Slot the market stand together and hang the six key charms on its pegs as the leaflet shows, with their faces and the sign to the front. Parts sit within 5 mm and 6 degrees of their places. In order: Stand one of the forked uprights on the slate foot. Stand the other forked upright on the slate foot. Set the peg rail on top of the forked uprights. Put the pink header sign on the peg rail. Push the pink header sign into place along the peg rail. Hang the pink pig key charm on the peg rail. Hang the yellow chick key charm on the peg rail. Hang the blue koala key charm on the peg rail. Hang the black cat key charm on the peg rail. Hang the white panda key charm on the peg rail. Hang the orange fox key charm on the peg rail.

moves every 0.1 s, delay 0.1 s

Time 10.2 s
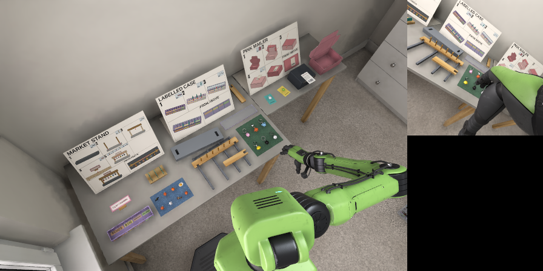C564 R602816369500600500448500586096t515488623i521606624m504606625r487607622e643711312

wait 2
Ri501500500r500489501
Ri502500500m501500500r500458494
Ri502500500m502500500r502437467
Rm502500500r503451448
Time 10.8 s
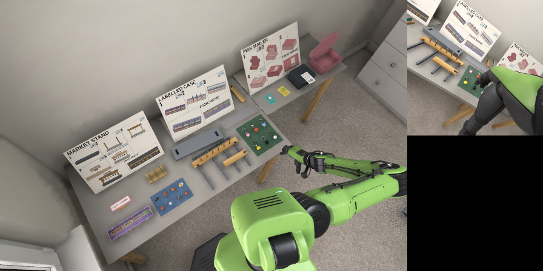C564 R602816369500600500448500586096t515488623i523605624m505606625r488561612e643711312

Rr502479458
Rr501497480
Rr500499493
Rr500500495
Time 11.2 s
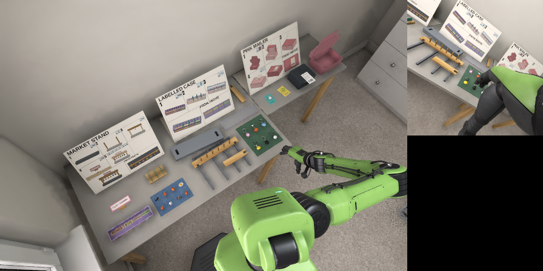C564 R602816369500600500448500586096t515488623i523606624m506606625r490540569e643711312

B499500504
B498500513
B495500527
R499499500 B493500541
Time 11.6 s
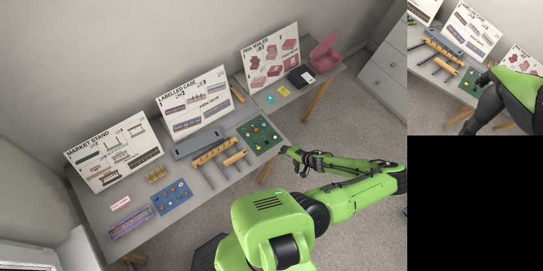C564 R600816370500600500446500584096t515488623i523606624m506606625r490540566e642711313

B491500553
B489499562
R499500500 B487499569
B487499573
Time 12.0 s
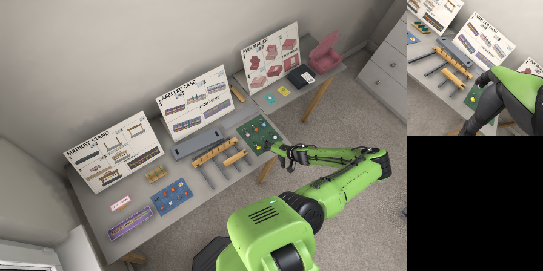C564 R577816375500600500431500572096t515488623i523606624m506606625r490540566e629711329

R499499499 B487499575
B486499574
B487499572
B488499566
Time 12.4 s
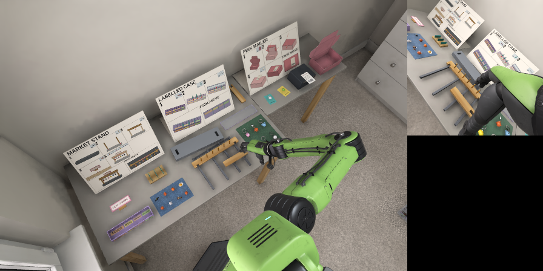C564 R554816376500600500418500558096t515488623i523606624m506606625r490540566e616711340

B490499558
B491500548
R501501500 B493500537
B496500524
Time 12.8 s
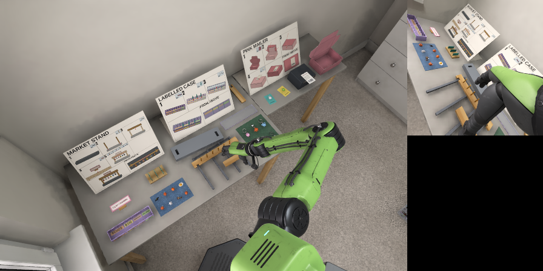C564 R534816373500600500409500542096t515488623i523606624m506606625r490540566e599711349

B498500511
R500500501
hold
hold
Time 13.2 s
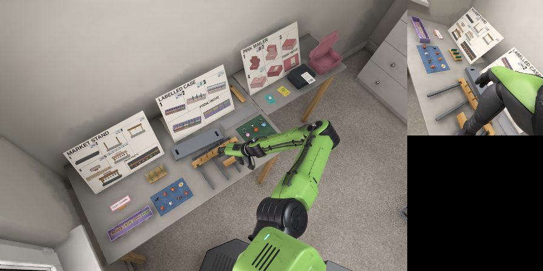C564 R532816373500600500409500540096t515488623i523606624m506606625r490540566e597711350

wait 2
R500501500
R500506500e500506500
R500513500e500513500
R500520500e502521498
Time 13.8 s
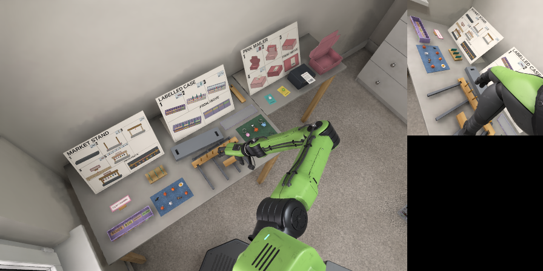C564 R532818373500600500409500540096t515488623i523606624m506606625r490540566e598714350

R499526500e504528495
R499529500e506531493
R499526500e503526497
R499524500e500523500
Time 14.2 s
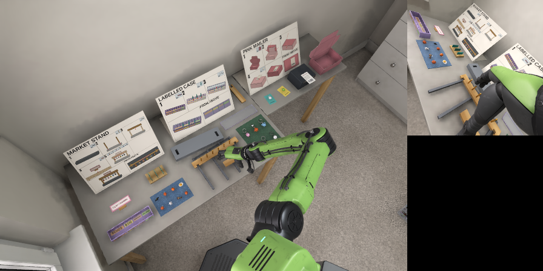C564 R532829373499600501409498541096t515488623i523606624m506606625r490540566e599726348

R498524501e500522500
R498525501e501524498
R498525500e501524499
R499524500e500522500
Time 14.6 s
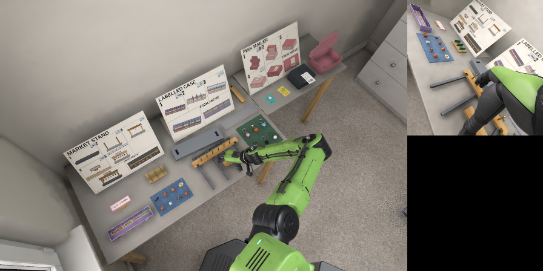C564 R532839373499600501409498541096t515488623i523606624m506606625r490540566e599736348

R499522500e498519502
R498517501e494513506
R498509501e496507505
R499502500
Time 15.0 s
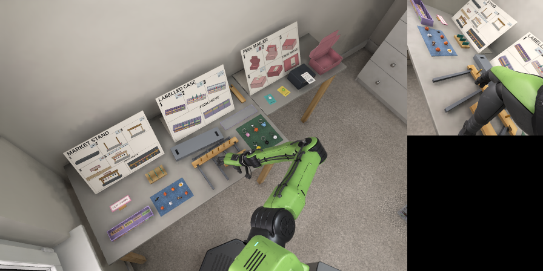C564 R532847373500600500409500541096t515488623i523606624m506606625r490540566e597742350

hold
hold
hold
R500501501t500501500i500498501m500499500
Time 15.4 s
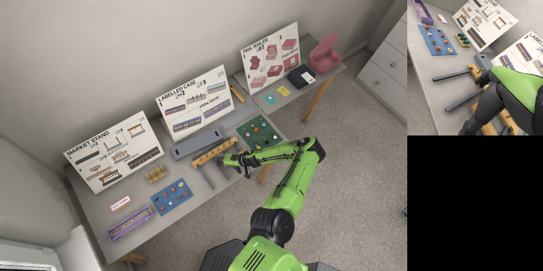C564 R532847373500600500409500541096t515488623i523606624m506606625r490540566e597742350

R502501505498502501500t500509501i500488501m500491500
R505500511495505503500t500512501i500486501m500488500
R511499521490509506500t500514501i501489500m500488500
R518497530486513508500t500511500i501490500m500488500
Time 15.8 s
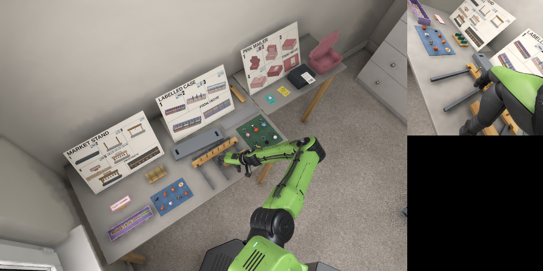C564 R533847376496600495411499545081t515498624i523592626m506596625r490540566e597741350

R524492535483516509500t500511500i500489500m500488500
R527487535481517510500t500502500i500501500m500497500
R526486529484516509500t500512500i499497500m500496500r500500499
R522490522488514506500t500503500i500496500m500496500r500501500
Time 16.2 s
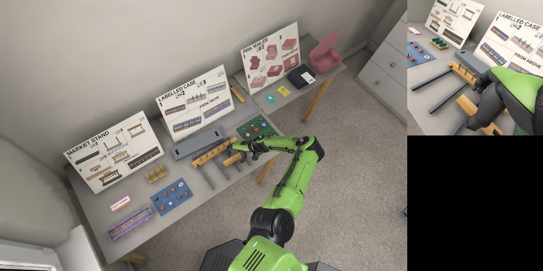C564 R543843390479594472424502565063t515508624i524586626m506586625r490540566e597742350

R515501515495514503500t500504500i500497500m500495500
R508512510502514500500t500503500i500499500m500498500
R503520504506512497500t501516498i500494499m500493499r500500498
R499522500508510496500t500499500i500498500m500499500r500499500
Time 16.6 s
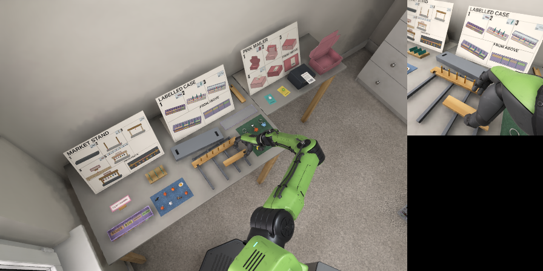C564 R549844396470592474439503579051t515515625i523582626m506581625r490541566e599747347

R498517498507507496500
R498510498504505497500r500500501
R499505499502502498500
Rt500499500
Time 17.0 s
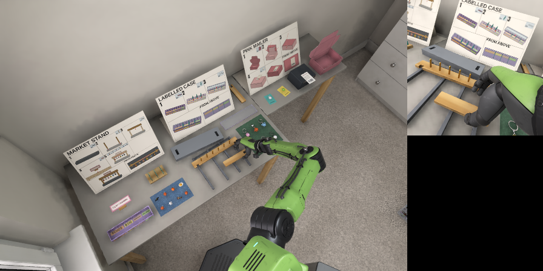C564 R548850396472595483446499584051t515514625i524580626m506580625r490540566e600751344

hold
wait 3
R499499500
hold
hold
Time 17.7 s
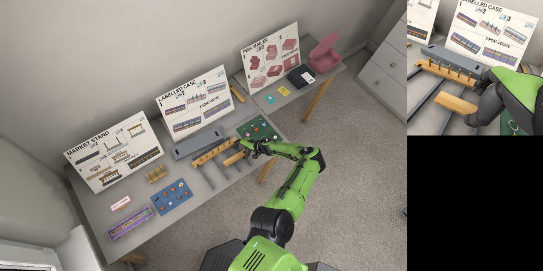C564 R548851396473595484446499584052t515513625i524580626m506580625r490540566e601751344

hold
R499506499502501501500t500503500i500498500m500499500
R498514498504502502500t501512499i500494499m500495499r500500498
R498521498506503502500t500503500i500498500m500498500r500499500
R497524498507503502500t501511498i500494499m500493499r500500499
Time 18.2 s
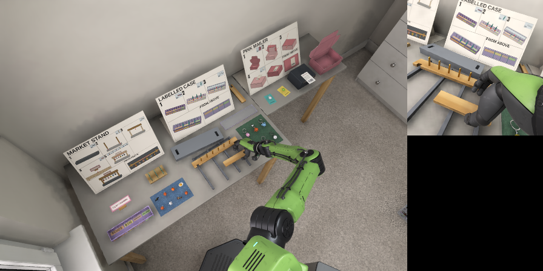C564 R547854396471595489448494585042t515520624i524576625m506577625r490540565e601759339

R496521498505502502500t499497500i500501500m500499500r500500501
R497516498503502502500i500501500
R498508500
R499503500501500500500
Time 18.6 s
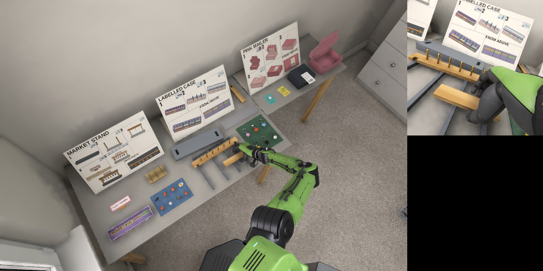C564 R546863395468595496451487586042t515519624i524576625m506575625r490540566e599768334

R500500500t500499500
hold
Rt500504500i500496500m500497500
Rt500505500i500495500m500496500
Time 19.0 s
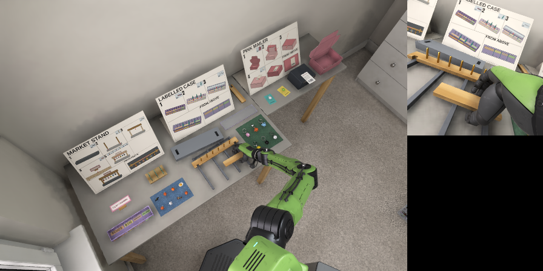C564 R546863395468595496451487586042t515518624i524575625m506575625r490540566e599768334

Ri500495500m500496500
Rt500504500i500495500m500496500
Rt500503500i500495500m500496500
Rt500503500i500495500m500496500
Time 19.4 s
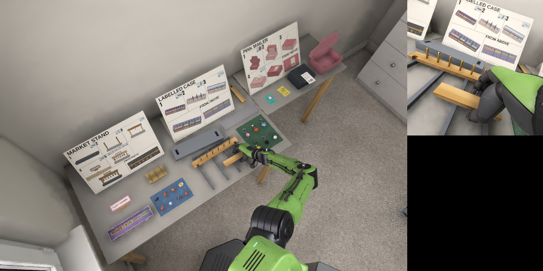C564 R546863395468595496451487586031t515523624i524569625m506570625r490540566e599768334

Rt500499500i500500499m500496500
Rt500501500i500499500m500501500
Rt501508498i500496499m500499499r500500499
Rt501515497i499492499m500496499r500500497
R500499500t501518496i499491498m500492498
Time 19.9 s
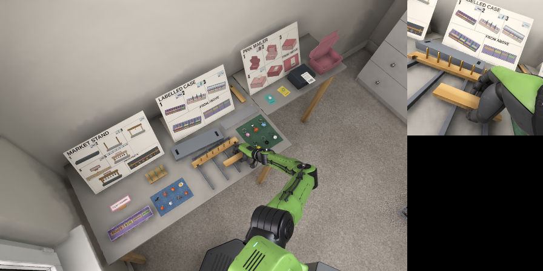C564 R546863395468595496451487586029t515524624i524568625m506569625r490540565e599768334

R501494501499500499500t501516496r500500497
R501487502498499498500t502516496i499490497m500491497r500500497
R502477504496499496500
R503471504495499492500r500500497
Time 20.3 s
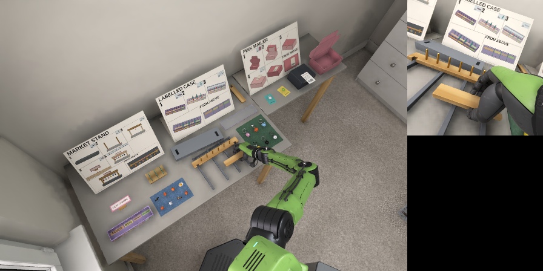C564 R546859396470595494450490586027t515525624i524567625m507568625r490540561e601761338

R502475502497501487500
R503484498501504484500t502517496m499493498r500501497
R506491493505506482500
R511494488508507481500
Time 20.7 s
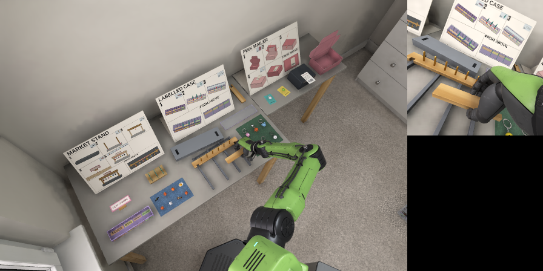C564 R549850396489599493453501588027t515525624i524567625m506567625r490541558e599744348

R517495484509509481500r500501499
R521494481510510482500
R525491477510510483500
R528488475510510484500r500501499
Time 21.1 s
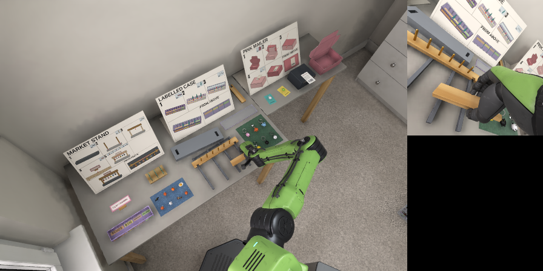C564 R557848389516598506465500594027t515525624i524567625m506567625r490542557e598739350

R530485473510511484500
R531483470509511484500
R531481469508511484500
R530480469507510485500
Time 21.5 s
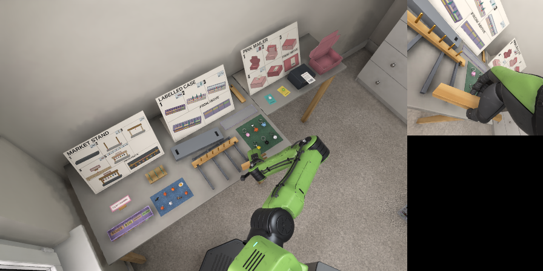C564 R570841378540590515480493598027t515525624i524567625m506567625r490543556e601739348

R526481473506509487500
R520483478504508489500
R513488485503506492500
R508492491502504495500
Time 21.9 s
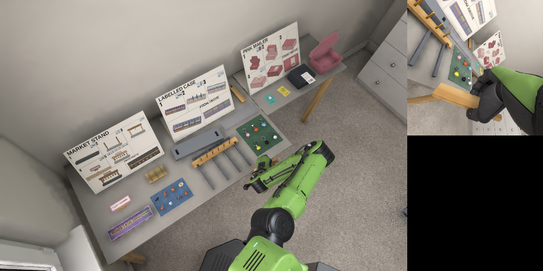C564 R581832367557581516490487599027t515525624i524567625m506567625r490543556e605741344

R504496496
hold
hold
hold
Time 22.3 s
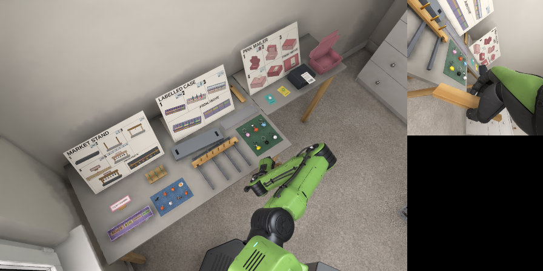C564 R582831366560579516492486599027t515525624i524567625m506567625r490543556e606742343

hold
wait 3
B501500503
B505500510
R499500500 B510500521
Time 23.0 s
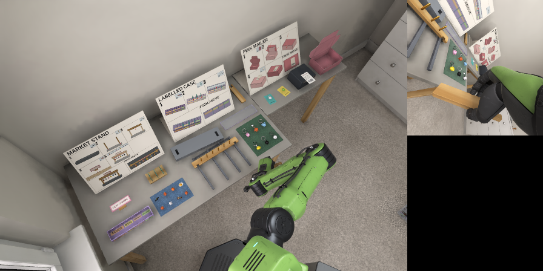C564 R580831366559579516491486599027t515525624i524567625m506567625r490543556e604742344

B515500532
R497500501 B519501543
B524501552
R498500500 B528502559
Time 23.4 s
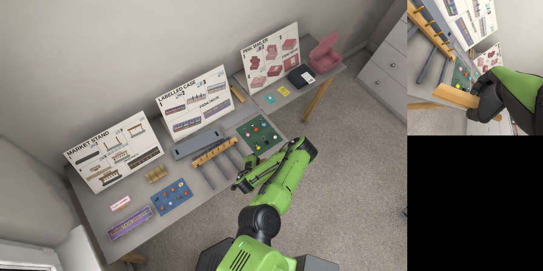C564 R556831372557579523479486597027t515525624i524567625m506567625r490543556e583742353

B531502566
B533502571
R499499499 B536502575
R499499499 B537503579
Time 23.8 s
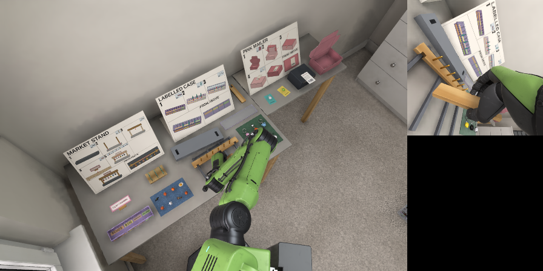C564 R514831375551579535459487590027t515525624i524567625m506567625r490543556e544742361

B537503581
B537503578
B536503575
R501499499500499500500 B534503572
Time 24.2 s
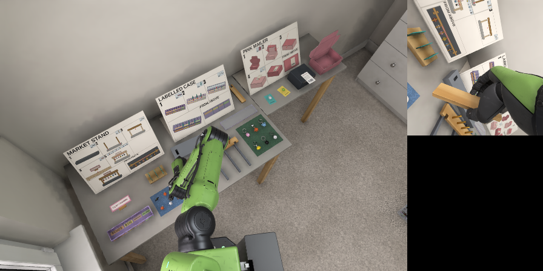C564 R471831368543579544441487580027t515525624i524567625m506567625r490543556e510743362

B532502567
R501499500500500500500 B529502560
B525502554
R501500500 B521501545
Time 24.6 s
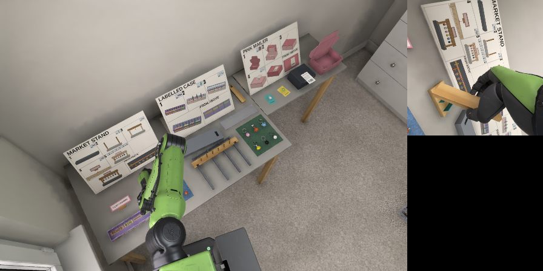C564 R430831353532579553425487565027t515525624i524567625m506567625r490543556e464742353

R502500500 B516501533
B511501524
B506501514
R502499501
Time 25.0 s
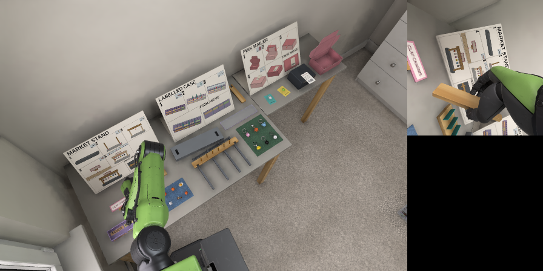C564 R418831345528579555420487559027t515525624i524567625m506567625r490543556e452742349

hold
hold
hold
hold
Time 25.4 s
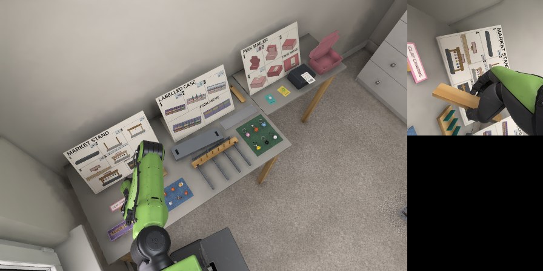C564 R418831345528579555420487559027t515525624i524567625m506567625r490543556e450742348

R500498500 B500500500
R500495500e500495500
R500492500e501492500
R500493500
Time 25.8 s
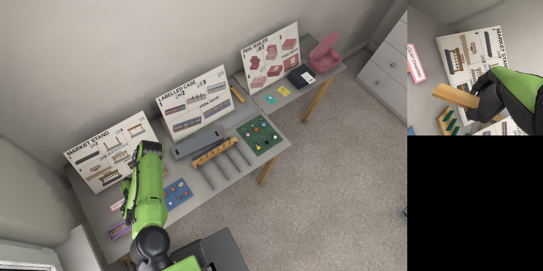C564 R418829345528579555420487559027t515525624i524567625m506567625r490543556e450740348

hold
hold
hold
R504500505502502499500
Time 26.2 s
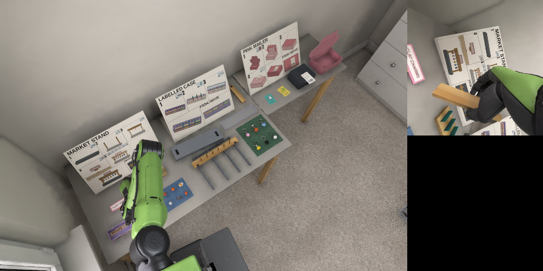C564 R417829345527579555420486559027t515525624i524567625m506567625r490543556e450739348

R508500512504504499500
R516502523507507498500
R525503533510510496500
R532504541513512495500
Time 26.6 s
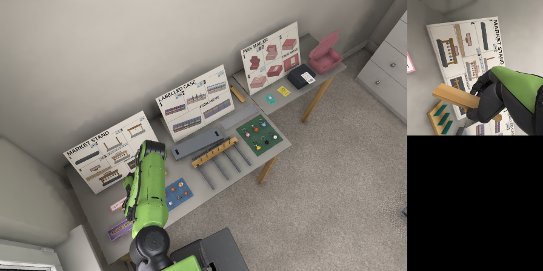C564 R425829355536572560426483565027t515525624i524567625m506567625r490543556e455742348

R536503544513513494500
R537503545513512494500
R538501545512511493500
R539499545512510492500
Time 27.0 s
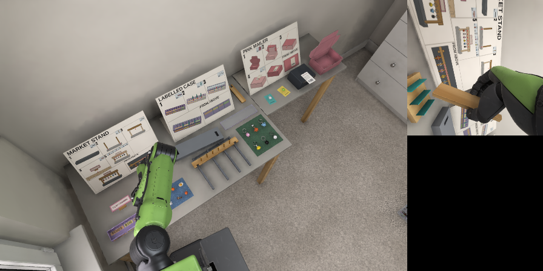C564 R441830375553555564436476573027t515525624i524567625m506567625r490543556e463745347

R539497544511509492500
R539499542509509493500
R538502540507509495500
R531509532502507498500
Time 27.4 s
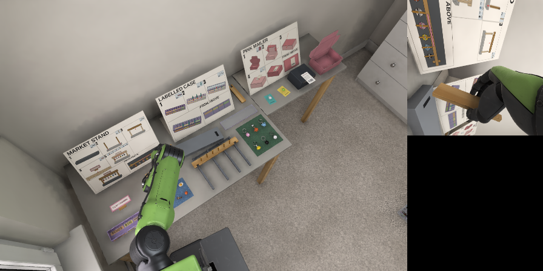C564 R459830393567540562444472578027t515525624i524567625m506567625r490543556e470748346

R522515522498505500500t503517496i498490498m500493497
R513515512497504501500
R505512505497502502500
R501506502
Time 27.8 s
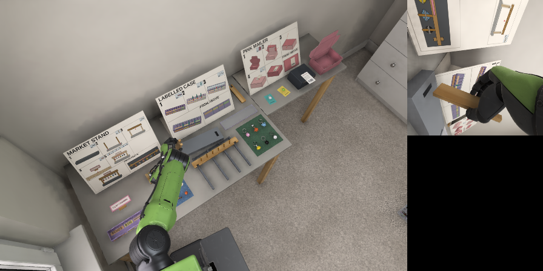C564 R466836400570543557449474582027t516524624i524567626m506567624r490543556e473753343

hold
hold
R500501500497498501500
R500503500495496501500
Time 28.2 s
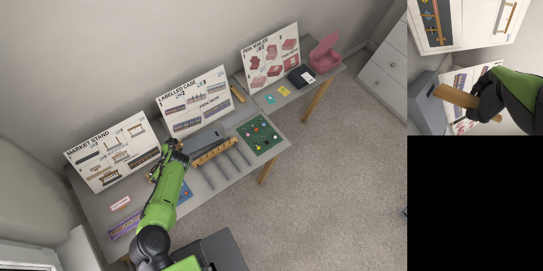C564 R466837400569545557449475582027t516524624i523566626m506567624r490543556e473752344

R500503500496497501500
R500503500
R500503500499500500500
Rt501518495m500494498
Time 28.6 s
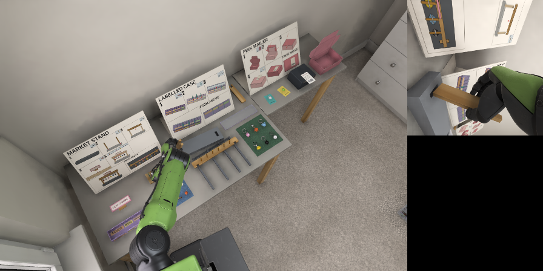C564 R466838400567547557447478582027t516524624i523566626m506567624r490543556e473751344

R501501500
R502501500
R502501500
R501501500500500500500
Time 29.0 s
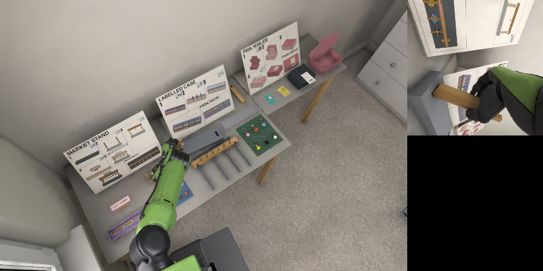C564 R466839400568548556447478582027t516525624i524567626m506567625r490543556e474751344

R501501499499500499500
R500501498499500498500
R498501498500500496500
R496502499500500494500
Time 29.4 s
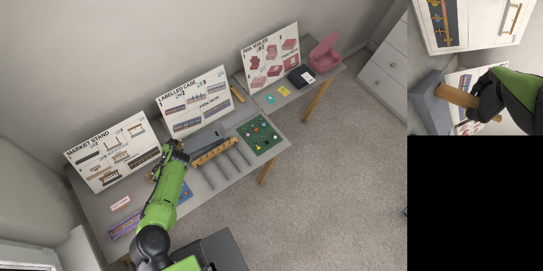C564 R466839400569546556446481582027t516525624i523567626m506567625r490543556e474752343

R494503500499500493500
R492503500499500492500t500517495i499490497
R491503501499500490500
R491504502498501490500
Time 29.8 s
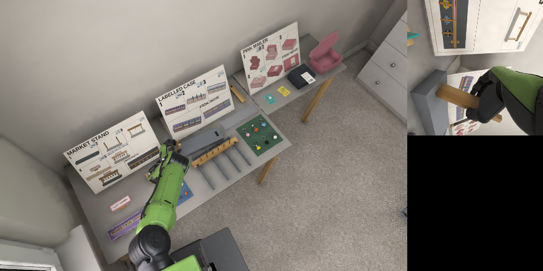C564 R463840400574538555445489582027t516525624i524567626m506567625r490543556e472757342

R493505502498501492500
R494504501497500493500
R497502501
R499501500
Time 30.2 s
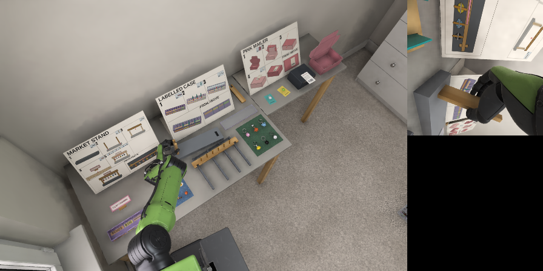C564 R461842401578532554444497583027t515525624i524567625m506567625r490543556e469761340

hold
hold
R500502500
R501505501499501501500
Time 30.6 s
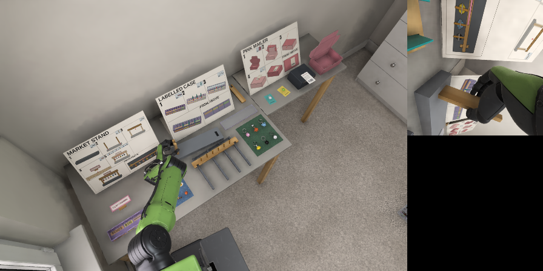C564 R461842401578532554444497583027t515525624i524567625m506567625r490543556e469761340

R501507501498501501500
R500506501
R500505501498500500500
R500504501
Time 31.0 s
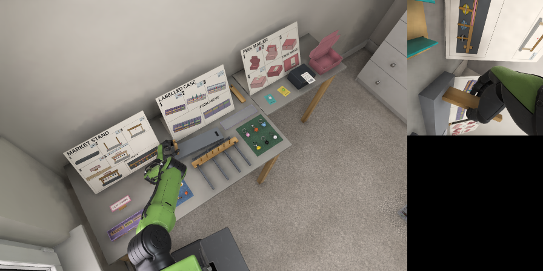C564 R461845401578534552445498584027t515525624i524567625m506567625r490543556e469763339

hold
hold
hold
hold
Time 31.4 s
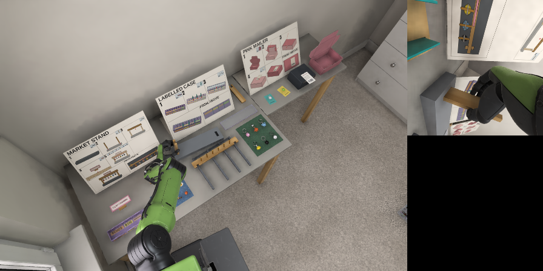C564 R461845401578534552445499584030t515523624i524568625m506568625r490543556e469763339

Rt500513497i499493498m500496499
Rt500504499i500498499m500499499
Rt500499500i500501500m500501500
Rt500498500i500502500m500502500
Rt500497500i500503500m500503500
Rt500496500i500504500m500504500
Rt500494500i500507500m500506500r500498504
Rt500497500r500497506
Rm500504500r500498508
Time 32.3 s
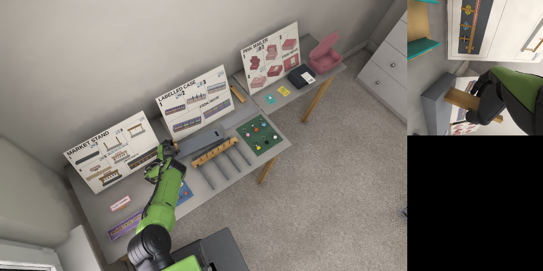C564 R461845401578534552445499584041t514518624i524574625m506574625r490541558e469763338

hold
R499499499r500500504
R494497496
R487495491501499500500
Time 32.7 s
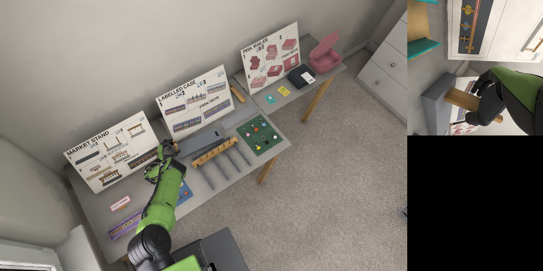C564 R460845401578534552445499583044t514517624i524576625m506576625r490540565e469763339

R476494485499496499500
R466494480496492498500
R458498475490485497500
R456503470485480496500
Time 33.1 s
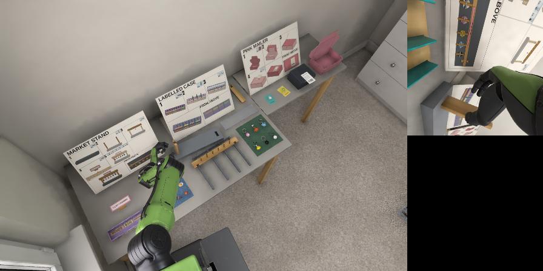C564 R448843394574535558438503578044t514517624i524576625m506576625r490540566e466759341

R457506466482477495500
R459507463482475494500
R460507462481475496500
R460508463481475497500
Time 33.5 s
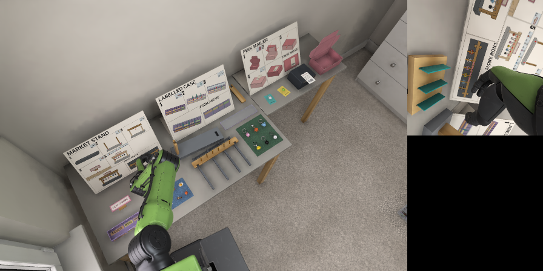C564 R429846380554547570416525548044t514517624i524576625m506576625r490540566e461752345

R460508466481475499500
R460508470480476500500
R460507474480478502500
R460506477479480502500
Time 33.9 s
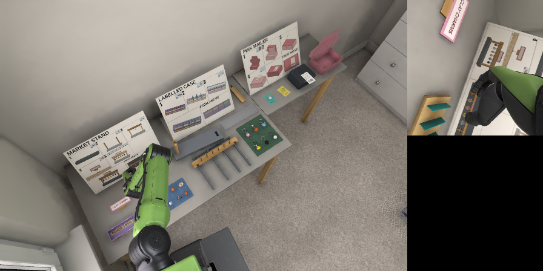C564 R410850366528566569406534505044t514517624i524576625m506576625r490540566e453743347

R461502480479482502500
R461498483479484501500
R462494487479486500500
R464490490479488500500
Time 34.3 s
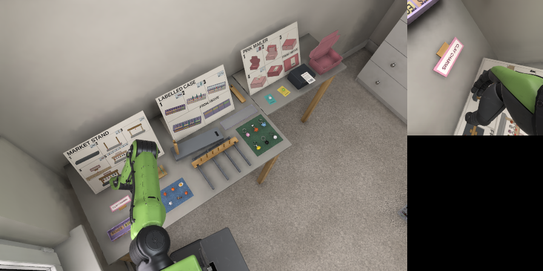C564 R393851357511586551409529471044t514517624i524576625m506576625r490540566e440735347

R466483492479489498500
R468477494480490497500
R470471496481492495500
R472467497483493494500
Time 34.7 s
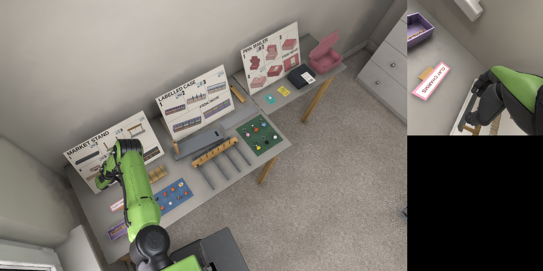C564 R378843353508597525416520450044t514517624i524576625m506576625r490540566e429729345

R477466498486495494500
R483469498489496495500
R490477499492498496500
R495486499496499498500
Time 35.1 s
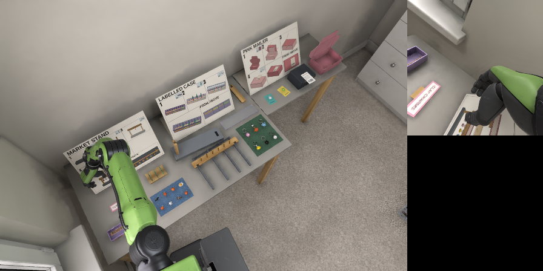C564 R369829352515599507421516440044t514517624i524576625m506576625r490540566e421725341

R498494499498499499500
hold
hold
R500500500
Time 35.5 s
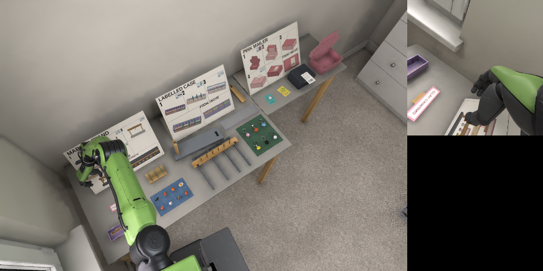C564 R368827352517599504422516439044t514517624i524576625m506576625r490540566e420725341

hold
B493500500
B481500500
B468500500
B457500501
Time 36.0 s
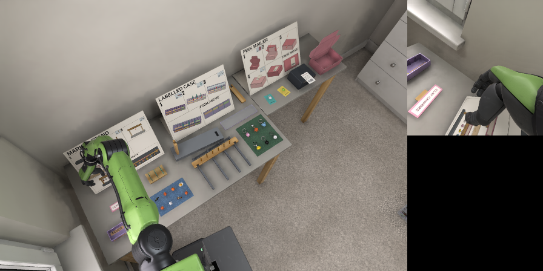C564 R374827355517598504422516439044t514517624i524576625m506576625r490540566e427725344

B448500501
B441500501
B438500501
B437500501
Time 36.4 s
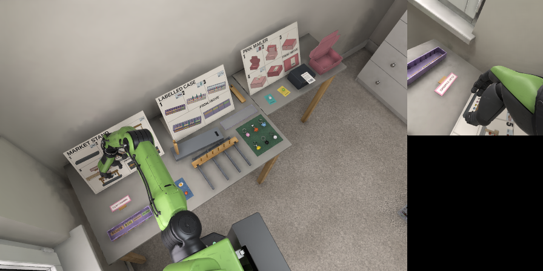C564 R397827365517599504422516439044t514517624i524576625m506576625r490540566e449725354

B439500501
B445500501
B454500500
B464500500
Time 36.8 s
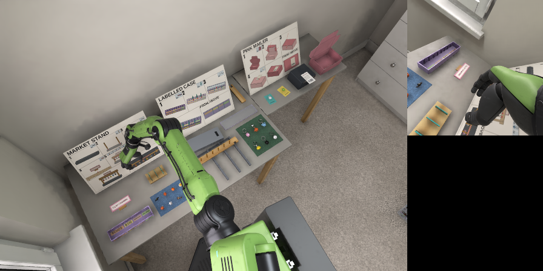C564 R419827375516599504422515439044t514517624i524576625m506576625r490540566e471725364

B477500500
B490500500
B496500501
B493500502
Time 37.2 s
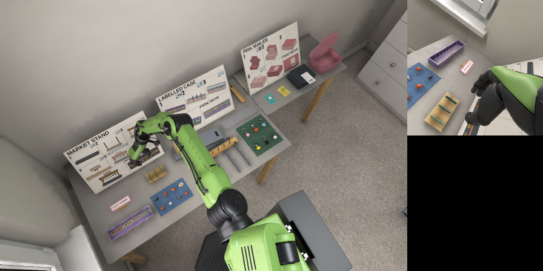C564 R424827377516599504422515439044t514517624i524576625m506576625r490540566e476725367

B487500504
B481500506
B476500509
B470500511
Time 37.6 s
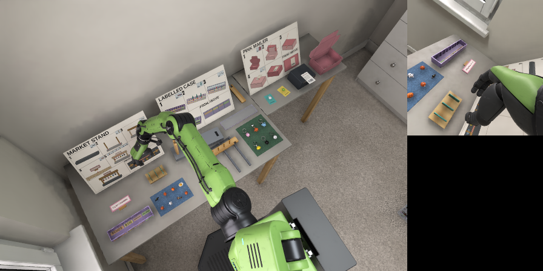C564 R429827379517599504423516438044t514517624i524576625m506576625r490540566e481725369

B465499514
B460499516
B455499515
B450499516
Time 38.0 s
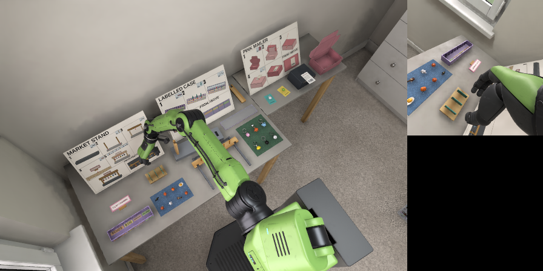C564 R439827380517598505426516434044t514517624i524576625m506576625r490540566e492725373

B446499518
B442499520
R500500499 B439499521
B436499523
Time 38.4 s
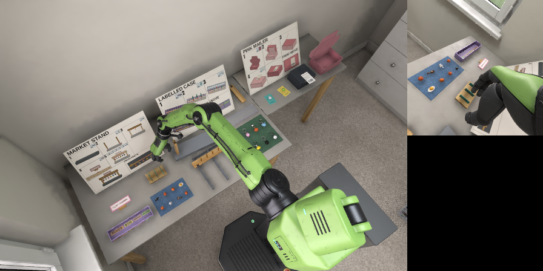C564 R454827385516599506430516430044t514517624i524576625m506576625r490540566e507725381

B433498524
B430498525
B428498524
B427498524
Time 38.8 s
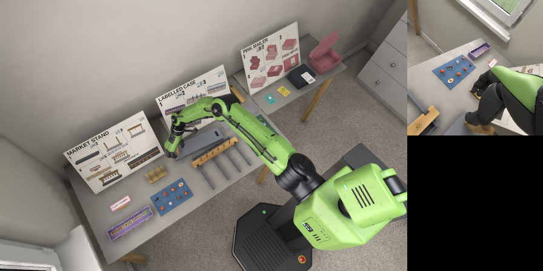C564 R472827391516599507436516425044t514517624i524576625m506576625r490540566e525725391

B426498525
B426498525
B426498526
B426498526
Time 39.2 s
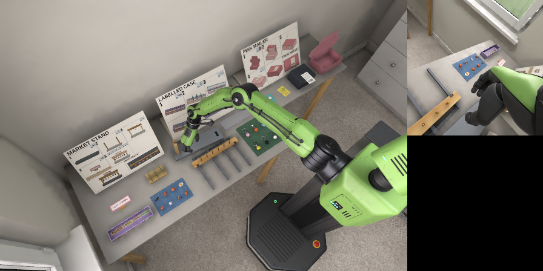C564 R491827399515599508442516420044t514517624i524576625m506576625r490540566e543725403

B426498525
B427498525
B429498524
B432498523
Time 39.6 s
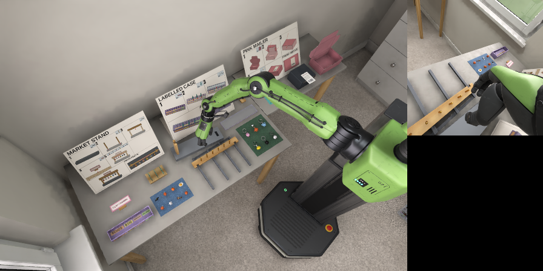C564 R508827408514599509448516416044t514517624i524576625m506576625r490540566e560725417

B434498522
B437499521
B440499520
B443499520
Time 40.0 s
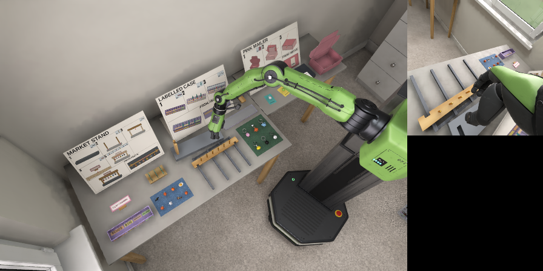C564 R523827418514599510454516413044t514517624i524576625m506576625r490540566e575725430

B447499519
R499500500 B452499517
B457499516
B461499513
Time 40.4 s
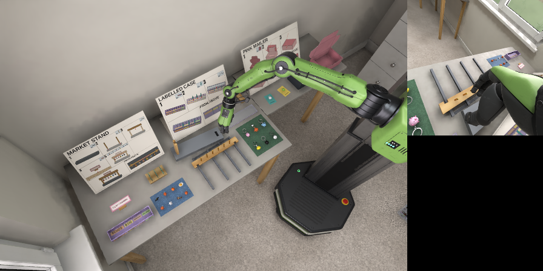C564 R534827426513599511459515410044t514517624i524576625m506576625r490540566e585725440

B466499511
B472499509
R500500499 B477500507
B483500505
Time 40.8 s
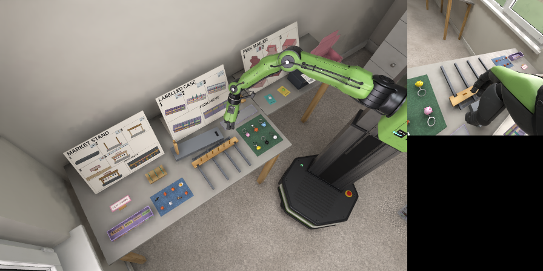C564 R540827431513599511461515409044t514517624i524576625m506576625r490540566e591725447

B489500504
B494500504
B493500496
B484500481
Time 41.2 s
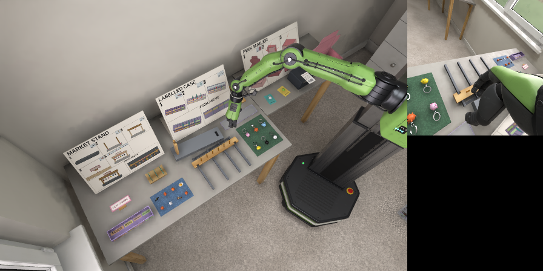C564 R542827434513598512461516409044t514517624i524576625m506576625r490540566e593725450

R501500502 B472501463
R503499506 B465501452
B468501455
B479500470
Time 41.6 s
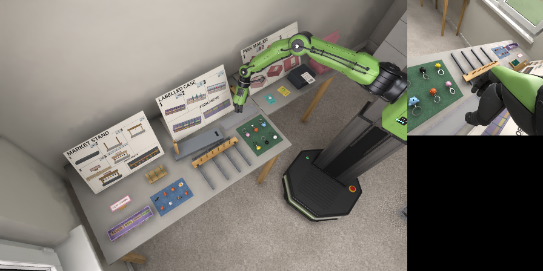C564 R554827460514599510453516413044t514517624i524576625m506577625r490540566e604725467

hold
R495500491m500500501
hold
hold
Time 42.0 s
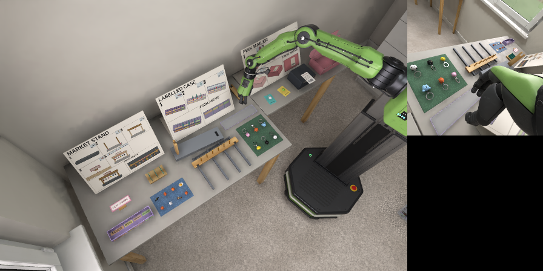C564 R558827467514598510449516415044t514517624i524576625m506577625r490540566e611725477

hold
R502500502
hold
hold
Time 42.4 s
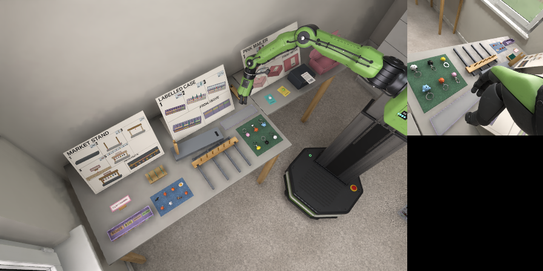C564 R559827468514599510449516415044t514517624i524576625m506577626r490540566e611725477

hold
hold
R501501501
R500506500e500507500
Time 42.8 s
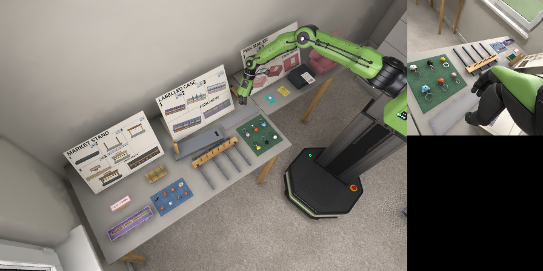C564 R559827468514599510449515415044t514517624i524576625m506577626r490540566e611725477

R500514499e500514500
R500521499e500519500
R500527500e501523501
R499529501e501524501
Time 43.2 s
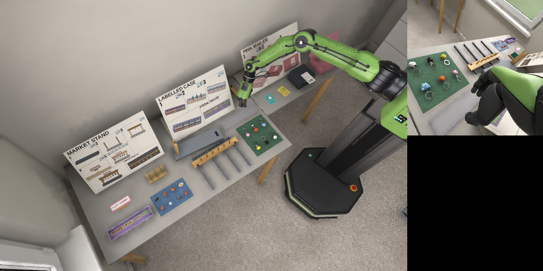C564 R559836467514599510449516415044t514517624i524576625m506577626r490540566e611733477

R499526500e501523501
R498523500e500522500
R498523500e500522500
R498523500e500522500
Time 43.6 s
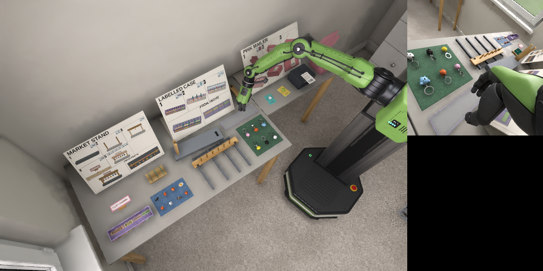C564 R559845468513599510449516415044t514517624i524576625m506577626r490540566e611740477

R499522500e500522500
R499517500e499520499
R499509500e499511499
hold
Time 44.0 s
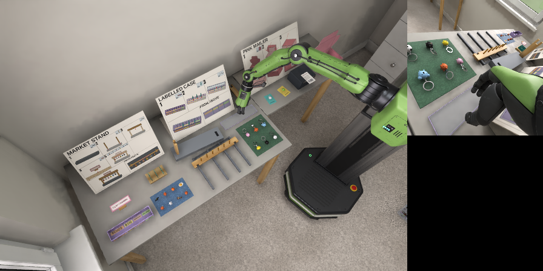C564 R559853468514599510450516415044t514517624i524576625m506577626r490540566e611751477

hold
hold
hold
R497496506499502500500t501498500i500502500m500501500
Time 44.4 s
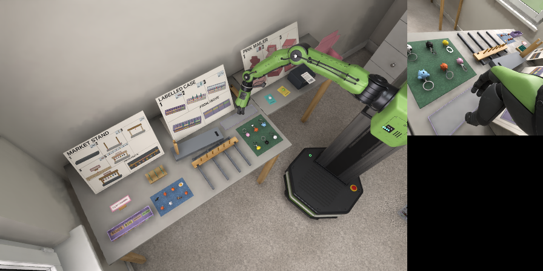C564 R559853468514599510449516415044t514517624i524576625m506577626r490540566e611751477

R494491513497505500500t501496500i500504500m500504500
R492484526495509500500
R492478538493512500500
R497476544491513500500
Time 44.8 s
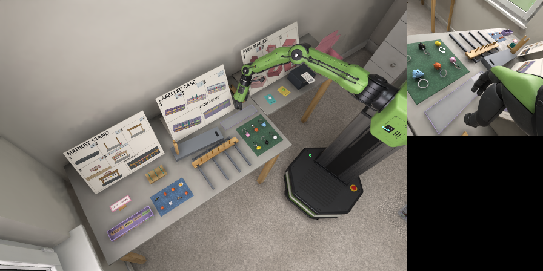C564 R555847478515599501440510421051t515514624i524580625m506580626r490540566e614753480

R502479543491513501500
R505491535494512502500
R505505524498511503500
R504519514502509504500
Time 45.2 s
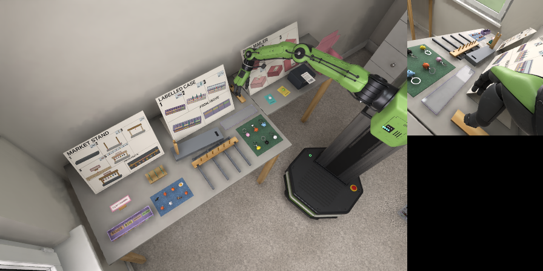C564 R557842492511599490426501433052t515514624i524580625m506580626r490540566e620759485

R503527507505507505500
R502524503505505504500
R501515501504503503500
R500507500
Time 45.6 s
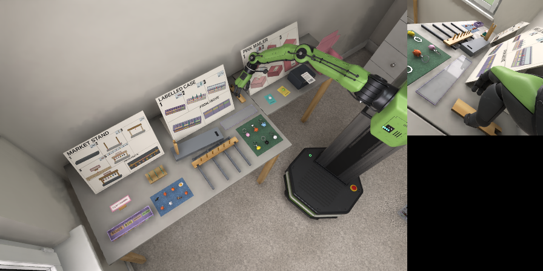C564 R557852495505600495421501439052t515514624i524580625m506580626r490540566e624763487

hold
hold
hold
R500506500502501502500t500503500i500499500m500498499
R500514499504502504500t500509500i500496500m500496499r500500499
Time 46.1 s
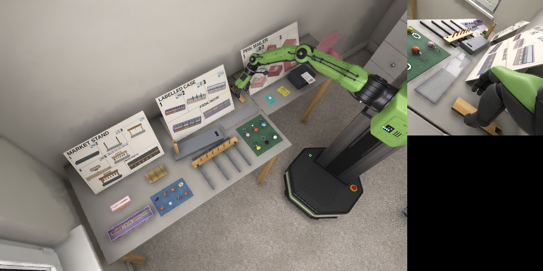C564 R557853495504600496421501439052t515514624i524580625m506580626r490540566e624763487

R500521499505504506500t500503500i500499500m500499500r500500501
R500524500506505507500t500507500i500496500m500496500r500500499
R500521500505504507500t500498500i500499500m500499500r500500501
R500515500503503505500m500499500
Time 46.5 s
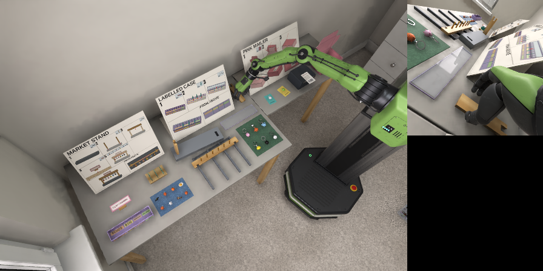C564 R557862495496600503417498444041t515521624i524576625m506577625r490540565e628768488

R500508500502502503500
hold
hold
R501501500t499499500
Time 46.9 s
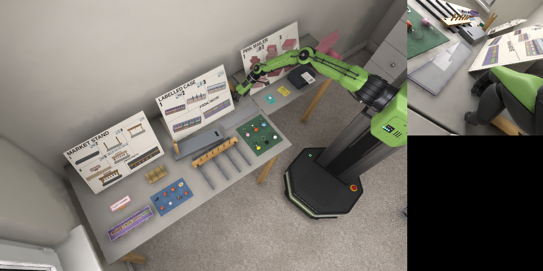C564 R556864495492599506416497445044t516518624i524576625m506576625r490540566e629769489

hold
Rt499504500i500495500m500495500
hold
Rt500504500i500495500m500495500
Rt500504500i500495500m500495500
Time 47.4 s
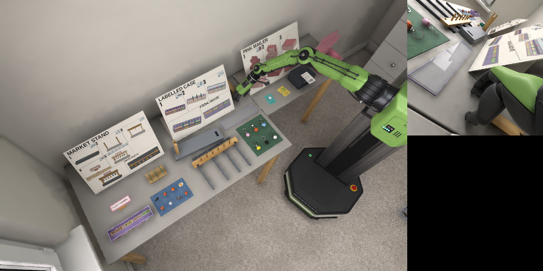C564 R557865495492600506416497445038t515519624i524572625m506572625r490540566e629769489

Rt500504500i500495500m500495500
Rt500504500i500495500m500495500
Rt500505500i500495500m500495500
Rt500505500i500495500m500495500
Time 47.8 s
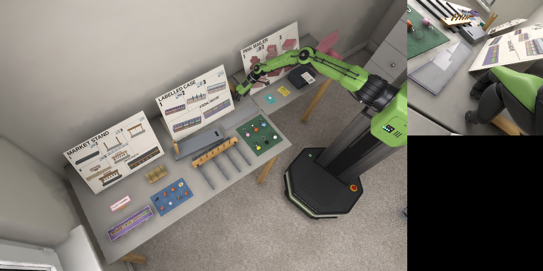C564 R557864495493600506416497445031t515520624i524566625m506566625r490540566e629769489

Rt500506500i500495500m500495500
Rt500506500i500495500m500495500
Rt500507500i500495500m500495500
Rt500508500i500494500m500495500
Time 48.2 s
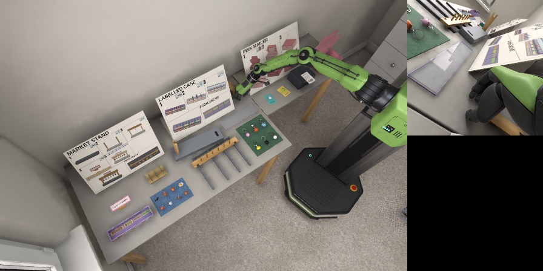C564 R557864495493600506416497445023t515523625i524560626m506560625r490540566e629769489

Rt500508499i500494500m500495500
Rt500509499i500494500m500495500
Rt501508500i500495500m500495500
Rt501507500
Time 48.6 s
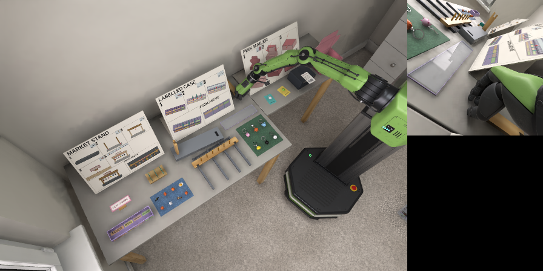C564 R557864495492600506416497445008t514530625i524553626m506553625r490540566e629769489

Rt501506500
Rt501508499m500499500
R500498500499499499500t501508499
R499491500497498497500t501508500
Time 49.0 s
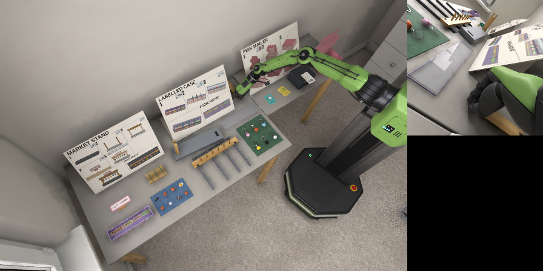C564 R557864495493600506416497445000t515537625i524550626m506551625r490540566e629769489

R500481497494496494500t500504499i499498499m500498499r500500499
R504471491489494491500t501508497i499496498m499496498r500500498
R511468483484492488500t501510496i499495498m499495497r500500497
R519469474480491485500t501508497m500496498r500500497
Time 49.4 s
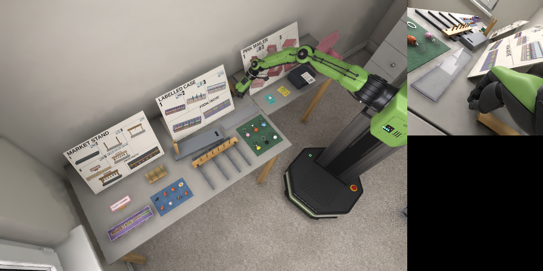C564 R558855492503600494420498440000t515541624i524550625m506550625r490540565e625764487

R524470468477490485500t500503499i499499499m500499499r500500497
R526470464476489486500r500500497
R519471459478488490500r500501498
R508473454480487497500
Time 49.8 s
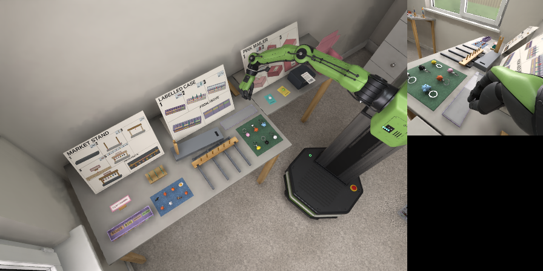C564 R568843477526590465430492429000t515541624i524550625m506550625r490540561e623763486

R493477451483488506500
R478482449488491514500
R470486453493495518500
R469489462497498519500
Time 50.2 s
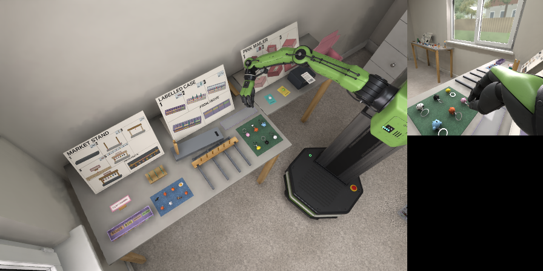C564 R562833456522584450445469423000t515541624i523551625m506550625r490541560e620764483

R475492474499500516500
R483495484499501510500
R491498492499501506500
R496500497
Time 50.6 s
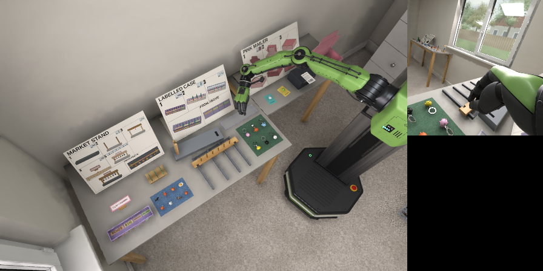C564 R553830446507586449452458423000t515541624i523551625m506550625r490541560e619763482

hold
R500500500
hold
Rt500502500i500501501m500498499
Rt500490502i503514504m499492492
Rt500477503i498534503m499487475r500500502
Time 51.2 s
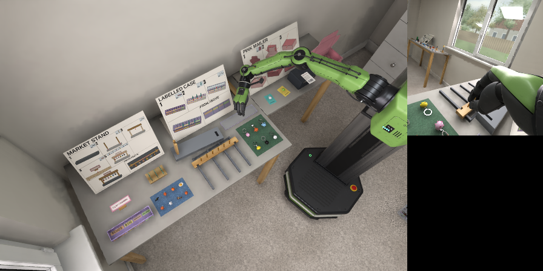C564 R552830445505586449453457423000t515541624i524552626m506550624r490541560e619764482

Rt498462501i495541500m499491460r500499504
Rt500461498i492535496m501500464r500499505
Rt501471497i494522496
Rt501484497i495515496m501503493
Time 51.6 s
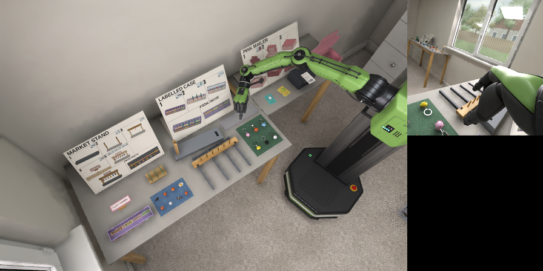C564 R552830445505586448453457423045t514506626i520591628m505539584r490540564e619764482

Rt500492498m500502497
Rt500496499m500502497
hold
hold
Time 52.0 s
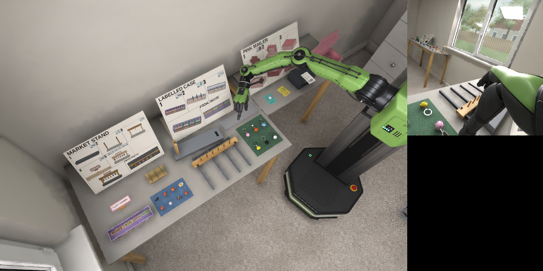C564 R552830445505586448453457423071t515488623i515604624m506543575r490540566e619764482

Rt500508501i500492501
Rt500515501i500488501
Rt500515501i500489500
Rt500512500i500494499
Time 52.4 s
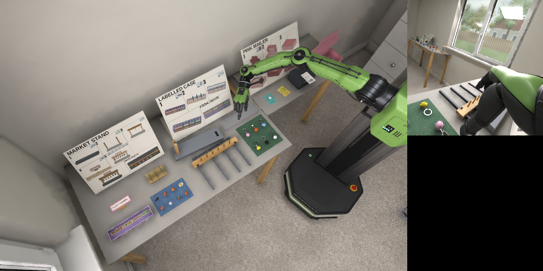C564 R552830445505586449453457423051t515501624i515591626m506543575r490540566e619764482

Rt500512500i500492499
Rt500506500i500490500
Rt500505500i500496500
Rt500501500i500499500
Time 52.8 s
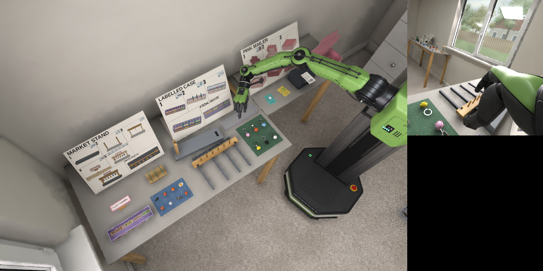C564 R552830445505586449453457423036t515512624i515582626m506543575r490540566e619764482

Rt500506500i500495500m500500498r500500499
Rt500501500i500497500m500500499r500500501
Rt500505500i500494500r500501500
Rt500499500i500501500m500500501r500500501
R500501503501501499500
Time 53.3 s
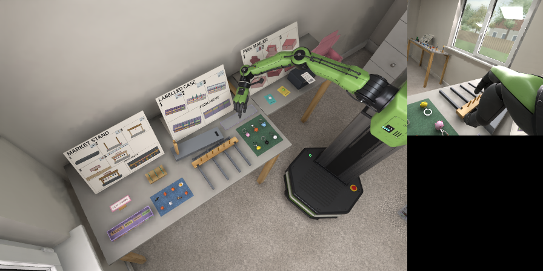C564 R552830445505586449453457423030t515516624i515578626m506543574r490541566e619764482

R501502510503502498500
R502505523506504496500
R504507538509506493500t500499500
R506509550513507492500
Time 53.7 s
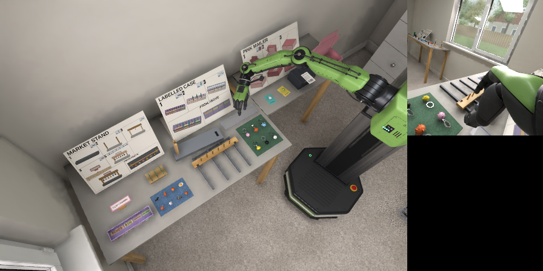C564 R553833455508589455446466423033t515514624i515580626m506543574r490540566e619763482

R507510556516508493500
R505511559518508496500
R502511559520508499500
R498514556522508503500
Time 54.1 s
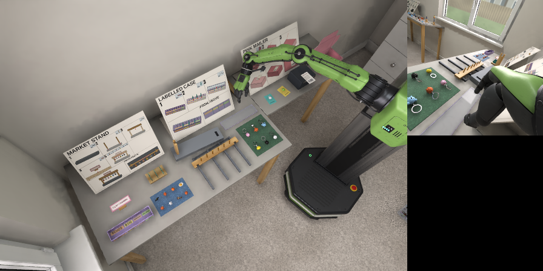C564 R555838481510597478435490425034t515513624i515580626m506543574r490540566e619760484

R496521551523508506500
R496527540521508507500
R497528526517508507500
R498524513512506506500
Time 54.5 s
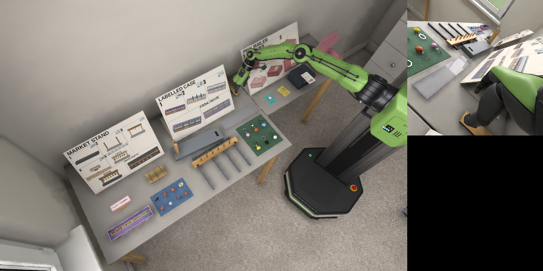C564 R553848500500600507426505432034t515513624i515580626m506543574r490540566e621760485

R499517505507503505500
R500509502504502503500
hold
R500500499
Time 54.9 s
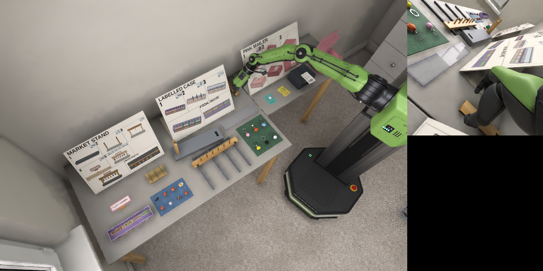C564 R553853502496599514424506435034t515513624i515580626m506543574r490540566e623761486

hold
hold
R499506500502501502500t500502500i500498500
R498513501505503505500t501508499i501492499m500500499r500500498
R497520502506505508500t500502500i500498500m501500500r500500499
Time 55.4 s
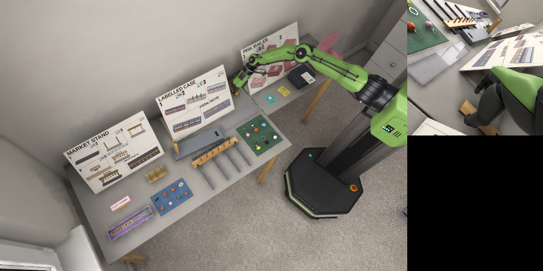C564 R552855502494599516423506437032t515514624i515579625m506543574r490540566e624762487

R497523503505507511500t500508499i500492499m500500499r500500499
R498521503503506510500t499499500i499501500m500500501r500500501
R499515502502504507500
R499508500501502504500
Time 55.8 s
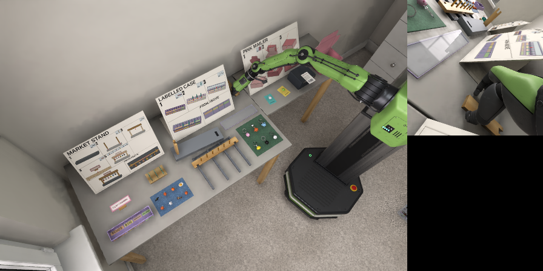C564 R551863503483596523417499444024t515519624i515574625m506543574r490540566e629770488

hold
R500500500i500501500
hold
hold
hold
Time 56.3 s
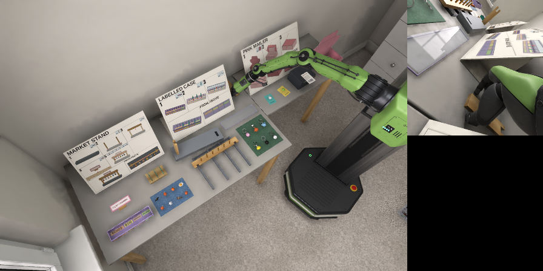C564 R551865503481595524417498444028t515517624i515576625m506543575r490540566e629771488

Rt500505500i500496500
hold
Ri500496500
Rt500504500i500496500
Rt501503500i500496500
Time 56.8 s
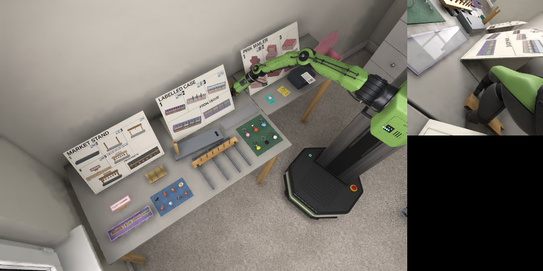C564 R551865503481595524417498444021t514522624i515572625m506543575r490540566e629771488

Rt501503500i500496500
Rt501503500i500496500
Rt501504500i500496500
Rt500499500i500499500
Rt501504499i501496499m500500499r500500499
Rt501508498i501492498m500500497r500500497
Rt501512498i501489498
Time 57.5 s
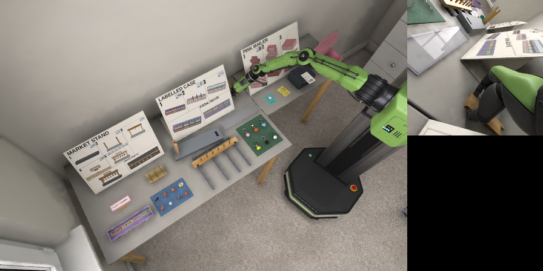C564 R551865503481595524417498444016t515524624i516568625m506543574r490540565e629771488

R502499498498500499500t501511498i501490498m500500497r500500497
R505497495495499497500t501509498i501492498m500500497r500500497
R508495492492498495500t501505499i501495499m500500497
R512494489489497493500t500504499i500496499m500500497r500500497
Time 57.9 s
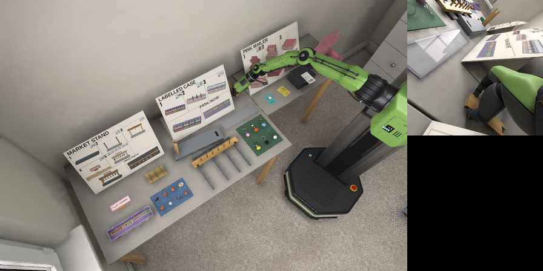C564 R552864502484597519417497444016t515525624i515568625m506543570r490540561e629771488

R516494487488496492500m500500497r500501498
R517493487489495492500
R518493488490493492500t501505499r500501500
R520493489491492493500
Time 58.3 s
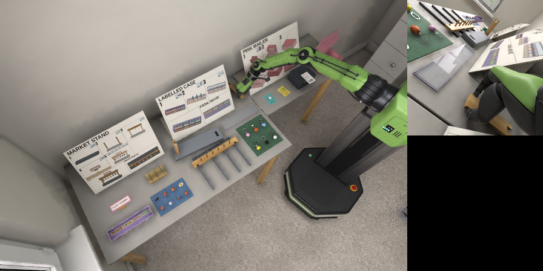C564 R560861495496600500422497438016t515525624i515568625m506543567r490541559e628768489

R521494489491491493500
R522495490493491493500
R520496492494492494500
R516497494496494496500
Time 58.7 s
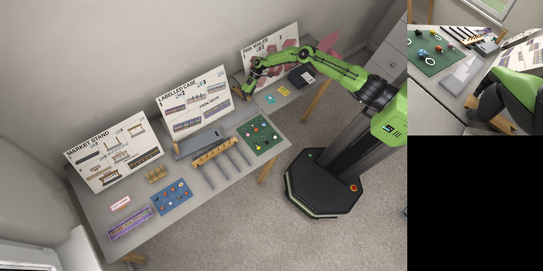C564 R569859491506599489430497428016t515525624i515568625m506543567r490541559e629767489

R510499496497496498500
R504499497499498499500
R501499499
hold
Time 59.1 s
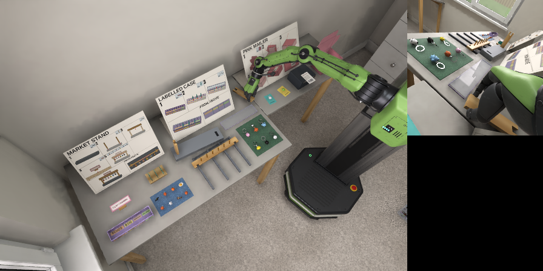C564 R572859490509599487433496426016t515525624i515568625m506543567r490541559e629766489

hold
R507499498499498498500
R513499495497496497500
R517499493496495496500
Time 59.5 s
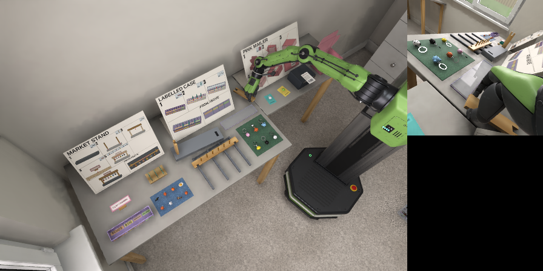C564 R574859489512598485435497424016t515525624i515568625m506543567r490541559e629766490

R519499492496494495500
R520499490495495494500
R520500488495496493500
R519501488495497493500t500504499i501495499
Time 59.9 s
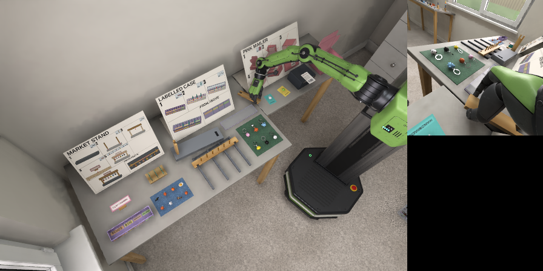C564 R583859484521596480440496420016t515525624i515568625m506543567r490541559e630765490

R518501487495498493500
R518502487496499493500
R518503486496499494500
R518504486496500494500
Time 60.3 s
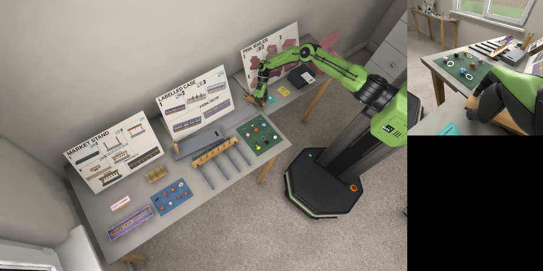C564 R591860478531592475442497419016t515524624i515568625m506543567r490541559e631765491

R517505486496501494500
R514506488496505494500
R511508491495510494500
R508508495495512494500
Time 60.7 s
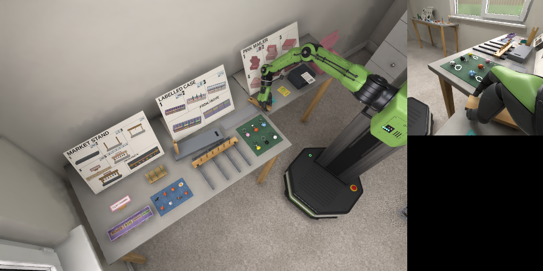C564 R597862473536587466436497424016t515524624i515568625m506543567r490541559e634767493

R505507498495512495500
R502505500496510497500
R501503500498506498500
R500502500499503499500
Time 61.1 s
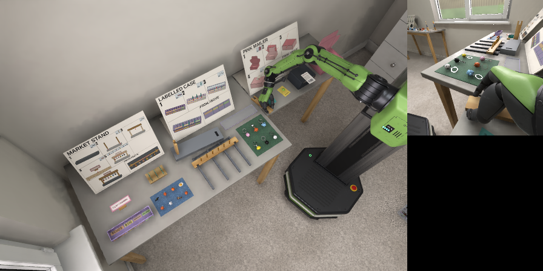C564 R599864472536583456425497433016t515524624i515568625m506543567r490541559e638771493

hold
R500500500
hold
Rt500503500i500497499
Rt500501500i500499500
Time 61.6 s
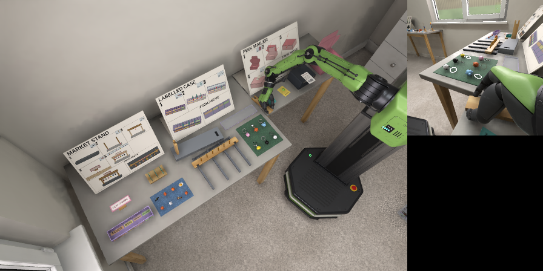C564 R599865472535582456425497434016t515524624i515568625m506543567r490541559e639772493

Rt500499500i500501500
Rt500498500i500502500
Rt500496500i500503500
Rt500495500i500504500
Rt500493500i500506500m500500503r500499503
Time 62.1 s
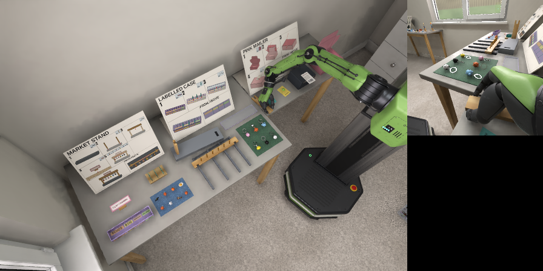C564 R599865472535582456425497434020t515522624i515571625m506543567r490541559e639772493

Rt500493500m500500505r500499505
Rt500494500m500500506r500499505
Rt499496501
R500499500m500500502r500500502
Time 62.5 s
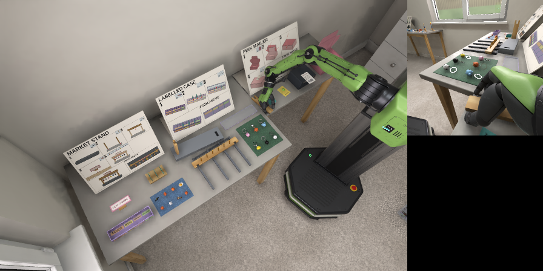C564 R599865472535582456425497434030t516515624i515576625m506543572r490540564e639772493

R500494500499498499500m500500501
R499487500497497497500m500500501
R499478500495495495500t500503500
R499472501494494494500t500504500
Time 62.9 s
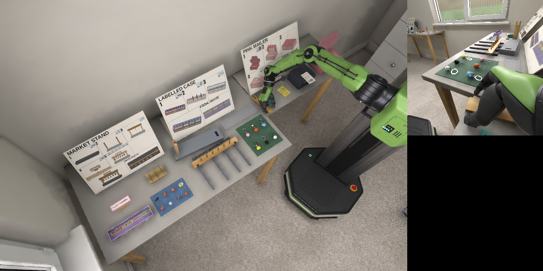C564 R599861472539580454427497432032t515513625i515576625m506543574r490540566e636770493

R498477502495495496500
R498486502498497498500
R499494501
R500498500
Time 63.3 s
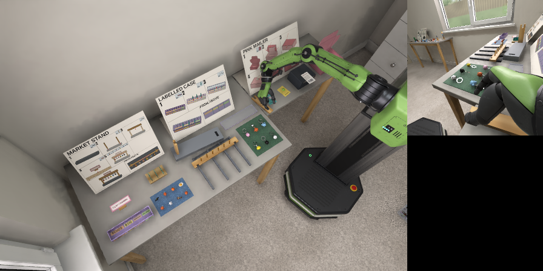C564 R598853473546575453431497427028t515517625i515576625m506543574r490540566e633767492

R500499499500500500500
hold
hold
Rt500497500i501504501m500500504
Rt500488501i503513502m499502521
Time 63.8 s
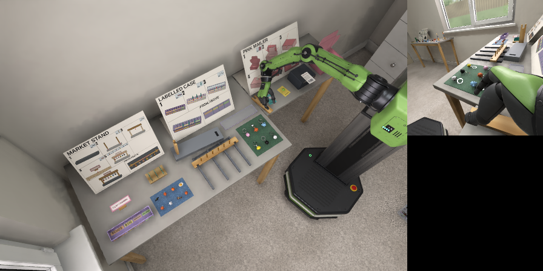C564 R598852473547575453431497427028t515517625i515576625m506543574r490540566e633767492

Rt500478500i505523500m498523542
Rt500476498i506522498m500555544
Rt500483497i506515497m501553527
Rm502538507
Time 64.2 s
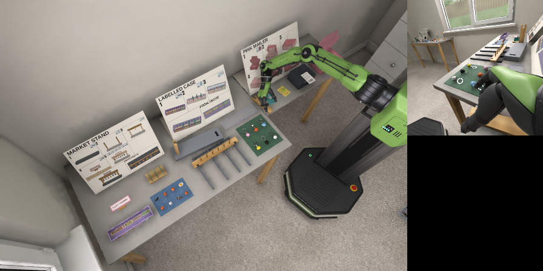C564 R598852473547575453431497427083t515493624i521601625m505580624r490540566e633767492

Rm501517499
hold
Rm500503500
hold
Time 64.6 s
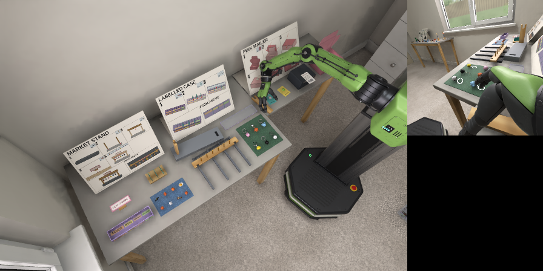C564 R598852473547575453431497427096t515488623i524605624m506607625r490540566e633767492

hold
R501497500e501497500
R501490500e501490500
R500482500e500483500
R500476500e499479500
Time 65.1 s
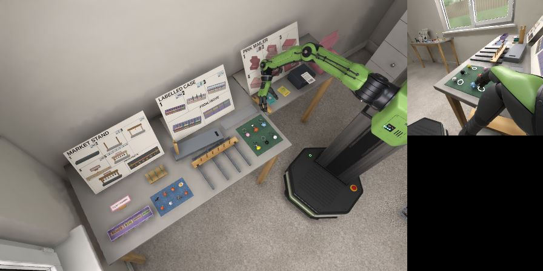C564 R598848473546575453431497427096t515488623i524605624m506607625r490540566e633763492

R501476499e500478500
R501480499e501480500
R501488499e501488500
hold
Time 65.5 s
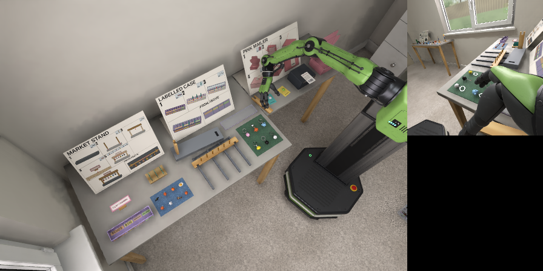C564 R598840473546575453431497427096t515488623i524605624m506607625r490540566e633755492

hold
hold
hold
hold
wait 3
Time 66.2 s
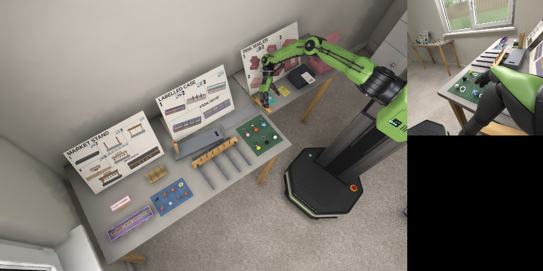C564 R598840473546575453431497427096t515488623i524605624m506607625r490540566e633755492

hold
R496500504501500502500t500511501i500489501m500493500
R491500510504499505500t500517501i500484501m500488500
R483499519507498510500t500515501i500486501m500488500
R476497526510497514500t500513500i500488500m500488500
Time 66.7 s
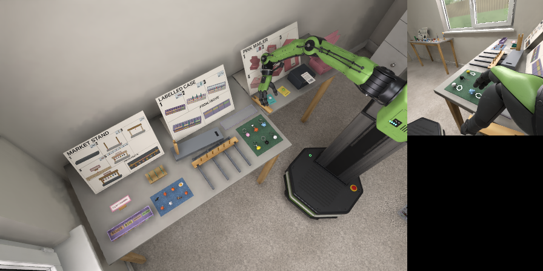C564 R594840478541581458433496426075t515503624i524590625m506596625r490540566e632755491

R473496529511496516500t500507500i500490500m500488500
R474497528512497516500t500506500i500496500m500488500
R479507523512499514500t500504500i500497500m500495500
R486518516512501512500t500501500i500499500m500500499
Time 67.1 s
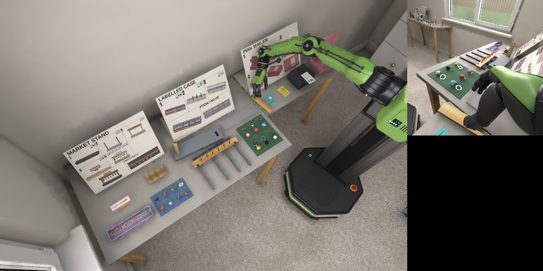C564 R582841490522594475437494423056t515511624i524582626m506582625r490540566e630754490

R493525508511503509500t501504500i500496500m500499500r500500499
R497526503509504507500t500501500i500499500m500497500r500500501
R499521501507503505500t500504500i500498500m500497500r500500499
R500513500504502503500t500499500i500501500r500500501
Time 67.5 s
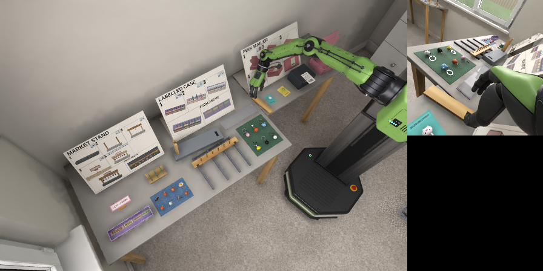C564 R580851493511599487434497425051t515514624i524580626m506581625r490540566e633756491

R500506500502501501500t500499500
Rt500499500
hold
hold
R501507500501502501500t500502500i500499500
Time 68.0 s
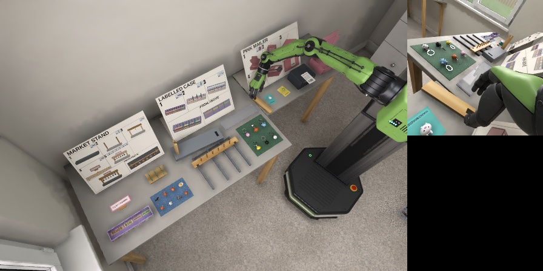C564 R580852493510599489433498426052t515513624i524580626m506580625r490540566e633756492

R501514500503503503500t500506500i500497500m500497500r500500498
R502521500504504505500t500501500i500499500m500499500r500500499
R502524500505505507500t500505500i500497500m500497500r500500499
R502522499505505506500t500501500r500500501
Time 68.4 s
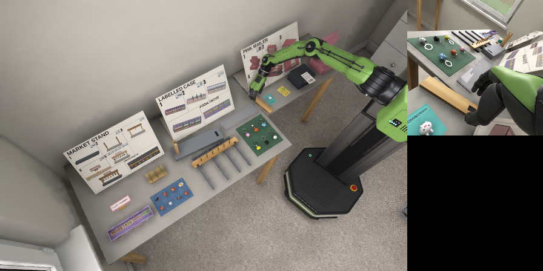C564 R580859493504600493429498429047t515517624i524579626m506579625r490540565e637761492

R500516499504504504500t500504500
R500508499t500499500
hold
hold
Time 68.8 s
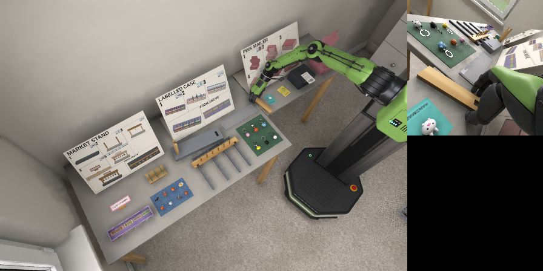C564 R580865493498600498426497432043t515519624i524576626m506577625r490540566e639763492

Rt500498500
Rt500503500i500495500m500496500
Rt500504500i500494500
Ri500494500m500496500
Rt500504500i500494500m500496500
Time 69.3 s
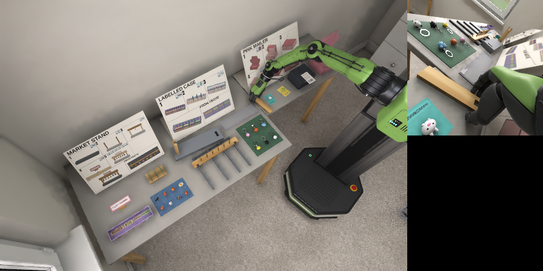C564 R580865493499600498426498432038t515519624i524572626m506573625r490540566e639763492

Rt500504500i500494500m500496500
Rt500505500i500494500m500496500
Rt500505500i500494500m500496500
Rt500501500i500499500m500496501
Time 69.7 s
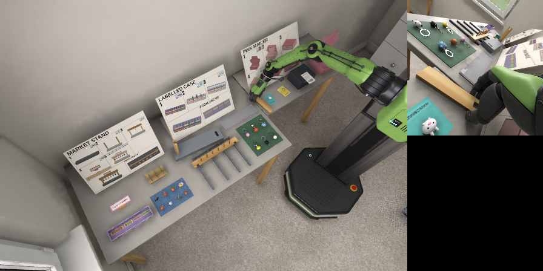C564 R581865493499600498426498433032t515520625i524565626m506568625r490540566e639763492

Rm500496500
Rm500495500
Rm500494500
Rt500506499i499496499m500499499
Rt501513498i499493498m500497498r500500498
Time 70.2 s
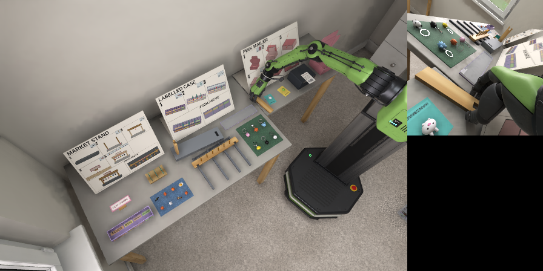C564 R580865493499600498426498432030t515519625i524565626m506563626r490540566e639763492

Rt501520496i499491498m500494497r500500497
R500500500t501521495i499491497m500493497r500500497
R499494500498498499500m500492497r500500497
R496486499496496498500i499490497r500500497
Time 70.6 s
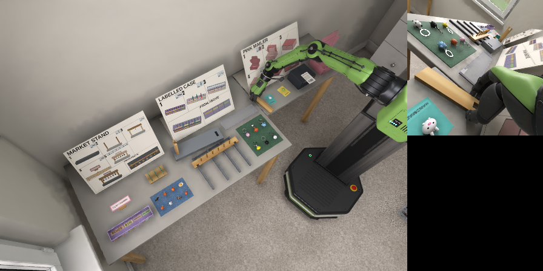C564 R581864493499600497427498432027t515522624i524563626m507563625r490540563e639763492

R490476494495492498500t502519496r500500497
R483469485495487500500r500500497
R473468475496482506500
R467470467496479512500m499492497r500501497
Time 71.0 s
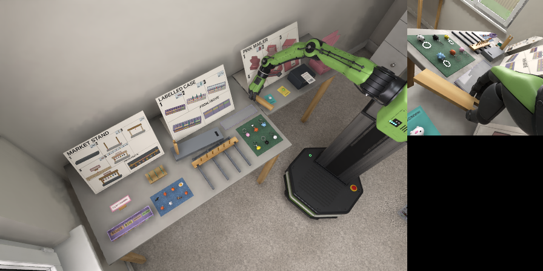C564 R575854489500600491438493422027t515521624i525563626m507563625r490540559e632757490

R464472463497479516500
R464473463499480518500
R464473463500481520500t503519496r500501499
R465472464500482521500
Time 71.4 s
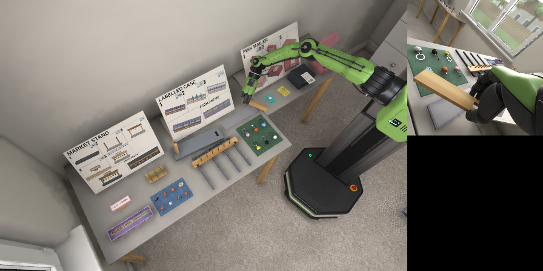C564 R558842473480597485468479408027t515521624i525563626m507563625r490541557e625754486

R466471464500483522500
R468469465500483522500
R469467466501484523500
R470464467501485523500
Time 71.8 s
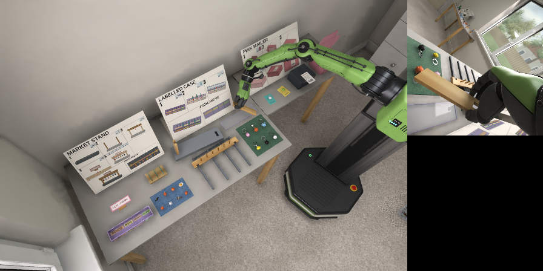C564 R543828457454586478500475403027t515521624i525563626m507563625r490542556e619751482

R472463467501486523500
R474461468501486524500
R475459470501487525500
R477457471501488525500
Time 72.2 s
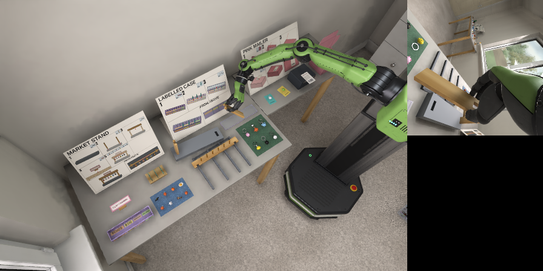C564 R530811443433566467529483406027t515521624i525563626m507563625r490542556e615747479

R480456472501488525500
R482455473502489524500
R486460477501491521500
R490467483501493518500
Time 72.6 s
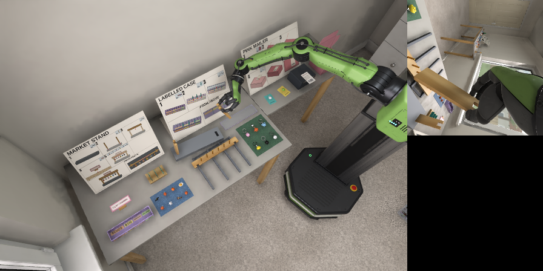C564 R520791431420541456548499412027t515521624i525563626m507563625r490542556e612743477

R493477489501495513500
R496485493500497507500
R498493497500499503500
hold
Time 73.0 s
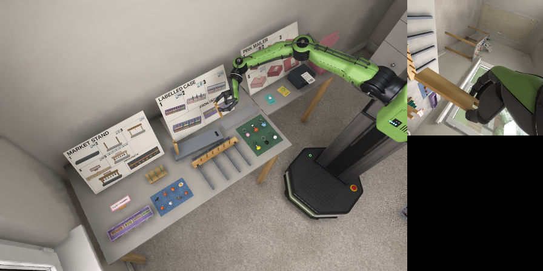C564 R518782426417528451553508415027t515521624i525563626m507563625r490542556e611741477

hold
hold
R501501500
R501506499e500507500
R500513499e500515500
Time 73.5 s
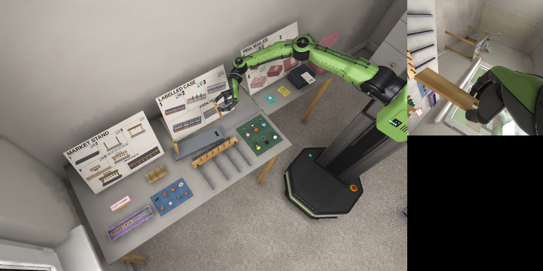C564 R518782426417527451553509415027t515521624i525563626m507563625r490542556e611742477

R500520500e500521500
R499524500e501523500
R500527500e501525501
R500525500e501525500
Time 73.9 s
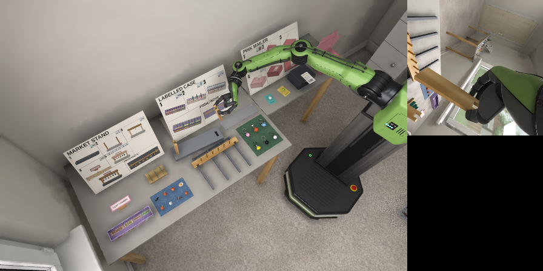C564 R518792426417527451552509415027t515521624i525563626m507563625r490542556e611752477

R500524500e500524500
R499522500e500523500
R499522500e500523500
R499522500e500523500
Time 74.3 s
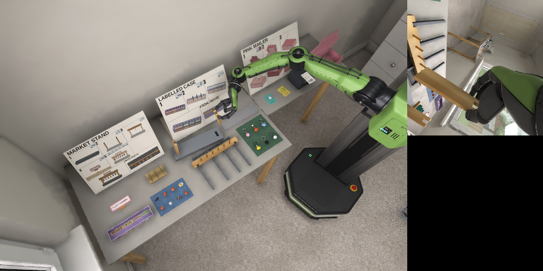C564 R518802426417527452552509415027t515521624i525563626m507563625r490542556e611762477

R500523500e500523500
R500523499e500523500
R499523499e500523500
R499520500e500522500
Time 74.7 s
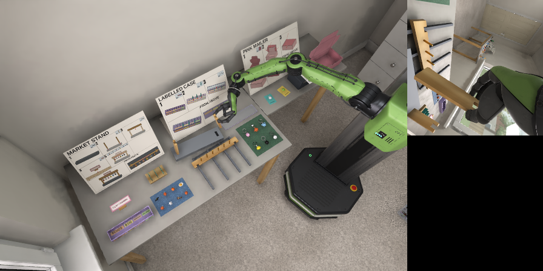C564 R518812426417527452552509415027t515521624i525563626m507563625r490542556e611772477

R500514500e499518499
R500507500e499510500
hold
R501499499
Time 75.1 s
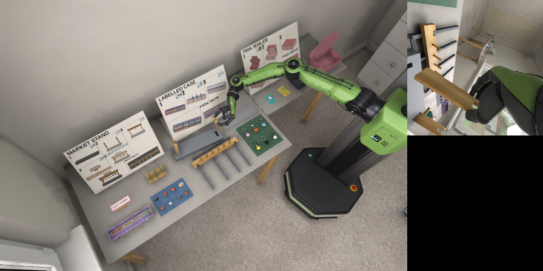C564 R517817426417527451553508415027t515521624i525563626m507563625r490542556e611777477

hold
hold
R500500500
R498498497501500502500
R497497494502501503500
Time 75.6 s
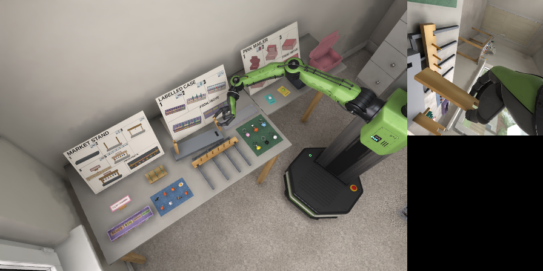C564 R517817426417527451553509415027t516521624i525563626m507563625r490542556e611776476

R497501493503502504500
R499509494502502504500
R502519496501503504500
R503524498501503505500
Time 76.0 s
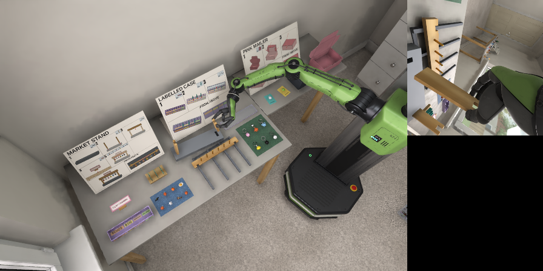C564 R516819423414524454550514414027t516521624i525563626m507563625r490542556e612779477

R504521499501502504500
R503513499501501502500
R502506499
hold
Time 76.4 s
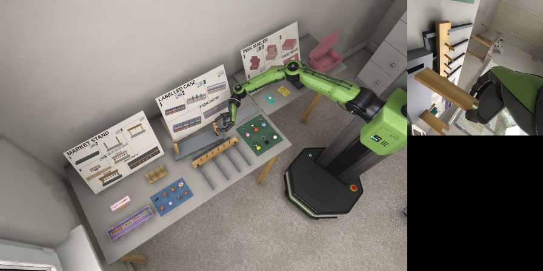C564 R517826423412520457547518413027t516521624i525563626m507563625r490542556e613783478

hold
Rt503520495r500501499
R500500500
R500502500500501501500
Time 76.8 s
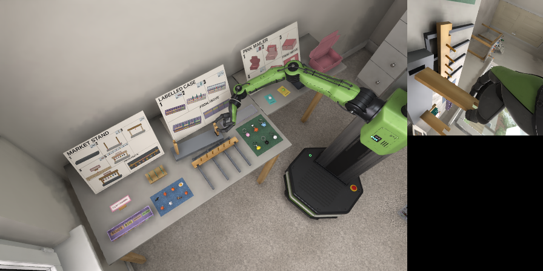C564 R518827423412521457547518413027t516522624i525563626m507563625r490543555e613783478

R501504500
R501504499501500501500
R501503499501500501500
R501503500
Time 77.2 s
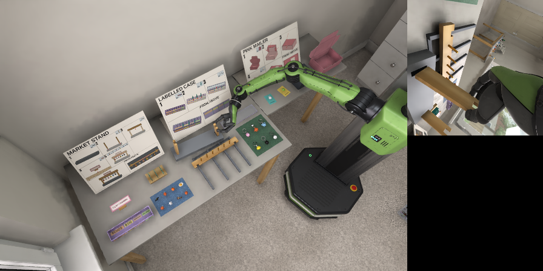C564 R518828423411520458546519413027t516522624i525563626m507563625r490543555e614784478

R501502500
R500501499500501501500
R500501498
R500500497501500501500
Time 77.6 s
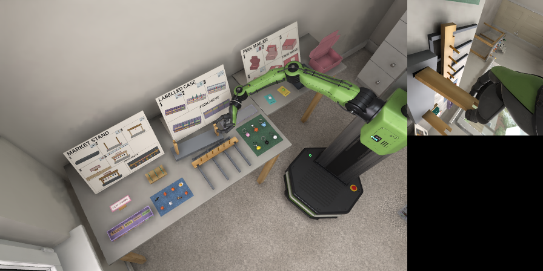C564 R518829423411519459545520413027t516522624i525563626m507563625r490543555e614785478

R500500498
R501501499499500500500
R501502500498500500500
R501501503496500501500
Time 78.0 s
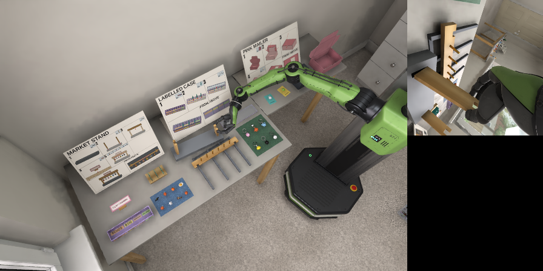C564 R518830422411518458545519413027t516522624i525563626m507563625r490543555e614786478

R502501506494499501500
R502502508492499501500
R503503510491499501500
R503503511491499502500
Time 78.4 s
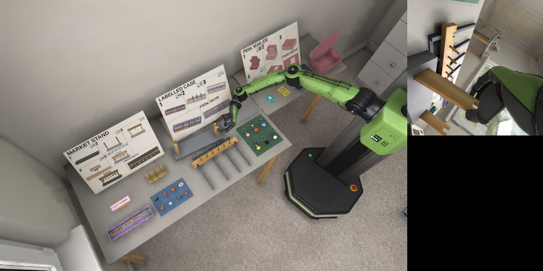C564 R519830425411512455546510412027t515522624i525563626m507563625r490543555e616792477

R503503511491499503500
R503504509492500503500
R502505507494500502500
R501503504496500501500
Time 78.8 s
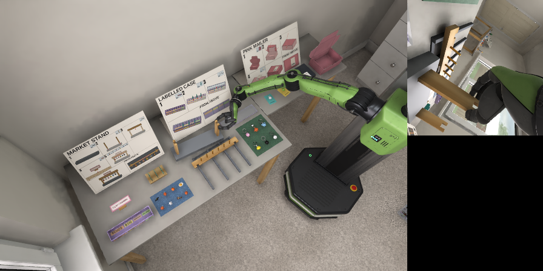C564 R520832430412504454547502412027t516522624i525563626m507563625r490543555e617799475

hold
R500500500500500501500
hold
hold
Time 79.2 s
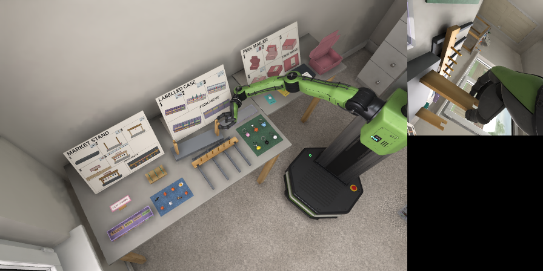C564 R520832430411502454546501411027t516522624i525563626m507563625r490543555e617800474

hold
R500504499e500504500
R501509499e500509500
R500511500e500511500
R500506500
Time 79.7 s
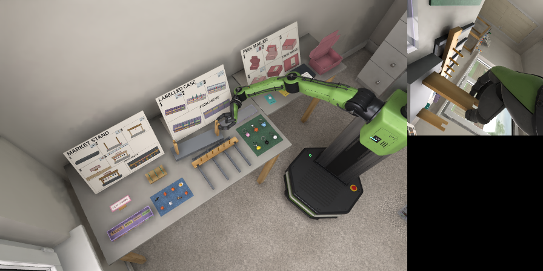C564 R520834430411502454546501411027t516522624i525563626m507563625r490543555e617802474

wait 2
Ri497489496
hold
Rt502517497i498491498m500494498
Rt501507499i500496499m500497499
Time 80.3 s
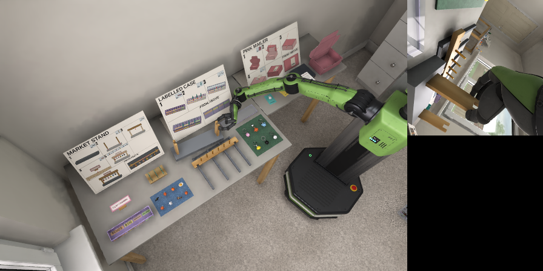C564 R520835430411502454546501411028t515521625i524564626m507564625r490543555e617804474

Rt500499500i501500500m500501500
Rt501498500i501502500m500502500
Rt501497500i500503500m500503500
Rt501497500i500504500m500504500
R500500500t500494500i500511500m500510500r500498504
Rt499498500m500509500r500499505
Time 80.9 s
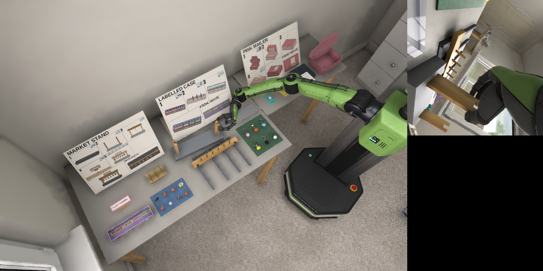C564 R520836430411502454546501411034t516518625i524567626m507567625r490543555e617804474

Rt499501500r500499505
Rr500499506
Rr500499505
R504499502500498500500r500499504
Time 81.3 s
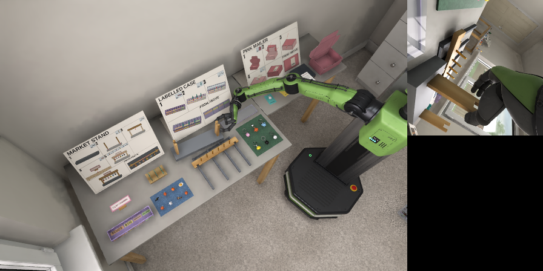C564 R520836430411502454546501411045t515517625i524577626m507576625r490541563e617804474

R508498505499495500500
R513498508499493500500
R517498510499491500500
R509493506498494497500
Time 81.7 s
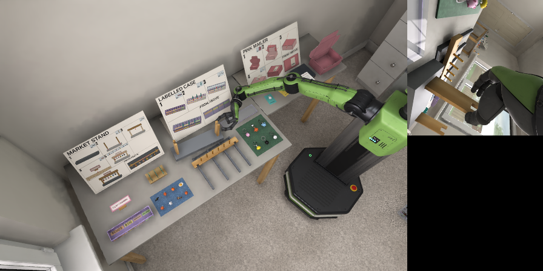C564 R524835432415502447553500415044t515517625i524577626m507576626r490540566e617803475

R496486498498499492500
R481479489498505486500
R471474482497511481500
R467473479494516479500
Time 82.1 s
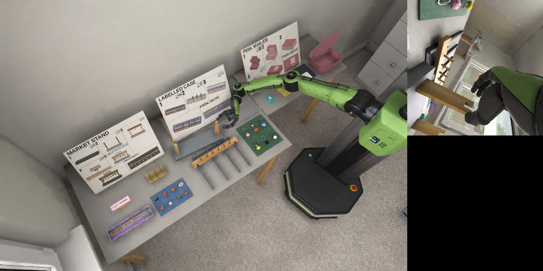C564 R521829430415513448551490414044t515517625i524577626m507576625r490540566e615797475

R468477479492519479500
R472485481489521481500
R476489482487522482500
R480495484486522483500
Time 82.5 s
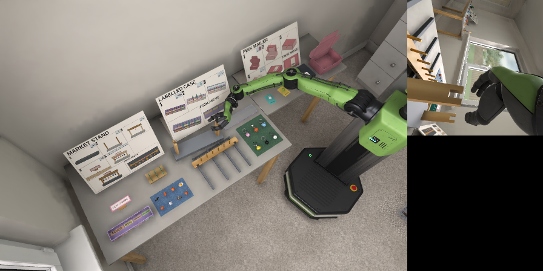C564 R509822423411532467524469408044t515517625i524577626m507576626r490540566e613794475

R484498485485522484500
R489501488485520486500
R493502491487517489500
R497502493491512493500
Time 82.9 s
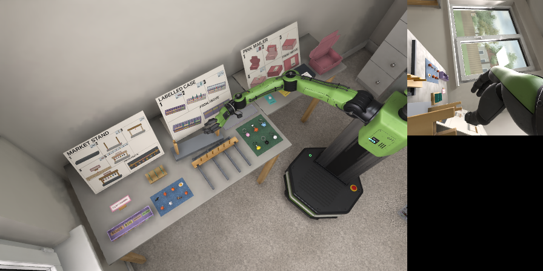C564 R502821418414550487482447417044t515517625i524577626m507576626r490540566e612798473

R499503495494507496500
R499501498497504498500
hold
hold
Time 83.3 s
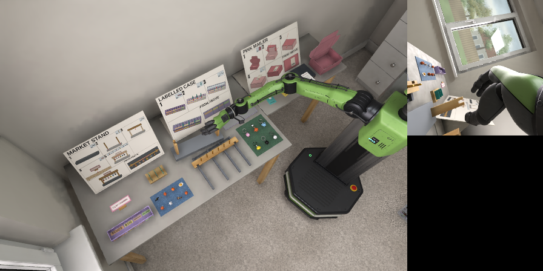C564 R501822416416554492470443424044t515517625i524577626m507576626r490540566e612800472

hold
B500500508
B500500521
R500500498 B500500530
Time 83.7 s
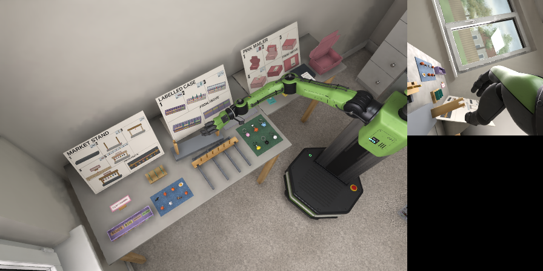C564 R501822411416554490472442423044t515517625i524577626m507576626r490540566e611800469

B500500527
hold
hold
R500500502
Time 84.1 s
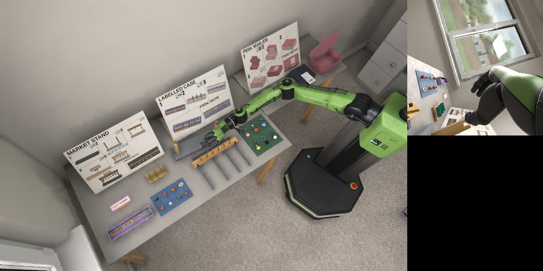C564 R501822399417554486476443422044t515517625i524577626m507576625r490540566e608800463

R500500501
hold
hold
R500500499498502498500t500496500i499504500m500505500
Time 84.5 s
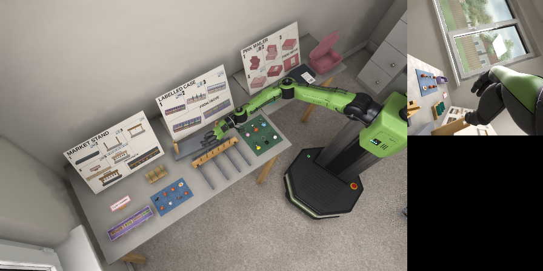C564 R501822401417554486476443422044t515517625i524577626m507576626r490540566e608800464

R500502498496506496500t500494500i499505500m500506500
R501504496492511492500
R502505495488515489500
R504507496484519487500
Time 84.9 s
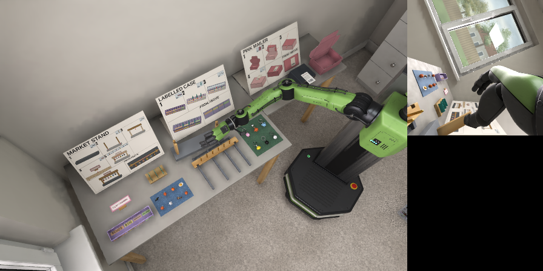C564 R501824399422561491459438434055t515512625i523582626m507582626r490540566e608802463

R506509498482522486500
R507510500482523486500
R508511501482524486500
R509513502482525486500
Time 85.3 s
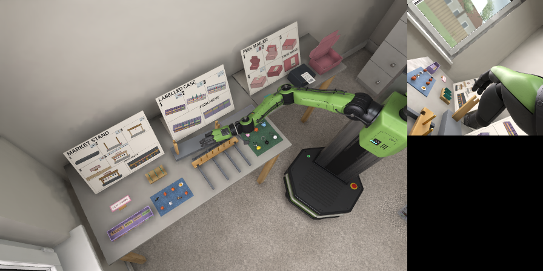C564 R505829399434575497428437471055t515512625i523582626m507582626r490540566e609809458

R509514503482525487500
R510514504482526487500
R510514505483527487500
R510513505484527486500
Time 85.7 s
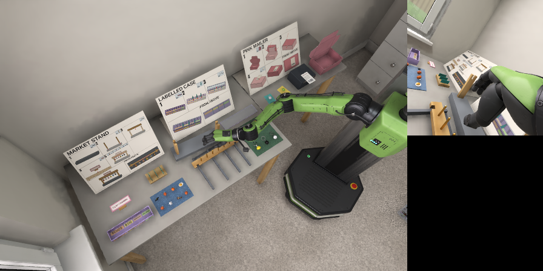C564 R509836401450586497415451518055t515512625i523582626m507582626r490540566e608817449

R511511505484528486500
R512507506485529487500
R513503508487529487500
R513503508488528487500
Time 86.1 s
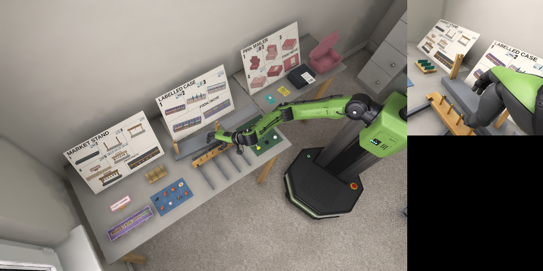C564 R515840403466594494425477561055t515512625i523582626m507582626r490540566e606820437

R513506507490526488500
R509515506492520491500
R505523504495514494500
R503521503497507497500
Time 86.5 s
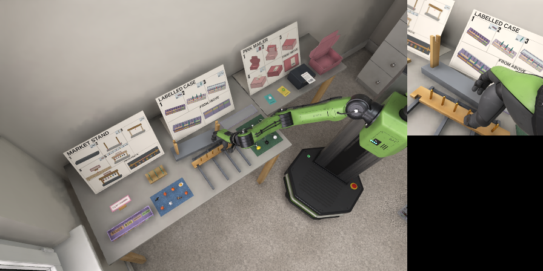C564 R519846405477597490445496584055t515512625i523582626m507582626r490540566e604820429

R501515501
R500508500
R500502500500500500500
R500500500
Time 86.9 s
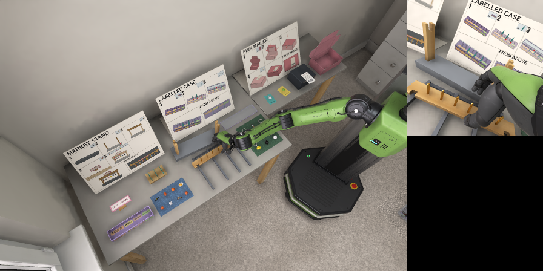C564 R519850405478597489447497585055t515512625i523582626m507582626r490540566e605821429

hold
R500501500t500504500i500497500m500496500
R500506499t501506499i500498499m500497499
R499513498499499500500t500503500i500497500m500497500
R498521497498499500500t500506500i500498500m500497500
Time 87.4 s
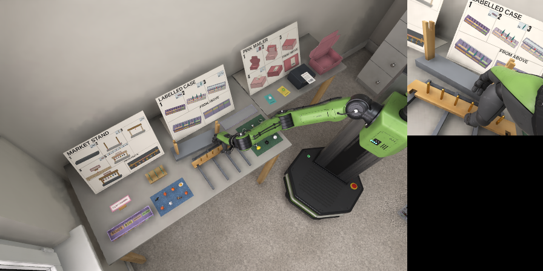C564 R519853405478597489446497584048t515516624i523579625m507579625r490540566e605822429

R498525497t500499500i501499500m500499500
R499521498498499500500
R499514499m500501500
R500508499r500500501
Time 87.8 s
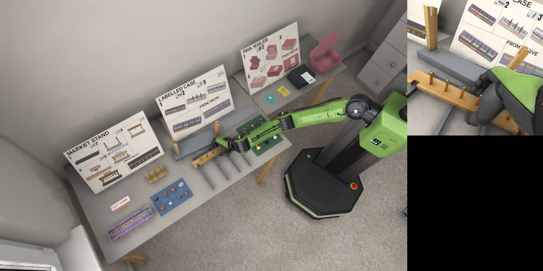C564 R518862404478597486445500584048t515515624i524578625m507578625r490540566e607824427

hold
R500500500
hold
Rt500504500i500496500m500496500
Rt500505500i500495500m500495500
Ri500495500m500495500
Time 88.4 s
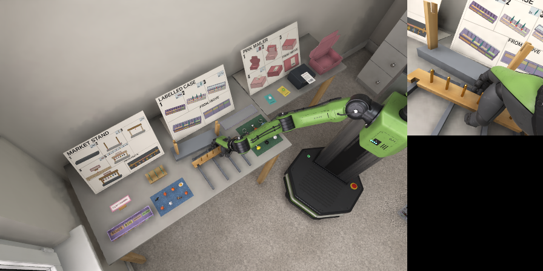C564 R518862404478597486445500584044t515517624i524576625m507576625r490540566e607824427

Rt500504500i500495500m500495500
Rt500503500i500495500m500495500
Rt500504500i500495500m500495500
Rt499500500i500497500m499500500
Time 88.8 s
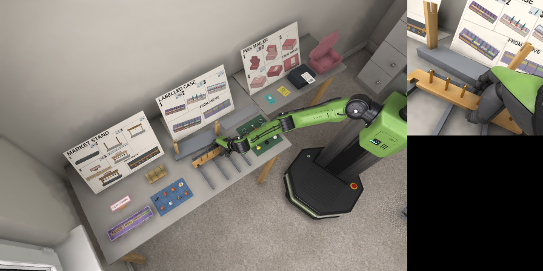C564 R518862404478597486445500584034t515521624i524570626m507570625r490540566e607824427

Rt500509498i499496499m499496498r500500499
Rt502519495i498491497m499491496r500500497
Rt503527492i498487496m500488495
R500498500m500488496r500500497
R500492500i499487497r500500497
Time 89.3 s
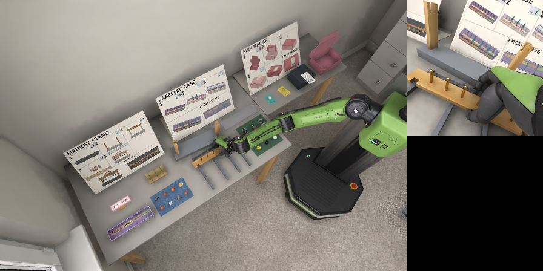C564 R518862404478597486445500584031t515523624i523569625m506569624r490540564e607824427

R499482499501500501500r500500497
R498467499501499505500r500500497
R497454499500498509500
R498445498500496514500t502525492r500501497
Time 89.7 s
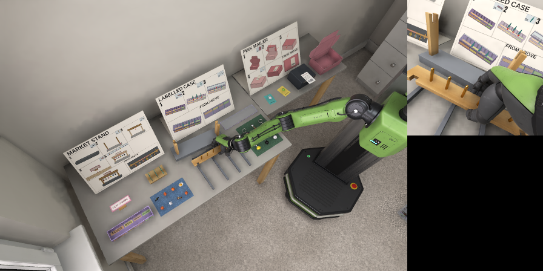C564 R517852403473595487445496583030t515523624i524569625m506569624r490540560e605821430

R500442495500494517500
R506443490499492519500
R511445486499490520500i498487496r500501498
R515447482499488519500
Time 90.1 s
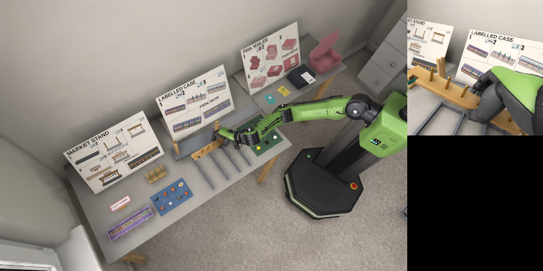C564 R518828400451585482440482577030t515524624i524569625m506569625r490541557e605817441

R517447479499487518500
R520448477498487517500
R522449477498486517500
R523448477499486517500
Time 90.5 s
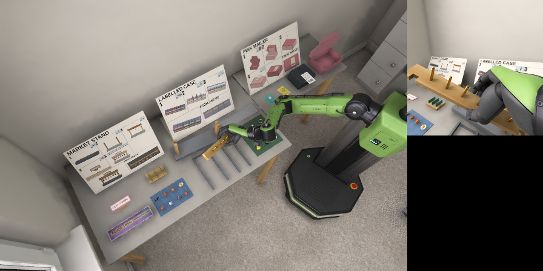C564 R525804391435569470433466566030t515524624i523568625m506569625r490542556e605810450

R524449478499486516500
R525449477499486516500
R527449478500486516500
R528449480500486516500
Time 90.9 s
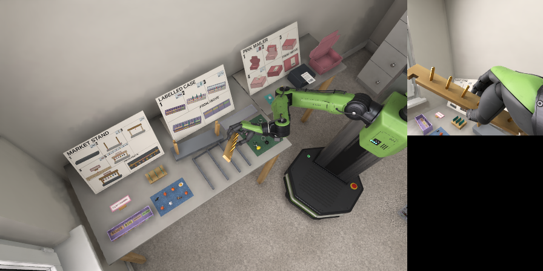C564 R535781381428552455431449551030t515524624i523568625m506569625r490542556e603801456

R530449481500486516500
R531450483501487516500
R532450484502487516500
R534450486502488517500
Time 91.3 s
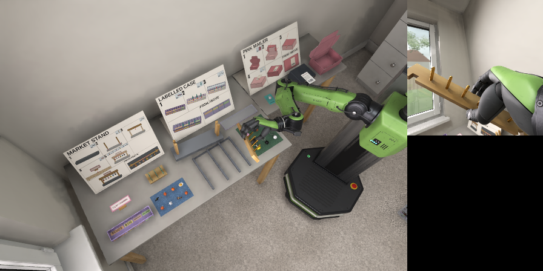C564 R548759373428536441436433537030t515524624i523568625m506569625r490542556e602790460

R535450489502488517500
R536450491503489518500
R538450493503489518500
R539451495503490519500
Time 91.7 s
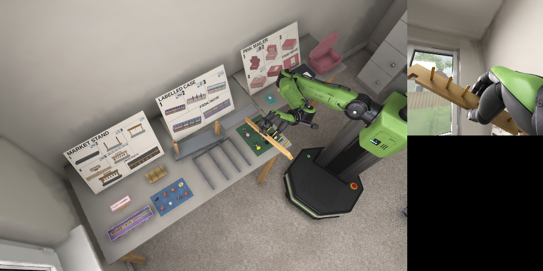C564 R562740368431522431449418526030t515524624i523568625m506569625r490542556e603780463

R541452497504492519500
R542454500505493520500e511472513
R543455503505493521500e514471515
R543457506504495521500e516475515
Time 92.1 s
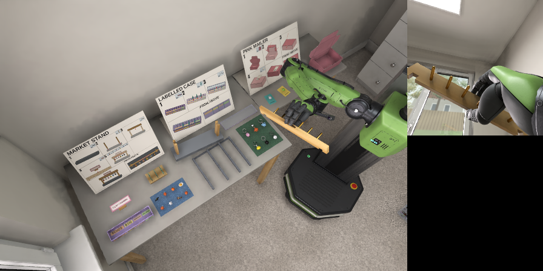C564 R581717367437506423475404513030t515523624i523568625m506569625r490542556e608762471

R542459509504496520500e516479514
R537465509504498519500
R531473509503499516500
R521482507502499511500
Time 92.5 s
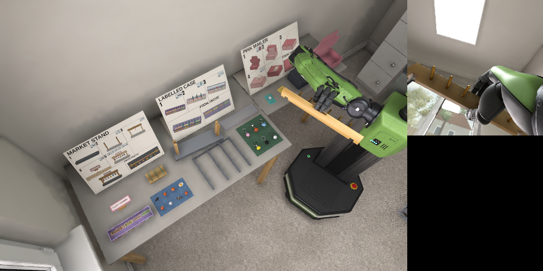C564 R599700370440494420503400505030t515523624i523568625m506568625r490542556e616753477

R512489504501500506500
R505495502500500503500
hold
hold
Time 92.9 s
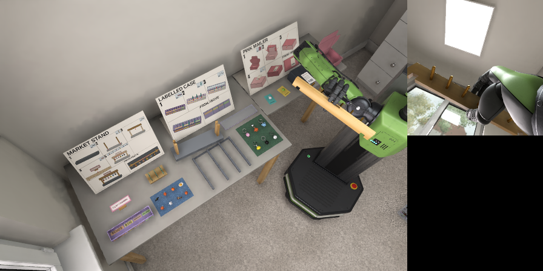C564 R603696372441490420511401504030t515523624i523568625m506568625r490542556e618752478

R500499500
R501499500
hold
R503498500502502504500
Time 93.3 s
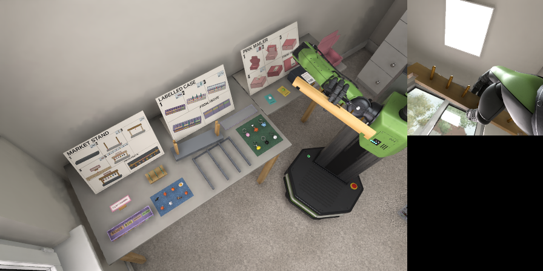C564 R604696372441490420511401504030t515523624i523568625m506568625r490542556e618752478

R505497501504504507500
R507495502504504508500
R508495502503503507500
R504497502501502504500
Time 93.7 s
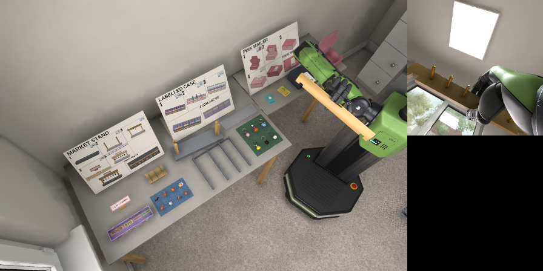C564 R606694373438488422521402499030t515523624i523568625m506568625r490542556e619751479

hold
hold
hold
hold
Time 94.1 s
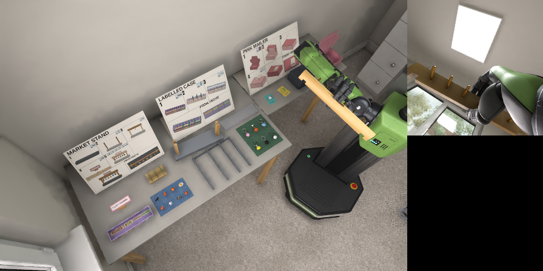C564 R606694373438487423523403498030t515523624i523568625m506568625r490542556e619752479

hold
R501500500
hold
R501499500
R501499500
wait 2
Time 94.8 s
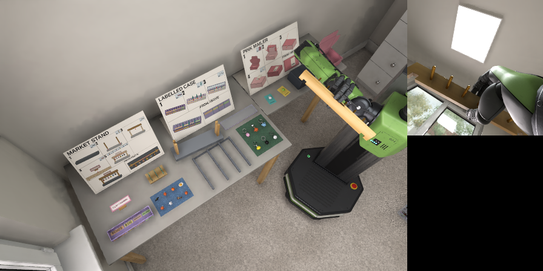C564 R606694373438487423523403498030t515523624i523568625m506568625r490542556e619751480

B501500500
B504500500
B509500500
B514500499
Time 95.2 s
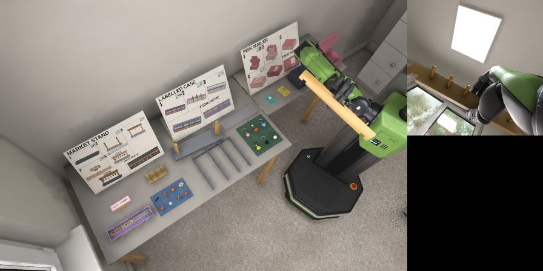C564 R606694373438487423523403498030t515523624i523568625m506568625r490542556e618751478

B519500499
B524500499
B529500499
B533500499
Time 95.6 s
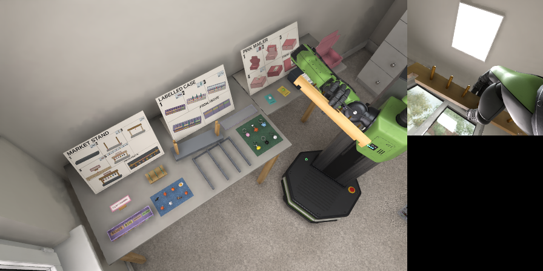C564 R600694366437487423523403498030t515523624i523568625m506568625r490542556e614751473

B538500499
B542500498
B546500497
B549500497
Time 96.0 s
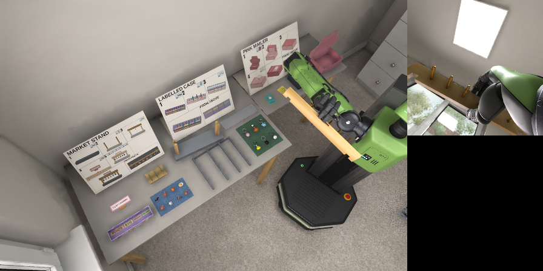C564 R587694352437487423523403498030t515523624i523568625m506568625r490542556e601751458

B553500497
B557500497
B560500497
B563500496
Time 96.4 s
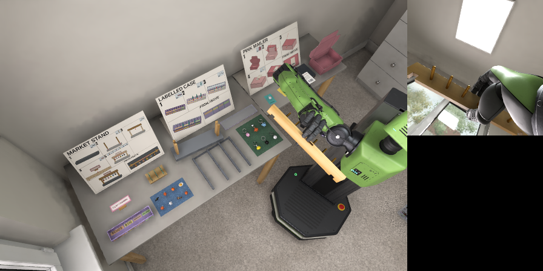C564 R571694334436487424523403497030t515523624i523568625m506568625r490542556e586751440

B565500496
B568500496
B570500496
B571500495
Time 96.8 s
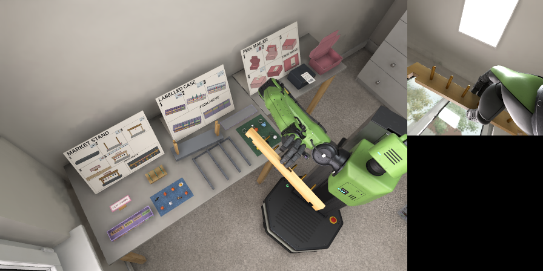C564 R552694314435487425523403497030t515523624i523568625m506568625r490542556e568751419

B573500495
B574499496
B575499496
B575500497
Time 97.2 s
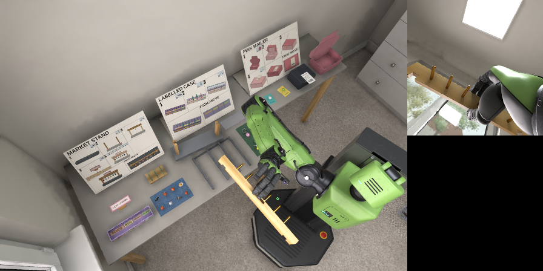C564 R530694291434487426523403497030t515523624i523568625m506568625r490542556e548751397

B576500497
B576500496
B575500496
B574500496
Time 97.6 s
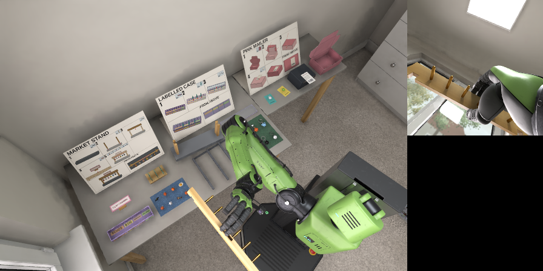C564 R510694271434487426523403497030t515523624i523568625m506568625r490542556e532751379

B573499495
B572499495
B570500497
B568500498
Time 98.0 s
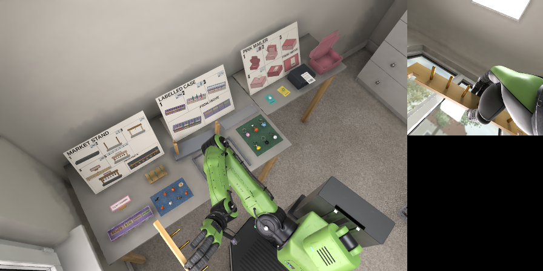C564 R486694247433487427523403496030t515523624i523568625m506568625r490542556e506751352

B565500497
Rt503526492m499489497r500501500 B563500496
B560500497
B557500496
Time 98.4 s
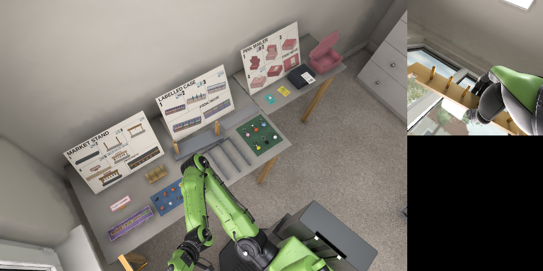C564 R467694228432487428523403496030t515523624i523568625m506568625r490543556e488751333

B553500497
B549500497
B546500497
B542500497
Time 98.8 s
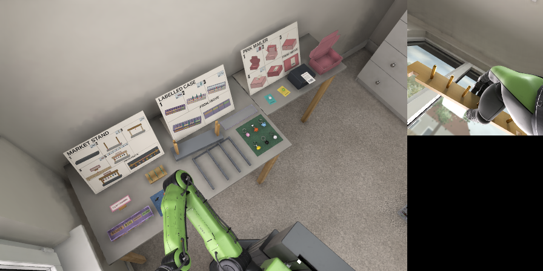C564 R452694213431487428523403496030t515523624i523568625m506568625r490543556e474751318

B537500498
B533500498
R502499501 B529500498
B524500499
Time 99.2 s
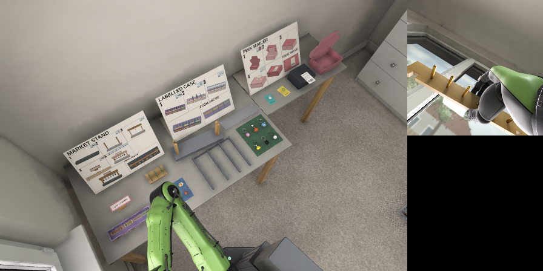C564 R441694204431487429523403496030t515523624i523568625m506568625r490543556e464751308

B519500499
B514500499
B509500499
B505500500
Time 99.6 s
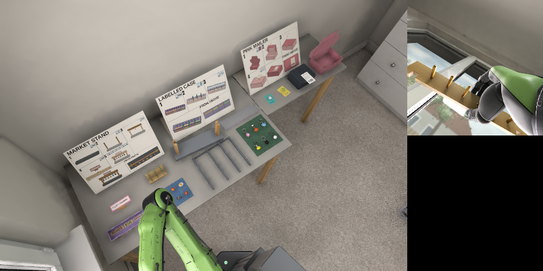C564 R436694199431487429522403496030t515523624i523568625m506568625r490543556e459751304

B502500499
B500500494
B501500487
B502500481
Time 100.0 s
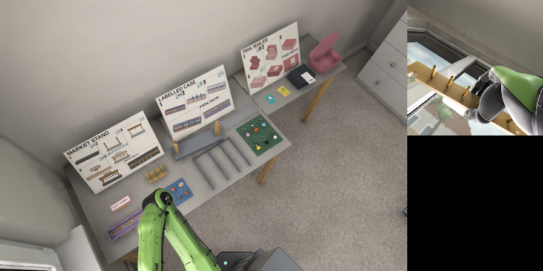C564 R436694201430487430522403495030t515523624i523568625m506568625r490543556e460751305

B502500475
B503500469
B504500463
B504500457
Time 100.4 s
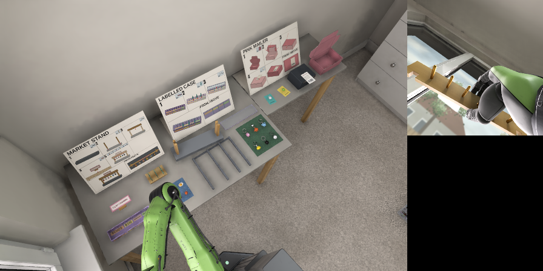C564 R434694209425487436522403494030t515523624i523568625m506568625r490543556e465751310

B505499452
B505499447
B506499443
B506499439
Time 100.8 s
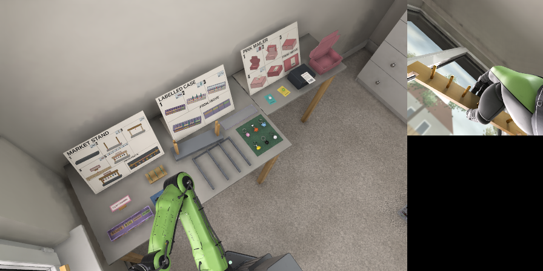C564 R432694227415487450521403490030t515523624i523568625m506568625r490543556e481751322

B507499434
R500499500 B507499430
B507499427
B507499424
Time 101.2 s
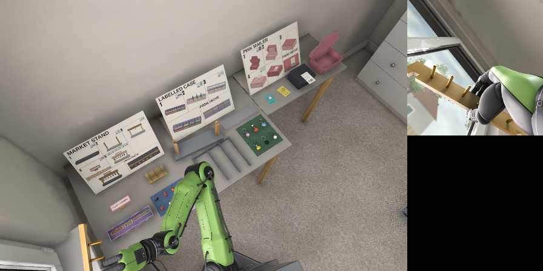C564 R433694250406487468518403486030t515523624i523568625m506568625r490543556e502751333

B508499421
B508499419
B508499418
B508499416
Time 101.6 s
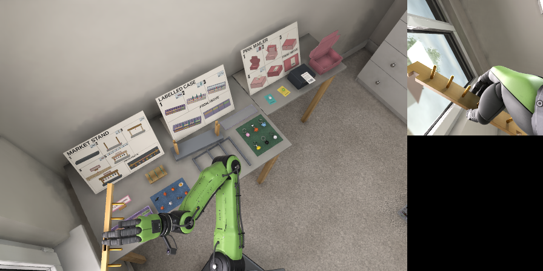C564 R441694275401487492514403482030t515523624i523568625m506568625r490543556e528751339

B508499415
B508499414
B509499414
B509499415
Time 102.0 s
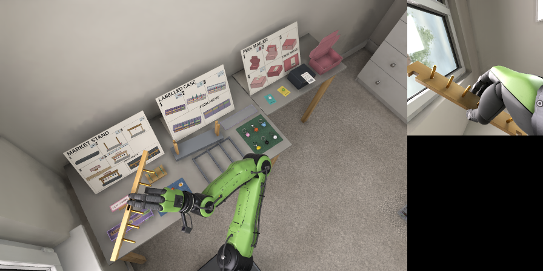C564 R457694299402487518509403479030t515523624i523568625m506568625r490543556e556751339

B508499416
B507499417
B508499419
B508499421
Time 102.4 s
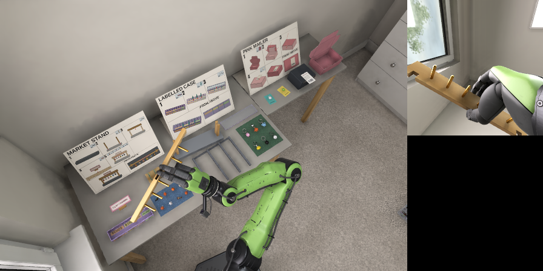C564 R477694318410487541504403477030t515523624i523568625m506568625r490543556e583751331

Rt502526492i500488496 B507499423
B507499426
B507499429
B506499434
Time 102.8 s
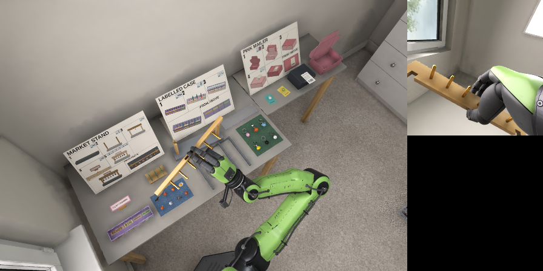C564 R498694330422487561498403477030t514523624i525568625m506569625r490543556e604751319

B506499438
B506499442
B505499446
B504499452
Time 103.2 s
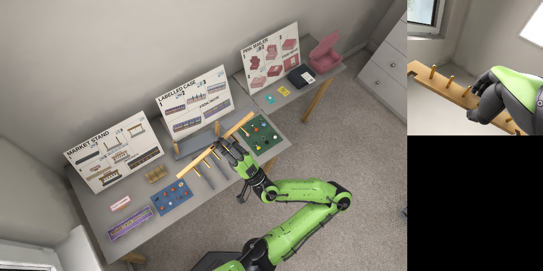C564 R516694336433487574494403478030t514523624i525568625m506569625r490543556e619751307

R500500499 B504499457
B503499462
B503499467
B502499473
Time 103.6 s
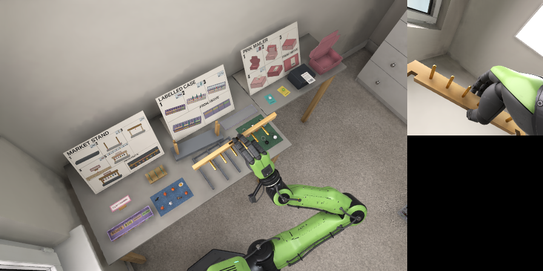C564 R529694338443487581492403479030t514523624i525568625m506569625r490543556e627751297

B502499480
B501499486
R499500500 B501499491
Rt504526492i498488497
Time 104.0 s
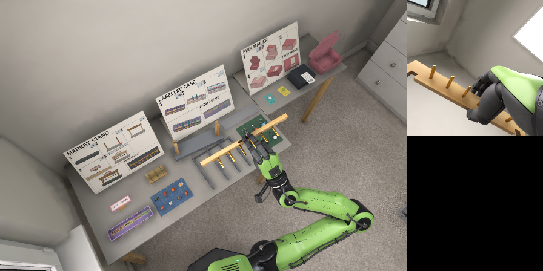C564 R534694339446487583491403479030t514523624i525568625m506569625r490543556e630751293

hold
hold
B500500498
B500500491
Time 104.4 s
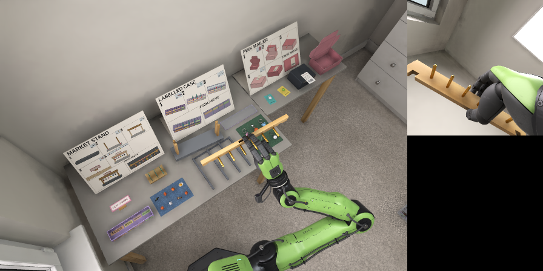C564 R534694339447487584491403479030t515524624i524568625m506569625r490543556e630751293

B500500484
B500500486
hold
hold
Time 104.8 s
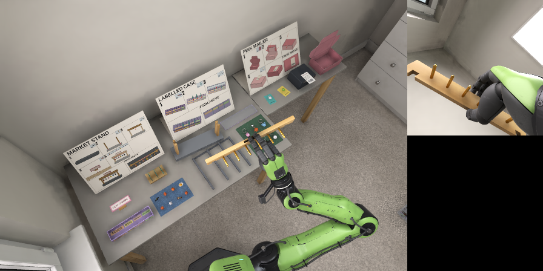C564 R538694338449487585490403479030t515524624i524568625m506569625r490543556e633751289

hold
hold
hold
R501500506
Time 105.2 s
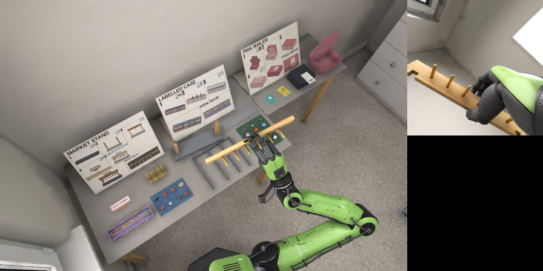C564 R538694338449487585490403479030t515524624i524568625m506569625r490543556e633751289

R502501516499500500500
R504503531498500501500
R507507544497500502500
R507513553497500502500
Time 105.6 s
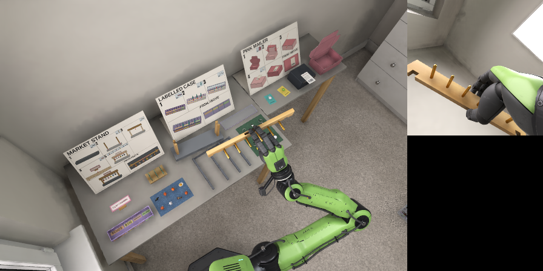C564 R540695350449489585491402482030t515524624i524568625m506569625r490543556e630761300

R505519557497500502500
R502525556496500502500
R500530554496500502500
R497534551496500501500
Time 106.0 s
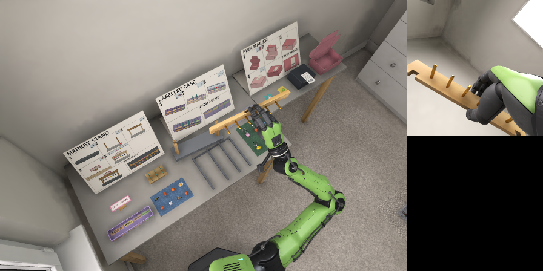C564 R541706375449492586494401487030t515524624i524568625m506569625r490543556e619782315

R495538549496501501500
R492542546495501501500
R489545542495501501500
R487547538495500500500
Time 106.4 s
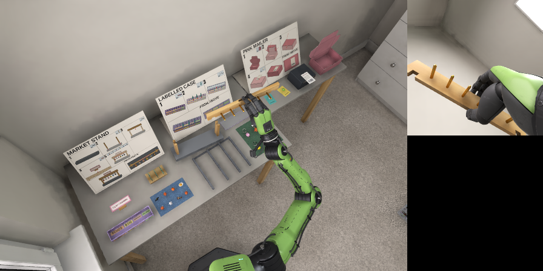C564 R538724395450497587495400494030t515524624i524568625m506569625r490543556e606801323

R484550535495500500500
R482551532495501500500
R479553528495501500500
R477554523495500500500
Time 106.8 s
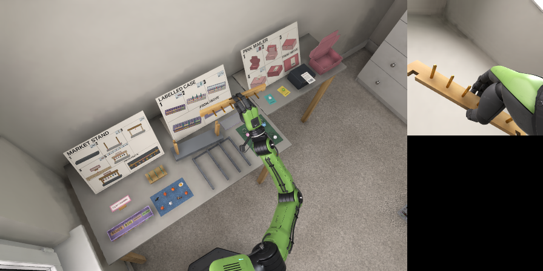C564 R530747410451503587496400501030t515524624i524568625m506569625r490543556e591816324

R475554520496500500500
R473555516496500500500
R471556513495500500500
R470556509495500499500
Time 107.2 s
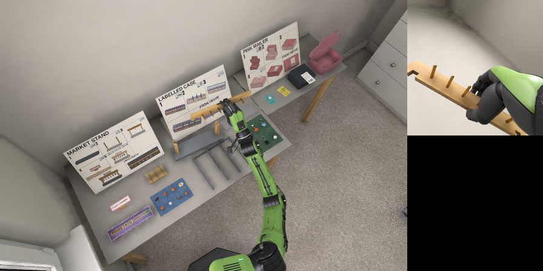C564 R519771418451509587495400507030t515523624i524568625m506569625r490543556e576828321

R469556505496500499500
R468555501496499499500
R468555498496499499500
R469555495496499499500
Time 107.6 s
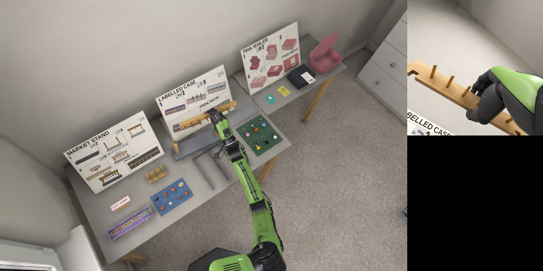C564 R505796419450514586494401513030t515524624i524568625m506569625r490543556e562837315

R471554493496499499500
R476549492497499499500
R483541493
R491528495499500500500
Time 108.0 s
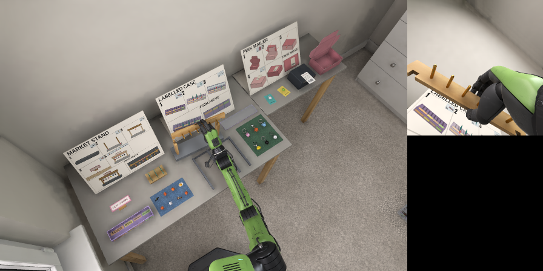C564 R494817417450518585493402517030t515523624i524568625m506569625r490543556e553842309

R497518496499500500500
R499508498499500500500
R500502499
hold
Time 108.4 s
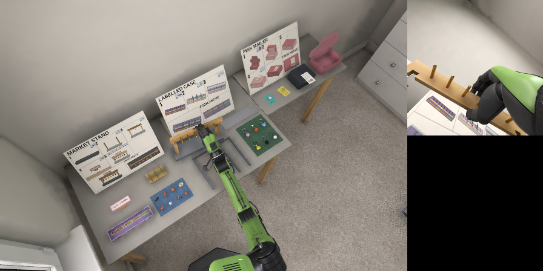C564 R493822416450519584493402518030t515523624i524568625m506569625r490543556e552843307

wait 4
R501499500
hold
hold
R500500500i498487497m500488496
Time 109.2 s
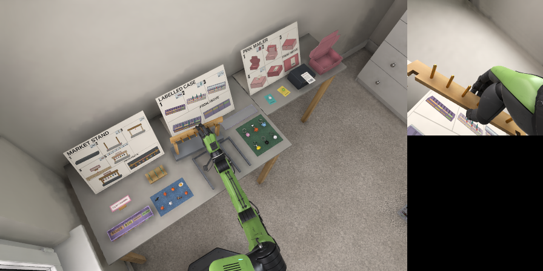C564 R493822416450519584493402518030t515524624i524568625m506569625r490543556e552843307

hold
B500500502
B500500508
B500500512
hold
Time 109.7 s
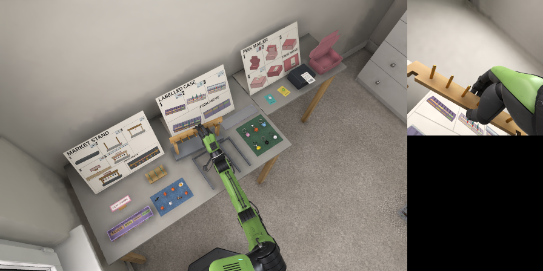C564 R491822416448519584493402518030t515523624i524568625m507568625r490543556e551843308

hold
hold
R505500501
R509500502501500499500
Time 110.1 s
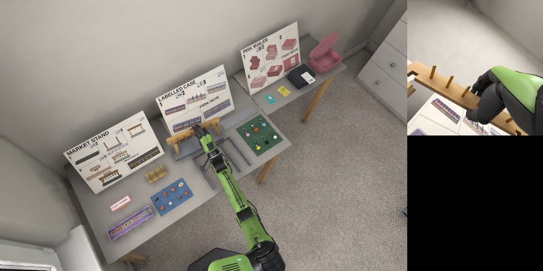C564 R489822415448519583492402518030t515523624i524568625m507568625r490543556e551843308

R511501502501501498500
R510500501
R506500500
hold
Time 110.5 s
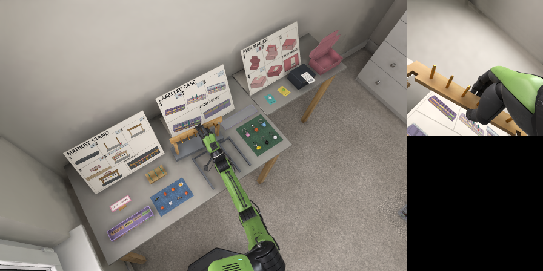C564 R494822416449519584491402517030t515523624i524568625m507568625r490543556e554843308

hold
R499499500
R499499500
hold
R499500500
R498499500
hold
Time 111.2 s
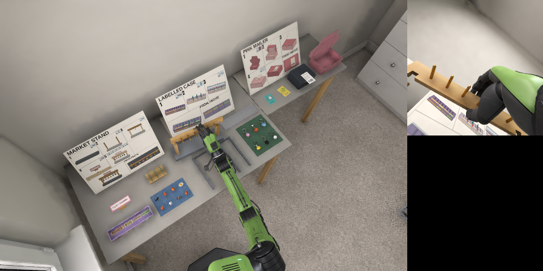C564 R493823416449519584491402517030t515523624i524568625m507568625r490543556e554843308

hold
hold
R500500500500500501500
R500501500501499501500
R500502499
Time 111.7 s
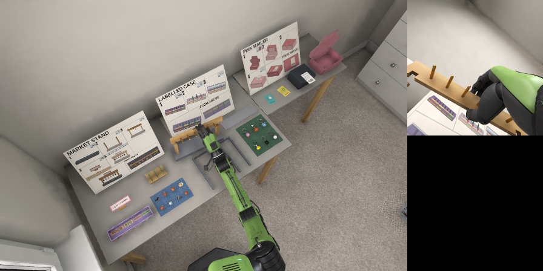C564 R493822416448519584491402517030t515523624i524568625m507568625r490543556e553843308

R500503500
R500505500
R500504500500500501500
R500503500
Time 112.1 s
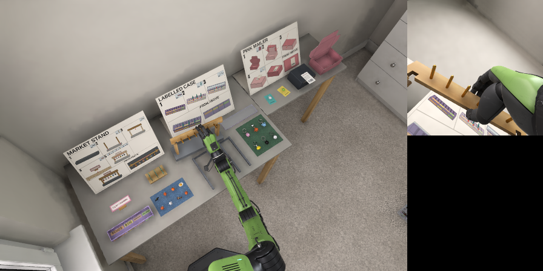C564 R493824416448518583492402516030t515523624i524568625m507568625r490543556e553843308

R499502500
R499502501
R499501502
R499500503
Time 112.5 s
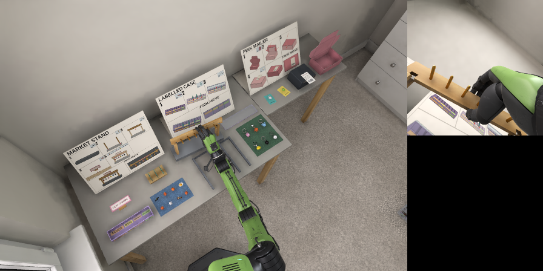C564 R493825417448518583492402516030t515523624i524568625m507568625r490543556e553843309

R498500503500500501500t504526492i498487496
R498501502501500501500
R499501502503500501500
R500500501505500502500
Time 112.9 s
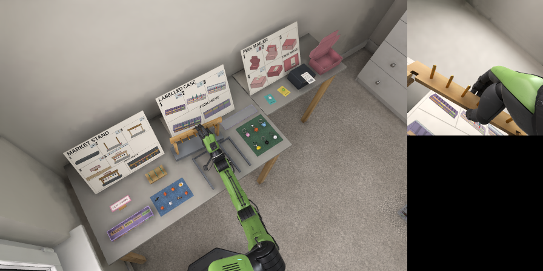C564 R492826418448516584493401515030t516523624i524568625m507568625r490543556e551842310

R500501499507499502500
R501502497507499502500
R502503496506499502500
R502502497
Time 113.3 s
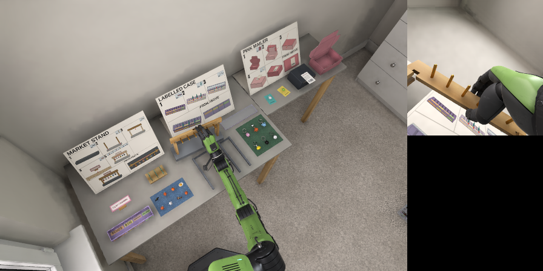C564 R493826417447508584496400507030t516523624i524568625m507568625r490543556e550841311

R501502498
R500501498
R500501499
hold
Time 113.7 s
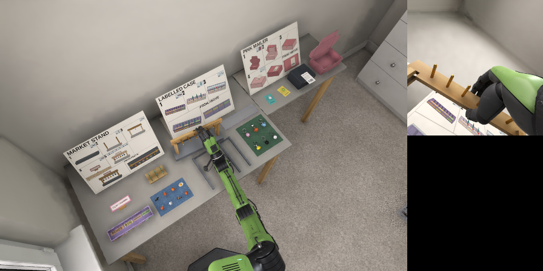C564 R493827416446505584497400504030t516523624i524568625m507568625r490543556e550841311

hold
R500501500498501499500
R500503501497501497500
R500505501497501498500
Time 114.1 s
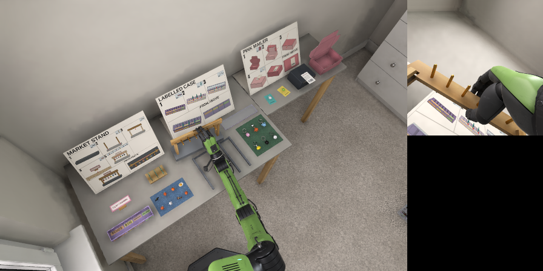C564 R493828416447507584496400506030t516523624i524568625m507568625r490543556e550841310

R499506501
R499507501
R499508501t502525492
R498507500
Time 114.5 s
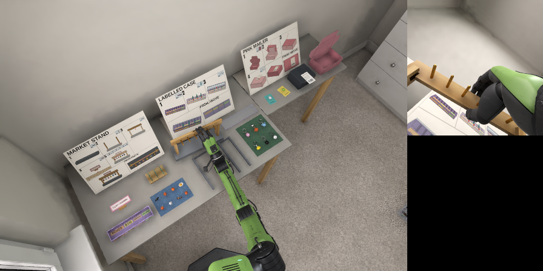C564 R493829417447509585495400507030t516524624i524568625m507568625r490543556e550841310

R498505499
R497504498
R496503498
R496503498
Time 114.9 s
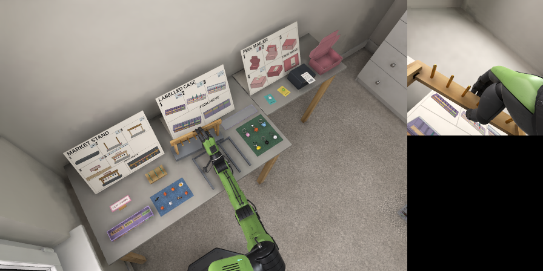C564 R492830416448508585495400507030t515524624i524568625m507568625r490543556e549841310

R496503498
R496503498
R496504498
R496505498
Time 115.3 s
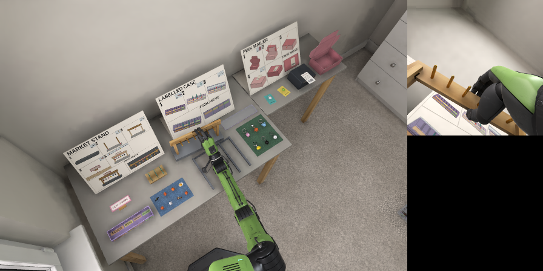C564 R491830416448508585495400507030t514524624i524568625m506568625r490543556e548841310

R497507498
R500504498
R501503498
R502503499
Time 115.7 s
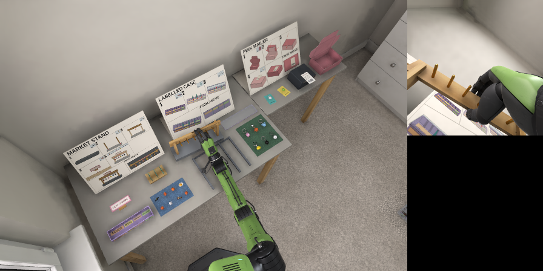C564 R491832416448509585495400507030t515524624i524568625m506568625r490543556e548841310

R503502500
R504502500
R504502500
R503502500
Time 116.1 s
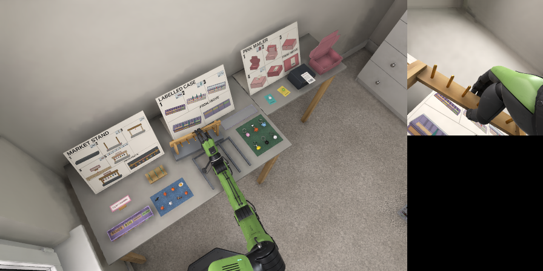C564 R492832416447509585495400507030t515524624i524568625m507568625r490543556e549841310

hold
hold
hold
R500500500500500500500
hold
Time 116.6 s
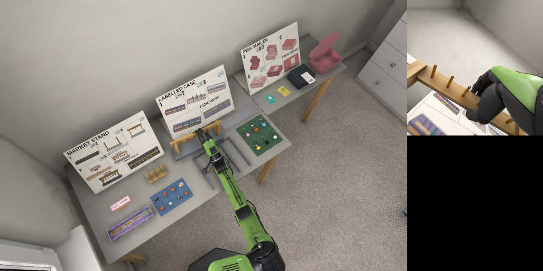C564 R492832416447508585495400507030t515524624i524568625m507568625r490543556e549841310

hold
hold
R500500500500500500500
hold
hold
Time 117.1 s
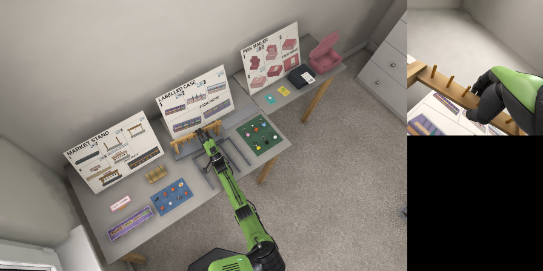C564 R492832416447508585495400506030t515523624i524568625m507568625r490543556e549841310

hold
Rt501518496i499491498m499491497
Rt500505499i500497499m500497499
Rt500499500i500501500m500501500
Rt500498500i500503500m500503500
Rt500498500i500504500m500504500
Rt500497500i500504500m500505500
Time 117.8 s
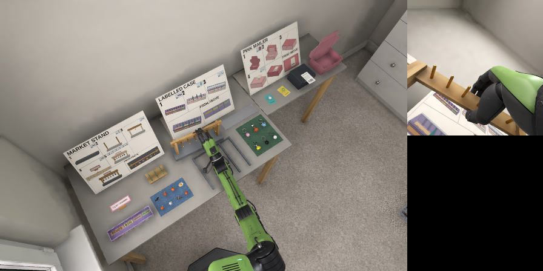C564 R492833416447508585495400506036t515520624i524571625m507571625r490543556e549841310

Rt500493500i500507500m500507500r500498505
Rt500495500r500499505
Rt500498500r500499505
Rr500499505
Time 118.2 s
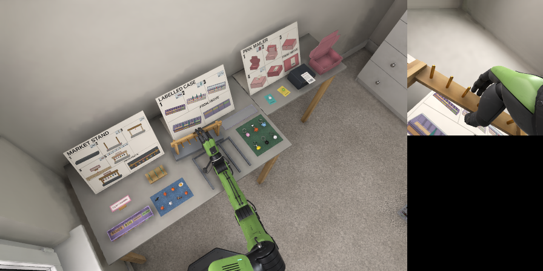C564 R492832416447508585495400506048t515515624i524578625m507578625r490542561e549841310

R501500499r500499505
R503500494500499499500
R507501487499499498500
R515499478499497498500
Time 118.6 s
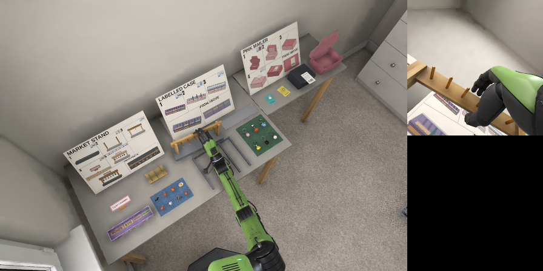C564 R494833413447510584493400507048t515515624i524578625m507578625r490541566e552843307

R522497473498496497500
R525497476492496495500
R524498482485498493500
R520500488480500493500
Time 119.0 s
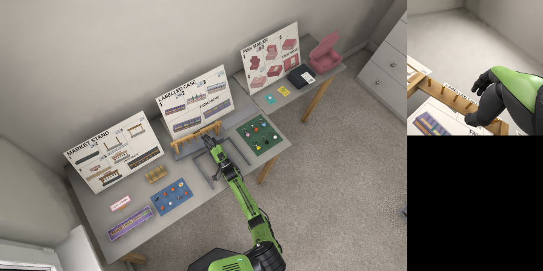C564 R504832403444524579486403519048t515515624i524578625m507578625r490541566e569848298

R518502492477503494500
R517503494476506495500
R518505493477509495500
R519507491477511495500
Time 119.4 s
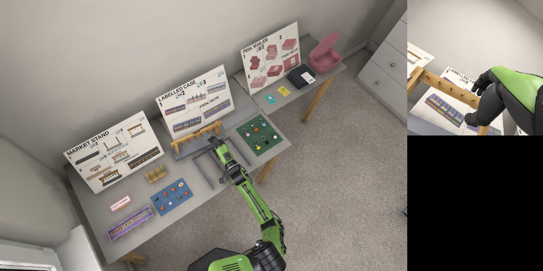C564 R512835399453554570481417552048t515515624i524578625m507578625r490541566e581846296

R521507489477513496500
R523507487478514497500
R524507484479516497500
R526507481479517497500
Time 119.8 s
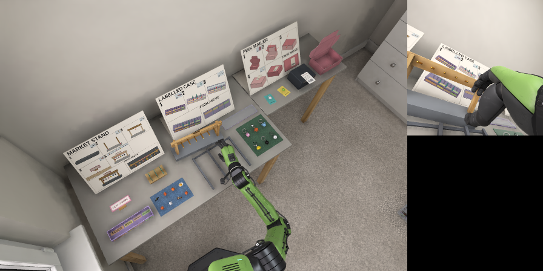C564 R522839393469577556492439579048t515515624i524578625m507578625r490541566e587843296

R526507478481517497500
R524505479484515497500
R520504482487513498500
R514503487491510498500
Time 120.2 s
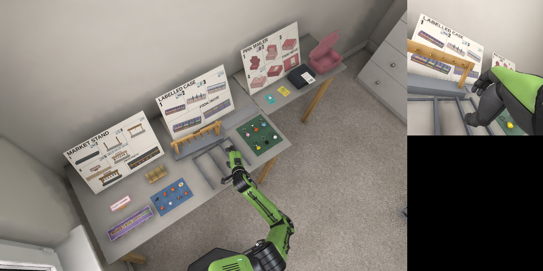C564 R533841384482589541510460591048t515515624i524578625m507578625r490541566e590841297

R508502492494506499500
R503500496
R501500499
hold
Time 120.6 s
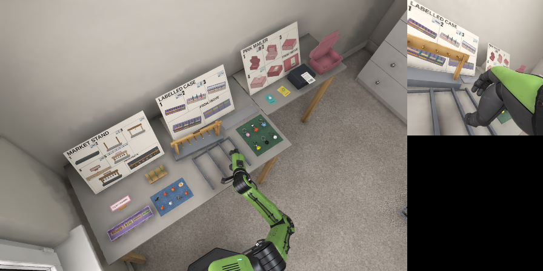C564 R535842381485591538515464592048t515515624i524578625m507578625r490541566e590841297

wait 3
Rt500499501i499502501m500499500
Rt500492501i498509501m499488495
Rt500483501i495518501m498471477
Rt500477499i494522499m499469458
Rt501481498i494517497m502481462
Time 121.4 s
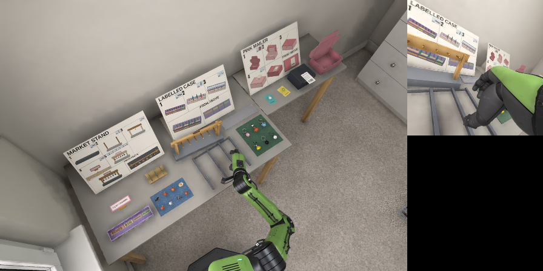C564 R535842381485591538515464592057t515503626i520594627m504555609r490541566e590841298

Rm501494475
Rt500496499i498503499m500498492
Rm500500495
hold
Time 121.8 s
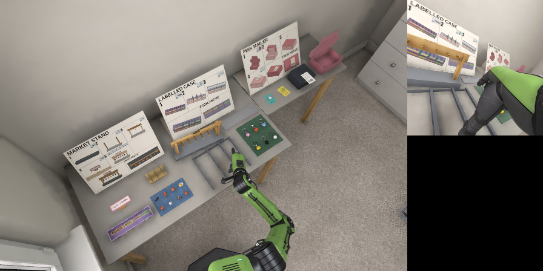C564 R535842381485591538515464592071t515488623i516605624m506543577r490541566e590841298

B500500502
B500500509
B500500518
B500500527
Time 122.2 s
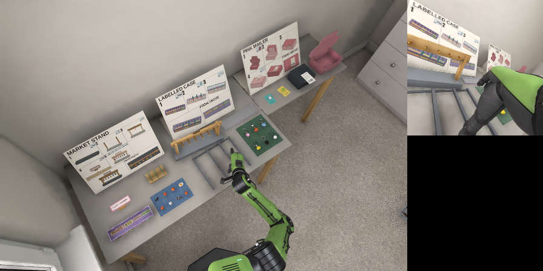C564 R531842381484591537512464593071t515488623i515605624m506544574r490541566e588841299

R499500500 B500500535
B500500544
R499499500 B500500551
B500500558
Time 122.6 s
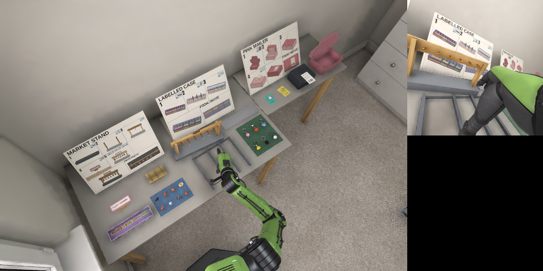C564 R514842381480591535502464593071t515488623i515605624m506544574r490541566e581841304

R499500500 B500500563
R499500500 B500500569
B500500573
B500500578
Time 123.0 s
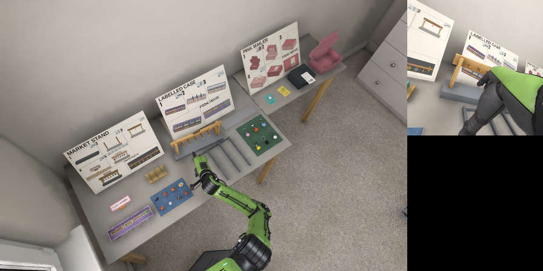C564 R479842374473591530481465592071t515488623i515605624m506544574r490541566e559841314

B500500580
B500500582
B500500583
B500500583
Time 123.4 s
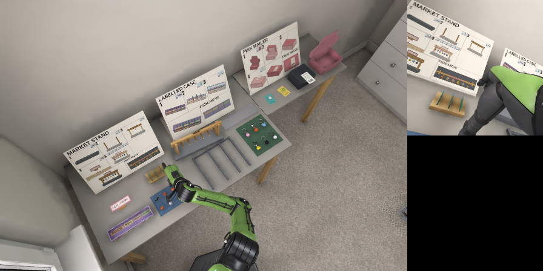C564 R444842357467592523460465584071t515488623i515605624m506544574r490541566e536841319

B500500582
B500500580
B500500577
B500500573
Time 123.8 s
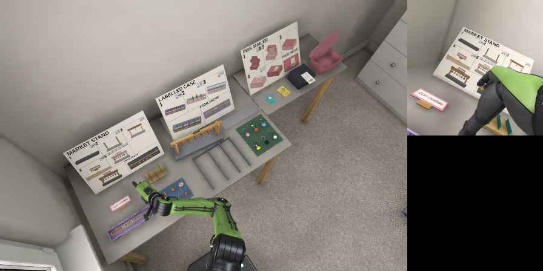C564 R414842333462592514441465572071t515488623i515605624m506544574r490541566e513841318

B500500568
B500500563
B500500556
B500500549
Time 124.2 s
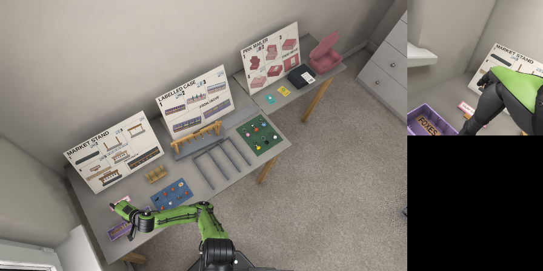C564 R395842309460592506428465560071t515488623i515605624m506544574r490541566e495841313

B500500541
B500500533
R501500500 B500500525
R501500501 B500500516
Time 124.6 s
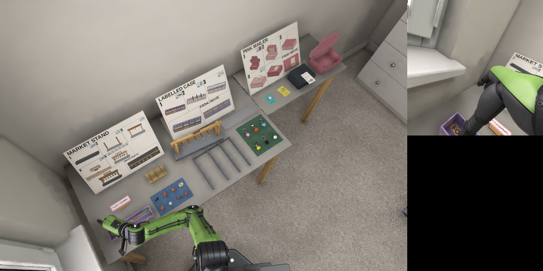C564 R387842295460592502422464552071t515488623i515605624m506544574r490541566e485841309

B500500508
hold
hold
hold
R497501506500502498500t500506501i500494501
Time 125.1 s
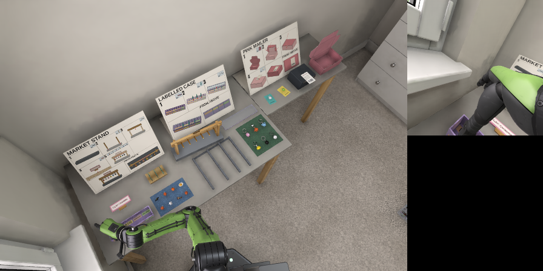C564 R386842293460591502422464551071t515488623i515605624m506544574r490541566e484841309

R493502514501506496500t500511501i500488501
R488502528501511492500t500514501i500488501
R486503541501516487500t500511497i500492498
R487501549500520484500t500511491i500491489
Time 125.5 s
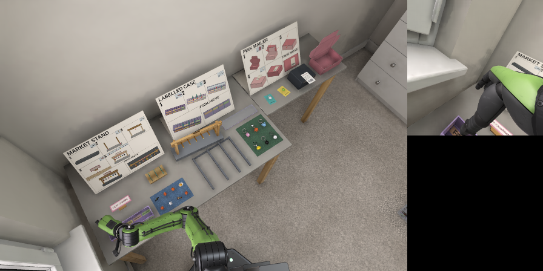C564 R382843302469595507425471560052t515501624i515591626m506544574r490541566e476838308

R490500552499522483500t500512483i500488482
R496502545497519484500t501509486i501491485
R501507534496516487500t500504492i500497493
R503519522497510491500t500502499i500500501
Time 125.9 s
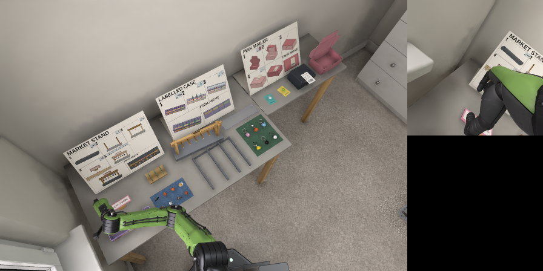C564 R380845321495599509441490580031t516515608i516578608m506544574r490541566e463831308

R503529513498505495500t500506499i500496500m500500498r500500498
R502527506t500501500i500499499m501500500r500499500
R502518502t500503499i501496498m500500498r500500499
R501509500500500501500t500498499i500502499m500500501r500500501
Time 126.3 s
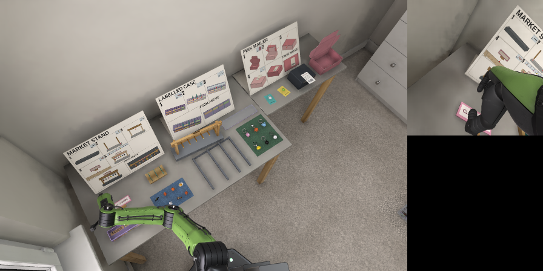C564 R381854326502600506446496584026t516519607i516576608m506544573r490540565e463832308

Rr500500501
R500500499
hold
R500501500
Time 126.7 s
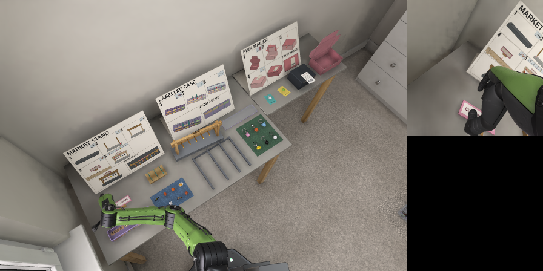C564 R381857326501600506446496584029t516517607i516577607m506544574r490540566e465833308

R500506500i500499500
R500514499499500500500
R500521499499500499500
R500525499498499499500
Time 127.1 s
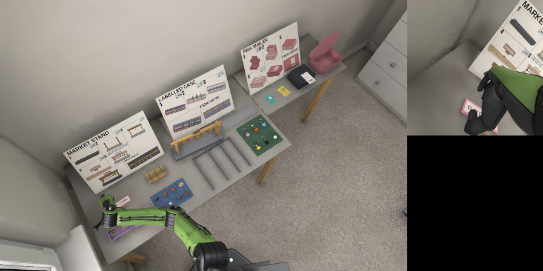C564 R381861326501600505446497584028t516517607i516577607m506544574r490540566e465833307

R500522499499499499500
R500515500499499499500
R500507500
R500502500
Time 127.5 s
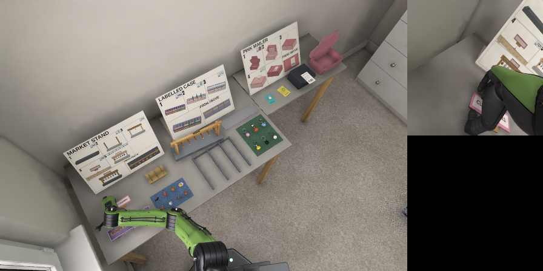C564 R381869326503600503445499583028t516517607i516577607m506544574r490540566e467835305

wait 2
Rt501505500i501495500
hold
Ri500495500
Rt500502500i500495500
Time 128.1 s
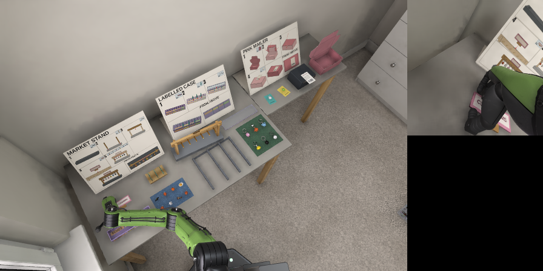C564 R381869326503600503445499583022t517521607i517572607m506544574r490540566e467835306

Rt500502500i500495500
Ri500500501
Rt499500499i500498499
Rt500501499i501497498m500500498r500500498
R500496499m500500497r500500497
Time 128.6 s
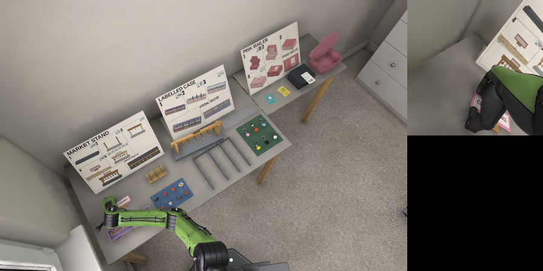C564 R381869326503600503445499583020t516522606i517569607m506544574r490540565e467835306

R500489499t501504499i501495499m500500497r500500497
R501479494501499501500t500505499i500494499m500500497r500500497
R503470484501497502500m500500497r500500497
R507469471501493505500t500506498i501492497m500500497
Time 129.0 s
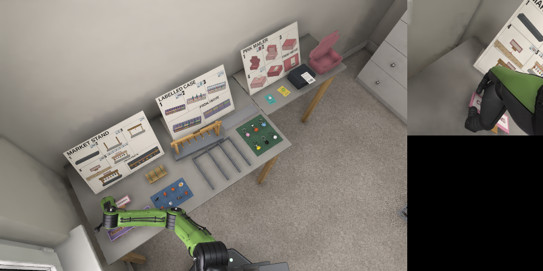C564 R381861323501600504443497582019t517522607i517569608m506544569r490540561e466835306

R512475457500489507500t500507498i501491497m500500497r500501498
R516482448499487509500t500508497m500500497r500501498
R518486444497485510500t500509497i502490496m500500497r500501498
R518486442496484511500
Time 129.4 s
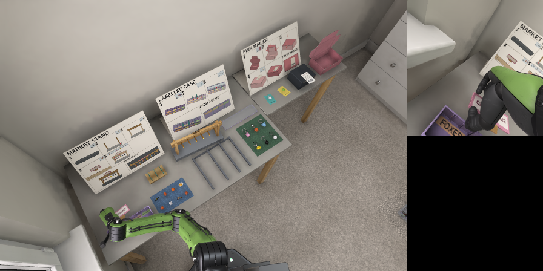C564 R387852302487599503430489571019t517522607i517569608m506544566r490541559e474841304

R515483442496483512500m500501498r500501498
R511482447496483513500
R507482454497485512500
R503485465497488509500m500500499r500501499
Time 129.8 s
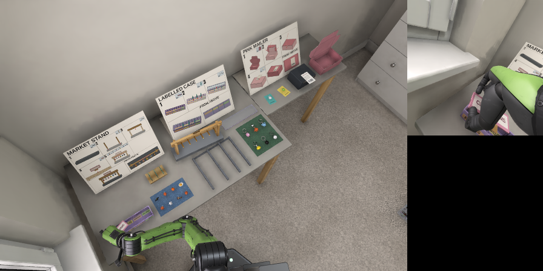C564 R392844281470595493418478553020t517522607i517569608m506545564r490542557e481847297

R501490477498492506500
R500495487499496504500
hold
R500500498
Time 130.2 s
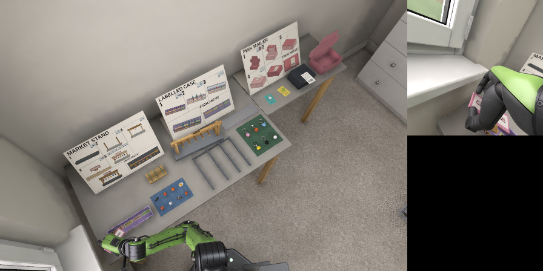C564 R392840274464593489416473547020t517522607i517569608m506545563r490543556e482849293

hold
R500500499500500500500
hold
R500500500
B495500501
B485500501
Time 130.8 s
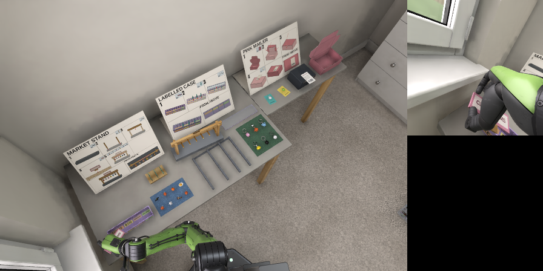C564 R392841274464593489416473547020t517522607i517569608m506545563r490543556e482849293

B474500500
B464500500
B455500500
B447500500
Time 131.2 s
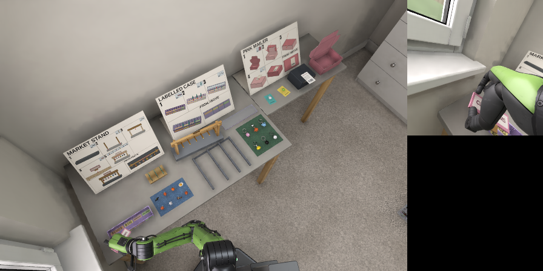C564 R404841275465593489416474547020t517522607i517569608m506545563r490543556e497849295

B441500500
B436500500
B433500500
B432500500
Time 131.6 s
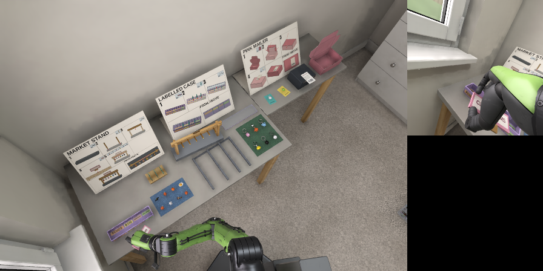C564 R430841279465593489416473547020t517522607i517569608m506545563r490543556e524849298

B433500500
B435500500
B439500500
B445500500
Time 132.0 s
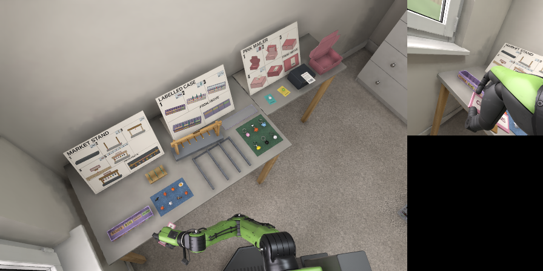C564 R458841282464593489416473547020t517522607i517569608m506545563r490543556e552849302

R499500500 B452500500
B461500500
B471500500
B482500500
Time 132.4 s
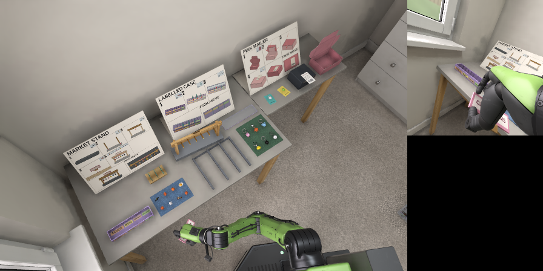C564 R478840285464593489416473547020t517522607i517569608m506545563r490543556e569849304

B492500500
hold
hold
hold
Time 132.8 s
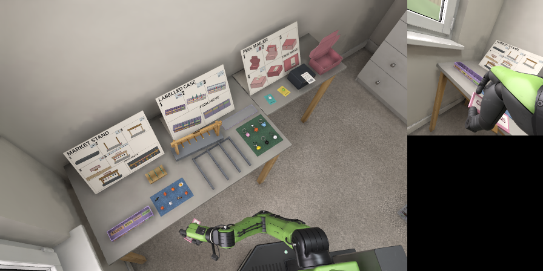C564 R481841285464593489416473547020t517522607i517569608m506545563r490543556e571849304

hold
hold
R500503500e500503500
R500509500e500509500
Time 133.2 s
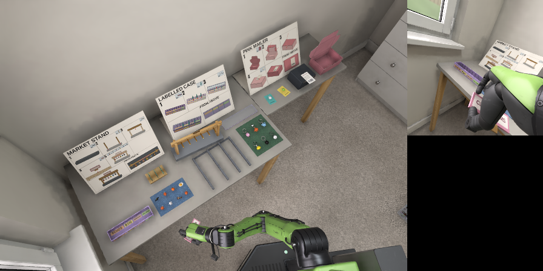C564 R481841285464593489416473547020t517522607i517569608m506545563r490543556e571850304

R500516500e500516500
R500522500e501520500
R500526500e504522500
R500525499e503522500
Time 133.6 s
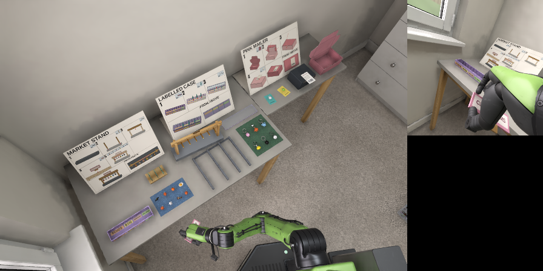C564 R481847285465593489416474547020t517522607i517569608m506545563r490543556e572855305

R500522499e501522500
R500522499e500522500
R500521500e500522500
R500521500e500521500
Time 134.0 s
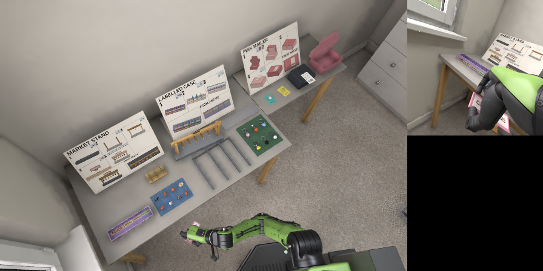C564 R481859285464593488416474547020t517522607i517569608m506545563r490543556e572867305

R500520500e499521500
R500521499e500522500
R500522499e500522500
R500521499e500522500
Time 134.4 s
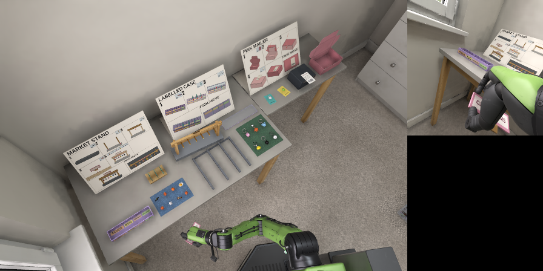C564 R481868285464593488416473547020t517522607i517569608m506545563r490543556e572877305

R500517500e497521500
R500510500e496515499
hold
hold
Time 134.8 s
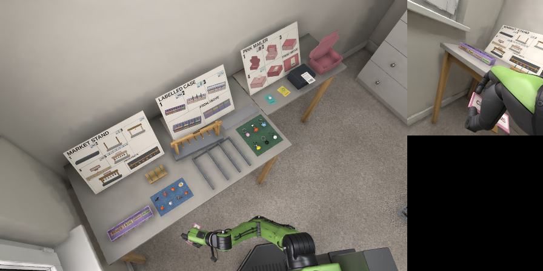C564 R481874285464593489416473547020t517522607i517569608m506545563r490543556e571883304

hold
hold
hold
R500494505501501501500
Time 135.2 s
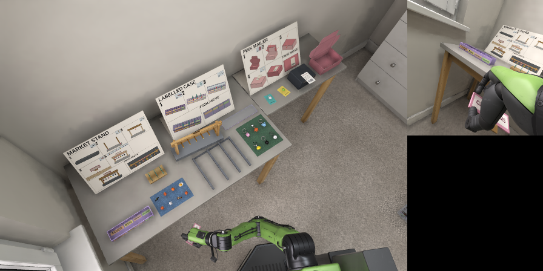C564 R481874285464593489416473547020t517522607i517569608m506545563r490543556e571883304

R500487511503502502500
R500476522507503504500
R500468533510505505500
R502465542511508506500
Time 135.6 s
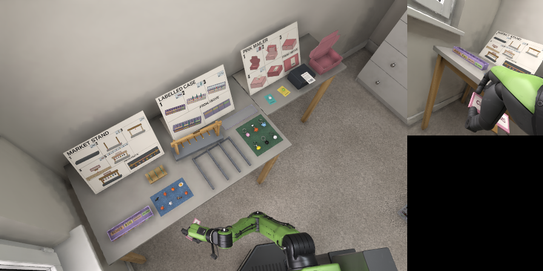C564 R481865295459591499420465548020t517522607i517569608m506545563r490543556e569877314

R503464547512509506500
R503467550513510505500
R503470552513511504500
R502474554512513503500
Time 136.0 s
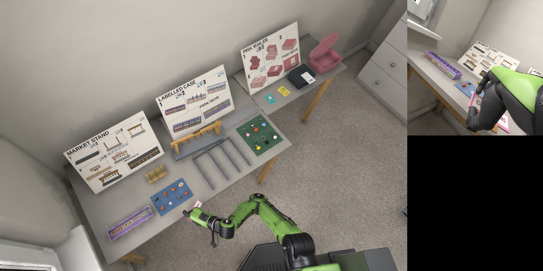C564 R482851317454586522430450551020t517522607i517569608m506545563r490543556e569860335

R501477556512513503500
R500480557511513503500
R499481558510513503500
R497482559510513503500
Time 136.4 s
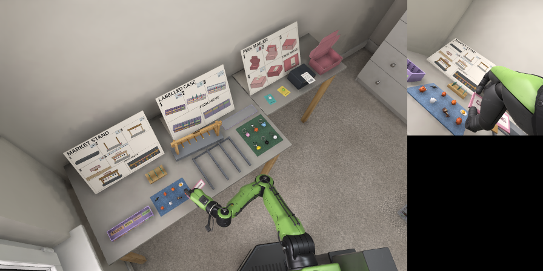C564 R481841342457579544443439555020t517522607i517569608m506545563r490543556e574838351

R496483560509513504500
R496482559508513505500
R496480559508512506500
R496478559508512507500
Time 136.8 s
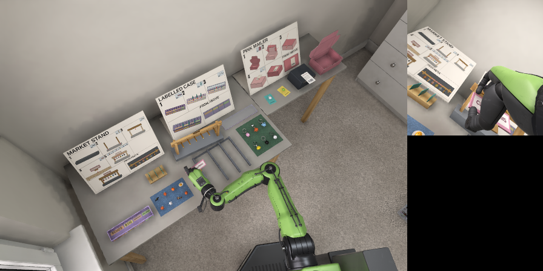C564 R480833369462569561458428556020t517522607i517569608m506545563r490543556e577816357

R497477558507511508500
R498475557506511510500t501508497
R499473556507510511500
R500472555507509512500
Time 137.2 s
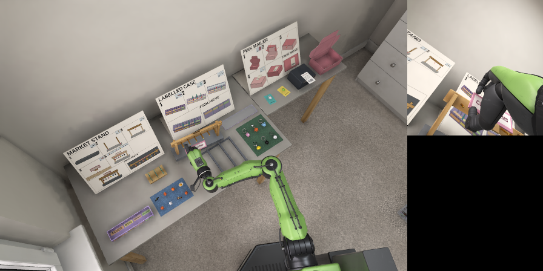C564 R479822394463557573478418553020t518522607i517568608m506545563r490543556e574799356

R500474551507507513500
R501483543506505512500
R502494532505504510500
R502503518503502506500
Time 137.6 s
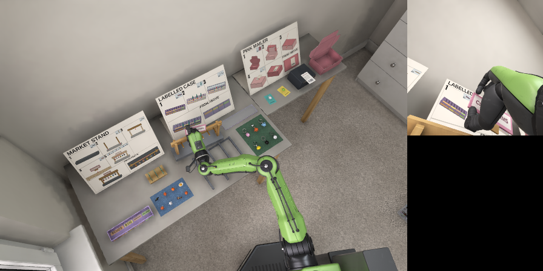C564 R479814413461543581497411546020t518522607i517569608m506545563r490543556e567790353

R501508507502501503500
R501507501
R501503500
hold
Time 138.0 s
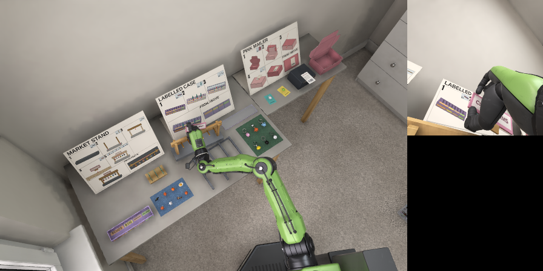C564 R479816415460541582500410544020t518522607i517569608m506545563r490543556e565790352

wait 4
R501500500
hold
R500500500
hold
hold
R502496496500501500500
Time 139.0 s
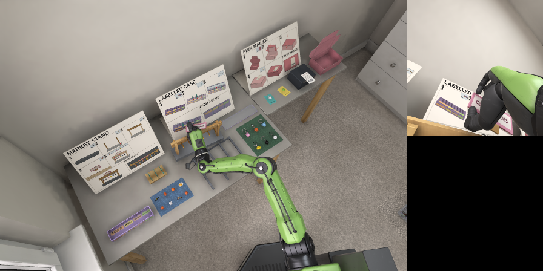C564 R479816415460541582500410545020t518522607i517569608m506545563r490543556e565790352

R504491492500502500500
R507483485499504500500
R510476479499505500500
R512470473499506500500
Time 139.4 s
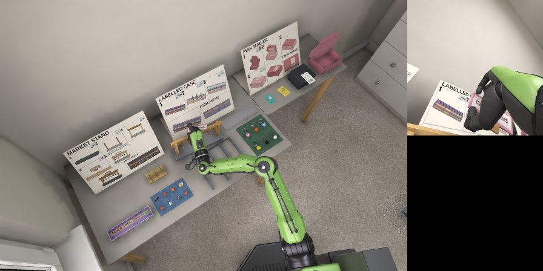C564 R481812412463542583501411545020t518522607i517569608m506545563r490543556e568790353

R514468471498505500500
R513471475498504500500
R511477480498502499500
R507484486499501499500
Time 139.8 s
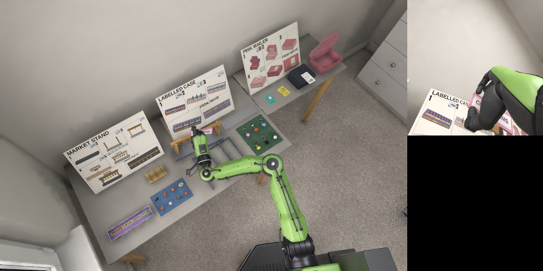C564 R487798399469544584505412548020t518522607i517569608m506545563r490543556e575793356

R504490492
R502496496
hold
R500499500
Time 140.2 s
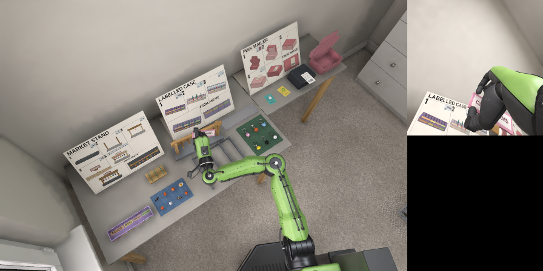C564 R489795396470545584504413549020t518522607i517569608m506545563r490543556e576793356

R500499500
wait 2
B500500495
B500500481
Rt499509497 B500500463
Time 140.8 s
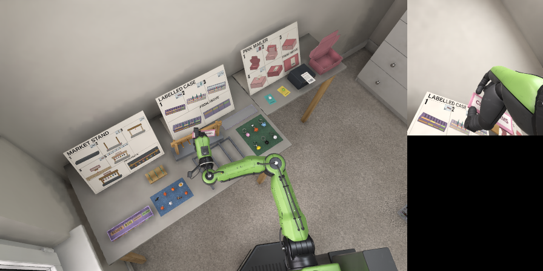C564 R490795397471545584505413548020t518522607i517569608m506545563r490543556e578793357

R502500501 B500500451
B500500451
R500499500500500500500 B500500463
B500500482
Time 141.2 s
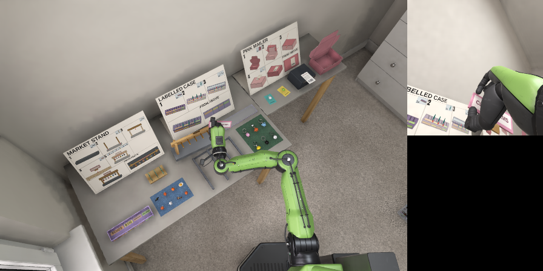C564 R514795413483545588512413547020t517522608i517569608m506545563r490543556e595793361

R499500499
hold
R500500499
hold
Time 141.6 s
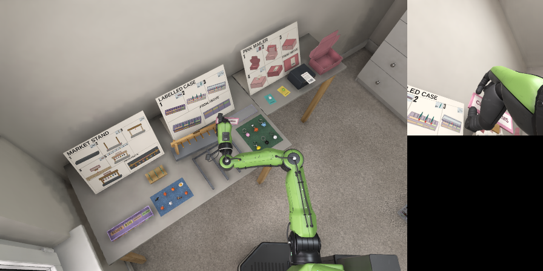C564 R517795415484545588512413547020t517522608i517569608m506545563r490543556e596793361

hold
hold
R495503499501498500500
R489507498503496501500
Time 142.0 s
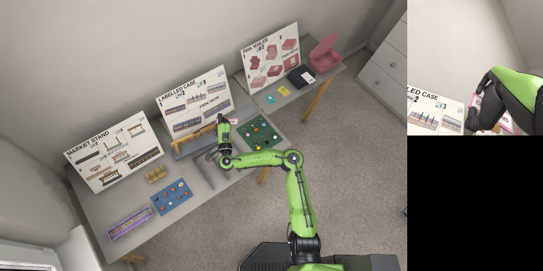C564 R516795415483545588512412547020t517522608i517569608m506545563r490543556e595792361

R481512498505493501500
R475515498505491501500
R472517497505490500500
R472517497504490500500
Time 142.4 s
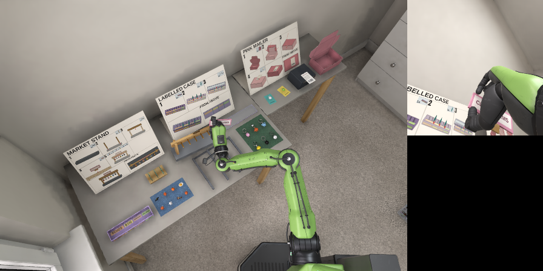C564 R507800414474538589508409542020t517522608i517569608m506545563r490543556e591787359

R472518498503489500500
R472518499503490500500
R471519499502490500500
R471519500500489500500
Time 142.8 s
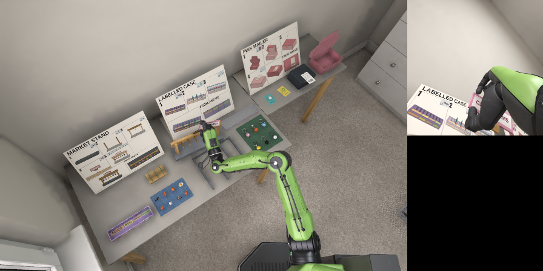C564 R493809413459533585502407537020t517522608i517569608m506545563r490543556e576780354

R472518500499489500500
R473516500498490500500
R479512500498493500500
R487508501499495500500
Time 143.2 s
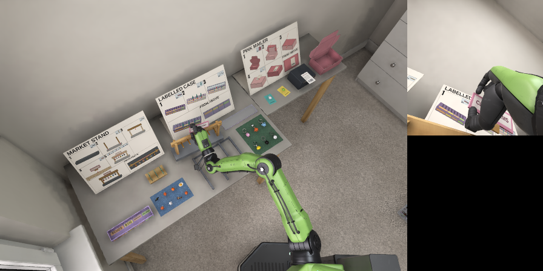C564 R481816414447535577496408539020t517522608i517569608m506545563r490543556e565781350

R494504500
hold
hold
hold
hold
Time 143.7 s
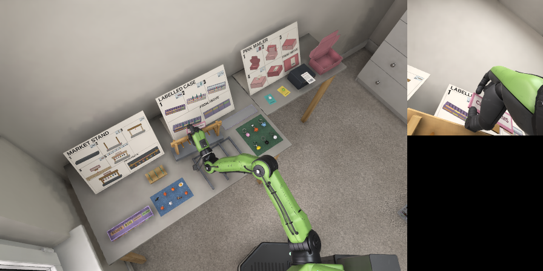C564 R480817414446535576496408539020t517522608i517569608m506545563r490543556e563781349

hold
R500499501
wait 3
R501499499499500501500
R502499499498500502500
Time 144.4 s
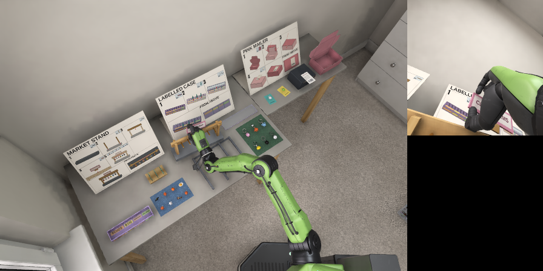C564 R480817414445535576496408539020t517522608i517569608m506545563r490543556e564781349

R501500499
R500503500
R499503500500500500500
R499503500
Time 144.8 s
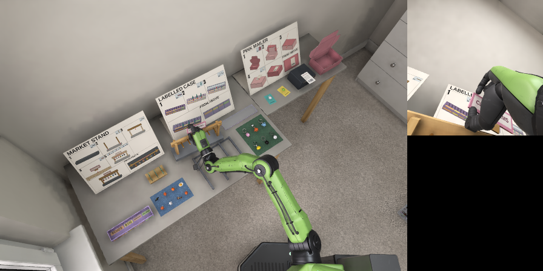C564 R480818414445535575497409541020t517522608i517569608m506545563r490543556e564782349

R499502501
R499501502500500500500
R498501503
hold
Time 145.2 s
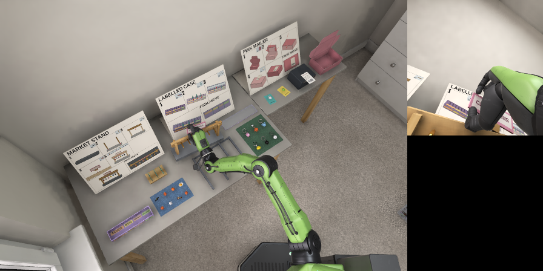C564 R479819415444535575497409541020t517522608i517569608m506545563r490543556e563782349

R499501502501500500500
R500500502502501501500
R501501501504501502500
R502502499506502504500
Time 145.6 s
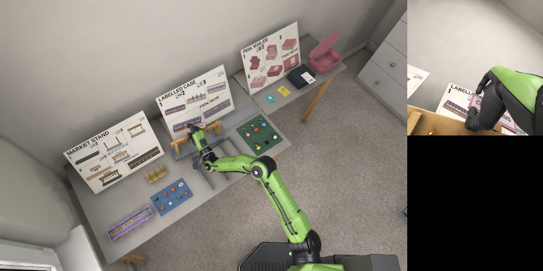C564 R479819416444533576498408538020t517522608i517568608m506545563r490543556e561784348

R503503497508502504500
R503502495509502503500
R503503495509502502500
R503503496508501502500
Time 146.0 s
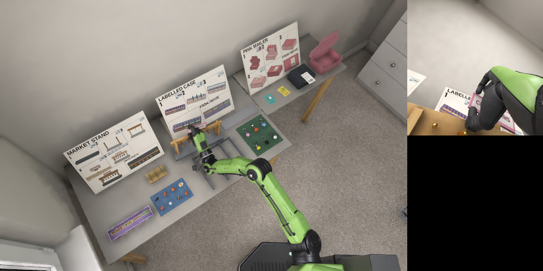C564 R480819414445522580503404529020t517522608i517569608m506545563r490543556e557786347

R501503496506501501500
R500503497504501499500
R500503499502501499500
hold
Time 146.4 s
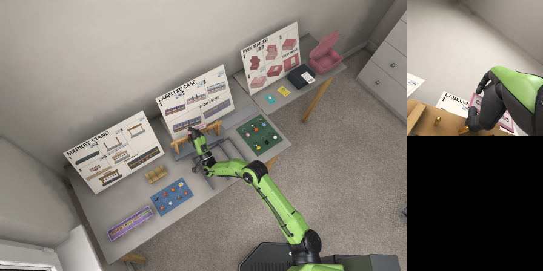C564 R481820413446514583505402519019t517522608i518569608m506545563r490543556e553789345

R501502500500500500500
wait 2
Rt500506498i500494498
R500502501t500501500i500498500
Rt500499500i500501500
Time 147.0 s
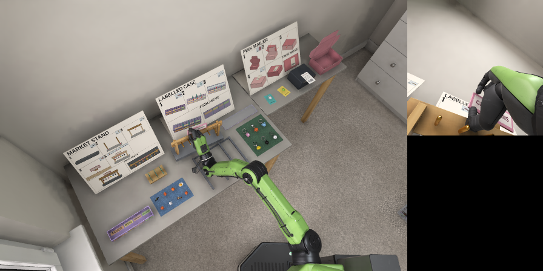C564 R481820413446513583505402519019t517523608i517569608m506545563r490543556e553790345

Rt500497500i500502500
Rt500495500i500504499
Rt500495500i500505500
Rt499497500i500503500
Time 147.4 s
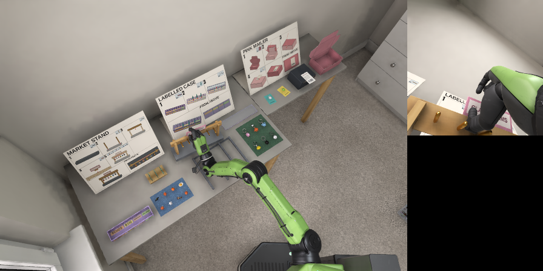C564 R481820413446513583505402519025t517519608i517572608m506545563r490543556e553790345

Rt499498500
R501499498
R504497493500501501500
R508493487499503501500
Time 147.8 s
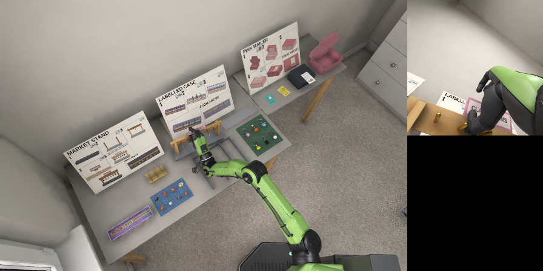C564 R481820412447513583505402519028t516516608i517574608m506545563r490543556e554789346

R516490481498505500500t500502500i499501500m500499504r500499503
R524489476495507498500t500502499m500500506r500499505
R533493473491509494500t500502499i499500499m500500506r500499505
R538498471488509491500m500500506r500499505
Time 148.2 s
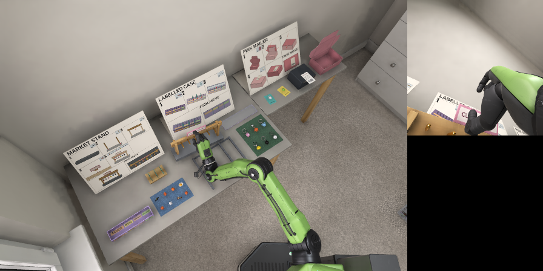C564 R489817403454519587505403524027t516518607i516575608m506544568r490542560e565781350

R537500465486506490500m500499505r500499505
R533501459485503490500t500501500r500499504
R530499454486500492500m500500502
R527498453488498493500
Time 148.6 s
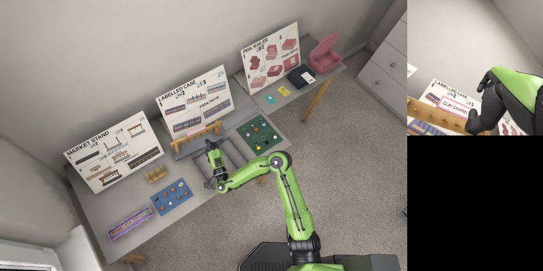C564 R505818387465543583494410544025t516519607i516574607m506543573r490541566e587786359

R523497457491497495500
R518496464493497497500
R512497475495497498500
R507498486
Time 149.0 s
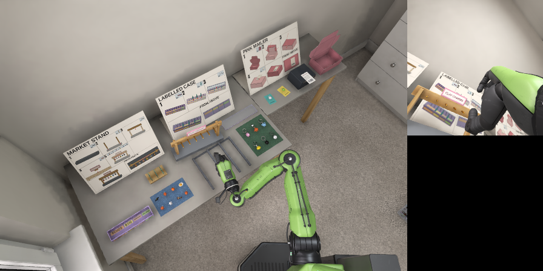C564 R514816370465556575486418555025t516519607i516574607m506544574r490540566e596800362

R503499494
hold
R499500500500500500500
hold
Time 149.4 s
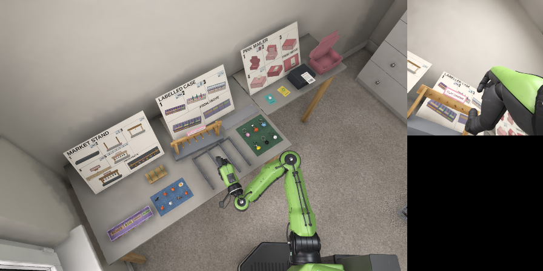C564 R516816367464557574485418556025t516519607i516574607m506544574r490540566e596800362

R500500500
Ri500501501
Rt501497505i499505507
Rt503489514i498515516
Rt500478516i499525514
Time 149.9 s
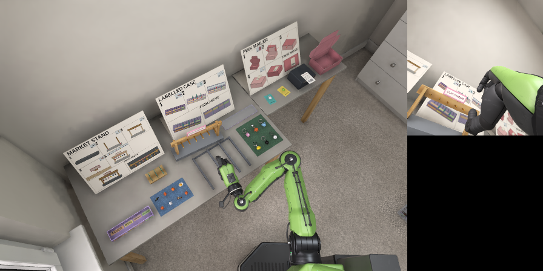C564 R515816367464557574485418556033t517515613i515582617m506544574r490540566e596800362

Rt498473510i500523507
Rt499482503
Rt499492499i501505499
Rt499497499
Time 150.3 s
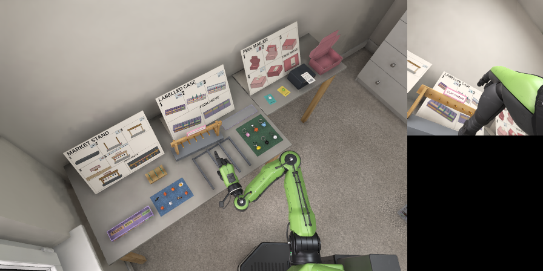C564 R515816367464557574485418556069t516490624i515605624m506544574r490540566e596800362

Ri500501500
hold
Rt500499500 B503500499
B510500497
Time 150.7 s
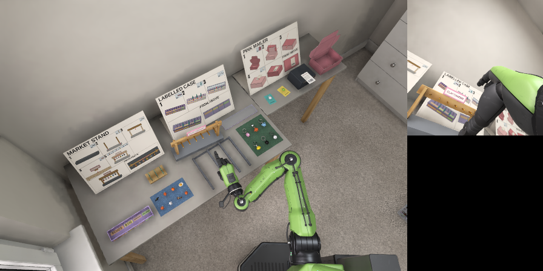C564 R515816367464557574485418556072t515488623i515605624m506544574r490540566e595800362

B519500495
B528500493
B536500491
B543500489
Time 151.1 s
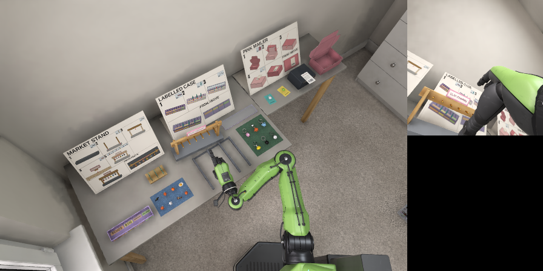C564 R508816369465557574486418556072t515488623i515606624m506544574r490540566e590800362

B550499487
B556499486
B561499486
B565499486
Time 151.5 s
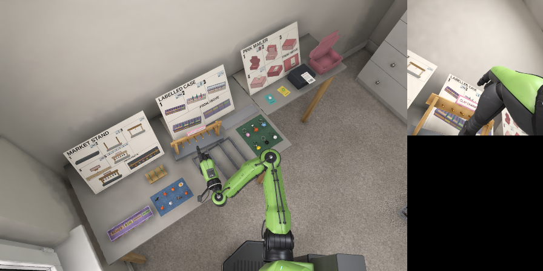C564 R489816375469557576489418557072t515488623i515606624m506544574r490540566e568800365

B568499484
B570499483
B571499483
B571499483
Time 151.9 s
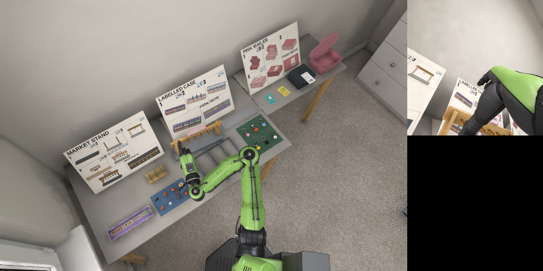C564 R466816383472557577492418557072t515488623i515606624m506544574r490540566e545800369

B569499483
B567499484
B563499485
B559499486
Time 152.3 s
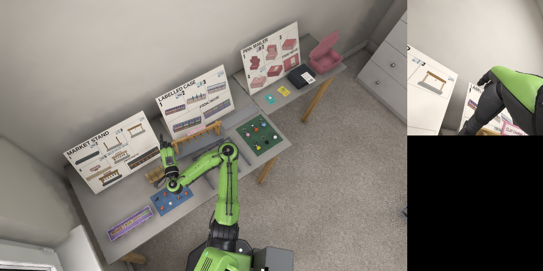C564 R444816392476557579494418558072t515488623i515606624m506544574r490540566e523800374

B553499487
B546499489
B539500492
B532500494
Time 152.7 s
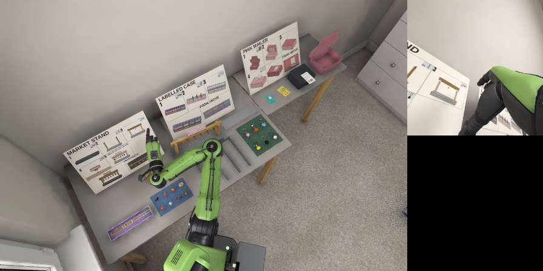C564 R429816399479557579496418558072t515488623i515606624m506544574r490540566e507800378

B524500494
B515500495
B507500498
hold
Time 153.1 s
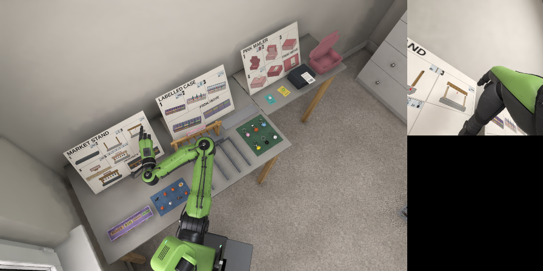C564 R424816402480557580497418558072t515488623i515606624m506544574r490540566e501800380

B499500498
B499500495
B500500493
B500500491
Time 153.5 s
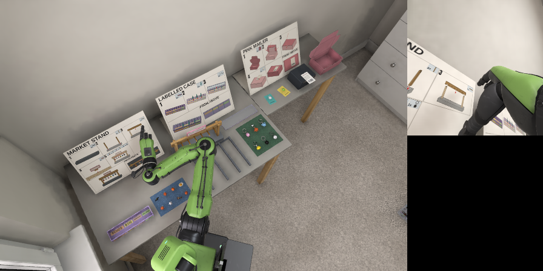C564 R426816402481557580498418558072t515488623i515606624m506544574r490540566e503800380

B500500490
B500500488
B500500487
B500500486
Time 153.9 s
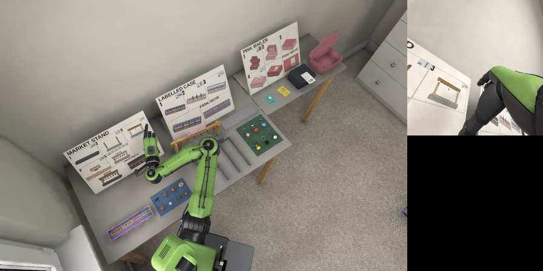C564 R431816405484557580500418558072t515488623i515606624m506544574r490540566e507800379

B500500485
B500500484
B500500483
B500500482
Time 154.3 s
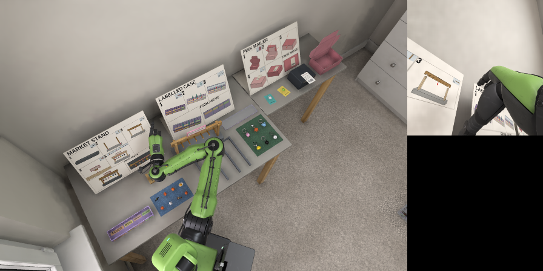C564 R438816408487557581502418558072t515488623i515606624m506544574r490540566e514800379

B500500482
B500500483
B500500483
B500500483
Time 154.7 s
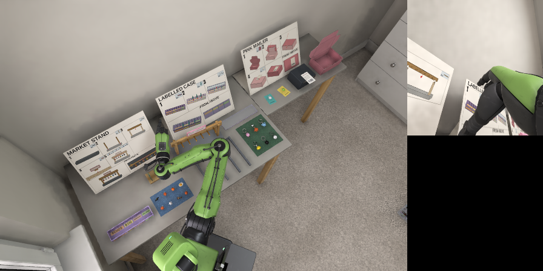C564 R447816411492557582505418558072t515488623i515606624m506544574r490540566e520800378

B500500483
B500500485
B500500486
B500500487
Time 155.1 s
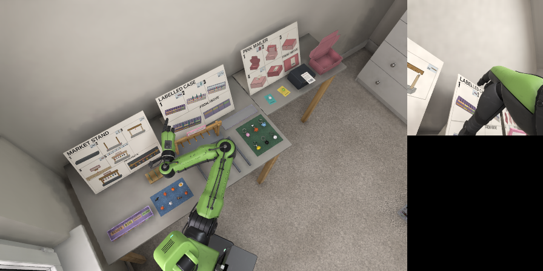C564 R454816412495557582508418557072t515488623i515606624m506544574r490540566e525800377

B500500488
B500500490
B500500492
B500500493
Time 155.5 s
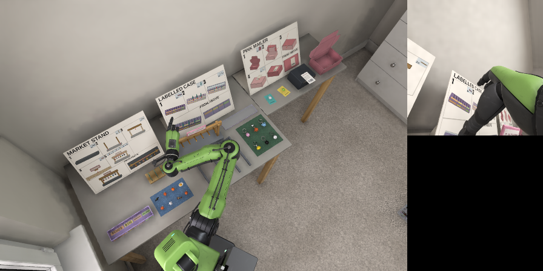C564 R460816414498557582510418557072t515488623i515606624m506544574r490540566e530800375

B500500495
hold
B500500499
Rt497501500
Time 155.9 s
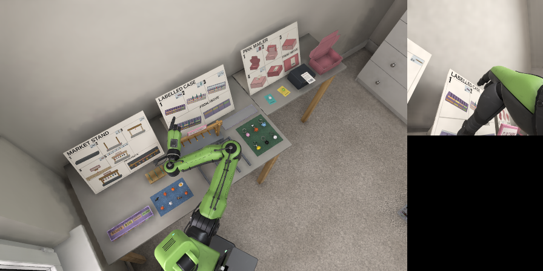C564 R461816414499557582511418557073t517487623i515606624m506544574r490540566e531800375

B500500499
B500500498
Rt500499500
B500500497
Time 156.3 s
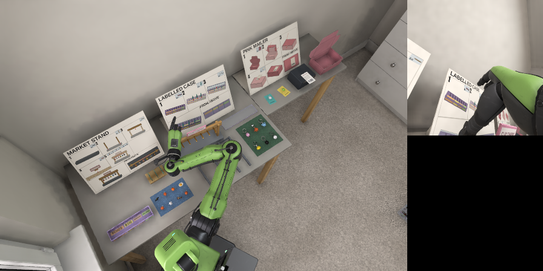C564 R462816414499557582511418557072t515488623i515606624m506544574r490540566e532800375

B500500497
B500500496
B500500495
B500500495
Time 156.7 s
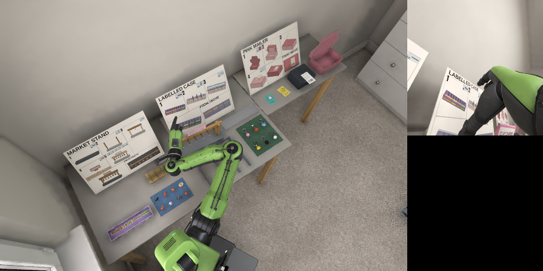C564 R464816415500557582511418557072t515488623i515606624m506544574r490540566e533800375

B500500494
B500500494
B500500493
B500500493
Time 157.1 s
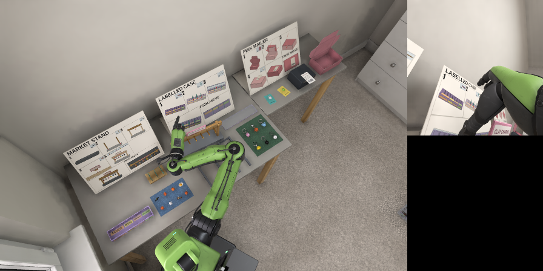C564 R467816415502557582512418556072t515488623i515606624m506544574r490540566e536800374

B500500493
B500500493
B500500492
B500500492
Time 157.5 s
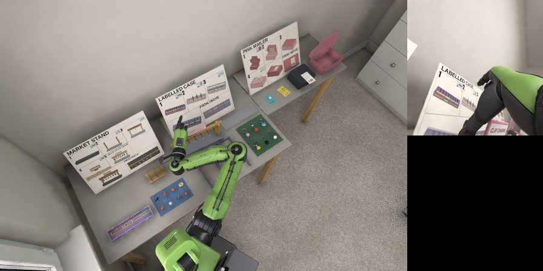C564 R470816416504557582514418556072t515488623i515606624m506544574r490540566e538800373

B500500492
B500500491
B500500491
B500500491
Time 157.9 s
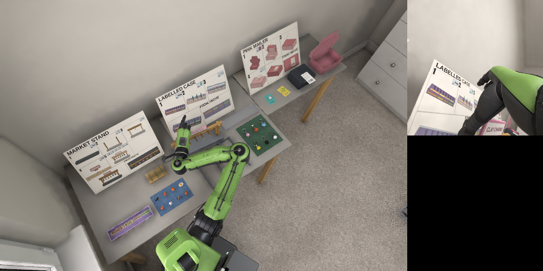C564 R475816417506557582515418556071t517489623i515606624m506544574r490540566e541800372

B500500491
Rt497498499 B500500491
Rt496497499 B500500491
Rt494496498 B500500491
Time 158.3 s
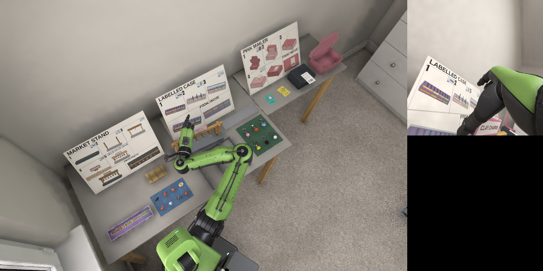C564 R479816417508557582517418555068t519491624i515606624m506544574r490540566e545800371

Rt493494498 B500500491
Rt491493497 B500500491
Rt490492497 B500500491
Rt487491496 B500500491
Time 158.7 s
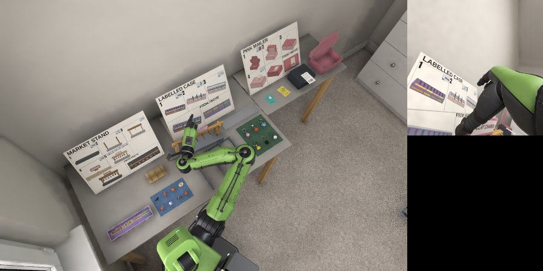C564 R483816418510557582519418555069t524491624i515606624m506544574r490540566e548801369

Rt484492496 B500500491
Rt482493496 B500500491
Rt479494497 B500500491
Rt475496497 B500500491
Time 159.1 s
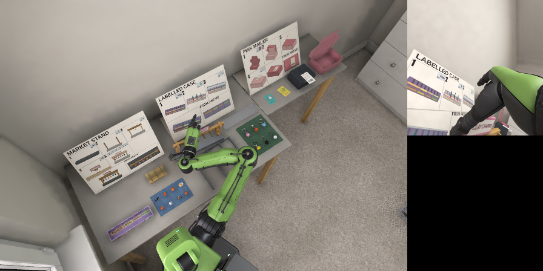C564 R488816418512558581521419554077t518483621i515606624m506544574r490540566e551802368

Rt482500498 B500500493
Rt490501499 B500500495
Rt494502500 B500500496
Rt498502500 B500500495
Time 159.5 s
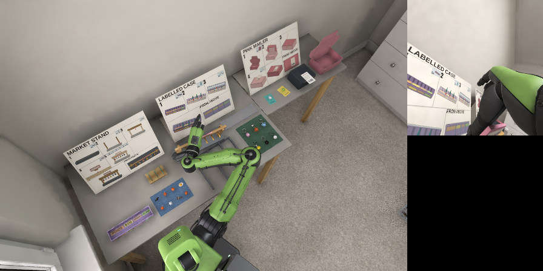C564 R491816418514557581521419554075t503485621i515606624m506544574r490540566e553801367

Rt499502500 B500500495
Rt502501500 B500500496
Rt503499500 B500500497
B500500497
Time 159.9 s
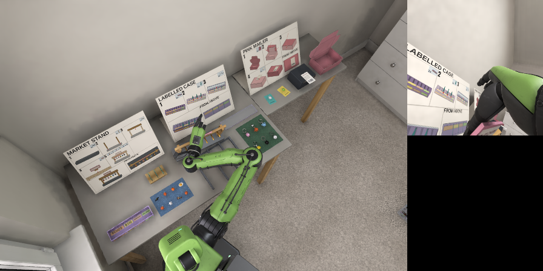C564 R493816418515557581522418554071t509489622i515606624m506544574r490540566e555800366

Rt501498500 B500500497
Rt501499500
Rt501499499 B500500498
Rt503498499
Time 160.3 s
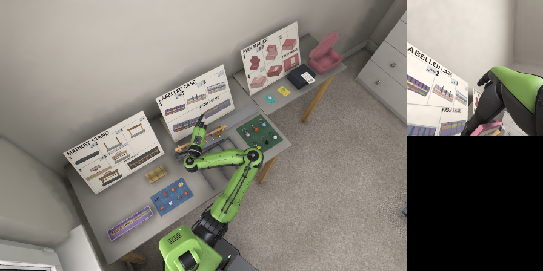C564 R495816418516557580522419554071t512489623i515606624m506544574r490540566e555801366

Rt501498499
Rt501498499 B500500499
Rt502498499 B500500497
Rt500498499 B500500493
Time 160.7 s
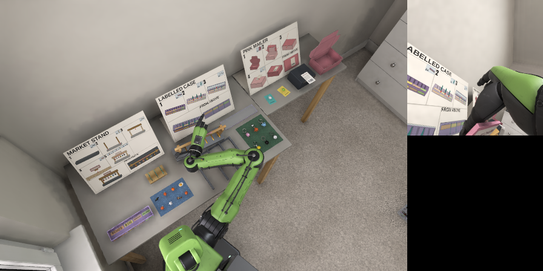C564 R495816418516557580522419554071t515488622i515606624m506544574r490540566e556801365

Rt501498499 B500500490
Rt498498499 B500500488
Rt498499500 B500500487
B500500485
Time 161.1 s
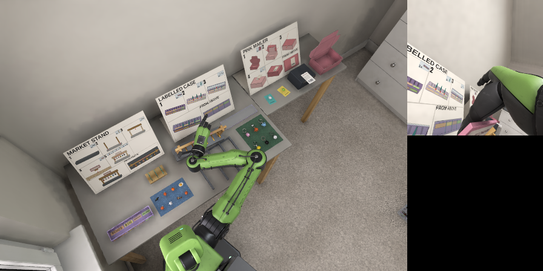C564 R501816418519557580524419553072t518488622i515606624m506544574r490540566e560801363

Rt494499499 B500500484
B500500483
B500500483
Rt493497498 B500500483
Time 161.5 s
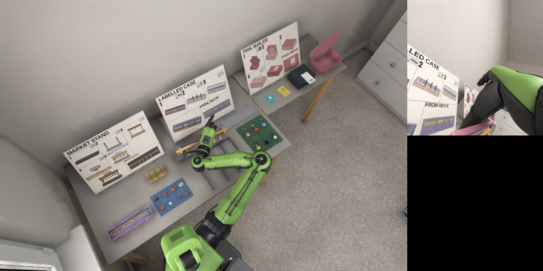C564 R509816418522557579527418551070t518489623i515606624m506544574r490540566e565800360

Rt494496498 B500500484
Rt495496498 B500500485
Rt496496498 B500500486
B500500488
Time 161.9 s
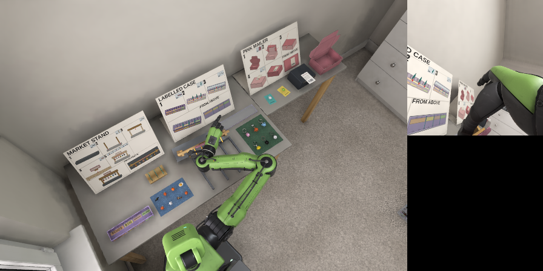C564 R517816417526557578529418550072t517488622i515606624m506544574r490540566e570800357

Rt496496499 B500500490
Rt494496499 B500500492
B500500495
Rt493497498 B500500497
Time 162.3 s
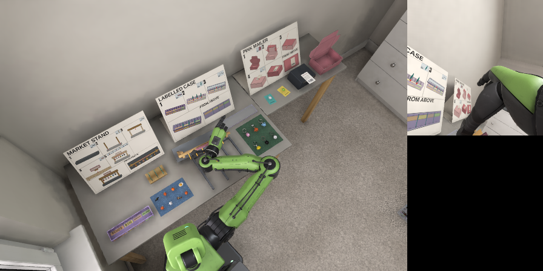C564 R521816416528557577530418549073t518487623i515606624m506544574r490540566e573800355

B500500493
B501500479
Rt494498498 B501500460
R501500499 B500500446
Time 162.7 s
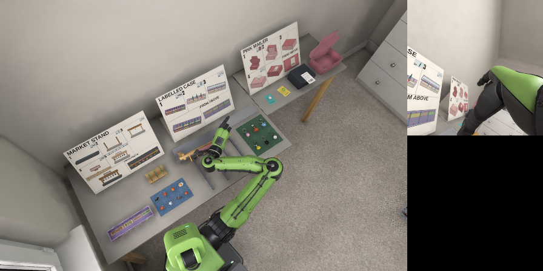C564 R531816415533557575533418547073t517487622i515606624m506544574r490540566e579800350

Rt495496497 B500500439
Rt499499500 B500500441
Rt502502502 B500500449
Rt503503502 B500500464
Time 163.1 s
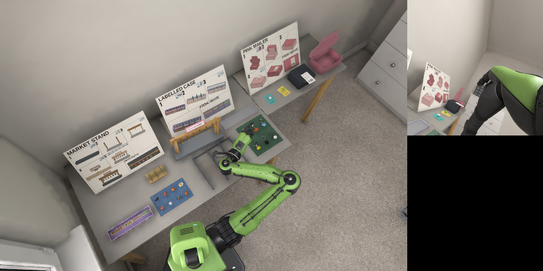C564 R559816406545557569541418541074t513486622i515606624m506544574r490540566e595801335

Rt502502501 B500500482
R499500500
hold
R499500500
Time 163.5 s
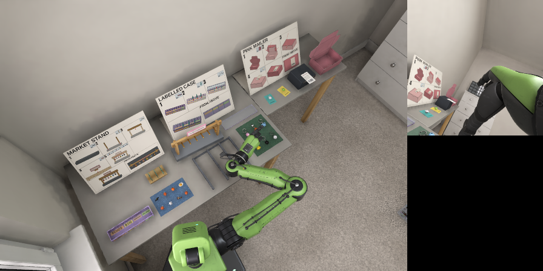C564 R564816404547557567542418540072t515487623i515606624m506544574r490540566e598800331

R500500500
hold
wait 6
R500499500
R500495500e500496500
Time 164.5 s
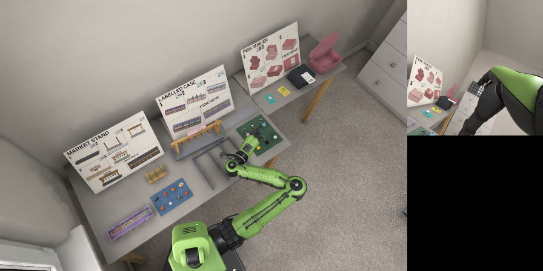C564 R563816404547557567542418540072t515487623i515606624m506544574r490540566e598800331

R499490500e500489500
R499484500e500482500
R499479499e500480500
R500475500e501481499
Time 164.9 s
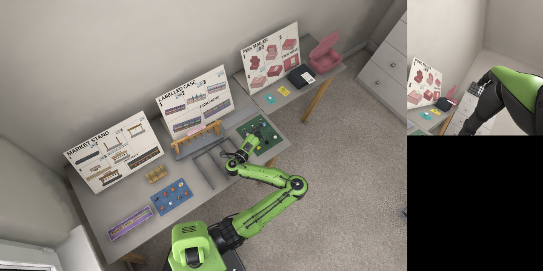C564 R563811404547557567542418540072t515487623i515606624m506544574r490540566e598794331

R500474500e501482499
R500477500e500480500
R499479500e500478500
R499479500e500478500
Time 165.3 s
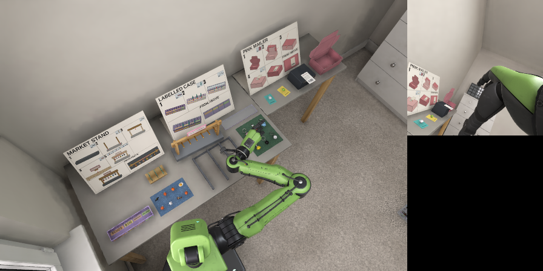C564 R563800404547557567542418540072t515487623i515606624m506544574r490540566e598786331

R500478500e500479500
R500478500e500479500
R500479500e500478500
R499479500e500478500
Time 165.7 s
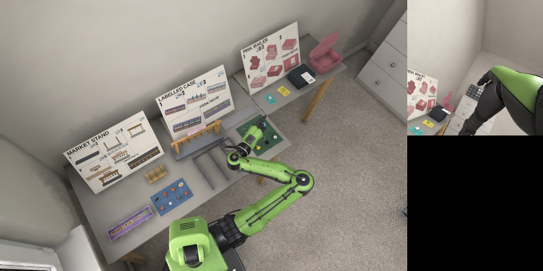C564 R563791404547557567542418540072t515487623i515606624m506544574r490540566e598777331

R499479500e500478500
R500478500e500479500
R500478500e500479500
R500479500e500478500
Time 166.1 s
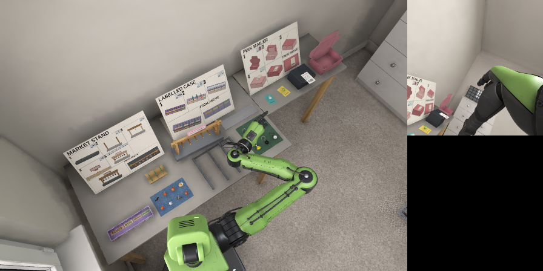C564 R563781404547557567542418540072t515487623i515606624m506544574r490540566e598768331

R499479500e500478500
R499480500e500478500
R499482499e500477500
R500487499e499476501
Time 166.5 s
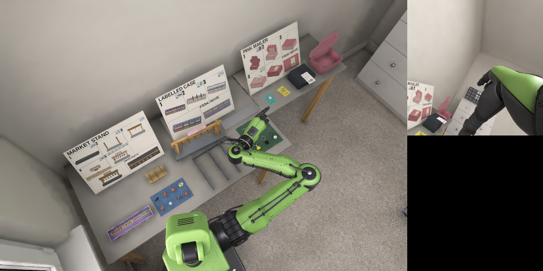C564 R563773404547557567542418540072t515487623i515606624m506544574r490540566e598758331

R500493500e499485501
hold
hold
hold
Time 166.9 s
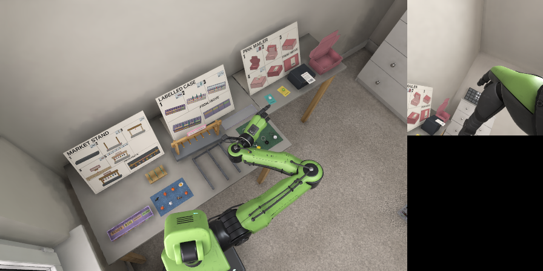C564 R563770404547557567542418540072t515487623i515606624m506544574r490540566e597754331

hold
hold
hold
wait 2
R506501503500502502500t500506502i500493502
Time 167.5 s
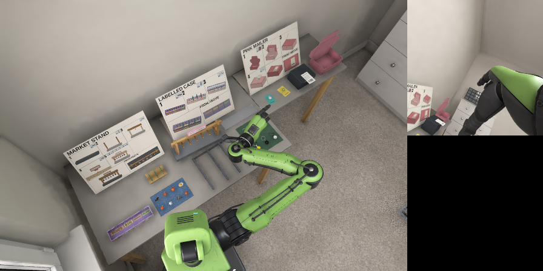C564 R563770404547557567542418540072t515487623i515606624m506544574r490540566e597754331

R513503507500506504500t500515502i500484502
R525509512500510508500t500515501i500484501
R535515517500514513500t500510500i500489500
R539524519498517516500i500490500
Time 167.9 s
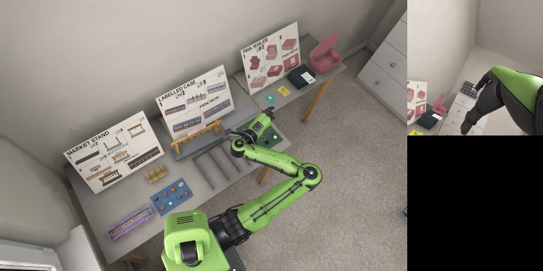C564 R574774409549563560557425533048t515503626i515588625m506544574r490540566e598765331

R538532519496517518500i500488500
R532540518495516519500t500502498i500489500
R524546517493514519500t500509500i500489500
R513552516491512519500t500512500i500495500
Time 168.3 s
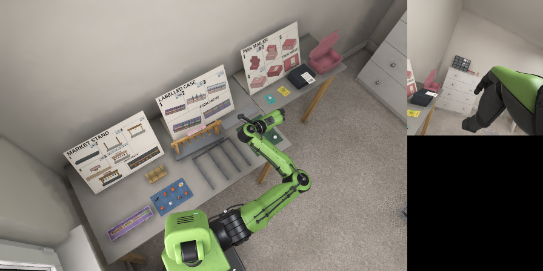C564 R587792416541581543582447522037t515507624i515574626m506544574r490540566e592786334

R503554515490510519500t500511500i500496500
R492554514490507518500t500510500
R483554514490505518500t500500499i500496500
R476552513490503517500t500504499i500492498m500500499r500500499
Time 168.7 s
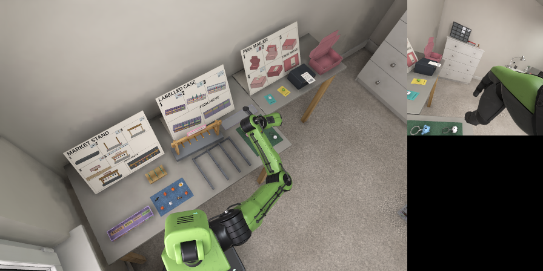C564 R584816422520595526595475518023t515519624i515570626m506544574r490540566e577802340

R470550513490501515500t500501500i500499500m500500501r500499500
R468549511492499513500t500506500i500497499m500500499r500500499
R468548510493498511500t500502501i500504501m500500501r500500501
R474544508495498509500t500502500
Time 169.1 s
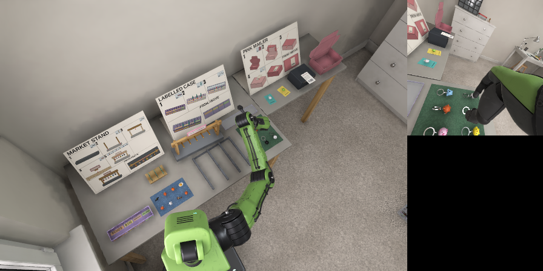C564 R572835426502599514598496520018t515522624i515567625m506543574r490540565e565808344

R482538506498499506500
R490527503500499503500
R495517501500499502500
R498507501
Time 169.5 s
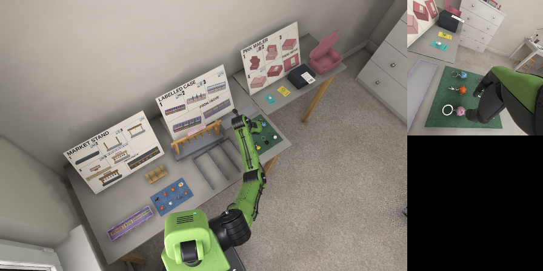C564 R564851428493599510598504522019t516523624i515570626m506543575r490540566e557814345

hold
hold
hold
R499506501
R499514502500500501500
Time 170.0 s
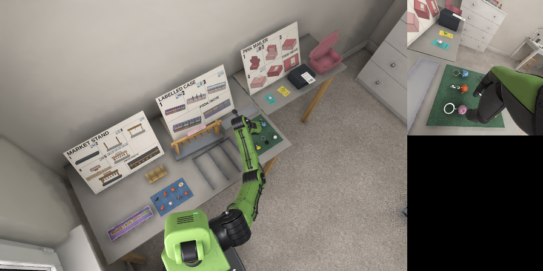C564 R564851428493599510597505522019t516523624i515570626m506543575r490540566e556814345

R498522503500500502500
R497525503500500502500
R497522502500499502500
R498515502
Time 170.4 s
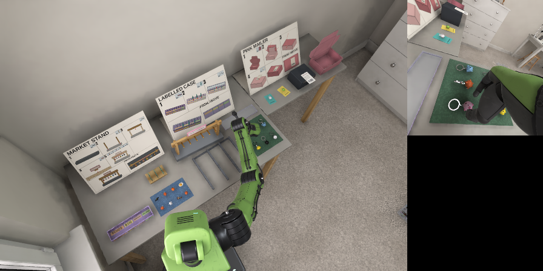C564 R563861429490599510597508522019t516523624i515570626m506543575r490540566e554815345

R499507501500500501500
R500502500
hold
hold
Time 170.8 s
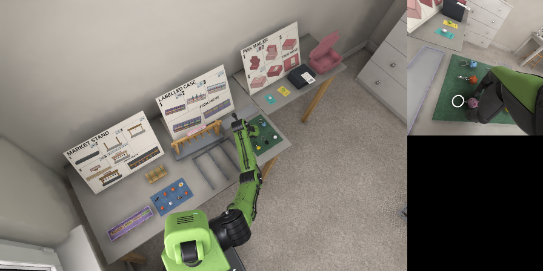C564 R563863430489599510597509522019t516523624i516570626m506543575r490540566e553816345

Rt499505500i499494499
hold
Rt500504500i500494500
Rt500504500i500496500
Rt500504500i500496500
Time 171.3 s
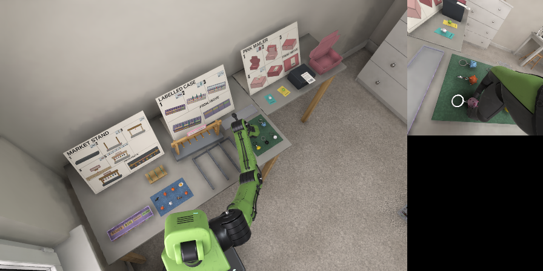C564 R563864430489599510597509522011t515528624i515564625m506543574r490540566e553816345

Rt500504500i501495500
Rt500501499i500497499r500500499
Rt501502499i501497499m500500498r500500498
R500496500t501505499i501495499m500500497r500500497
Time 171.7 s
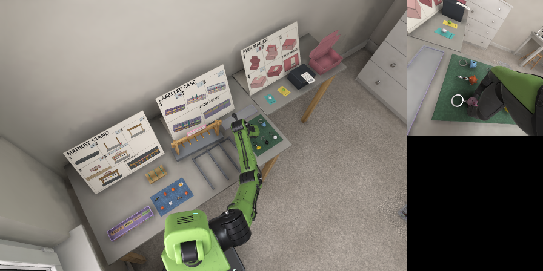C564 R563864430489599510597509522009t515529624i515562626m506543574r490540566e553816345

R500489500500500499500m500500497r500500497
R499481501502500499500m500500497
R498476501505500498500
R494481499511499498500
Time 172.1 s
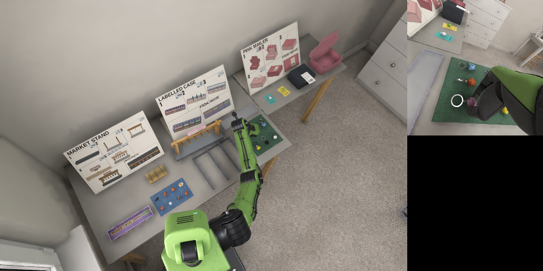C564 R563858430490599512597507522008t515530624i516562626m506544571r490540563e555815344

R489492496518497499500
R482502492524495502500
R475507487526493507500
R470506482525491511500
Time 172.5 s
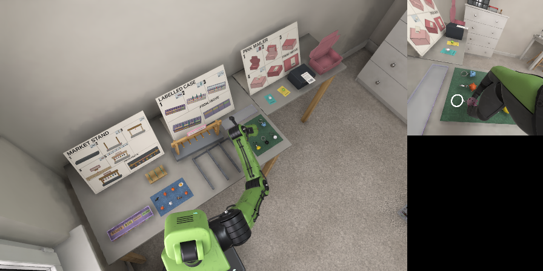C564 R557855429487591539596501529008t515530624i516562626m506544570r490540562e565822330

R467502478524489515500
R465498476521487518500
R464494475518485521500
R462492475514484522500
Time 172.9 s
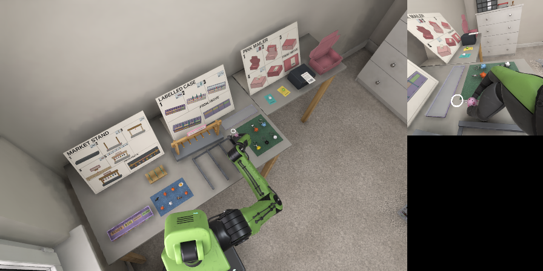C564 R542854420460568562588510546008t515530624i516562626m506544570r490540562e579821314

R461492475511484523500
R461493476508484523500
R461494475507483523500
R462494474506483523500
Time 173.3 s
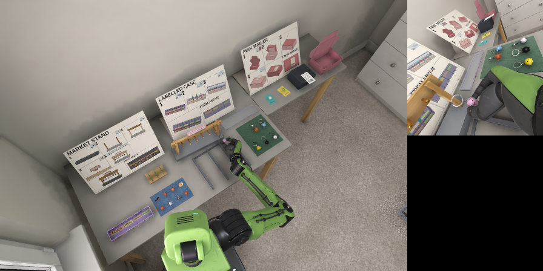C564 R524849410428539557568527568008t515530624i516562626m506544570r490540562e585819305

R463494474506484523500
R465492475507486523500
R466490476508487523500
R469490482509491521500
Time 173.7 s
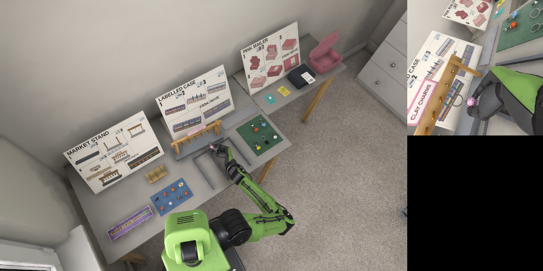C564 R507844398409506541540538583008t515530624i516562626m506544570r490540562e581825297

R474492492509496516500
R480495501507500510500
R487498506504502504500
R493500506501502501500
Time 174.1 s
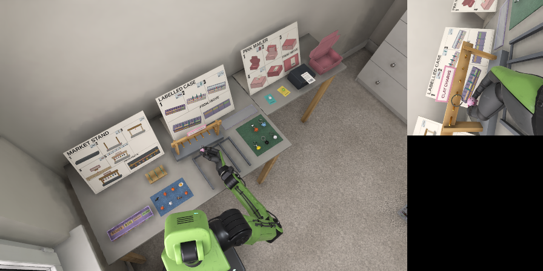C564 R498840395408483536528536589008t515530624i516562626m506544570r490540562e572832293

hold
R499500501
hold
hold
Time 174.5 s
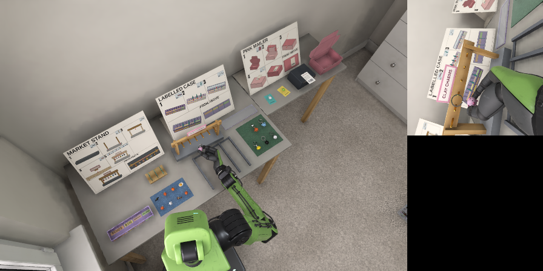C564 R496840396409482537530535589008t515530624i516562626m506544570r490540562e568834294

hold
B500500499
B500500492
R500500500500500500500 B500500482
B500500478
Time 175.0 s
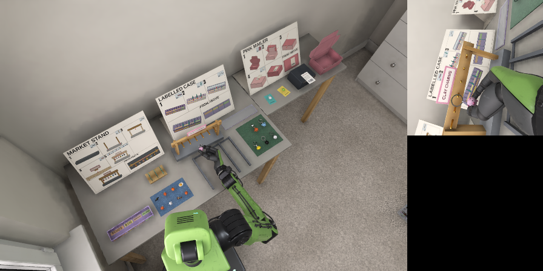C564 R499840396410482540532535588008t515530624i516562626m506544570r490540562e569834292

B500500486
hold
hold
R495500502500501500500 B500500500
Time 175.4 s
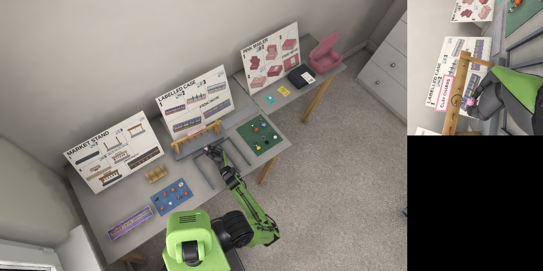C564 R503840396411482542534535587008t515530624i516562626m506544570r490540562e570834290

R490501504501503500500
R485501506501503500500
R483502508501503500500
R483502510502503501500
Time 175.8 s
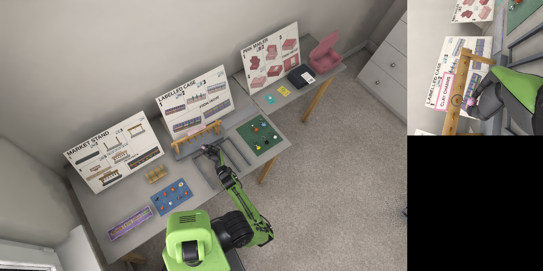C564 R498841399413481546538534586008t515530624i516562626m506544570r490540562e561839290

R484503511502503501500
R487503513501503500500
R490503514501502500500
R492504513501502500500
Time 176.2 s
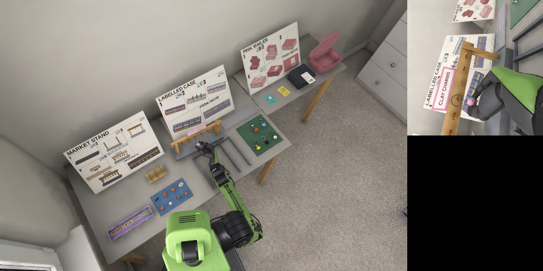C564 R492842404415479548541532586008t515530624i516562626m506544570r490540562e551842294

R494506510
R496505507
R498503504
R499502501
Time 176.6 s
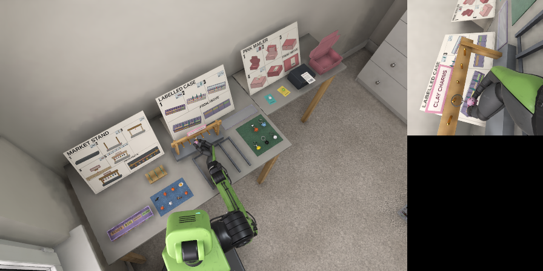C564 R490844408416479549542532585008t515530624i516562626m506544570r490540562e547843296

R500501500
hold
R500500500500500500500
hold
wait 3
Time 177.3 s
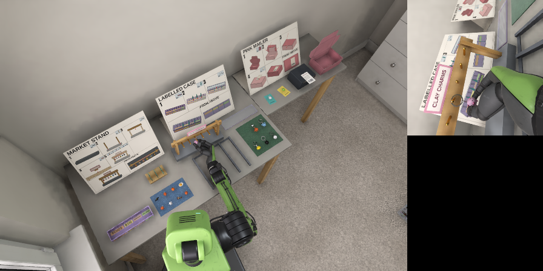C564 R490844408416478549542532585008t516530624i516561626m506544570r490540562e547843296

R500501500
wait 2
Rt500503500i500497499m500500499r500501499
Rt500501500i500499500m500500499r500500499
Rt500499500i500501500m500500501r500499500
Rt500498500i500503500m500500501r500499501
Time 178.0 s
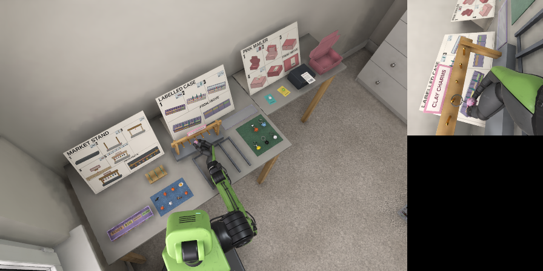C564 R490844408416479549542532585010t516528625i516562626m507544570r490540562e547843296

Rt500497500i500504500
Rt500496500i500505500
Rt500491500i500511500m500500502r500500502
Rt499493500i499509500
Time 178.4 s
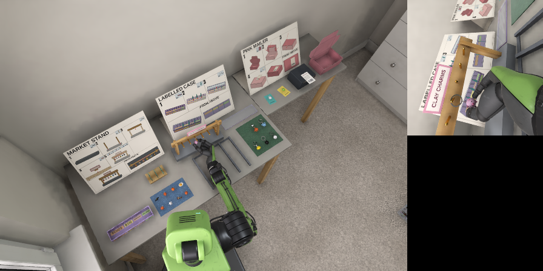C564 R490845408416479549542532585018t516523625i516569626m507544571r490540563e547843296

Rm500500502r500500502
Rm500500502r500500502
hold
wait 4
R505499497
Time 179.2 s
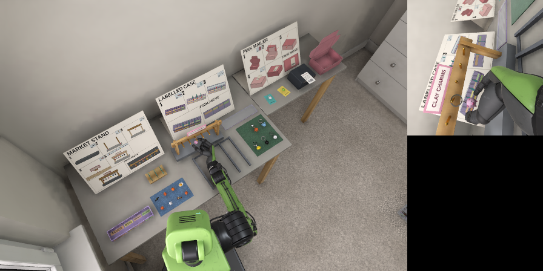C564 R490845408416479549542532585026t515519625i515575626m507544574r490540566e547843296

R512499493499499500500
R522498487499497499500
R528497484498496498500
R528496486495497494500
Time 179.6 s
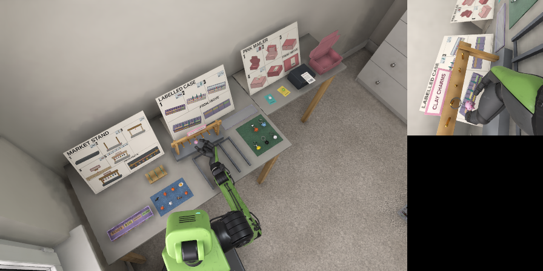C564 R497844404414480547540532586026t515519625i515575626m507544574r490540566e559840293

R525495490491500489500
R524496494488503485500
R526497496487506483500
R532500502486509486500
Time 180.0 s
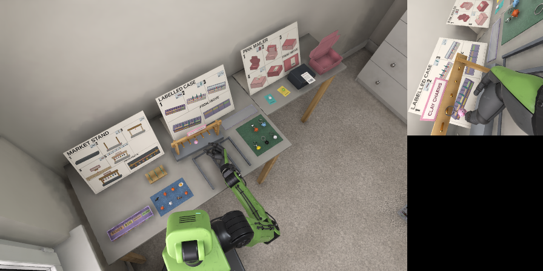C564 R508843400413503550547537580026t515519625i515575626m507544574r490540566e577830293

R537503508487511490500
R537506514490512496500
R532505516494511500500
R522504513497507502500
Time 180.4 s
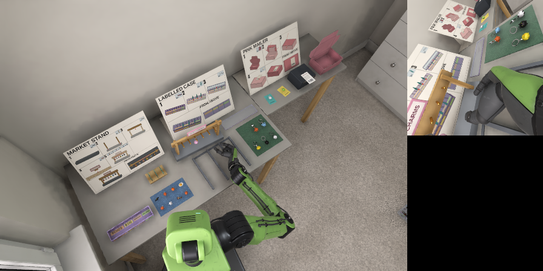C564 R524846404424522561563543564026t515519625i515575626m507544574r490540566e586821299

R513502509498505502500
R506501504
R502500502
hold
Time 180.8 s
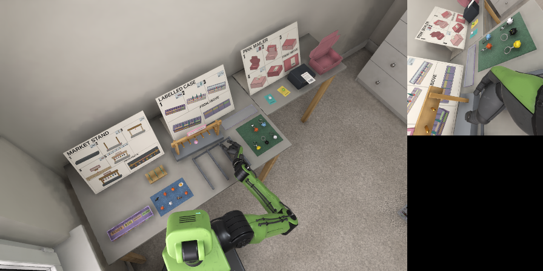C564 R529847407427522565566546559026t515519625i515575626m507544574r490540566e587819300

hold
R499499500
R499495500e500495500
R500487500e500487500
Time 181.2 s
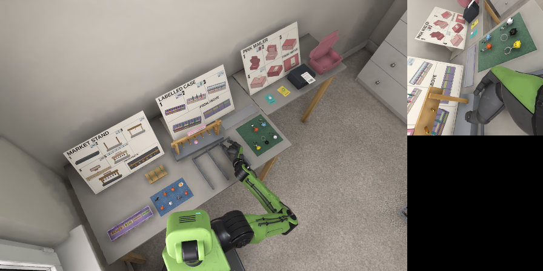C564 R529846407427522565566546559026t515519625i515575626m507544574r490540566e587819300

R500479500e501479500
R500474500e502476501
R500472500e503474502
R500475500e502476501
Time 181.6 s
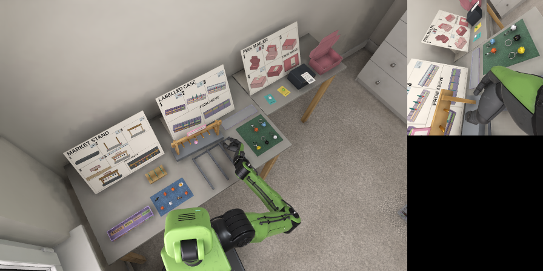C564 R529835407427521565566546559026t515519625i515575626m507544574r490540566e588808301

R499478500e500479500
R499483500e497482499
R499490500e496488498
hold
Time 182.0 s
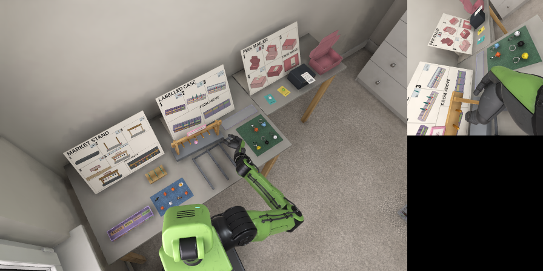C564 R529828407427522565566546559026t515519625i515575626m507544574r490540566e587801300

hold
hold
R500499500
Rt500503499i500497499
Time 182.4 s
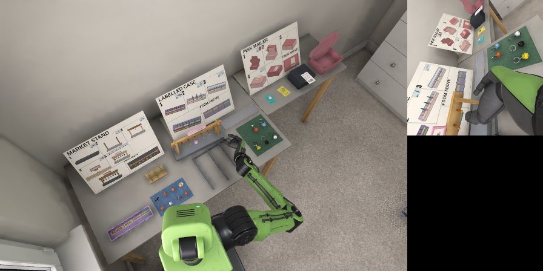C564 R529828407427522565566546559026t515519625i515575626m507544574r490540566e587801300

R503501503500501498500t500505499i500495499
R508503507499503496500t500505499i500495499m500500498r500501498
R517506515498506493500t500501500i500499500m499500500r500501500
R528508523496510488500t500502500i500498500m500500499r500500499
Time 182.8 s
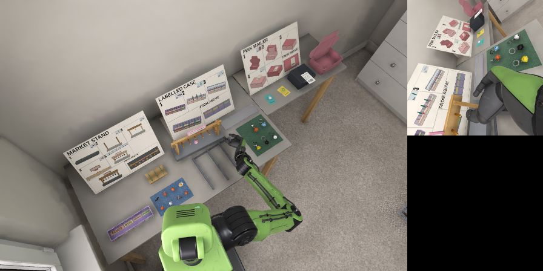C564 R533829411431527568571543555019t515523624i515570625m506544573r490541565e586801302

R537510528494513484500t500501500i500499500m500500501r500500501
R543511530492515483500t500502500i500497500m500500499r500500499
R547510528489516482500t500499500i500501500m500500502r500500501
R549508524486517482500
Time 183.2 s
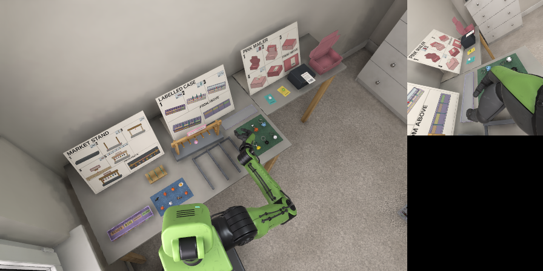C564 R552835423456549575590528534017t515524624i515569625m506543573r490541565e580803311

R549507518483517483500
R549506512479517485500
R545505504475518487500
R539503496472517490500
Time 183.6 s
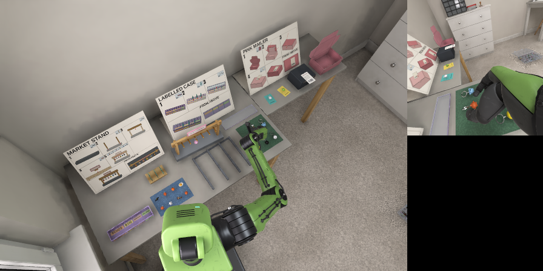C564 R573840428487577562599513504019t515523624i515571625m506543575r490540566e572802325

R530500488469515494500
R522498481467514498500
R510499476467511503500
R499502473468509507500
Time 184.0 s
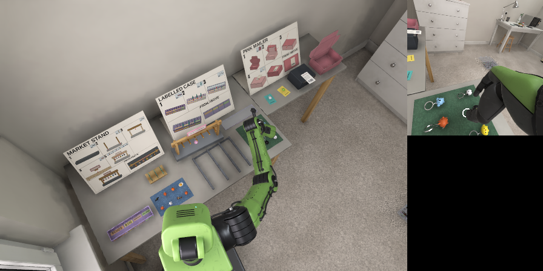C564 R583841421499596527598506483019t515523624i515571625m506543575r490540566e565798336

R492510475474506508500
R490520481482504507500
R491523488490502504500
R495518494
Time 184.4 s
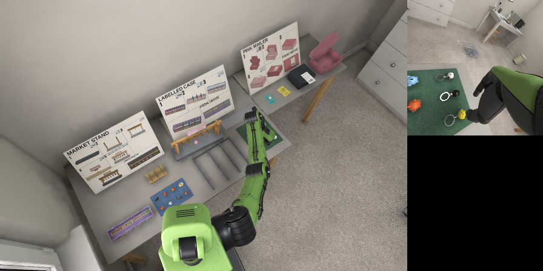C564 R579847411489599494596509472019t515523624i515571625m506543575r490540566e557792346

R497510498
R499504499500500500500
hold
hold
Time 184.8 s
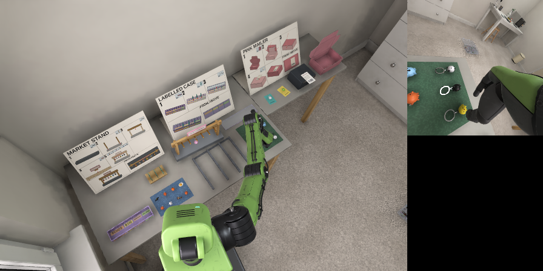C564 R578851410488599493596509472019t515523624i515571625m506543575r490540566e556793346

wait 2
R499507500500500501500
R498515499
R497522499500500502500
R497525499501500502500
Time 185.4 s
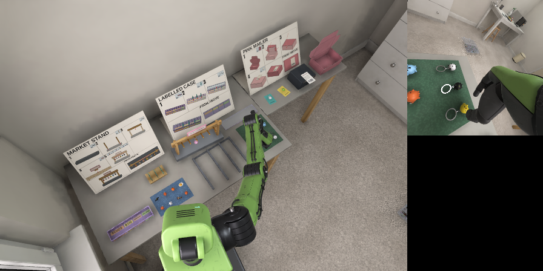C564 R578855410487599493595510472019t515523624i515571625m506543575r490540566e554794346

R496521499
R497515499501500501500
R499508500
hold
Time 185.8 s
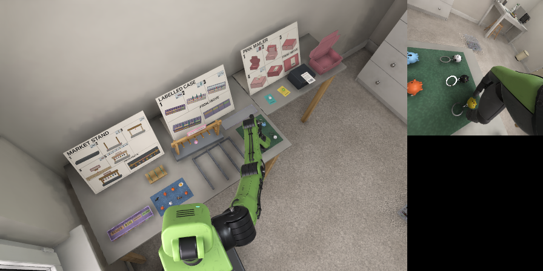C564 R576863409485599494595513472019t515523624i515571625m506543575r490540566e552794347

hold
Rt500503500i500498500
Rt500504500i500497500
Rt500504500
Rt500503500i500496500
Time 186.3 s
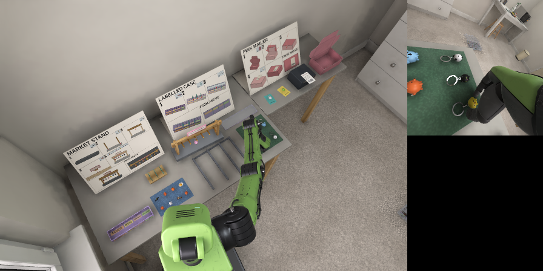C564 R577863409485599494595513472016t515526624i515569625m506543575r490540566e552794347

R499501500t500503500
Rt500503500i500496500
Rt500503500i500496500
Rt500503500i500496500
Rt500503500i500496500
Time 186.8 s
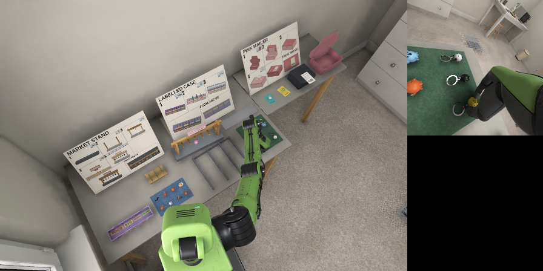C564 R576863409485599494595513472009t515530624i515565625m506543575r490540566e552794347

Rt500501500i501496500
Ri500497499m500500499
Rt500502499m500500497r500500498
R500500500t500505499i500497499r500500497
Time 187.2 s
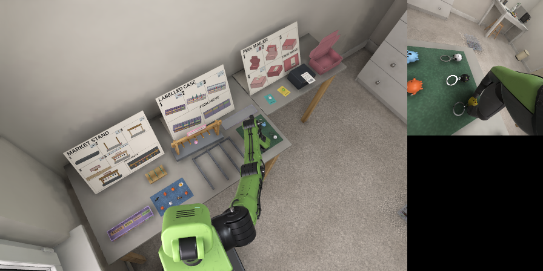C564 R576863409485599494595513472008t515530624i515563625m506544574r490540566e552794347

R500493501m500500497r500500497
R499486502500500499500m500500497r500500498
R497479504503500497500t501503499
R493476507508500496500i501496499r500501499
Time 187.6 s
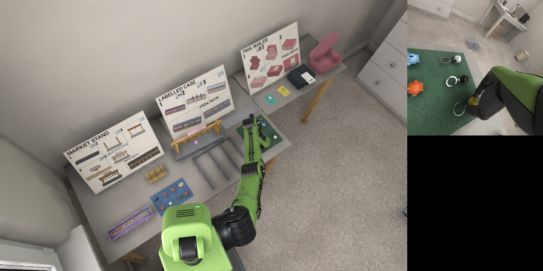C564 R576860410486599495595512472007t515532624i515563625m507544570r490540563e553795346

R484484511517499495500
R475495512525498497500
R465504509529497501500
R460505505531496505500
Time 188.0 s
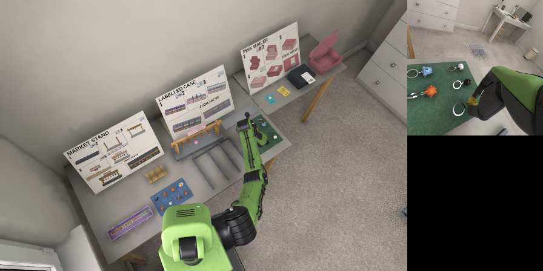C564 R568854415491597523597514478007t516531624i516563625m507544569r490541562e557804334

R455504500531495510500
R453501496529494514500
R451498491527493517500
R452495488526492520500
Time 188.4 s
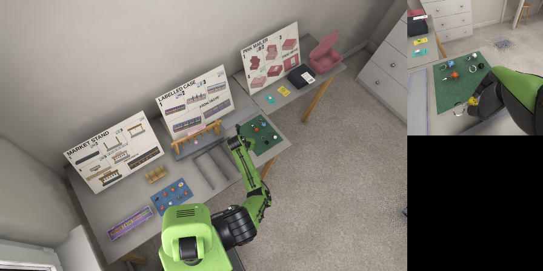C564 R549854416475576560594535496007t516531624i516563625m507544569r490541562e562813316

R454493486524491521500
R456492483521489522500
R458492479519489523500
R460491475517489523500
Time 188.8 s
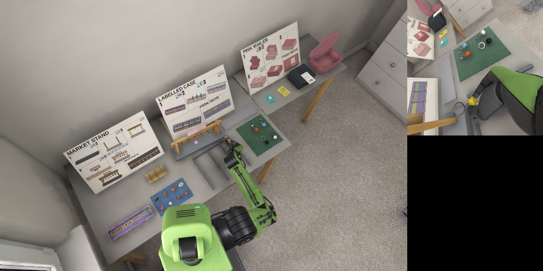C564 R529849410447540575577559524007t516531624i516563625m507544569r490541562e566816300

R461489473516489524500
R463487474515490524500
R468489482512493520500
R473492492509495515500
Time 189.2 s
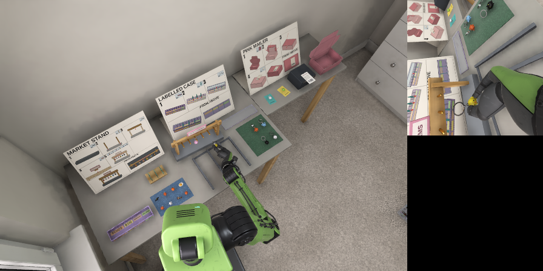C564 R512842400429501571549573548007t516531624i516563625m507544569r490541562e565819288

R480497501506498509500
R488500506503499504500
R495501505502500501500
R499501502
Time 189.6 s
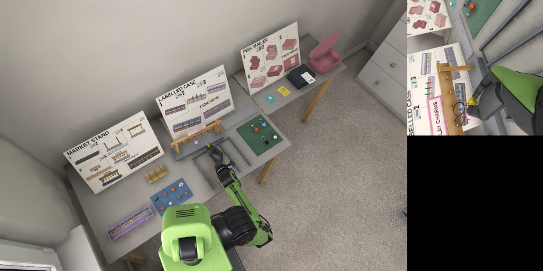C564 R504840400428487568539574555007t516531624i516563625m507544569r490541562e558821288

hold
hold
R497500504
R494500509499501499500
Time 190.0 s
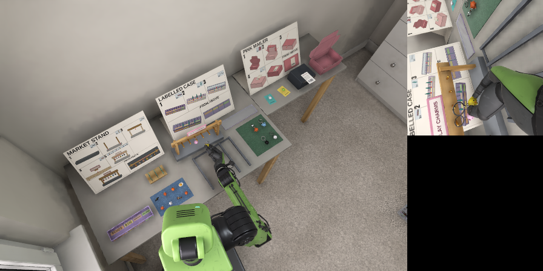C564 R504841401428487568539574555007t516531624i516563625m507544569r490541562e558822288

R491501513499502499500
R490502515499502499500
R491502516
R492503515499501500500
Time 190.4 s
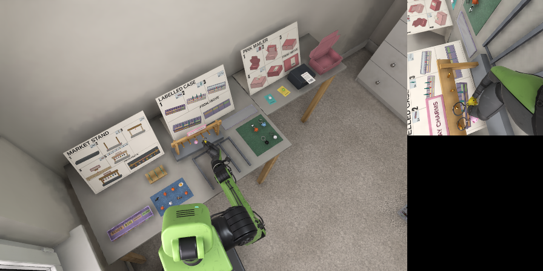C564 R500841408430489570541574553007t516531624i516563625m507544569r490541562e551823293

R493504512
R495505509500500500500
R497505506500500500500
R499504503
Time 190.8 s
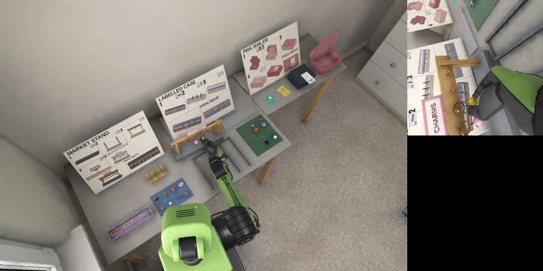C564 R498843412430489571542574553007t516531624i516563625m507544569r490541562e547824297

hold
hold
Ri500498500
Rt500501500i500499500
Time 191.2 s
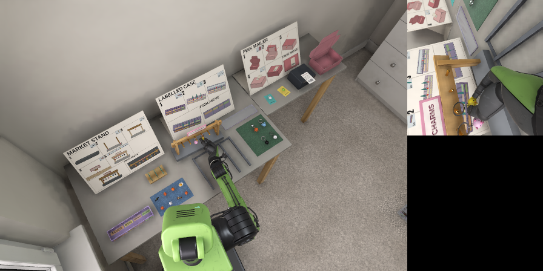C564 R498844412430489571542574553007t516531624i516563625m507544569r490541562e547824297

Rt500499500i500501500
Rt500498500i500502500
Rt500497500i500504500
Rt500496500i500505500
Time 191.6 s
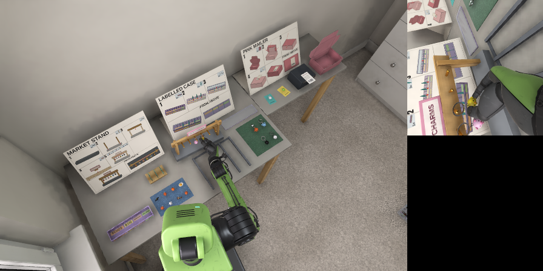C564 R498844412430489571542574553011t515529624i516565625m507544569r490541562e547824297

Rt500491500i500508500m500500502r500499502
Ri500507500r500499503
Ri499505500m500500504r500499503
Rr500500502
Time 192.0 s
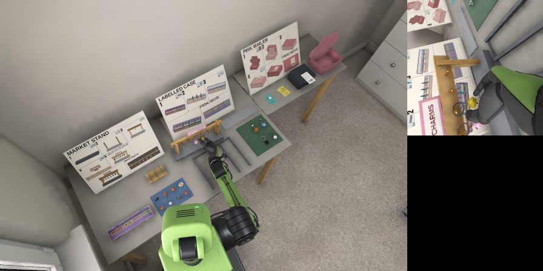C564 R498844412430489571542574553023t515520624i516573625m507544572r490540564e547824297

R500500499
R505500495r500500501
R512500490
R519499484
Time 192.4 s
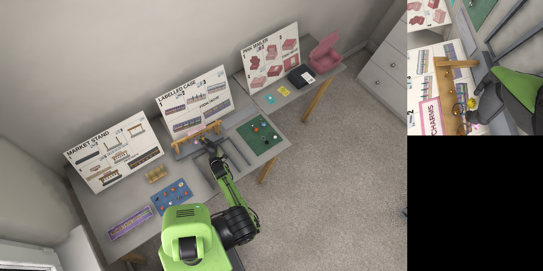C564 R500844410430489571542574553024t515520624i515574625m507544574r490540566e550823295

R524497481499499499500
R523488483496500496500
R519478487494502493500
R515470489492504490500
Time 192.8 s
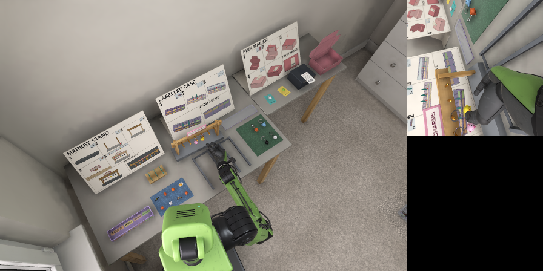C564 R510839403430497572546574548024t515520624i515574625m507544574r490540566e563819291

R514467489491506488500
R517469491489508487500
R521475495489511487500
R527483502487515488500
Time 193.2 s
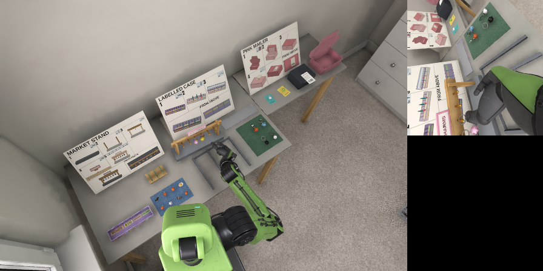C564 R518828399441521578564570530024t515520624i515574625m507544574r490540566e571814295

R532491510486519489500
R535497517484522490500
R536502521483524492500
R532505523481525495500
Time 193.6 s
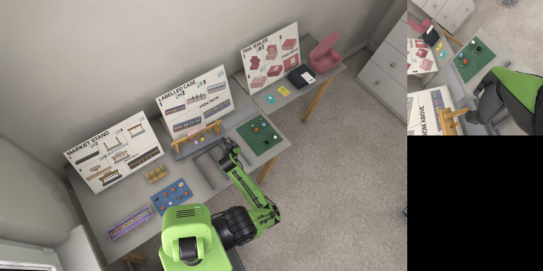C564 R534827405471546584578563493024t515520624i515574625m507544574r490540566e566814310

R528506523480526498500
R519504519481522500500
R511503515484517501500
R505502509489512501500
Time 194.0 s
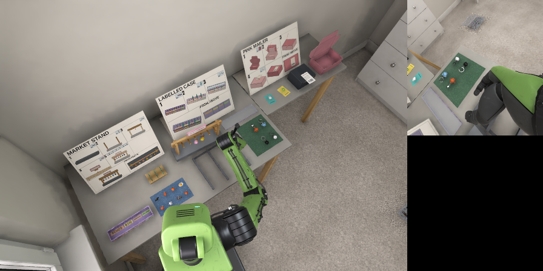C564 R543830413497568573570554453024t515520624i515574625m507544574r490540566e554810328

R502500504493507501500
R501500501
hold
hold
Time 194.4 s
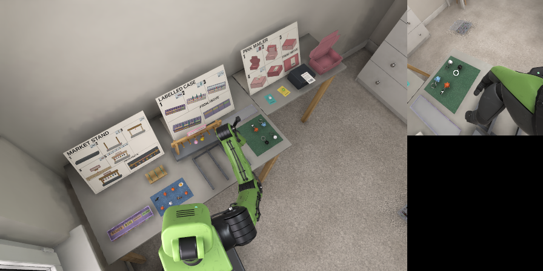C564 R544831413500572569566552445024t515520624i515574625m507544574r490540566e551809332

hold
B501500496
B502500486
B504500471
B506500456
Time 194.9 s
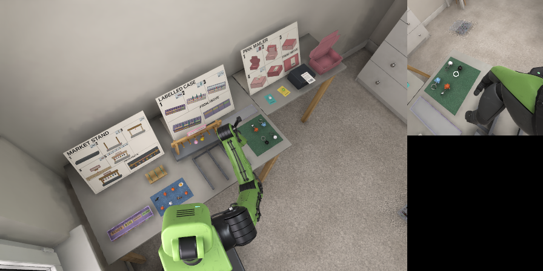C564 R548830413502572569565552444024t515520624i515574625m507544574r490540566e554809330

R501500500500501500500 B508500443
B509499434
B510499429
R500500500 B510499428
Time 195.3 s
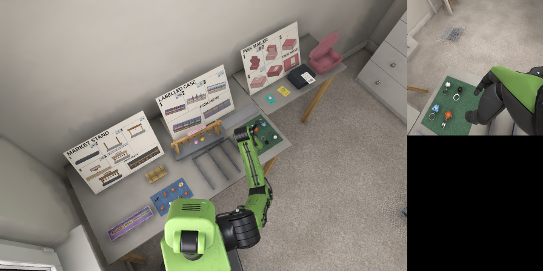C564 R575830404515572568553552433024t515520624i515574625m507544574r490540566e567809321

B510499431
B509499436
B508499444
B506500456
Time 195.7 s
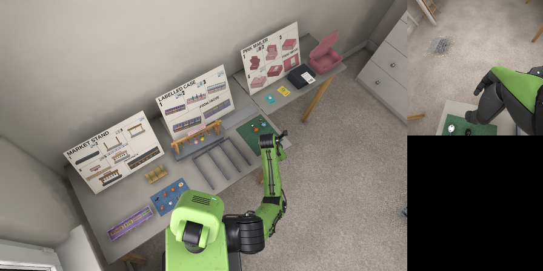C564 R600831391527572564540552424024t515520624i515574625m507544574r490540566e575809313

B504500470
R499499500 B502500485
R498499501500499500500 B504500502
B512500521
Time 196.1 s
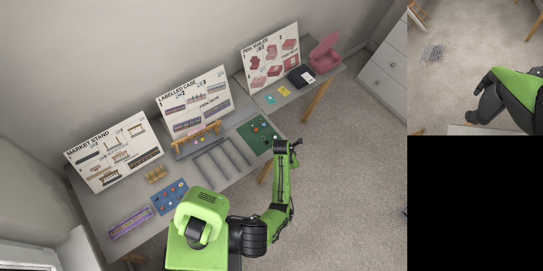C564 R612830382533572561533552421024t515520624i515574625m507544574r490540566e580809307

B523501538
B532501553
R499502504 B538502562
B541502567
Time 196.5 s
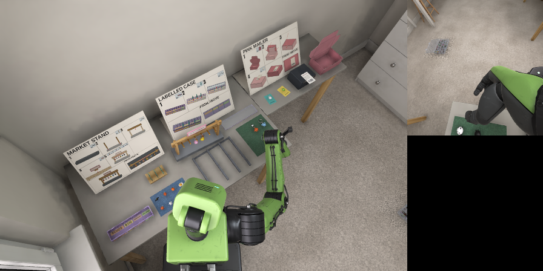C564 R600830402526572564541552425024t515520624i515574625m507544574r490540566e575809323

B540502565
B536502559
B530501548
B520501532
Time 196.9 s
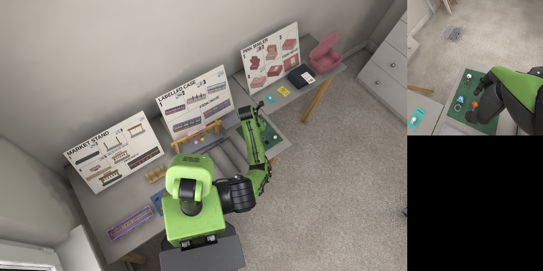C564 R567831440512572568555552435024t515520624i515574625m507544574r490540566e558809360

R501499498 B509500515
R502498497
hold
hold
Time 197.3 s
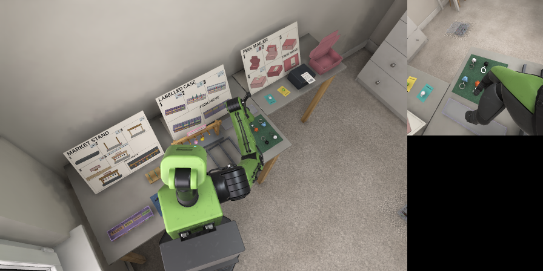C564 R560830446510572568558552437024t515520624i515574625m507544574r490540566e556809364

hold
hold
hold
hold
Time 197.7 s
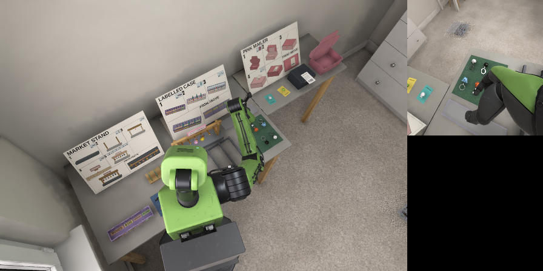C564 R560830446510572568558552437024t515520624i515574625m507544574r490540566e556809364

R500502500
R500508500e500508500
R500517500e500517500
R500523500e500522500
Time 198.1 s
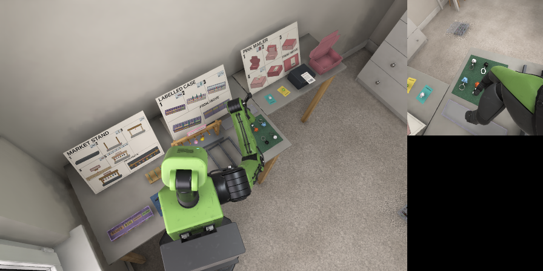C564 R560832446510572569558552437024t515520624i515574625m507544574r490540566e556810363

R500524500e500522499
R499522500e500521500
R499515500e500519502
R500506500e500511502
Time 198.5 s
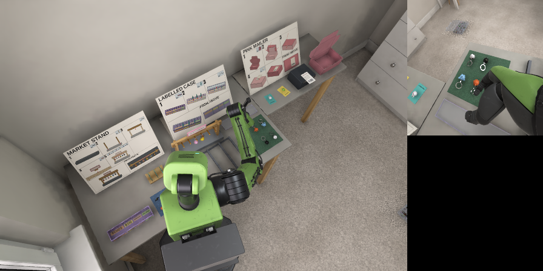C564 R560843446509572568558552437024t515520624i515574625m507544574r490540566e556821363

hold
hold
hold
hold
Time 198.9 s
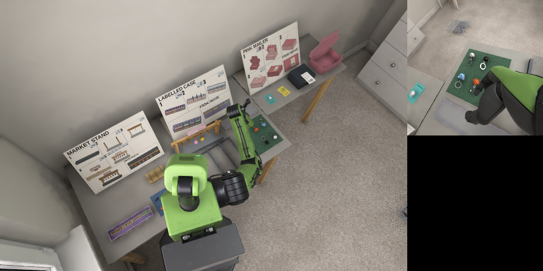C564 R560843446510572569558552437024t515520624i515574625m507544574r490540566e556822364

R505501504498500499500t500503500i500496500
R511500509495500499500r500500499
R521498515490500499500i500497500r500500501
R531498519486500499500t500503500i501497500r500500499
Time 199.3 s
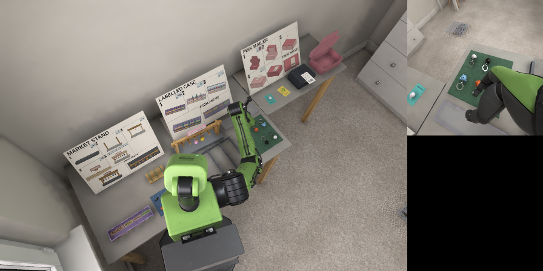C564 R563844448510576565559548435020t516522624i515571625m507544574r490540566e556820366

R537496519483500501500t500503500i501497500m500500498r500500498
R539495514481499504500t500501500i500498500m500500501r500500499
R537493507480499507500t499499500i499501500r500500501
R533492499480499510500i499502500
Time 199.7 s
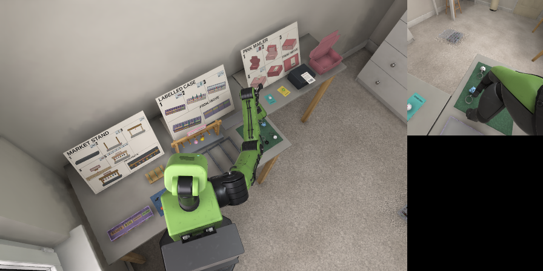C564 R581842455505592539558529423017t515524624i515569625m507543574r490540565e556803384

R527491491481499513500
R520492484482499514500
R512495481485499513500
R506500482489500509500
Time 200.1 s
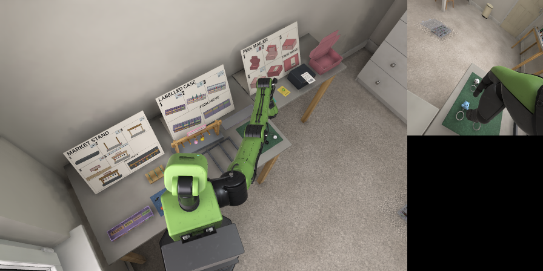C564 R589840448486598514554519418019t515523624i515570625m507544575r490540566e559785393

R502509487494501501500
R499517492499501493500
R496522496503502488500
R494522497506502487500
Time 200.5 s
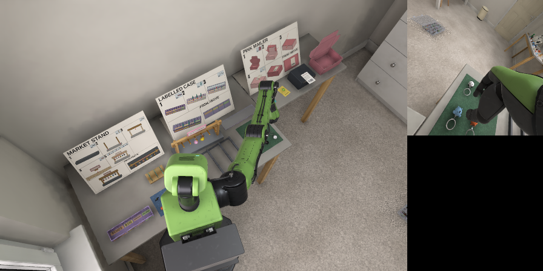C564 R589846444492599511553514417019t515523624i515570625m507544575r490540566e559792389

R494516497506501491500
R495510498504500495500
R497504499502500498500
hold
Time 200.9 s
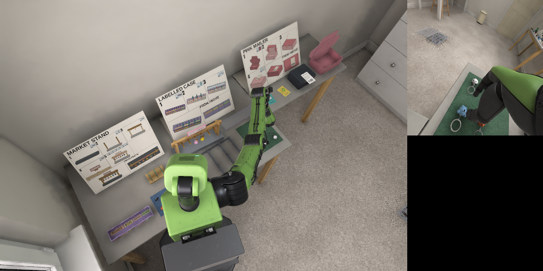C564 R588851444502599517554513417019t515523624i515570625m507544575r490540566e558800385

hold
R500507501
R500514503501500501500
R499521505502500501500
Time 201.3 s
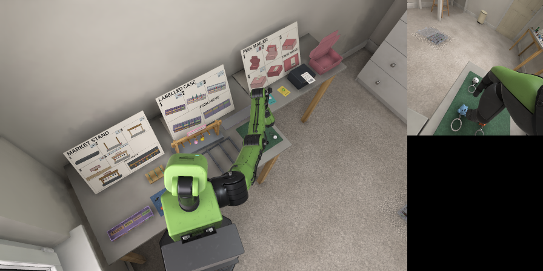C564 R588854444501598517554514417019t515523624i515570625m507544575r490540566e558800385

R499524505502500502500
R499521504502500502500
R500514503502500501500
R500507502
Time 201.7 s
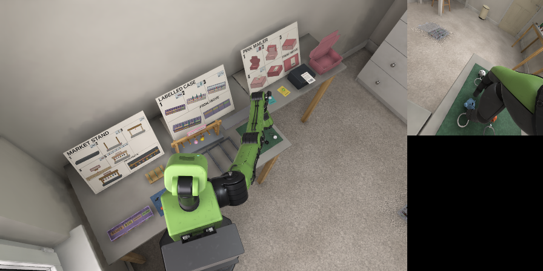C564 R587862446499598520554518417019t515523624i515570625m507544575r490540566e555799387

hold
hold
Rt500504500i500496500
Rt500505500i500495500
Ri500495500
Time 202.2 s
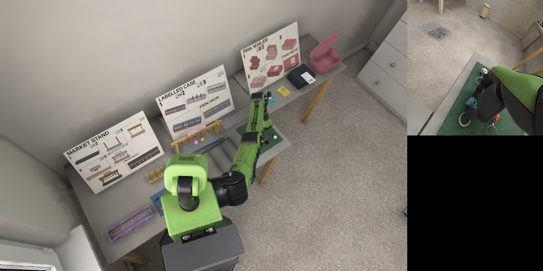C564 R587863446499598521554518418014t515526624i515567626m507544575r490540566e555798387

Rt500504500i500495500
Rt500504500i500495500
Rt500504500i500494500
Rt500501499i500497499
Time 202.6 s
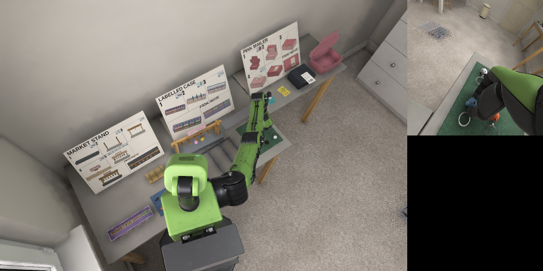C564 R587863446499598521554518418010t515529625i515563626m507544575r490540566e555798387

Rt501503499i501496498m500500498r500500498
R500499500t501505499i501495499m500500497r500500497
R500493500m500500497
R500486500499499499500m500500497r500501498
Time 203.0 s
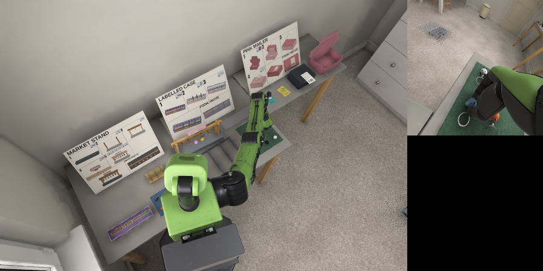C564 R588862446499598520554518417009t515529624i516562626m507544572r490540563e555799387

R500479500498493500500
R500476500497485500500
R500482498496476501500
R499491497495468501500
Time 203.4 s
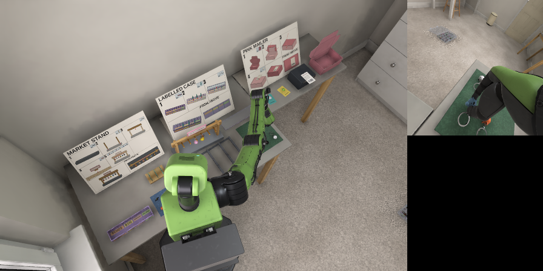C564 R587853446495599516570515430009t515529624i516562626m507544570r490541562e559802383

R498497496494465501500
R497500495494465500500
R495501495493465499500
R494501495492464499500
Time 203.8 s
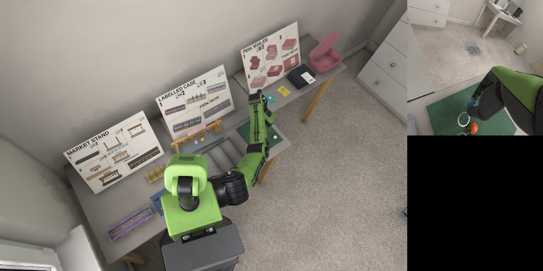C564 R586853443490599502596510474009t515529624i516562626m507544570r490541562e563809374

R493500494492464498500
R492498494492465497500
R491497494492465496500
R491496495492465495500
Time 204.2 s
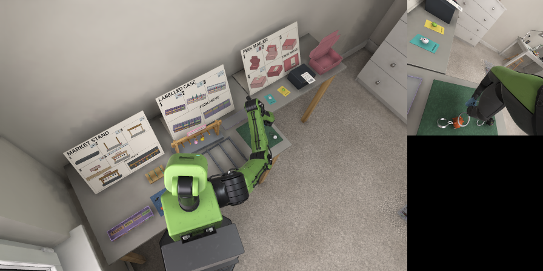C564 R583852440498599486597506525009t515529624i516562626m507544570r490541562e567814366

R490496494492465494500
R489494494492465492500
R489493494492466491500
R489493494492467491500
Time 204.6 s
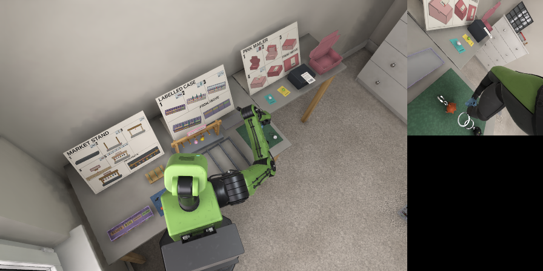C564 R580849437519596478571502570009t515529624i516562626m507544570r490541562e571816359

R489493495493472491500
R490494496495477493500
R493496498497484495500
R496497499498491497500
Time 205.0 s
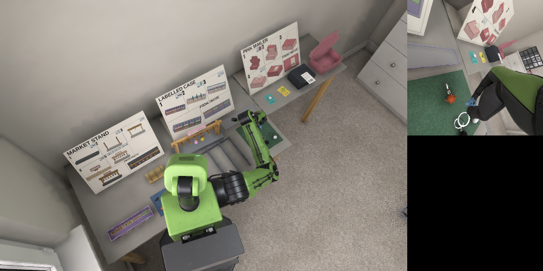C564 R577847435536591481545501589009t515529624i516562626m507544570r490541562e573817355

R498499500499496499500
R499500500
hold
hold
R502497499499496498500
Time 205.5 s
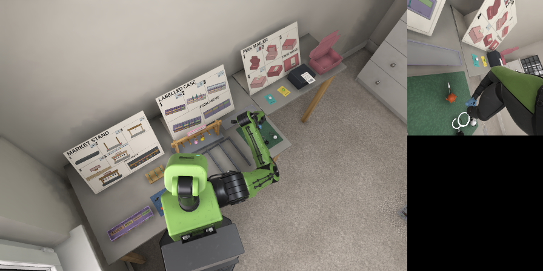C564 R576846435539590482540502592009t515529624i516562626m507544570r490541562e574818354

R505493499497491494500
R508488498495484489500
R510483497493478484500
R511479497491473481500
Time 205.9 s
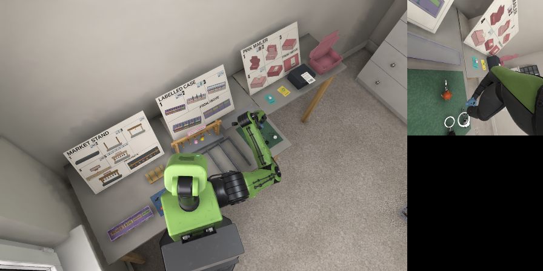C564 R580842434552584485523503597009t515529624i516562626m507544570r490541562e578815351

R510478499490472478500
R507477500489471477500
R505476500489472476500
R502475500489473475500
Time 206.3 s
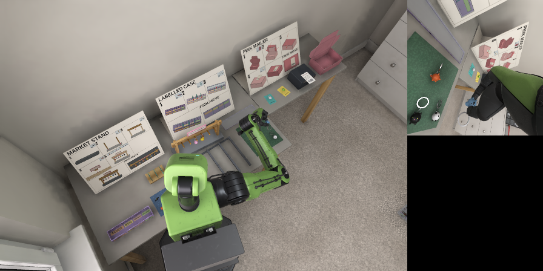C564 R584833434577564499489515598009t515529624i516562626m507544570r490541562e584812348

R499475500489473474500
R496476500490473474500
R494476501490474473500
R491476501490475473500
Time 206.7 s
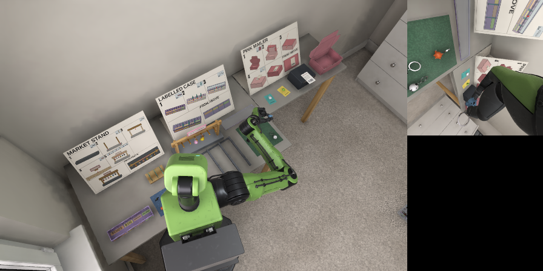C564 R584819436591529531459543580009t515529624i516562626m507544570r490541562e592804344

R488477501491475473500
R485478501491475472500
R482479500491475471500
R479480499492475471500
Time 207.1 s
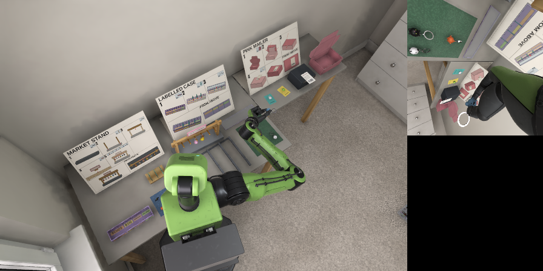C564 R579810437582503558456568559009t515529624i516562626m507544570r490541562e596798343

R476482498493475471500
R474483497494476472500
R472485496495477472500
R474488495496479475500
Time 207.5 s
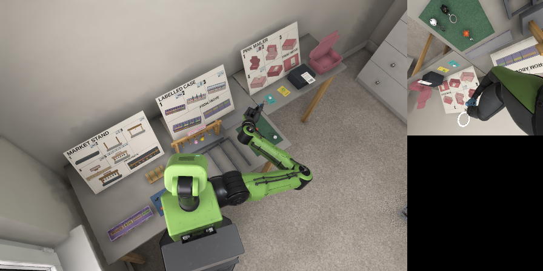C564 R566800437546479586476590535009t515529624i516562626m507544570r490541562e602789342

R478491495497483479500
R484494496498488486500
R490497498499493491500
R495498499
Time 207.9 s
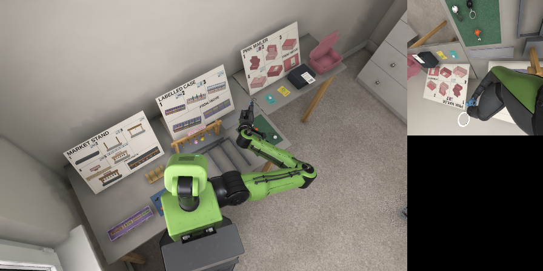C564 R557797436521474594493596528009t515529624i516562626m507544570r490541562e603785342

R498499500500499499500
hold
R500500500
B499500501
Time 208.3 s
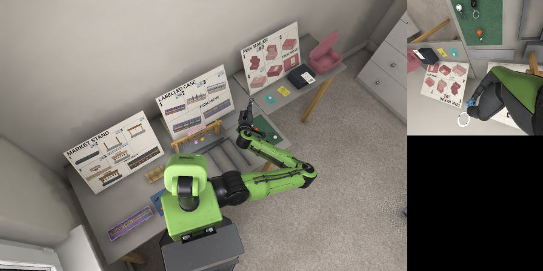C564 R556796436517474595496596527009t515529624i516562626m507544570r490541562e603785342

B493500507
B482500518
B468499531
R500498497 B456498542
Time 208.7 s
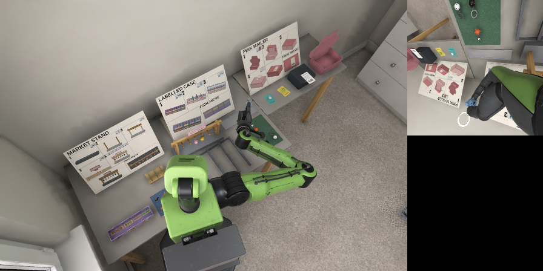C564 R552797434513474596495596527009t515529624i516562626m507544570r490541562e603785341

R499499497 B447498550
B441497556
B438497561
B438497561
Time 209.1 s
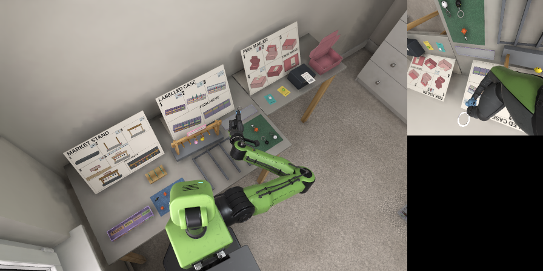C564 R536796419498474596491596526009t515529624i516562626m507544570r490541562e601787335

R500500500 B441497557
B447497552
B456498543
B468499531
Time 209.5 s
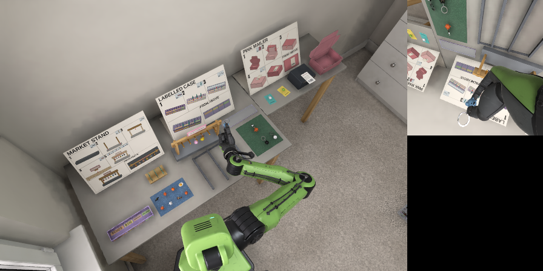C564 R523796402482473595486596524009t515529624i516562626m507544570r490541562e601787331

R500501502 B481499519
hold
R499501502
hold
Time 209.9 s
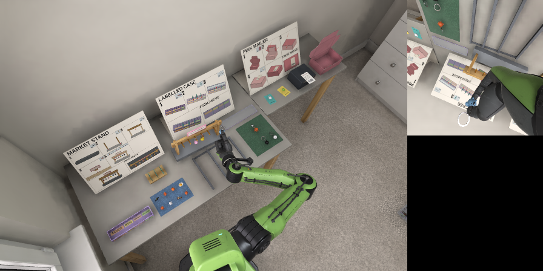C564 R521796397477474594485596524009t515529624i516562626m507544570r490541562e602786330

hold
hold
R498507501499498499500 B500500500
R496518504498496498500
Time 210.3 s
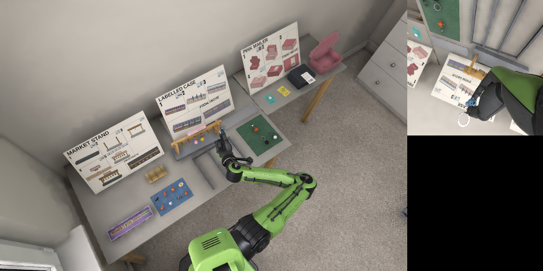C564 R520796397477474594486596523009t515529624i516562626m507544570r490541562e601787330

R495532505497492496500
R494545504496489495500
R495555500496486495500
R497560497496485495500
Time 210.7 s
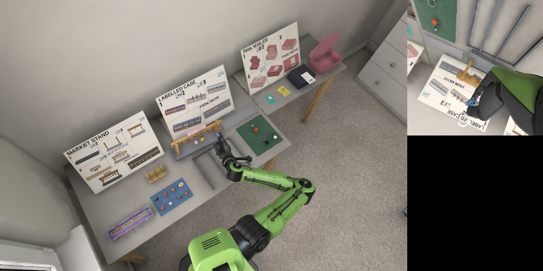C564 R518812399464480591488598517009t515529624i516562626m507544570r490541562e601796322

R500557496498486496500
R501550498501489498500
R497537507505492500500
R492526515508495502500
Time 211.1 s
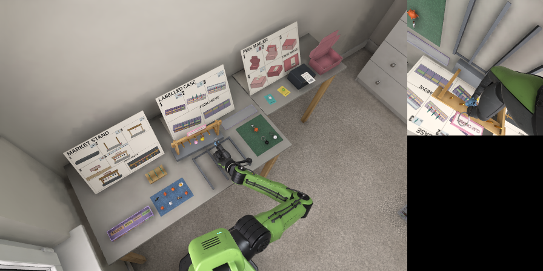C564 R516836398447482583490598515009t515529624i516562626m507544570r490541562e598809311

R490515515507497502500
R492507510504499501500
R496502504502500500500
R499500501
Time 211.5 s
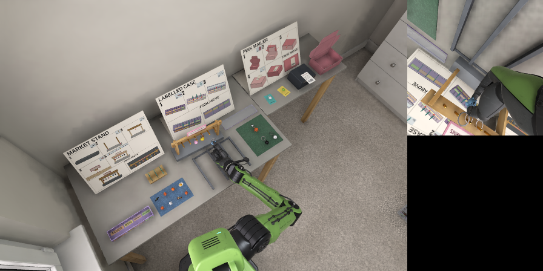C564 R512841404444473579487596523009t515529624i516562626m507544570r490541562e591818309

hold
hold
R498501505501501501500
R495502510502502501500
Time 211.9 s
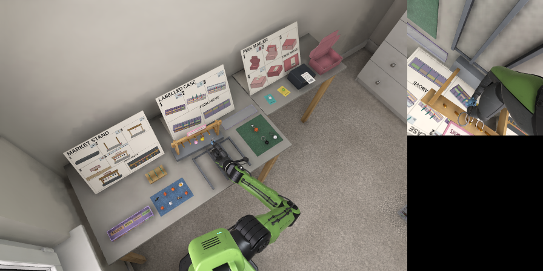C564 R512841405445473579487596524009t515529624i516562626m507544570r490541562e590818309

R492503514503502501500
R491504516503502501500
R491504516503502501500
R491504515502502501500
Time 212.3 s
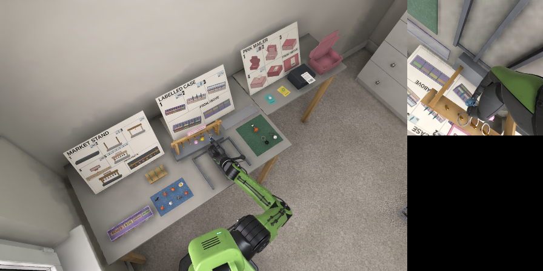C564 R509842411447469579486595528009t515529624i516562626m507544570r490541562e583822309

R492504512502502500500
R494505509
R497504506
R499504503
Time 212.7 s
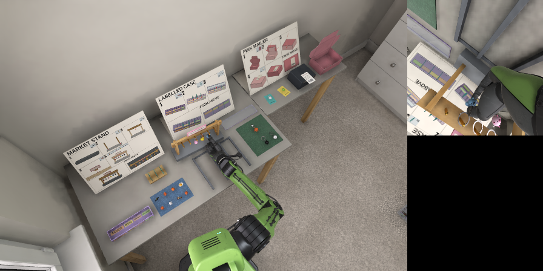C564 R506844416449467579486594531009t515529624i516562626m507544570r490541562e574826311

hold
R500501500
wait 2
R500500500500500500500t500502499i500498499
Rt500501500i500501500
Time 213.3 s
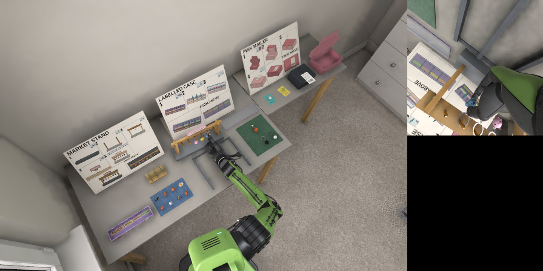C564 R506845416449466579486594531009t515529625i516561626m507544570r490541562e574827311

Rt500499500i500502500
Rt500497500i500503500
Rt500496500i499504500
Rt500493500i499509500m500500501r500500501
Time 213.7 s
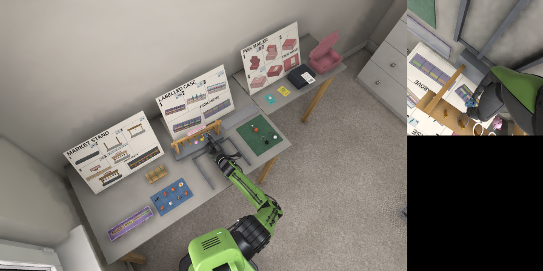C564 R506845416449467579486594531012t515526625i516563626m507544570r490541562e574827311

Rt500492500i500511500m500500502r500499502
Rt500495500r500499503
Ri500504500m499500502
Rm499500502r500500502
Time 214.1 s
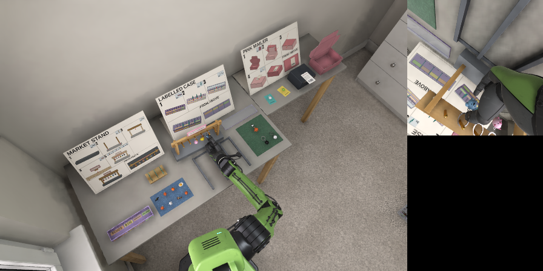C564 R506845416449467579486594531026t515519625i515575626m506544572r490540565e574827311

Rm500500502
Ri500499500
R502500497m500500501
R507499492499499500500
R517498486497499500500
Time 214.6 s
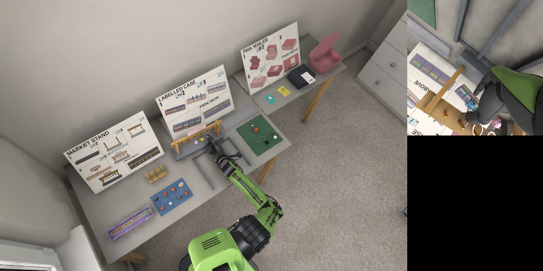C564 R507845415449467579486594530025t515519625i515574626m506544574r490540566e576826311

R526496479493499501500
R528496481489502506500
R523496490484509513500
R518496499481516520500
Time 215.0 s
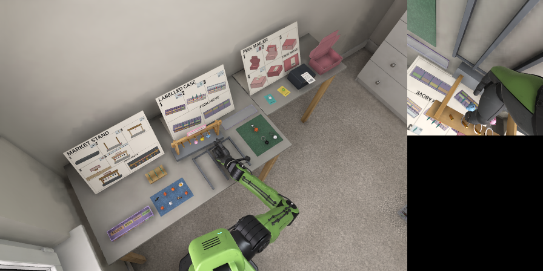C564 R519844408456476586478596515025t515519625i515574626m506544574r490540566e592816310

R516497504480521524500
R517498505481523526500
R516498504482525526500
R515499502483526527500
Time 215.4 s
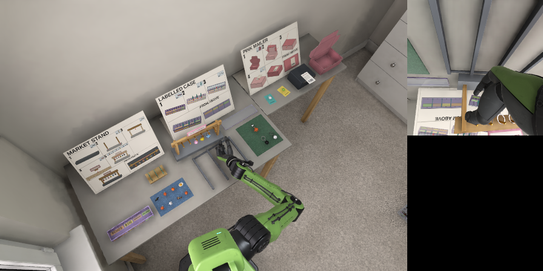C564 R527843410493493600446584502025t515519625i515574626m506544574r490540566e594812314

R515500502485527528500
R515500501486528528500
R514500500488528528500
R514501499489528528500
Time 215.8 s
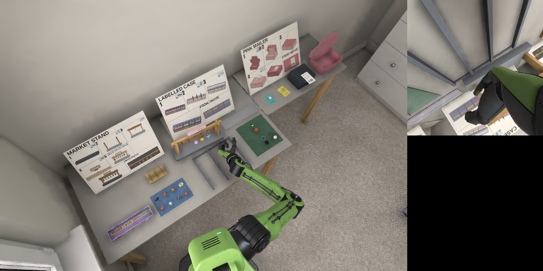C564 R535844410531519593419557515025t515519625i515574626m506544574r490540566e594810316

R514501499490529528500
R513501499492530528500
R512501499493531527500
R512502499495531527500
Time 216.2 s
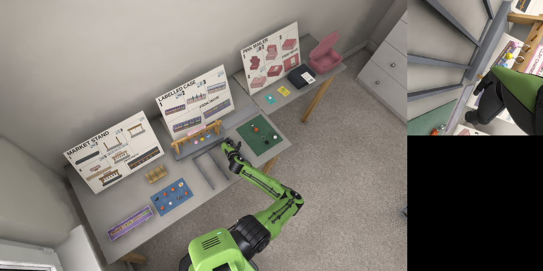C564 R542846409554548570416526547025t515519625i515574626m506544574r490540566e593809319

R512501499496531527500
R512501499498532527500
R511501499499533527500
R511500499501533526500
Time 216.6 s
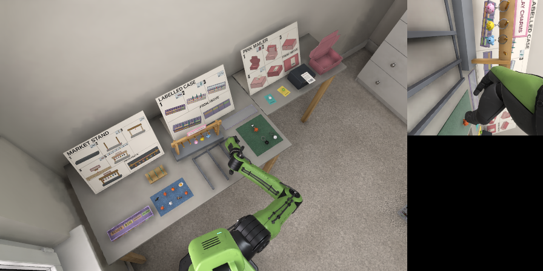C564 R547848407555573541442498582025t515519625i515574626m506544574r490540566e592809321

R511500500503533526500
R512500500504533525500
R512499500505533524500
R512499501507534524500
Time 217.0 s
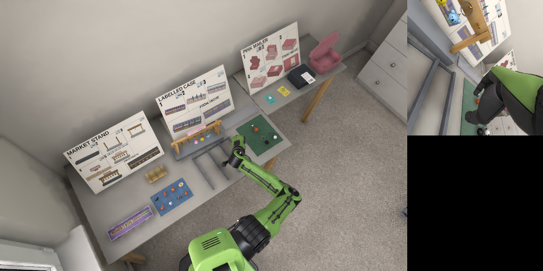C564 R551849406542588523485482597025t515519625i515574626m506544574r490540566e591808322

R512499501508534523500
R514498500510534522500
R515497500511534521500
R516497500512535520500
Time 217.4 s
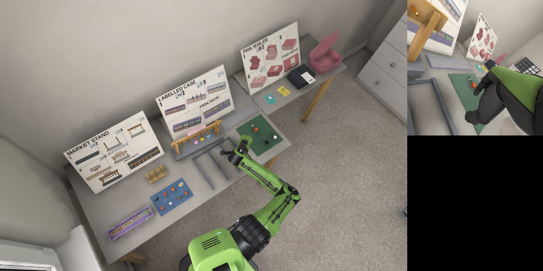C564 R556849406517596520548474584025t515519625i515574626m506544574r490540566e590808324

R517497501513535519500
R519497500515535518500
R520497500516535516500
R521497500517536515500
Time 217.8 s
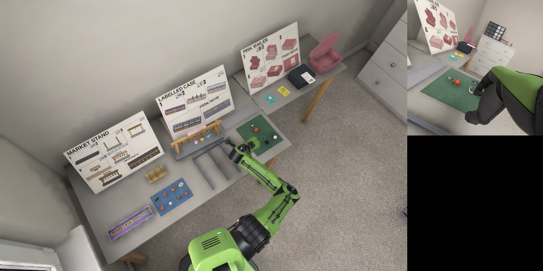C564 R563848407506593535589479541025t515519625i515574626m506544574r490540566e589808325

R522497500518536514500
R524498499518536512500
R525499499518537510500
R525501500517537509500
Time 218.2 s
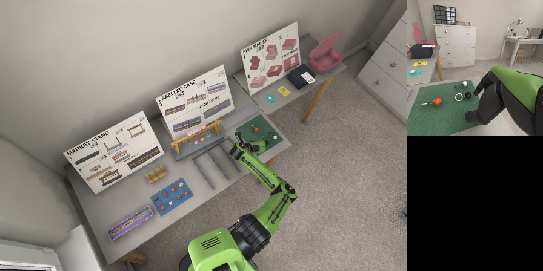C564 R574847408514583554599494485025t515519625i515574626m506544574r490540566e586809327

R525505501515537508500
R521510502511534506500
R515513504506526505500
R509513504501518504500
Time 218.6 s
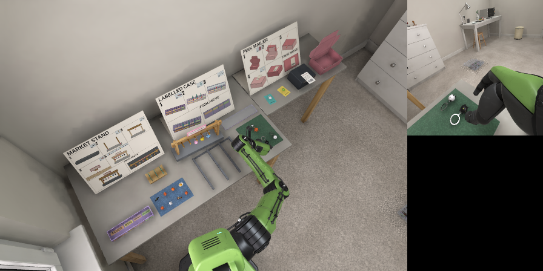C564 R583851409533576556580509440025t515519625i515574626m506544574r490540566e577811332

R504509503499510503500
R500506501499504502500
R500502500
hold
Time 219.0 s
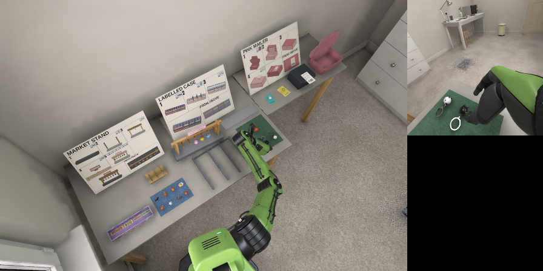C564 R584854410536577552573511433025t515519625i515574626m506544574r490540566e573811334

hold
hold
R502505504499500501500
R504511508499500502500
R506517511500500503500
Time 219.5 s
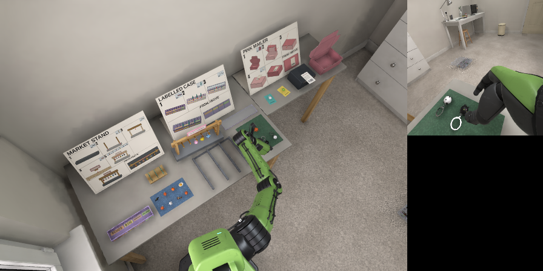C564 R585856411535578551573511433025t515519625i515574626m506544574r490540566e572811335

R507520512501500504500
R506517511501500504500
R504512508
R502506504500499501500
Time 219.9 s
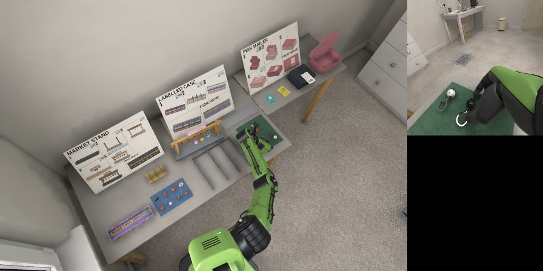C564 R588863416531580552572516433025t515519625i515574626m506544574r490540566e568810338

hold
hold
Rt500505500i499495500
Rt500506500i499494500
Rt500506500i500494500
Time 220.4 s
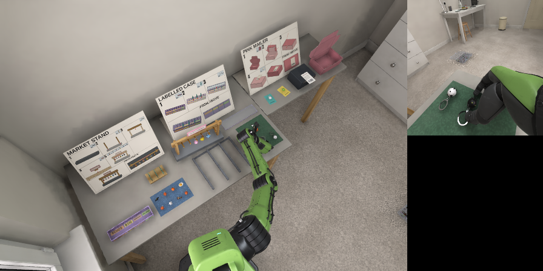C564 R588863416531580552573516433024t515520625i515573626m506544574r490540566e568810338

Rt500505500i500493500
Rt500505500i500493500
Rt500505500i500493500
Rt500505500i501493500
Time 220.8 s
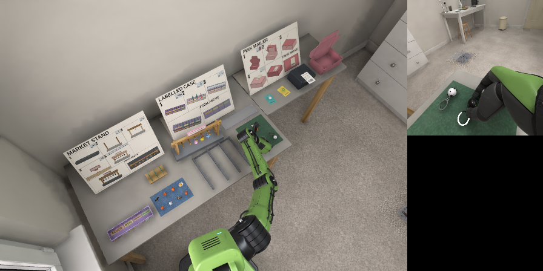C564 R588863416530580552573516433011t515528625i515564626m506544574r490540566e568810338

Rt500505500i500497500
Rt500504499i500494498m500500499r500500499
Rm500500497r500500498
R500499500r500500497
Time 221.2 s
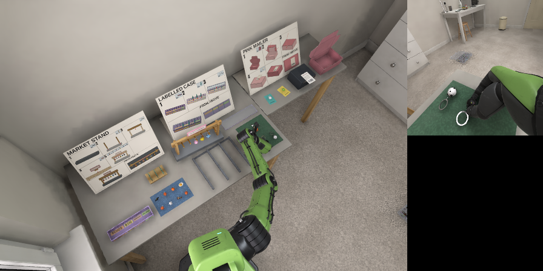C564 R588863416530580552573516433009t515529625i515561626m506544574r490540565e568810338

R500493500i501496499m500500497r500500497
R500485501499499498500
R499476503495492497500
R497473505491484496500
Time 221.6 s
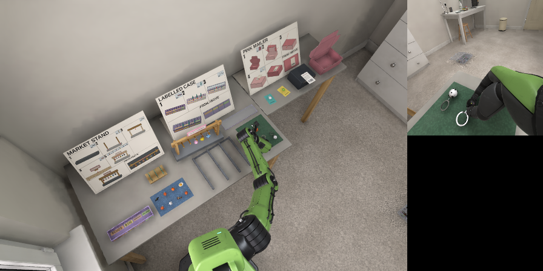C564 R588859416531580551575513435009t515528625i516561626m506544571r490540562e570809338

R496479507486476495500
R495488507483469494500
R493495506481466493500
R492499505481465492500
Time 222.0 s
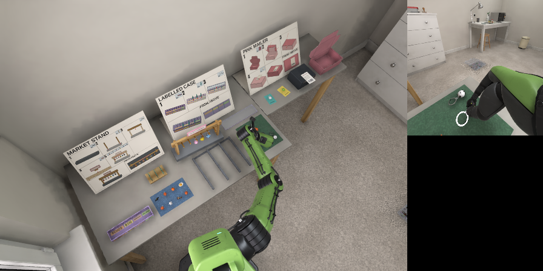C564 R585852419519588543594496467009t515529625i516561626m506544570r490540562e576807336

R492500504481465491500
R492501503481465490500
R492502501481466488500
R492502500481466487500
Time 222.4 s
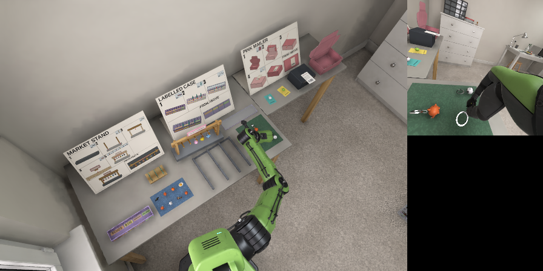C564 R582852420515596524596480522009t515529625i516561626m506544570r490540562e581807334

R492501499481466486500
R493501498482466485500
R493501498483467484500
R493501497483467483500
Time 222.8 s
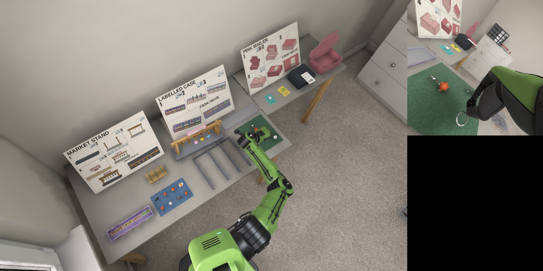C564 R580853419526596509571475566009t515529625i516561626m506544570r490540562e584806331

R493500497483467481500
R493499497484467480500
R493499497485468480500
R492499497486468479500
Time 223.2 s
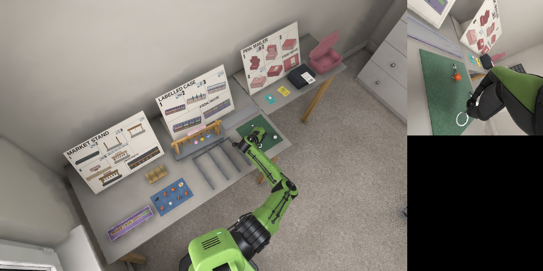C564 R578852417549587504524482595009t515529625i516561626m506544570r490540562e588805329

R492498497487468478500
R492497497488469477500
R491497498489469476500
R489497498489468476500
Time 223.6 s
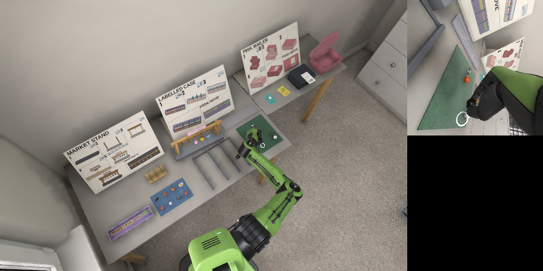C564 R575850416573566520469505595009t515529625i516561626m506544570r490540562e593803326

R487496498490468475500
R487496497492469475500t501504499i500497499m500500499r500501499
R486495497493469475500
R484495497494469474500
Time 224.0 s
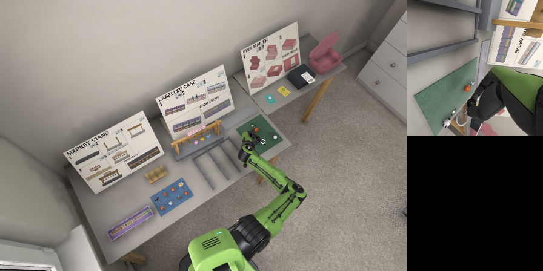C564 R570847417577542549437535569009t515529625i516561626m506544570r490541562e596801324

R481496496495469474500
R480496495496469474500
R479495494498469474500
R477495493499468474500
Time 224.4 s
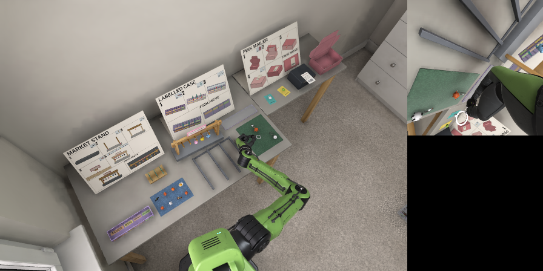C564 R561844416558519579432565534009t516529625i515561626m506544570r490541561e599800322

R475496491501468474500
R474497490502468475500
R472497490504468476500
R471497489506468476500
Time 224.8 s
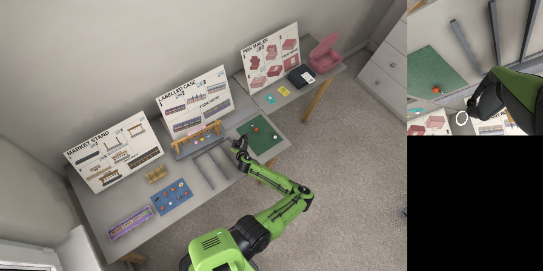C564 R549842413518502598453588507009t516529625i515561626m506544570r490541561e602798320

R470498488508469477500
R469499488510469479500
R469500491512470481500
R471500494515472484500
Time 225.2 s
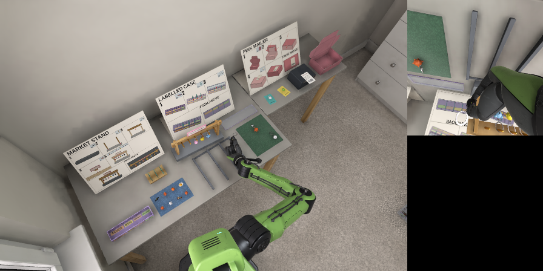C564 R534841408471491595482598504009t516529625i515561626m506544570r490541561e603800317

R475501499515477489500
R481502503514483494500
R487502505510490498500
R492502505506495501500
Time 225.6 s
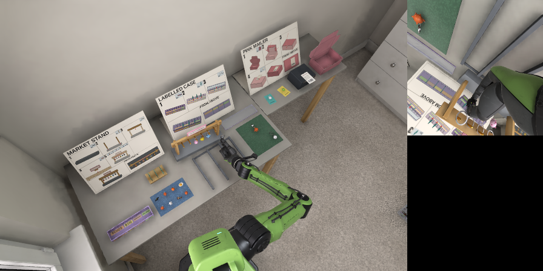C564 R523841408442479579492598521009t516529625i515561626m506544570r490541561e599807314

R496501503503498501500
R499500501
hold
hold
R496501505502501500500
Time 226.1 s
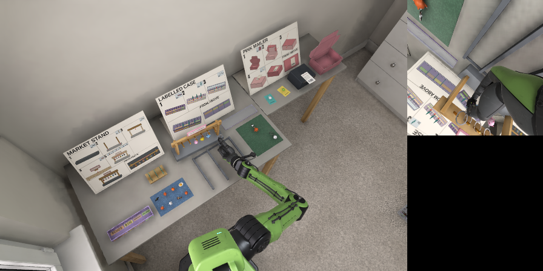C564 R521841409440475576491597524009t516529625i515561626m506544570r490541561e597809313

R492502510504502500500
R490503513506501500500
R490504515507500500500
R491504517506501500500
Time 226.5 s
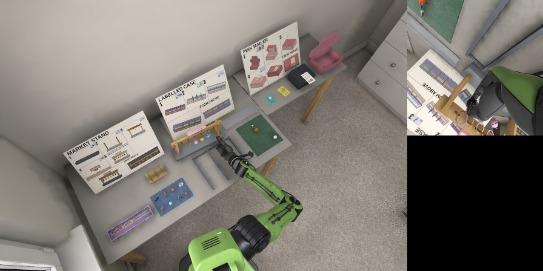C564 R518842413441470575491595531009t516529625i515561626m506544570r490541561e589817313

R491504517505502500500
R492505514504502500500
R493506511502502500500
R496505507
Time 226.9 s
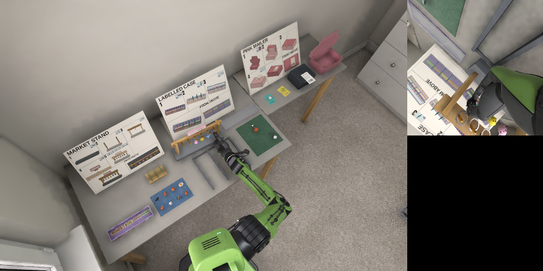C564 R515843419443465574491592538009t516529625i515561626m506544570r490541561e582821314

R498503503500501500500t499504499
hold
R500501500
hold
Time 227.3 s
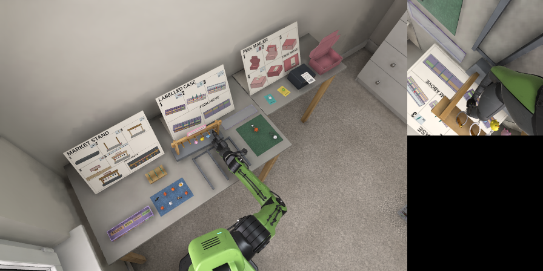C564 R514845421444464575492592539009t515528625i516561626m506544570r490541561e578823314

hold
R499501501502499501500
R499501503503498502500
R499502503503498501500
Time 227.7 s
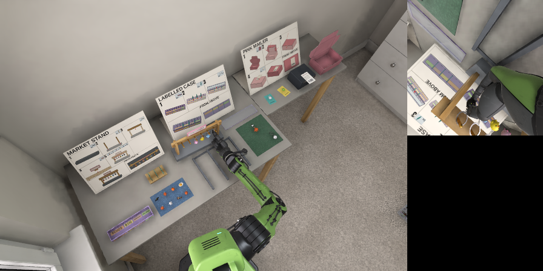C564 R514845421443462573491591540009t515528625i516561626m506544570r490541561e577823315

R499502502502499500500
R500502500501499500500t500505499
R500500500t501504499i500498500
R500500500500500500500
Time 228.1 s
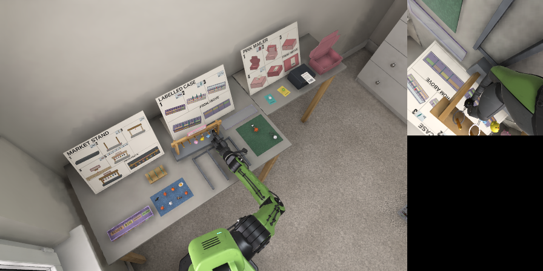C564 R513845422443460571489590542006t515530624i516559625m506544570r490541561e576824315

Ri500497499
Ri501496499
hold
Rt500501500i500498500
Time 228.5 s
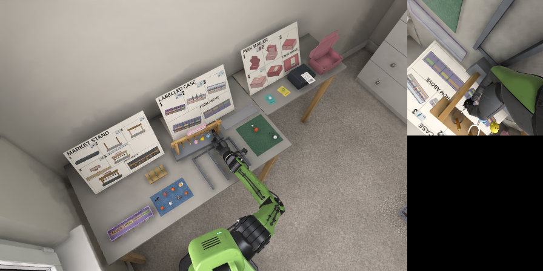C564 R513846422443460571489590542004t515532624i516558625m506544569r490541561e576824315

Ri499500500
Rt500499500i499502500
Rt500498500i500503500
Rt500496500i499504500
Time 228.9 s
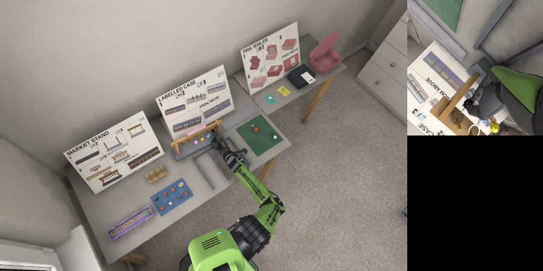C564 R513846422443460571489590542005t515531624i516559625m506544570r490541561e576824315

Rt500495500i499506500
Rt500494500i499510500m500500502r500499502
Rm500499503r500499503
Ri500505500m500499503r500499504
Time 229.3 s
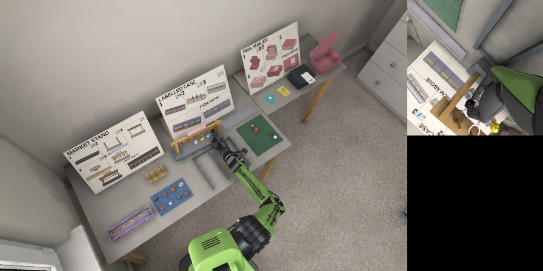C564 R513845422443460571489590542015t515525624i515567625m506544571r490541562e576824315

Rm500500502
R501500499m500501502
R504498495499499500500
R507496490499498500500m500500501
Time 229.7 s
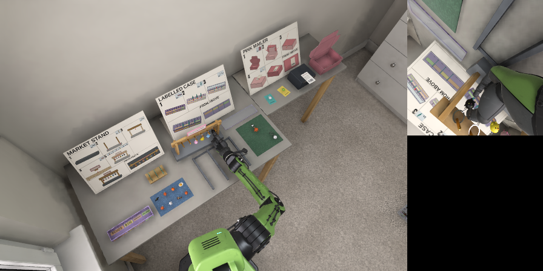C564 R514845422442460571489590542018t515524624i515570625m506544574r490540566e578823315

R510494485498497499500
R511494482497496499500t500499501
R509495485497496499500
R506497491498498499500
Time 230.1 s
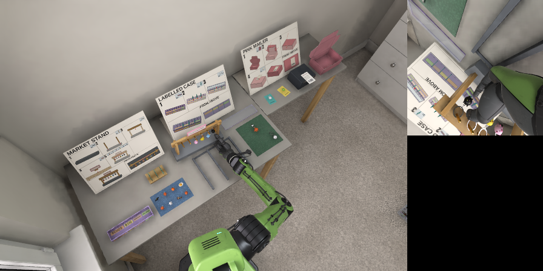C564 R518843415438464570488592538019t515523624i515570625m506543574r490540566e588817313

R502499496
hold
hold
R500500500500500500500
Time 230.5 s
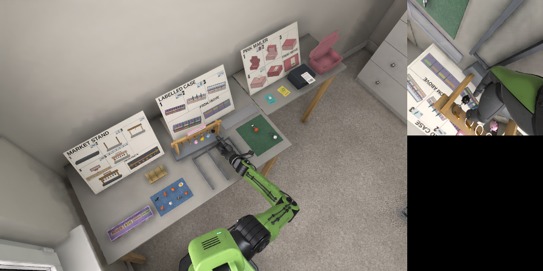C564 R519843414437465570489593536019t515523625i515570625m506543574r490540566e590816313

R500499500499500501500
R498500499497501505500
R494500499495502509500
R491500500493504513500
R490500501491505516500
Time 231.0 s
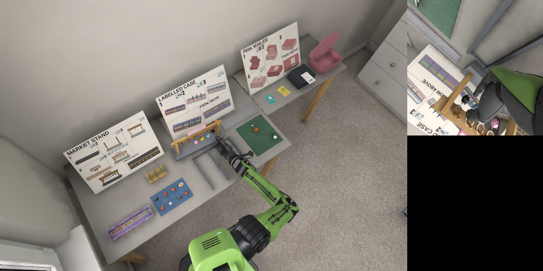C564 R518843414442463573481593532019t515523625i515570625m506543574r490540566e588818312

R490500503491505518500
R490501507492505517500
R491502515494506515500
R492503520497506511500
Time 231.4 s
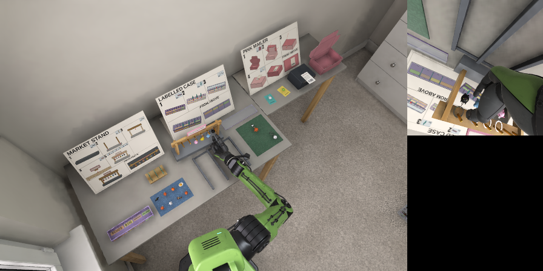C564 R514843416459460582459588523019t515523625i515570625m506543574r490540566e580823313

R495503518499504506500
R498502513500503502500
R499501506501501501500
hold
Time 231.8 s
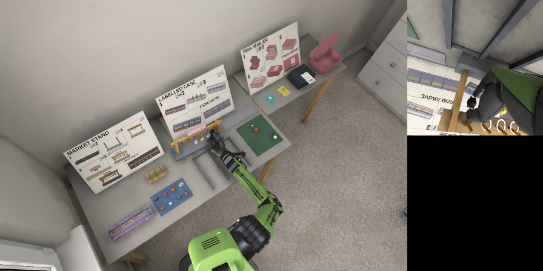C564 R512844424467458584453585524019t515523625i515570625m506543574r490540566e573825315

hold
Rt500503500i500499500
Rt500507500i500495500
hold
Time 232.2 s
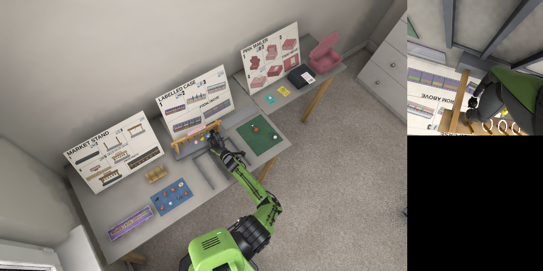C564 R512844424467457584453585524017t515525625i515570625m506543574r490540566e573825315

Rt500506500i500495500
Rt500506500i500495500
Rt500502499i500498499
Rt501504499i501496499m500500498r500500499
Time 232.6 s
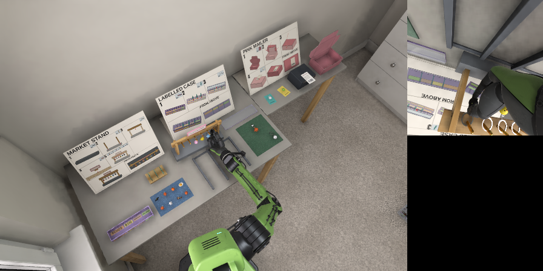C564 R512844424467457584453585524009t514531625i515565626m506543574r490540566e573825315

Rm500500497r500500498
Rt501506498i500495499m500500497r500500497
Ri500496499m500500497
Rt501505499r500501498
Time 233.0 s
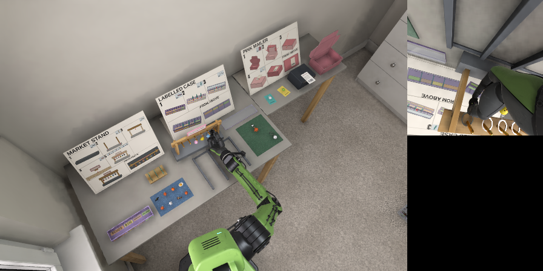C564 R512844424467457584453585525008t515531624i515564625m507544571r490540563e573825315

hold
hold
hold
R502497494499499499500
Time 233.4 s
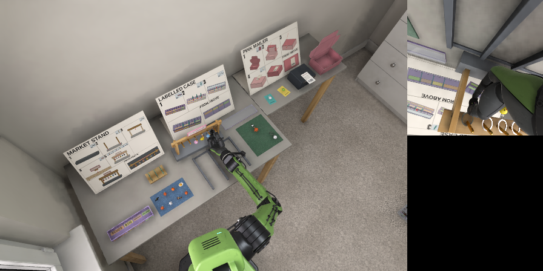C564 R512844424467457584453585525008t515531625i515564625m507544570r490541562e573825315

R505494488498498499500
R509492482497496499500
R511492478496495499500
R512493477495495498500
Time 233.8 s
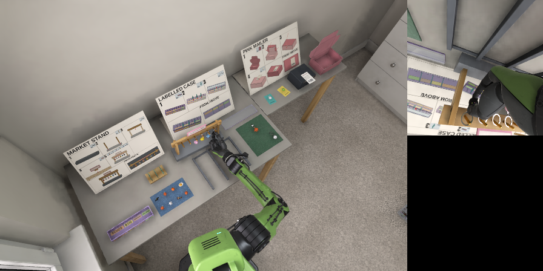C564 R515842417462462584454587518008t515531625i515564625m507544570r490541562e584820313

R512493479494495497500
R510494483495495497500
R507496487496496498500
R504498493497498499500
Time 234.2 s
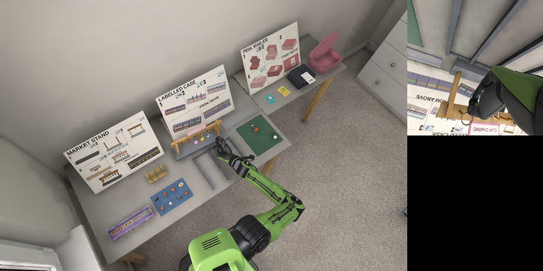C564 R519840409455469584456589509008t515531625i515564625m507544570r490541562e594812313

hold
hold
hold
B500500495
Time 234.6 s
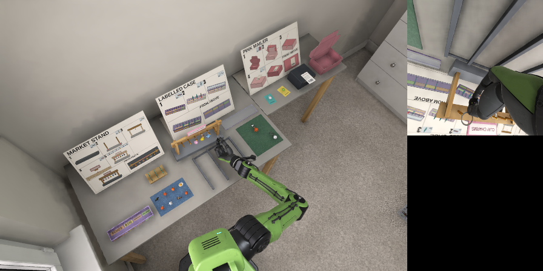C564 R520839408454471584456590507008t515531625i515564625m507544570r490541562e597809313

B500500481
B500500462
R501500500 B500500448
B500500443
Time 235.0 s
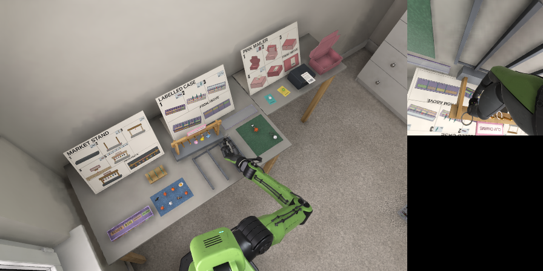C564 R536840408463471588457590512008t515531625i515564625m507544570r490541562e604809306

B500500448
B500500461
B500500479
R499500500
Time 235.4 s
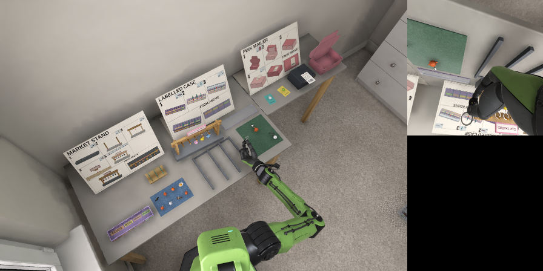C564 R557839404474471592459590517008t515531625i515564625m507544570r490541562e612809295

R498500500
hold
hold
hold
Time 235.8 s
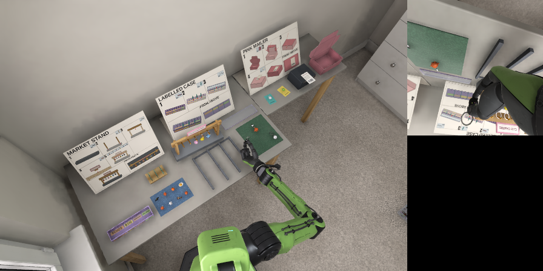C564 R556839404474471592459590517008t515531625i515564625m507544570r490541562e611809295

R493501499502500499500
R485503498504500498500
R471504496507500496500
R457503496510500494500
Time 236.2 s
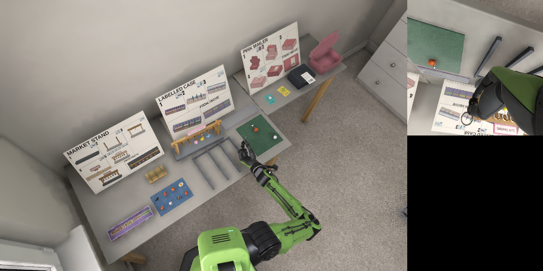C564 R550840403473466590462590522008t515531625i515564625m507544570r490541562e605816292

R446501497510500493500
R444499500509500493500
R452499508507501494500
R463500516505501496500
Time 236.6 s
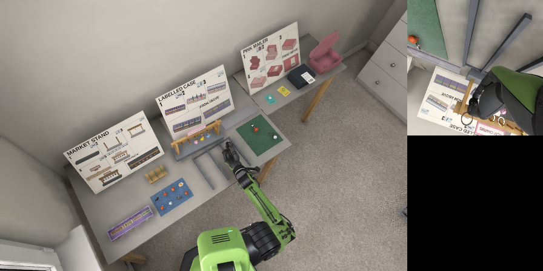C564 R527840404470457585471589535008t515531625i515564625m507544570r490541562e580833290

R476501516503501498500
R487502512
R495501505500501500500t499505499
R499500500500500500500
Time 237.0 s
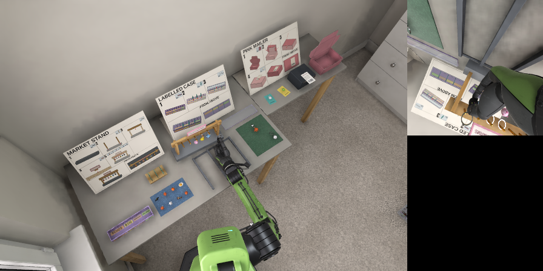C564 R520840410470455584473589538008t515531625i515564625m507544570r490541562e570835294

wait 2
R500500500
hold
R499501503
R497501507500501501500
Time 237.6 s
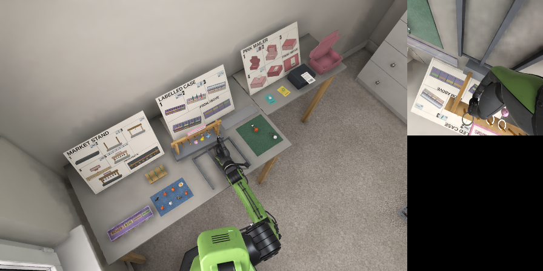C564 R520840410470455584473588538008t514531625i515564625m507544570r490541562e570835294

R494501512500501502500
R492502515501501504500
R491503515501501504500
R491504514
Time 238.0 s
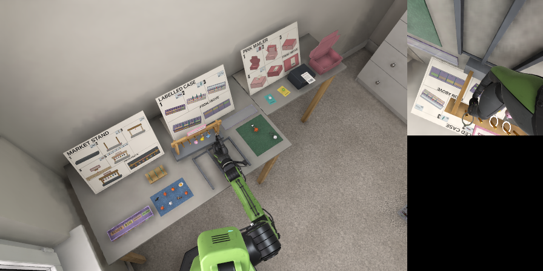C564 R518841415473453584470587539008t514531625i515564625m507544570r490541562e564835299

R492504513500501501500t501504499
R494505510
R496505507
R497504504
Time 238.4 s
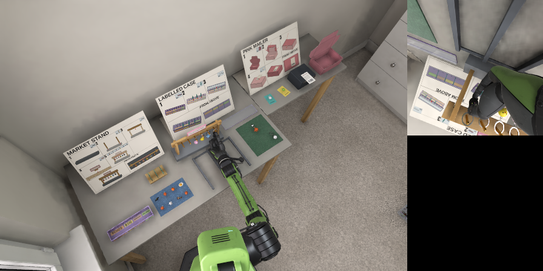C564 R515843420475452584469586540008t514531625i515564625m507544570r490541562e559835303

hold
hold
R500500500
hold
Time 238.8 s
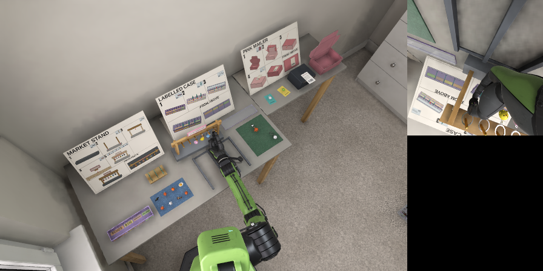C564 R514844421475452584469586540008t515531625i515564625m507544570r490541562e558834303

hold
Rt500502500i500498500
Rt500501500i500500501
Rt500499500i500501500
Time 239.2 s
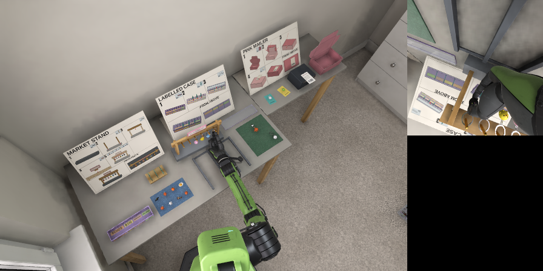C564 R514844421475452584469586540009t514531625i515565626m507544570r490541562e558834303

Rt500497500i500502500
Rt500496500i500504499
Rt500491500i500508500m500500501r500500501
Rt501491500m500500502r500499503
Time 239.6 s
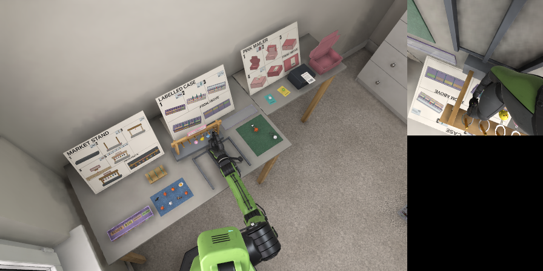C564 R514844421475452584469586540016t514526625i515570626m507544570r490541562e558834303

Rr500499503
Rm500500503r500499503
Rt500499499
Rm500500502r500500501
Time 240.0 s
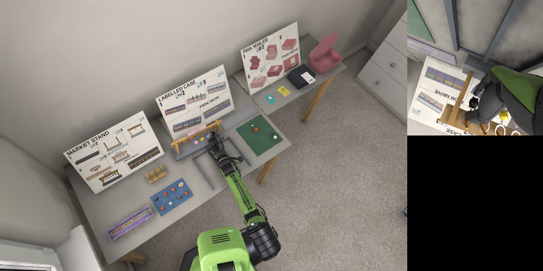C564 R514844421475452584469586540024t515519624i515574626m507543573r490540566e558834303

hold
R500500497
R500499491
R500497482499499500500
R500496472499498500500
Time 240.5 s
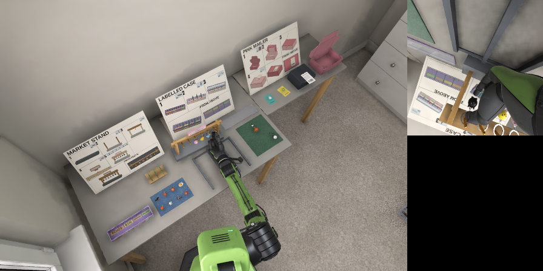C564 R514844419475453584469587539025t515519624i515574626m507543574r490540566e560835300

R505494474496499504500
R515492485490503510500
R525491497485507515500
R531491503482511519500
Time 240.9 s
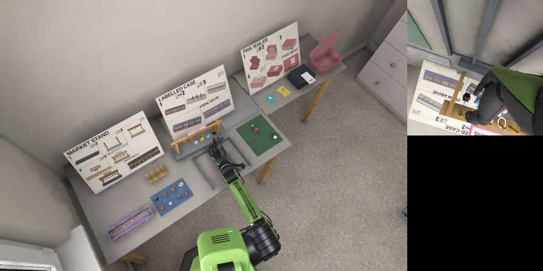C564 R519841410481460590461587530025t515519624i515574626m507543574r490540566e569835294

R534491505482514520500
R535492504482516520500
R535494503483519521500
R535496503484521521500
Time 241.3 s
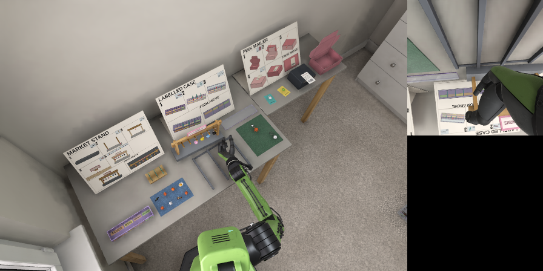C564 R534839412510484598441579519025t515519624i515574626m507543574r490540566e579831299

R535498501485523520500
R535499499487524519500
R535499497489526519500
R535500495490527518500
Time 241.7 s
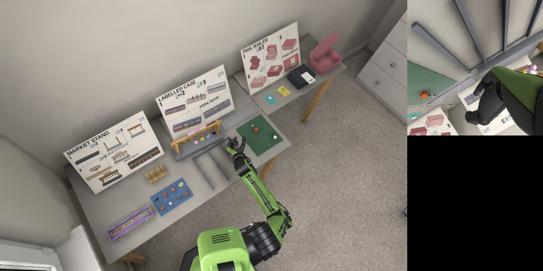C564 R551840411543512590427563526025t515519624i515574626m507543574r490540566e586826304

R535500494491529518500
R534500492493530517500
R533499491495531516500
R532498490497531515500
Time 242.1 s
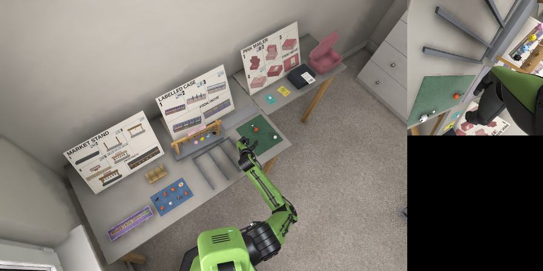C564 R567841407570536562429549551025t515519624i515574626m507543574r490540566e590821309

R531497489499532515500
R530497487500533514500
R529496487502534513500
R528494487503534511500
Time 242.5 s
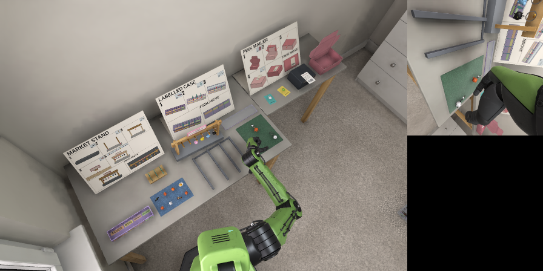C564 R580841400581554524452536580025t515519624i515574626m507543574r490540566e594816312

R527493486505534510500
R525493485506535509500
R524492485507535508500
R523491486509534506500
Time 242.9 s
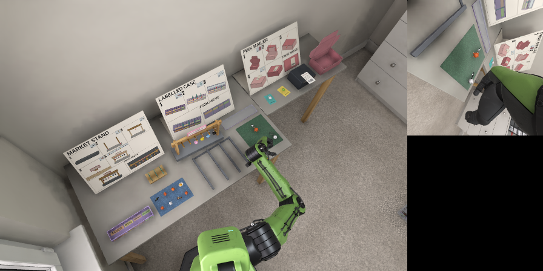C564 R591838393575566488494525597025t515519624i515574626m507543574r490540566e596812316

R520492487509531504500
R516492488508527503500
R512493491506521502500
R508495494504513501500
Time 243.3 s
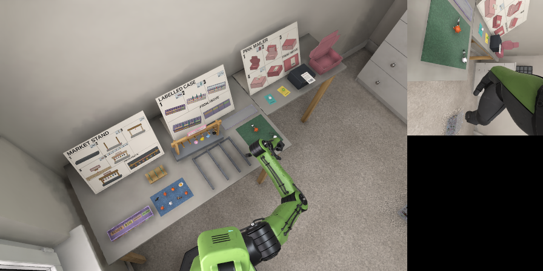C564 R598836387560573467535513593025t515519624i515574626m507543574r490540566e598808318

R504497496502507500500
R502499498
hold
hold
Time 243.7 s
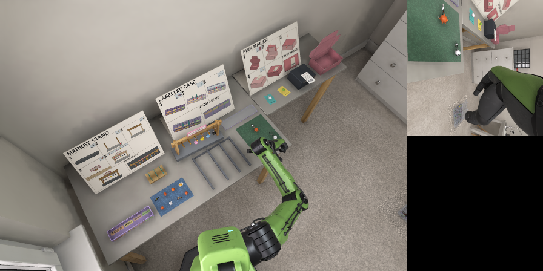C564 R600835385556574463544511589025t515519624i515574626m507543574r490540566e598808319

hold
B500500504
B500500517
B500500536
B500500552
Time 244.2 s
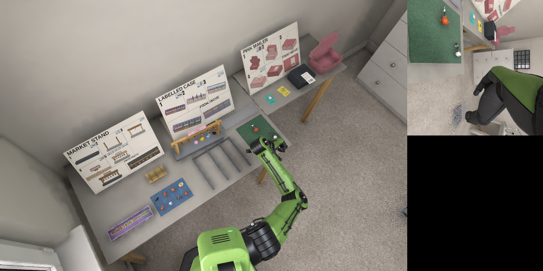C564 R595835388557574465541511591025t515519624i515574626m507543574r490540566e594808323

R498499500 B500500560
R498499500 B500500562
B500500558
B500500547
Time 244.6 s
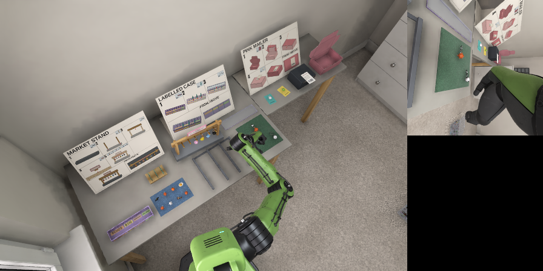C564 R570835398562574474526511596025t515519624i515574626m507543574r490540566e582808332

B500500530
R501500500
R502500500
hold
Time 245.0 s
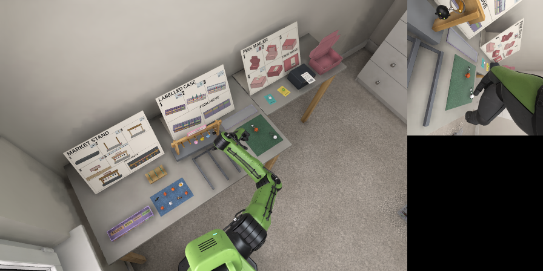C564 R554834402564574481517511598025t515519624i515574626m507543574r490540566e572808338

hold
hold
R500500500i500498499
R503501503502503501500t500501500i500497499
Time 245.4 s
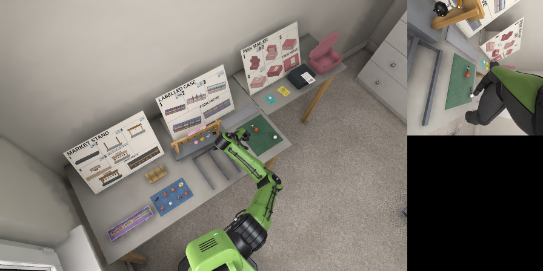C564 R555835402564574480517511598025t515519624i515574626m507543574r490540566e573808338

R508501507505507502500t500503500i500495499m500500499r500500498
R515502514509514504500t500501500i500501500m500500501r500501500
R521503519512520505500t500503500i500498500m500500499r500500499
R528503522516524506500i500500501m500500501r500500501
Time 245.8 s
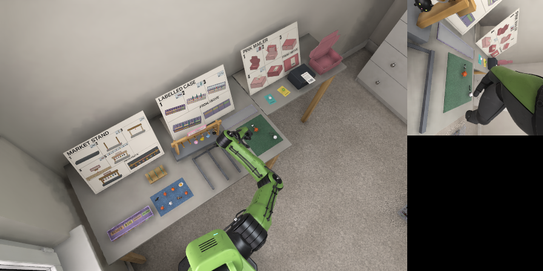C564 R559835405560577479528505596021t515521624i515570625m507543574r490540565e573806339

R533503523518526506500i500498500m500500499
R536502522520526506500i499500500m500500501
R537500520520526505500
R539499518520526505500i500501500
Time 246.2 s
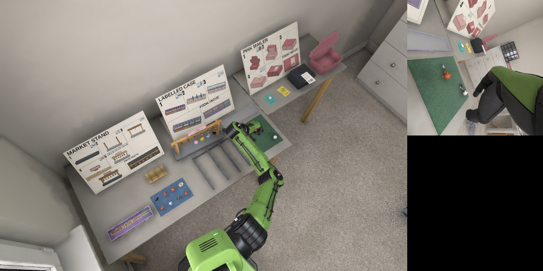C564 R574837416542589481566484574019t515523624i515570625m507543574r490540566e574801343

R540501516521526504500
R541507513520523504500
R540514511518520503500
R532523507514514503500
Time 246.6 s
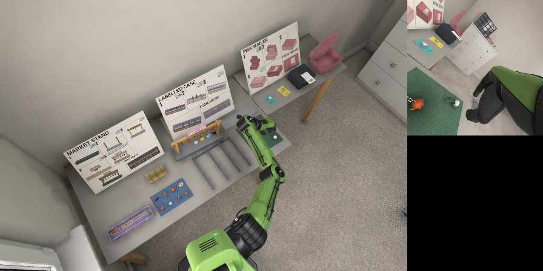C564 R590840423531595494588473538019t515523624i515571625m507543574r490540566e574797345

R521528503509507503500
R511524500504502502500
R505515499
R501507499
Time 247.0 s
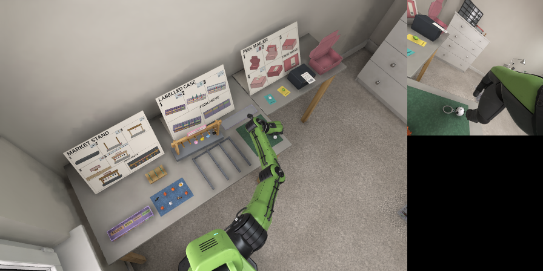C564 R599850425527596502593473526019t515523624i515571625m507543574r490540566e574799344

R500503500
hold
R499500500500500500500
hold
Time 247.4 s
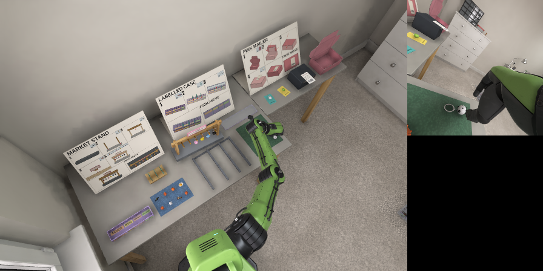C564 R599851425527596502593473527019t515523624i515571625m507543574r490540566e574799344

hold
hold
R499499500
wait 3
R502506500501499500500
R503514500502499501500
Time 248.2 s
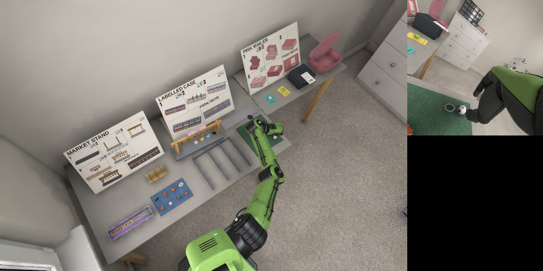C564 R599852425527596503593473527019t515523624i515571625m507543574r490540566e574799344

R504522500502499503500
R505524501502499503500
R504520501502498503500
R503514500
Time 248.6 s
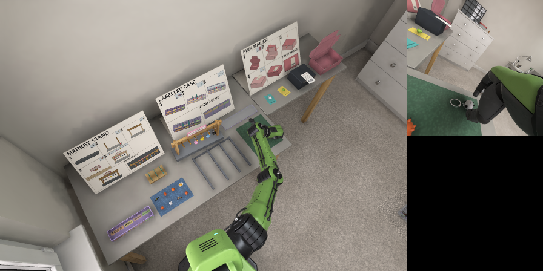C564 R601861426523597506593476528019t515523624i515571625m507543574r490540566e572802343

R502507500
hold
R500502500500500500500
hold
Rt501503500i500497500
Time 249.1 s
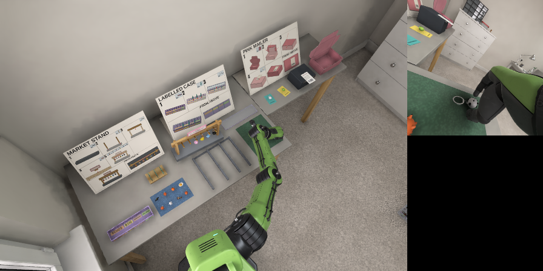C564 R601863426522597507593477528018t514524624i515571625m507543574r490540566e571802343

Ri500496500
Rt501503500i500496500
Rt501503501i500496500
Ri500496500
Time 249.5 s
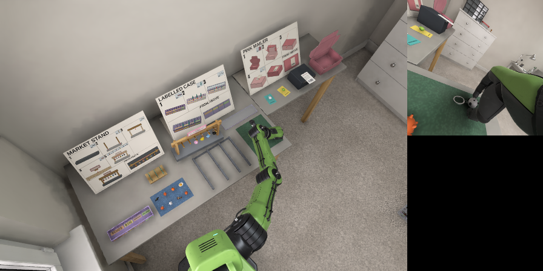C564 R601863426522597507593477528013t515527624i515566625m507543574r490540566e571802343

Rt500503500i500496500
Rt500505500i500496500
Rt500505500i500495500
Rt501500500i500499500
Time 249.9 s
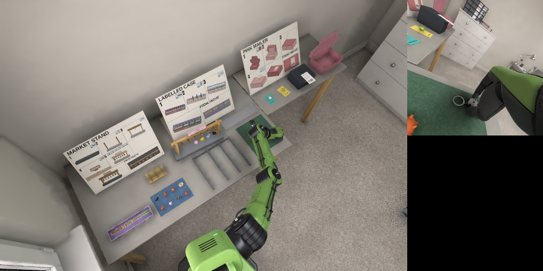C564 R601863426522597507593477528008t515530625i515563626m507543574r490540566e571802343

Rt500502499i500496499m500500498r500500499
R501500499m500500497r500500498
R501493499499501498500t500505499i501494499r500500497
R502485498498500497500i501495499m500500497
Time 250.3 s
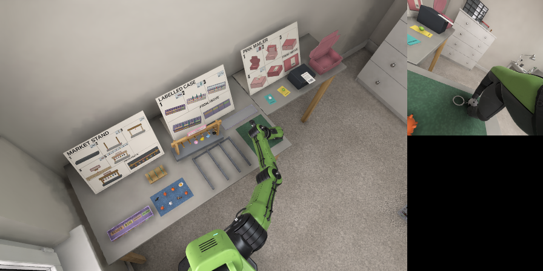C564 R601862426522597506593477528008t515529624i515562626m507543572r490540564e572802343

R504477493492498493500
R508475486485495490500
R512480479478491487500r500501499
R515488473472488486500
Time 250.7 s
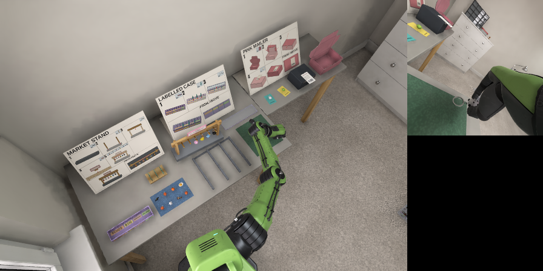C564 R605853420536593489587471541008t515530624i516561626m507544570r490541562e577799342

R516493470469487487500
R516495470469487488500
R515496470468487488500
R514496470468488489500
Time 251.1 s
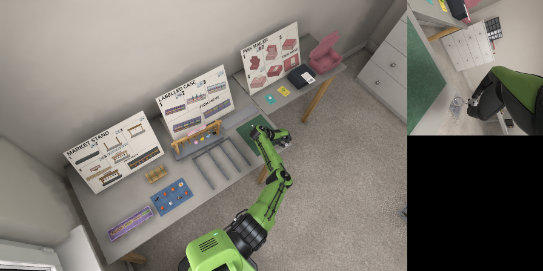C564 R612850406557571460571482568008t515530624i516561626m507544570r490541562e583799338

R513495470467489490500
R513495471466489490500
R512495472466489490500
R511494473466489491500
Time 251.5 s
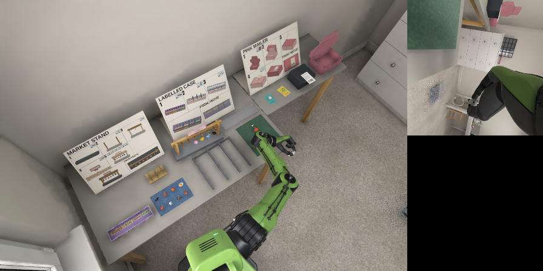C564 R619846392574536444557510582008t515530624i516561626m507544570r490541562e588798334

R511493474466490491500
R510492474466491491500
R509492475465491491500
R509492476465492492500
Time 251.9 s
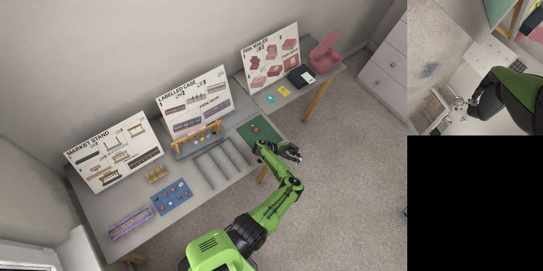C564 R623842382585497448548544576008t515530624i516561626m507544570r490541562e594797329

R508492477465493492500
R507492478466493492500
R506492482470494493500
R505494486475496494500
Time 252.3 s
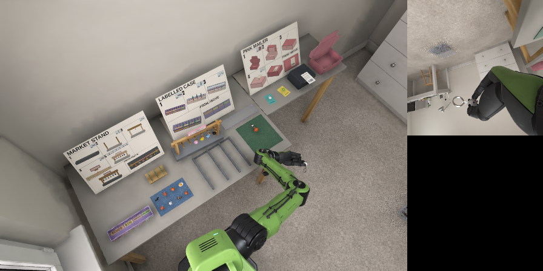C564 R627837373588465467548571552008t515530624i516561626m507544570r490541562e598795325

R503496490483498496500
R501497494490499498500
R500498497495500499500
R500499499
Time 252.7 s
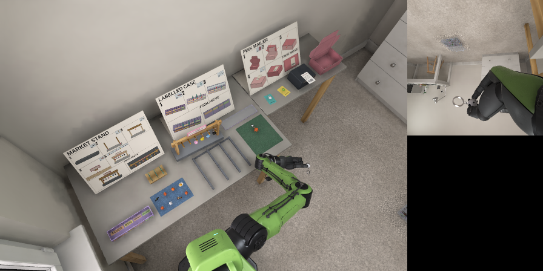C564 R628835371587456476550577539008t515530624i516561626m507544570r490541562e600795323

hold
hold
R500500500
hold
R501500500
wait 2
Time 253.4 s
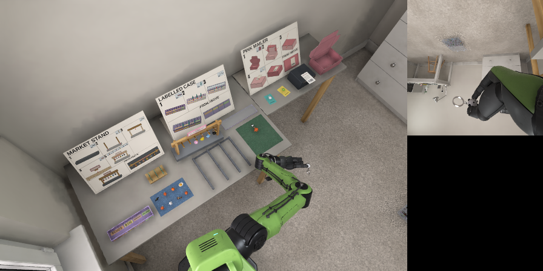C564 R628836371587456476550577539008t515530624i516561626m507544570r490541562e600795323

hold
R497500498498496500500
R494500495496492500500
R487501489491486500500
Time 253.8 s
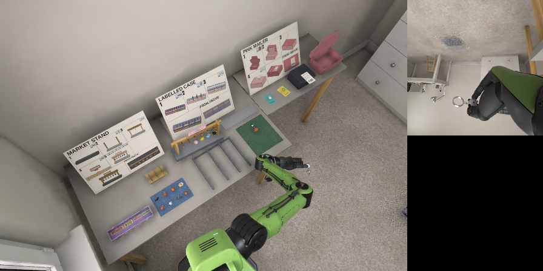C564 R627836370588456482548579539008t515530624i516561626m507544570r490541562e601793322

R481502483486481501500
R475503475482478502500
R471504470479478504500
R469503466478479505500
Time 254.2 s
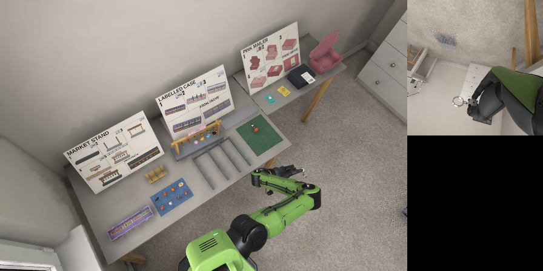C564 R618837363589458516535588533008t515530624i516561626m507544570r490541562e606787319

R469501464477480505500
R472499466479483504500
R477499471482487504500
R484499480488491503500
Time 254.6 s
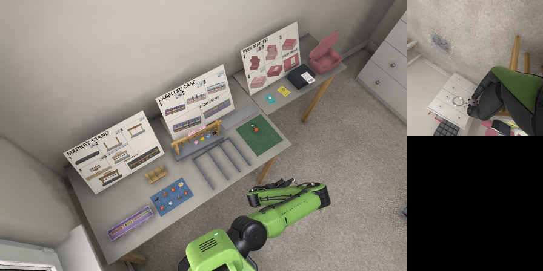C564 R604838349581478554521597509008t515530624i516561626m507544570r490541562e611777317

R490499488493495502500
R495499494
R499499498499500500500
R500500500
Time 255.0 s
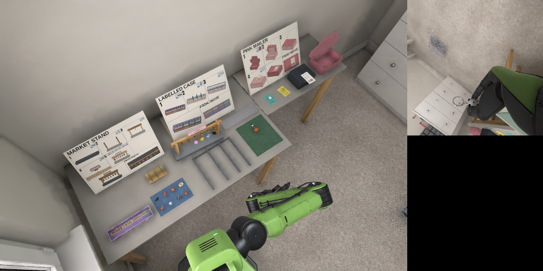C564 R602838346579483559519598503008t515530624i516561626m507544570r490541562e611776317

R500500500
B500500501
B500500505
B500500512
B500500521
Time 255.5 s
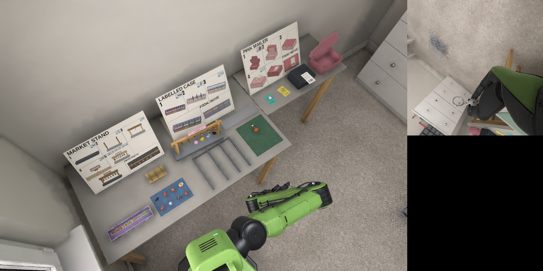C564 R600838347578483560519598504008t515530624i516561626m507544570r490541562e610776319

B500500529
R499500501 B500500537
B500500545
R499499500 B500500553
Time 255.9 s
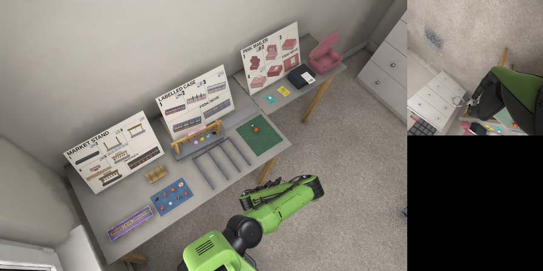C564 R590838354572483567518598505008t515530624i516561626m507544570r490541562e604776325

R499499500 B500500559
B500500565
B500500569
B500500574
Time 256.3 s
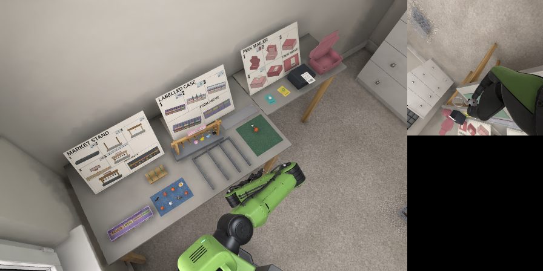C564 R564838366557483581517598509008t515530624i516561626m507544570r490541562e583776342

B500500578
R499500500 B500500580
B500500582
B500500583
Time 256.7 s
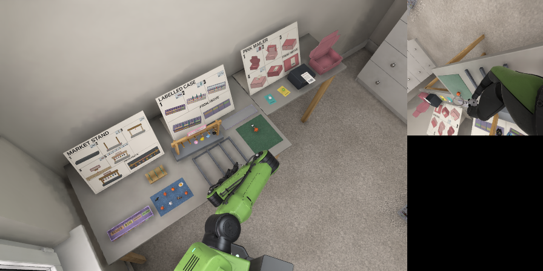C564 R532838373536483592514598513008t515530624i516561626m507544570r490541562e556777354

B500500584
B500500582
B500500580
B500500578
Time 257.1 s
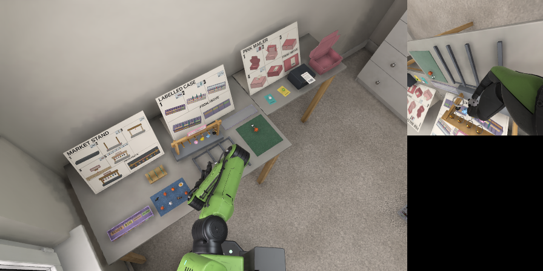C564 R499838372513483598511598516008t515530624i516561626m507544570r490541562e527777359

B500500575
B500500570
B500500564
B500500558
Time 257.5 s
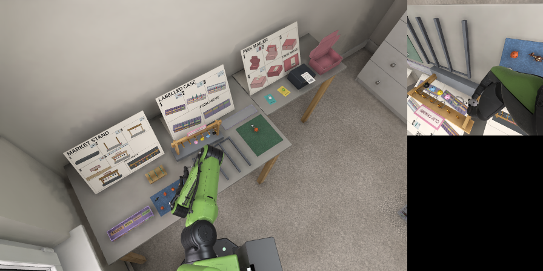C564 R471838365492483598507598518008t515530624i516561626m507544570r490541562e501777358

R501499500 B500500552
B500500545
R501500500 B500500538
B500500529
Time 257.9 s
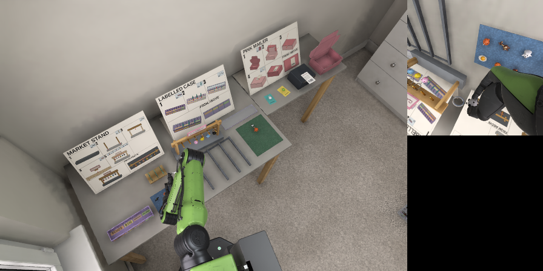C564 R455838358479483596505598519008t515530624i516561626m507544570r490541562e487776355

B500500521
B500500512
R501500500
hold
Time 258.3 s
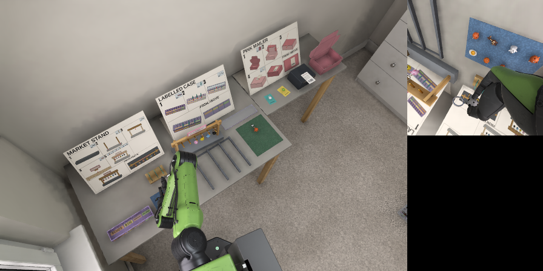C564 R449838354474483595504598519008t515530624i516561626m507544570r490541562e480776353

hold
hold
hold
R500497500
R500490500e500490500
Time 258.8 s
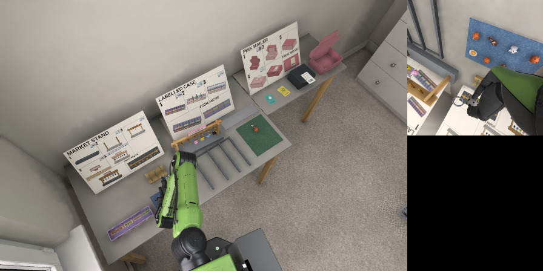C564 R449838354474483595504598519008t515530624i516561626m507544570r490541562e480776353

R500482500e500483500
R500476500e498477500
R500472500e497475500
R500472500e497475500
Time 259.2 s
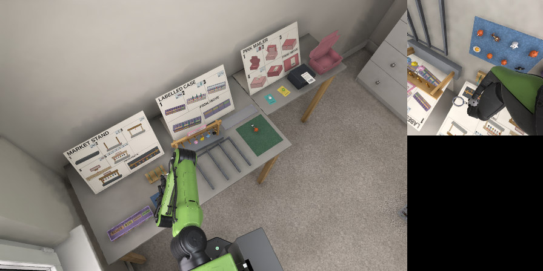C564 R449828354474482595504598519008t515530624i516561626m507544570r490541562e479767353

R500475501e499477500
R499476501e499478500
R499479501e501479500
R500486500e503484500
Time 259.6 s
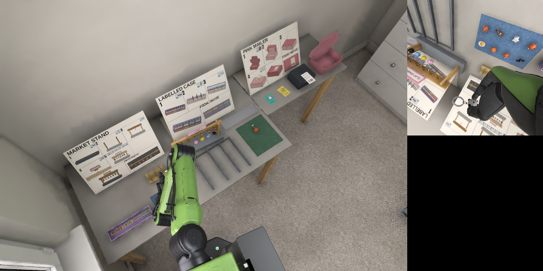C564 R449818354474482595504598519008t515530624i516561626m507544570r490541562e479757353

hold
R500499500
hold
hold
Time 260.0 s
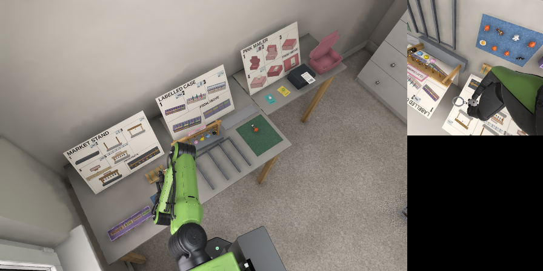C564 R449817354474483595504598519008t515530624i516561626m507544570r490541562e480755353

hold
R503502505502501497500
R507506513504502492500
R514512523507504485500
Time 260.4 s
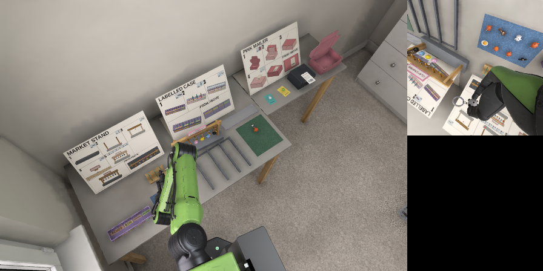C564 R451818357474481595509597522008t515530624i516561626m507544570r490541562e482756353

R522516531509506478500
R530519534509508473500
R536520533508509470500
R540521529505509469500
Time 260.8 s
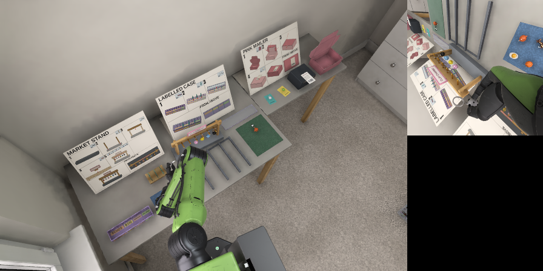C564 R463826371477478595547583531008t515530624i516561626m507544570r490541562e493765350

R543522525502510469500
R544523522500511470500
R543523521498510471500
R533520523498508476500
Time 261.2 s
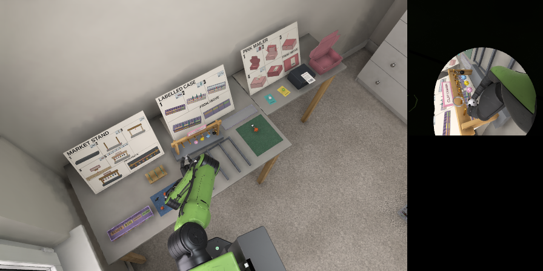C564 R482835382482486597582552522008t515530624i516561626m507544570r490541562e504773344

R520516524498506482500t501505499
R507511520499503490500
R500506513499501496500
R497502506
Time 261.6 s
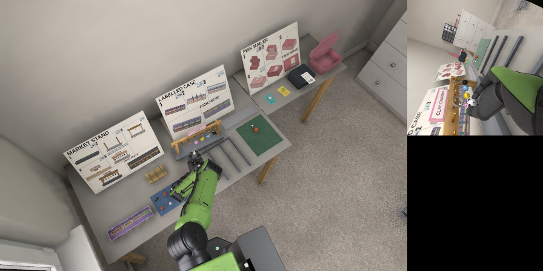C564 R487840390486490598591537517008t515530624i516561626m507544570r490541562e504778342

R499500502500500500500
hold
hold
R497501504500500499500
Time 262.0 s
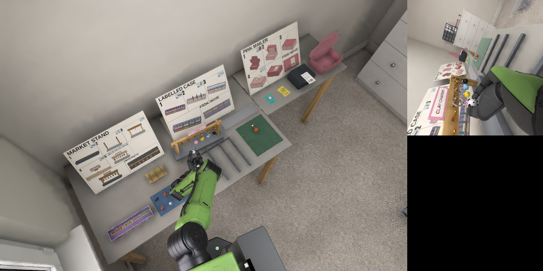C564 R486840391486490598591537517008t515530624i516561626m507544570r490541562e504778342

R495501509499500498500
R494502512499500495500
R494502514498500493500
R494502515499500494500
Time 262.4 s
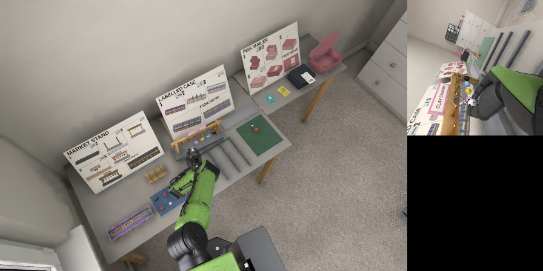C564 R484841396485492599594531517008t515530624i516561626m507544570r490541562e502779342

R493502514499500497500
R494504511
R495504508499501500500
R497504504
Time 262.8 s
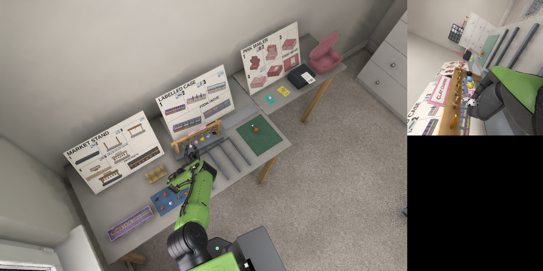C564 R482843401486494599595528515008t515530624i516561626m507544570r490541562e499781341

R498503502499500501500
hold
hold
hold
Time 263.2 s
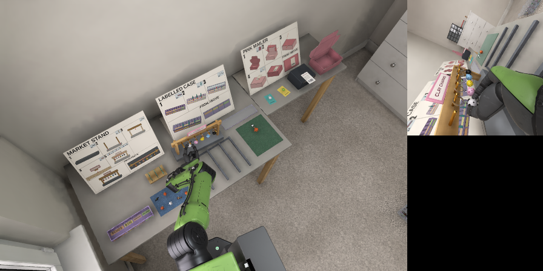C564 R481844402486494599594529515008t515530624i516561626m507544570r490541562e498781341

Rt500502499i500498499
Rt500501500i500500501
Rt500499500i500502500
Rt500497500i500503500
Rt500496500i500504499
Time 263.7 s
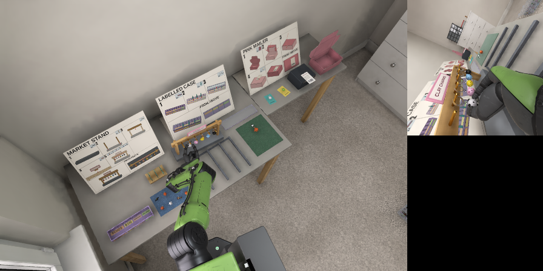C564 R481844402486494599594529515011t515528625i516563626m507544570r490541562e498781341

Rt500494500i500507500m500500501r500500501
Rt500497500m500500502r500499503
Ri499503500
Rm499500502r500499502
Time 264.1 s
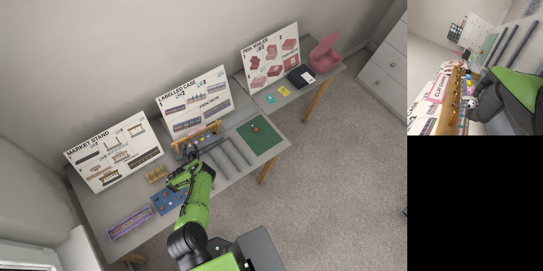C564 R481844402486495599594529515018t515524624i516570626m507543571r490540564e498781341

Rm499500502r500500501
R501500496m500500502r500500501
R502499489500501500500
R503499480m500500501
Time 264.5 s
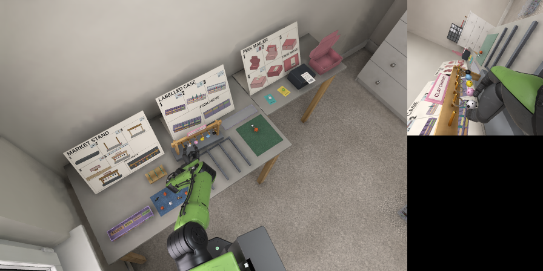C564 R481844400486494599595529515018t515524624i515570626m506543574r490540566e499781341

R503498471498500501500
R493497470496496505500
R476496475494491511500
R462496478491486515500
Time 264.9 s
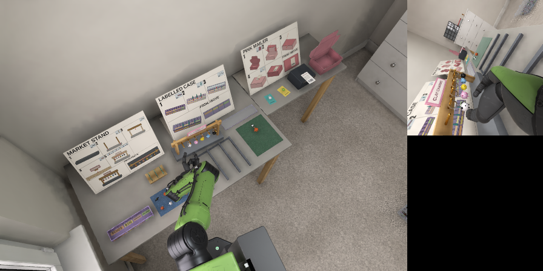C564 R477843388480498598591537519018t515524624i515570626m506543574r490540566e501778342

R454496476488484518500
R452496473486483519500
R452496469485483518500
R454495465484484517500
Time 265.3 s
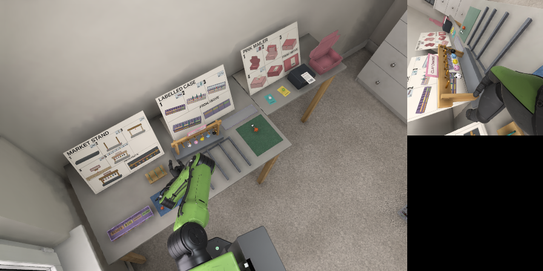C564 R456842376456508589571565529018t515524624i515570626m506543574r490540566e496769348

R456495462482485517500
R458495459481487517500
R460495457480489517500
R461494455479490516500
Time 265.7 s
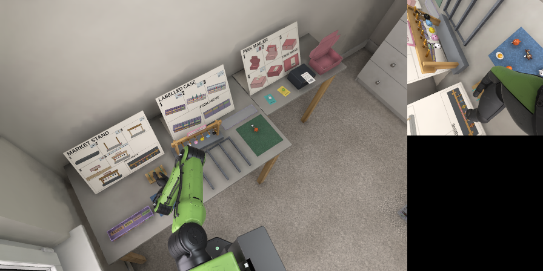C564 R437840358436517575545587519018t515524624i515570626m506543574r490540566e485759352

R462494454478492515500
R466495458479494513500
R471496464481497511500
R477496473485498508500
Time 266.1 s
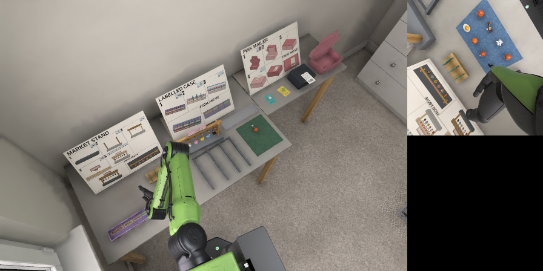C564 R422838339426524563526596494018t515524624i515570626m506543574r490540566e471751353

R485497483490499505500
R492499491494500502500e490494498
R497500496e499499500
hold
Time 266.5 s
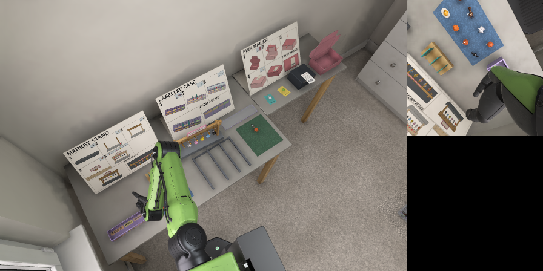C564 R418838334424527560521596484018t515524624i515570626m506543574r490540566e465748352

hold
B499500501
R499500500500500500500 B495500502
B490500502
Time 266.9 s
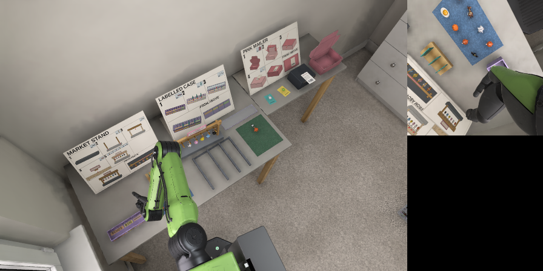C564 R418838334424527559521596484018t515524624i515570626m506543574r490540566e465748352

B484500503
R502499501 B478500504
B473500505
B468500506
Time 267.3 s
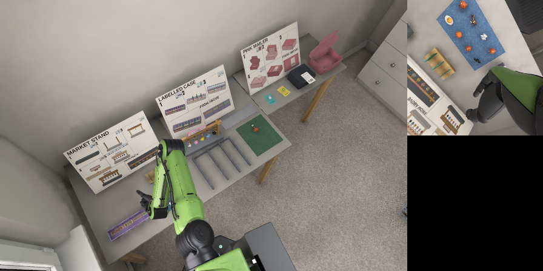C564 R425838337424527559521596484018t515524624i515570626m506543574r490540566e471747355

B463500507
B459500508
B454500509
B449499510
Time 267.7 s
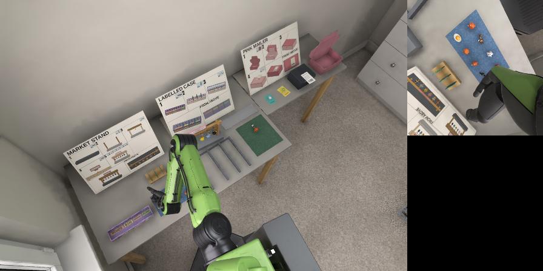C564 R439838342422527557522596485018t515524624i515570626m506543574r490540566e485747361

B445499511
B442499510
B439499510
B436499511
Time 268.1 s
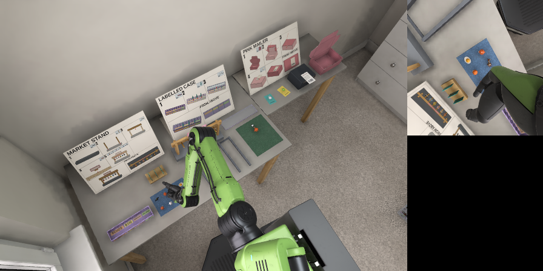C564 R459838349420526554522596486018t515524624i515570626m506543574r490540566e504747369

B433499511
B431499512
B429499513
B427499513
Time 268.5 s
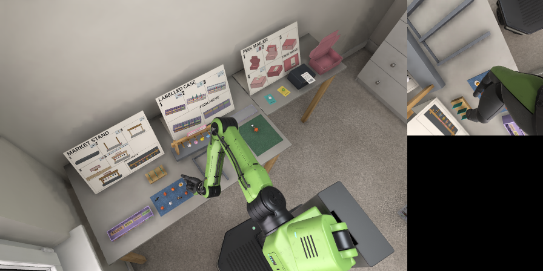C564 R482837358418526551523596486018t515524624i515570626m506543574r490540566e526747380

B426499513
B425499513
B425499513
B425499513
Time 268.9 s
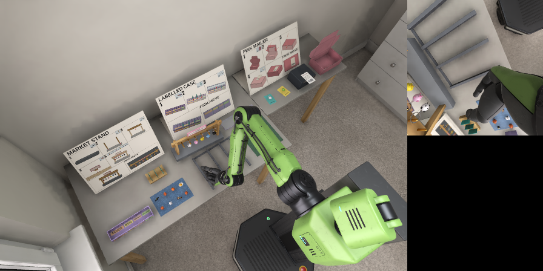C564 R506837370416526548523596487018t515524624i515570626m506543574r490540566e550747394

B426499513
B427499513
B428499513
B430499513
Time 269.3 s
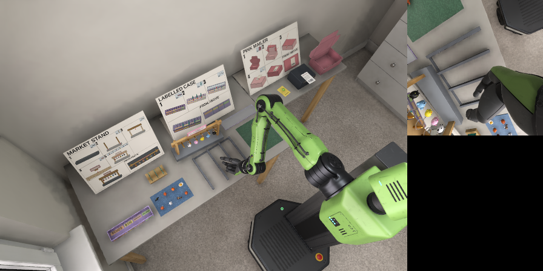C564 R530837382414526545524596488018t515524624i515570626m506543574r490540566e572747408

B432499512
B434499512
B437499511
B440499510
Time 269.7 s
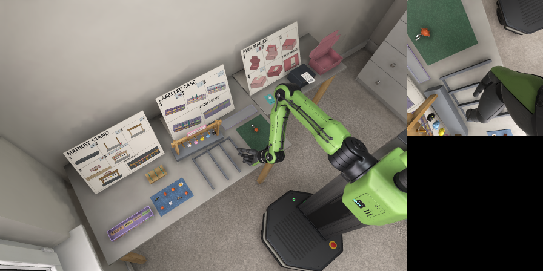C564 R551837394413526541524596489018t515524624i515570626m506543574r490540566e592747421

B444500509
B448500509
B453499510
B457499509
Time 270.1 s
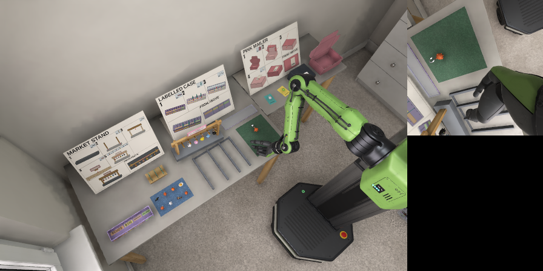C564 R568837404412526539524596490018t515524624i515570626m506543574r490540566e608747432

B461500506
B466500504
B471500506
B476500505
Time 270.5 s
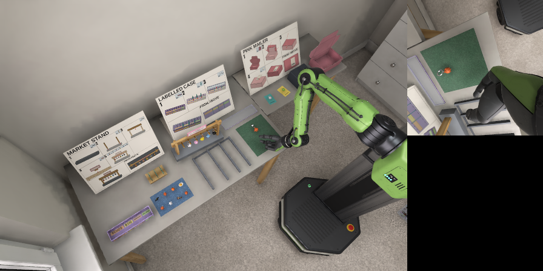C564 R579837411411526537525596490018t515524624i515570626m506543574r490540566e618747440

B482500504
B488500503
B493500502
hold
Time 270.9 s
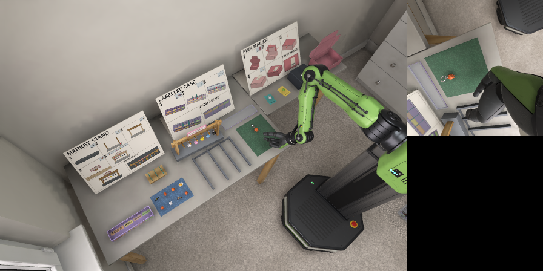C564 R583837413411526536525596491018t515524624i515570626m506543574r490540566e622747443

hold
hold
hold
hold
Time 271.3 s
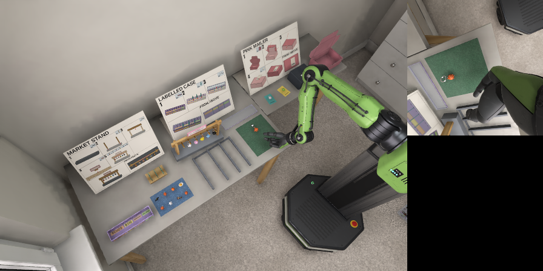C564 R582838413411526536525596491018t515524624i515570626m506543574r490540566e622747443

R496503499498500500500
R490508497495499499500
R482514495490498498500
R476519493485497496500
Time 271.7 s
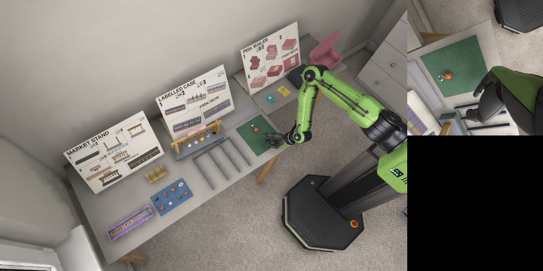C564 R578841412410530533526595483018t515524624i515570626m506543574r490540566e620746442

R473522493482497494500
R473522494480498492500
R475519497480498491500
R479516500480498490500
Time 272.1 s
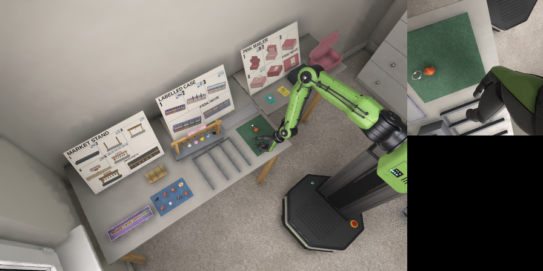C564 R567851409414547519536584459018t515524624i515570626m506543574r490540566e615743438

R485513505480499488500
R491509509481500487500
R498506514481500488500
R504503519481501488500
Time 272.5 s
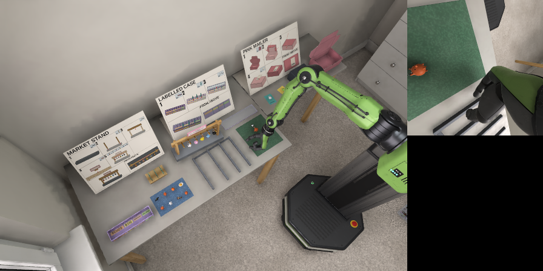C564 R563856413424564503549561438018t515524624i515570626m506543574r490540566e615743439

R511500524481502488500
R516497527480502489500
R521495529480503490500
R526492530480504491500
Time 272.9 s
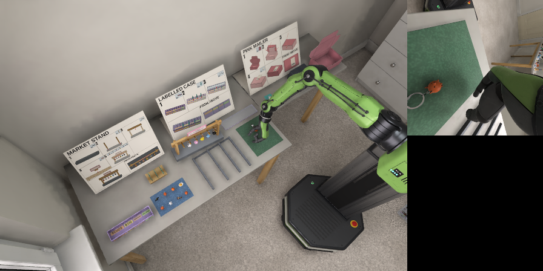C564 R569855424435575485554532422018t515524624i515570626m506543574r490540566e623749443

R531490531479504493500
R534488529479504495500
R534490526481506496500
R530494521484507497500
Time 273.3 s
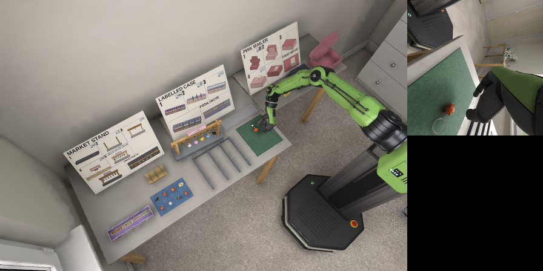C564 R583851436440573468550502413018t515524624i515570626m506543574r490540566e635757447

R518503513491509499500
R505511506497510501500
R496512501501508502500
R493509499503505501500
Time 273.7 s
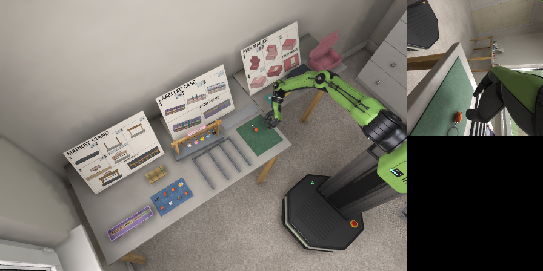C564 R588853440436571469539495408018t515524624i515570626m506543574r490540566e641764447

R495505499
hold
hold
hold
R496505498502502503500
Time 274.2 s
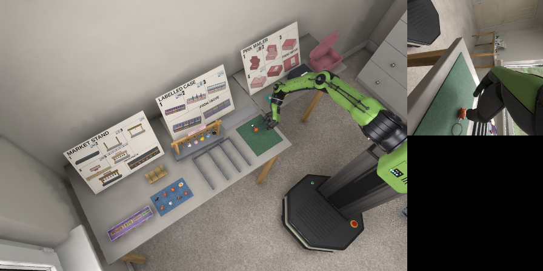C564 R586855440435571473536497407018t515524624i515570626m506543574r490540566e642765447

R490511497503504505500
R485516496505506507500
R483518496507507507500
R485516496506507505500
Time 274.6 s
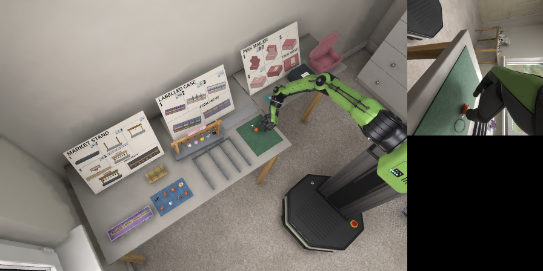C564 R581860439428567481530505405018t515524624i515570626m506543574r490540566e643769445

R489511498504506503500
R494505499502503502500
hold
hold
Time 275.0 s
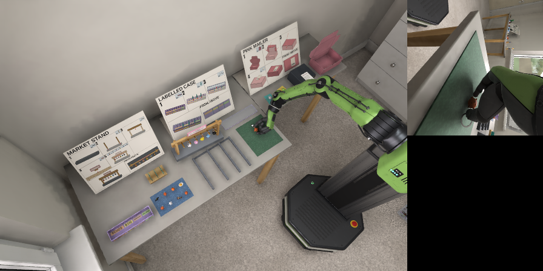C564 R577864438424564489523511403018t515524624i515570626m506543574r490540566e644771444

Rt500504500i500494500
R500500499t500505500
Rt500505500i501493500
Rt500505500i501493500
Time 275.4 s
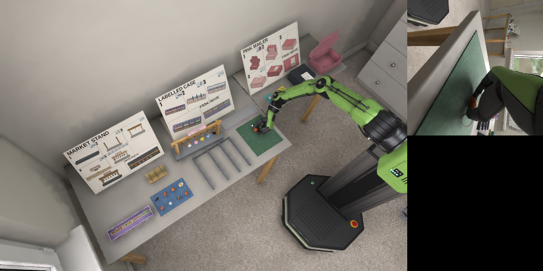C564 R577864438424564489523512403013t515527625i515565626m506543574r490540566e644771444

Rt500502499i500496499
Rt500505499i500494498m500500498r500500499
R500499500m500500497r500500497
R500493501499498499500
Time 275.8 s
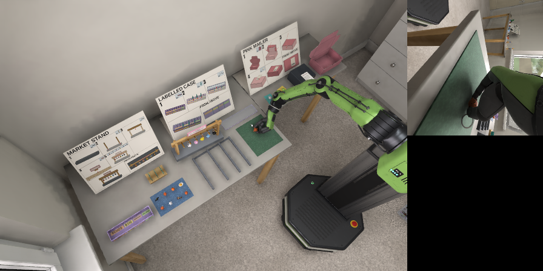C564 R577864438424564489523511403010t515527625i515562625m506543573r490540565e644771444

R498486502498495498500t501506499m500500497
R492479504500493498500
R484475506504491498500r500501499
R473480508514492500500
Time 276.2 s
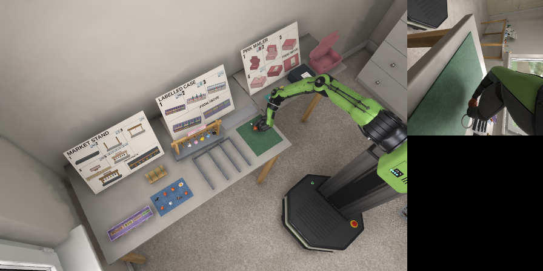C564 R574857439427566483531511406010t515528625i515562625m506544570r490540563e638765445

R466489509523494502500
R465497508527496504500
R470502507529499505500
R477506508528501506500
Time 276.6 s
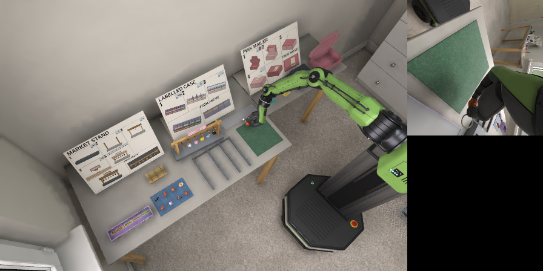C564 R560853444425567500538542417010t515528625i515562625m506544570r490541562e627753444

R485506509527503507500
R493505511526506507500
R499502511525508507500
R505500512523509507500
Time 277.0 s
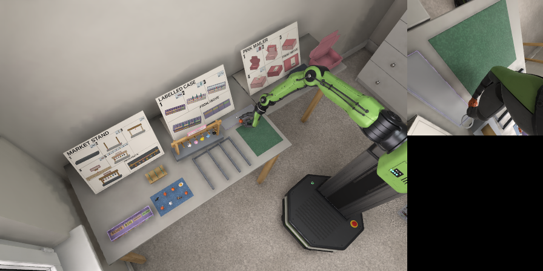C564 R555855449420553529528574439010t515528625i515562625m506544570r490541562e623748443

R511496513523509507500
R518492514522511507500
R522488513521512507500
R527484512521512507500
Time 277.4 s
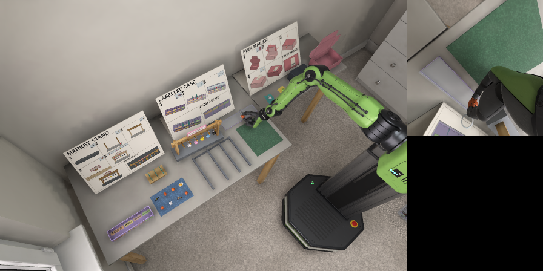C564 R560852455422531555512593464010t515528625i515562625m506544570r490541562e624748444

R530481511520512507500
R529481509517511505500
R526484507514510504500
R519488504510508503500
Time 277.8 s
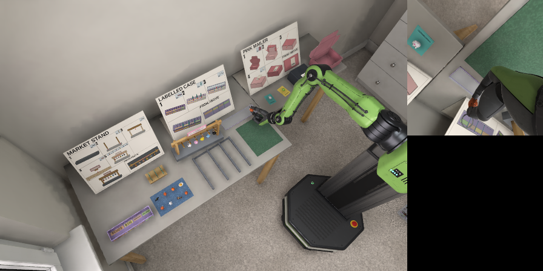C564 R573844460431508572500599489010t515528625i515562625m506544570r490541562e628750445

R512492502506505502500
hold
R501498500501501500500
hold
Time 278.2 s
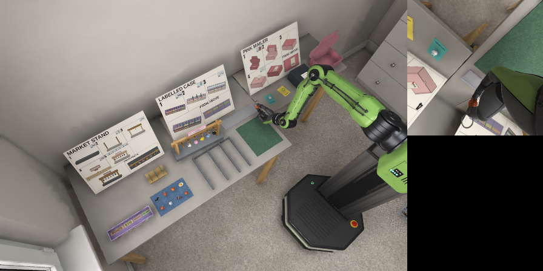C564 R577841461435501576497600497010t515528625i515562625m506544570r490541562e629751446

hold
R502497499504501499500
R505493498508502498500
R507488500512508500500
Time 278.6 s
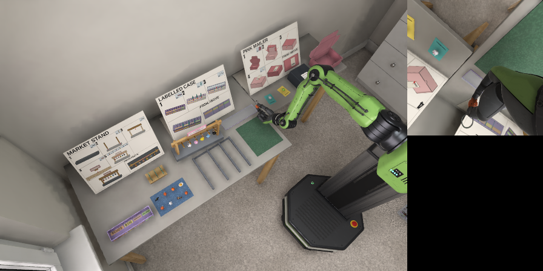C564 R578840461436499577497600500010t515528625i515562625m506544570r490541562e631752446

R507484502515514501500
R505485504512519504500
R503488506508520507500
R502493505504516507500
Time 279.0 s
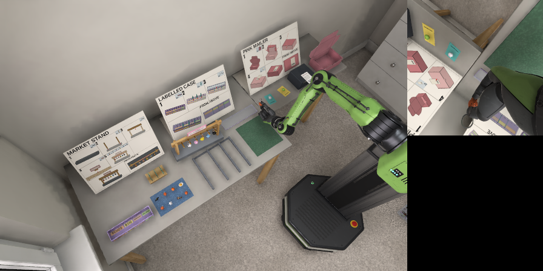C564 R581834462451483586497598518010t515528625i515562625m506544570r490541562e638765445

R501496503502510505500
R501498501501505503500
hold
hold
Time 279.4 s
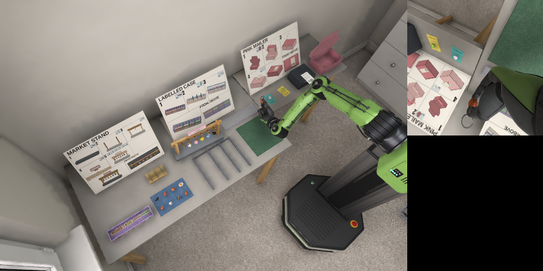C564 R582832464468476592493597523010t515528625i515562625m506544570r490541562e638771443

hold
B502500500
B509500502
B518500504
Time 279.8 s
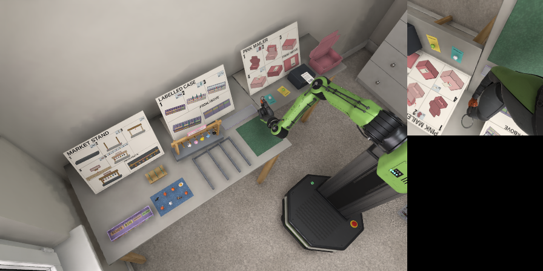C564 R581832463468476592493597523010t515528625i515562625m506544570r490541562e637771442

B528500507
B537500509
B545500511
R499500499500500500500 B552501513
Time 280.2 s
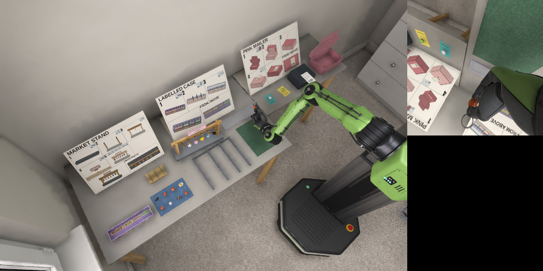C564 R567832450466476591493597523010t515528625i515562625m506544570r490541562e623771431

B558501514
B563501514
B567501514
B569501516
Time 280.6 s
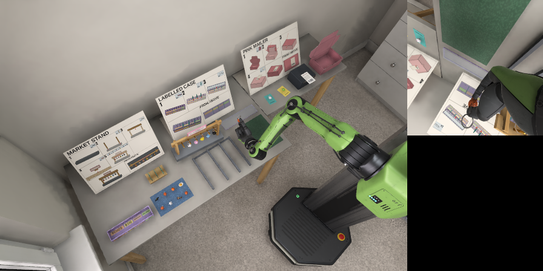C564 R542832427462476589491597523010t515528625i515562625m506544570r490541562e599771410

B570501516
B569501516
B567501515
B563501514
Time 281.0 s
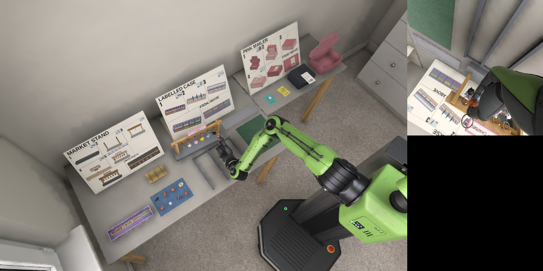C564 R515832399458476587491597522010t515528625i515562625m506544570r490541562e574771385

B559501513
B553501512
B546501510
B538500508
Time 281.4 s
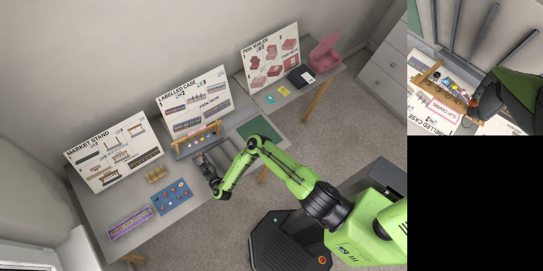C564 R497832379455476586490597522010t515528625i515562625m506544570r490541562e558771369

B529500506
B519500505
B510500503
hold
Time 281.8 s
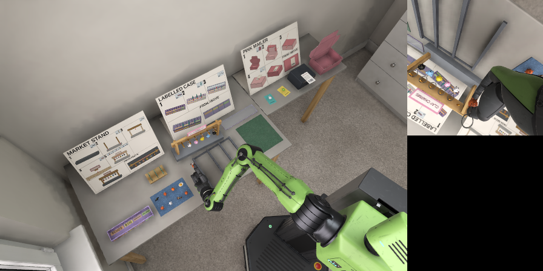C564 R488832368453476585489597522010t515528625i515562625m506544570r490541562e547771357

hold
hold
hold
hold
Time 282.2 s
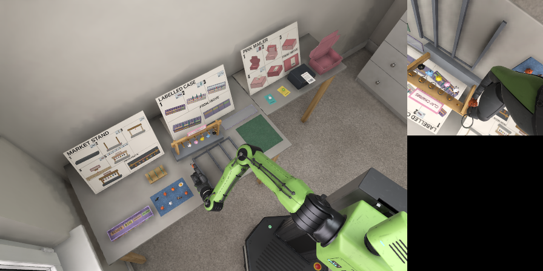C564 R488832369453476585489597522010t515528625i515562625m506544570r490541562e547771357

hold
hold
R500501500
R500506500e500506500
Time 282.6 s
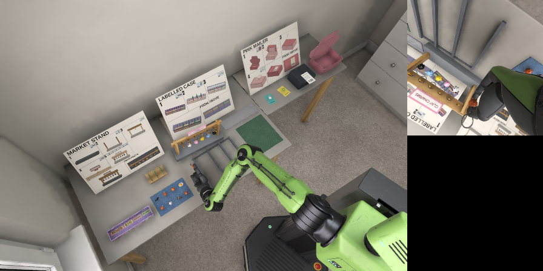C564 R488832368453476585489597522010t515528625i515562625m506544570r490541562e547771357

R500514500e500514500
R500521499e500521500
R500524499e501524500
R500523499e500523500
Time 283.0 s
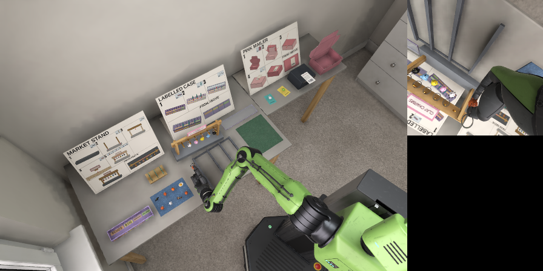C564 R488841368453476585489597522010t515528625i515562625m506544570r490541562e547779357

R500518500e500518500
R501509500
hold
hold
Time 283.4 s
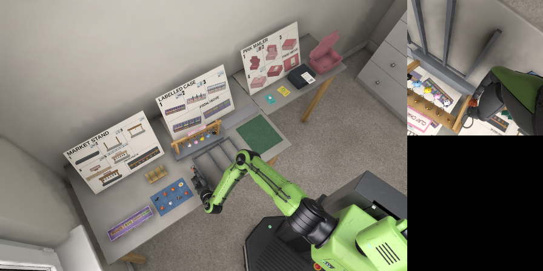C564 R488845368453476585489597522010t515528625i515562625m506544570r490541562e547784357

R500500500
hold
hold
R498498503501502502500
R494496508501504505500
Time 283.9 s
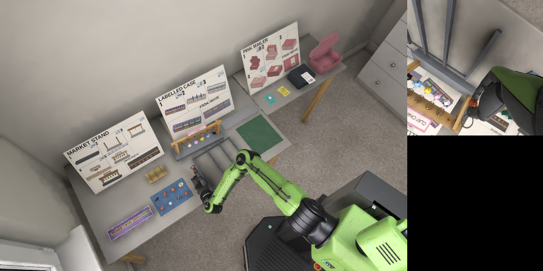C564 R488845369454475585489597522010t515528625i515562625m506544570r490541562e547784357

R489494517502508509500
R485491525503511512500
R483493529502510511500
R483497530501506507500
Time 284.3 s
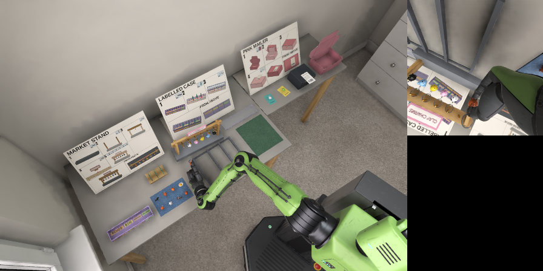C564 R482842379471467590478594527010t515528625i515562625m506544570r490541562e544785355

R487500525
R492501516
R496501508500500500500
hold
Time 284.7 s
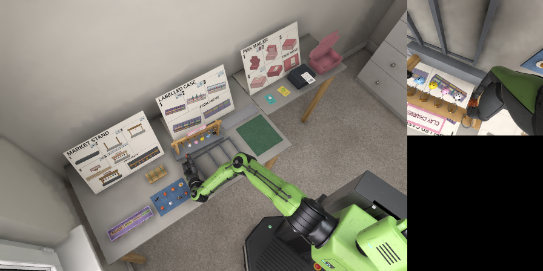C564 R478842387474466590476593528010t515528625i515562625m506544570r490541562e543785354

hold
hold
R498501504
R496501509
R493501513
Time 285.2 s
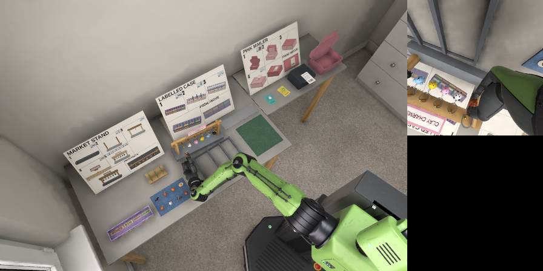C564 R478842388474466590477593528010t515528625i515562625m506544570r490541562e543786353

R492502514
R492502514499500500500
R492503513
R494503511498500499500
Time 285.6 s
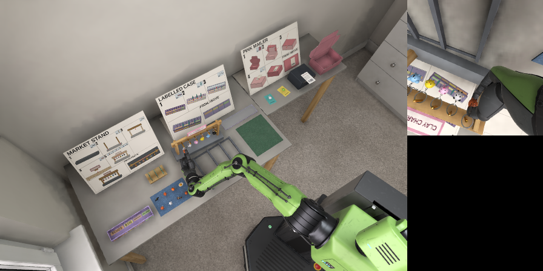C564 R474843394474467591477593527010t515528625i515562625m506544570r490541562e542787352

R496505508
R497504505499499499500
R498503502
R500502501499500500500
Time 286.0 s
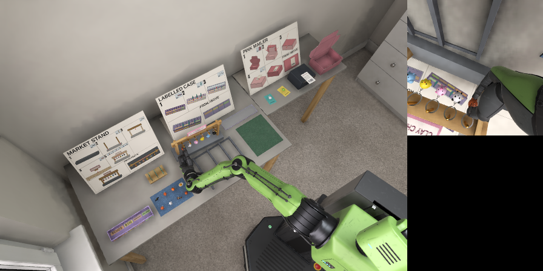C564 R473844397473469591478594525010t515528625i515562625m506544570r490541562e542788351

hold
R500501499500500500500
hold
Ri501496499
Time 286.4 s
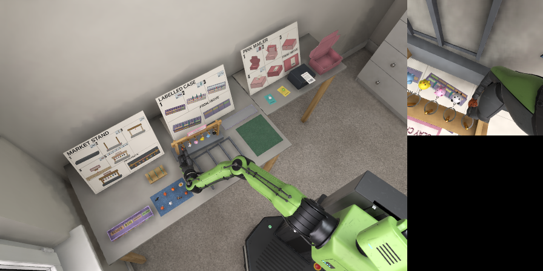C564 R473845398473470592478594525010t515527625i515561625m506544570r490541562e542788351

Rt500503499i501500500m500500501
R500500500t500497499i499508500m500500502r500499503
Rt500493499i499513500m500499503r500499504
Rt500492500m500500503
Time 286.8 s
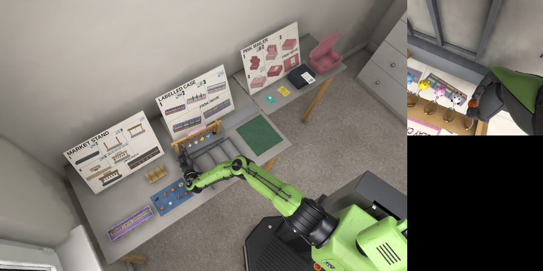C564 R473845398473470592478594525014t515526624i516565625m506543571r490540564e542788351

Rt500495500
Ri500502500m500501502
Rm500500501
R501500499
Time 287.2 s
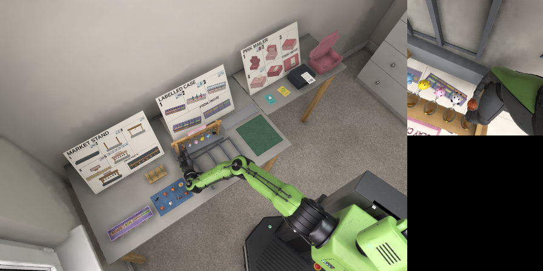C564 R473845398473470592478594525025t515519624i515574625m506544574r490540566e542788351

R504500494
R509499487501500501500
R516497475502500501500
R523495464
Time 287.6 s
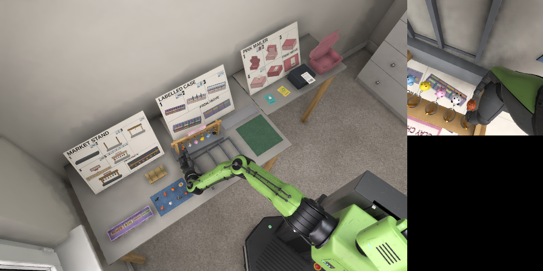C564 R475845394473469591477594525025t515519624i515574625m506543574r490540566e543787353

R528491455502500501500
R529486452502501501500
R526484455
R521485463
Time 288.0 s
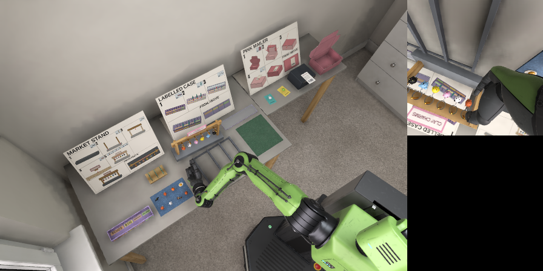C564 R487841374473467590477593527025t515519624i515574625m506543574r490540566e545785355

R515488474501500500500
R509492485
R504496493
hold
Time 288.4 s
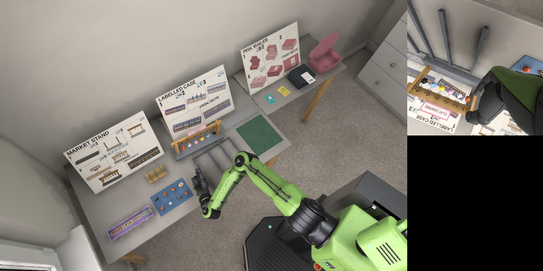C564 R492837364473467590477593527025t515519624i515574625m506543574r490540566e545785355

hold
hold
R496501506501499500500t500502500i500498500
R491501513502499499500t500504500i500496500m500500498r500500498
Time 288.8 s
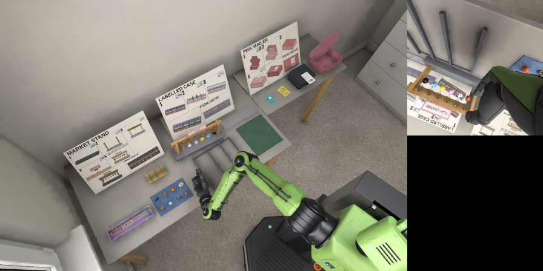C564 R492837365473467590477593528024t515520624i515574625m506543574r490540566e545785355

R483501526504498498500t500501500i500499500m499500500r499500500
R476500535505496498500t500503500i500497500m500500499r500500499
R476498538505495498500t500501500i500499500m500500501r500500501
R479496534504496498500t500503500i500496500m500500499r501500500
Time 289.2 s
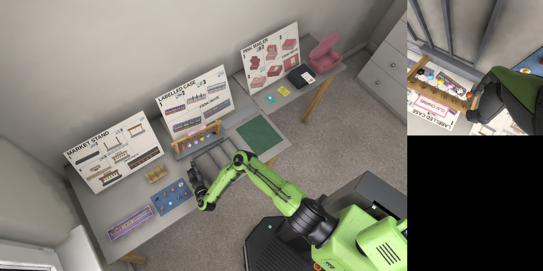C564 R483836379468461586478592533019t515523624i515571625m506543573r490540565e543781356

R485497524503497498500t500499500i500499500m500500501r500500501
R491498514502498498500t500500501
R496499506t500499500
hold
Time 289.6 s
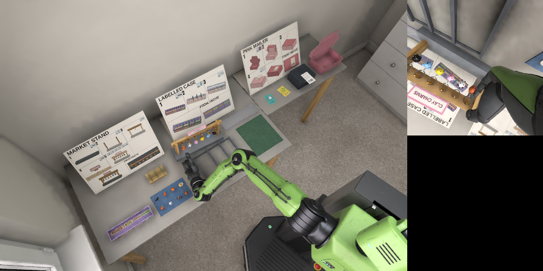C564 R478835386464459584479591535019t515523625i515570625m506543574r490540566e542779356

R500500500
hold
Rt500501500
R500505500e500505500
R500513500e500514500
R500521499e500520500
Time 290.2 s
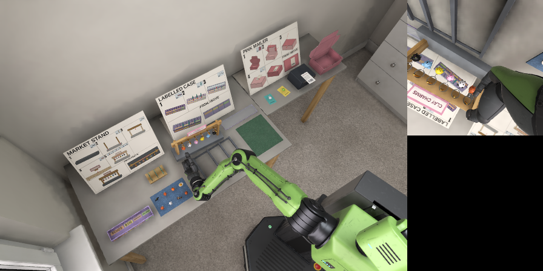C564 R478836386464459584479591535018t515523624i515570625m506543574r490540566e542782356

R500524499e500523500
R500522500e500522500
R500515500e500516500
hold
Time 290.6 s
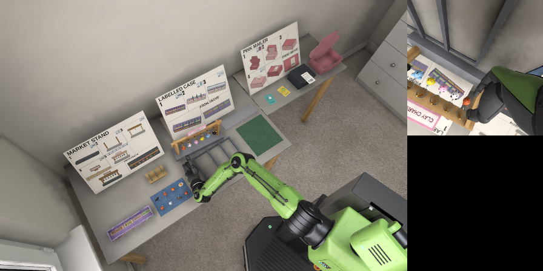C564 R478846386464460584479591535018t515524624i515570625m506543574r490540566e542791356

hold
hold
hold
R500500501
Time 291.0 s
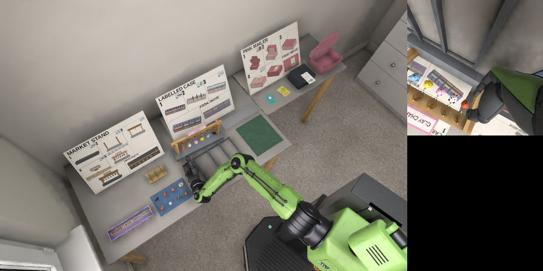C564 R478846386464459584479591535018t515524624i515570625m506543574r490540566e542791356

R497500507
R494498514501500501500
R491497520
R489496524501499501500
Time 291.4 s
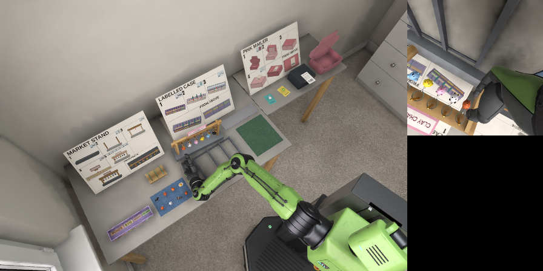C564 R476846390465458584479591536018t515524624i515570625m506543574r490540566e541791356

R491496521501499500500
R494497515501500500500
R496498507
R499499502
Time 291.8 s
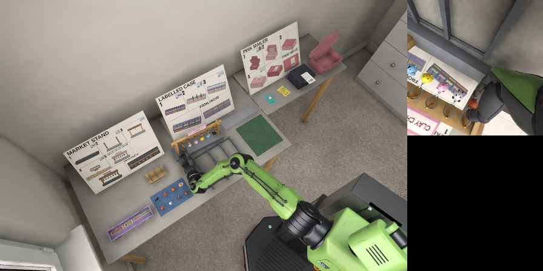C564 R473844398465457583478590537018t515524624i515570625m506543574r490540566e541790356

R500500500
hold
Rt500504500i500496500
Rt500505500i500495500
Ri500495500
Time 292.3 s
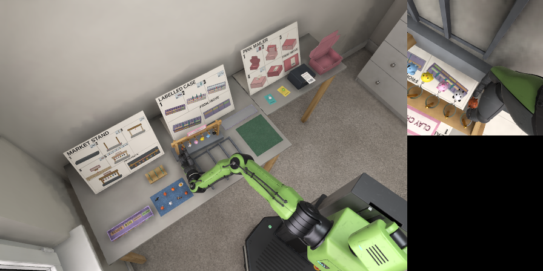C564 R473844399465457583478590537014t515527624i515567626m506543574r490540566e541790356

Rt500504500i500495500
Rt500504500i500495500
Rt500504500i500494500
Rt500502499i500496499
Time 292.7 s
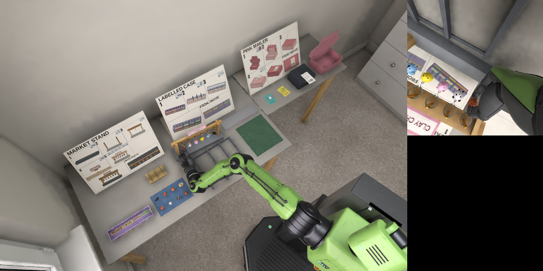C564 R473844399465457583478590537009t515529625i515563626m506543574r490540566e541790356

Rt500503499m500500498r500500498
Rm500500497r500500497
Rm500500497
Rm500500497r500501498
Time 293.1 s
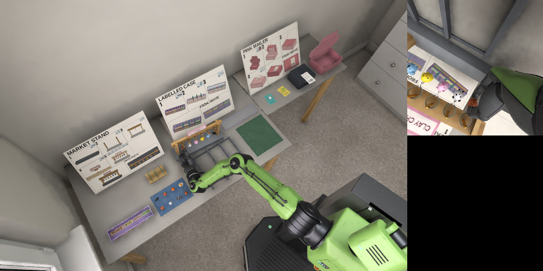C564 R473844399465457583478590537009t515529624i515563626m506543572r490540563e541790356

hold
hold
R499499499500504501500
R498499499500507502500
R498501499499507502500
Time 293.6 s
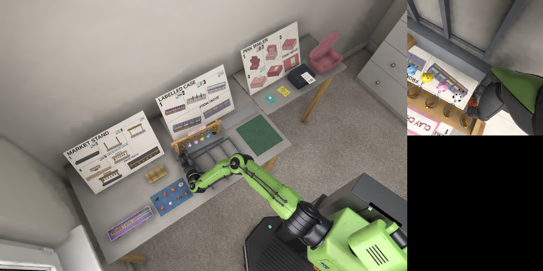C564 R472844398467457584478590537009t515529624i515563626m506544570r490541562e540791355

R500503500499504501500
R500502500
hold
hold
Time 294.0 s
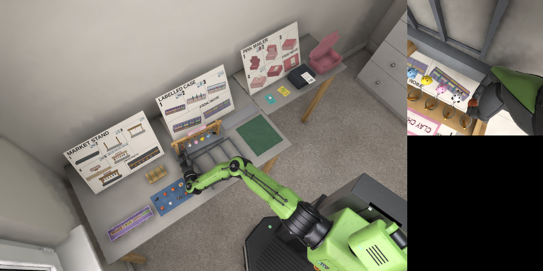C564 R472845398473458587479590537009t515529624i515562626m506543570r490541562e540794353

Rt500502500i500499500
Rt500501500i500501500
Rt500499500i500502500
Rt500497500i500503500
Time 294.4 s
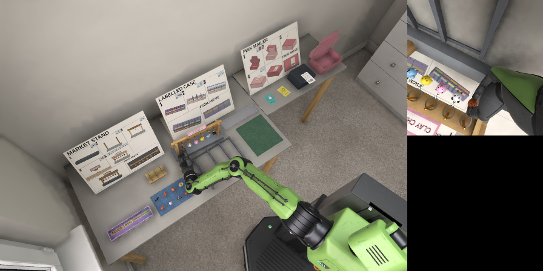C564 R472845398473458587479590537010t515528625i515563626m506543570r490541562e540794353

Rt500496500i499504500
Rt500492500i499510500m500500502r500500502
Rt500494500i500508500r500499503
Rm500500502
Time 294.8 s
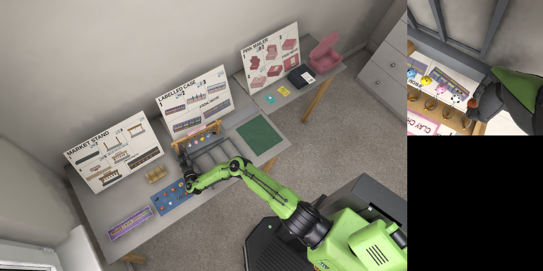C564 R472845398473458587479590537020t515522625i515570626m506543571r490541563e540794353

Rm500500502
Rm500500502r500500501
Rm500500502
hold
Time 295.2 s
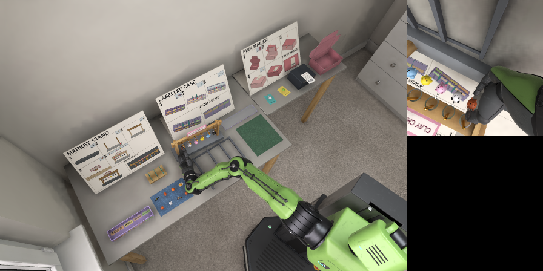C564 R472845398473458587479590537024t515520625i515573626m507543574r490540566e540794353

R501501496
R503502490500500500500
R506503481
R510503470499500500500
R513498463500500500500
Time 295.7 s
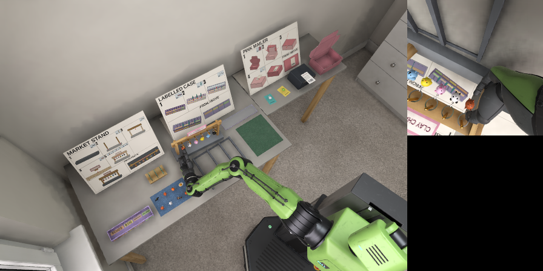C564 R474846392473458587479591537024t515520625i515573626m507543574r490540566e540795354

R516488462502500501500
R519481463504499501500
R519477464504498502500
R518476467504498502500
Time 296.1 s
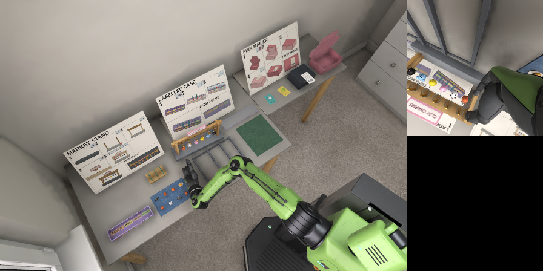C564 R481841376472455585478589539024t515520625i515573626m507543574r490540566e540792355

R517477471503498502500
R513481477503499502500
R509487486502499501500
R505493493
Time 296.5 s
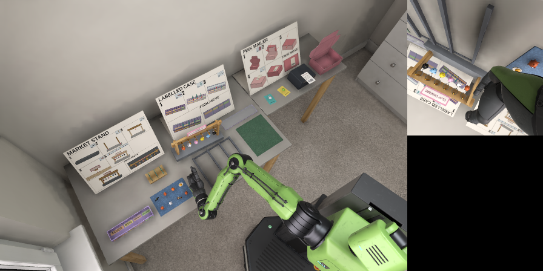C564 R487833364470451582474587542024t515520625i515573626m507543574r490540566e539788355

R502496498501500501500
hold
R500499500
hold
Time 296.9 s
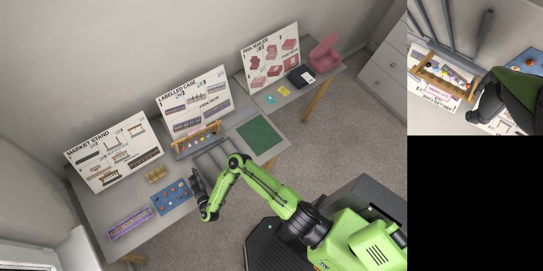C564 R488832363470451582474587543024t515520625i515573626m507543574r490540566e538788355

hold
hold
hold
hold
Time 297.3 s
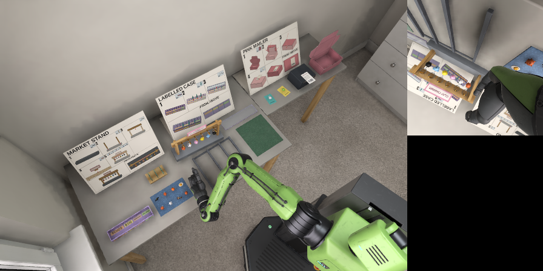C564 R488831363470451582474586543024t515520625i515573626m507543574r490540566e538788355

hold
hold
hold
hold
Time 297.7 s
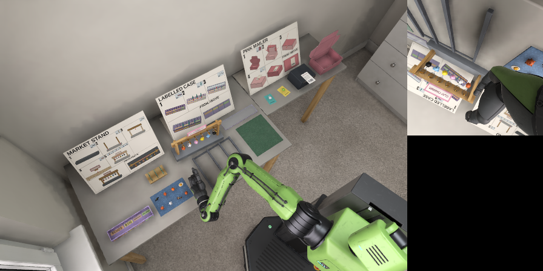C564 R488831363470451582474586543024t515520625i515573626m507543574r490540566e538788355

done
